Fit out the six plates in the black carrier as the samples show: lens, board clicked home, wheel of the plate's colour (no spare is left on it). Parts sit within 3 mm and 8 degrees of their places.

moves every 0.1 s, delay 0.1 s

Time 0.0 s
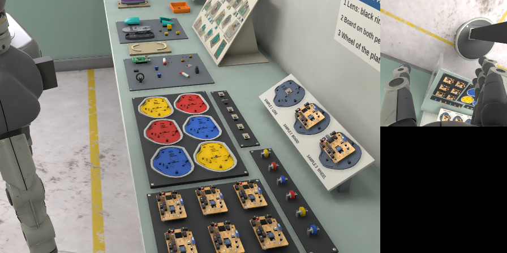C531 R453581345500600500445500583152t500408676i530590678m500590678r470590678e424457422

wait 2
R501500501
R504501501500499500500
R507501502
R510502504500499500500
R513502505501498500500
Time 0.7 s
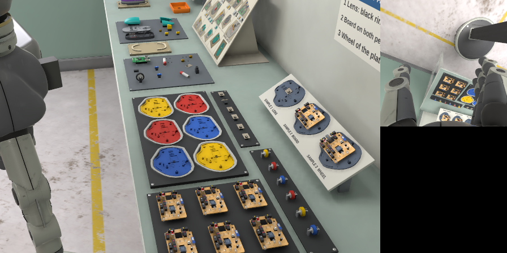C531 R454581345500600500444500583152t500408676i530590678m500590678r470590678e424458422

R516502506501497500500
R518503507500497500500
R520503509500497500500e512503504
R523503510501496500500e514504504
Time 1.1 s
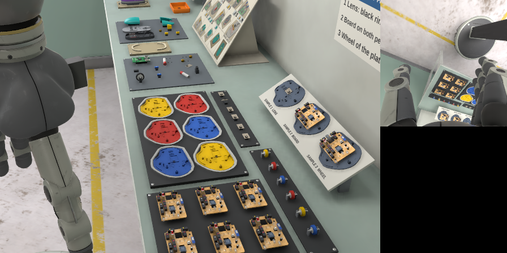C531 R462582348500600501441499581152t500408676i530590678m500590678r470590678e427458422

R526504512501496500500e513504503
R527505514501495500500e513504504
R528505516501495500500e515504506
R531506518500495500500e516505507
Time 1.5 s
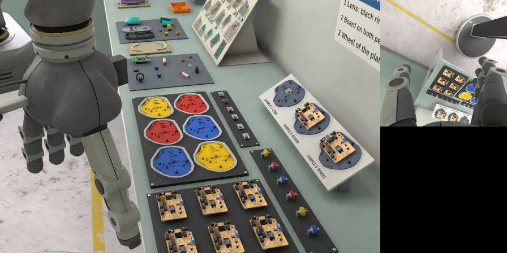C531 R473584353499600502435498576152t500408676i530590678m500590678r470590678e433460424

R533506520500494500500e516505508
R533507523501494500500e516505509
R534507526501494500500e517506510
R535507529501493500500e517506512
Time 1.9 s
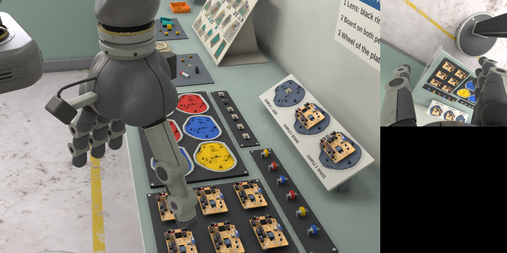C531 R487587362499600503429497571152t500408676i530590678m500590678r470590678e441463427

R535507531501493500500e517507514
R535508534501493500500e518507516
R535508537501492500500e518508518
R534509540501492500500e517508520
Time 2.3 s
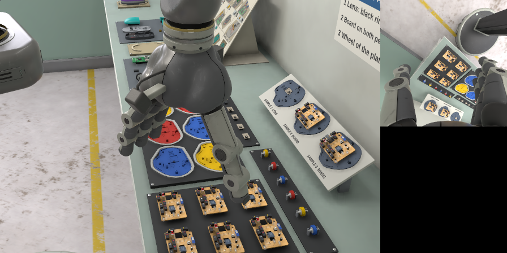C531 R503590376498600504422496563152t500408676i530590678m500590678r470590678e449466434

R533509542500492500500e516508522
R532509544500492500500e515508523
R531509548501492500500e514509525
R528510550501491500500e513510527
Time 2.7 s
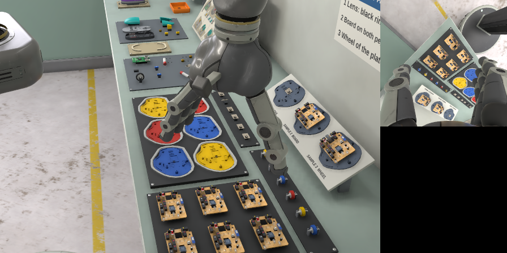C531 R518594395496600504415495552152t500408676i530590678m500590678r470590678e456470443

R526510552500491500500e511510528
R524509554500491500500e510510529
R522510555500491500500e508510530
R519510556500491500500e506510531
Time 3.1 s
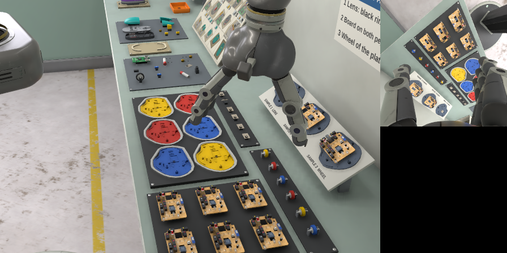C531 R528598415495600504409494542152t500408676i530590678m500590678r470590678e462474456

R515510558501491500500e505511532
R513510559501491500500e502511532
R510510558500491500500e500511532
R507510558500491500500e499511532
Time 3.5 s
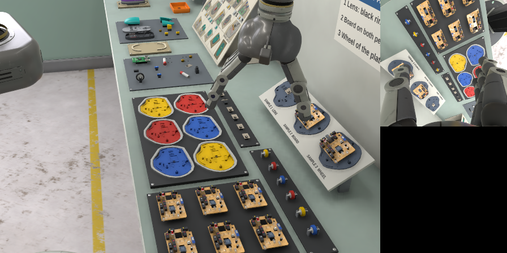C531 R536602440494600503404493529152t500408676i530590678m500590678r470590678e464479471

R505509557500492500500e497510531
R501510556500492500500e495511531
R499510555500492500500e493510530
R496510554500492500500e492510529
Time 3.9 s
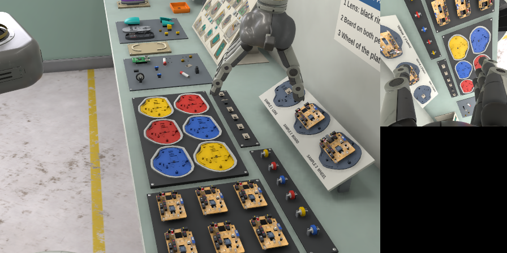C531 R539607466493600502402493516152t500408676i530590678m500590678r470590678e463484485

R494509552500492500500e490510528
R493508550500492500500e489510526
R491508548500492500500e489509525
R490508545501493500500e488508523
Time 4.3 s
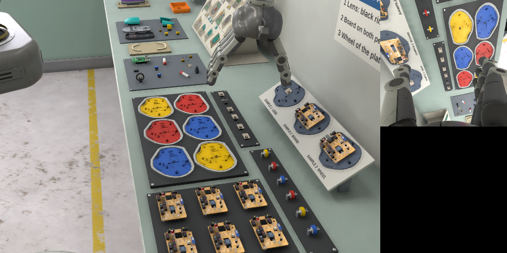C531 R537612493493600500400493502152t500408676i530590678m500590678r470590678e459489498

R489508542501494500500e488508521
R488508539500494500500e487508520
R488507536500494499500e487507518
R487506533500495500500e488506516
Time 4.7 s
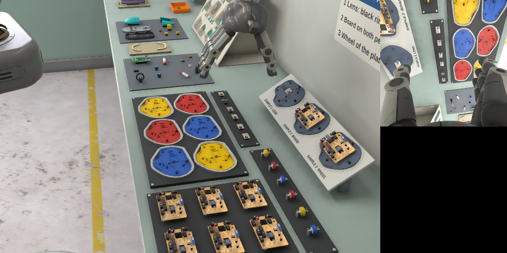C531 R532615512493600500401493491152t500408676i530590678m500590678r470590678e453493508

R488505529500495500500e489506514
R489505526500495500500e490506513
R489505522500496500500e491505511
R491503519501497500500e492503509
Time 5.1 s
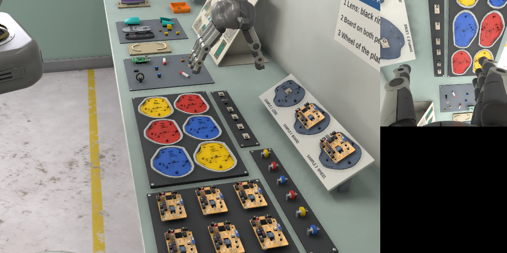C531 R527618524493600499402493484152t500408676i530590678m500590678r470590678e448496515

R493503516501498500500
R494503513500498500500
R495502509500498500500
R496501506
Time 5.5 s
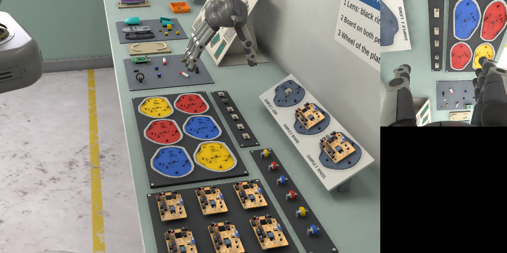C531 R523619532493600499402493480152t500408676i530590678m500590678r470590678e445498518

hold
hold
hold
Ri500502499r500502499
Ri500510495r500510495
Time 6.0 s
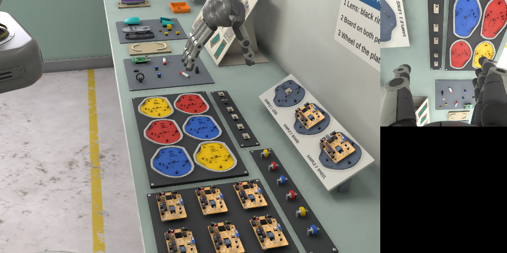C531 R522620534493600499403493479152t500408676i530590678m500590678r470590678e445498519

Ri500520490r500520490
Ri500523487r500523487
Ri500524484r500524484
hold
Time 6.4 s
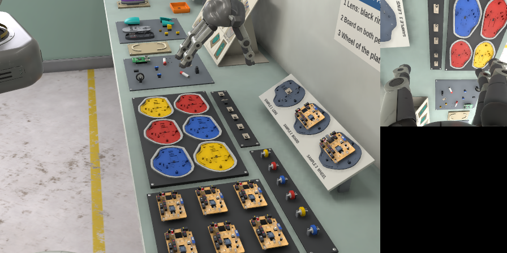C531 R522620534493600499403493479152t500407676i530609669m500590678r470609669e445498519

Ri500509493r500509493
hold
hold
R500501501t500508500m500493500
R500503502t500512500m500488500
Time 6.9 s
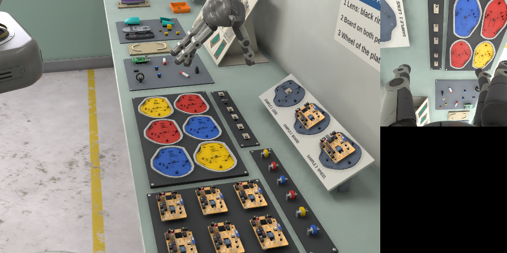C531 R522620534493600499403493479152t500407676i530623658m500590678r470623658e445498519

R501504502t500511500m500489500
R501505503t500509499m500490499
R501507504t500507499m500489499
R501509504t500507500m500489500
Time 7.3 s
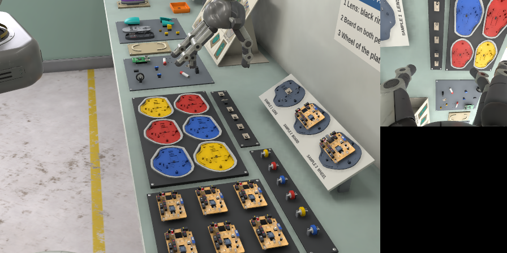C531 R522621535493600499403493479132t500420676i530623659m500576678r470623659e445499519

R502510505t500506500m500488500
R502511506t500507500m500488500
R502513506t500508500m500488500
R502515506t500508499m500488500
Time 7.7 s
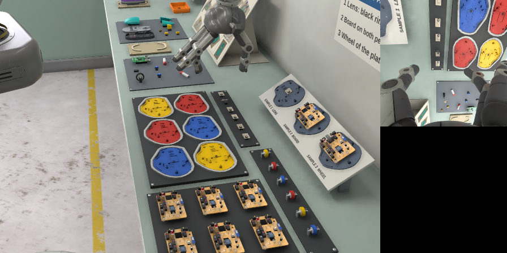C531 R523626538493600499403493479109t500428676i530623659m500561678r470623659e447503521

R502516507t500509499m500488498
R502517507t500509500m500488493
R502517507t500509500m500488487
R502517506t500510500m500487485
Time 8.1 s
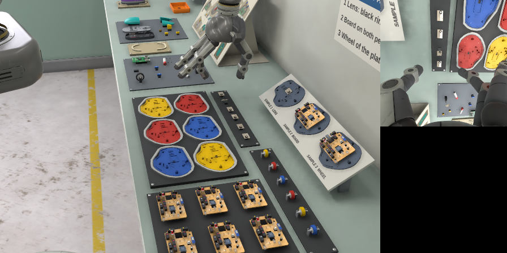C531 R524633541493600499403493479084t500438676i530623659m500545675r470623659e449509523

R502516506500499499500t500510500m500489489
R501516505t500510498m500490495
R501514504t500512491m500491499
R501513503t500512486m500489500
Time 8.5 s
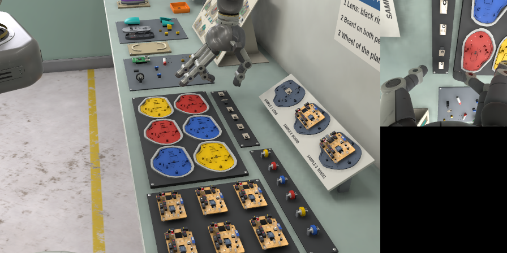C531 R524641544493600498403493478055t500451675i530623659m500529660r470623659e450515524

R501511502t500511485m500495500
R500510501t500511490m500495500
R500507501t500508495
R500505501t500507499
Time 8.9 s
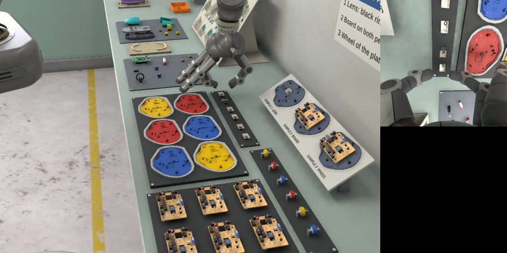C531 R525646544493600498403493478031t500466658i530623659m500521660r470623659e452519525

R500504500t500505500
R500503500t500508501
Rt500506500
Rt500505500
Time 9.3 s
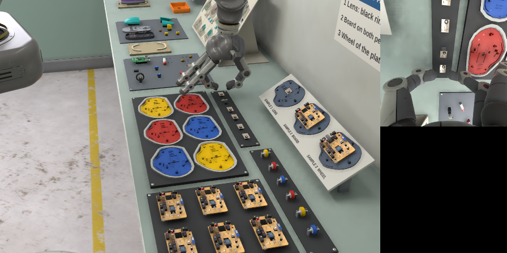C531 R525648545494600498403493478022t500474658i530623659m500519660r470623659e452520525

R500500499t500500499m500498499
Ri500499500r500499500
Rt500500499i500501499m500499499r500501499
Rt500501500i500501499r500501499
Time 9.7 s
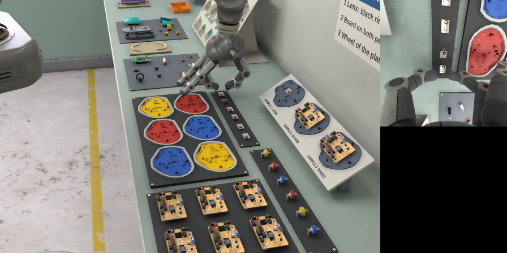C531 R525648544494600498403493478019t500476657i530621661m500518660r470621661e452520525

R500502500i500502498r500502498
R500505500i500501499r500501499
R500508500t500502501i500505496m500501501r500505496
R501508500i500505496r500505496
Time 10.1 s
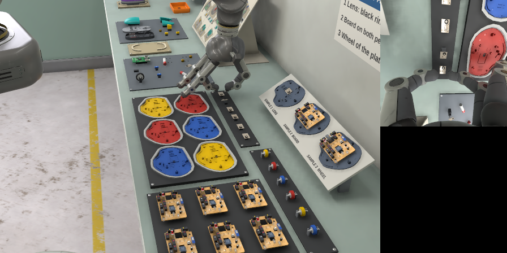C531 R525649544494600498403493478018t500477657i530619662m500518659r470619662e452521525

R501506500t500505500i500505495m500496500r500505495
R500504500t500505500i500502498m500495500r500502498
Rt500505500m500495500
Rt500504500m500495500
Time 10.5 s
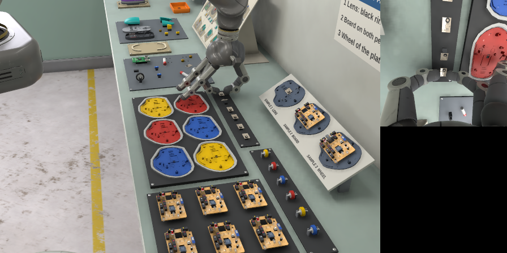C531 R525652545493600498403493478010t500481658i530622660m500514660r470622660e453523525

Rt500504500m500495500
Rt500500499m500499499
R500500500500500501500i500501499r500501499
hold
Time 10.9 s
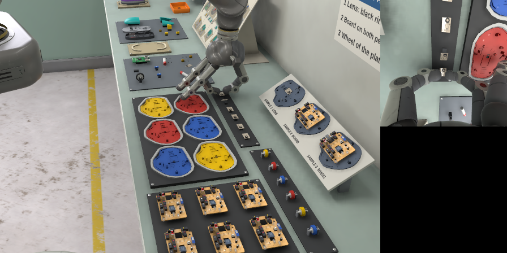C531 R525652545493600498403493478007t500483658i530622659m500513661r470622659e453523526

Ri500499500r500499500
R500498500
R500494500
R499491499
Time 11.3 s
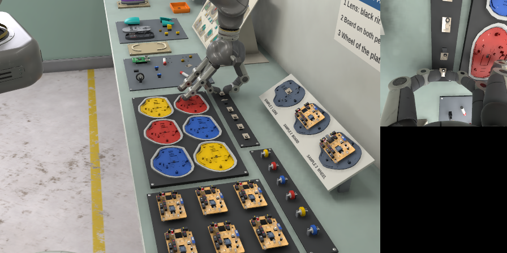C531 R525652545493600498403493478007t500482658i530617663m500513660r470617663e453524525

R499490499i500505496r500505496
R494489496
R484489491
R473491484
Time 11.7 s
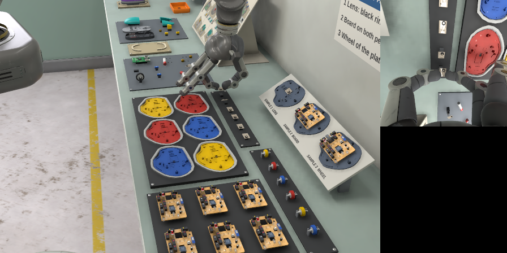C531 R523647543493600499403493478007t500482658i530619662m500513660r470619662e452519525

R464495479m500498499
R463501478
R467506481
R477509486
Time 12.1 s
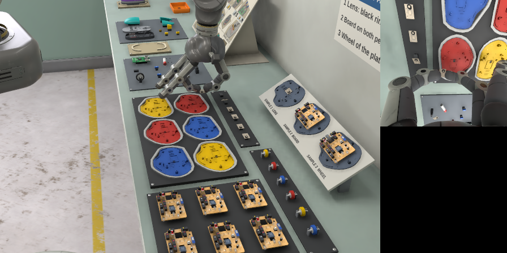C531 R510645535493600499403493478007t500482658i530620661m500513660r470620661e444508525

R489511493
R496509497
R499504499500501500500
R500500500
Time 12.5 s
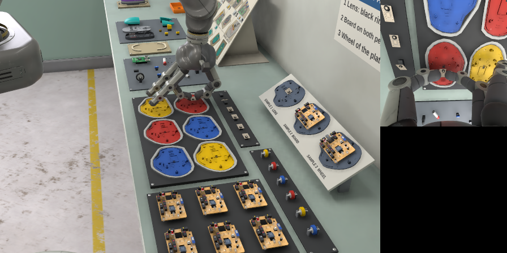C531 R503650531493600499403493478007t500482658i530620661m500513660r470620661e442507525

hold
hold
R500503499
R500505498500499500500
R500504498
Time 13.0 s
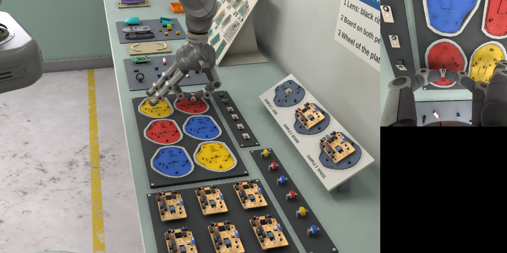C531 R503650531493600499403493479007t500482658i530620661m500513660r470620661e443507525

R500503500m500499500
hold
Rt500499500i500501500m500501500r500501500
Rt500497500i500501500m500503500r500501500
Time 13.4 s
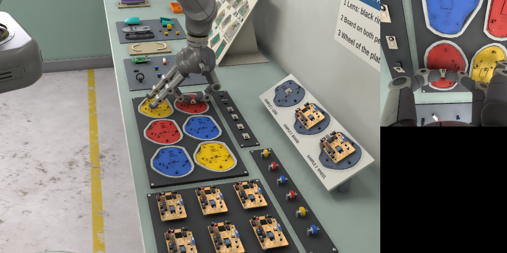C531 R503652531493600499403493478007t500482658i530620661m500513660r470620661e443508525

Rt500496500m500504500
Rt500498500i500502499m500504500r500502499
Ri500502498m500503500r500502498
Ri500503497r500503497
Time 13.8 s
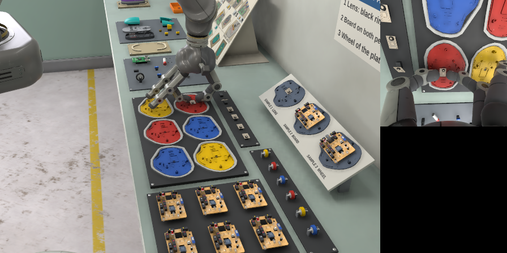C531 R503651531493600499403493478014t500479658i530621660m500516660r470621660e443508525

hold
hold
R500495500i500501499r500501499
R501490500499500500500t500499500m500502500
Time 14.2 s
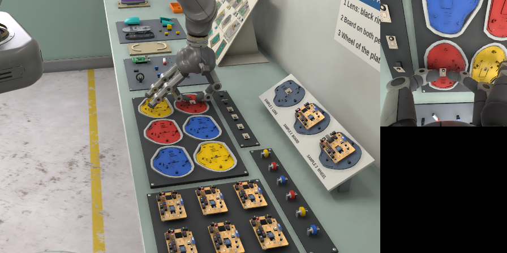C531 R503651531493600499403493478015t500479658i530624658m500518660r470624658e443508525

R505487501498500500500
R512488502495500500500
R526491505490501501500
R537495508486501502500e503545517
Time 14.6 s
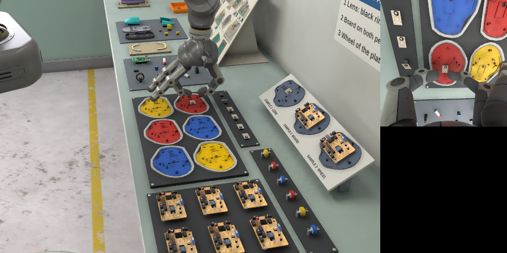C531 R506646531493600495403492478018t500479657i530624657m500520660r470624657e441507526

R540500509485501502500e511554513
R536505509486501501500
R528508505490501500500
R517510503494500500500
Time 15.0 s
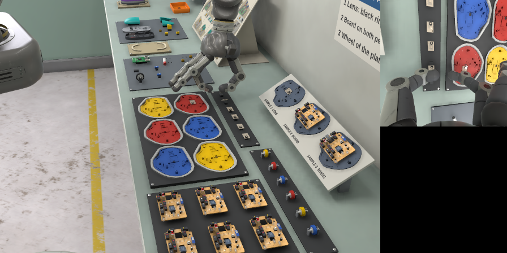C531 R520645534490597477403486482018t500478657i530624657m500520660r470624657e447528531

R508507501497500500500
hold
R501500500500500499500
hold
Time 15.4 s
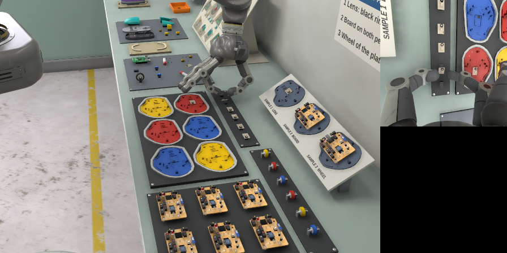C531 R526648535489594468403484484018t500478657i530624657m500520660r470624657e451537530

hold
R500503500
R500506500500499500500
R500508500
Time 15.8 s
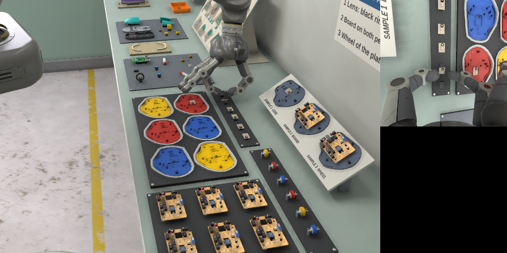C531 R527648536490594468403484484018t500478657i530624657m500520660r470624657e451537530

R500509500t500502500m500498500
R500507500t500505500m500495500
R500503500
R500501500t500504500m500495500
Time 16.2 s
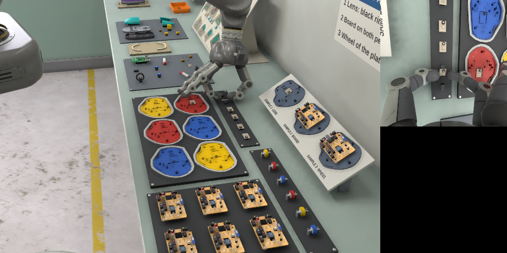C531 R527652536490594468403484483014t500480657i530624657m500518660r470624657e451540530

Rt500503500m500495500
Rt500503500m500495500
Rt500499500i500499501m500498499r500499501
Ri500496504m500498498r500496504
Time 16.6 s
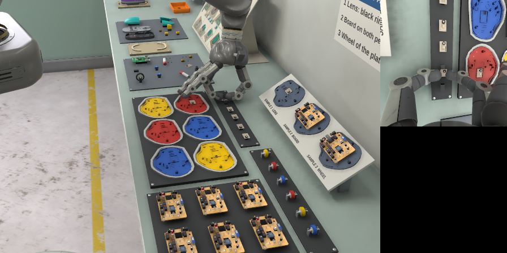C531 R527653536490594468403484483007t500483658i530624657m500514661r470624657e451540530

Ri500494505r500494505
hold
R500497500
R500493500t500501499i500497502m500498499r500497502
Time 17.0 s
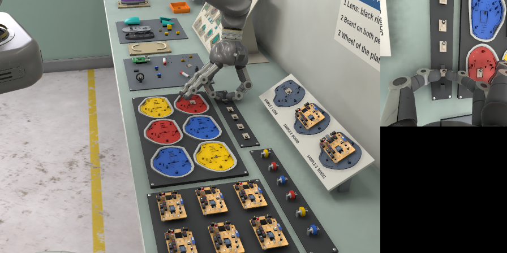C531 R527653536490594468403484483008t500482658i530620661m500514660r470620661e451540530

R500490500
R500490500t500501500
R494489498502500500500i500499501r500499501e493488504
R485487496504500501500e482481508
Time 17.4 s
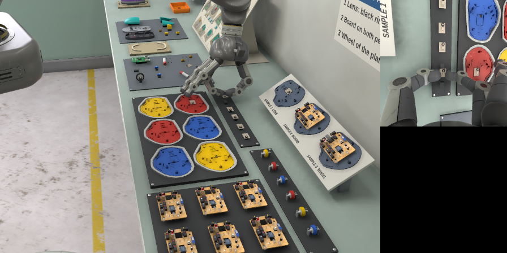C531 R527649536491594468403485483007t500482657i530616664m500513660r470616664e450537530

R473486495507500501500e475470509
R462490493510500501500e469465509
R455494490512500502500e466465507
R450496488513500502500e472460500
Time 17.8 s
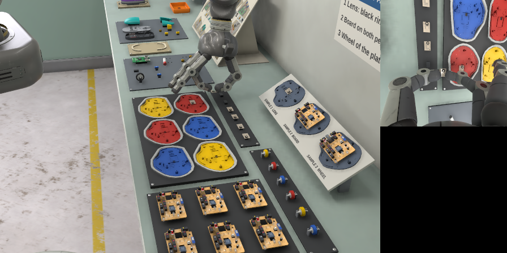C531 R515644534490597479403485481007t500482658i530616664m500513660r470616664e440525534

R447498488513500502500e481456492
R447501488513500503500e488459487
R450505488512499503500
R456509489511499502500
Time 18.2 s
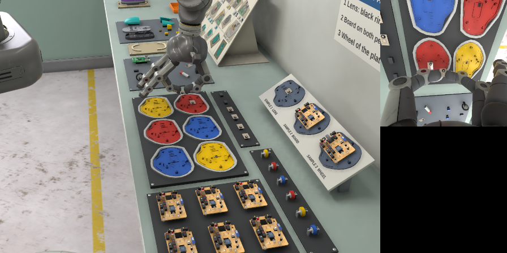C531 R492643529487599499403487478007t500482658i530616664m500513660r470616664e430507531

R468511492508500502500e512482485
R483512496504501502500
R495509499502500501500
R498505500
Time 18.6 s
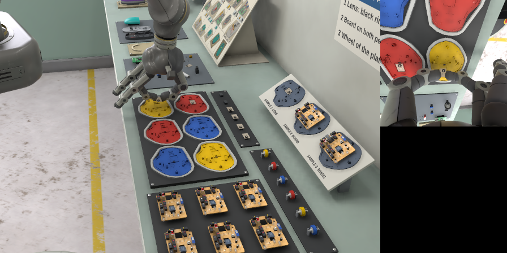C531 R478647526486598511404489476007t500482658i530616664m500513660r470616664e432499526

hold
hold
hold
R500501500496501498500
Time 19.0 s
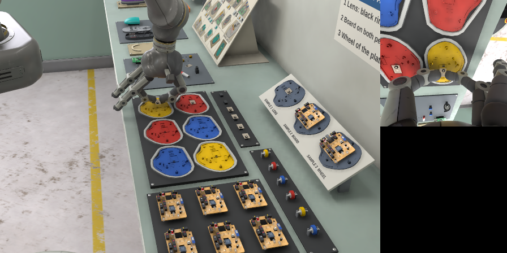C531 R478649526485598512404488476007t500482658i530616664m500513660r470616664e433499526

R500502500493501496500
R499503500491500495500
R499504499491500495500
R500503500
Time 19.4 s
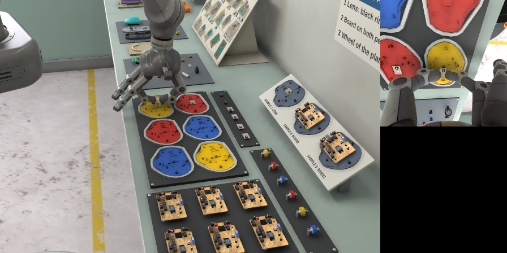C531 R478650526490599503403491477007t500482658i530616664m500513660r470616664e426502530

R500503500498500499500
Rm500499500
Rt500499500m500501500
Rt500497500m500502500
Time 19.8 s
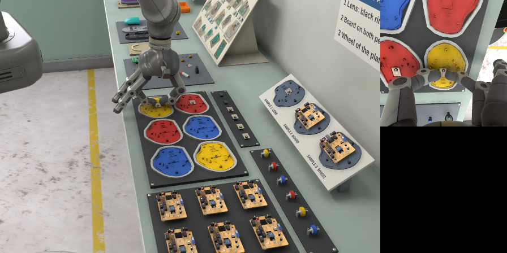C531 R478651526492600498403492478007t500482658i530616664m500513660r470616664e423504533

Rt500496500m500504500
Rt500498500i500504497m500504500r500504497
Ri500506495r500506495
Ri500507494r500507495
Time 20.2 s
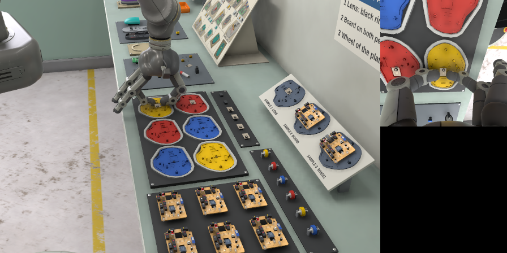C531 R478651526493600498403492478013t500480658i530616664m500516660r470616664e423504533

Rr500505496
Ri500503497r500503497
Ri500502498
Rr500501499
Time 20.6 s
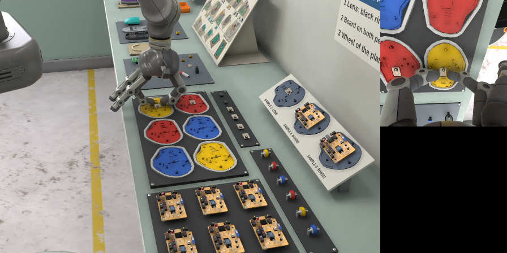C531 R478651526493600498403492478015t500479658i530623658m500518660r470623658e423504533

hold
R500499500
R500495500
R501490500t500499500m500501500
R507487499
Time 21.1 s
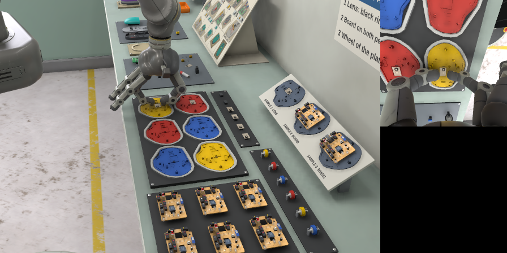C531 R478650526493600498403492478015t500479658i530624657m500518660r470624657e422503532

R515487498m500501500
R531489497
R544492496
R552495496
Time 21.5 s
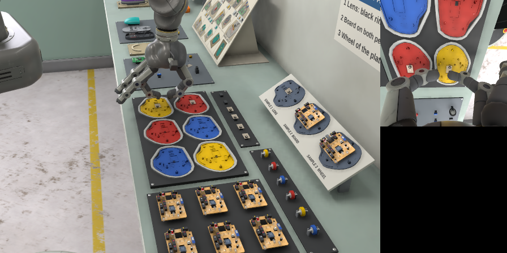C531 R483645525493600498403492478016t500479658i530624657m500519660r470624657e425502531

R555498495
R555500495500501499500
R555502495
R551504495
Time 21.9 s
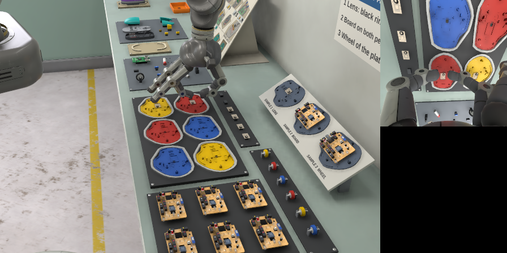C531 R509644523492600498403492479017t500479658i530624657m500519660r470624657e440510528

R545507495
R531509497
R517509499
R507505500
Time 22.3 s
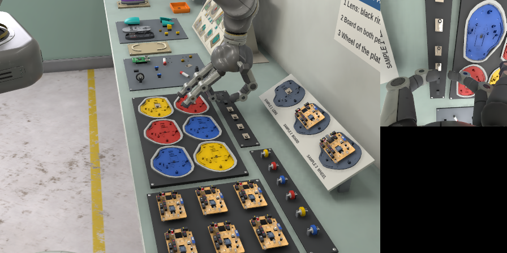C531 R528647521492600498403492479017t500479658i530624657m500519660r470624657e453520524

hold
hold
hold
R500503501
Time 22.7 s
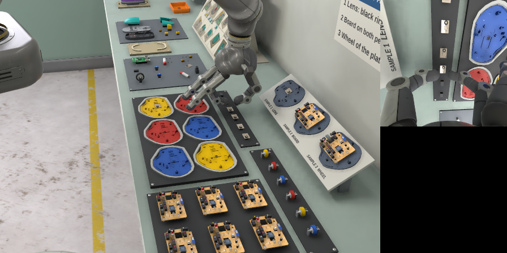C531 R530648521493600498403493479017t500479658i530624657m500519660r470624657e454522524

R500507500
R500509500
R499508500t500505500m500496500
R499505500m500495500
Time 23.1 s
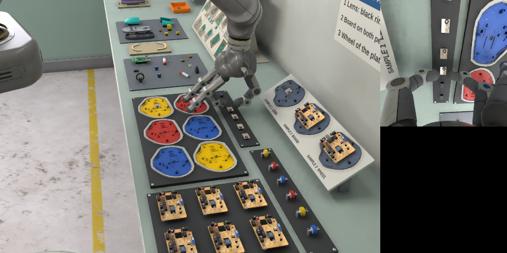C531 R530650521493600498403493479017t500479658i530624657m500519660r470624657e455523524

R500502500t500505500
Rt500504500m500495500
Rt500501500m500499500
Rt500499499i500498502r500498502
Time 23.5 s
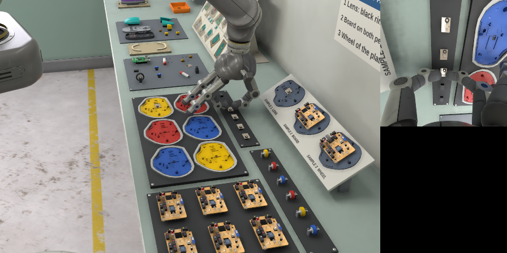C531 R530652521493600498403493479008t500483658i530624657m500515660r470624657e455524524

Rt500500499m500498499r500496503
Ri500497503r500495504
Rt500501500i500496504m500498499r500496503
Ri500496503r500498502
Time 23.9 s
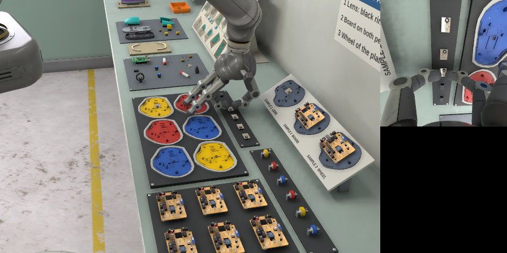C531 R530652521493600498403493479007t500483658i530623658m500514660r470621660e455524524

R500496500i500497503
R500492499
R499489498i500499501r500499501
R496489496i500501499
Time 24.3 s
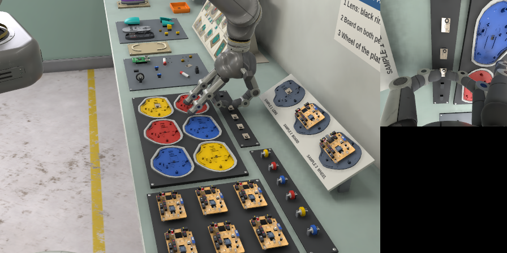C531 R530651521493600498403493479007t500483658i530619662m500513660r470619662e455523524

R489489488
R480490478
R472494468
R468498463
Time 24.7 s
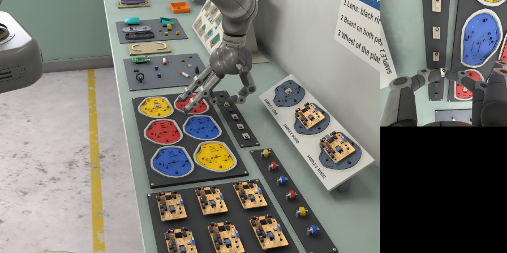C531 R525645516493600498403493479007t500483658i530617663m500513660r470618663e452516524

R470503465
R475508472
R484511483
R493511492
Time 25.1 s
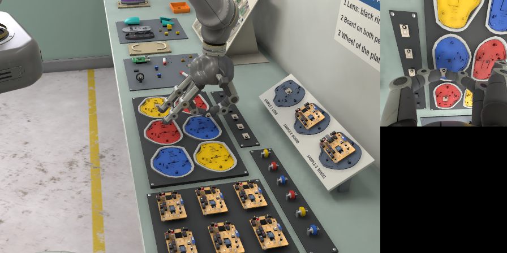C531 R512647501494600499402494479007t500483658i530617663m500513660r470618663e450507521

hold
R500502499
hold
hold
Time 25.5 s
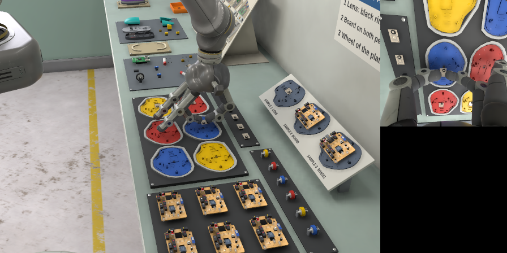C531 R510649499493600498403493479007t500483658i530617663m500513660r470618663e451508521

R500502500
R500505500500499500500
R500505500
R500503500
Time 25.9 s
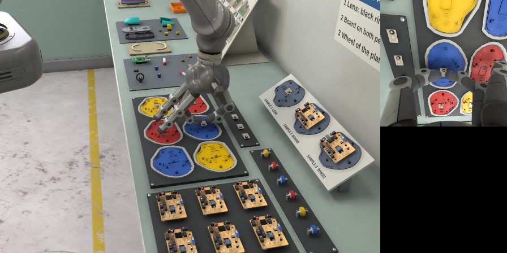C531 R510651499493600498403493478007t500483658i530617663m500513660r470618663e451509521

Ri500501499m500499500
Rt500499500i500501500m500501500
Rt500497500i500501500m500502500
Rt500496500m500504500
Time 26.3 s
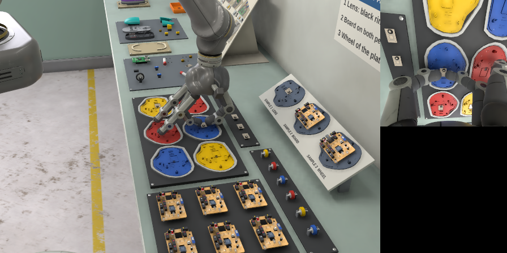C531 R510651499493600498403493478007t500483658i530617664m500514660r470618663e451510521

Rt500497500i500503497m500504500r500503498
Ri500504496r500504496
Rr500504496
Ri500509492r500505496
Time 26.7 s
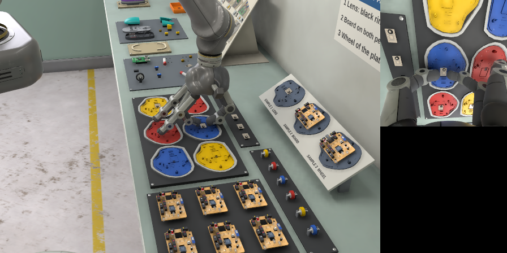C531 R510651499493600498403493478014t500480658i530616664m500518660r470620661e451510521

Ri500508493r500503497
Rr500503497
Rr500505496
Ri500505496r500505496
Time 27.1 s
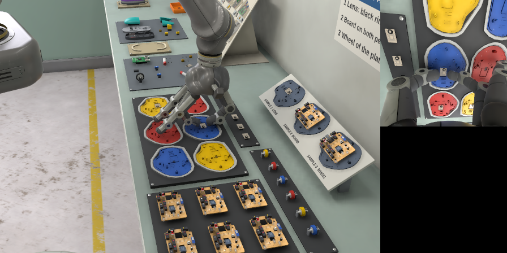C531 R510651499493600498403493478015t500479658i530621661m500518660r470618663e451510521

R500499500
R500495500i500503497r500504496
R501490501t500499500m500501500
R505488503
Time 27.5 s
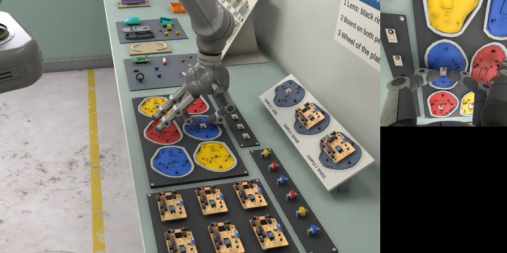C531 R510651499493600498403493478015t500479658i530624657m500518660r470623659e451509521

R511488506
R524491513
R536494519
R539500520
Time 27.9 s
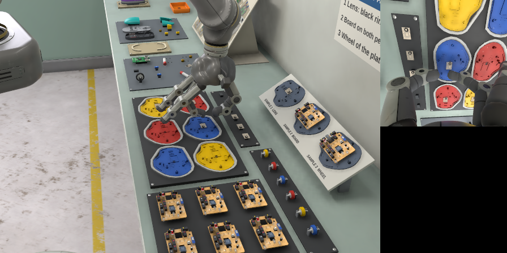C531 R514646501493600498403493478017t500479658i530625657m500519660r470625657e451509521

R536504519
R525507513
R514507507501501499500
R506505503
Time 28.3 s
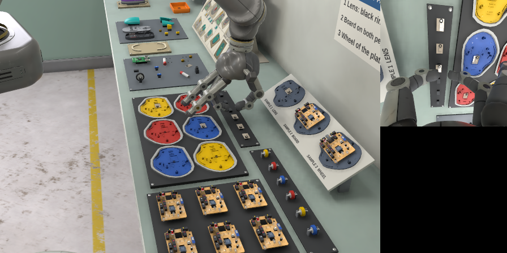C531 R531647510492600497403492478017t500479658i530625657m500519660r470625657e457519521

hold
hold
hold
R500503500
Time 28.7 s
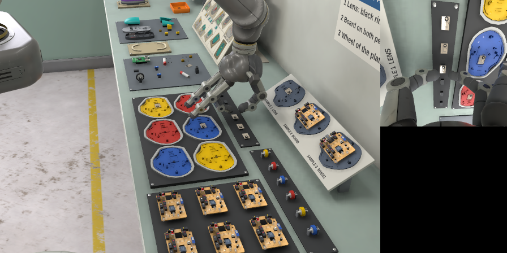C531 R533648511493600499403493479017t500479658i530625657m500519660r470625657e458520520

R500507500500499500500
R500508500
R500507501t500505500m500495500
R500505501
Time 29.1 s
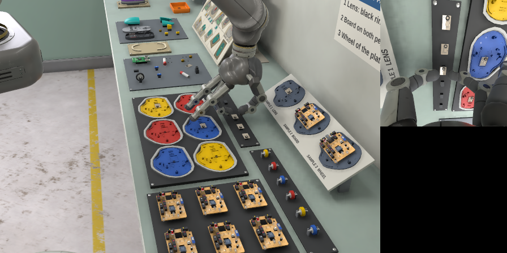C531 R533650511493600498403493478017t500479658i530625657m500519660r470625657e459522520

R500503500t500505500m500495500
Rt500504500m500494500
Rt500504500m500495500
Rt500500499i500498502m500498498r500498502
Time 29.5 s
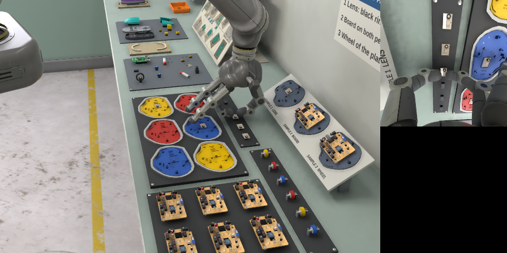C531 R533652511493600498403493478008t500483658i530625657m500514661r470625657e459523520

Ri500496503r500496504
Ri500495504r500495504
Ri500496503
hold
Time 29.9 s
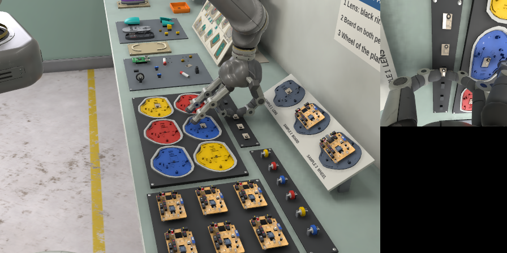C531 R533652511493600499403493478007t500483658i530622659m500513660r470623659e459523520

R500496500i500498502m500499500r500499501
R500492500
R499490500
R496489498r500499501
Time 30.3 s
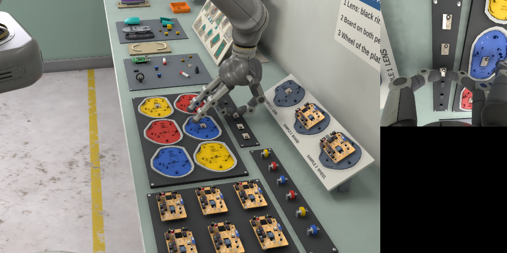C531 R533651511493600499403493478007t500483658i530619662m500513660r470619661e459521520

R486488495
R474489490
R463491486
R455494484
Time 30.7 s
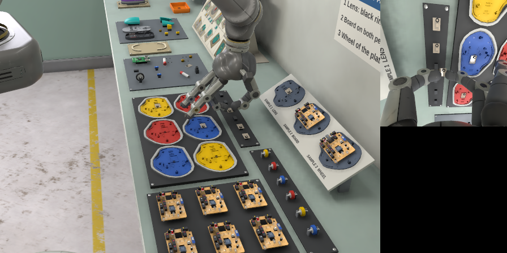C531 R526645508494600499403493478007t500483658i530618662m500513660r470618662e455514521

R452497483
R451499482
R451502482
R453504483
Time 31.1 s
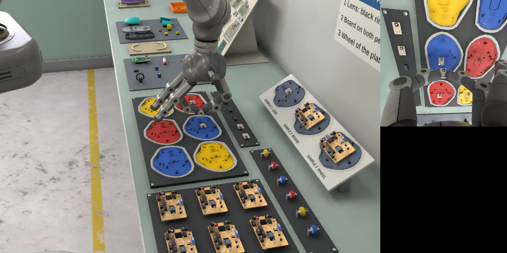C531 R508644502494600499403494478007t500483658i530618662m500513660r470618662e445502521

R459507485
R467509488
R480511492
R491510496
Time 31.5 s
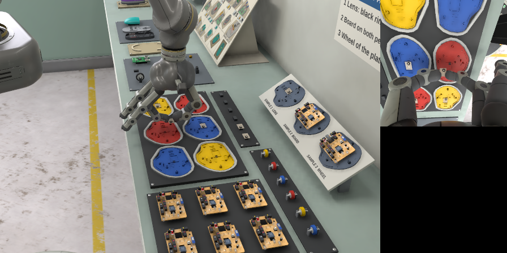C531 R489646495494600499403494478007t500483658i530618662m500513660r470618662e441496520

R498506498
R500502500
hold
hold
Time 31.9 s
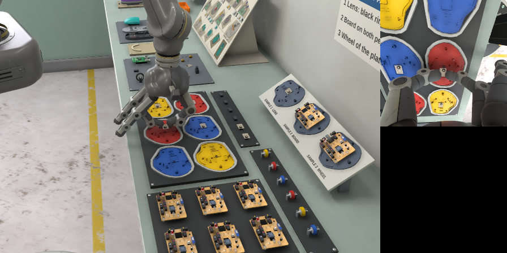C531 R485650493493600499403493478007t500483658i530618662m500513660r470618662e442498520

R500503501500501500500
R500505501
R500504500
R500503500
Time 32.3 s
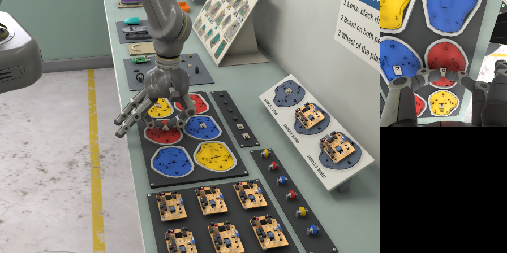C531 R485651493493600499402493479007t500483658i530618662m500513660r470618662e442499521

hold
Rt500499500m500501500
Rt500497500m500503500
Rt500496500m500504500
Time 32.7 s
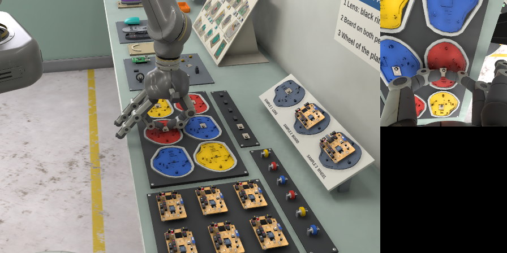C531 R485652493493600499403493479008t500482658i530618662m500514660r470618662e443499521

Rt500498500i500503498m500504500r500503498
Ri500504496r500504496
Ri500504496r500504496
Ri500504497r500504497
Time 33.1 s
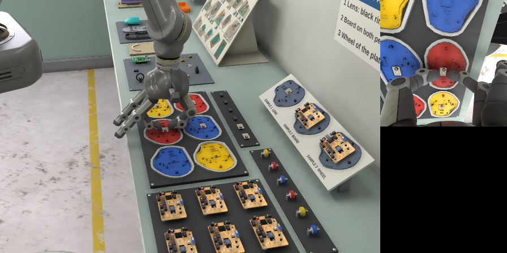C531 R485652493493600499402493479014t500480658i530620661m500518660r470620661e443499521

hold
hold
R500495500
R500489500t500499500m500501500
R506487500
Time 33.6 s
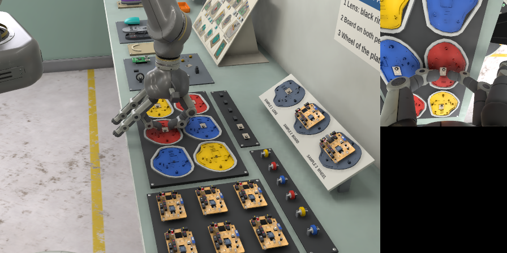C531 R485651493493600499402493479015t500480658i530624657m500518660r470624657e442499521

R514488501r500500499
R529490502
R542492504r500501499
R550495504
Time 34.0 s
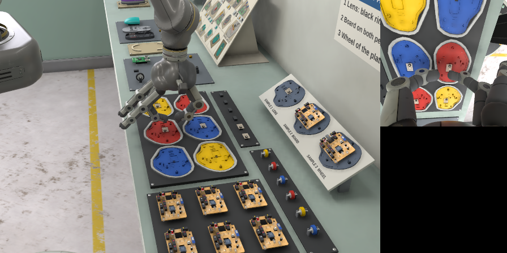C531 R489646494493600499403493479016t500479658i530624657m500519660r470623658e442497520

R553497504
R554499504
R553502505
R550505504
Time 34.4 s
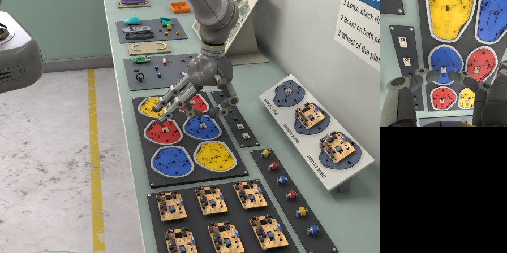C531 R515644496493600498403493479016t500479657i530624657m500519660r470625657e452506519

R544507503
R530508502
R516508502
R506505501
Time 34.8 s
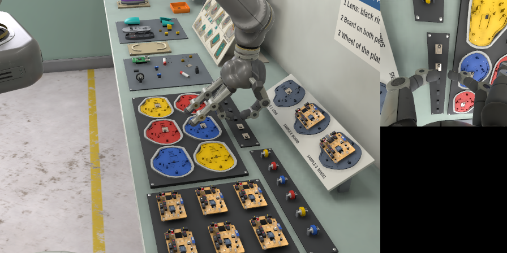C531 R532646497492600498403492479016t500479657i530624657m500519660r470625657e462517516

hold
R500500500
hold
R500501500
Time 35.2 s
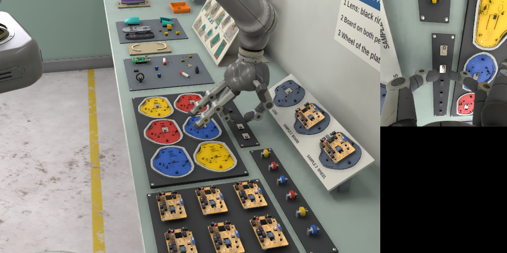C531 R535648498493600499403493479016t500479657i530624657m500519660r470625657e463519515

R500504500
R500507500500499500500
R500508500
R500507500t500504501m500495500
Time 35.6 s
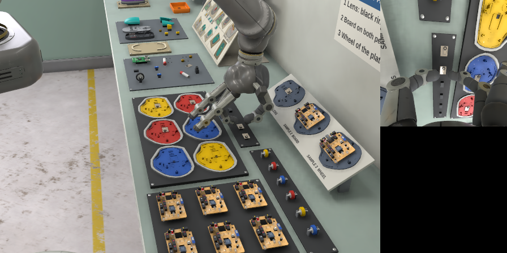C531 R535650498493600498403493478016t500479657i530624657m500519660r470625657e464520515

R500505500t500505501
Rt500505500m500495500
Rt500504500m500494500
R500500500t500504500m500494500
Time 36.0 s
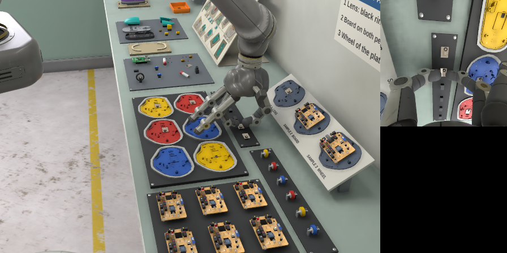C531 R535652498493600498403493478007t500483658i530624657m500514661r470625657e464521515

Rt500499499i500499501m500498498r500499501
Ri500497502r500496503
Rr500495504
Ri500497503m500499499r500496504
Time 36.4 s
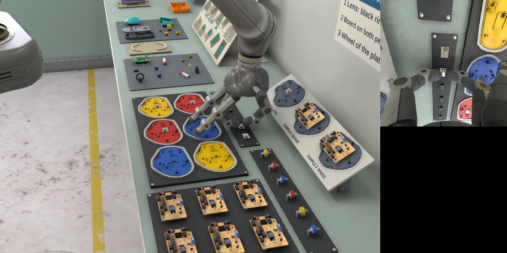C531 R535652498493600499403493478007t500483658i530623659m500513660r470623658e464521515

Ri500497502r500497503
R500496500i500497503
R500492500r500499500
R499490499r500499500
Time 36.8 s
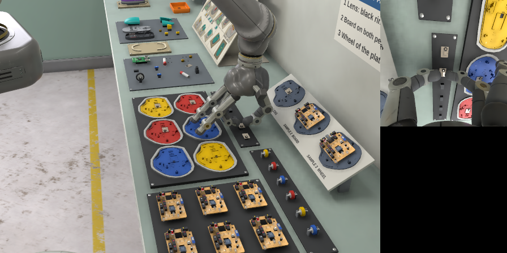C531 R535651498493600498403493478007t500482658i530619662m500513660r470618662e464521515

R498490497i500501499
R494490489
R488490479
R483491469
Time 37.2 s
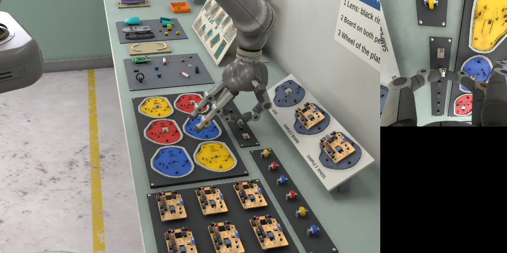C531 R534647495493600498403493478007t500482658i530618663m500513660r470618662e463517515

R478494461
R476499457
R476503457
R479506463
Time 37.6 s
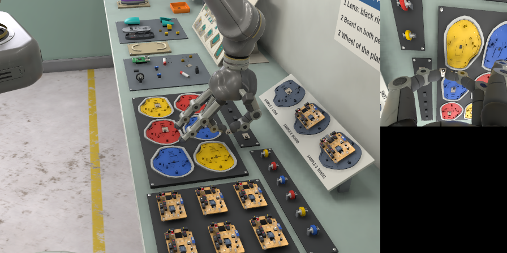C531 R524645477494600499403494478007t500482658i530617663m500513660r470618662e463508510

R484508471
R491510483t500501500
R496510493
R498506498
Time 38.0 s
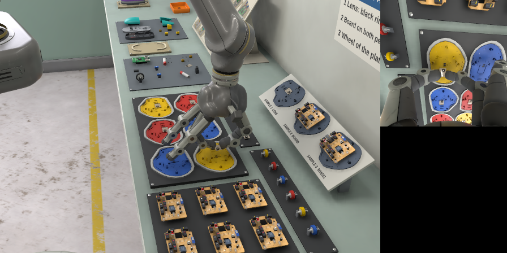C531 R518649466493600499403493478007t500482658i530617663m500513660r470618662e467506505

hold
R500500500
hold
R500500500500501500500
R500502500
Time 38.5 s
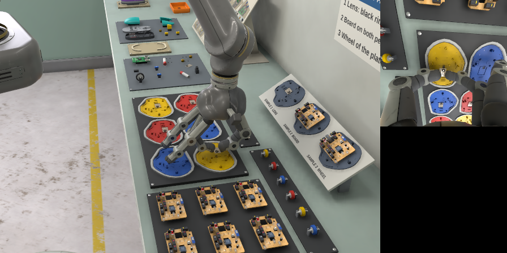C531 R517650466493600499403493478007t500483658i530617663m500513660r470618662e467507505

R499505500
R499505500
R500503500
R500501500i500501499
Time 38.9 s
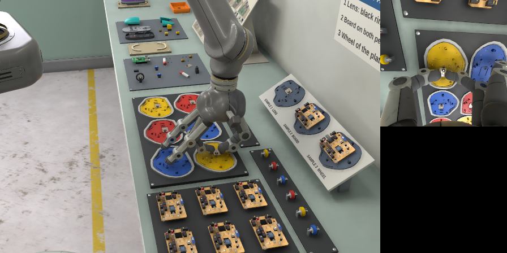C531 R517651466493600499402493479007t500483658i530617663m500513660r470618662e468508505

Rt500499500i500501500m500501500
Rt500497500i500501500m500503500
Rt500496500m500504500
Rt500498500i500503497m500504500r500503498
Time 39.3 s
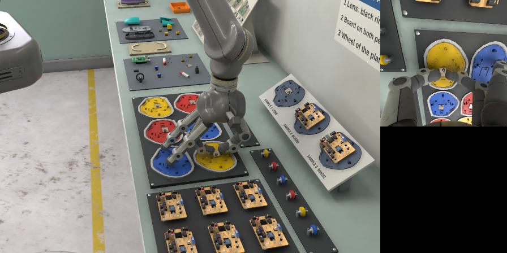C531 R517652466493600499402493479009t500482658i530617664m500514660r470618662e468509505

Ri500504496r500505497
Ri500505495r500504497
Ri500509493r500503498
Ri500508493r500502498
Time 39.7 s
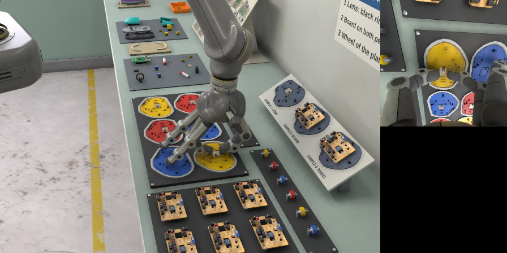C531 R517651466493600499402493479014t500480658i530616664m500517660r470622659e468509505

Ri500508493
Ri500504496
hold
R500499500i500502498
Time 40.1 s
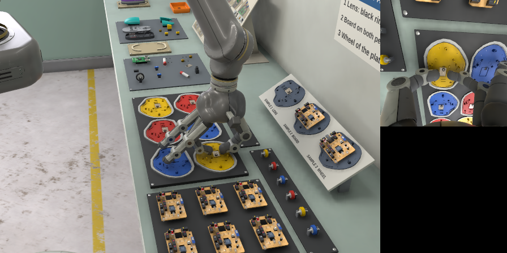C531 R517651466493600499402493479015t500480658i530623658m500518660r470624657e468509505

R500494500i500503497
R501490501t500499500m500501500
R505487505i500504496
R512487511m500501500
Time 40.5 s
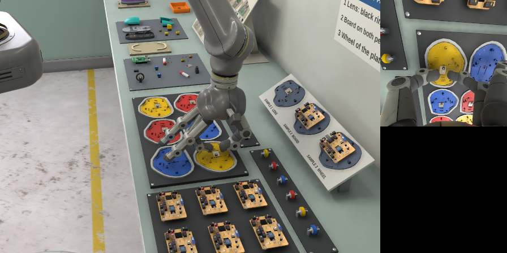C531 R517650466493600499403493479015t500480658i530622660m500518660r470624657e467507505

R523490522
R532495531i500505496
R535500534
R533504532i500503497
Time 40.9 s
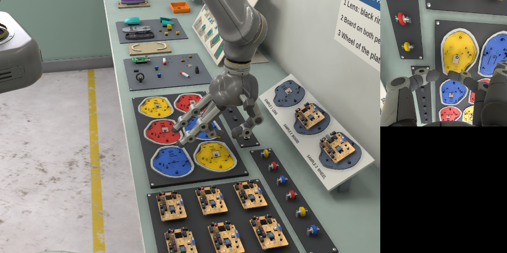C531 R525645473493600499402493479016t500479658i530622660m500519660r470624657e465509508

R523507523
R513509513
R505506505
hold
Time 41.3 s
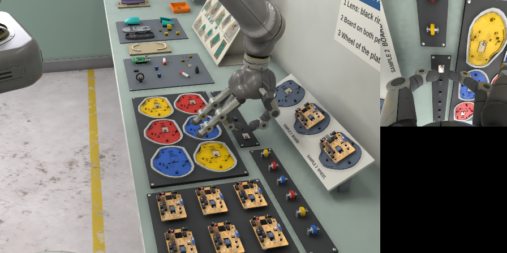C531 R537647485493600498403492479017t500479658i530625656m500519660r470624657e468518510

Ri500499501
hold
hold
R500503500
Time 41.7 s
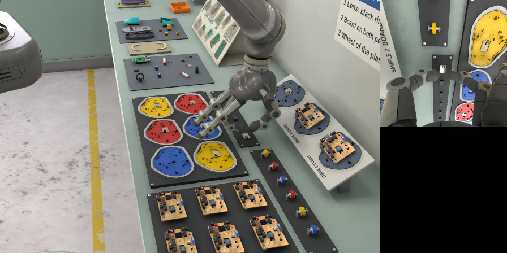C531 R538648486493600499403493479017t500479658i530625657m500519660r470624657e468518510

R500507500
R500508499
R500508499t500504500m500496500
R500505500t500505500m500495500
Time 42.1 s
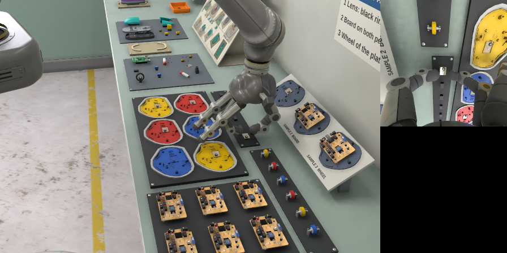C531 R538651486493600499403493479016t500479658i530624657m500519660r470624657e468520510

R500502500m500495500
R500501500t500504500m500495500
Rt500503500m500495500
Rt500499499i500499501m500498498r500499501
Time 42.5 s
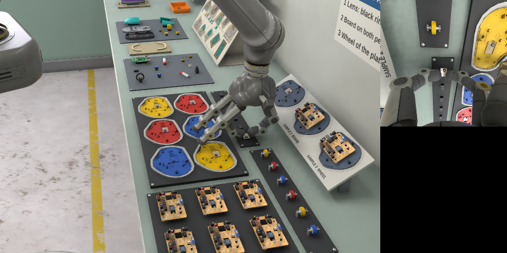C531 R538652486493600499403493479008t500483658i530624657m500514661r470624657e469521510

Rt500499499i500497503m500498498r500497503
Rt500500499i500496504r500495504
Ri500497502
R500499500i500499501m500499500r500497503
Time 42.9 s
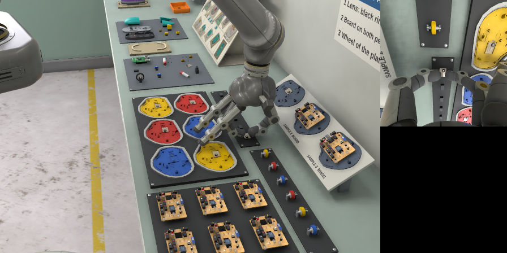C531 R538652486493600499403493479007t500483658i530621660m500513660r470620661e469521510

R500495500i500499501
R500492500i500497502r500498501
R499490499i500499500r500501499
R496489498i500501499
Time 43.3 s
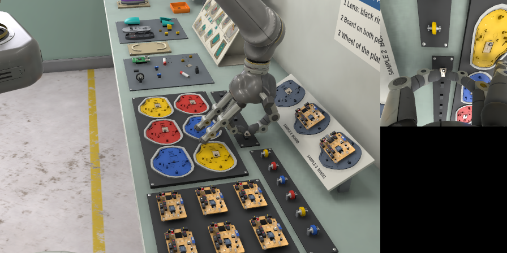C531 R538650486493600499403493479007t500483658i530618662m500513660r470617664e468520510

R486489493i500499500
R475489486i500499501
R464491480
R457493476
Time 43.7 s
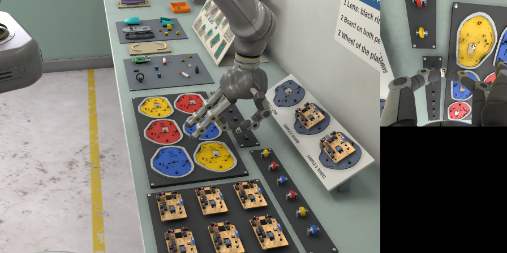C531 R530645481494600499402494479007t500483658i530618662m500513660r470618663e465513510

R454497474
R454499475
R454502475e495479488
R455504475
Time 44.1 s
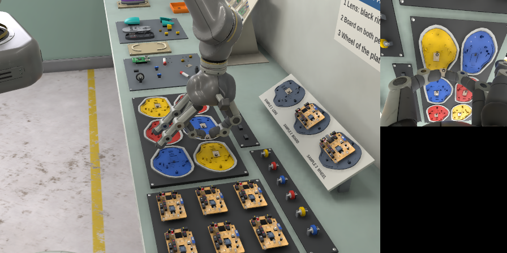C531 R509644470494600499402494479007t500483658i530618662m500513660r470618663e460501508

R461507477
R468509482
R480511490
R491511495
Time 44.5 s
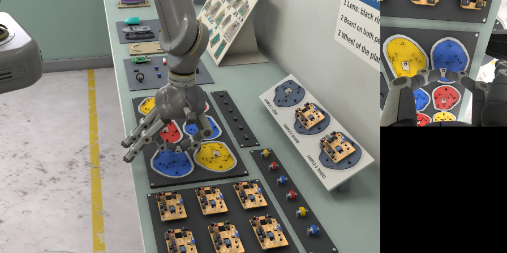C531 R493647461494600499402494479007t500483658i530618662m500513660r470618663e461495502

hold
R500502499
hold
hold
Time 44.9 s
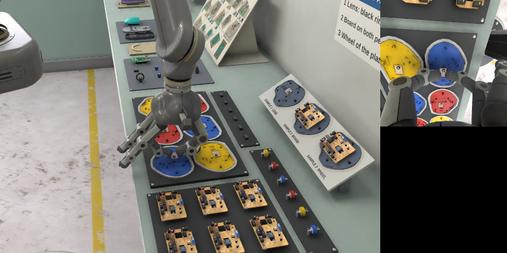C531 R492650460493600499403493479007t500483658i530618662m500513660r470618663e463496501

R500502501
R500504501
R500504500500499500500
R500503499r500502498
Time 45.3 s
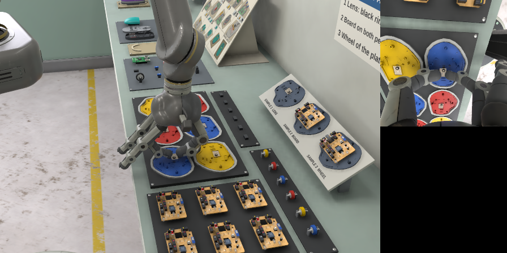C531 R492651461493600499403493479007t500483658i530618662m500513660r470618663e463497501

R499502500m500499500r500501499
Rt500499500m500501500r500501500
Rt500497500m500503500
Rt500496500m500504500
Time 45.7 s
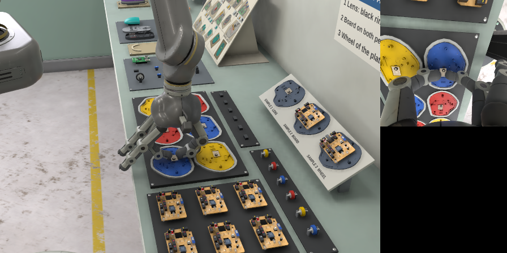C531 R492651461493600499403493478008t500482658i530618662m500513660r470617664e464498501

Rt500498500i500503498m500504500r500504497
Ri500504496r500505496
Ri500504496r500505496
Ri500503497r500503497
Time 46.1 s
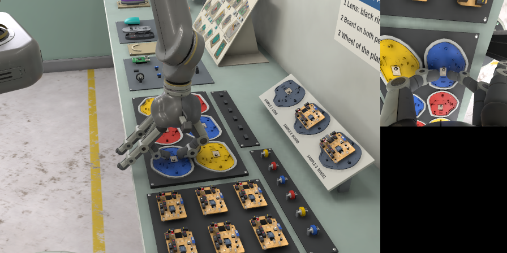C531 R492651461493600499403493478014t500480658i530622660m500517660r470621660e464498501

hold
Ri500505496r500502498
Ri500505496
hold
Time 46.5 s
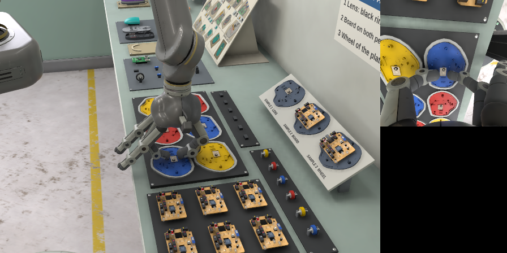C531 R492651461493600499403493478015t500480658i530622659m500518660r470624657e464498501

R500499500
R500494500
R500489499
R501486498500495500500
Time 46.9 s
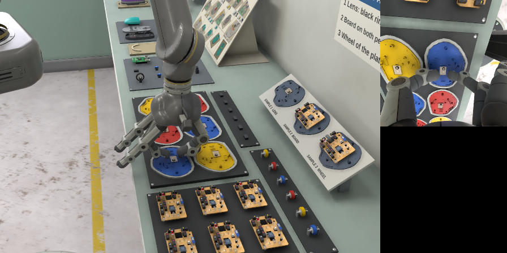C531 R492650461493600499403493478015t500480658i530623658m500518660r470624657e463497501

R502484497500489500500
R503486495500485500500
R503489494500482499500
R503491494500481499500
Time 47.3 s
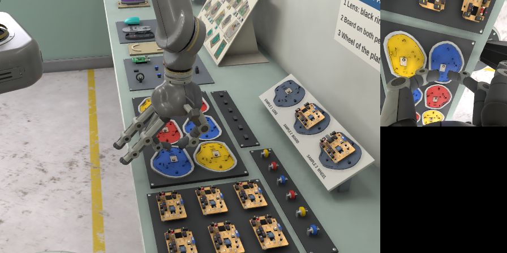C531 R493643459494600498408494461015t500480658i530623658m500518660r470624657e460491499

R503493495500481500500
R503493495501481500500
R503493494501481499500
R503494494501482499500
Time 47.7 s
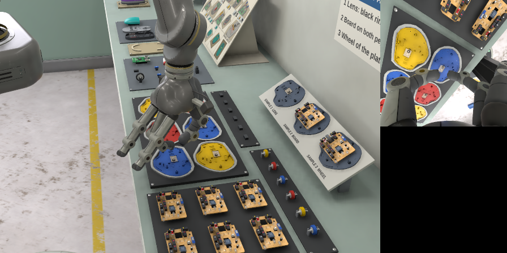C531 R494640456496600497424495435015t500480658i530623658m500518660r470624657e460487493

R503495494500482500500
R504494495500481499500
R503494495501481499500
R502495494501481500500
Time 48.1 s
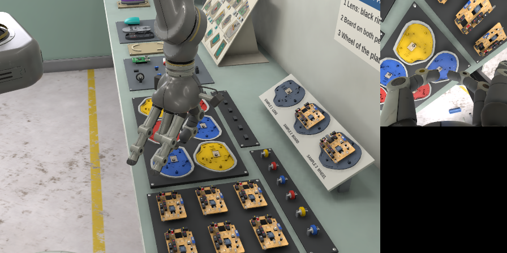C531 R496637454498600497446496416015t500480658i530623658m500518660r470624657e459482487

R503495494501481500500
R503496495501482500500
R503495494501482500500
R503495494501481500500
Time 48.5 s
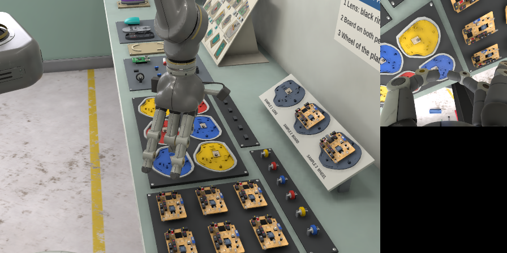C531 R497636452499600498469498405015t500480658i530623658m500518660r470624657e460479481

R503496494501481500500
R503496494501482500500
R503496494501482500500
R503496495501482500500
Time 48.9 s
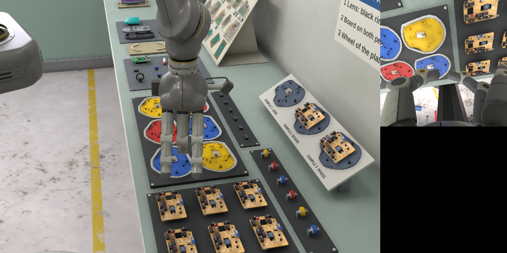C531 R498633449500600499502499400015t500480658i530623658m500518660r470624657e460477474

R503496495501484500500
R502498497500490500500
hold
hold
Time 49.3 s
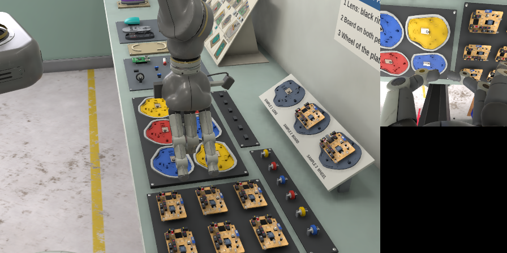C531 R500632447500600500522500402015t500480658i530623658m500518660r470624657e460475469

Rt500500501m500501500
Rt500492508i500497502m500509507r500496503
Rt500472518i500486510m500531518r500485511
Rt500446520i500481513m500549519r500474517
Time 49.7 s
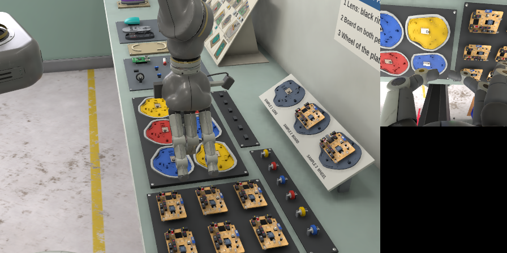C531 R499632447500600500522500402025t500476663i530619662m500524665r470622659e460475470

Rt500443511i500478512m500555509r500472516
Rt500458502i500488506m500537501
Rt500478497r500490505
Rt500487496i500496501m500511498
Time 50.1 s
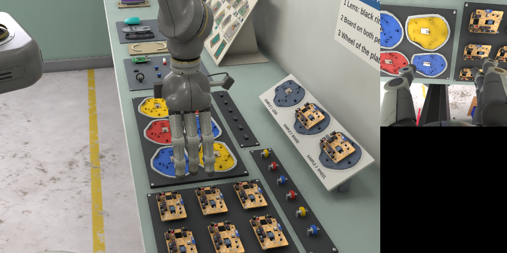C531 R499632447500600500522500402142t500416679i530594677m500582680r470593677e460475470

hold
R500499499500499500500t500500498i500493500m500498498r500495500
R502497497500494500500t500510499i500487500m500489499r500488500
R504496494500489500500t500511500m500489500r500489500
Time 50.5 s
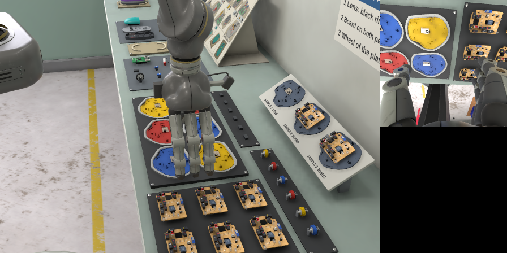C531 R500632447500600500523500403151t500411676i530587678m500585678r470587678e460475469

R505497491500485500500t500510500i500489500m500489500r500489500
R505499491500483500500t500507500i500489500m500488500r500489500
R505501490500483500500t500506500i500489500m500489500r500489500
R506502490500483500500t500506500i500489500m500489500r500489500
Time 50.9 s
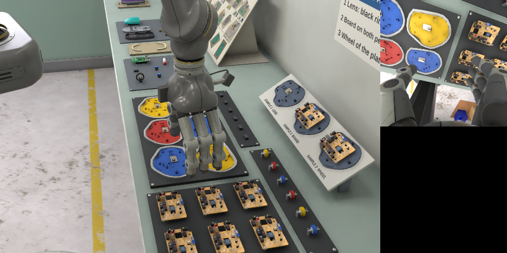C531 R502631443500600500546500411123t500424677i530571678m500570678r470571678e460474465

R506502490501482500500t500507500i500489500m500488500r500489500
R505503490500482500500t500508499i500489500m500488500r500489500
R505503490500483500500t500508499i500489500m500488500r500489500
R506503491500482500500t500509499i500489500m500488500r500489500
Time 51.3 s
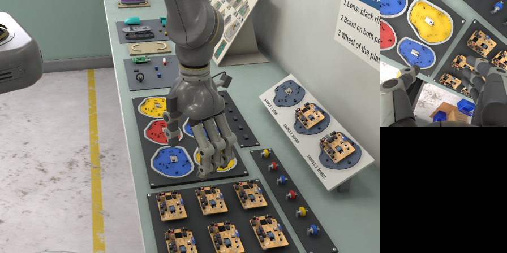C531 R504632439500600500568500427101t500432676i530558678m500556678r470558678e463475459

R505503490500482500500t500509500i500489500m500488500r500489500
R505504490500483500500t500510500i500488500m500488500r500488500
R506504490500483500500t500511500i500488500m500495500r500488500
R506504490500483500500t500511500i500495500m500495500r500495500
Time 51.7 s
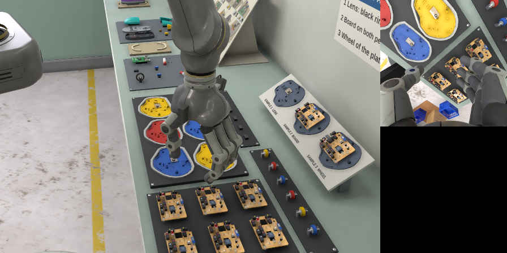C531 R507634434500600500586500448076t500442676i530544678m500542678r470544678e465477453

R506504490500482500500t500511500i500495500m500496500r500495500
R505504490500482500500t500512500
R505505491500483500500t500502500i500499500m500499500r500499500
R506505490500483499500t500503499i500497499m500497499r500497499
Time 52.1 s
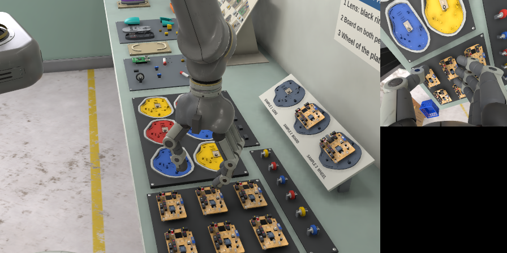C531 R509636430499600500597501474060t500455676i530538678m500538678r470538678e467479447

R506505490500482499500t500503500i500499500m500499500r500499500
R504506490500483500500t500505500
R505507491500483500500t500505500
R506507491500483500500t500501500i500499500m500499500r500499500
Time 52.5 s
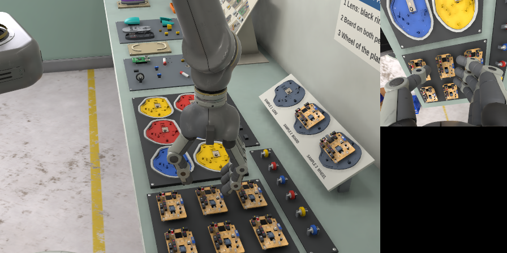C531 R512639425500600500600500501056t500458676i530537678m500537678r470537678e469481441

R504508492500485500500t500504499i500497499m500498499r500497499
R503509494500489500500t500502500i500500499m500501500r500500499
R502505497500495500500i500501500m500501500r500501500
hold
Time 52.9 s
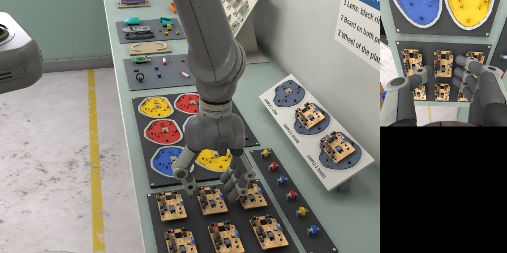C531 R513642422500600500598500521052t500461675i530536678m500536678r470536678e471484436

hold
R500505500500500500500
R500511500
R500513500
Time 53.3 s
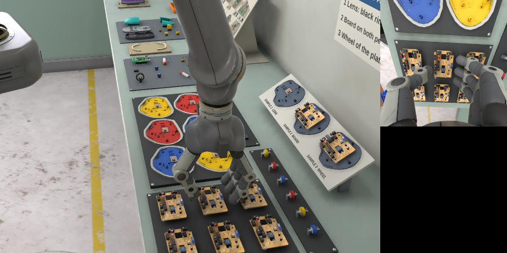C531 R513644422500600500598500521053t500461676i530537678m500537678r470537678e472485435

R500511500t500504500i500496500m500496500r500496500
R499507501t500505500i500495500m500495500r500495500
R500504501i500495500r500495500
Rt500500501i500495500m500500501r500495500
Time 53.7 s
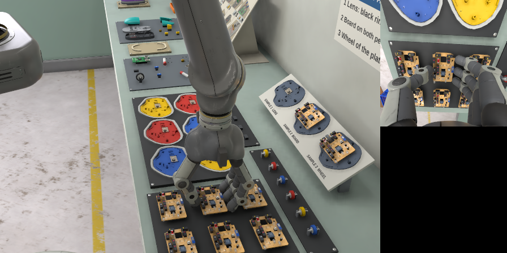C531 R513648422500600500598500521047t500464676i530534678m500534678r470534678e474489435

Rt500501500i500499500m500499500r500499500
Rt500505499m500498500
Rm500498499
Rt500506498i500498499m500497499r500498499
Rt500505499
R500500500
R500496500
R500493500
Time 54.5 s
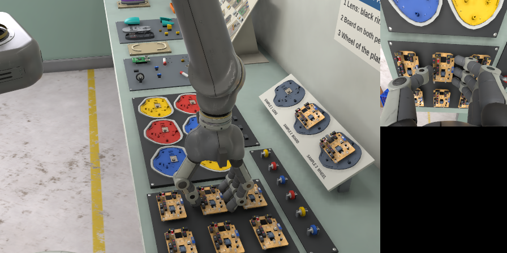C531 R513648422500600500598500521045t500464676i530533678m500533678r470533678e474489435

R500490500
R500489500
R500489501
R499489505
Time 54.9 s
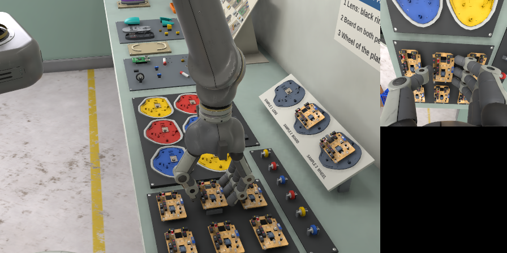C531 R513644422500600500598500521045t500464676i530533678m500533678r470533678e472486435

R498489517
R497490531
R497491543
R495493550
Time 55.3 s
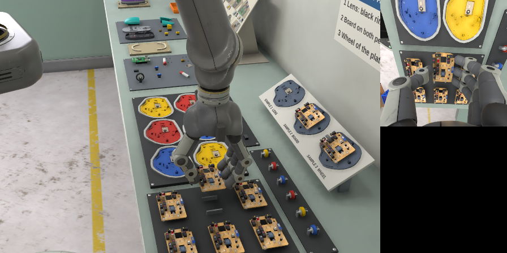C531 R513639430500600500598500521045t500464676i530533678m500533678r470533678e469482441

R495494553
R495496554
R495498554
R495498554
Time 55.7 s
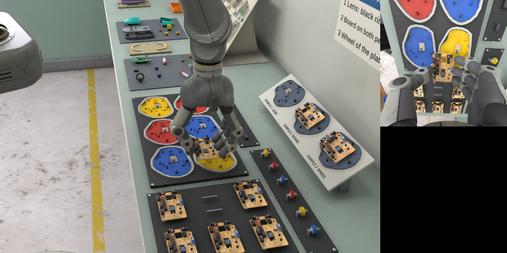C531 R510637456500600500598500521045t500464676i530533678m500533678r470533678e467479456

R495498554
R495499554
R495500554
R495501553
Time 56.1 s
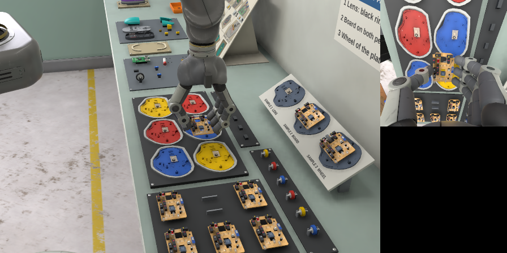C531 R508636480500600500598500521045t500464676i530533678m500533678r470533678e463479472

R495502553
R494502553501499500500
R495503554
R495504553
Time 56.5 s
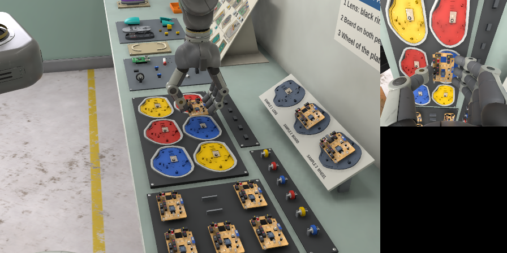C531 R506637504500600500598500522045t500464676i530533678m500533678r470533678e459482486

R495506552
R496507548
R497510538
R497511526
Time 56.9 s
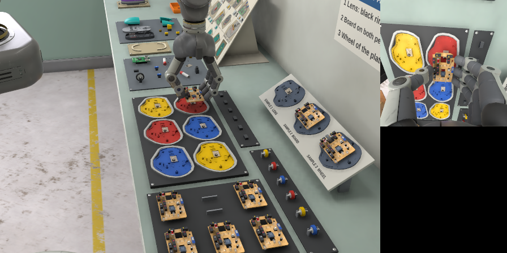C531 R504639524500600500598500522045t500464676i530533678m500533678r470533678e456488499

R499511513
R500510503
R500506499
hold
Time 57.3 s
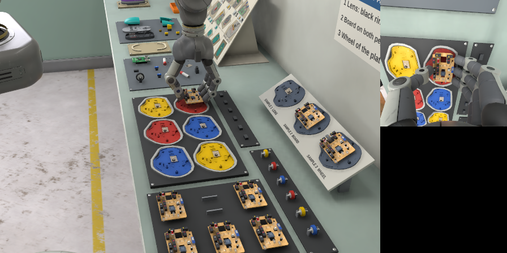C531 R503645531500600500598500522045t500464676i530533678m500533678r470533678e456493504

hold
R500500500
hold
R500502500500501500500
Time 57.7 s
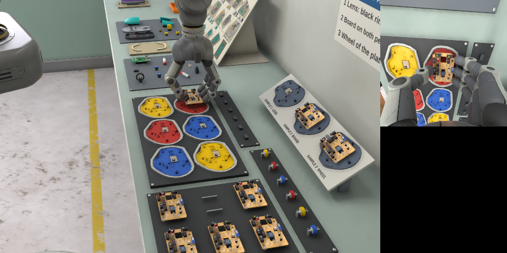C531 R503645531500600500598500522045t500464676i530533678m500533678r470533678e456493504

R500503500
R500504500
R500504500
R500503499
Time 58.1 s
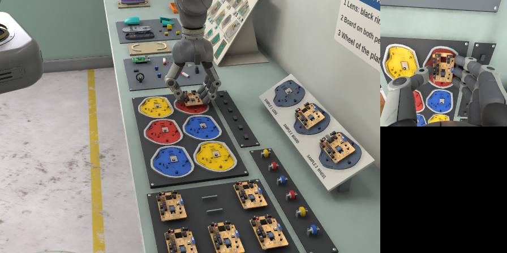C531 R503646531500600500598500521045t500464676i530533678m500533678r470533678e457494505

Rt500504500m500498500
Rt500501500i500499500m500499500r500499500
R500500500t500499500i500501500m500501500r500501500
Rt500498500i500503500m500502500r500502500
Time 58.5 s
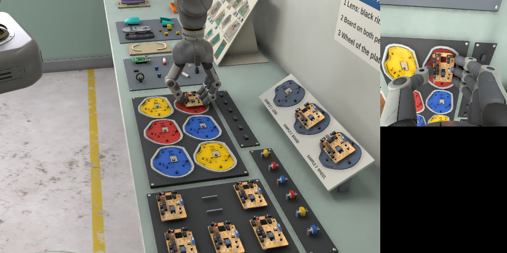C531 R503647531500600500598500521046t500464676i530533678m500533678r470533678e457494505

Rt500497500i500504500m500503500r500504500
hold
Rm500503500
Rt500498500r500503500
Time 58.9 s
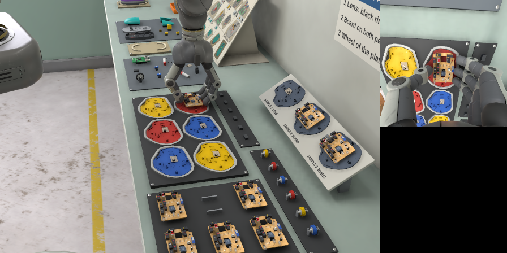C531 R503647531500600500598500521050t500462676i530536678m500535678r470534678e457494505

hold
Rm500503500
R500499500t500500499
R500499500t500501500m500503500
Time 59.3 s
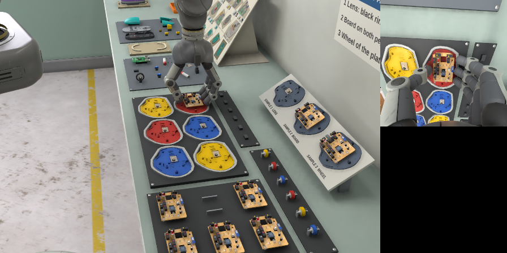C531 R503647531500600500598500521052t500460676i530537678m500536678r470537677e457494505

Rm500501500
Rt500500501
Ri500501500m500499500
hold
R500497500
R500494500t500505499i500496500m500496500r500497500
R500492499t500513499i500489500m500488500r500489500
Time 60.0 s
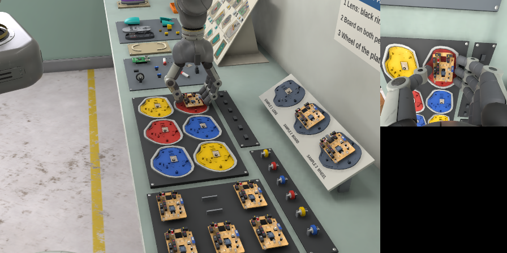C531 R503646531500600500598500521054t500460676i530537678m500538678r470537677e457494505

R500492498i500489500
R500495498t500512500i500489500m500488500r500489500
Rt500501500i500499500m500499500r500500501
R500502500t500504499i500498500m500498500r500499500
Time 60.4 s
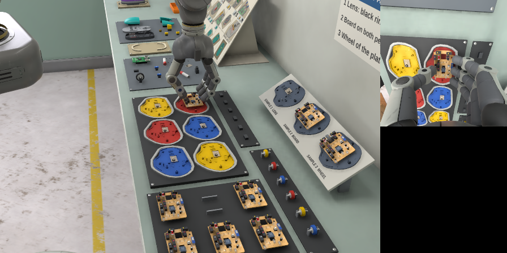C531 R503643531500600500598500521030t500472676i530526678m500526678r470526678e456491503

R500504501t500501500i500500501
R499507500t500503500i500498500m500498500r500498500
R499508500t500504499m500498499r500498499
R499508500i500498499m500498500r500498500
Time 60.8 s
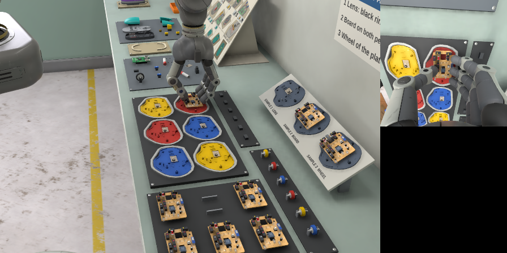C531 R503644531500600500598500521026t500474675i530525678m500524678r470525678e456492504

R498506500
R498501499
R498497499499500501500
R499495500t500497500i500503500m500502501r500503500
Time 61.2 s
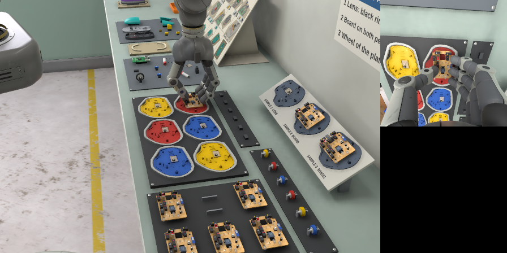C531 R503644531501600501598499521024t500477675i530523677m500524677r470524678e456492504

R500493500t500489501i500509500m500509500r500509500
Rt500484501i500513500m500513500r500512500
Rt500487501m500511500r500510500
hold
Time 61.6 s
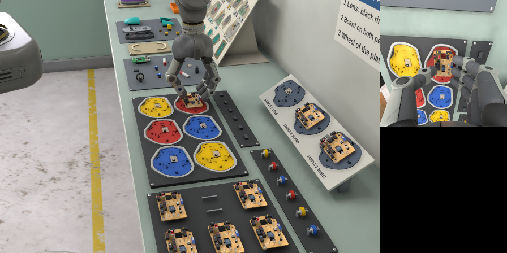C531 R503642531500600500598500521033t500471675i530529677m500528678r470529678e455491504

hold
R499495494
R499491485
R498490470
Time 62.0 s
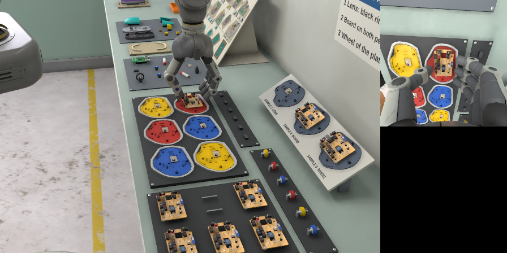C531 R503642530500600500598500521052t500462676i530536677m500536678r470537678e455490503

R496491457
R495493450
R495495446
R495496445
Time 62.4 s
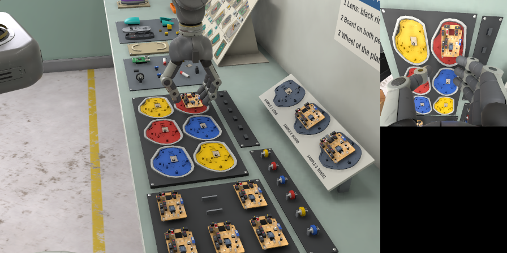C531 R501638513500600500598500521052t500461676i530536677m500537678r470537678e456483493

R495497445
R495498445
R495499445
R495500444
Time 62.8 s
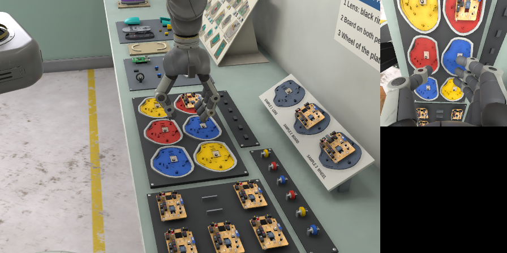C531 R499636488500600500598500521052t500461676i530536677m500537678r470537678e459477478

R495500445
R494500445
R495501445
R495502445
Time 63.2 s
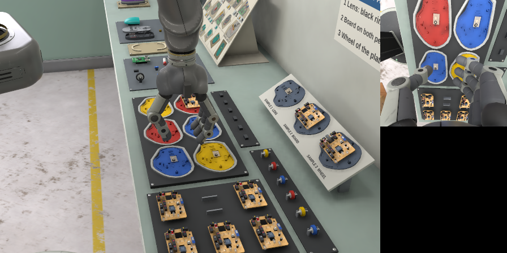C531 R497636463500600500598500521052t500461676i530536677m500537678r470537678e462475461

R495502445
R495503445
R495505446
R495507449
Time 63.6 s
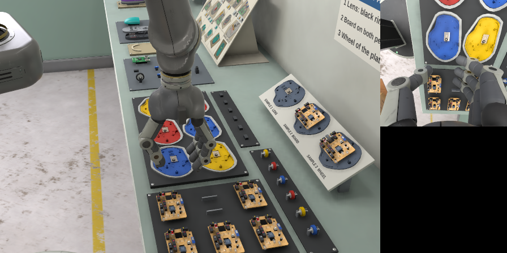C531 R495637439500600500598500521052t500461676i530536677m500537678r470537678e463475444

R496508456
R497509469
R499508482
R499505493
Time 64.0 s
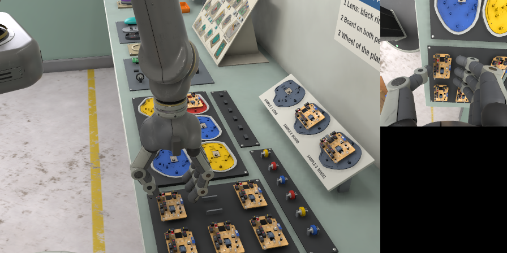C531 R493641419500600501598500521052t500461676i530536677m500537678r470537678e463478429

hold
hold
R500500500
hold
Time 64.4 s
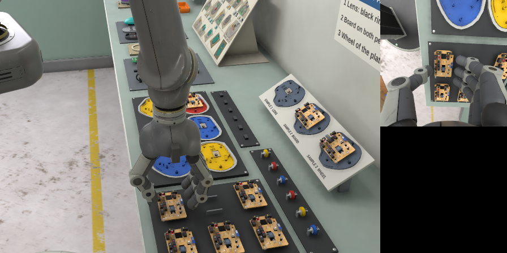C531 R493642418500600500598500521052t500461676i530536677m500537678r470537678e464479428

R500505500
R500510501
R500512501
R500511500t500504500i500497500m500496500r500496500
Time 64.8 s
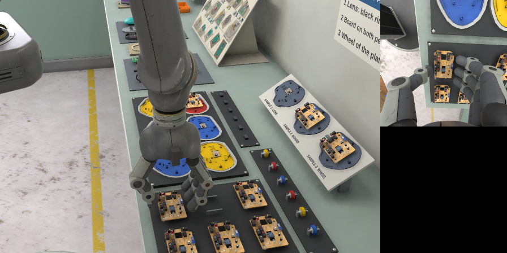C531 R493644418500600500598500521052t500461676i530536677m500537678r470537678e466481427

R500508500t500505500i500496500
R500504500t500505500m500496500r500495500
Rt500499500i500496500m500501500r500496500
Rt500501499i500501500m500500501r500501500
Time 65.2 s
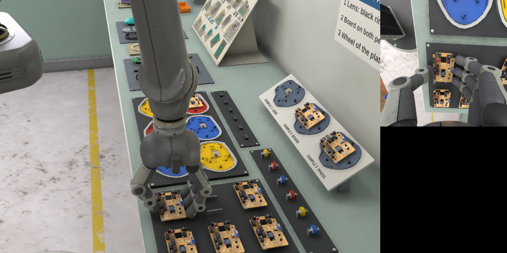C531 R493648418500600500598500521047t500464676i530533678m500534678r470533678e468484427

R500501500t500505499i500500501m500498500r500499500
Rt500506499
Ri500498500
hold
R501500500
R501496500
R500493500
R499491500
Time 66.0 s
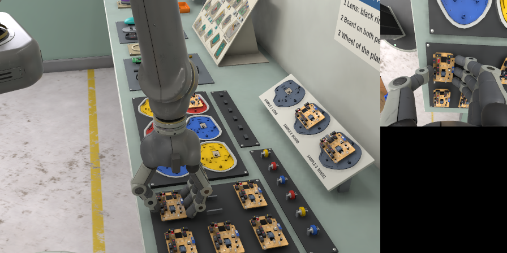C531 R493648418500600500598500521046t500465676i530534678m500534678r470534678e468483427

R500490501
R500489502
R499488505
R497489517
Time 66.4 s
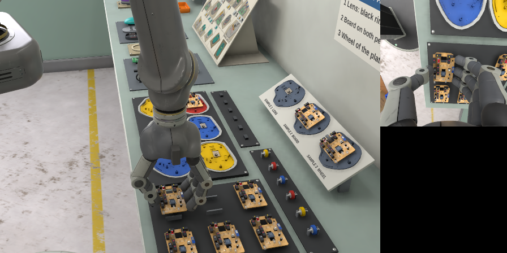C531 R493643418500600500598500521046t500465676i530534678m500534678r470534678e465480428

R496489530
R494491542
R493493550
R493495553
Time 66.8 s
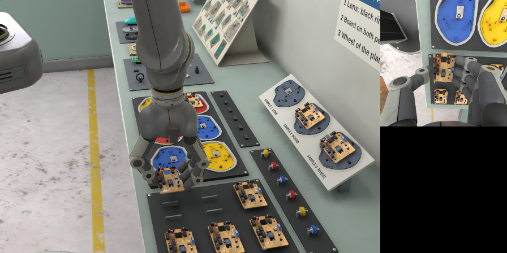C531 R491638430500600500598500521045t500466675i530533678m500534678r470533678e462475438

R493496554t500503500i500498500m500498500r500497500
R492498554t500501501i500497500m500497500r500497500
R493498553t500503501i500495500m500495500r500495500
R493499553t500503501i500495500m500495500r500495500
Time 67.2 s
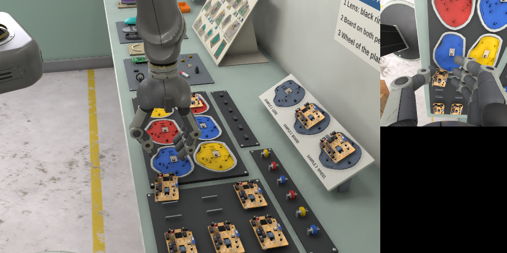C531 R488637454500600499598500521038t500469675i530531678m500531678r470531678e460473456

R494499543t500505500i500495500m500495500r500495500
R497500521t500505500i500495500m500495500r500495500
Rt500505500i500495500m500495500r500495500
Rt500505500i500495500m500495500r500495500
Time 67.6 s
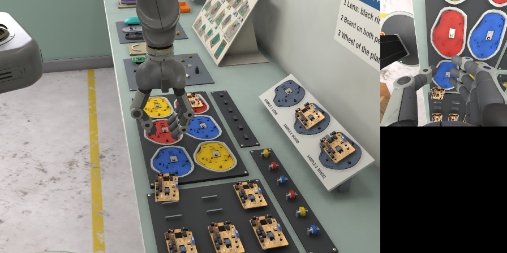C531 R485636472500600499598500521028t500474676i530525678m500525678r470525678e457472469

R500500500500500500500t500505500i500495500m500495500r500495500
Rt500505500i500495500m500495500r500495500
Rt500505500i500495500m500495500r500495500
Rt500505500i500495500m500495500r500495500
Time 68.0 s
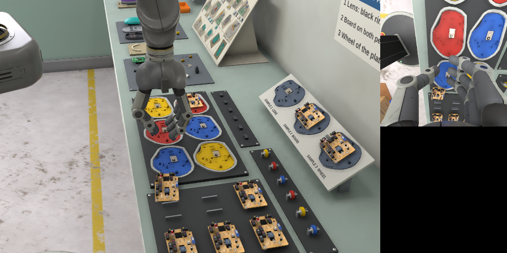C531 R485636472500600499598500521016t500479676i530519678m500519678r470519678e457472468

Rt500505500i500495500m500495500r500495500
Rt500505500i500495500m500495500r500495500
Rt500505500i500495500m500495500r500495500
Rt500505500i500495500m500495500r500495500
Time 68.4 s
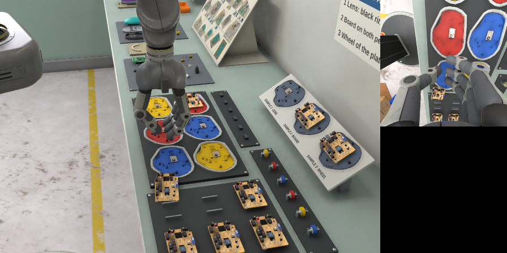C531 R485636472500600499598500521005t500485676i530513678m500513678r470513678e457472468

hold
Rt500491505i500515506m500509504r500513505
Rt500467509i500542508m500536508r500546508
Rt500444507i500586495m500551506r500589494
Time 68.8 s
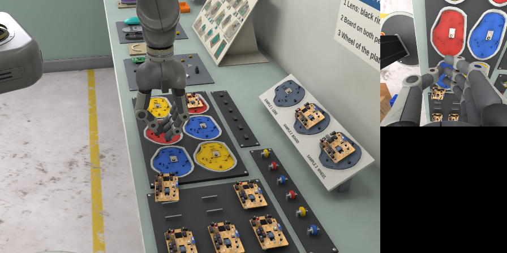C531 R485636471500600499598500521000t500488676i530509678m500510679r470509678e457472468

Rt500434497i500597474m500554499r500588481
Rt500449492m500549492r500569470
Rt500469491
Rt500484495i500511491
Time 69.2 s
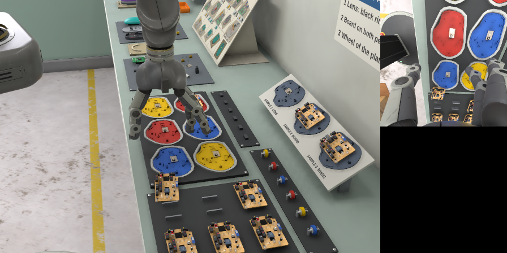C531 R485636471500600499598500521127t500423682i530613666m500574683r470609669e457472468

Rt500492497r500505496
Rt500500498m500498499
R500498499t500511499i500501499m500489499
R500497498m500489499
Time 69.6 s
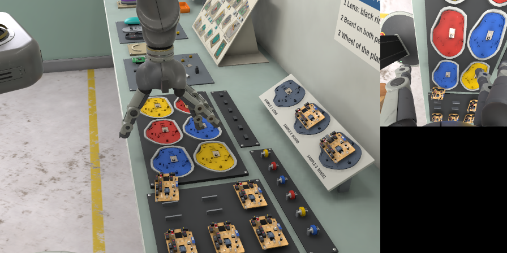C531 R485636471500600499598500521152t500409677i530624658m500590679r470625657e457472468

R500496495501501499500t500510499m500489499
R499497492t500508499m500488500
R499498489501501499500t500507499m500488500
R500499487502501499500t500506500m500487500
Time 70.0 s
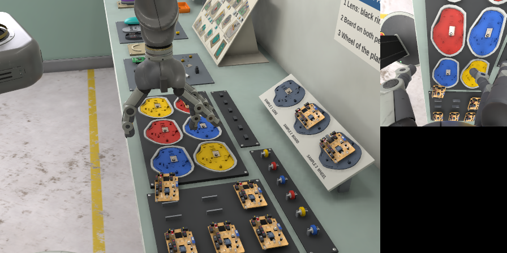C531 R485635469501600500598499520127t500422676i530625657m500573678r470625657e456471466

R500500484503502498500t500507500m500488500
R500501481503502498500t500508500m500488500
R500501479503502498500t500509500m500488500
R499502479503503497500t500509500m500488498
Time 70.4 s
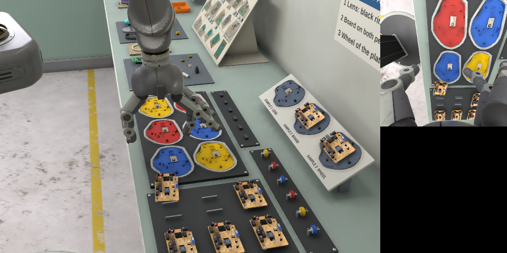C531 R485635464503600503598496518107t500429676i530625657m500559678r470625657e457470456

R499504478503503497500t500509500m500488493
R500504478503503498500t500510500m500488487
R500505478503503498500t500510500m500487485
R499505478503502497500t500510500m500489490
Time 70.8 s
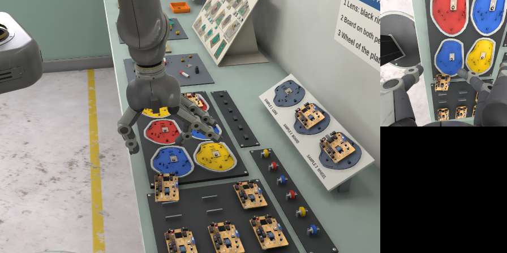C531 R485636454507599507599492514081t500439676i530625657m500543673r470625657e458471441

R499506478503502497500t500509498m500490495
R499506478503503497500t500511491m500491499
R500506481503502498500t500512486m500494499
R500507483503502498500t500512485m500495500
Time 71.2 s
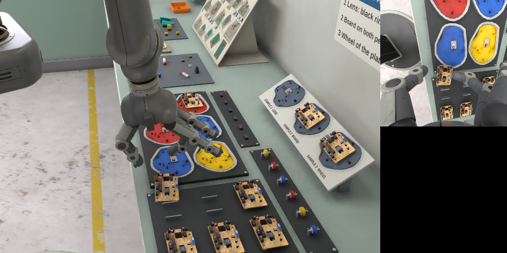C531 R485639443512599512599487509051t500453673i530625657m500527660r470625657e457474425

R500507485502502498500t500511490m500496500
R499506488501501498500t500508495
R499505491501501499500t500507499
R499506494501501499500t500505500
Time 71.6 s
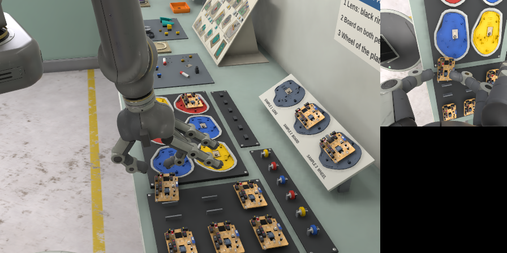C531 R485642437515598515598484506031t500467658i530625657m500522660r470625657e456478413

R500505497t500506500
R500503499t500503499i500499501m500498499r500499501
Rt500503499i500494505m500496498r500495504
Rt500499500i500501500m500499500r500499500
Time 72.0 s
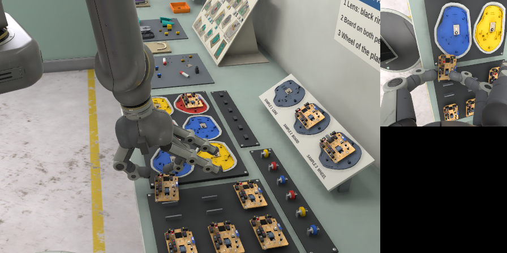C531 R485644435516597516598483505024t500473658i530624657m500521660r470625657e456480409

R500500500t500502499i500499501m500498499r500498501
Rt500503501i500503497m500502501r500503497
R500501500r500503498
R500506500499501499500
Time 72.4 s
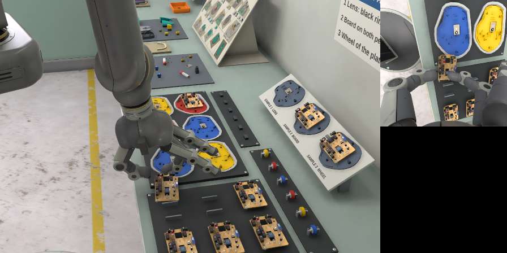C531 R485644435516597516598483505021t500474657i530623658m500519659r470622659e456480409

R500510500498501498500t500501500
R500511500
R499509499
R500508499
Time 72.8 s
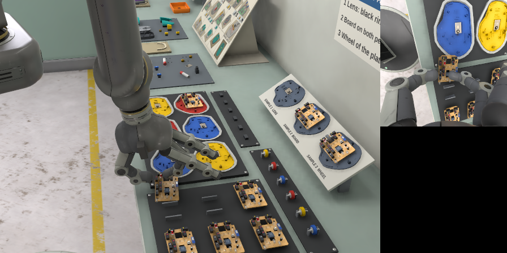C531 R485647435518597514598481505021t500476658i530624657m500520660r470625657e460483409

R500508500t500504500m500496500
R500506501t500505500m500495500
R500503500t500505500m500495500
Rt500504500m500495500
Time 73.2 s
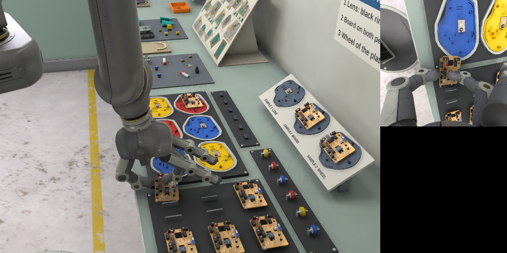C531 R485651435518597514598481505015t500479658i530624657m500518660r470625657e462487408

Rt500503500m500495500
Rt500504500m500495500
R500500500t500504500m500495500
Rt500500499m500499499
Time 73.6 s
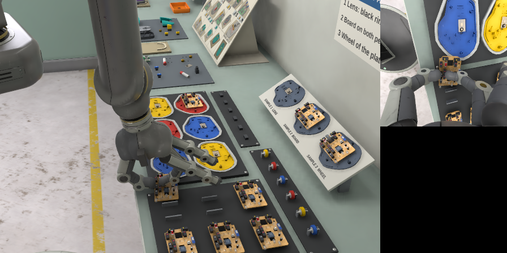C531 R485651435518597514598481505006t500483658i530624657m500512660r470625657e462487408

Rt500501498i500497503m500495497r500497503
R501500500i500495505r500493506
R500496500t500503498i500493506r500493506
R500492500i500492506r500493505
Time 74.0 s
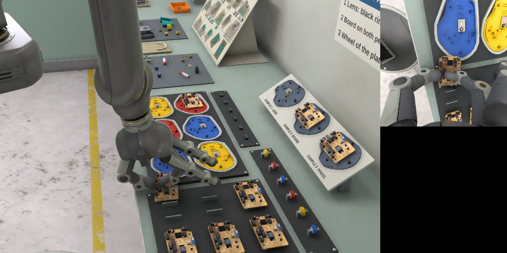C531 R485651435518597514598481505006t500483658i530621660m500512660r470620661e462487408

R500490500i500492506r500494505
R500490500i500492506r500493505
R500490501i500492505r500494504
R500490501i500494504r500498501
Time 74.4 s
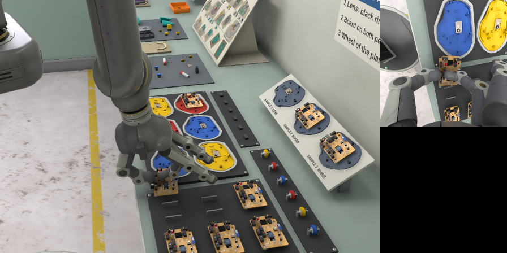C531 R485647435518597514598481505006t500483658i530611667m500512660r470612667e459483409

R499490500i500496502r500497501
R500489502r500496502
R502488511499499500500i500498501r500495503
R503489521497497500500
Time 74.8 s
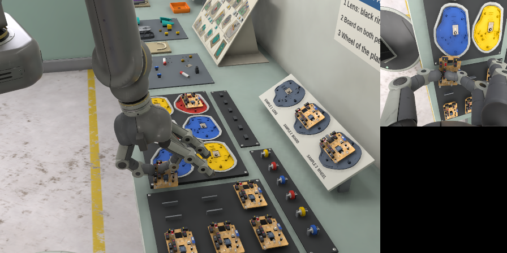C531 R485642436518597513598481505006t500483658i530606670m500512660r470608669e456479411

R503493531495495500500
R504496538495494499500e513494548
R505500539495494499500e513498547
R505505537495494500500e514503550
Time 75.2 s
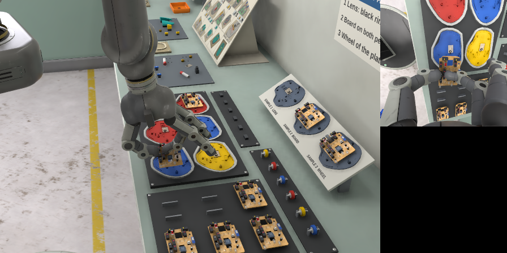C531 R486639448518598509597481513006t500483658i530605671m500512660r470605671e459474429

R504510530496495500500e514507542
R502512517497497500500e513511522
R500513506e512512505
R500512501e511512498
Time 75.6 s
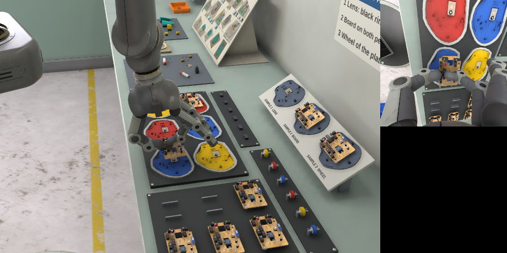C531 R488644461518598504596482521006t500483658i530605671m500512660r470605671e465477446

R499509500e509509496
Re504504497
hold
R500500500
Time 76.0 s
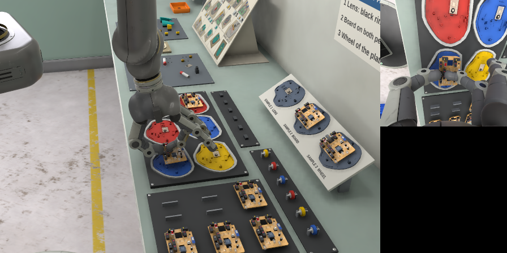C531 R488647461518598504596482521006t500483658i530605671m500512660r470605671e469481445

hold
R500501500501499502500
R501503499502499506500
R501504499502500507500
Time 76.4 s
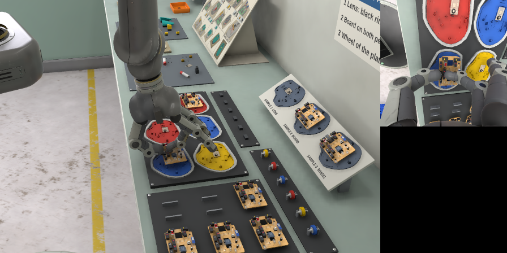C531 R488647461515599505596484521006t500483658i530605671m500512660r470605671e469481445

R501504500
R500504501
hold
R500501500t500502499m500497498
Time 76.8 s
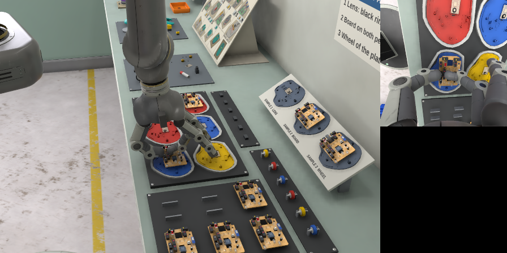C531 R488649461510599507597489521006t500483658i530605671m500512660r470605671e470482445

Rt500501500m500499500
Rt500499500m500501500
Rt500497500m500503500
Rt500495500m500505500
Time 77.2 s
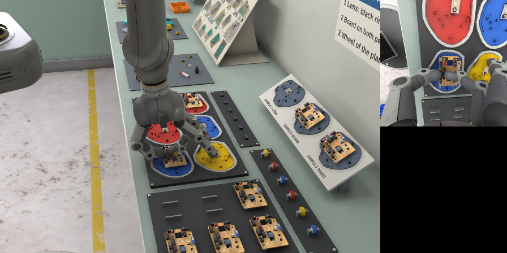C531 R488649461510599507597489521006t500483658i530605671m500512660r470605671e471483445

Rt500494500i500509495m500508500r500509494
Rt500496500i500513491r500514491
Ri500514490r500514490
Ri500510492r500510492
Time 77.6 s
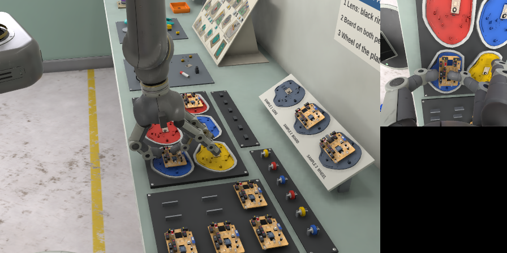C531 R488649461510599507597488521019t500477658i530615665m500520660r470617664e471483445

Ri500507494
hold
Rr500505496
Ri500501499
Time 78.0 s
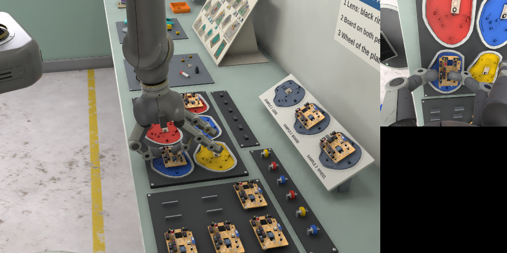C531 R488649461510599507597488521021t500476658i530624658m500521660r470619662e471483445

Rr500505496
hold
R500498500
R500492500
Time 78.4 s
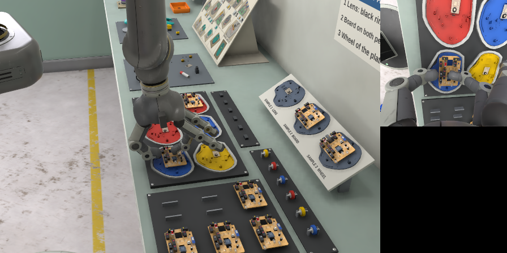C531 R488649461510599507597489521021t500476658i530624657m500521660r470623658e471483445

R501486499499500502500r500502498
R506482498497500505500
R510480499496500506500
R511480500496500506500r500503497
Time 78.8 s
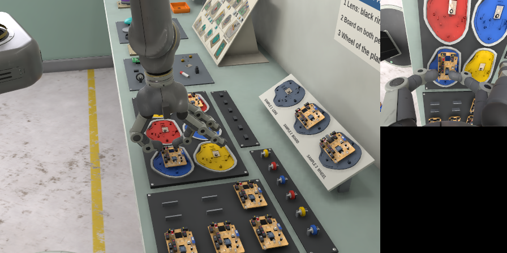C531 R490643460506600504598493521021t500476658i530624657m500521660r470623659e466478452

R508484499497500505500
R504492499498500503500
hold
hold
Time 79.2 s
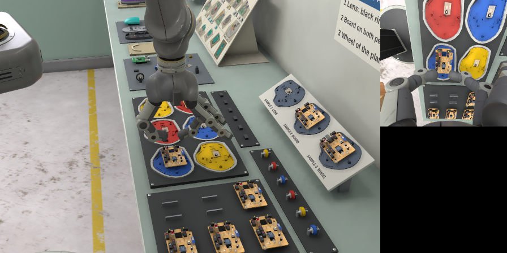C531 R492637460500600501598500521021t500476658i530624657m500521660r470622659e461474464

hold
Rt500499502i500499501m500502502r500502498
Rt500486513i500492507m500515512r500495504
Rt500464520i500480514m500540519r500487509
Rt500443516i500472517m500553515r500479513
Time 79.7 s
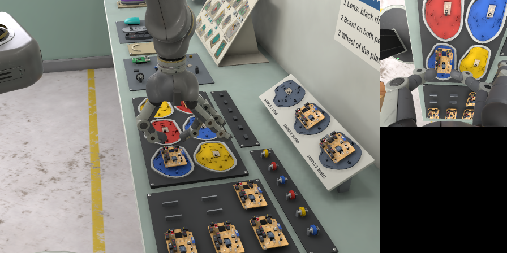C531 R492637460500600500598500521029t500473662i530622659m500525665r470620661e461474464

Rt500449507i500475514m500547506r500477512
Rt500464498m500527499
Rt500482495m500515497
Rt500493497m500508498
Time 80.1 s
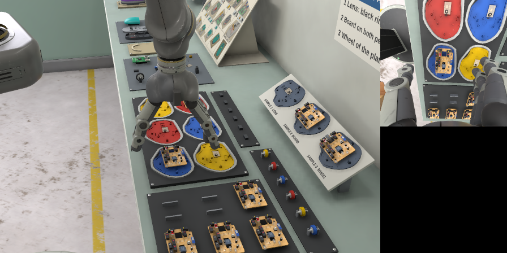C531 R492637460500600500598500521149t500412678i530592677m500584680r470591679e461474464

hold
Rt500506500i500492500m500492500r500492500
R500501500t500512500i500488500m500488500r500488500
R500502500t500511500i500489500m500489500r500489500
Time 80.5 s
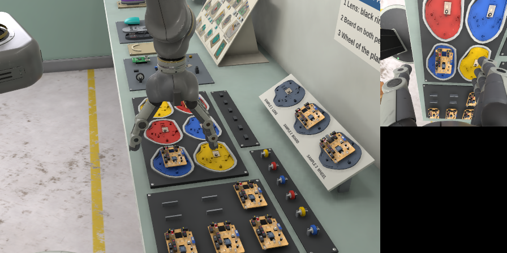C531 R492637460500600500598500521148t500412677i530585679m500584679r470585679e461474464

R500502500t500509499i500489499m500490499r500490499
R500502500t500506499i500489499m500489499r500489499
R500502500t500506500i500489500m500489500r500489500
R500503500t500506500i500488500m500488500r500488500
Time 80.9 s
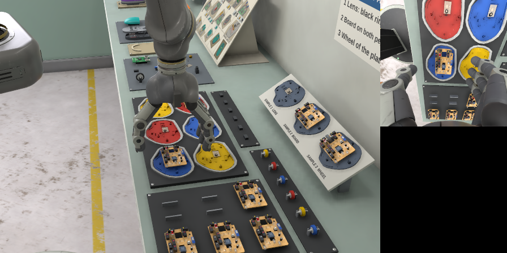C531 R492638460500600500598500521122t500424676i530570678m500569678r470570678e461475464

R500504500t500507500i500487500m500488500r500487500
R500504500t500508500i500488500m500488500r500488500
R500504500t500509499i500488500m500488500r500488500
R499504500t500510499i500488500m500488500r500488500
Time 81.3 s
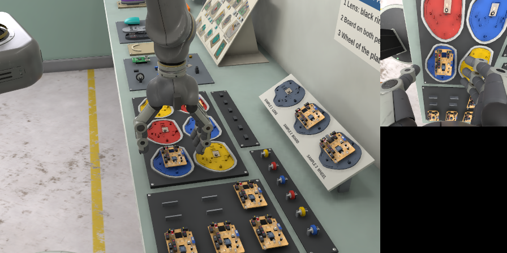C531 R492640460500600500598500521100t500432676i530555678m500555678r470556678e463476464

R499503500t500510500i500488500m500488500r500488500
R500503500t500511500i500488500m500488500r500488500
R500503500t500511500i500495500m500495500r500495500
R500502500t500511500i500495500m500495500r500495500
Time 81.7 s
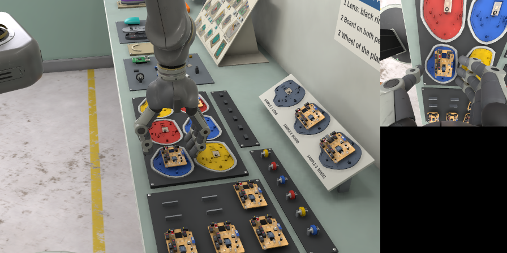C531 R492641460500600500598500521074t500443676i530541678m500540678r470541678e464477464

R500502500t500512500r500496500
Rt500512500i500497500
R500501500t500501500m500498500r500499500
Rt500502500i500497500m500497500r500497500
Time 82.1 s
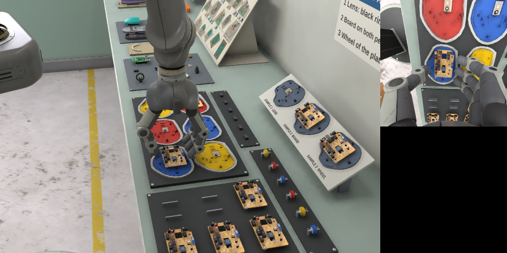C531 R492642460500600500598500521058t500456676i530538678m500537678r470537678e465478464

Ri500499500m500499500r500499500
Rt500504500i500499500m500499500r500499500
Rt500503500i500501500m500501500r500501500
Ri500499500r500500499
R500501500t500503500i500497500m500497500r500497500
R500502500t500511500i500489500m500488500r500489500
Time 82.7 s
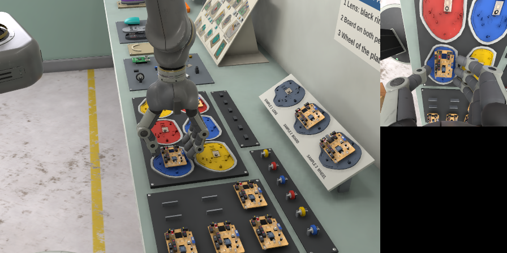C531 R492642460500600500598500521055t500458676i530536678m500536678r470536678e465478464

R500502500t500512500i500488500m500488500r500489501
R500501500t500513500i500488500m500489500r500488500
R500501500t500511500i500495500r500495500
R500502500t500506500i500496500r500496500
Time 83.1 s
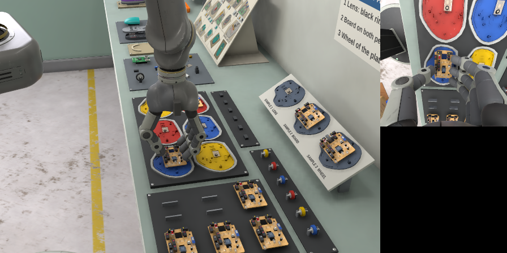C531 R492643460500600500598500521032t500469676i530525678m500525678r470525678e465479463

R500504500t500501500i500499500r500499500
R500508500t500503498i500497499m500497499r500496499
R500508500t500504498
R499507500
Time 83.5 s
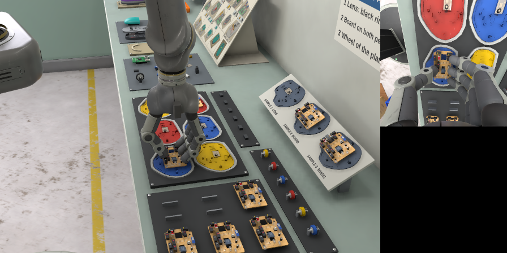C531 R492645460500600501598500521021t500475676i530520677m500519677r470521678e467480463

R499504500t500502500i500499501
R498499499m500500501
R498495500t500501500i500500501m500501501r500501500
R499493500t500494501i500507501m500507501r500507501
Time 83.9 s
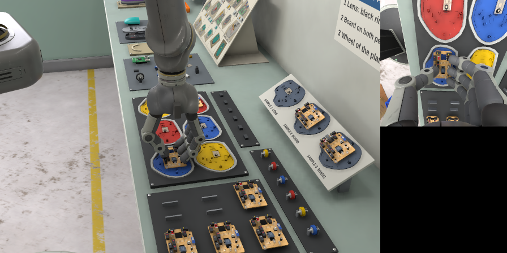C531 R492644460500600501598500521018t500477675i530519677m500518677r470519677e467480462

R500494500t500486501i500514501m500515501r500515501
Rt500484501i500516500m500517500r500516500
Ri500511500r500511500
Ri500506500
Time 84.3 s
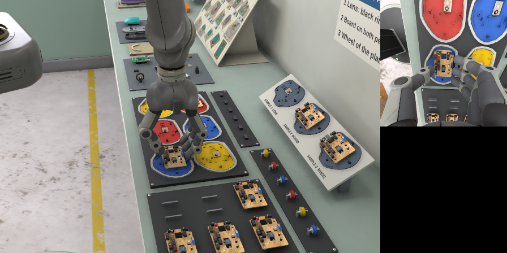C531 R492642460500600500598500521045t500465676i530533678m500533678r470533678e465478463

hold
R502498498r500501500
R506494496
R512491490
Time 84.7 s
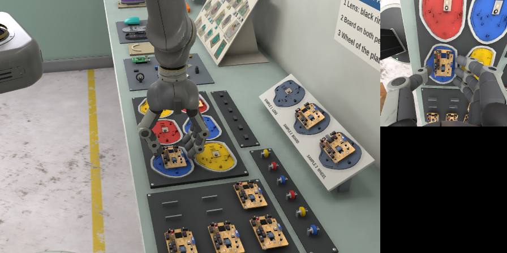C531 R493642459500600500598500521052t500461676i530537678m500537678r470536678e465478463

R521491483
R530493477
R536495472
R538497471
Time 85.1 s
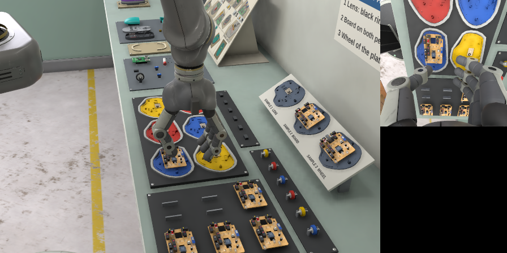C531 R503638451500600500598500521053t500461676i530537678m500537678r470537678e465478460

R538499470
R538501470
R538502470
R536504472
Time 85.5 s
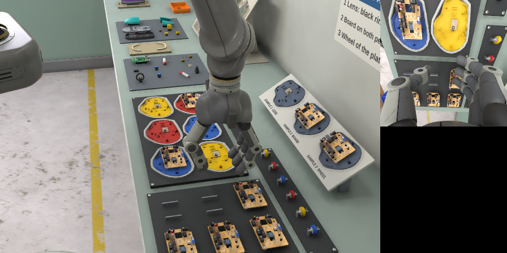C531 R518638439499600500598501521053t500461676i530537678m500537678r470537678e471483454

R532506475499499499500
R525507481
R515508488
R507507494
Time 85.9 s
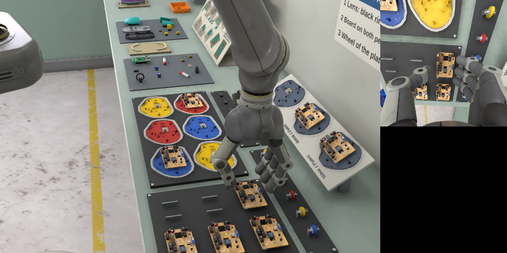C531 R532640428499600500598501522053t500461676i530537678m500537678r470537678e478491449

hold
R501500500
hold
hold
R500505500
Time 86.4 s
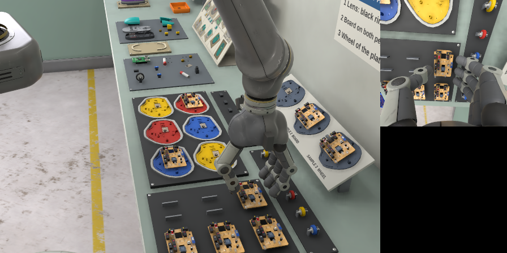C531 R534642427500600500598500522053t500461676i530537678m500537678r470537678e479494448

R500510501
R500513501
R500512500t500504500i500496500m500496500r500496500
R499508500t500505500i500495500m500495500r500495500
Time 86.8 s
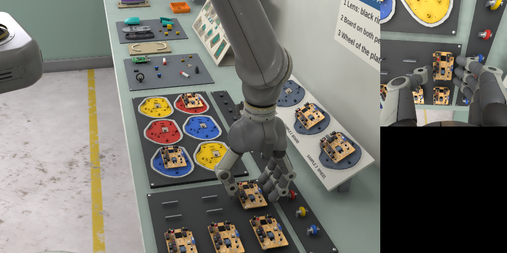C531 R534647427500600500598500522052t500461676i530537678m500537678r470537678e481496447

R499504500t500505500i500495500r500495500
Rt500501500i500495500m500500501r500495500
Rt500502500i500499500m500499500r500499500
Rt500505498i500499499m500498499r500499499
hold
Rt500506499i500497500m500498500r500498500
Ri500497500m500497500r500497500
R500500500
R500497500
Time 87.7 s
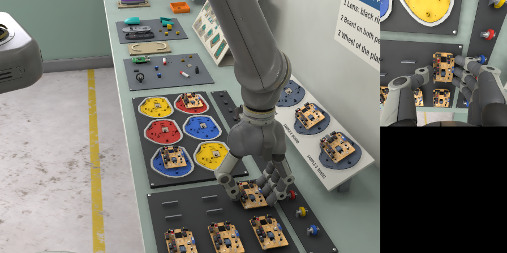C531 R534648427500600500598500522046t500465676i530533678m500534678r470533678e481497447

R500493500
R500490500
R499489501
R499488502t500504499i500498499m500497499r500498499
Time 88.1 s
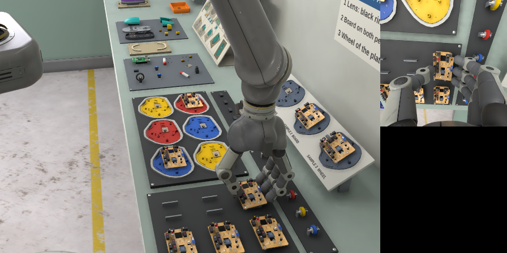C531 R534645427500600500598500522041t500468675i530531678m500532678r470531678e480496447

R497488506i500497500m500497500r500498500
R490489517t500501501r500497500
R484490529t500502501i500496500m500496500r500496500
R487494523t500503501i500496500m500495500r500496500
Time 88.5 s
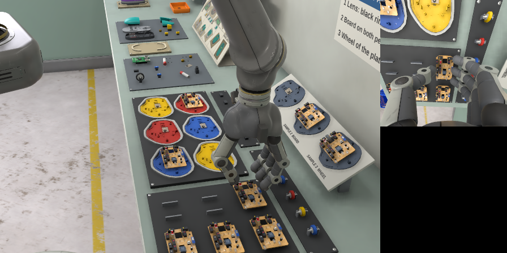C531 R531640432500600500598500522035t500470675i530528678m500529678r470528678e477491450

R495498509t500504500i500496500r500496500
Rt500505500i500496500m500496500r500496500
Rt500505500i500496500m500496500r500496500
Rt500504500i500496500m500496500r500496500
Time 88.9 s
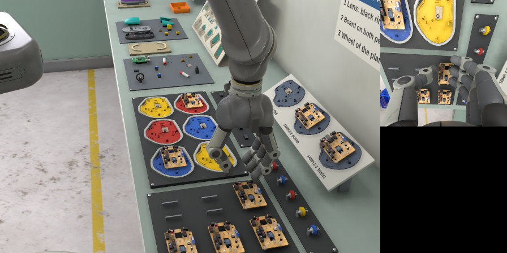C531 R529639436500600500598500522026t500475676i530524678m500524678r470524678e475488453

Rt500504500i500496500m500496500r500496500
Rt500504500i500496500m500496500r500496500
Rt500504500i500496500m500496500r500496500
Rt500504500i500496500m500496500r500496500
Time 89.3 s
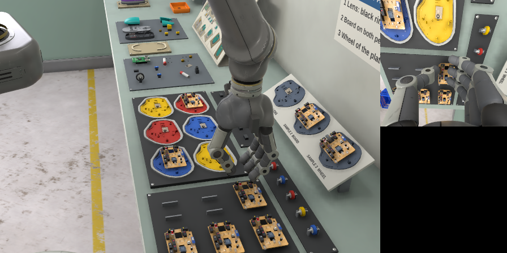C531 R529639436500600500598500522016t500479676i530519678m500519678r470519678e475488453

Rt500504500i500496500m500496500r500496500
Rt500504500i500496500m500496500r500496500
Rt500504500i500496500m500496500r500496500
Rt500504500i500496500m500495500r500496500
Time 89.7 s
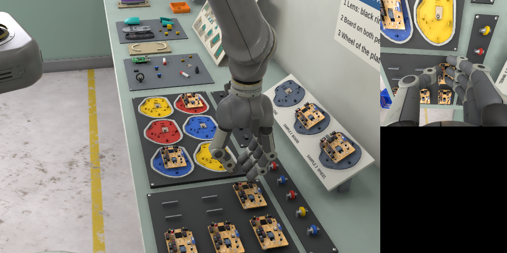C531 R529639436500600500598500522007t500484676i530514678m500514678r470514678e475488453

Rt500504500i500496500m500495500r500496500
Rt500496500i500503500m500503500r500503500
R502497497t500487500i500513500m500513500r500513500
R504495492500500499500t500479500i500520500m500520500r500521500
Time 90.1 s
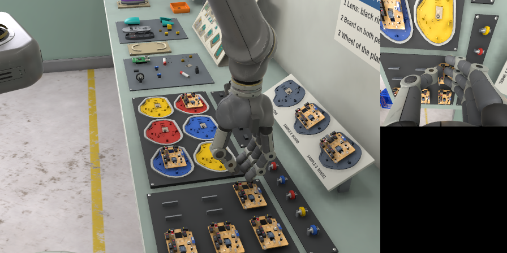C531 R529639436500600500598500522004t500485676i530513678m500512678r470513678e475488453

R508500484t500478500i500522500m500522500r500522500
R512507478501500498500
R511512481
R506512488
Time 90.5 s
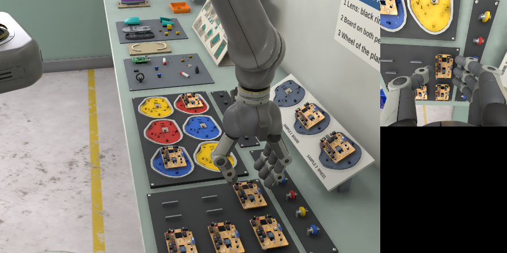C531 R532639430502600500598498522046t500464676i530534678m500534678r470535678e476490449

R502507495
hold
R500500500
hold
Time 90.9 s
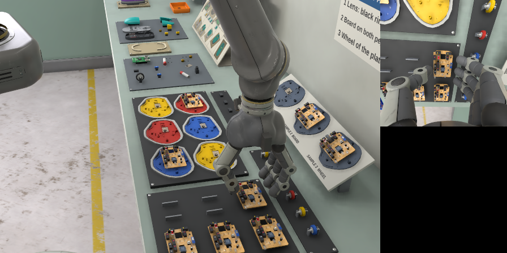C531 R534642427502600501598498522053t500461676i530537678m500537678r470537678e478493446

hold
R500504500
R500509500
R499512500500500499500
R499512500t500502500i500498500m500498500r500498500
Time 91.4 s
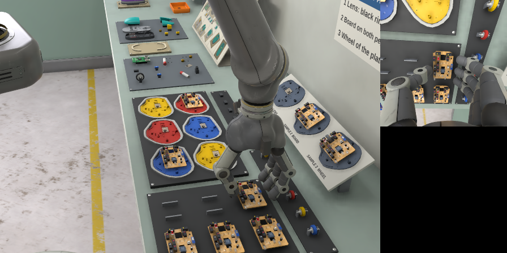C531 R534645427503600500597497522053t500461676i530537678m500537678r470537678e479494446

R499509500t500505500i500496500m500495500r500496500
R500505500i500496500
Rt500505500i500496500m500495500r500496500
Rt500499500i500496500m500501500r500500501
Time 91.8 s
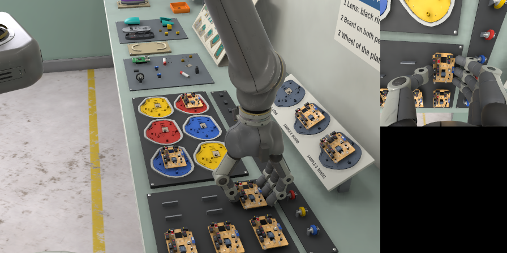C531 R534648427503600500597497522047t500464676i530534678m500534678r470534678e481496445

Rt500502500i500499500m500499500
Rt500505499m500497500r500498500
Rm500497499r500498499
Ri500498500m500497499r500497499
hold
R500497500
R500493500
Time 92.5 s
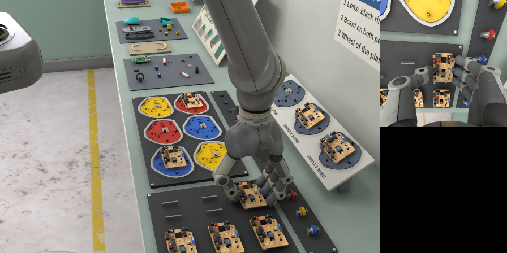C531 R534648427503600500597497522047t500464676i530534678m500534678r470534678e481496445

R500491500
R500490500
R500490501
R500490502
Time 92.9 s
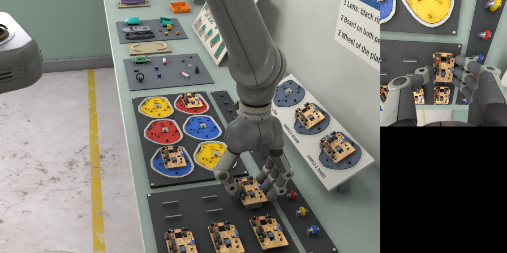C531 R534645427503600500597497522046t500464676i530533678m500534678r470534678e479494445

R496489509
R490488518
R482490530
R478492540
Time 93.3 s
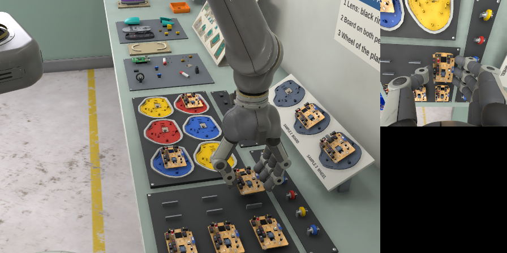C531 R532640431503600501597497522046t500464676i530533678m500534678r470534678e476489448

R475494544
R474495545
R474496546
R474497546
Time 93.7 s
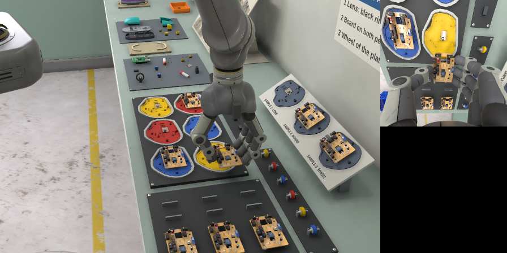C531 R521637450504600500597496522046t500464676i530533678m500534678r470534678e470482459

R474498546
R474499546
R474500545501500501500
R474500545
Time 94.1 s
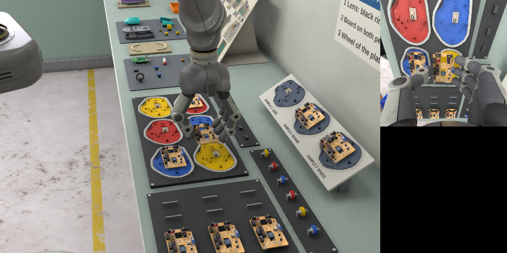C531 R509636470504600500598496522046t500464676i530533678m500534678r470534678e463478472

R474500546
R474501546
R474502546
R474502545
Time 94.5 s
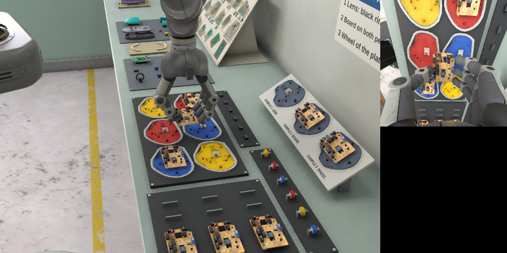C531 R499636488503600501598497522046t500464676i530533678m500534678r470534678e455477484

R474503546
R474504546
R475506544
R477508540e478509531
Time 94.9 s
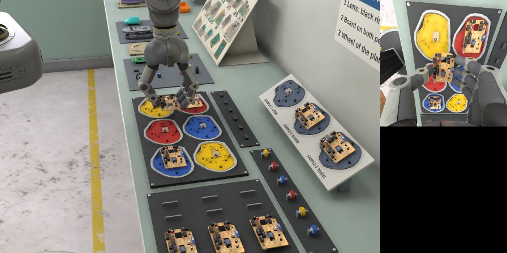C531 R487637509503600501598497522046t500464676i530533678m500534678r470534678e446478498

R483510530e484510525
R489511520e495510515
R496511509i500497499m500497500r500499500e503508507
R499510503e506507503
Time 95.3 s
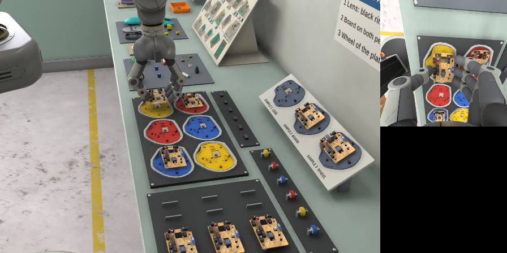C531 R478642525503600501598497522046t500464676i530533678m500534678r470534678e439483509

R500506500e506504500
Re503501499
R500500500
R500500500
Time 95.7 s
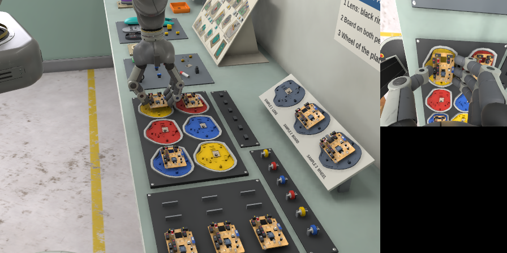C531 R478645526503600501598497522046t500464676i530533678m500533678r470534678e441485510

hold
R500502499500501500500
R500503499500502500500
R500504500
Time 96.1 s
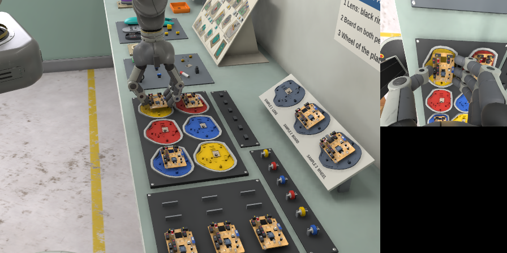C531 R478646526503600501598497521046t500464676i530533678m500533678r470534678e441485510

R500504500
hold
R500501500i500499499
Rt500502500i500499500m500499500r500499500
Rt500499500i500501500m500501500r500501500
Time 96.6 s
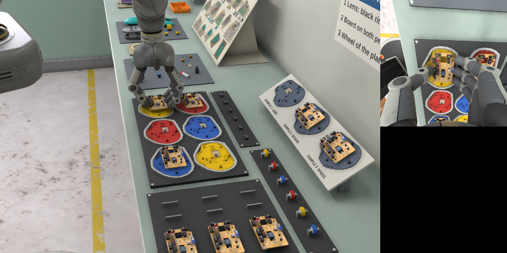C531 R478647526503600501598497520046t500464676i530533677m500533678r470534678e442486510

Rt500498500i500502500m500502500r500502500
Rt500496500i500503500m500504500r500504500
Rr500503500
Ri500502500
Rt500496500r500501500
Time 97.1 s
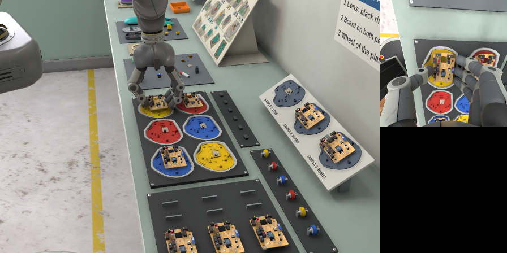C531 R478647526503600501598497520048t500463675i530536678m500535678r470537678e442486510

R499500500m500503500
Rt500495501m500504501
R499499500t500494501m500502500
hold
R499500500t500494501
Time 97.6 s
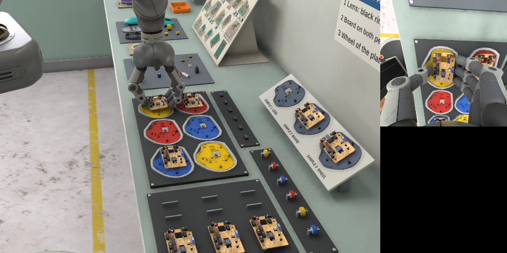C531 R478647526503600501598497520052t500462675i530536678m500538678r470537678e442486510

Rt500494501m500499500
Rt500494501
Rt500493501m500500501
R499500500m500501500
R499499500t500492501
R499499501499500501500
R500499501499500503500t500495501
R502501501t500501500i500501500
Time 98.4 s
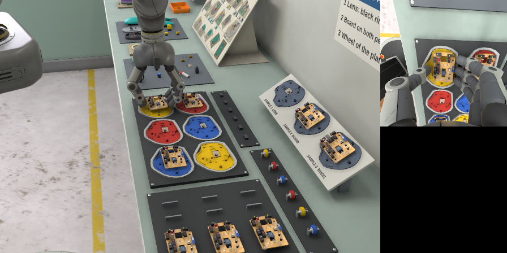C531 R478646526502600500598498520059t500456676i530536678m500538678r470537678e441486511

R501502500t500504499
hold
Ri500501500
Rt500502500i500498500m500497500r500498500
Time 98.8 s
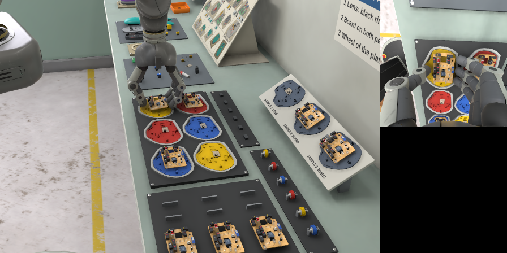C531 R478647526500600500598500520058t500457676i530537678m500538678r470537678e442486511

Rt500505500i500496500m500495500r500495500
Rm500495500
Rt500505500i500496500m500495500r500495500
Rt500505500i500496500m500495500r500495500
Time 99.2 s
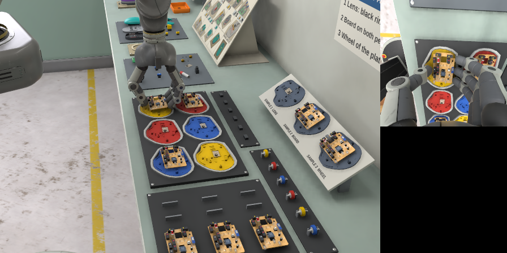C531 R478647526500600500598500520051t500461676i530535678m500535678r470535678e442486511

Rt500499500i500496500m500495500r500495500
Rt500501500i500501500m500499500r500499500
Rt500505499i500499500m500499499
Ri500501500
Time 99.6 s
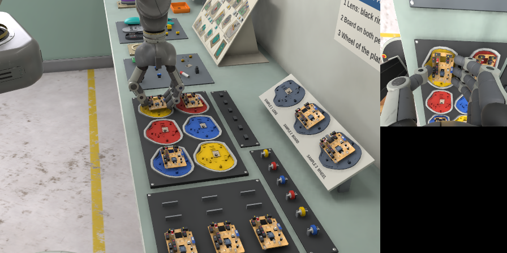C531 R478647526500600500598500520047t500462676i530532678m500532678r470531678e442486511

Rt500506499i500498500r500499500
Rm500498500r500498499
hold
Rt500504499
hold
R500501500500499500500
R500501500500498500500
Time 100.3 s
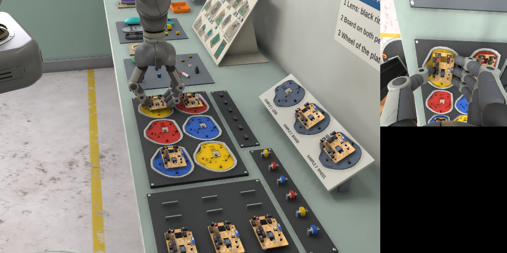C531 R478647526500600500598500520046t500463676i530532678m500532678r470532678e442486511

R500500500500497500500
hold
hold
Rt500503500i500499500m500498500
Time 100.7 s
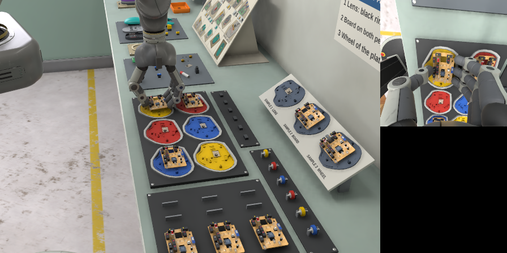C531 R478647526500600500597499523046t500464676i530533678m500532678r470532678e443486510

Rt500501500i500499500m500499500r500499500
Rt500499500i500501500m500501500r500501500
Rt500497500i500503500m500503500r500503500
Rt500497500i500504500m500504500r500504500
hold
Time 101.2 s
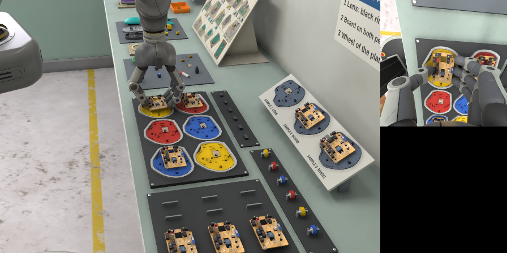C531 R478647526500600500597500523047t500463676i530533678m500533678r470532678e443486510

Rt500498500
Rt500499500m500502500
Rt500501500
Rt500501500m500502500
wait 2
R500497499
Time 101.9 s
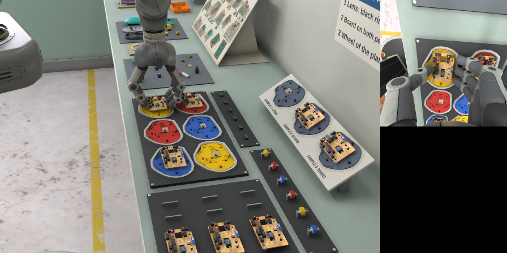C531 R478647526500600500597500523053t500461676i530537678m500537678r470536678e443486510

R500493499t500504500i500496500m500496500r500496500
R499491499500501500500t500512500i500488500m500488500r500488500
R498492498500502500500t500512500i500488500m500488500r500488500
Rt500512500i500489500m500488500r500489500
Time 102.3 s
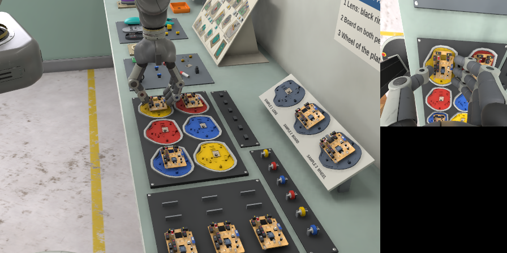C531 R478644526501600500597499522040t500467676i530530678m500530678r470529678e441484509

Rt500503500i500498500m500499500r500499500
R500501500t500504499i500497499m500498499r500498499
R499503500t500501500i500499500m500499500r500499500
R499507500t500504499i500497500m500497500r500497500
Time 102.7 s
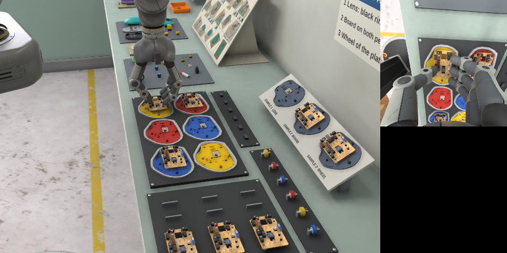C531 R477644525500600500598500522027t500474676i530523678m500524678r470523678e441484509

R500509500t500504499i500498500m500497500
R499507500500501501500
Ri500499500r500499500
R498502499499500501500m500499501
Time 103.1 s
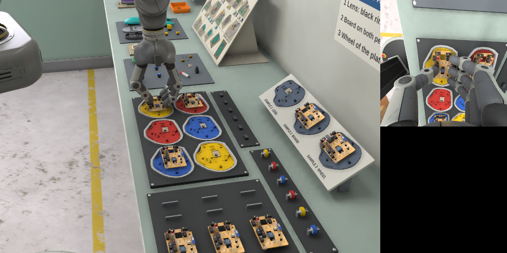C531 R478645525501600501598499521022t500477675i530521678m500522676r470521678e442485509

R498497499
R499495500t500497500i500503500m500502501r500504500
R500493500t500489501i500511500m500510501r500511500
Rt500484501i500515500m500515500r500515500
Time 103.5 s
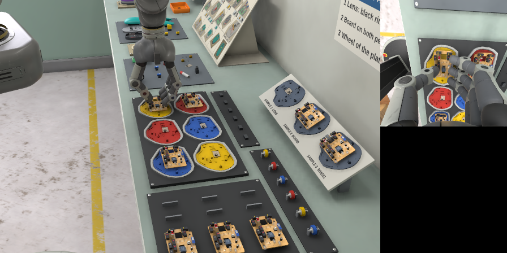C531 R477643525500600500598500521023t500476675i530522678m500523678r470522678e440484509

Ri500513500r500512500
Rm500507500r500507500
Rt500496500
R500499499
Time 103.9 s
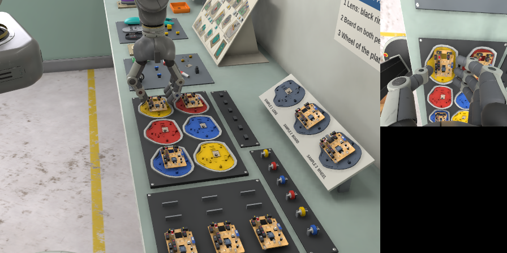C531 R477642525500600500598500521049t500463676i530536678m500536678r470536678e440483509

R502496493
R505492485
R509491473
R513492460
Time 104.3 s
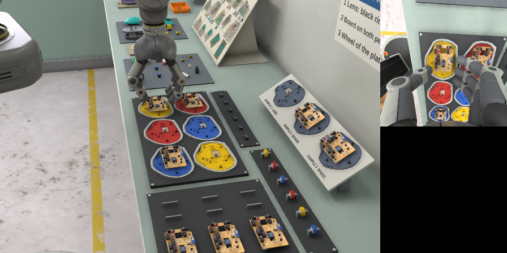C531 R479640521500600500598500521052t500461676i530537678m500536678r470537678e440481507

R515494453
R516495449500500500500
R517496448
R517497448
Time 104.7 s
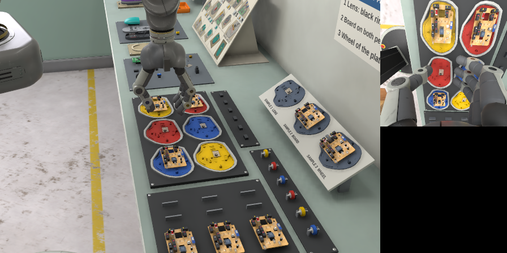C531 R486637500500600500598499521052t500461676i530537678m500536678r470537678e448477494

R516498448
R516499448500500499500
R517499448
R517499448
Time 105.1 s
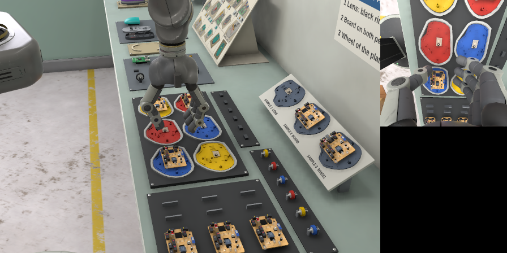C531 R493637476501600501598499521052t500461676i530537678m500536678r470537678e457475477

R517500448
R516500448
R517500448
R517501448
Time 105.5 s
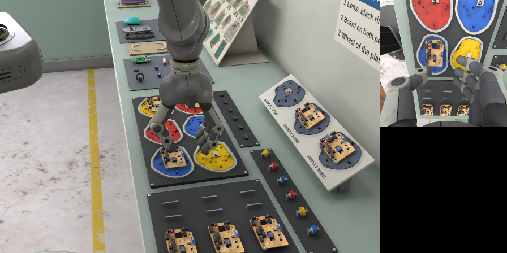C531 R501636453501600501598499521052t500461676i530537678m500536678r470537678e463475461

R517502448500500499500
R516502448
R516502448
R517503449
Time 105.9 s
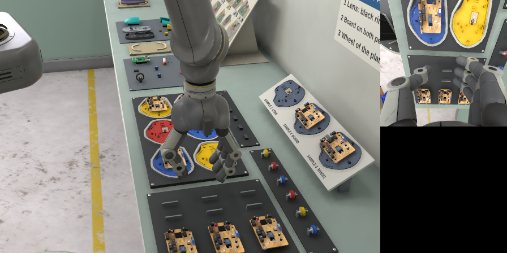C531 R508637430502600501598498522052t500461676i530537678m500536678r470537678e467478445

R517504448
R516504449
R515506452
R514507459
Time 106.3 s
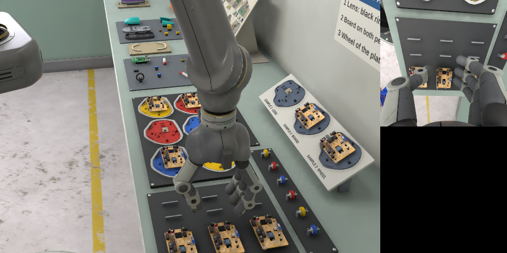C531 R515639409502600501598498522052t500461676i530537678m500536678r470537678e470484432

R510508471499500499500
R505508483
R502504494
R500501499500500499500
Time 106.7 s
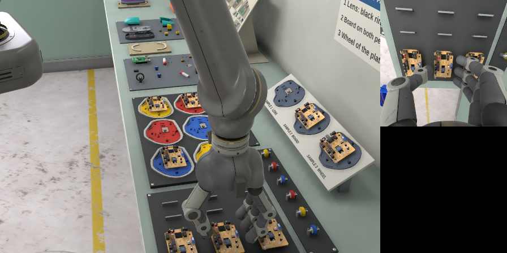C531 R519642396502600501598498522052t500461676i530537678m500536678r470537678e472490423

hold
hold
hold
hold
R500505500
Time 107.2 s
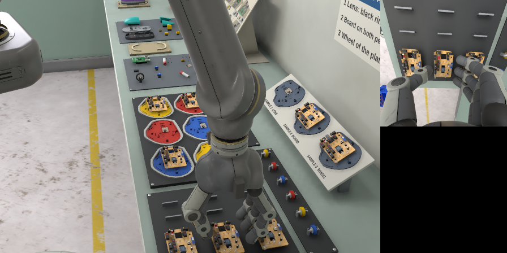C531 R519643395503600501598497522052t500461676i530537678m500536678r470537678e472490423

R500510500
R501512501
R500511501t500504500i500496500m500496500r500496500
R499508500t500505500i500495500m500495500r500495500
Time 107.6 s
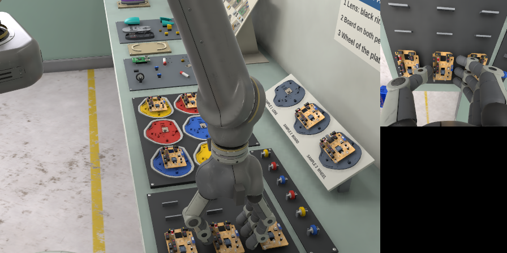C531 R519647395503600501598497522052t500461676i530537678m500536678r470537678e474493422

R500504500i500495500m500495500
Rt500499500i500495500m500501500r500500501
Rt500502500i500499500m500499500r500499500
Rt500505499m500498499r500498499
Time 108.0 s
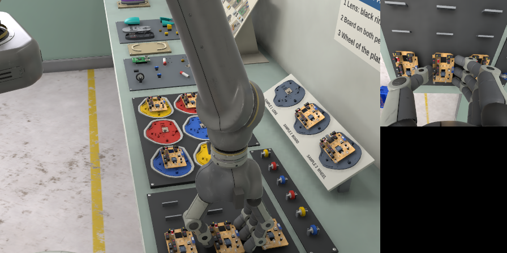C531 R519648395503600501598497522048t500463676i530533678m500534678r470534678e475494421

Rt500506499
hold
Ri500498499
hold
R500497500m500497500
R500493500
R500491500
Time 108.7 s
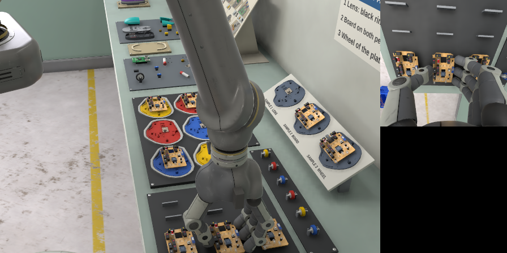C531 R519648395503600501598497522046t500464676i530533678m500534678r470533678e474494421

R500490500
R500489501
R499489503
R499489512
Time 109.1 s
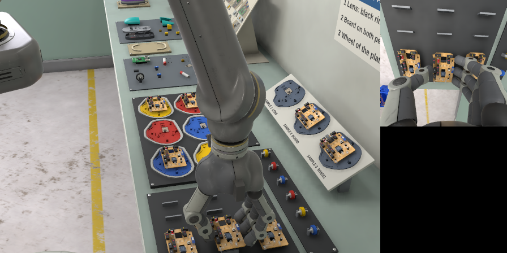C531 R519644395503600501598497522046t500464676i530533678m500533678r470533678e472491422

R498489524
R497490537500500501500
R496491547
R495494551
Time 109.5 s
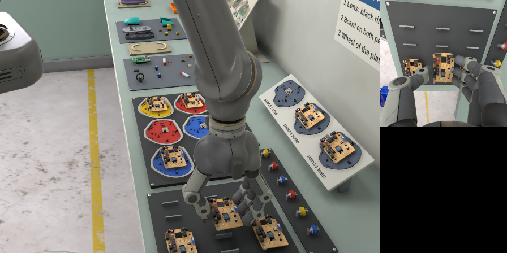C531 R519639406503600501598497522046t500464676i530533678m500533678r470533678e471485430

R495496552500500501500
R496497552
R496498553
R495499553
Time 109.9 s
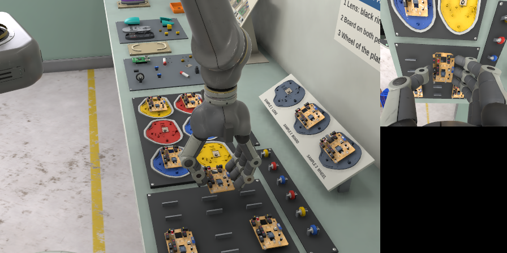C531 R517637426502600500598498522046t500464676i530533678m500533678r470533678e469481444

R495499553500500501500
R495500553
R496501552e494501537
R496501552
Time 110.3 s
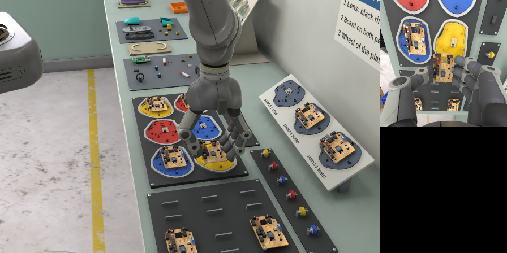C531 R514636453501600500598499521046t500464676i530533678m500533678r470533678e467480460

R495502553
R495503552
R496504552500499501500
R496506551
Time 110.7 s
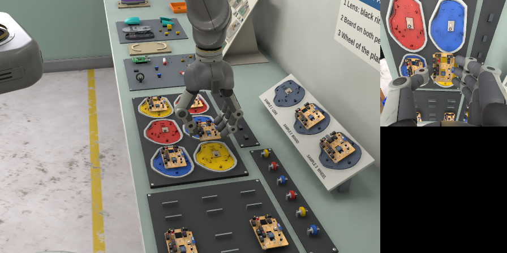C531 R512637476501600500598499521046t500464676i530533678m500533678r470533678e464481476

R496508546
R497510535
R498511523
R499511511
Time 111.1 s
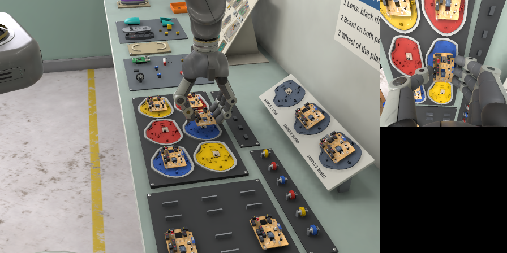C531 R510641496500600500598500522046t500464676i530533678m500533678r470533678e462486489

R500510502
R500506499
hold
hold
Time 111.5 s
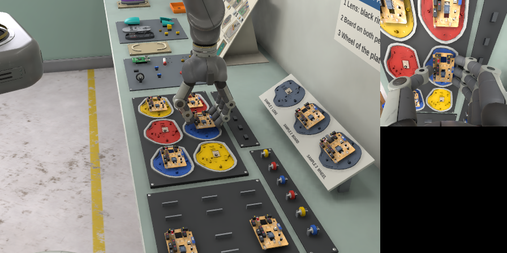C531 R510645499500600500598500522046t500464676i530533678m500533678r470533678e464489491

R500502500
R500504500500501500500
R500504500
R500503500
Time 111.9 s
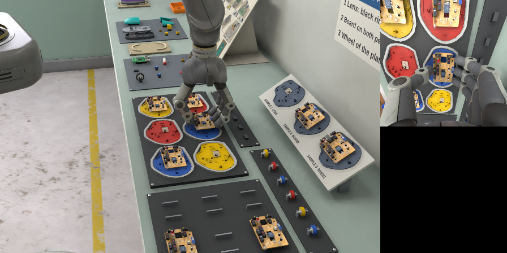C531 R510646499500600500598500521046t500464676i530533678m500533678r470533678e464490491

R500502500
R500501500t500503499i500499500m500498499
Rt500501500m500499500r500499500
Rt500499500i500501500m500501500r500501500
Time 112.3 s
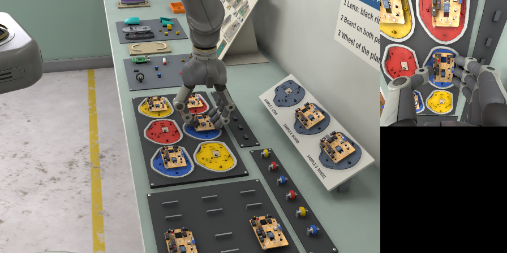C531 R510647499500600500598500521046t500464676i530533678m500533678r470533678e465490491

R500500500t500498500i500503500m500502500r500502500
Rt500497500i500504500m500503500r500504500
Rr500503500
Rm500502500r500503500
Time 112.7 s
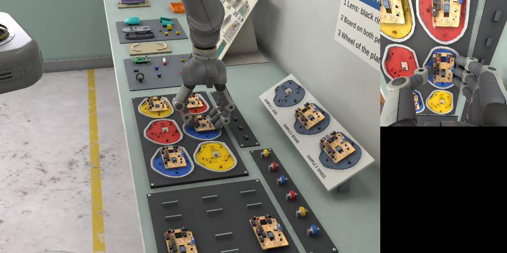C531 R510647499500600500598500521050t500462676i530536678m500535678r470535678e465490491

Rt500498500m500502500
Rm500503500r500503500
hold
R500499500r500501500
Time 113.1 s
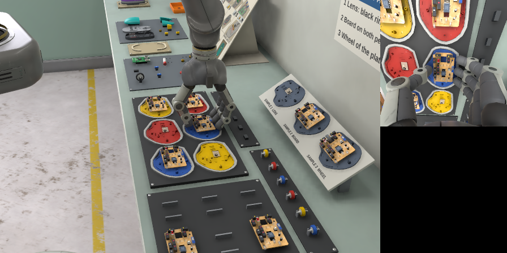C531 R510647499500600500598500521052t500460676i530537678m500536678r470537677e465490491

Rr500499500
hold
Rr500500501
Rm500499500
hold
R500497500
R500494499t500504500i500497500m500496500r500495499
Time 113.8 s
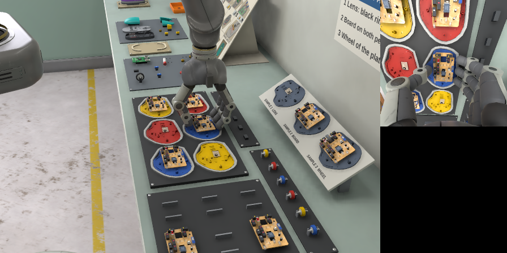C531 R510646499500600500598500521054t500460676i530537678m500538678r470538678e464490491

R500492499500499500500t500512500i500489500m500488500r500487499
R499493498i500489500m500488500r500488500
R499496499t500512500i500489500m500488500r500489500
Rt500502500i500499500m500499500r500499500
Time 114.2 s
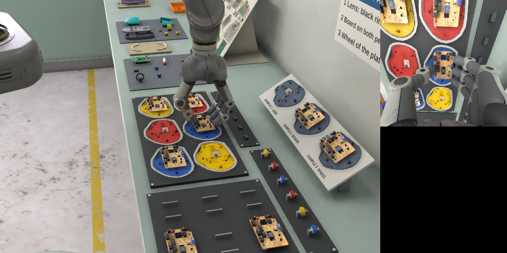C531 R510644498500600500598500522037t500468676i530529678m500528678r470528678e463488490

R500501500t500504499i500498500m500498500r500498500
R501503500t500501500i500500501r500501500
R500506500t500503500i500498500m500497500r500498500
R500509500t500504499m500498499r500498499
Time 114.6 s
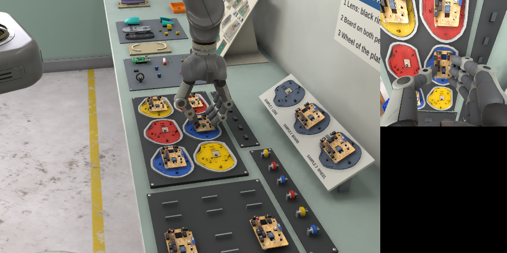C531 R510644498500600500598500522027t500473675i530525678m500524678r470524678e463488490

R499508500i500498499m500498500r500497500
R498506499r500498500
R498502499
R497497499
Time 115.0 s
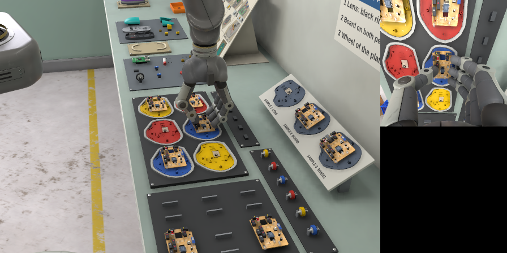C531 R511645498501600500598499522023t500476675i530523677m500522676r470522678e464489490

R498494499t500497500i500503500m500503501r500504500
R500493500t500490501i500509500m500510500r500510500
Rt500485501i500513500m500514500r500514500
R500499500t500487501i500511501m500512500r500512500
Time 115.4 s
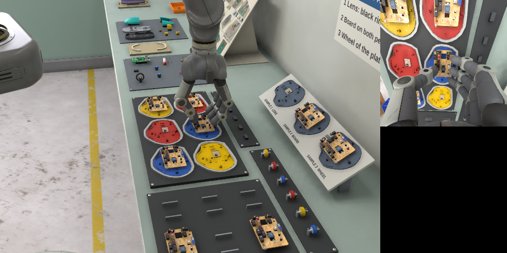C531 R510643498500600500598500522029t500474675i530526677m500526678r470525678e462487490

hold
Rr500503500
R500499499
R499496494
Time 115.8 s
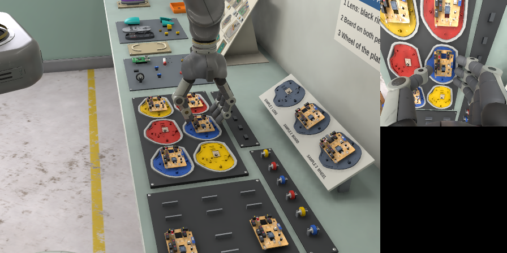C531 R510642498500600500598500522051t500462676i530537678m500537678r470537678e462487490

R499492486
R498491473
R496491461
R494493453
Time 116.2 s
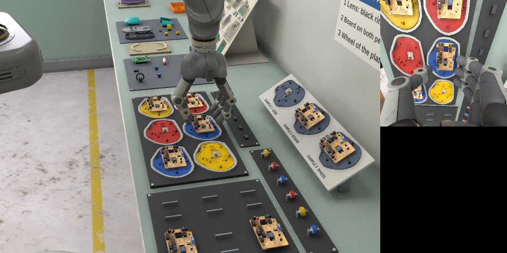C531 R510640491500600500598500522053t500461676i530537678m500537678r470537678e462484485

R494495449
R494497447500500499500
R494497447
R494498447
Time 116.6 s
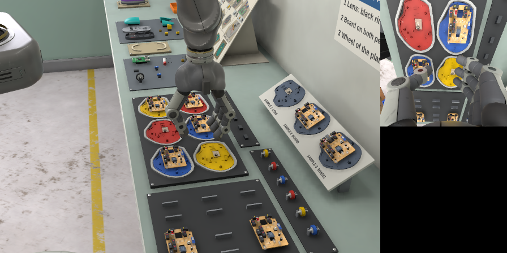C531 R507637472501600500598499522053t500461676i530537678m500537678r470537678e464479470

R494499447
R495500448
R494500448
R494500447
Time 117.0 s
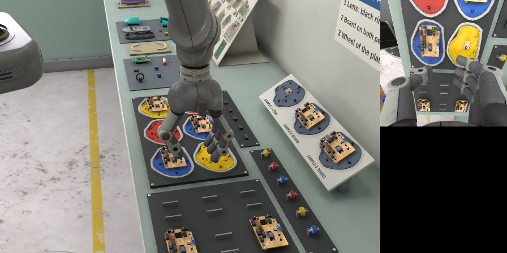C531 R505637446501600501597499522053t500461676i530537678m500537678r470537678e465477454

R495501447500501499500
R495502447
R494503447
R494504448
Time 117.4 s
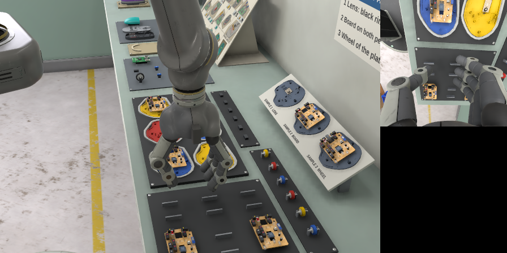C531 R502637425502600501598498522053t500461676i530537678m500537678r470537678e464477436

R494505449
R495507452
R496508459
R496509472
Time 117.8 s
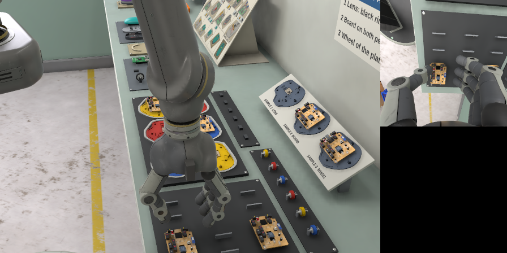C531 R500639399502600501598498522053t500461676i530537678m500537678r470537678e463481421

R498508484499500499500
R499505493
hold
R500499501500500500500
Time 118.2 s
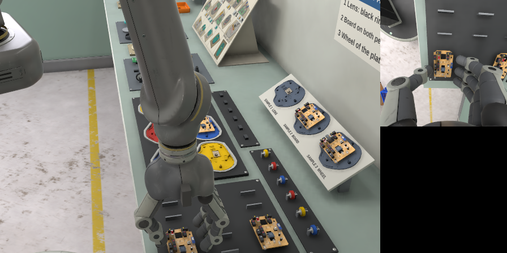C531 R498643391503600501598497521053t500461676i530537678m500537678r470537678e463484414

hold
hold
R500505500
R500511500
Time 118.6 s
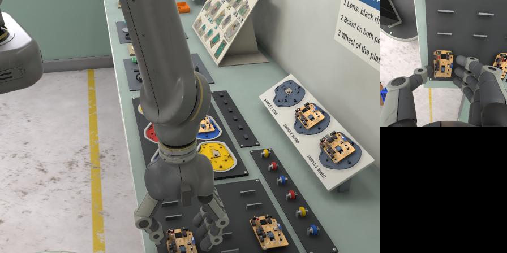C531 R499643391503600501598497521053t500461676i530537678m500537678r470537678e463484414

R500513501
R500511501t500504500i500495500m500496500r500496500
R500507501t500505500
R500504500t500505500i500494500m500496500r500495500
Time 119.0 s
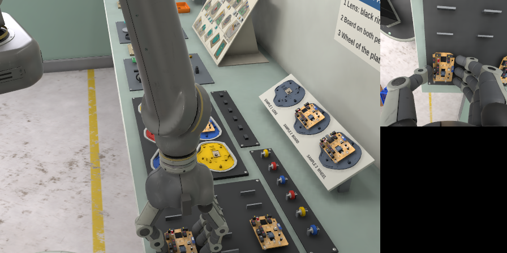C531 R498648391502600501598497521050t500463676i530535678m500536678r470535678e465487413

Rt500499500i500499500m500496500r500496500
R500501500t500502499i500498499m500499500r500499500
Rt500505499i500497499
Rt500506499
Ri500498500
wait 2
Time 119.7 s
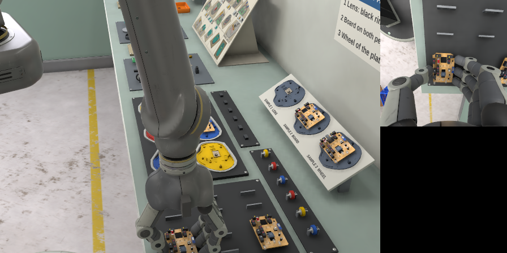C531 R499648391503600501598497521047t500464676i530534678m500534678r470534678e466488412

R500497500
R500493500
R500491500i500497499m500498499r500498499
R500490500
R500489501
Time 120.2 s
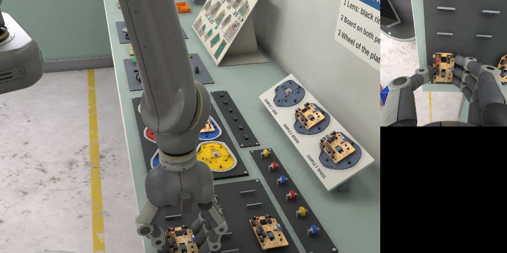C531 R499646391503600501598497521046t500465676i530533678m500534678r470534678e464486413

R500489503
R498489511
R497489522e499488520
R495490536e500487528
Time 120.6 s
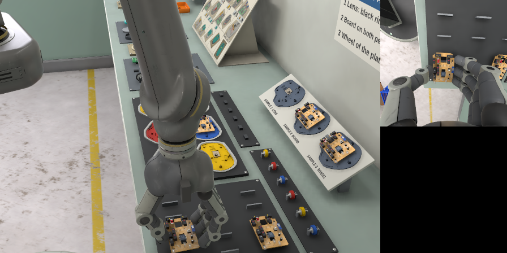C531 R498641393503600501598497521046t500465676i530533678m500534677r470534677e462482416

R495492547e499487532
R493494551500500501500e499489533
R493495552
R493497552500500501500
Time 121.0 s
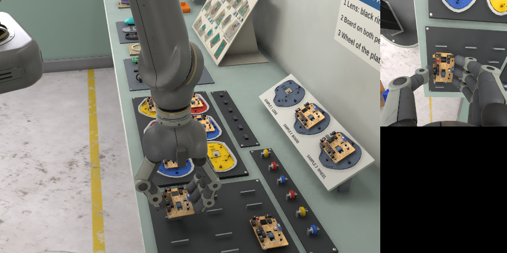C531 R496637412503600500598497521046t500465676i530533678m500534677r470534677e462477430

R493498552
R493498552
R493499552
R493500553
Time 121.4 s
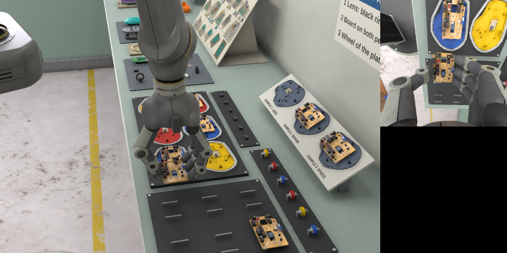C531 R493636435502600500598498521046t500465676i530533678m500534677r470534677e461473445

R493501553501499501500
R493502552
R493502552500500501500
R493503552
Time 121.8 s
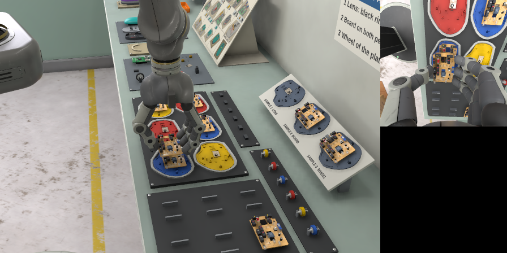C531 R489637459501600501598499522046t500465676i530533678m500534677r470534677e459473462

R494504552
R493506550
R494508546
R496510535
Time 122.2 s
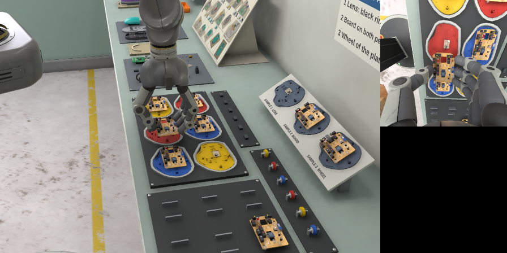C531 R486639482500600500598500522046t500465676i530533678m500534677r470534677e456475479

R497511522
R499511510
R499510503
R500506500
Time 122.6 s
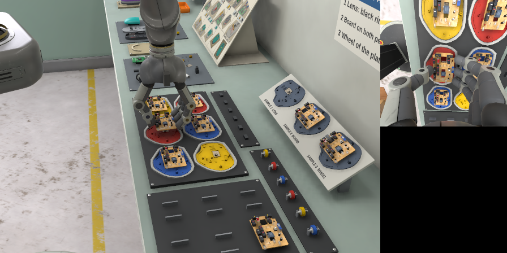C531 R485643493500600500598500522046t500465676i530533678m500534677r470534677e456480488

hold
hold
hold
R500502500500501500500
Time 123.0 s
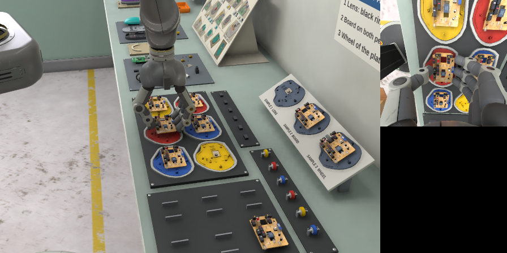C531 R485645493500600500598500522046t500465676i530533678m500534677r470534677e458481488

R499504500
R500504500500501500500
R500503500
R500502500
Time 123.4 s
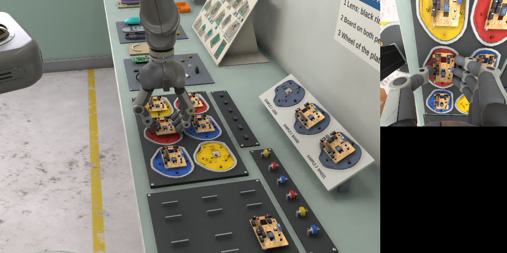C531 R485646493500600500598500520046t500465676i530533678m500534677r470534677e459482488

Rt500503499i500498500r500498500
Rt500501500i500499500m500499500r500499500
Rt500499500i500501500m500501500r500501500
Rt500498500i500503500m500503500r500502500
Rt500497500m500503500r500503500
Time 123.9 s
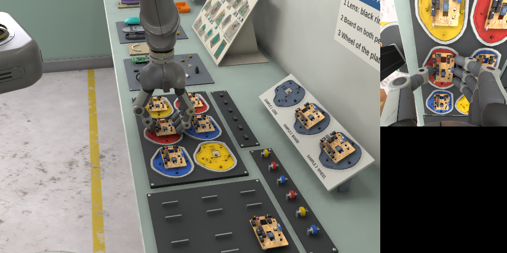C531 R485647493500600500598499520047t500464676i530533678m500535677r470534678e459482488

Ri500503500
Rm500501500r500501500
Rt500497500m500499500
Rm500499500
R499499500t500496500
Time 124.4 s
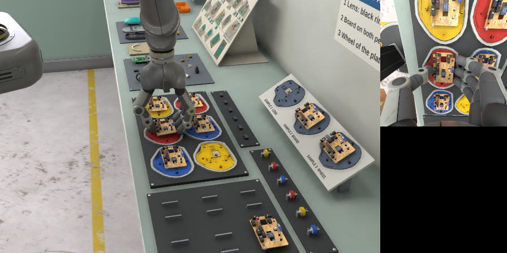C531 R485647493500600500598500520050t500463675i530536678m500537677r470537678e459482488

hold
Ri500502500m500501500
Rt500500501
Rr500501500
Rt500501500
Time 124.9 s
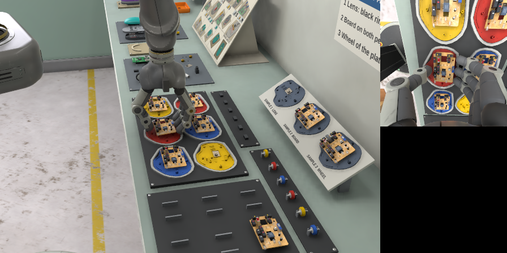C531 R485647493500600500598500520054t500460676i530537678m500537677r470537678e459482488

Rt500500499m500501501
R500499500t500499500
R500498500t500499500
R501499500500499500500
R501500501
R500501501
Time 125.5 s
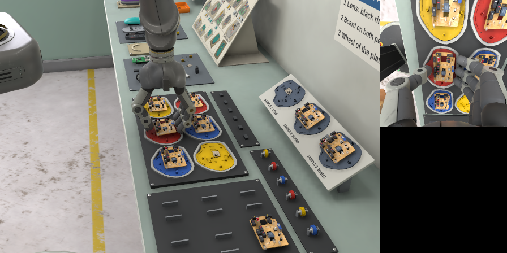C531 R485646493500600500598500521055t500460676i530538678m500538678r470537678e458482488

R500502500
hold
hold
Rt500504500i500497500m500495499r500497500
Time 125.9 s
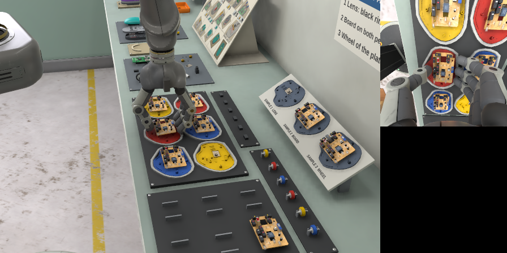C531 R485647493500600500598500521055t500460676i530538678m500538678r470537678e459482488

Rt500505500i500496500m500495500r500496500
Ri500496500m500495500
Rt500505500i500496500m500495500r500496500
Rt500500501i500496500m500499500r500496500
Rt500499500i500496501r500496501
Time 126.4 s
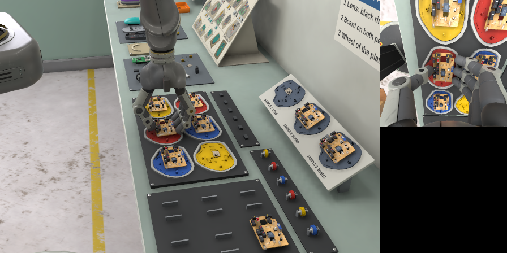C531 R485647493500600500598500521046t500464676i530533678m500533678r470533678e459482488

Ri500496501r500501501
Ri500495500
Ri500494500
Rt500503499i500499499m500498499r500498499
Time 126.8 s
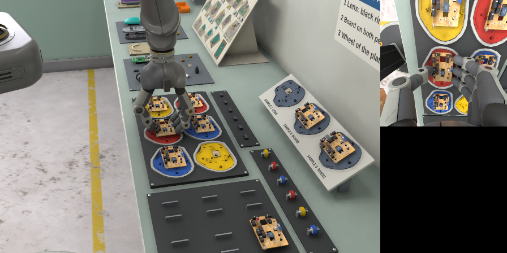C531 R485647493500600500598500521047t500462676i530529678m500533678r470532678e459482488

Rt500506499i500499499m500497499r500496499
hold
Rt500505499
hold
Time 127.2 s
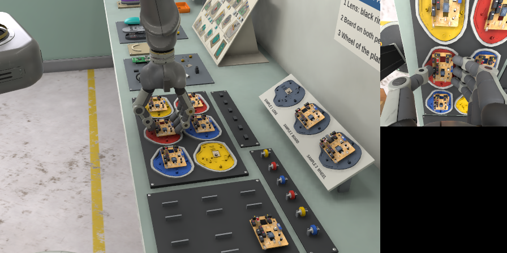C531 R485647493500600500598500521045t500464676i530528678m500532678r470531678e459482488

hold
Rt500502500i500499500m500499500r500499500
Rt500499500i500500501m500499500r500500501
Rt500498500i500502500m500502500r500502500
Rt500497500i500503500m500503500r500503500
Rt500496500i500504500m500504500r500504500
Rt500497500
Ri500503500r500503500
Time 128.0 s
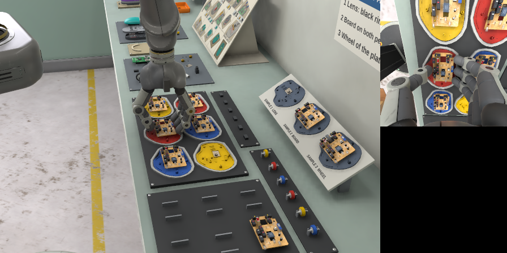C531 R485647493500600500598500521052t500460676i530531678m500536678r470534678e459482488

Rt500501500r500503500
Rt500501500
Ri500502500r500504500
hold
Ri500502500r500503500
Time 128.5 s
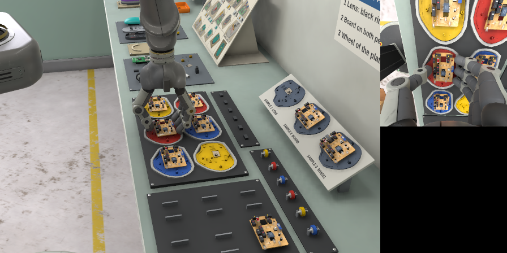C531 R485647493500600500598500521053t500460676i530534678m500537678r470536678e459482488

Rr500501500
R500498500
R500495500
R499492499t500508500i500491500m500492500r500492500
R499491498t500512500i500488500m500488500r500488500
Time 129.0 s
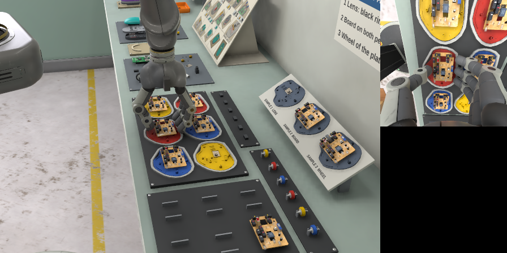C531 R485646493500600500598500521053t500460676i530535678m500537678r470538678e458481488

R500494498t500512500i500488500m500488500r500488500
R500498498t500511500i500495500m500495500r500490500
R500501499t500505500i500496500m500495500r500495500
R500502500t500501500i500499500m500499500r500500499
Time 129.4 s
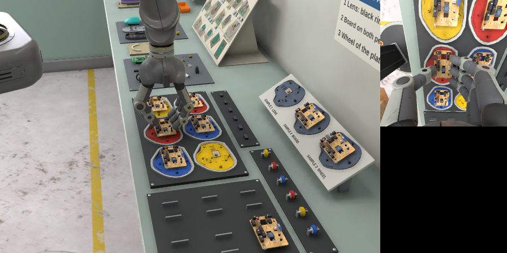C531 R485643492500600500598500521029t500472676i530523678m500525678r470525678e456479487

R500505500t500502499i500497499m500497499r500499499
R500508500t500504499i500497500r500498500
R500508500i500497499m500498500
hold
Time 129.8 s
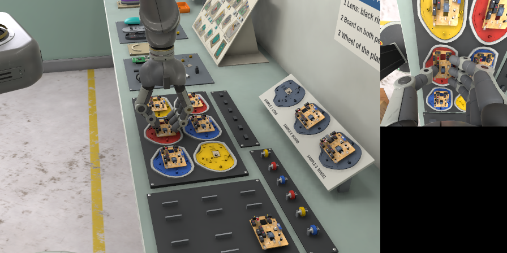C531 R485644492501600500598499521024t500475675i530521678m500522677r470523677e458481487

R498504500
R499499500
R499495500t500501500i500502501m500501501r500501500
R499494500t500494500i500508501m500506501r500507500
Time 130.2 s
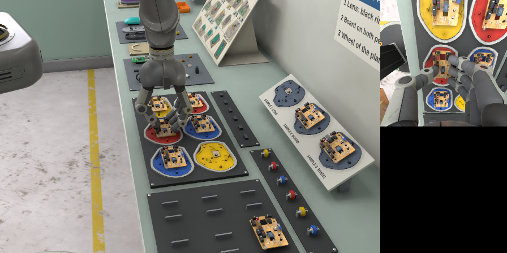C531 R485644493501600500598499521021t500477675i530519677m500522677r470521678e457480487

R499494500t500486501i500515501m500513501r500514501
R500497500t500484500i500516500m500514500r500514500
Rt500489500i500511500m500510500
Rt500494500
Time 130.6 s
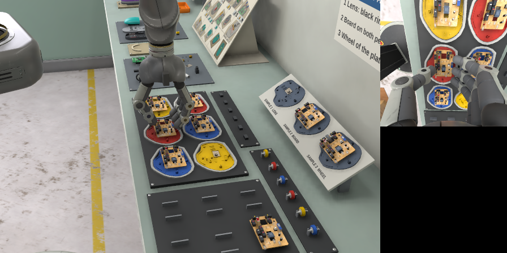C531 R485642493500600500598500521042t500467676i530532678m500532678r470533678e455479487

hold
R502497497
R505493492
R510491482
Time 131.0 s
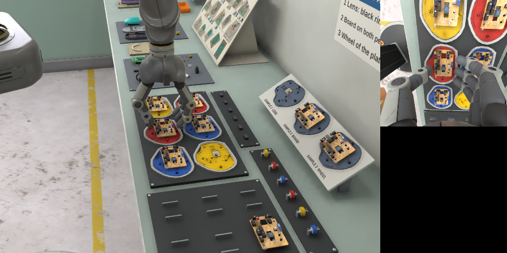C531 R485642492500600500598500521052t500461676i530537678m500537678r470537678e455478487

R517492471
R523493462
R526494457
R527495455
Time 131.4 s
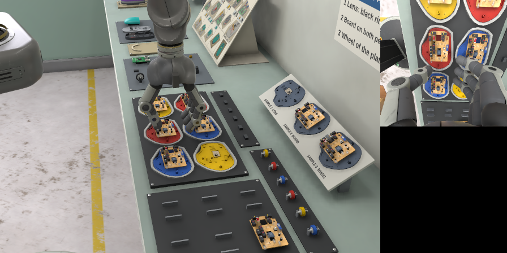C531 R491639483500600500598500521052t500461676i530537678m500537678r470537678e458476478

R527497454e513503475
R527498454
R527499455500499499500
R527499454
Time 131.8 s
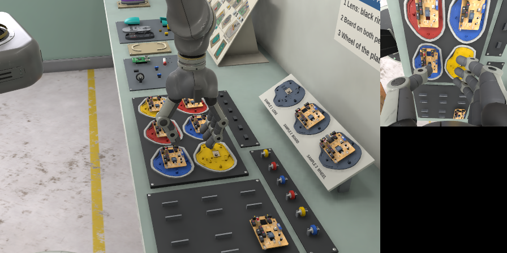C531 R504637460500600501598500521052t500461676i530537678m500537678r470537678e464477466

R527500454
R527500455
R527501455500501499500
R527502455
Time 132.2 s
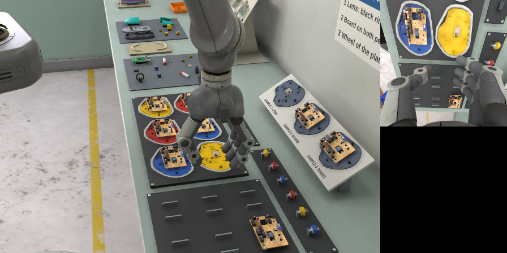C531 R516637440501600501598499522052t500461676i530537678m500537678r470537678e469481453

R527503455
R527503455499500499500
R527504455
R525505457500500499500
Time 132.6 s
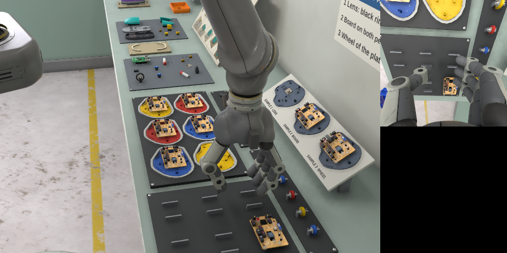C531 R529638419501600501598499522052t500461676i530537678m500537678r470537678e475488441

R523507460
R518509469
R511509481
R506507492
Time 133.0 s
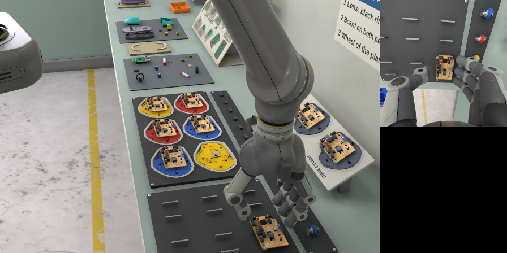C531 R539641402502600501598498522052t500461676i530537678m500537678r470537678e480497431

R502503498
hold
hold
hold
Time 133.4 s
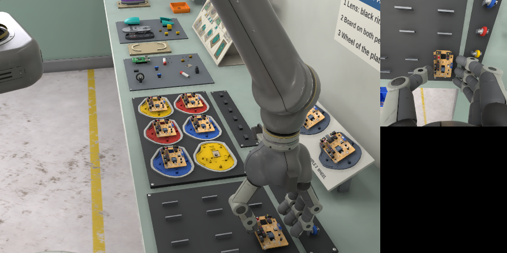C531 R540643400502600501598498522052t500461676i530537678m500537678r470537678e481500430

R500505500
R500510500
R500512501
R500511501t500504500i500496500m500496500r500496500
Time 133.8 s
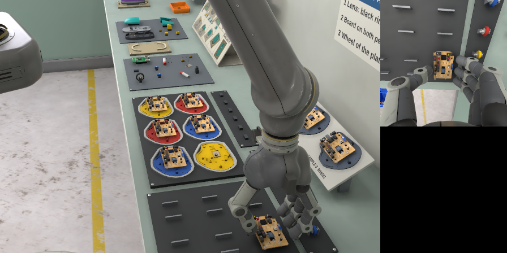C531 R540645400502600501598498521052t500461676i530537678m500537678r470537678e481501429

R499508500t500505500i500495500m500495500
R500504500i500495500m500495500r500495500
Rt500501500i500499500m500499500r500501500
Rt500503500r500499500
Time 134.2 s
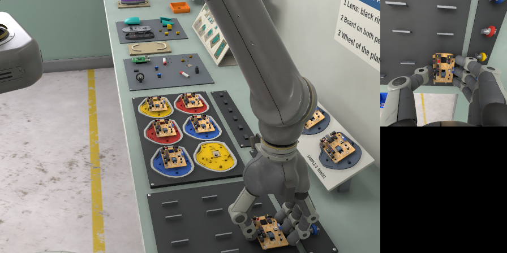C531 R540648400502600501598498521047t500463676i530534678m500534678r470534678e482503429

Rt500505499i500499500m500499500
Ri500498500m500498500r500498500
hold
Rm500497499
R500500500
R500497500
R500493500
R500490500
R500490500
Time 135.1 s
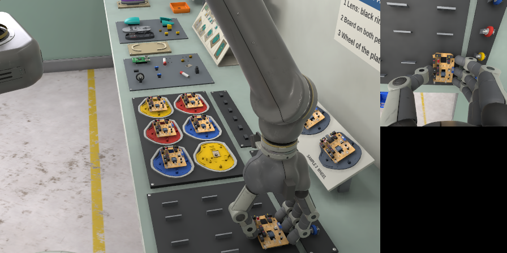C531 R540647400502600501598498521046t500464676i530534678m500534678r470534678e482502429

R500490500
R499489502
R496487512
R492488524
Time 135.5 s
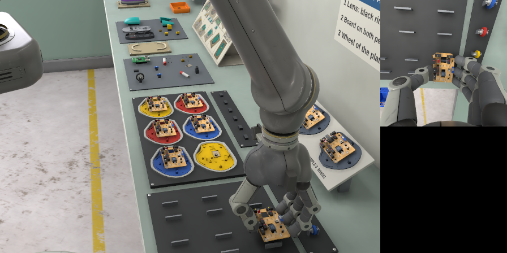C531 R540642400502600501598498522046t500464676i530533678m500534678r470534678e480499430

R488489537
R484492546
R483495550500500501500e493484534
R482497551e493487535
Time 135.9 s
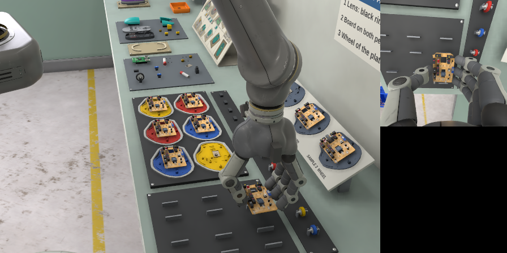C531 R536638413503600501598497522046t500464676i530533678m500534678r470534678e477491439

R483499551e492489532
R483500551500500501500e492491530
R483501550
R483503550500500502500
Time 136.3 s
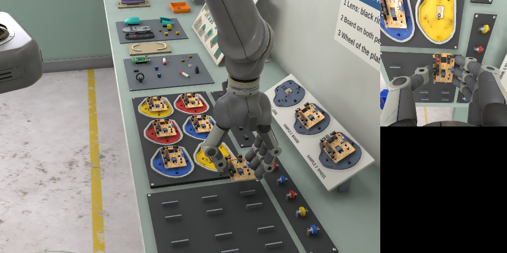C531 R527637438502600500598498521046t500464676i530533678m500534678r470534678e473486454

R483505549
R484508546
R488511535
R492512522
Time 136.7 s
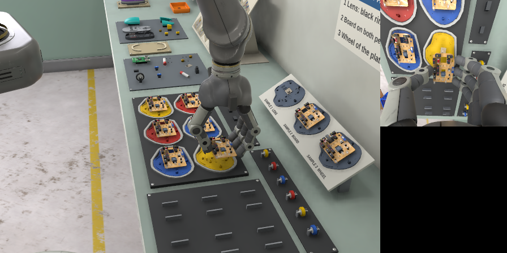C531 R520639460500600500598500521046t500464676i530533678m500534678r470534678e470485467

R496512510
R499511503i500497499m500498500r500497499
R500506500
hold
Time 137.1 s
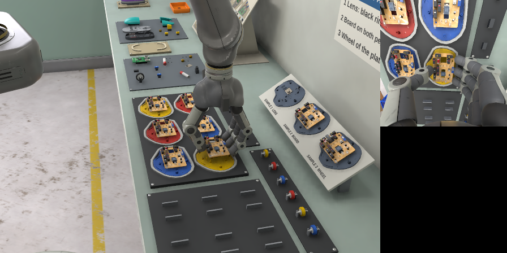C531 R517645466500600500598500521046t500464676i530533678m500534678r470534678e472488470

hold
R500500500
hold
R500502500
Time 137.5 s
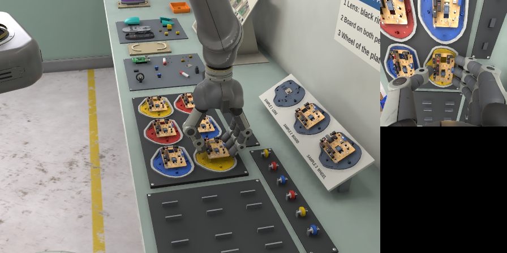C531 R517645466500600500598500521046t500464676i530533678m500533678r470533678e472488470

R500503500
R500504500
R500504500
hold
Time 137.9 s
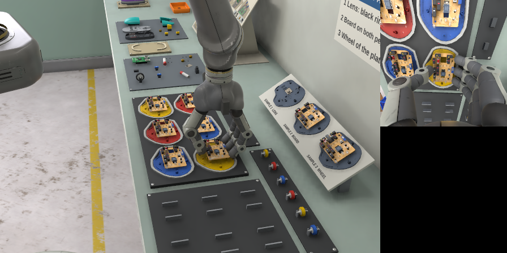C531 R517646466500600500598500521046t500464676i530533678m500533678r470533678e473489470

R500501500i500499500r500499500
Rt500501500m500499500
R500500500t500499500i500501500m500501500r500501500
Rt500498500i500503500m500502500r500502500
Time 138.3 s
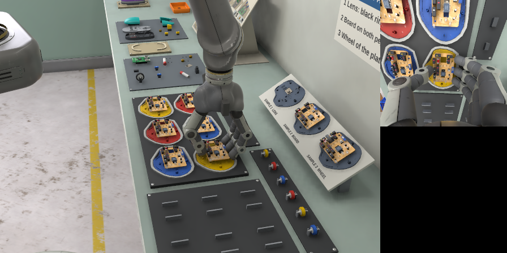C531 R518647466500600500598500521047t500464676i530533678m500534678r470533678e473489470

Rt500497500i500503500m500504500r500504500
Rm500503500r500503500
Ri500502500
Rm500503500
hold
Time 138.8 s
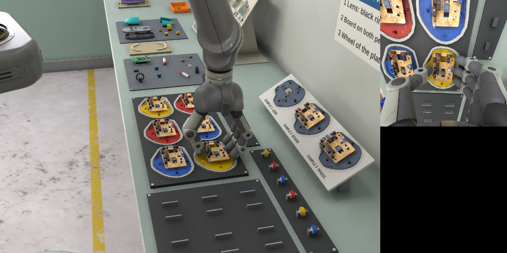C531 R517647466500600500598500521051t500461676i530535678m500535678r470537678e473489470

Rm500503500
R500499500m500503500
hold
Ri500501500m500501500
Rm500499500
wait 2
R500497500r500501500
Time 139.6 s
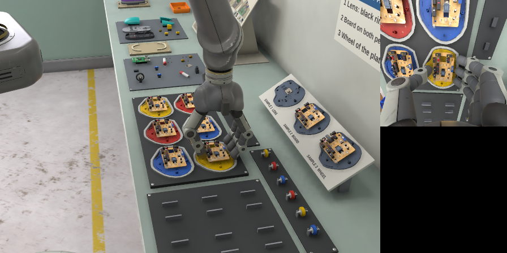C531 R517646466500600500598500521054t500461676i530537678m500538678r470537678e473489470

R500494500t500504500i500496500m500496500r500496500
R499492499t500512500i500488500m500488500r500489500
R499492498t500512500r500489500
Rt500512500i500488500m500488500r500489500
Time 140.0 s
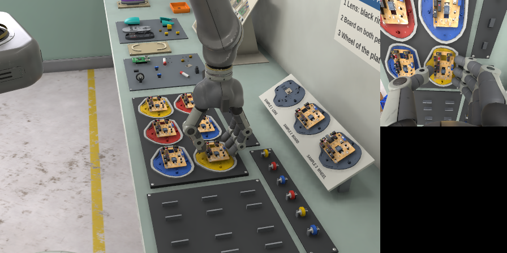C531 R517644466500600500598500521046t500465676i530533678m500534678r470533678e472487470

Rt500502500i500499500m500499500r500499500
R500502499t500504499i500498500m500498500r500498500
R500503499t500501500r500501500
R500506500t500504499i500497500m500497500r500498500
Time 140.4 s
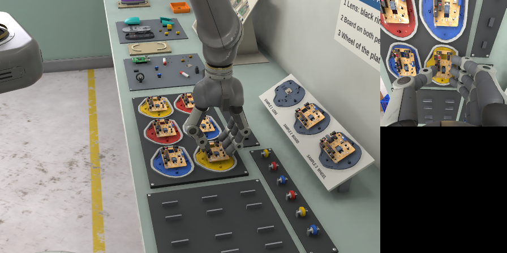C531 R517644465500600500598500521028t500474676i530525678m500525678r470525678e471487470

R500509500t500504499
R499508500m500498500r500498500
R498506500
R498502500r500499500
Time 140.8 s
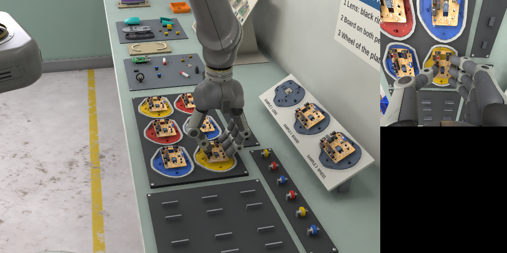C531 R518645465501600501598499522023t500476675i530522678m500523676r470523678e472488469

R498497500
R498494500t500498500i500503500m500503501r500503500
R499493500t500489501i500510500m500509501r500509500
Rt500484501i500514500m500513500r500513500
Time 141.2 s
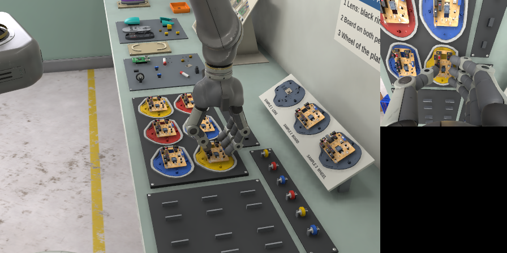C531 R517643465500600500598500521023t500477675i530523678m500523677r470523678e471487469

Rm500511500r500511500
hold
hold
R502494497500498500500i500501500
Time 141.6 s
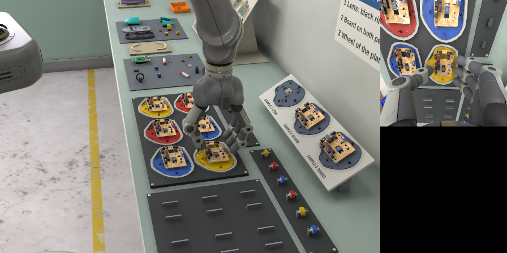C531 R517642465500600500598500521050t500463676i530536678m500536678r470536678e471486470

R504488494500495500500
R509486488500490500500
R513487482500486500500
R514489479500484500500
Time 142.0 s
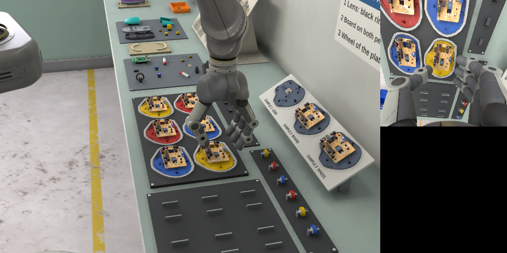C531 R520638461500600500595500533052t500462676i530537678m500537678r470537678e469484467

R515491479500483500500
R514493480500483500500
R515495479500483500500
R515496479500483500500
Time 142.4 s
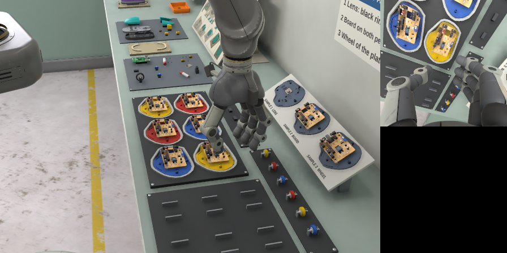C531 R526634452500600500583500556052t500461676i530537678m500537678r470537678e470483458

R514496480500484500500
R511497484500487500500
R508498488499491500500
R504499494499495500500
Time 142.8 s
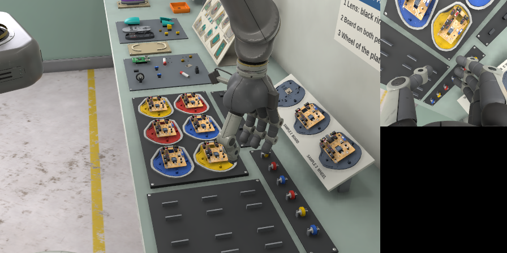C531 R532632445500600500569500572052t500461676i530537678m500537678r470537678e472485450

hold
R500500500
hold
Rt500499500i500501500m500501500r500501500
Rt500491503i500512502m500508503r500513503
Rt500474506i500537502m500525505r500536504
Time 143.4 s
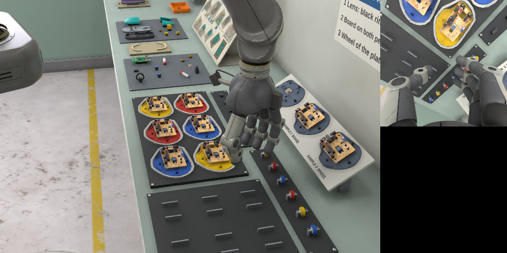C531 R533632443500600500566501575052t500461676i530537678m500537678r470537678e473485450

Rt500458503i500560495m500538503r500565491
Rt500456497i500568481m500543497r500563482
Rt500470495i500543483m500530495r500543482
Rt500484496i500526483r500520488
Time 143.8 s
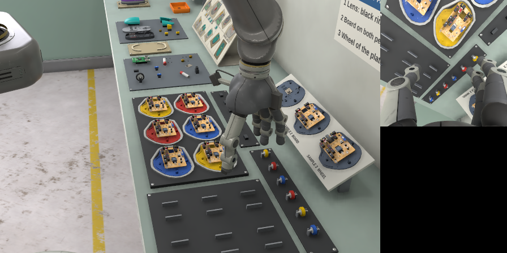C531 R533632443500600500566501575128t500424681i530598675m500575682r470598674e473485450

Rt500492497i500511491r500513490
Ri500508493r500506495
Rt500502499m500496500r500507493
R502500497501498500500t500511500m500488500
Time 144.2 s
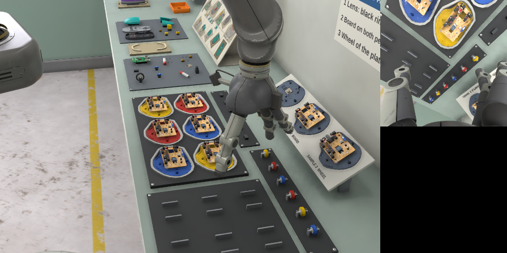C531 R533632443500600500566500575152t500409676i530623659m500590678r470620661e473485450

R505500493501495499500t500511500m500489500
R508501488501493499500t500510499m500490499
R510501484501490499500t500508499m500490499
R512502483501489499500t500507500m500489500r500501500
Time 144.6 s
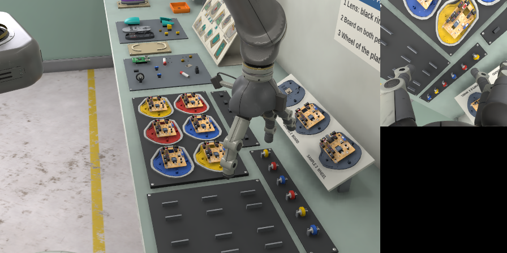C531 R534632441501600501562499578136t500419677i530625657m500578679r470624657e473486446

R513502481501488499500t500506500m500488500
R513502481502488499500t500507500m500488500
R513502481502488499500t500507500m500488500r500499501
R512502481501488499500t500508499m500488500
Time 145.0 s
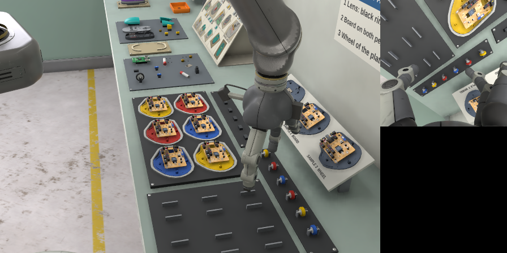C531 R541633432501600503546497589111t500428676i530625657m500562678r470626656e475489438

R513502482501488499500t500508499m500488500
R513503482502488499500t500509500m500488495
R513504481502488500500t500509500m500488489
R513504481501488500500t500510500m500487483
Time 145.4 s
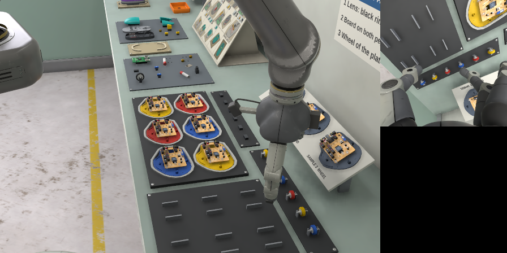C531 R546634424502600506527494596087t500437676i530625657m500547677r470625657e477494429

R513504481501489499500t500510500m500489487
R513505482502489499500t500510499m500489493
R513505481502488500500t500512492m500490499
R513506481502488500500t500512487m500493500
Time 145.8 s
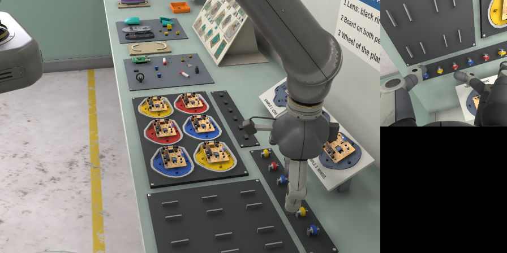C531 R551636416501600508512492599063t500447676i530625657m500533661r470625657e479501421

R513507481501488499500t500512484m500495500
R512509482501488499500t500511489m500496500
R512511483501489500500t500508494
R511513485501491500500t500507498m500498500
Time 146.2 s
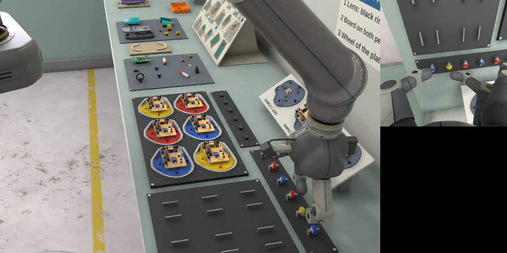C531 R558639407499599511490489599035t500465660i530625657m500523660r470625657e481511415

R509514489501493500500t500505500
R505511493501495500500t500506501
R502508497t500503500m500498499
Rt500503499i500496503m500495498r500498502
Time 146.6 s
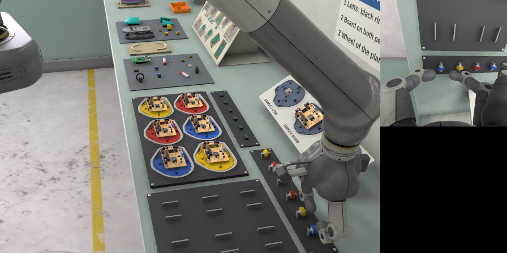C531 R561645402497599512479488597027t500471657i530625657m500522660r470625657e484521411

Rt500500499i500499500m500499500r500499500
Rt500503499i500499501m500497498r500499501
Rt500503501i500503498m500502501r500501499
R500501500r500504496
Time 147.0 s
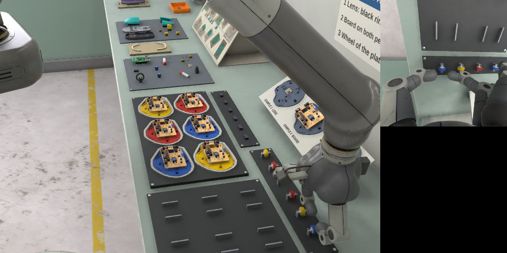C531 R562646402497599512479487597021t500474657i530623658m500519659r470622660e484522411

R500504500r500503497
R500508500500501500500r500503497
R500510500m500501500
R500509500t500504500m500496500r500503497
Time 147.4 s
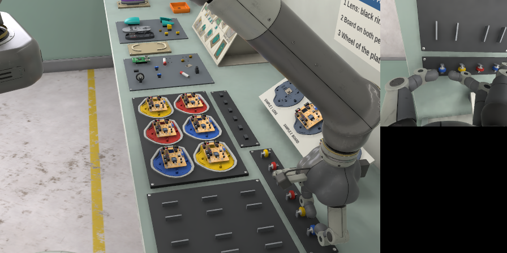C531 R562647402497599512479487597020t500477658i530625657m500520660r470622659e484523411

R500506500t500505500m500495500
R500503500t500505500m500495500
Rt500504500m500495500r500503497
R500500500t500500499m500495500
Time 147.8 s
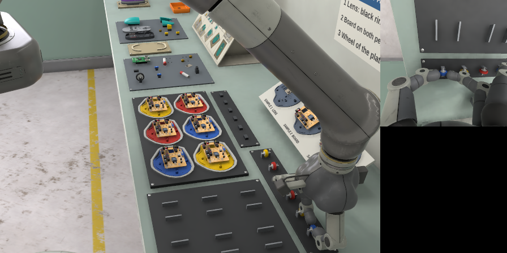C531 R562651402497599512480487597012t500481658i530625657m500516660r470622660e485525411

Rt500500499i500499501m500498499r500503497
Rt500502498i500496503m500495497r500500499
Rt500503498i500494505m500495496r500498502
Rt500505498i500493506m500493497r500497503
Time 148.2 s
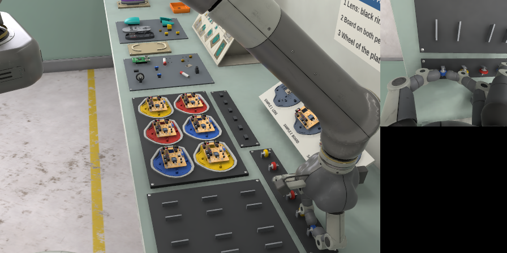C531 R562651402497599512480487597011t500481658i530624657m500515660r470621661e485525411

Ri500492506m500492496r500497502
R500496500t500506497i500492506r500496503
R500492500i500493505m500491495r500495503
R500490500t500507497i500492505m500490495r500493505
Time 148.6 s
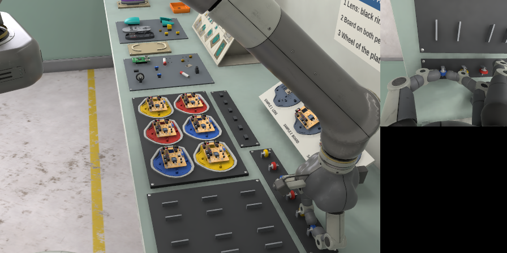C531 R562650402497599512480487597010t500481658i530614666m500515660r470615665e485525411

R499490500i500492505m500489494r500493505
R500490500t500507496i500492505r500492505
R499490501i500493504r500496502
R496489507
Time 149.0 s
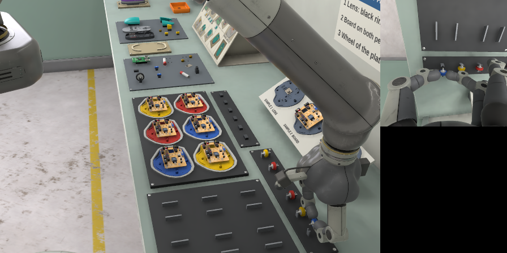C531 R562646402497599512480487597010t500481658i530605672m500515660r470607671e484522411

R493488515i500496502r500497502
R486489527i500497501r500495503
R480491538
R477493545i500497501r500499500
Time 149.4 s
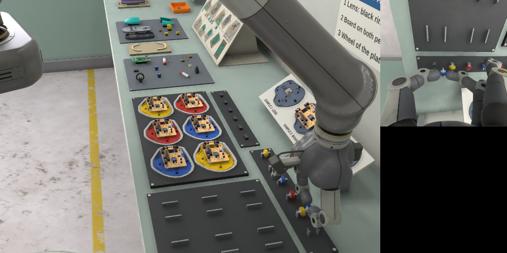C531 R559642406498599512480487597010t500481658i530600674m500515660r470603673e482513413

R476494547i500497501r500499500e495472524
R476496547e495475525
R476497547500499500500r500497501e495479522
R475498547
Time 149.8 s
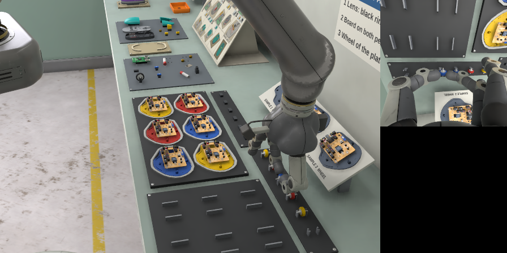C531 R548639429498599512480488597010t500481658i530595676m500515660r470599674e479500423

R475498548r500497501
R476499548
R476499548
R475500547
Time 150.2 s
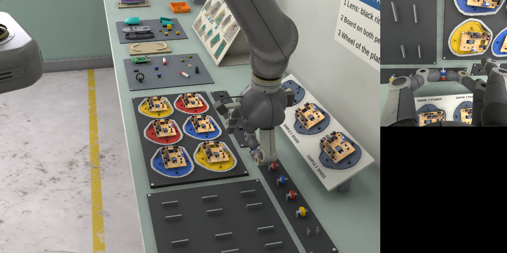C531 R537638450498599512479488597010t500481658i530595676m500515660r470596676e477492433

R475501547500499501500
R476501548
R476502548
R476503547
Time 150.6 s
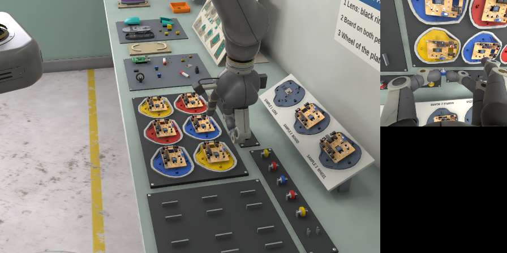C531 R526638471497599512478488597010t500481658i530595676m500515660r470595676e475488446

R475503547
R476505547
R477507545
R481509537500499500500
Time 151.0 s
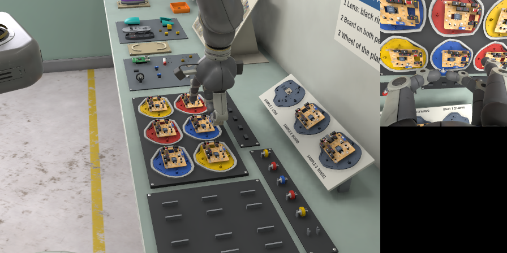C531 R516640490497599512478488597010t500481658i530595676m500515660r470595676e473486459

R485510528
R491510516
R497509505
R500506500
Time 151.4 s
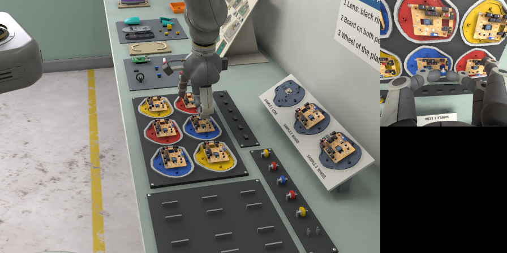C531 R508644505497599511477489597010t500481658i530595676m500515660r470595676e473489469

hold
hold
hold
R500502500
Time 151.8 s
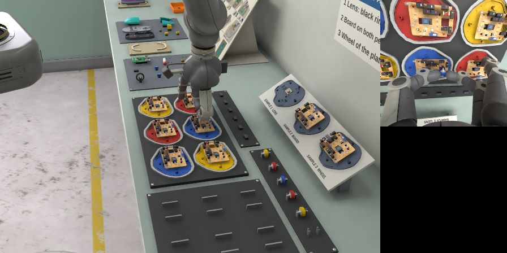C531 R508646505497599511477488597010t500481658i530595676m500515660r470595676e474490469

R500505500500499500500
R500506500
R500505500
R500504500
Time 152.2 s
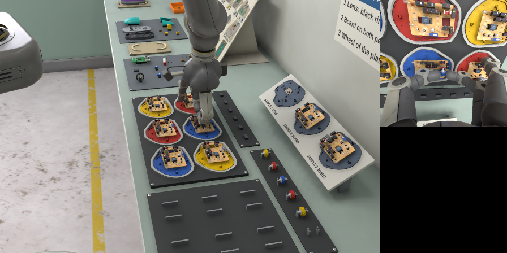C531 R508648505497599511477488596010t500481658i530595676m500515660r470595676e475491470

R500503500
hold
hold
R500501500500500500500
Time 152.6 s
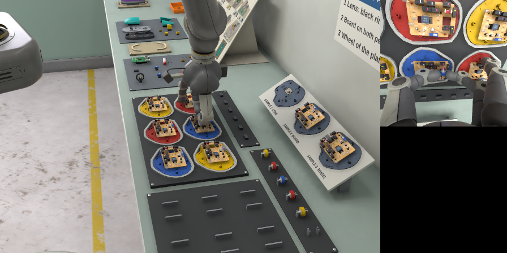C531 R508649505497599512477488596010t500481658i530595676m500515660r470596675e475492470

hold
hold
Rt500505497m500492496r500499501
Rt500502499m500497499r500499500
Rt500499500m500501500r500499500
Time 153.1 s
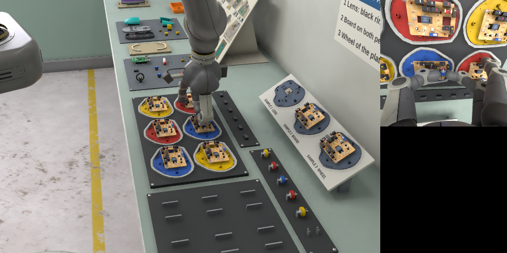C531 R508649505497599512477487596010t500481658i530595676m500515660r470596675e475492469

Rt500497500m500502500r500500499
Rt500496500m500504500r500501500
Rt500496500m500504500
Rt500498500
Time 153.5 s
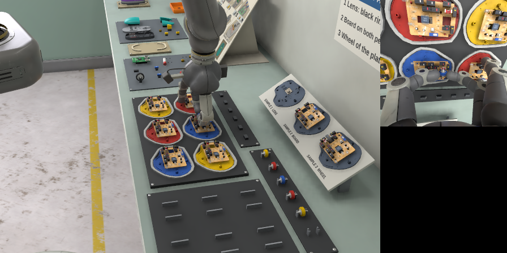C531 R508649505497599512477487596014t500479658i530595676m500517660r470596675e475492469

R499500501
hold
hold
R500499500
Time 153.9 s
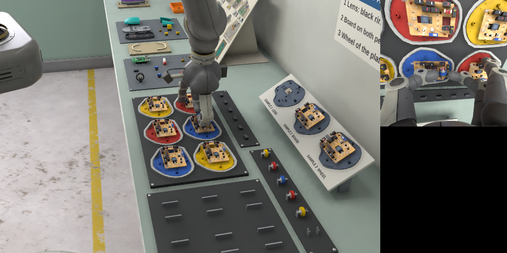C531 R508649505497599512477487596019t500477658i530595676m500519660r470596676e475492469

R500495500
R500490500t500499500m500501500
R501488498i500511494m500502500r500511494
R503487494i500517491r500517490
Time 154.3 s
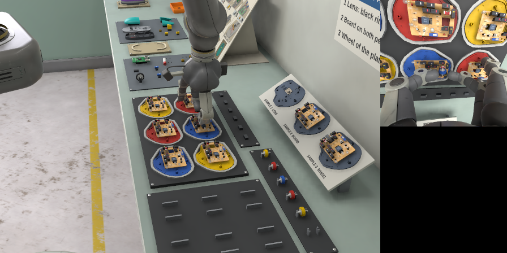C531 R508647505497599512477488596019t500477658i530595676m500520660r470596676e474490469

R509489484i500517490m500501500r500516490
R516491472i500515490r500515489e500495482
R521492462i500513490r500512491
R524494456i500510492
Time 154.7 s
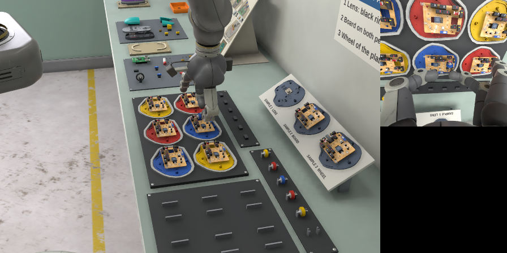C531 R512642499497599512476488596021t500476658i530614665m500521660r470615665e473487464

R526496454500501500500i500506495r500505496
R526498453r500503498
R526498453
R526499454
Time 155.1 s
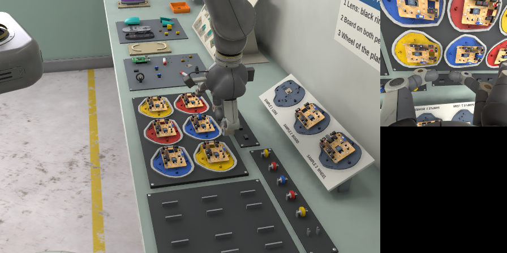C531 R522640481497599512477488597021t500476658i530624658m500521660r470623658e475488450

R526500454
R526501454
R526501454
R525501454500501500500
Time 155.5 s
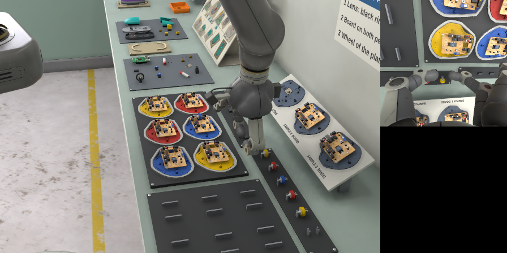C531 R535640458497599512477488597021t500476658i530624657m500521660r470625657e478493437

R525502454
R526503453
R526505454
R525506455
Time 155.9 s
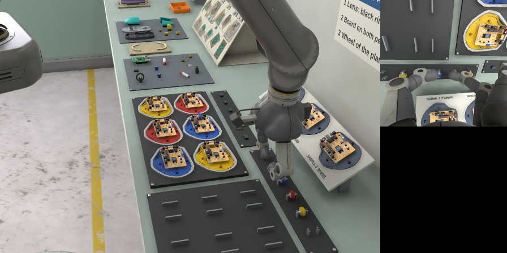C531 R545640440497599513478487597021t500476658i530624657m500521660r470625657e480501426

R523507458499501499500
R520509464
R514510476
R508509486
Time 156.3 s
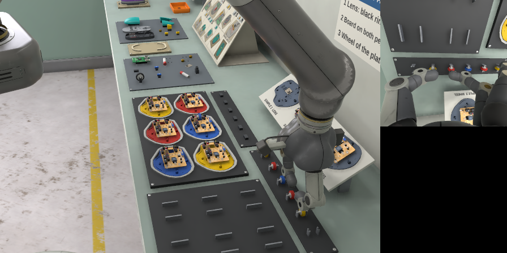C531 R556643420497599512478488597021t500476658i530624657m500521660r470625657e483512418

R503505494
hold
hold
hold
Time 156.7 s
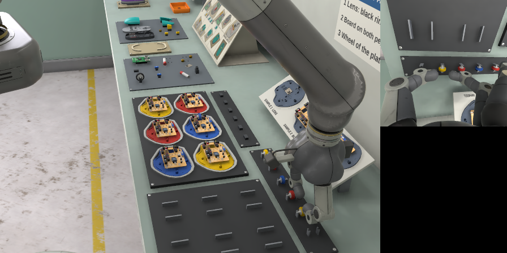C531 R559646414498599512479488597021t500476658i530624657m500521660r470625657e484516416

R500504501500502500500
R500508500500503500500
R500510500
R500509500500501500500t500504500m500496500
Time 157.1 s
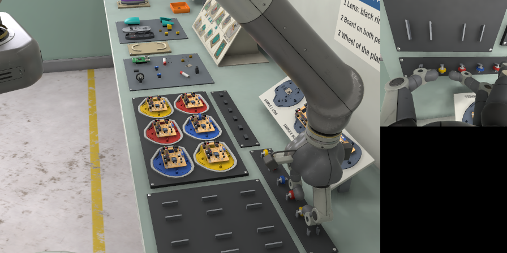C531 R559648414498599512481488597021t500476658i530624657m500521660r470625657e484517416

R500505500500501500500t500505500m500495500
R500502500t500505500m500495500
R500502500t500504500m500495500
Rt500503500m500495500
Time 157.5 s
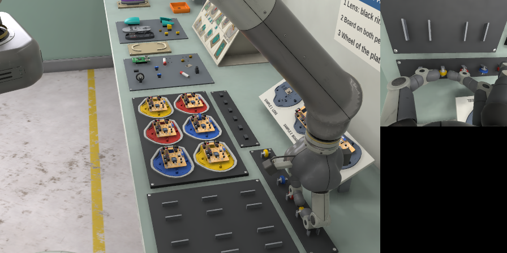C531 R559650414498599512482488598014t500480658i530624657m500517660r470625657e485519416

Rt500498500m500498500
Rt500501498i500499501m500496497r500499501
Rt500504497i500494505m500493495r500496504
Ri500493506m500493496r500492507
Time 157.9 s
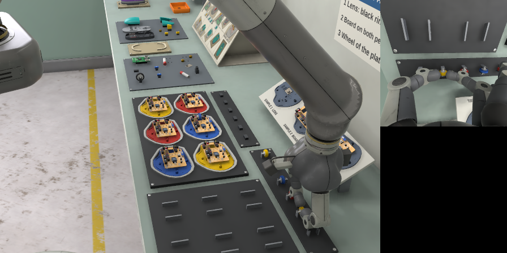C531 R559651415498599512482488598011t500481658i530624657m500515660r470625657e485519416

Rt500502499i500492506m500496498r500491507
R500496500i500492506r500492506
R500492500i500492506r500494505
R500489500i500492505r500492505
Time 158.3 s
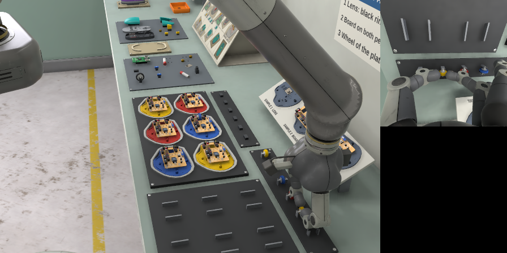C531 R559651415498599512482488598011t500481658i530616664m500515660r470616665e485518416

R500489500i500492505r500494504
R500490500i500492505
R498490501i500493504r500496502
R494489508
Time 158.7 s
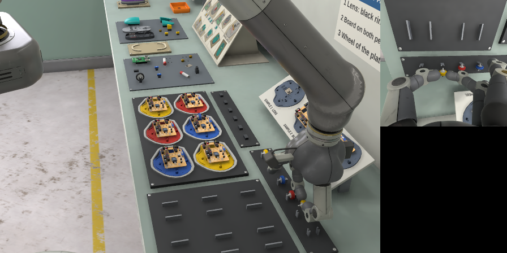C531 R559646414498599512482488598011t500481658i530606670m500515660r470608670e484515416

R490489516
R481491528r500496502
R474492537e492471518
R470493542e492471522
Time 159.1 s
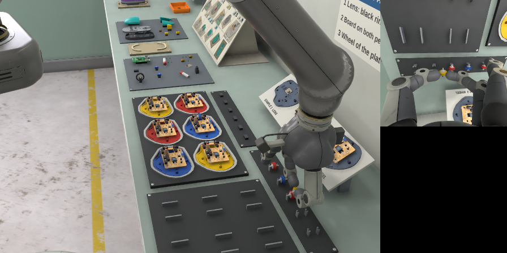C531 R555642419498599512482488598011t500481658i530601673m500515660r470604672e481507419

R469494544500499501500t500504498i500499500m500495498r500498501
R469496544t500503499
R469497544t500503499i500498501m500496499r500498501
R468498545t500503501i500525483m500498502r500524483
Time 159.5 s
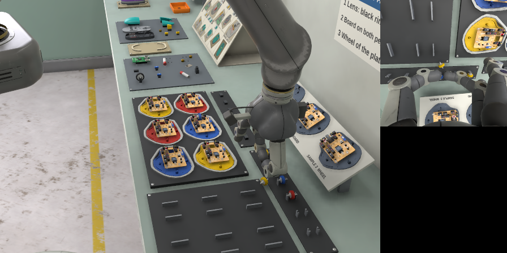C531 R540639441498599512481488598004t500483656i530599674m500510658r470600674e478495429

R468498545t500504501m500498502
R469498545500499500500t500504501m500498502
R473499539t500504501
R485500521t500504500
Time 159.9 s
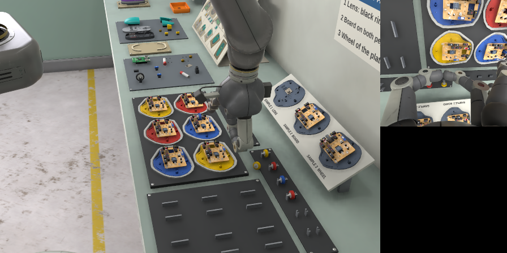C531 R526638461498599511481488597000t500487658i530622659m500508660r470622659e474487439

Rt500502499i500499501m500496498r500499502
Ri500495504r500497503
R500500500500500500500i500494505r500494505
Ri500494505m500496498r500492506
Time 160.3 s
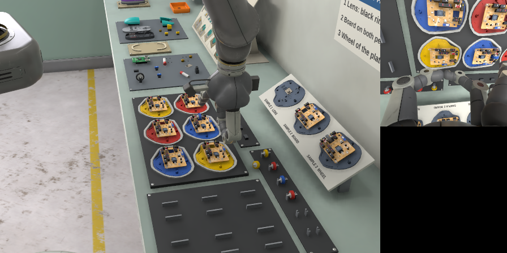C531 R523638466498599511481488597000t500488658i530622659m500508661r470623658e473486443

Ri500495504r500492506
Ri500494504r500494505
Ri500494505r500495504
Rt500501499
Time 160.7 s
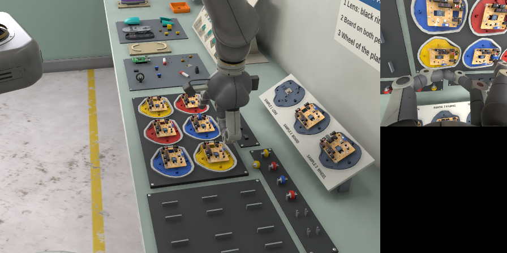C531 R522638466498599511481489597000t500488658i530615664m500507660r470614665e473486443

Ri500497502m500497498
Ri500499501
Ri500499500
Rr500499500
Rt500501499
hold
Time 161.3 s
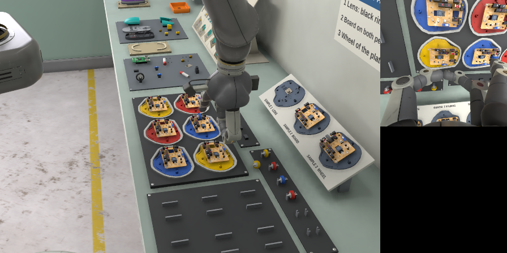C531 R522638466498599511481489597000t500487658i530610668m500507660r470611668e473486443

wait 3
R503497496t500501499m500498498
R508494491t500499499i500502499m500501499r500502499
R515494482t500494500i500508494m500508500r500508495
R522497475t500489501i500512491m500513500r500513491
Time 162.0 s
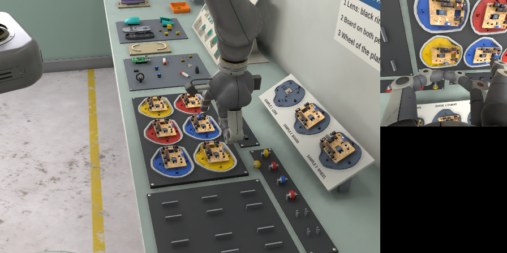C531 R524637464498599511481489597000t500487657i530611667m500508660r470611667e473486442

R527502469t500490501i500511491m500513501r500511491
R530505465500499500500i500507494
R531506464m500503500
R531508464501499500500t500499500i500502499r500501499
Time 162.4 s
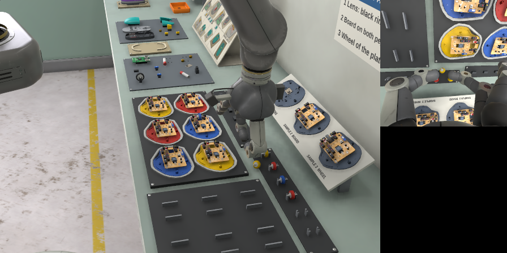C531 R535637451498599511480489597021t500477658i530623658m500521660r470624658e476491434

R531510465
R530511466t500501500
R526512470t500501500
R521512475
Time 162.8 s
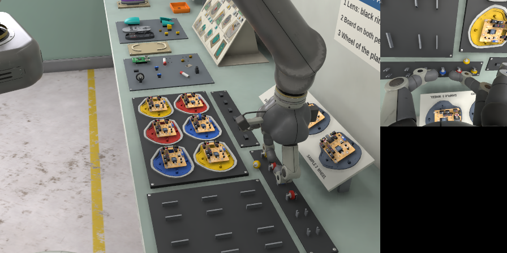C531 R548640437497599512479487597022t500476658i530626656m500521660r470625657e481503425

R514511483
R508510491
hold
R500501500
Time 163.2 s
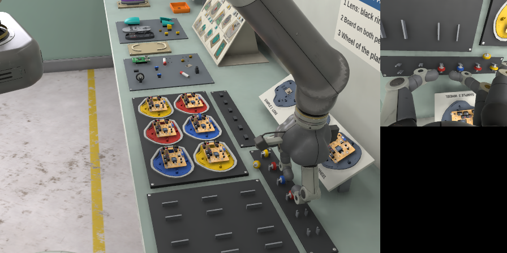C531 R556646427497599512479487597021t500477658i530625657m500521660r470625657e484512422

hold
R500500500
hold
R500504500
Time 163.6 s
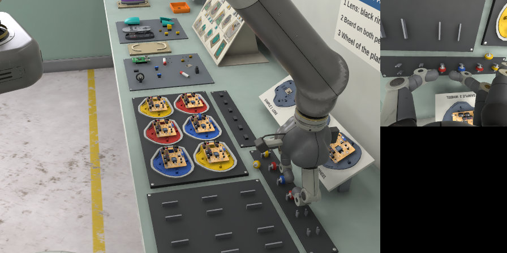C531 R556647427498599512479488597021t500477658i530625657m500521660r470625657e484512422

R500508500500499500500
R500509500
R500509500t500504500m500496500
R500506500t500505500m500495500
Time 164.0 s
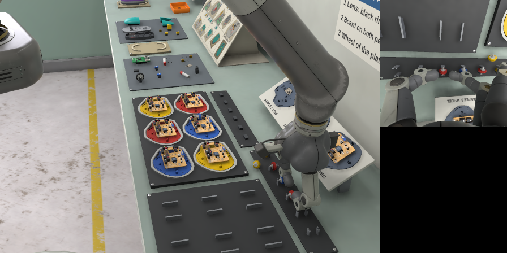C531 R556650427497599512478488597021t500477658i530625657m500521660r470625657e485514421

R500503500m500495500
Rt500504500m500495500
Rt500503500m500495500
Rt500499500m500499500
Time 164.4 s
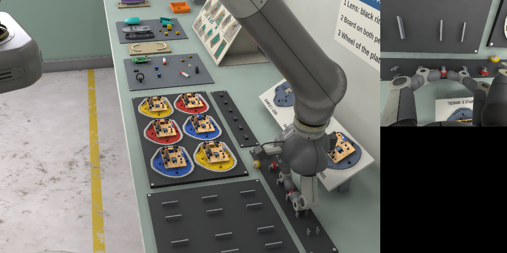C531 R556651427498599512478488597011t500482658i530625657m500516660r470625657e485515422

Rt500501498i500498501m500496497r500498502
Rt500503497i500495505m500492495r500493506
Rt500505497i500493506m500490495r500493506
R500500500i500492506r500492506
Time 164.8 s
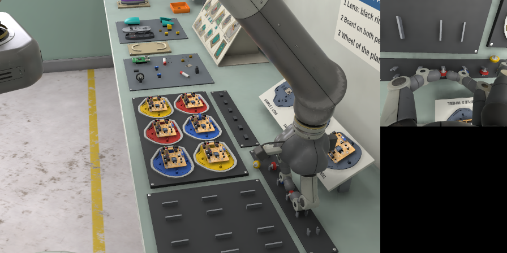C531 R556651427498599512478488597011t500481657i530622660m500515660r470621660e485515422

R500497500t500506497i500492506m500490495r500492506
R500493500i500492506m500491496r500492506
R500490500t500504499i500492505m500495498r500492505
R500489500t500503499i500492505r500492505
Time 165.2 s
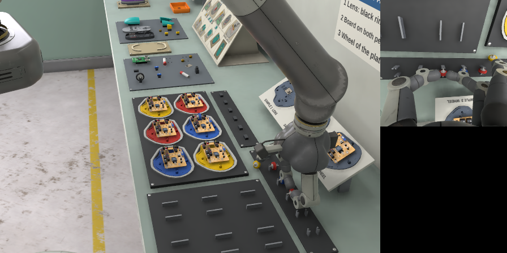C531 R556649427498599512478488597010t500481658i530612667m500515660r470611668e485514421

R500490500i500493504r500492505
R500490501i500493504r500492504
R498489505r500495502
R494489512
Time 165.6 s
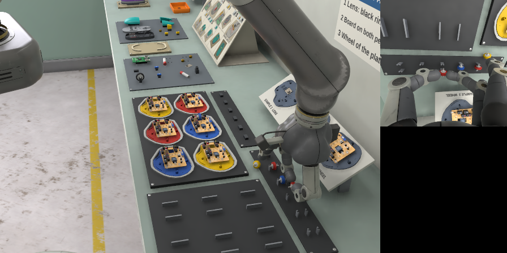C531 R556644427498599512478488597010t500481658i530602673m500515660r470601673e484511422

R488490524
R483491535
R479493542
R477494546
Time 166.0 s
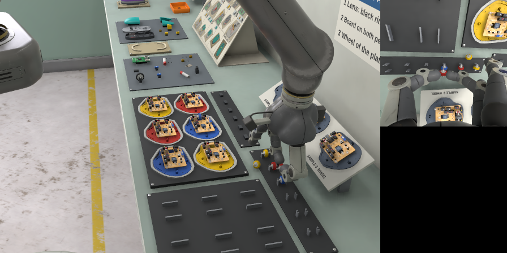C531 R550640439498599512478488597010t500481658i530601674m500515660r470600673e482503426

R476495547500500501500
R476496547i500498501r500499501
R477498547
R477498547i500498501r500498501
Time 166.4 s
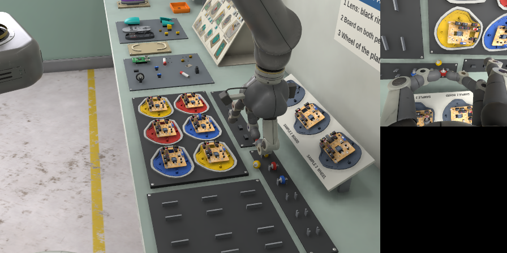C531 R539638461497599512478488597010t500481658i530600674m500515660r470600674e479495437

R476499547t500503498e494489530
R476499547t500504498i500498501m500494497r500498501
R476499548i500497501m500493496r500498501
R477499548t500505497m500492496r500498501
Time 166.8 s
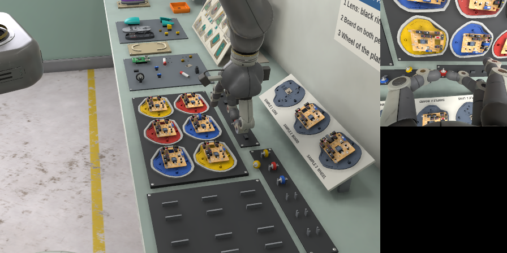C531 R529638482497599512478488597010t500481658i530598675m500515660r470598675e477490450

R477501547t500506497i500498501m500491496r500498501
R476501547m500490495r500498501
R476501547
R477502547t500507496i500499500m500489494
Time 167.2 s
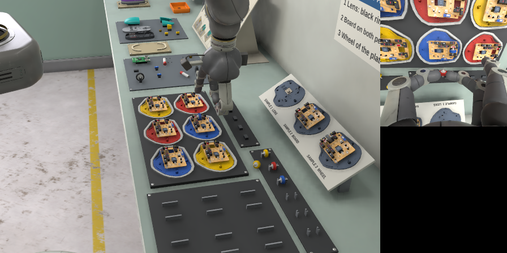C531 R518638503497599512478488597010t500481658i530596676m500515660r470596676e474488463

R477503547m500489495
R477504547
R477505546
R478507543
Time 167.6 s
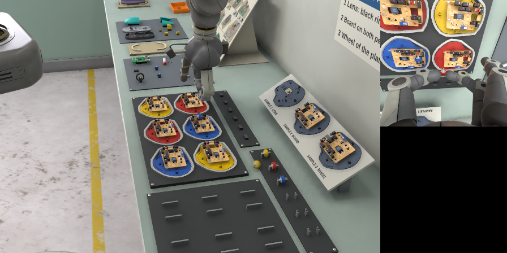C531 R508640524497599512478488597010t500481658i530595676m500515660r470595676e470489477

R482509535
R488510525
R494510513t500506497m500491495
R497510504t500504498i500499501m500494497r500499501
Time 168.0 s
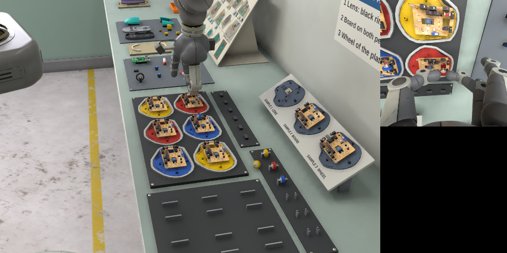C531 R501644538497599512478488597010t500481658i530595676m500515660r470595676e467492489

Ri500501500m500495497r500501500
R501501500i500503499r500503499
Ri500504498r500504498
Ri500504498
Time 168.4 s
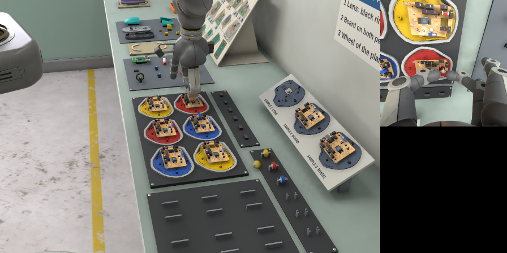C531 R501646538497599512478488597010t500481658i530596676m500515660r470596676e468494490

hold
R500503499500498499500
R500505499500497499500
R500506500
R500505500
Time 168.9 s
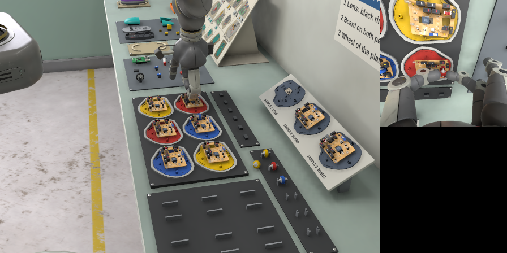C531 R501647538497599512476488596010t500481658i530599674m500515660r470599674e468495490

R500504500
R500503500
hold
hold
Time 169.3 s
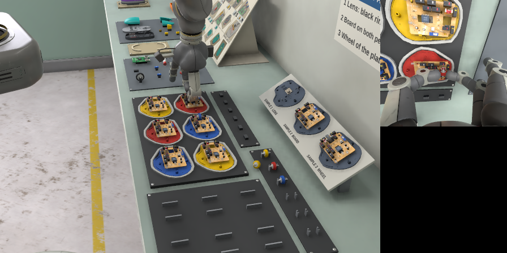C531 R501649538497599512476488596010t500481658i530599674m500515660r470599674e469496491

Rt500502499m500497499
Rt500500501m500499500
Rt500498500m500501500
Rt500497500m500503500
Rt500496500m500504500
hold
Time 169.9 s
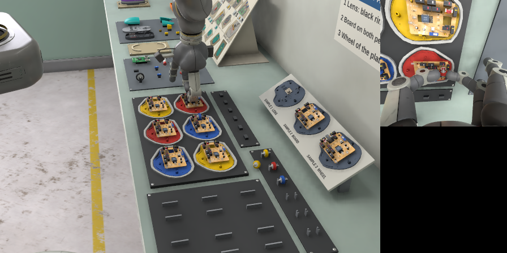C531 R501649538497599512476488596012t500481658i530599674m500516660r470599674e469496491

Ri500502499m500503500r500502499
hold
Ri500506497m500501500r500506497
R500499500i500514491r500514491
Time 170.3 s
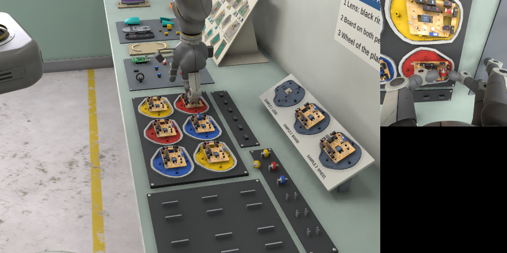C531 R501649538497599512476488596019t500477658i530600674m500520660r470600674e469496491

R500496500i500516489r500516489
R500492500i500515489r500516489
R501489499i500510492m500501500r500511492
R501488498i500507495r500507495
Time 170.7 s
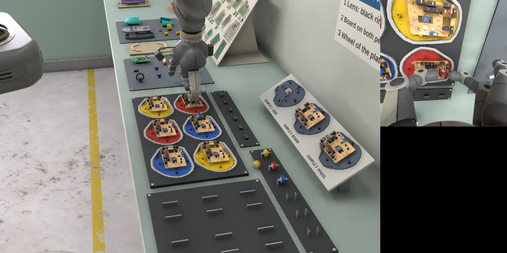C531 R501648538497599512476488596020t500477658i530614665m500520660r470614665e468495490

R504489491i500505497
R510490481r500502498
R516491470500500501500
R521493461i500501499e508494474
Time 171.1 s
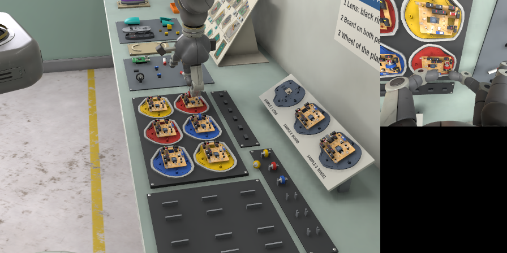C531 R503643534498599512476488596021t500477658i530624658m500521660r470624658e468491486

R524495456
R524497455500501500500
R524498454
R524499454
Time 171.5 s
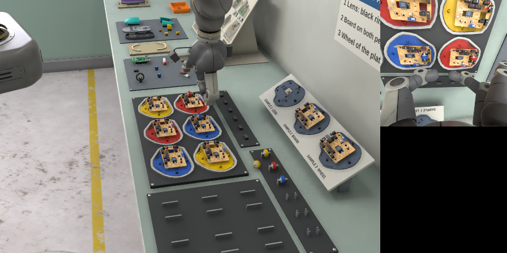C531 R513640515497599512476487596021t500477658i530623659m500521660r470624657e472489473

R524499455
R524500455
R525500454
R524501454500501500500
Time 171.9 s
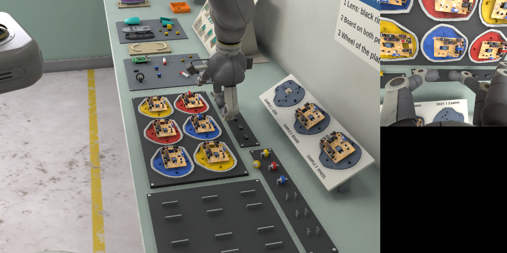C531 R524640495497599512476487596021t500477658i530623659m500521660r470624657e476490459

R524501455
R524502455499501500500
R525502455
R524503454
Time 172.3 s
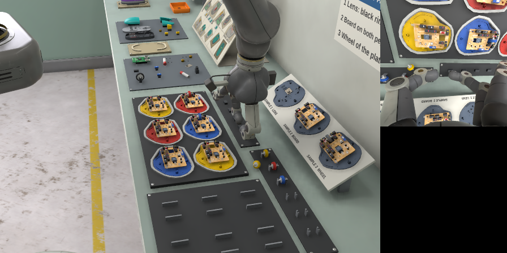C531 R535640474497599512477488597021t500477658i530623659m500521660r470624657e479494446

R524505454
R524505455
R523506458
R520508461500501500500
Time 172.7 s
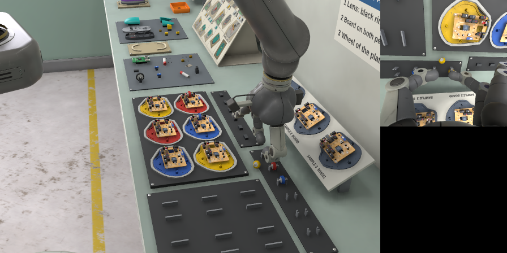C531 R546642454497599512478488597021t500477658i530623659m500521660r470624657e482501435

R516509470
R510509482
R505507491
hold
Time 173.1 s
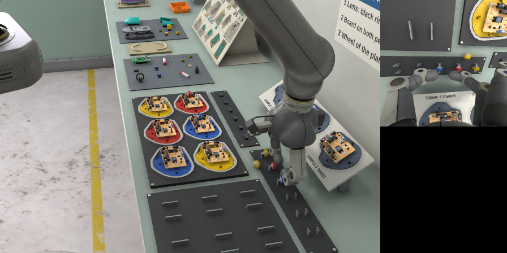C531 R553646441496599512479487597021t500477658i530623659m500521660r470624657e484508428

hold
hold
hold
R500504500
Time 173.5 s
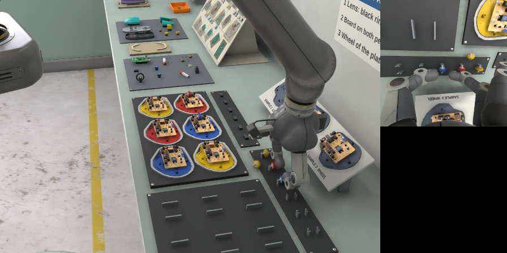C531 R553647440497599512479488597021t500477658i530623659m500521660r470624657e485509427

R500508500
R500510500
R500509500500501499500t500504500m500496500
R500506500t500505500m500495500
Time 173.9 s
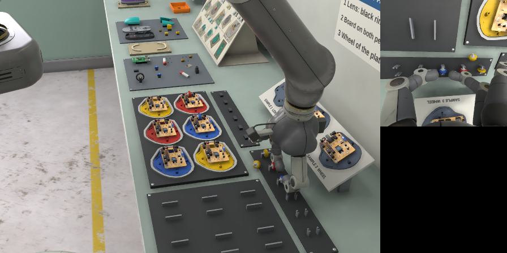C531 R553649440497599512479488597021t500477658i530623659m500521660r470624657e486511427

R500503500500500500500t500505500m500495500
Rt500504500m500495500
Rt500503500m500495500
Rt500500499i500501499m500498498
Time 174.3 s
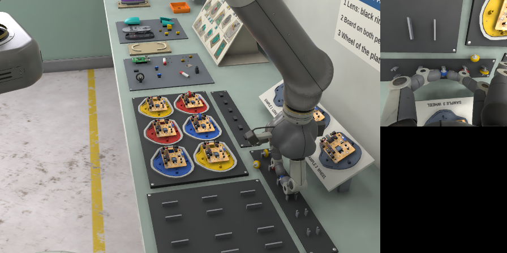C531 R553651440497599512480488597011t500482658i530623659m500516660r470624657e486512428

Rt500502497i500499501m500494496r500495504
Rt500505496i500495504m500490494r500493506
Ri500491507r500492506
R500500500t500506497i500492507m500489495r500492506
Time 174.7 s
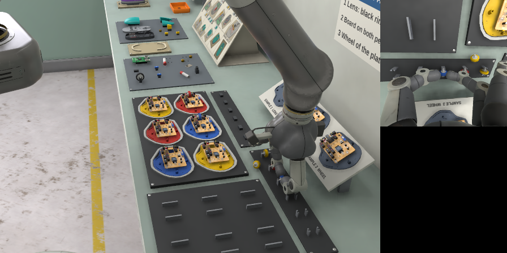C531 R553651440497599512479488597011t500481657i530621661m500515660r470621660e486512428

R500496500i500492506r500492506
R500493500t500505498i500492505m500491496r500492505
R500490500t500503498i500495503m500494497r500492505
R500490500t500503499i500501499m500496498r500492505
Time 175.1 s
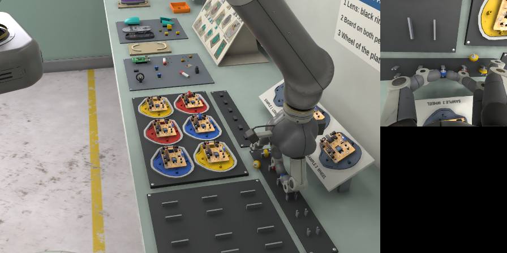C531 R553650440497599512479488597010t500481658i530608670m500515660r470611668e485511427

R500490500i500506496r500492505
R499489501r500493504
R493488503t500503498r500496502e495486505
R485487506
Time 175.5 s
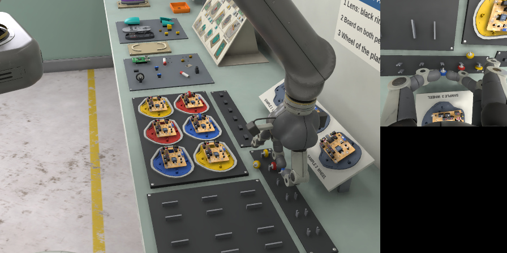C531 R553645440497599512479488597010t500481658i530605672m500515660r470601673e484508428

R473488512
R461491517
R454493520
R451495522
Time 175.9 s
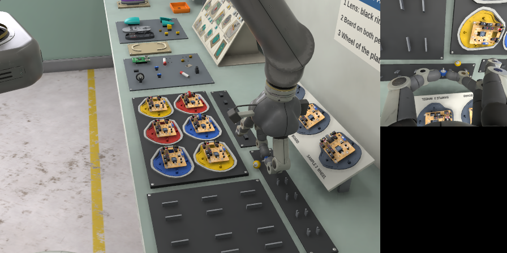C531 R542640445498599512479488597011t500481658i530606671m500515660r470599674e479497430

R450497522i500504497
R450499521500499501500
R450501521
R450502522
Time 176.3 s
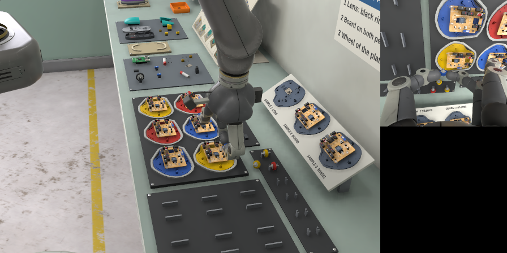C531 R520639454498599512479488597011t500481658i530606672m500515660r470599674e472485434

R451504521
R453507520
R461510517
R472511513m500495498
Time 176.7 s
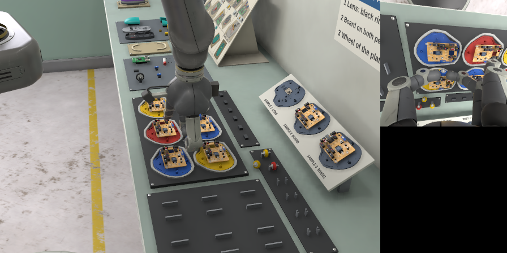C531 R500640463498599512478488597011t500481658i530606672m500515660r470599674e468480441

R485512507m500496498
R495511502
R500507500
R500502499
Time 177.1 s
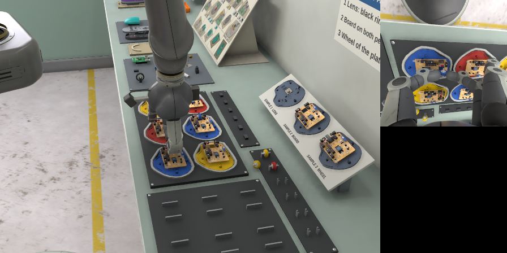C531 R490645467497599512478488597011t500481658i530606672m500515660r470599674e470482444

hold
hold
R501503500
R501505500500499500500
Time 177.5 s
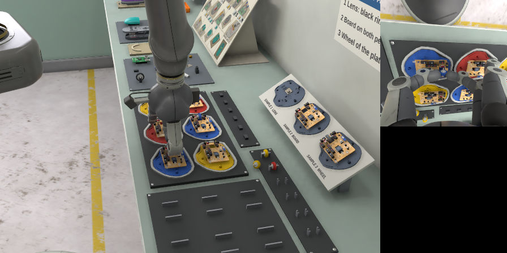C531 R490646467497599512478488597011t500481658i530606672m500515660r470599674e470482444

R500505499
R500505499
R500504500
R500503501
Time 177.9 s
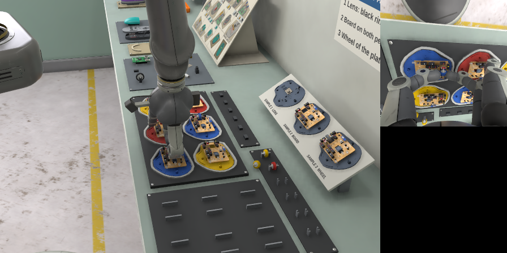C531 R490648467497599512478488597011t500481658i530606672m500515660r470599674e472484444

hold
Rt500504498m500495498r500499500
Ri500504498m500493497r500498501
Rt500505498i500503498r500497502
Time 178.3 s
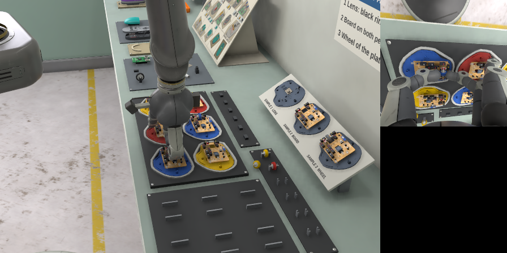C531 R490649467497599512478488597011t500481658i530606672m500515660r470599674e472485444

Rt500504498i500501499m500494497r500497501
Rt500501499i500499501m500498499r500499500
Rt500499500i500497502m500501500r500501499
Rt500498500m500502500
Rt500496500i500499501m500504500
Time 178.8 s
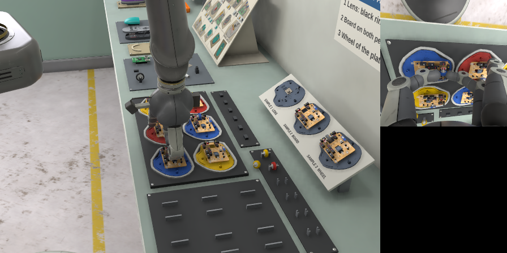C531 R490649467497599512478488597011t500481658i530606671m500515660r470598674e472485444

hold
Rt500498500
hold
Rr500501500
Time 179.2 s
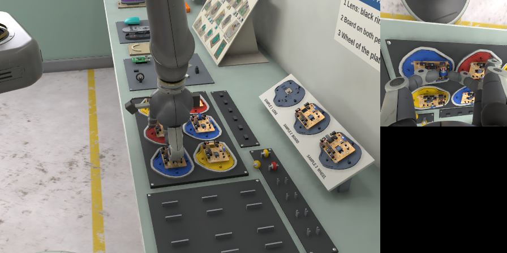C531 R490649467497599512478488597018t500478658i530604673m500519660r470599674e472485444

hold
R500499500r500501500
R500495500
R500490500t500499500m500501500r500501499
R501488500i500509494m500502500r500510494
R504488499i500507495r500516490
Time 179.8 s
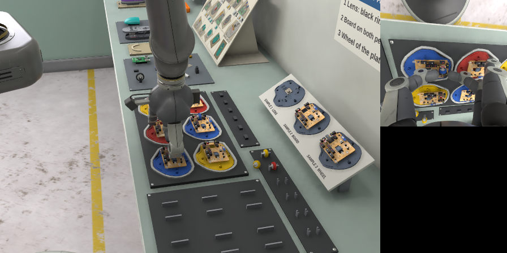C531 R490646467497599512478488597019t500477658i530605673m500520660r470600674e471483444

R513489496i500512491r500519488
R525490494i500508494r500514490
R537493492i500510492r500509493
R545496490i500508493
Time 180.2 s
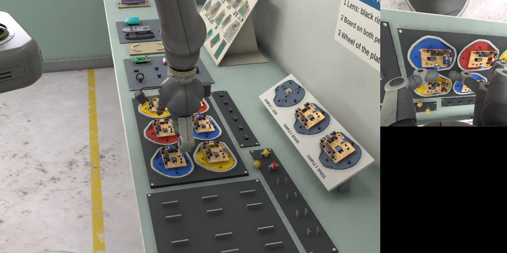C531 R498641465497599512478488597021t500477657i530617664m500521660r470621661e468480442

R548498488i500506494r500505496e510512494
R548499488r500503497
R549500489500501499500i500502498
R549502488r500502498
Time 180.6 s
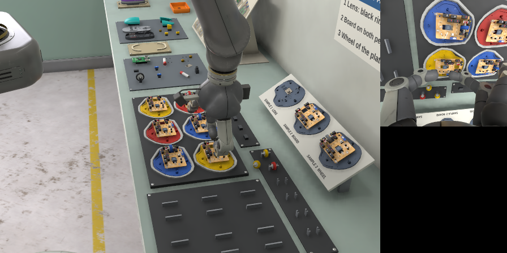C531 R519641460497599512478488597021t500477657i530623657m500521660r470623659e473486438

R548504488r500503497
R548505489
R543507490
R536509491r500504496
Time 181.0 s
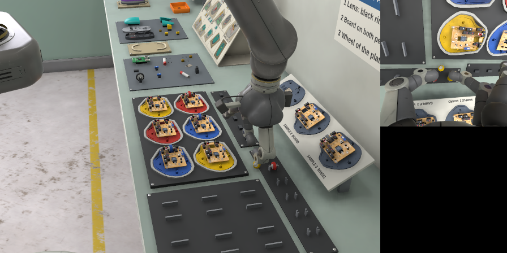C531 R541642455497599512478487597021t500477657i530624657m500521660r470622659e480496436

R525510494
R513509497
R505505499
hold
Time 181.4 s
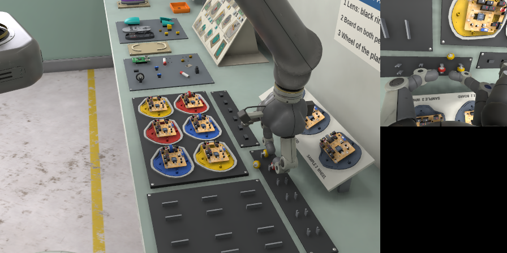C531 R550646453497599512478487597021t500477657i530624657m500521660r470622659e485506435

hold
hold
R500504500
R500508500
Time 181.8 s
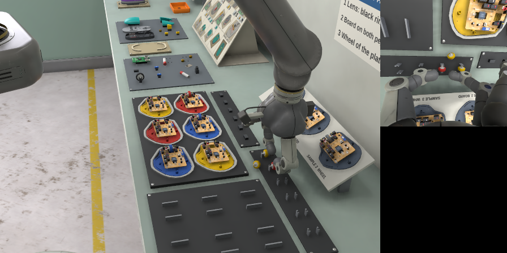C531 R550647453497599512478488597021t500477657i530624657m500521660r470622659e485506435

R500510500500499500500
R500509500t500504500m500496500r500503498
R500506500t500505500m500495500
Rm500495500
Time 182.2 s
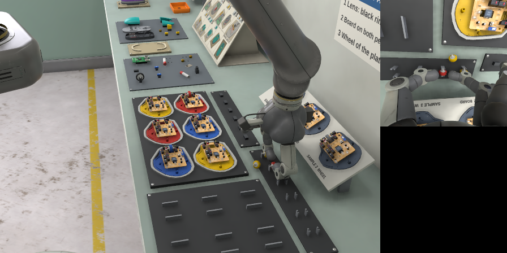C531 R550651453497599512478488597020t500477657i530624657m500520660r470623659e486509435

R500502500t500504500m500495500
Rm500495500
Rt500499500m500499499
Rt500501499i500497503m500495497r500497503
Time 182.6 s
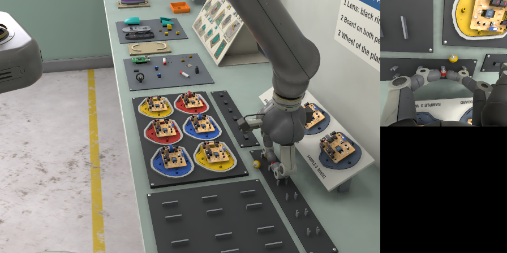C531 R550651452498599512478488597011t500481658i530624657m500515661r470624657e486509435

Rt500504497i500494505m500491495r500493506
Rt500505497i500493506m500490495r500493506
Rt500506497i500492506m500489495r500492506
R500497500i500492506m500490495r500492506
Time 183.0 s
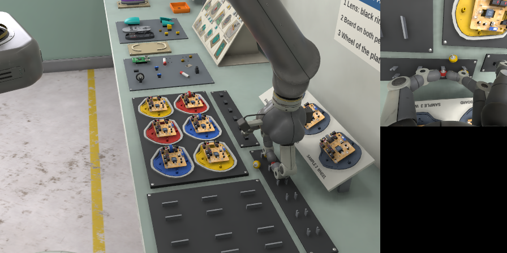C531 R550651453498599512478488597011t500481657i530619661m500515660r470619662e486509435

R500493500i500492505m500489495r500492506
R500490500t500505498i500492505m500493497r500492505
R500489500t500503498i500492505m500495498r500492505
R500490500i500492504r500493504
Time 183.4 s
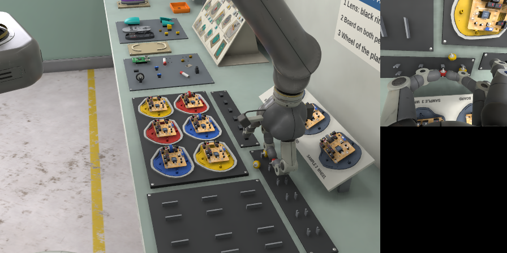C531 R550648452498599512477488597010t500481658i530608669m500515660r470608670e485507435

R499489501i500493504r500494503
R494488505i500495503
R486487510r500497502
R474488518
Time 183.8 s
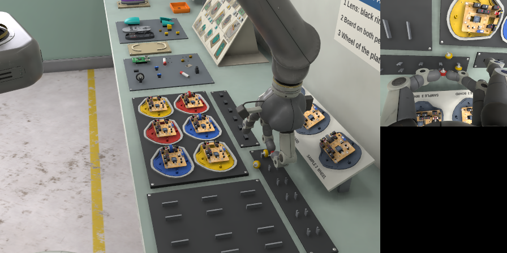C531 R549644453498599512477488597010t500481658i530601673m500515660r470601673e484503435

R464490525
R458492530
R456494532r500501499
R455497531500500501500
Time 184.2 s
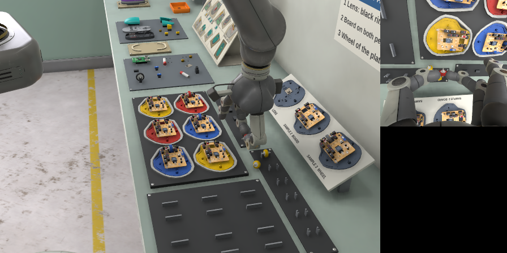C531 R532639465498599512477488597010t500481658i530600674m500515660r470600674e478492440

R455498531
R455499531r500499500
R455501532
R455502532
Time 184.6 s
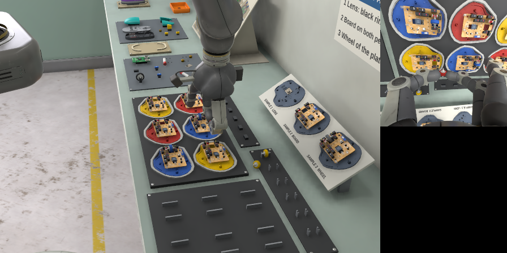C531 R512638479498599512478488597010t500481658i530600674m500515660r470600674e472484448

R455503531t500504498i500498501m500494497r500498501
R455505531500501500500i500497502m500493496r500497502
R458507530t500505497i500496502m500492496r500496502
R465510525t500506497m500491495
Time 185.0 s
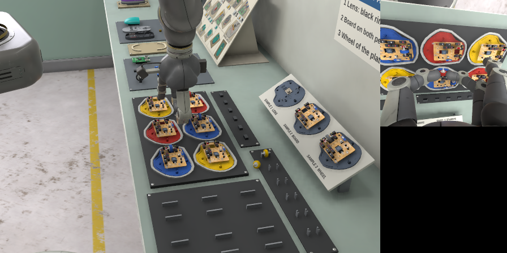C531 R492640493498599512479488597010t500481658i530598675m500515660r470598675e467479460

R474512518i500498501m500490495
R486512509
R495511503t500505497i500498501m500493496r500499501
R499507500t500503498i500499500m500496498r500499500
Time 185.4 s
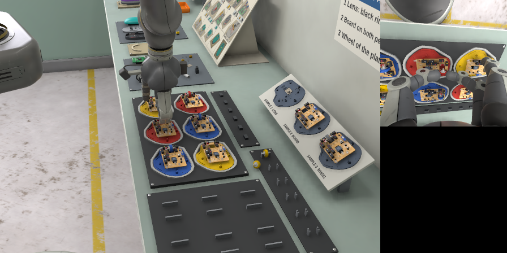C531 R483645500498599512479488597010t500481658i530595676m500515660r470596676e466481471

Ri500502499r500502499
Ri500504498r500503498
Ri500504498r500504498
hold
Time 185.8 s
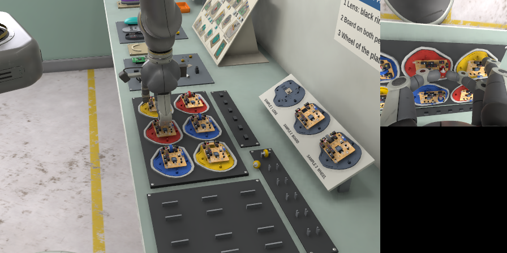C531 R483646500498599512479488597010t500481658i530596675m500515660r470596675e467482471

R500502500500498500500
R500505500500496500500
R500506500
R501505500500499500500
R500504500
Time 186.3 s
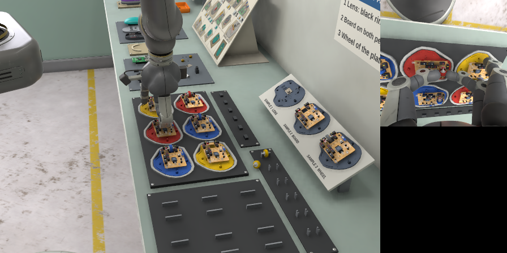C531 R482648500497599512475488596010t500481658i530599674m500515660r470599674e468484471

R500503500i500501499r500501499
Ri500501500m500495498r500501500
Rt500504498i500499501m500494497r500498501
Ri500497502m500493497r500497502
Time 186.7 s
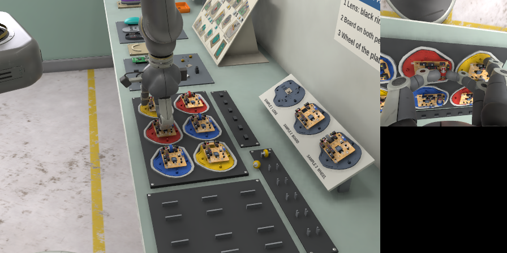C531 R483649500497599512475488596010t500481657i530600674m500515660r470600673e469485471

Rt500505497i500496502m500492496r500496502
Rt500504498i500498501m500493497r500497501
Rt500501499i500501499m500498499r500499500
Rt500499500i500502499m500501500r500501500
Rt500498500m500502500
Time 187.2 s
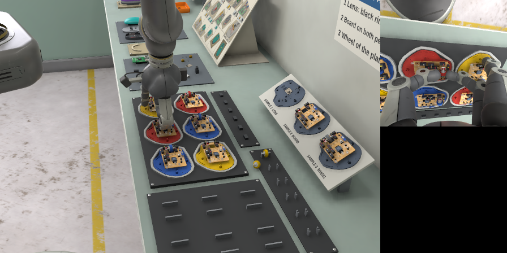C531 R483649500497599512475488596010t500481658i530597676m500515660r470599674e469485471

Rt500496500m500504500
hold
Rt500498500
hold
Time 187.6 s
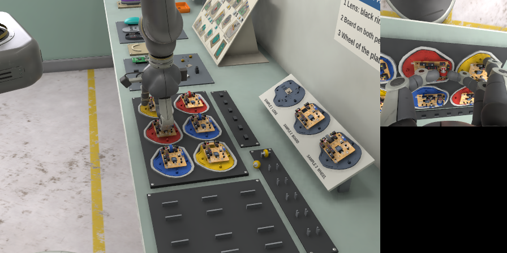C531 R483649500497599512475488596016t500479657i530599675m500518660r470600674e469485471

hold
hold
R500499500r500500499
R500495500
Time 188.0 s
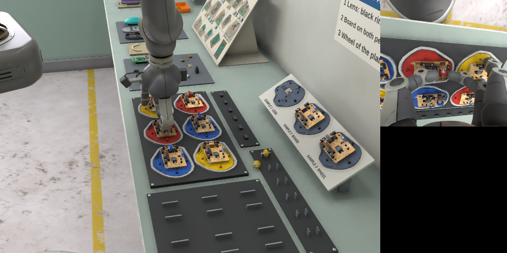C531 R483649500497599512475487596018t500477657i530599675m500519660r470600674e470485471

R500491500t500499500m500501500r500499500
R500488500i500510495m500502500r500509495
R503487498i500516490r500513492
R513488493i500516490r500515491
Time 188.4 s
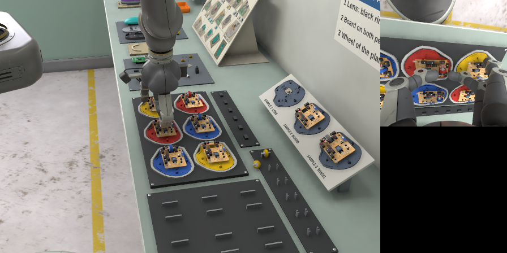C531 R483646500497599512475488596019t500477657i530599674m500519660r470600673e467482470

R523490488i500514490r500512492
R534493482500501501500i500511492r500509493e505501480
R540495478i500507494r500508494
R544497477500501500500t500500501
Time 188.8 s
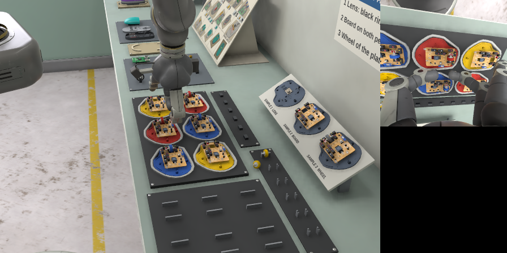C531 R490641496497599512475488596021t500477657i530619662m500521660r470617663e467480463

R545498476i500503497r500504497
R544500476500501500500
R544501476r500501499
R544502476500501499500i500504497
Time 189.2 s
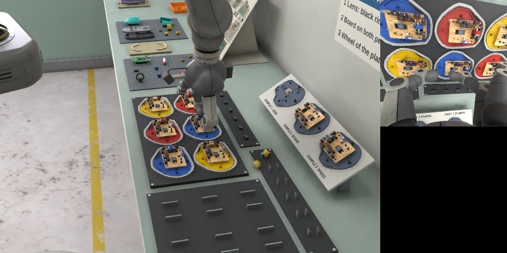C531 R512640484497599512476488596021t500477658i530622659m500521660r470624658e472485453

R545502477500501499500
R544504477i500502498
R543506477500501500500
R539508479
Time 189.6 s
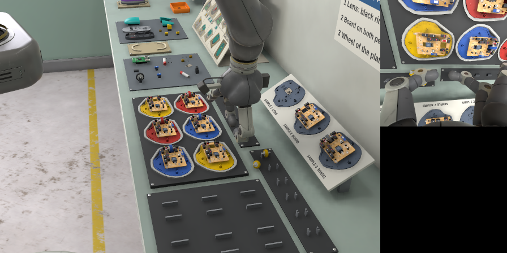C531 R529641475497599512477488597021t500477658i530625657m500521660r470624657e479493446

R533509482
R522509488
R513509494
R505506497
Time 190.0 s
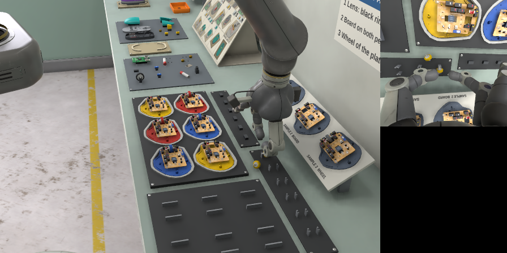C531 R546645466496599512478487597021t500477658i530625657m500521660r470624657e484503441

hold
hold
hold
R500504501
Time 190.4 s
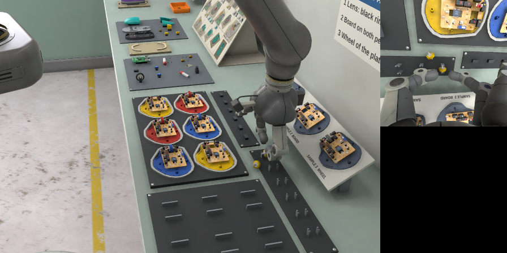C531 R548647465497599512478487597021t500477658i530625657m500521660r470624657e485505441

R500508501500501500500
R500509500
R500508500t500504500m500496500
R500506500t500505500m500495500
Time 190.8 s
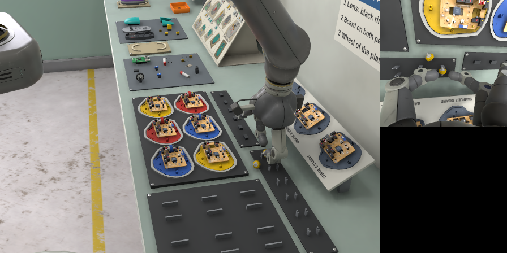C531 R548649465497599512479487597021t500477658i530625657m500521660r470624657e486507441

R500504500t500505500m500495500
Rt500504500m500495500
Rt500503500m500495500
Rt500500499m500498499
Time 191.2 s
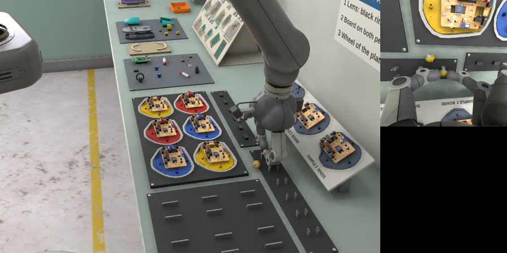C531 R548651465497599512479488597011t500481658i530625657m500516660r470624657e486508442

Rt500502498i500496504m500494497r500496504
Rt500504496i500493506m500491494r500493506
Rt500506497i500493506m500490494r500493506
R500500500t500507497i500492506m500489494r500492506
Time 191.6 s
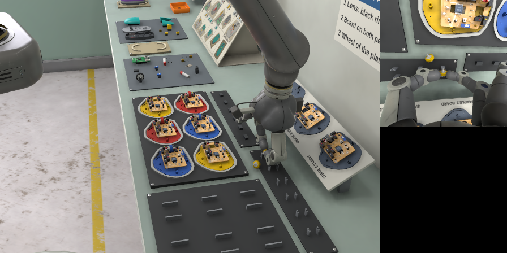C531 R548651465497599512479488597011t500481658i530623659m500515660r470623659e486508442

R500497500i500492506r500492506
R500493500i500492506r500492506
R500490500i500492505r500492505
R499490500i500492505r500492505
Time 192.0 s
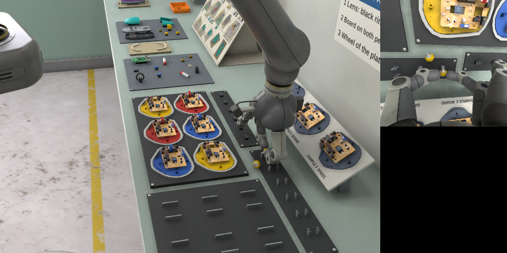C531 R548650465497599512479488597010t500481658i530613666m500515660r470613667e486507441

R500490500i500493504m500489495r500493504
R499490501i500493504r500493504
R496489504
R492488508i500495502r500496502
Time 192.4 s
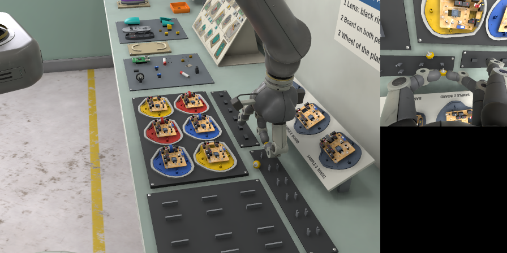C531 R547645465497599512479487597010t500481658i530603673m500515660r470603673e484504441

R483489517
R473490525i500497501r500497501e489479518
R466492532i500496501e487477522
R463494535r500497501e487480521
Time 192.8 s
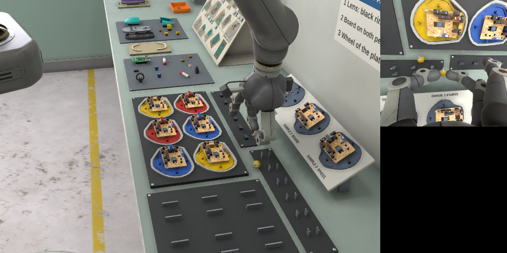C531 R540640472497599512479487597010t500481658i530597675m500515660r470598675e481496446

R462496535
R462497535
R462498536
R462499536
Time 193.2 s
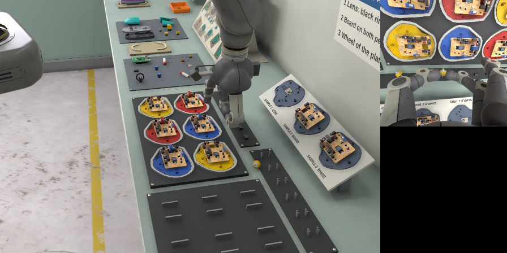C531 R525638486497599512479488597010t500481658i530594676m500515660r470596676e475488455

R461499536
R461500536
R462501535
R462502535
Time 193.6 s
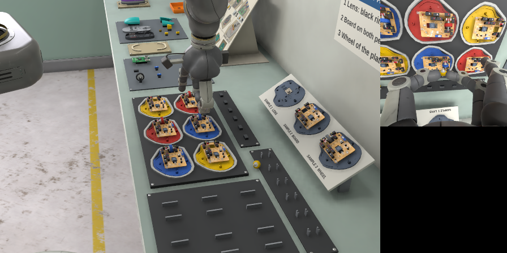C531 R506638504497599512479488597010t500481658i530594676m500515660r470595676e469483467

R463503535
R462504536
R463505535500499500500
R464507533
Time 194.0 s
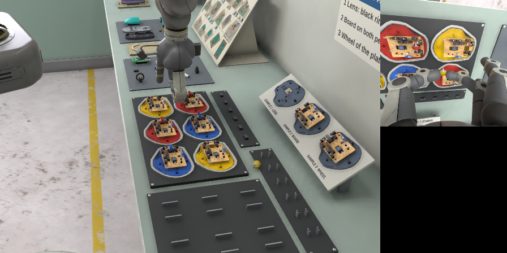C531 R489639520497599512479488597010t500481658i530594676m500515660r470595676e463482480

R471509527
R480511519
R489511510
R497510503
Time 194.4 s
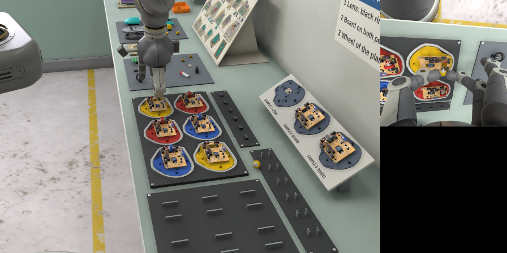C531 R477643531497599512478488597010t500481658i530594676m500515660r470595676e457484492

R500506500
hold
hold
hold
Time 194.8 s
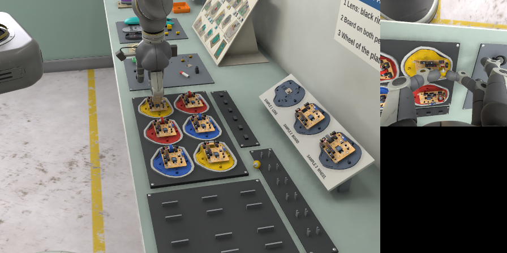C531 R475646533497599512478488597010t500481658i530594676m500515660r470595676e458486494

R500502500
R500505499500499500500
R500506499
R500505500
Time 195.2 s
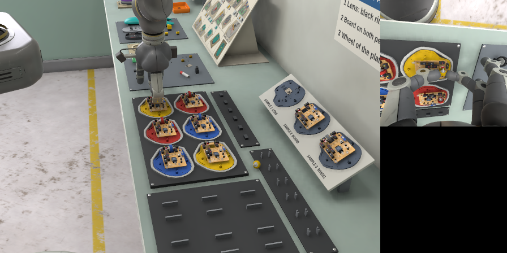C531 R475648533497599512478488597010t500481658i530594676m500515660r470595676e459486494

R500504500
R500503500
hold
hold
Rt500503498m500494497
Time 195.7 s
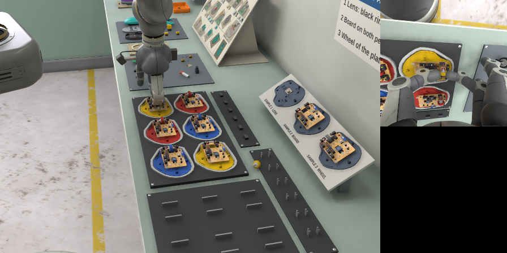C531 R475649533497599512477488597010t500481658i530594676m500515660r470595676e460488495

Rt500500501m500499500
Rt500498500m500501500
Rt500497500m500503500
Rt500495500m500505500
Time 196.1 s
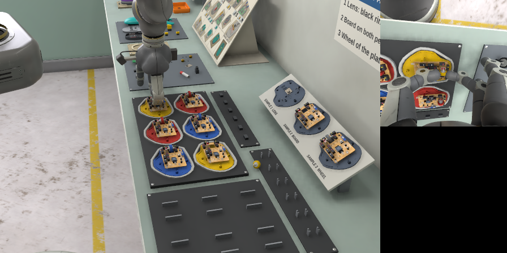C531 R475649533497599512477488597011t500480658i530594676m500515660r470595676e460488495

Ri500502499m500505500r500502499
Ri500504498r500504498
Rt500499500
Rr500502499
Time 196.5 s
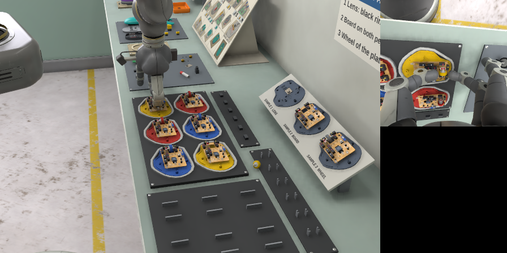C531 R475649533497599512477488597020t500476658i530595675m500520660r470597675e460488495

R500499500t500501500i500511495r500511494
R500496500i500518490r500516490
R500491500r500516490
R501488499t500499500i500514490m500501500r500514490
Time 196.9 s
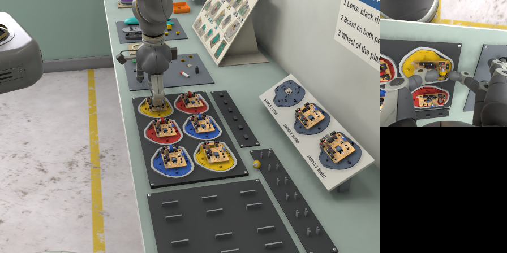C531 R475649533497599512478488597020t500477658i530607670m500521660r470607670e460487494

R502487497500502500500t500499500i500511492r500510492
R506488492500508499500i500508493r500507494
R510491486500514499500
R514493483500518499500i500501499r500503498
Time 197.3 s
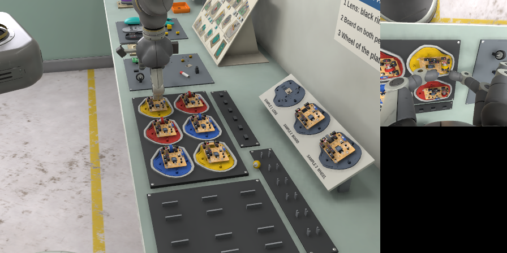C531 R477643530499599512486488598022t500476658i530622659m500521660r470623658e457483492

R515496482500519499500i500503497
R514497483500519498500i500503497
R515497483500518498500i500505496
R514497483500518498500i500503497
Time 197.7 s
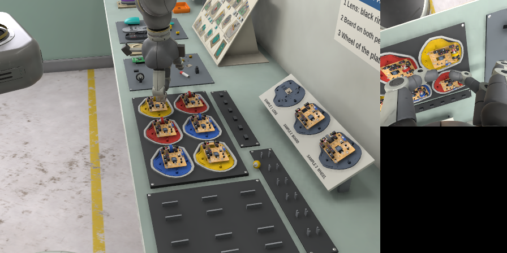C531 R484641523505599512514487598022t500476658i530620661m500521660r470625657e456480489

R515498482499519499500
R515498482499519499500i500505496
R514498483499518498500i500505496
R514498483499518498500
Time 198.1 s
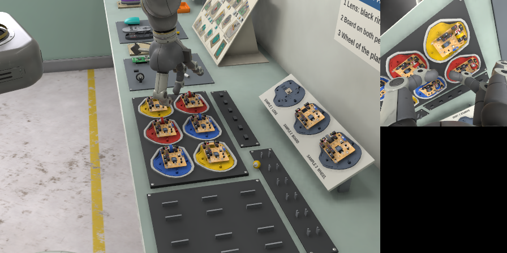C531 R491640515510599509542488590022t500476658i530621661m500521660r470625657e455479488

R515498483499519498500
R515499483499519499500
R514499483499518499500
R515499483499518499500
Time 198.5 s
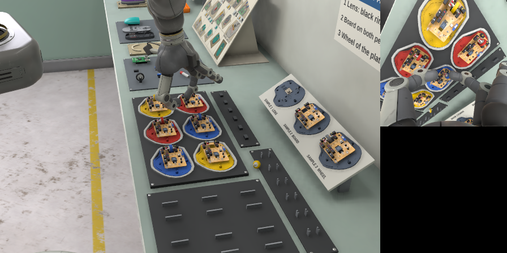C531 R497639507513599505566488574022t500476658i530624657m500521660r470625657e454479490

R515500483498518499500
R514500483498519499500
R514500484498519498500e496506514
R515500483498518499500e497507514
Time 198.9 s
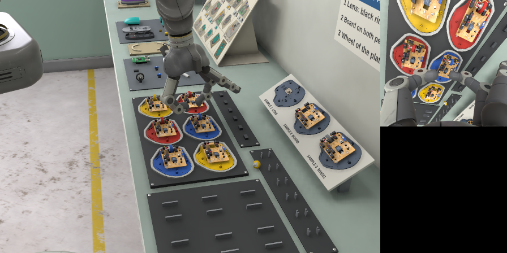C531 R503639500515599499582488555022t500476658i530624657m500521660r470625657e453480493

R515500483499518499500e498508513
R515500483499518499500e499509513
R514500483498518499500e500510513
R515500483498519499500
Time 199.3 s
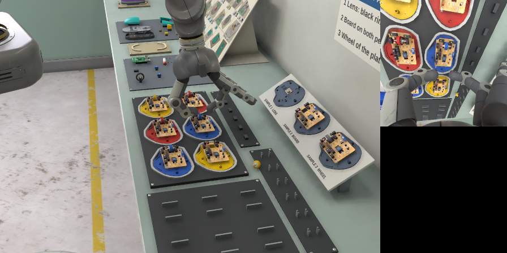C531 R511639491515599492596488527022t500476658i530624657m500521660r470625657e452484498

R515500483498519500500
R516500483498518500500
R515501483498518500500
R515501483498518500500
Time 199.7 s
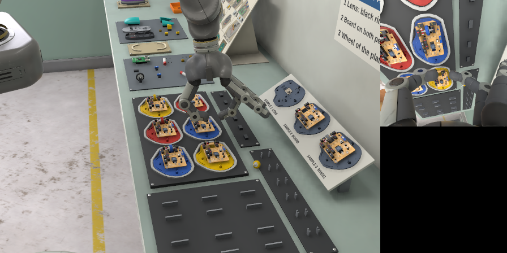C531 R517639484512598485599488498022t500476658i530624657m500521660r470625657e454489503

R516501482498518500500
R516501482498519500500
R515501483499519500500
R515501483499518500500
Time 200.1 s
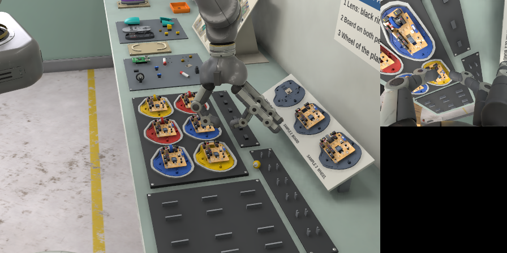C531 R524639476506598480594488469022t500476658i530624657m500521660r470625657e457496507

R516502482498518500500
R516502483498518500500
R515502483499518500500
R515503482499518501500
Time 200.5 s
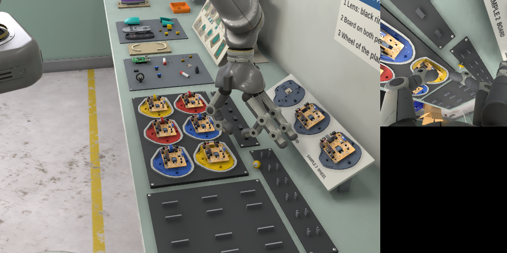C531 R530640469500597477584487447022t500476658i530624657m500521660r470625657e462505508

R516504482499519501500
R516504482499519501500
R515505483499518501500
R514506484499516501500
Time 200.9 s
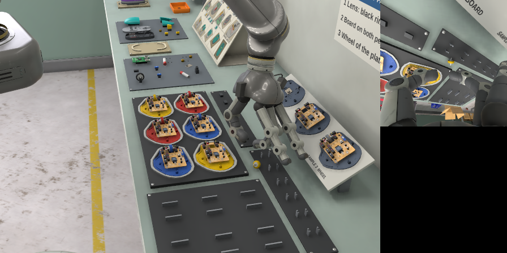C531 R538642460491597477562488423022t500476658i530624657m500521660r470625657e470514506

R511508488499512500500
R507507492500507500500
R502503497500503500500
hold
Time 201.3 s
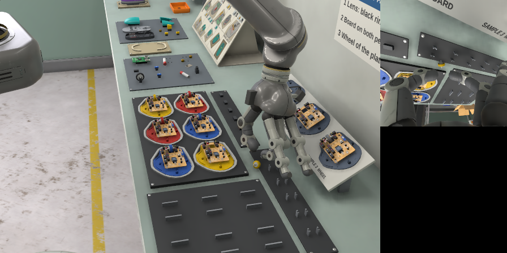C531 R542645455486597478549488414022t500476658i530624657m500521660r470625657e476522501

hold
R500500500
hold
R500506500
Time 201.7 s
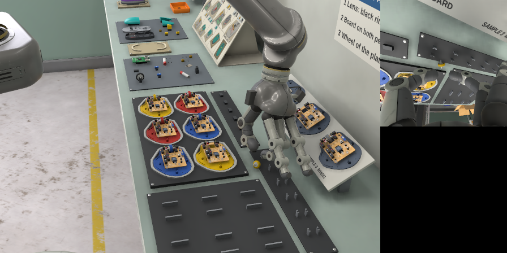C531 R542645455486597478549487414022t500476658i530624657m500521660r470625657e476522502

R500515500
R500516500
R500511500
R500508500e501508502
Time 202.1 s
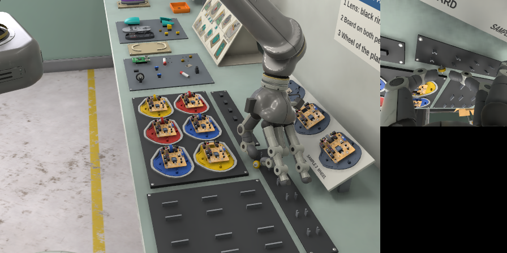C531 R542650456486597478549487414022t500476658i530624657m500521660r470625657e477525501

R500508500t500502500m500498500
R500506500t500505500m500495500
R500503499m500495500
Rt500504500m500494500
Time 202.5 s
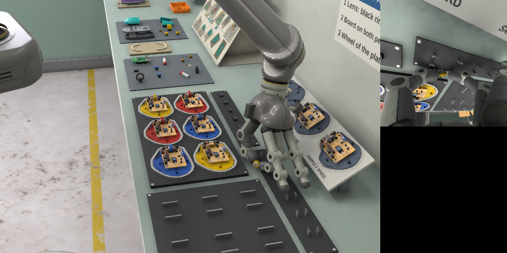C531 R542653455486597478549487414017t500479658i530624657m500518660r470625657e477528502

Rt500504500m500494500
Rt500500499m500498499
Rt500501498i500497503m500497497r500496503
Ri500494505r500493506
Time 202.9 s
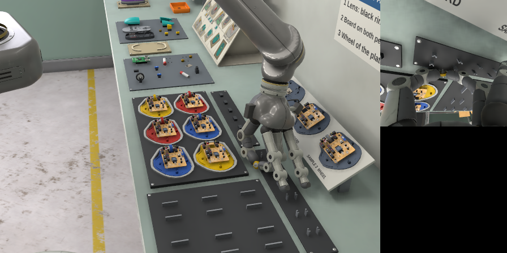C531 R542653455486597478549487414012t500480659i530624657m500516661r470625657e477528502

Rt500503499i500494505m500497499r500494505
R500500501i500495504r500492506
Ri500494505
R500496500t500504498i500493505m500495498r500494505
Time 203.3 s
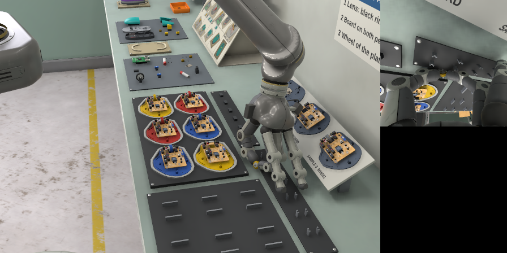C531 R542653455486597478549487414012t500480658i530618663m500515660r470616664e477528502

R500492500r500492505
R500489500t500503499m500497499r500495503
R500488500t500502499i500497501r500500499
R500488500r500500499
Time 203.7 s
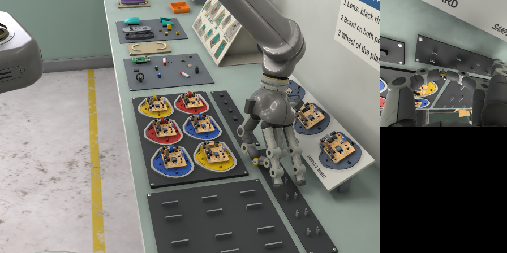C531 R542650456486597478549487414010t500481658i530611668m500515660r470608669e477526502

R500488500r500501500
R498488501500501500500i500501500
R495487502501502499500
R486489508503505496500i500501500r500500499
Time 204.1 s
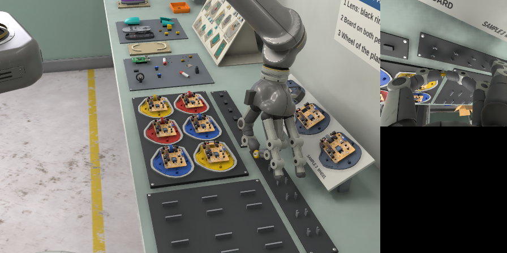C531 R541644456487597478548487413010t500481658i530610668m500515660r470610668e475522502

R476491514504509493500r500502498
R469494519505511490500r500501499
R466497522505512489500
R464500521505513489500e471473514
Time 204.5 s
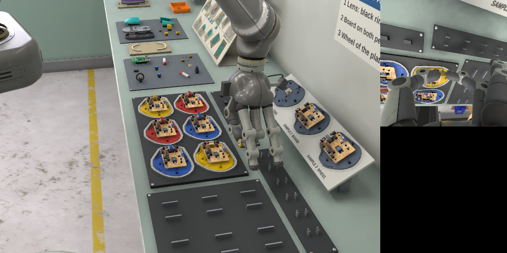C531 R530641463497599486534488407010t500481658i530610668m500515660r470611667e467510506

R466503520505512489500
R472507516503510491500
R480511511502507494500i500499500r500499501
R490512506501504497500
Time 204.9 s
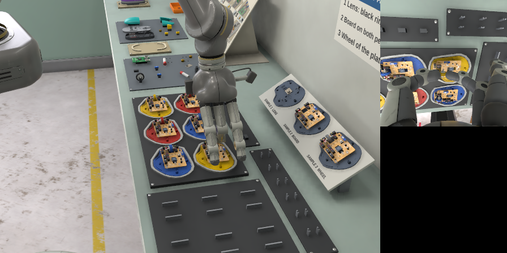C531 R517643471510599492516490402010t500481658i530610668m500515660r470611668e456500511

R497511502
Ri500501499
R500502500
hold
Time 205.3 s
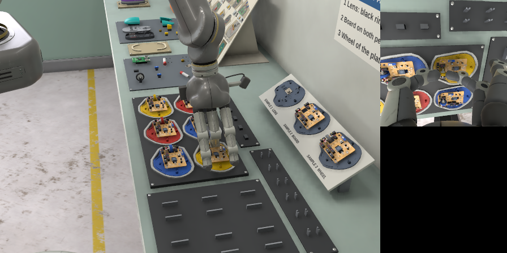C531 R515647472511599492514490401010t500481658i530609668m500515660r470610669e456501511

hold
R501502501500497499500
R501504501501495498500
R500505500
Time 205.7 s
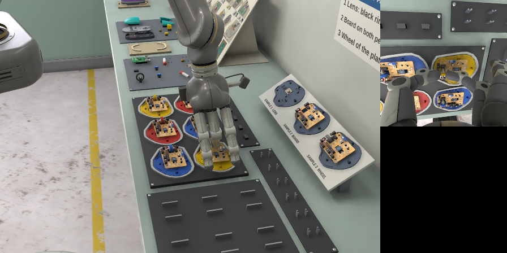C531 R516647472512599492516490402010t500481658i530610668m500515660r470610669e457500511

R500505499500499500500i500500501
R500504500i500499501r500499500
Ri500499501
R500502500m500496498
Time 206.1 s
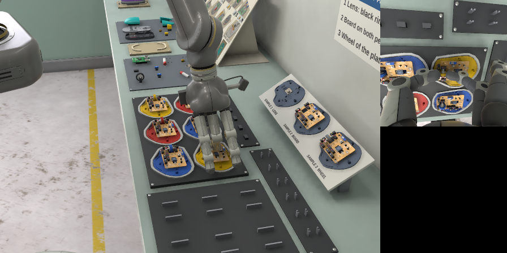C531 R516649472513599493518491402011t500481657i530610668m500515660r470609669e458500509

Ri500498501m500495498r500499501
Rt500502499i500496502r500497502
Rt500503499i500494503m500494497r500494504
Rt500502500m500495498r500496502
Rt500501500i500501500m500498499r500501499
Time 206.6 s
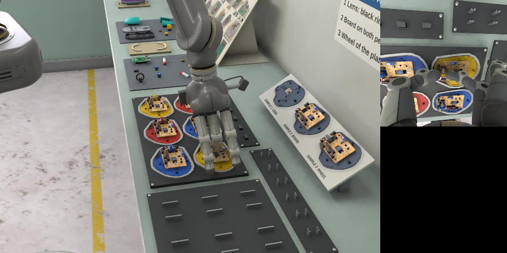C531 R516649472513599493518491402011t500481657i530605671m500515660r470606671e458500509

R500501500t500499500i500504498m500501500r500504497
R500500500t500498500m500502500r500504498
R500499500t500496500m500504500
R500497500t500496500m500504500
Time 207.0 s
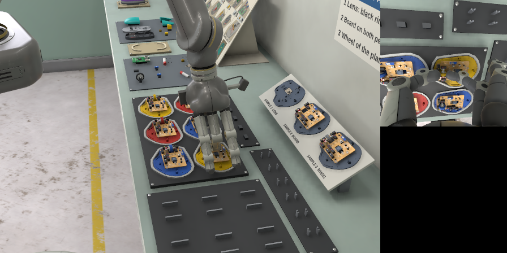C531 R516649472513599493518491402011t500481657i530607670m500516660r470607670e458500509

R500494500t500498500i500505497m500504500r500504497
R500492500i500511493r500510493
R500491500t500500501i500512491r500512491
Ri500509492r500510492
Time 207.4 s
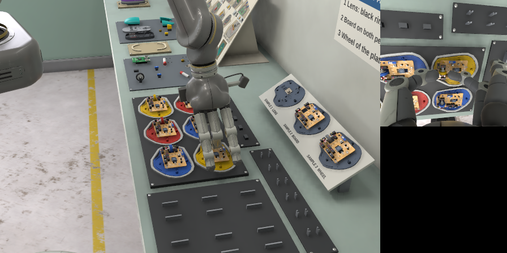C531 R516647472513599493519491402019t500478657i530611668m500520660r470610668e457499509

Rr500507494
Ri500507494
R500500500r500503498
hold
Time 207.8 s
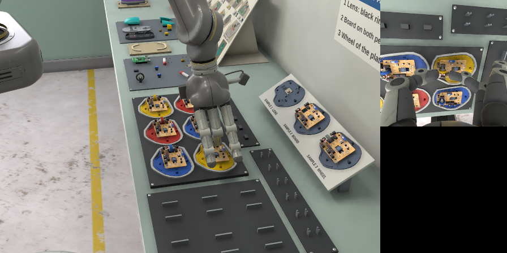C531 R516645472513599493518491402020t500477658i530618663m500521661r470623658e456498509

R500497500i500504496
R500491500
R497484501t500493500i500503497m500506500
R491476504501500501500t500485501i500503497m500515501
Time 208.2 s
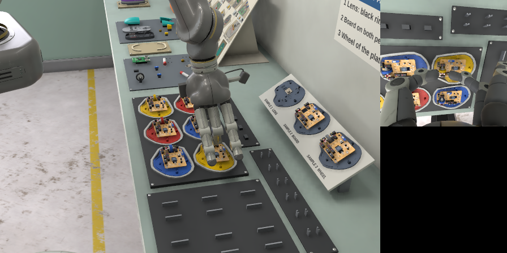C531 R516644472513599493518491402020t500477658i530622659m500521661r470625657e455497509

R483470509501499502500t500483508m500522514
R474468512502499504500t500474518m500525517
R468470516502499505500t500474515m500521511
R465473518502499505500t500472509i500503497m500525505
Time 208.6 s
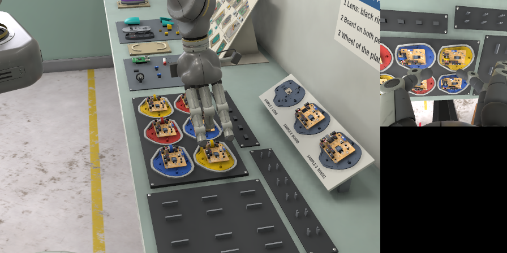C531 R510633475511599495520492402053t500463663i530621660m500540670r470625657e445487509

R464476518502499506500t500473503m500527502
R467479517502499506500t500475501m500528501
R473484514502499505500i500503497
R481490509t500489499
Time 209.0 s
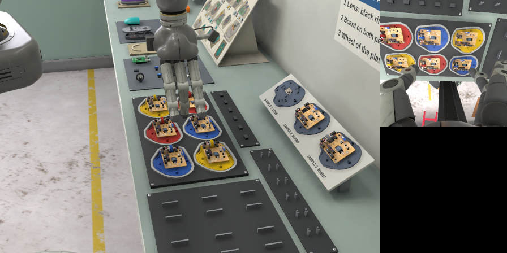C531 R493620483504600499521498402129t500424677i530620661m500577679r470625657e430476507

R489494505501500502500t500491499i500503497
Rt500494499i500503497
R499500501t500498500i500503497
R500500500500500501500i500503497
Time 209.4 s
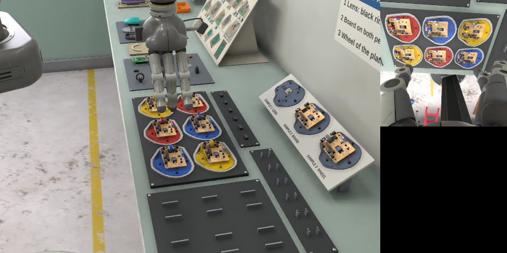C531 R487617486501600500522500402150t500412676i530618663m500585678r470625657e425473506

R500500500
Ri500505496
hold
Ri500506495
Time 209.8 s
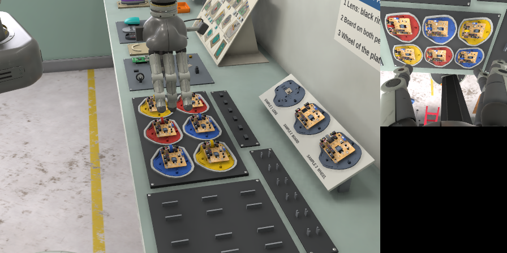C531 R487617486500600500521500402150t500412676i530616664m500585678r470625657e425473506

Ri500505496
Ri500505496
hold
hold
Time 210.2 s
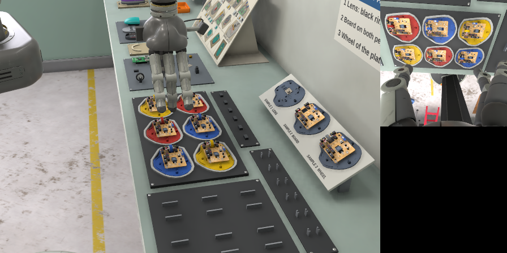C531 R487617486500600500522500402150t500412676i530622659m500585678r470625657e425473506

hold
Ri500502498
hold
hold
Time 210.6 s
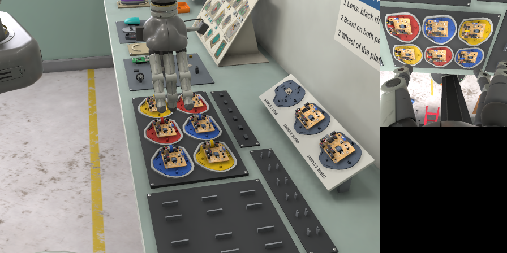C531 R487617486500600500522500402150t500412676i530623659m500585678r470625657e425473506

hold
Ri500503497
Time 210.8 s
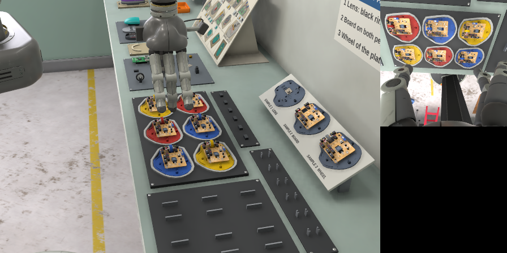C531 R487617486500600500522500402150t500412676i530623659m500585678r470625657e425473506

done
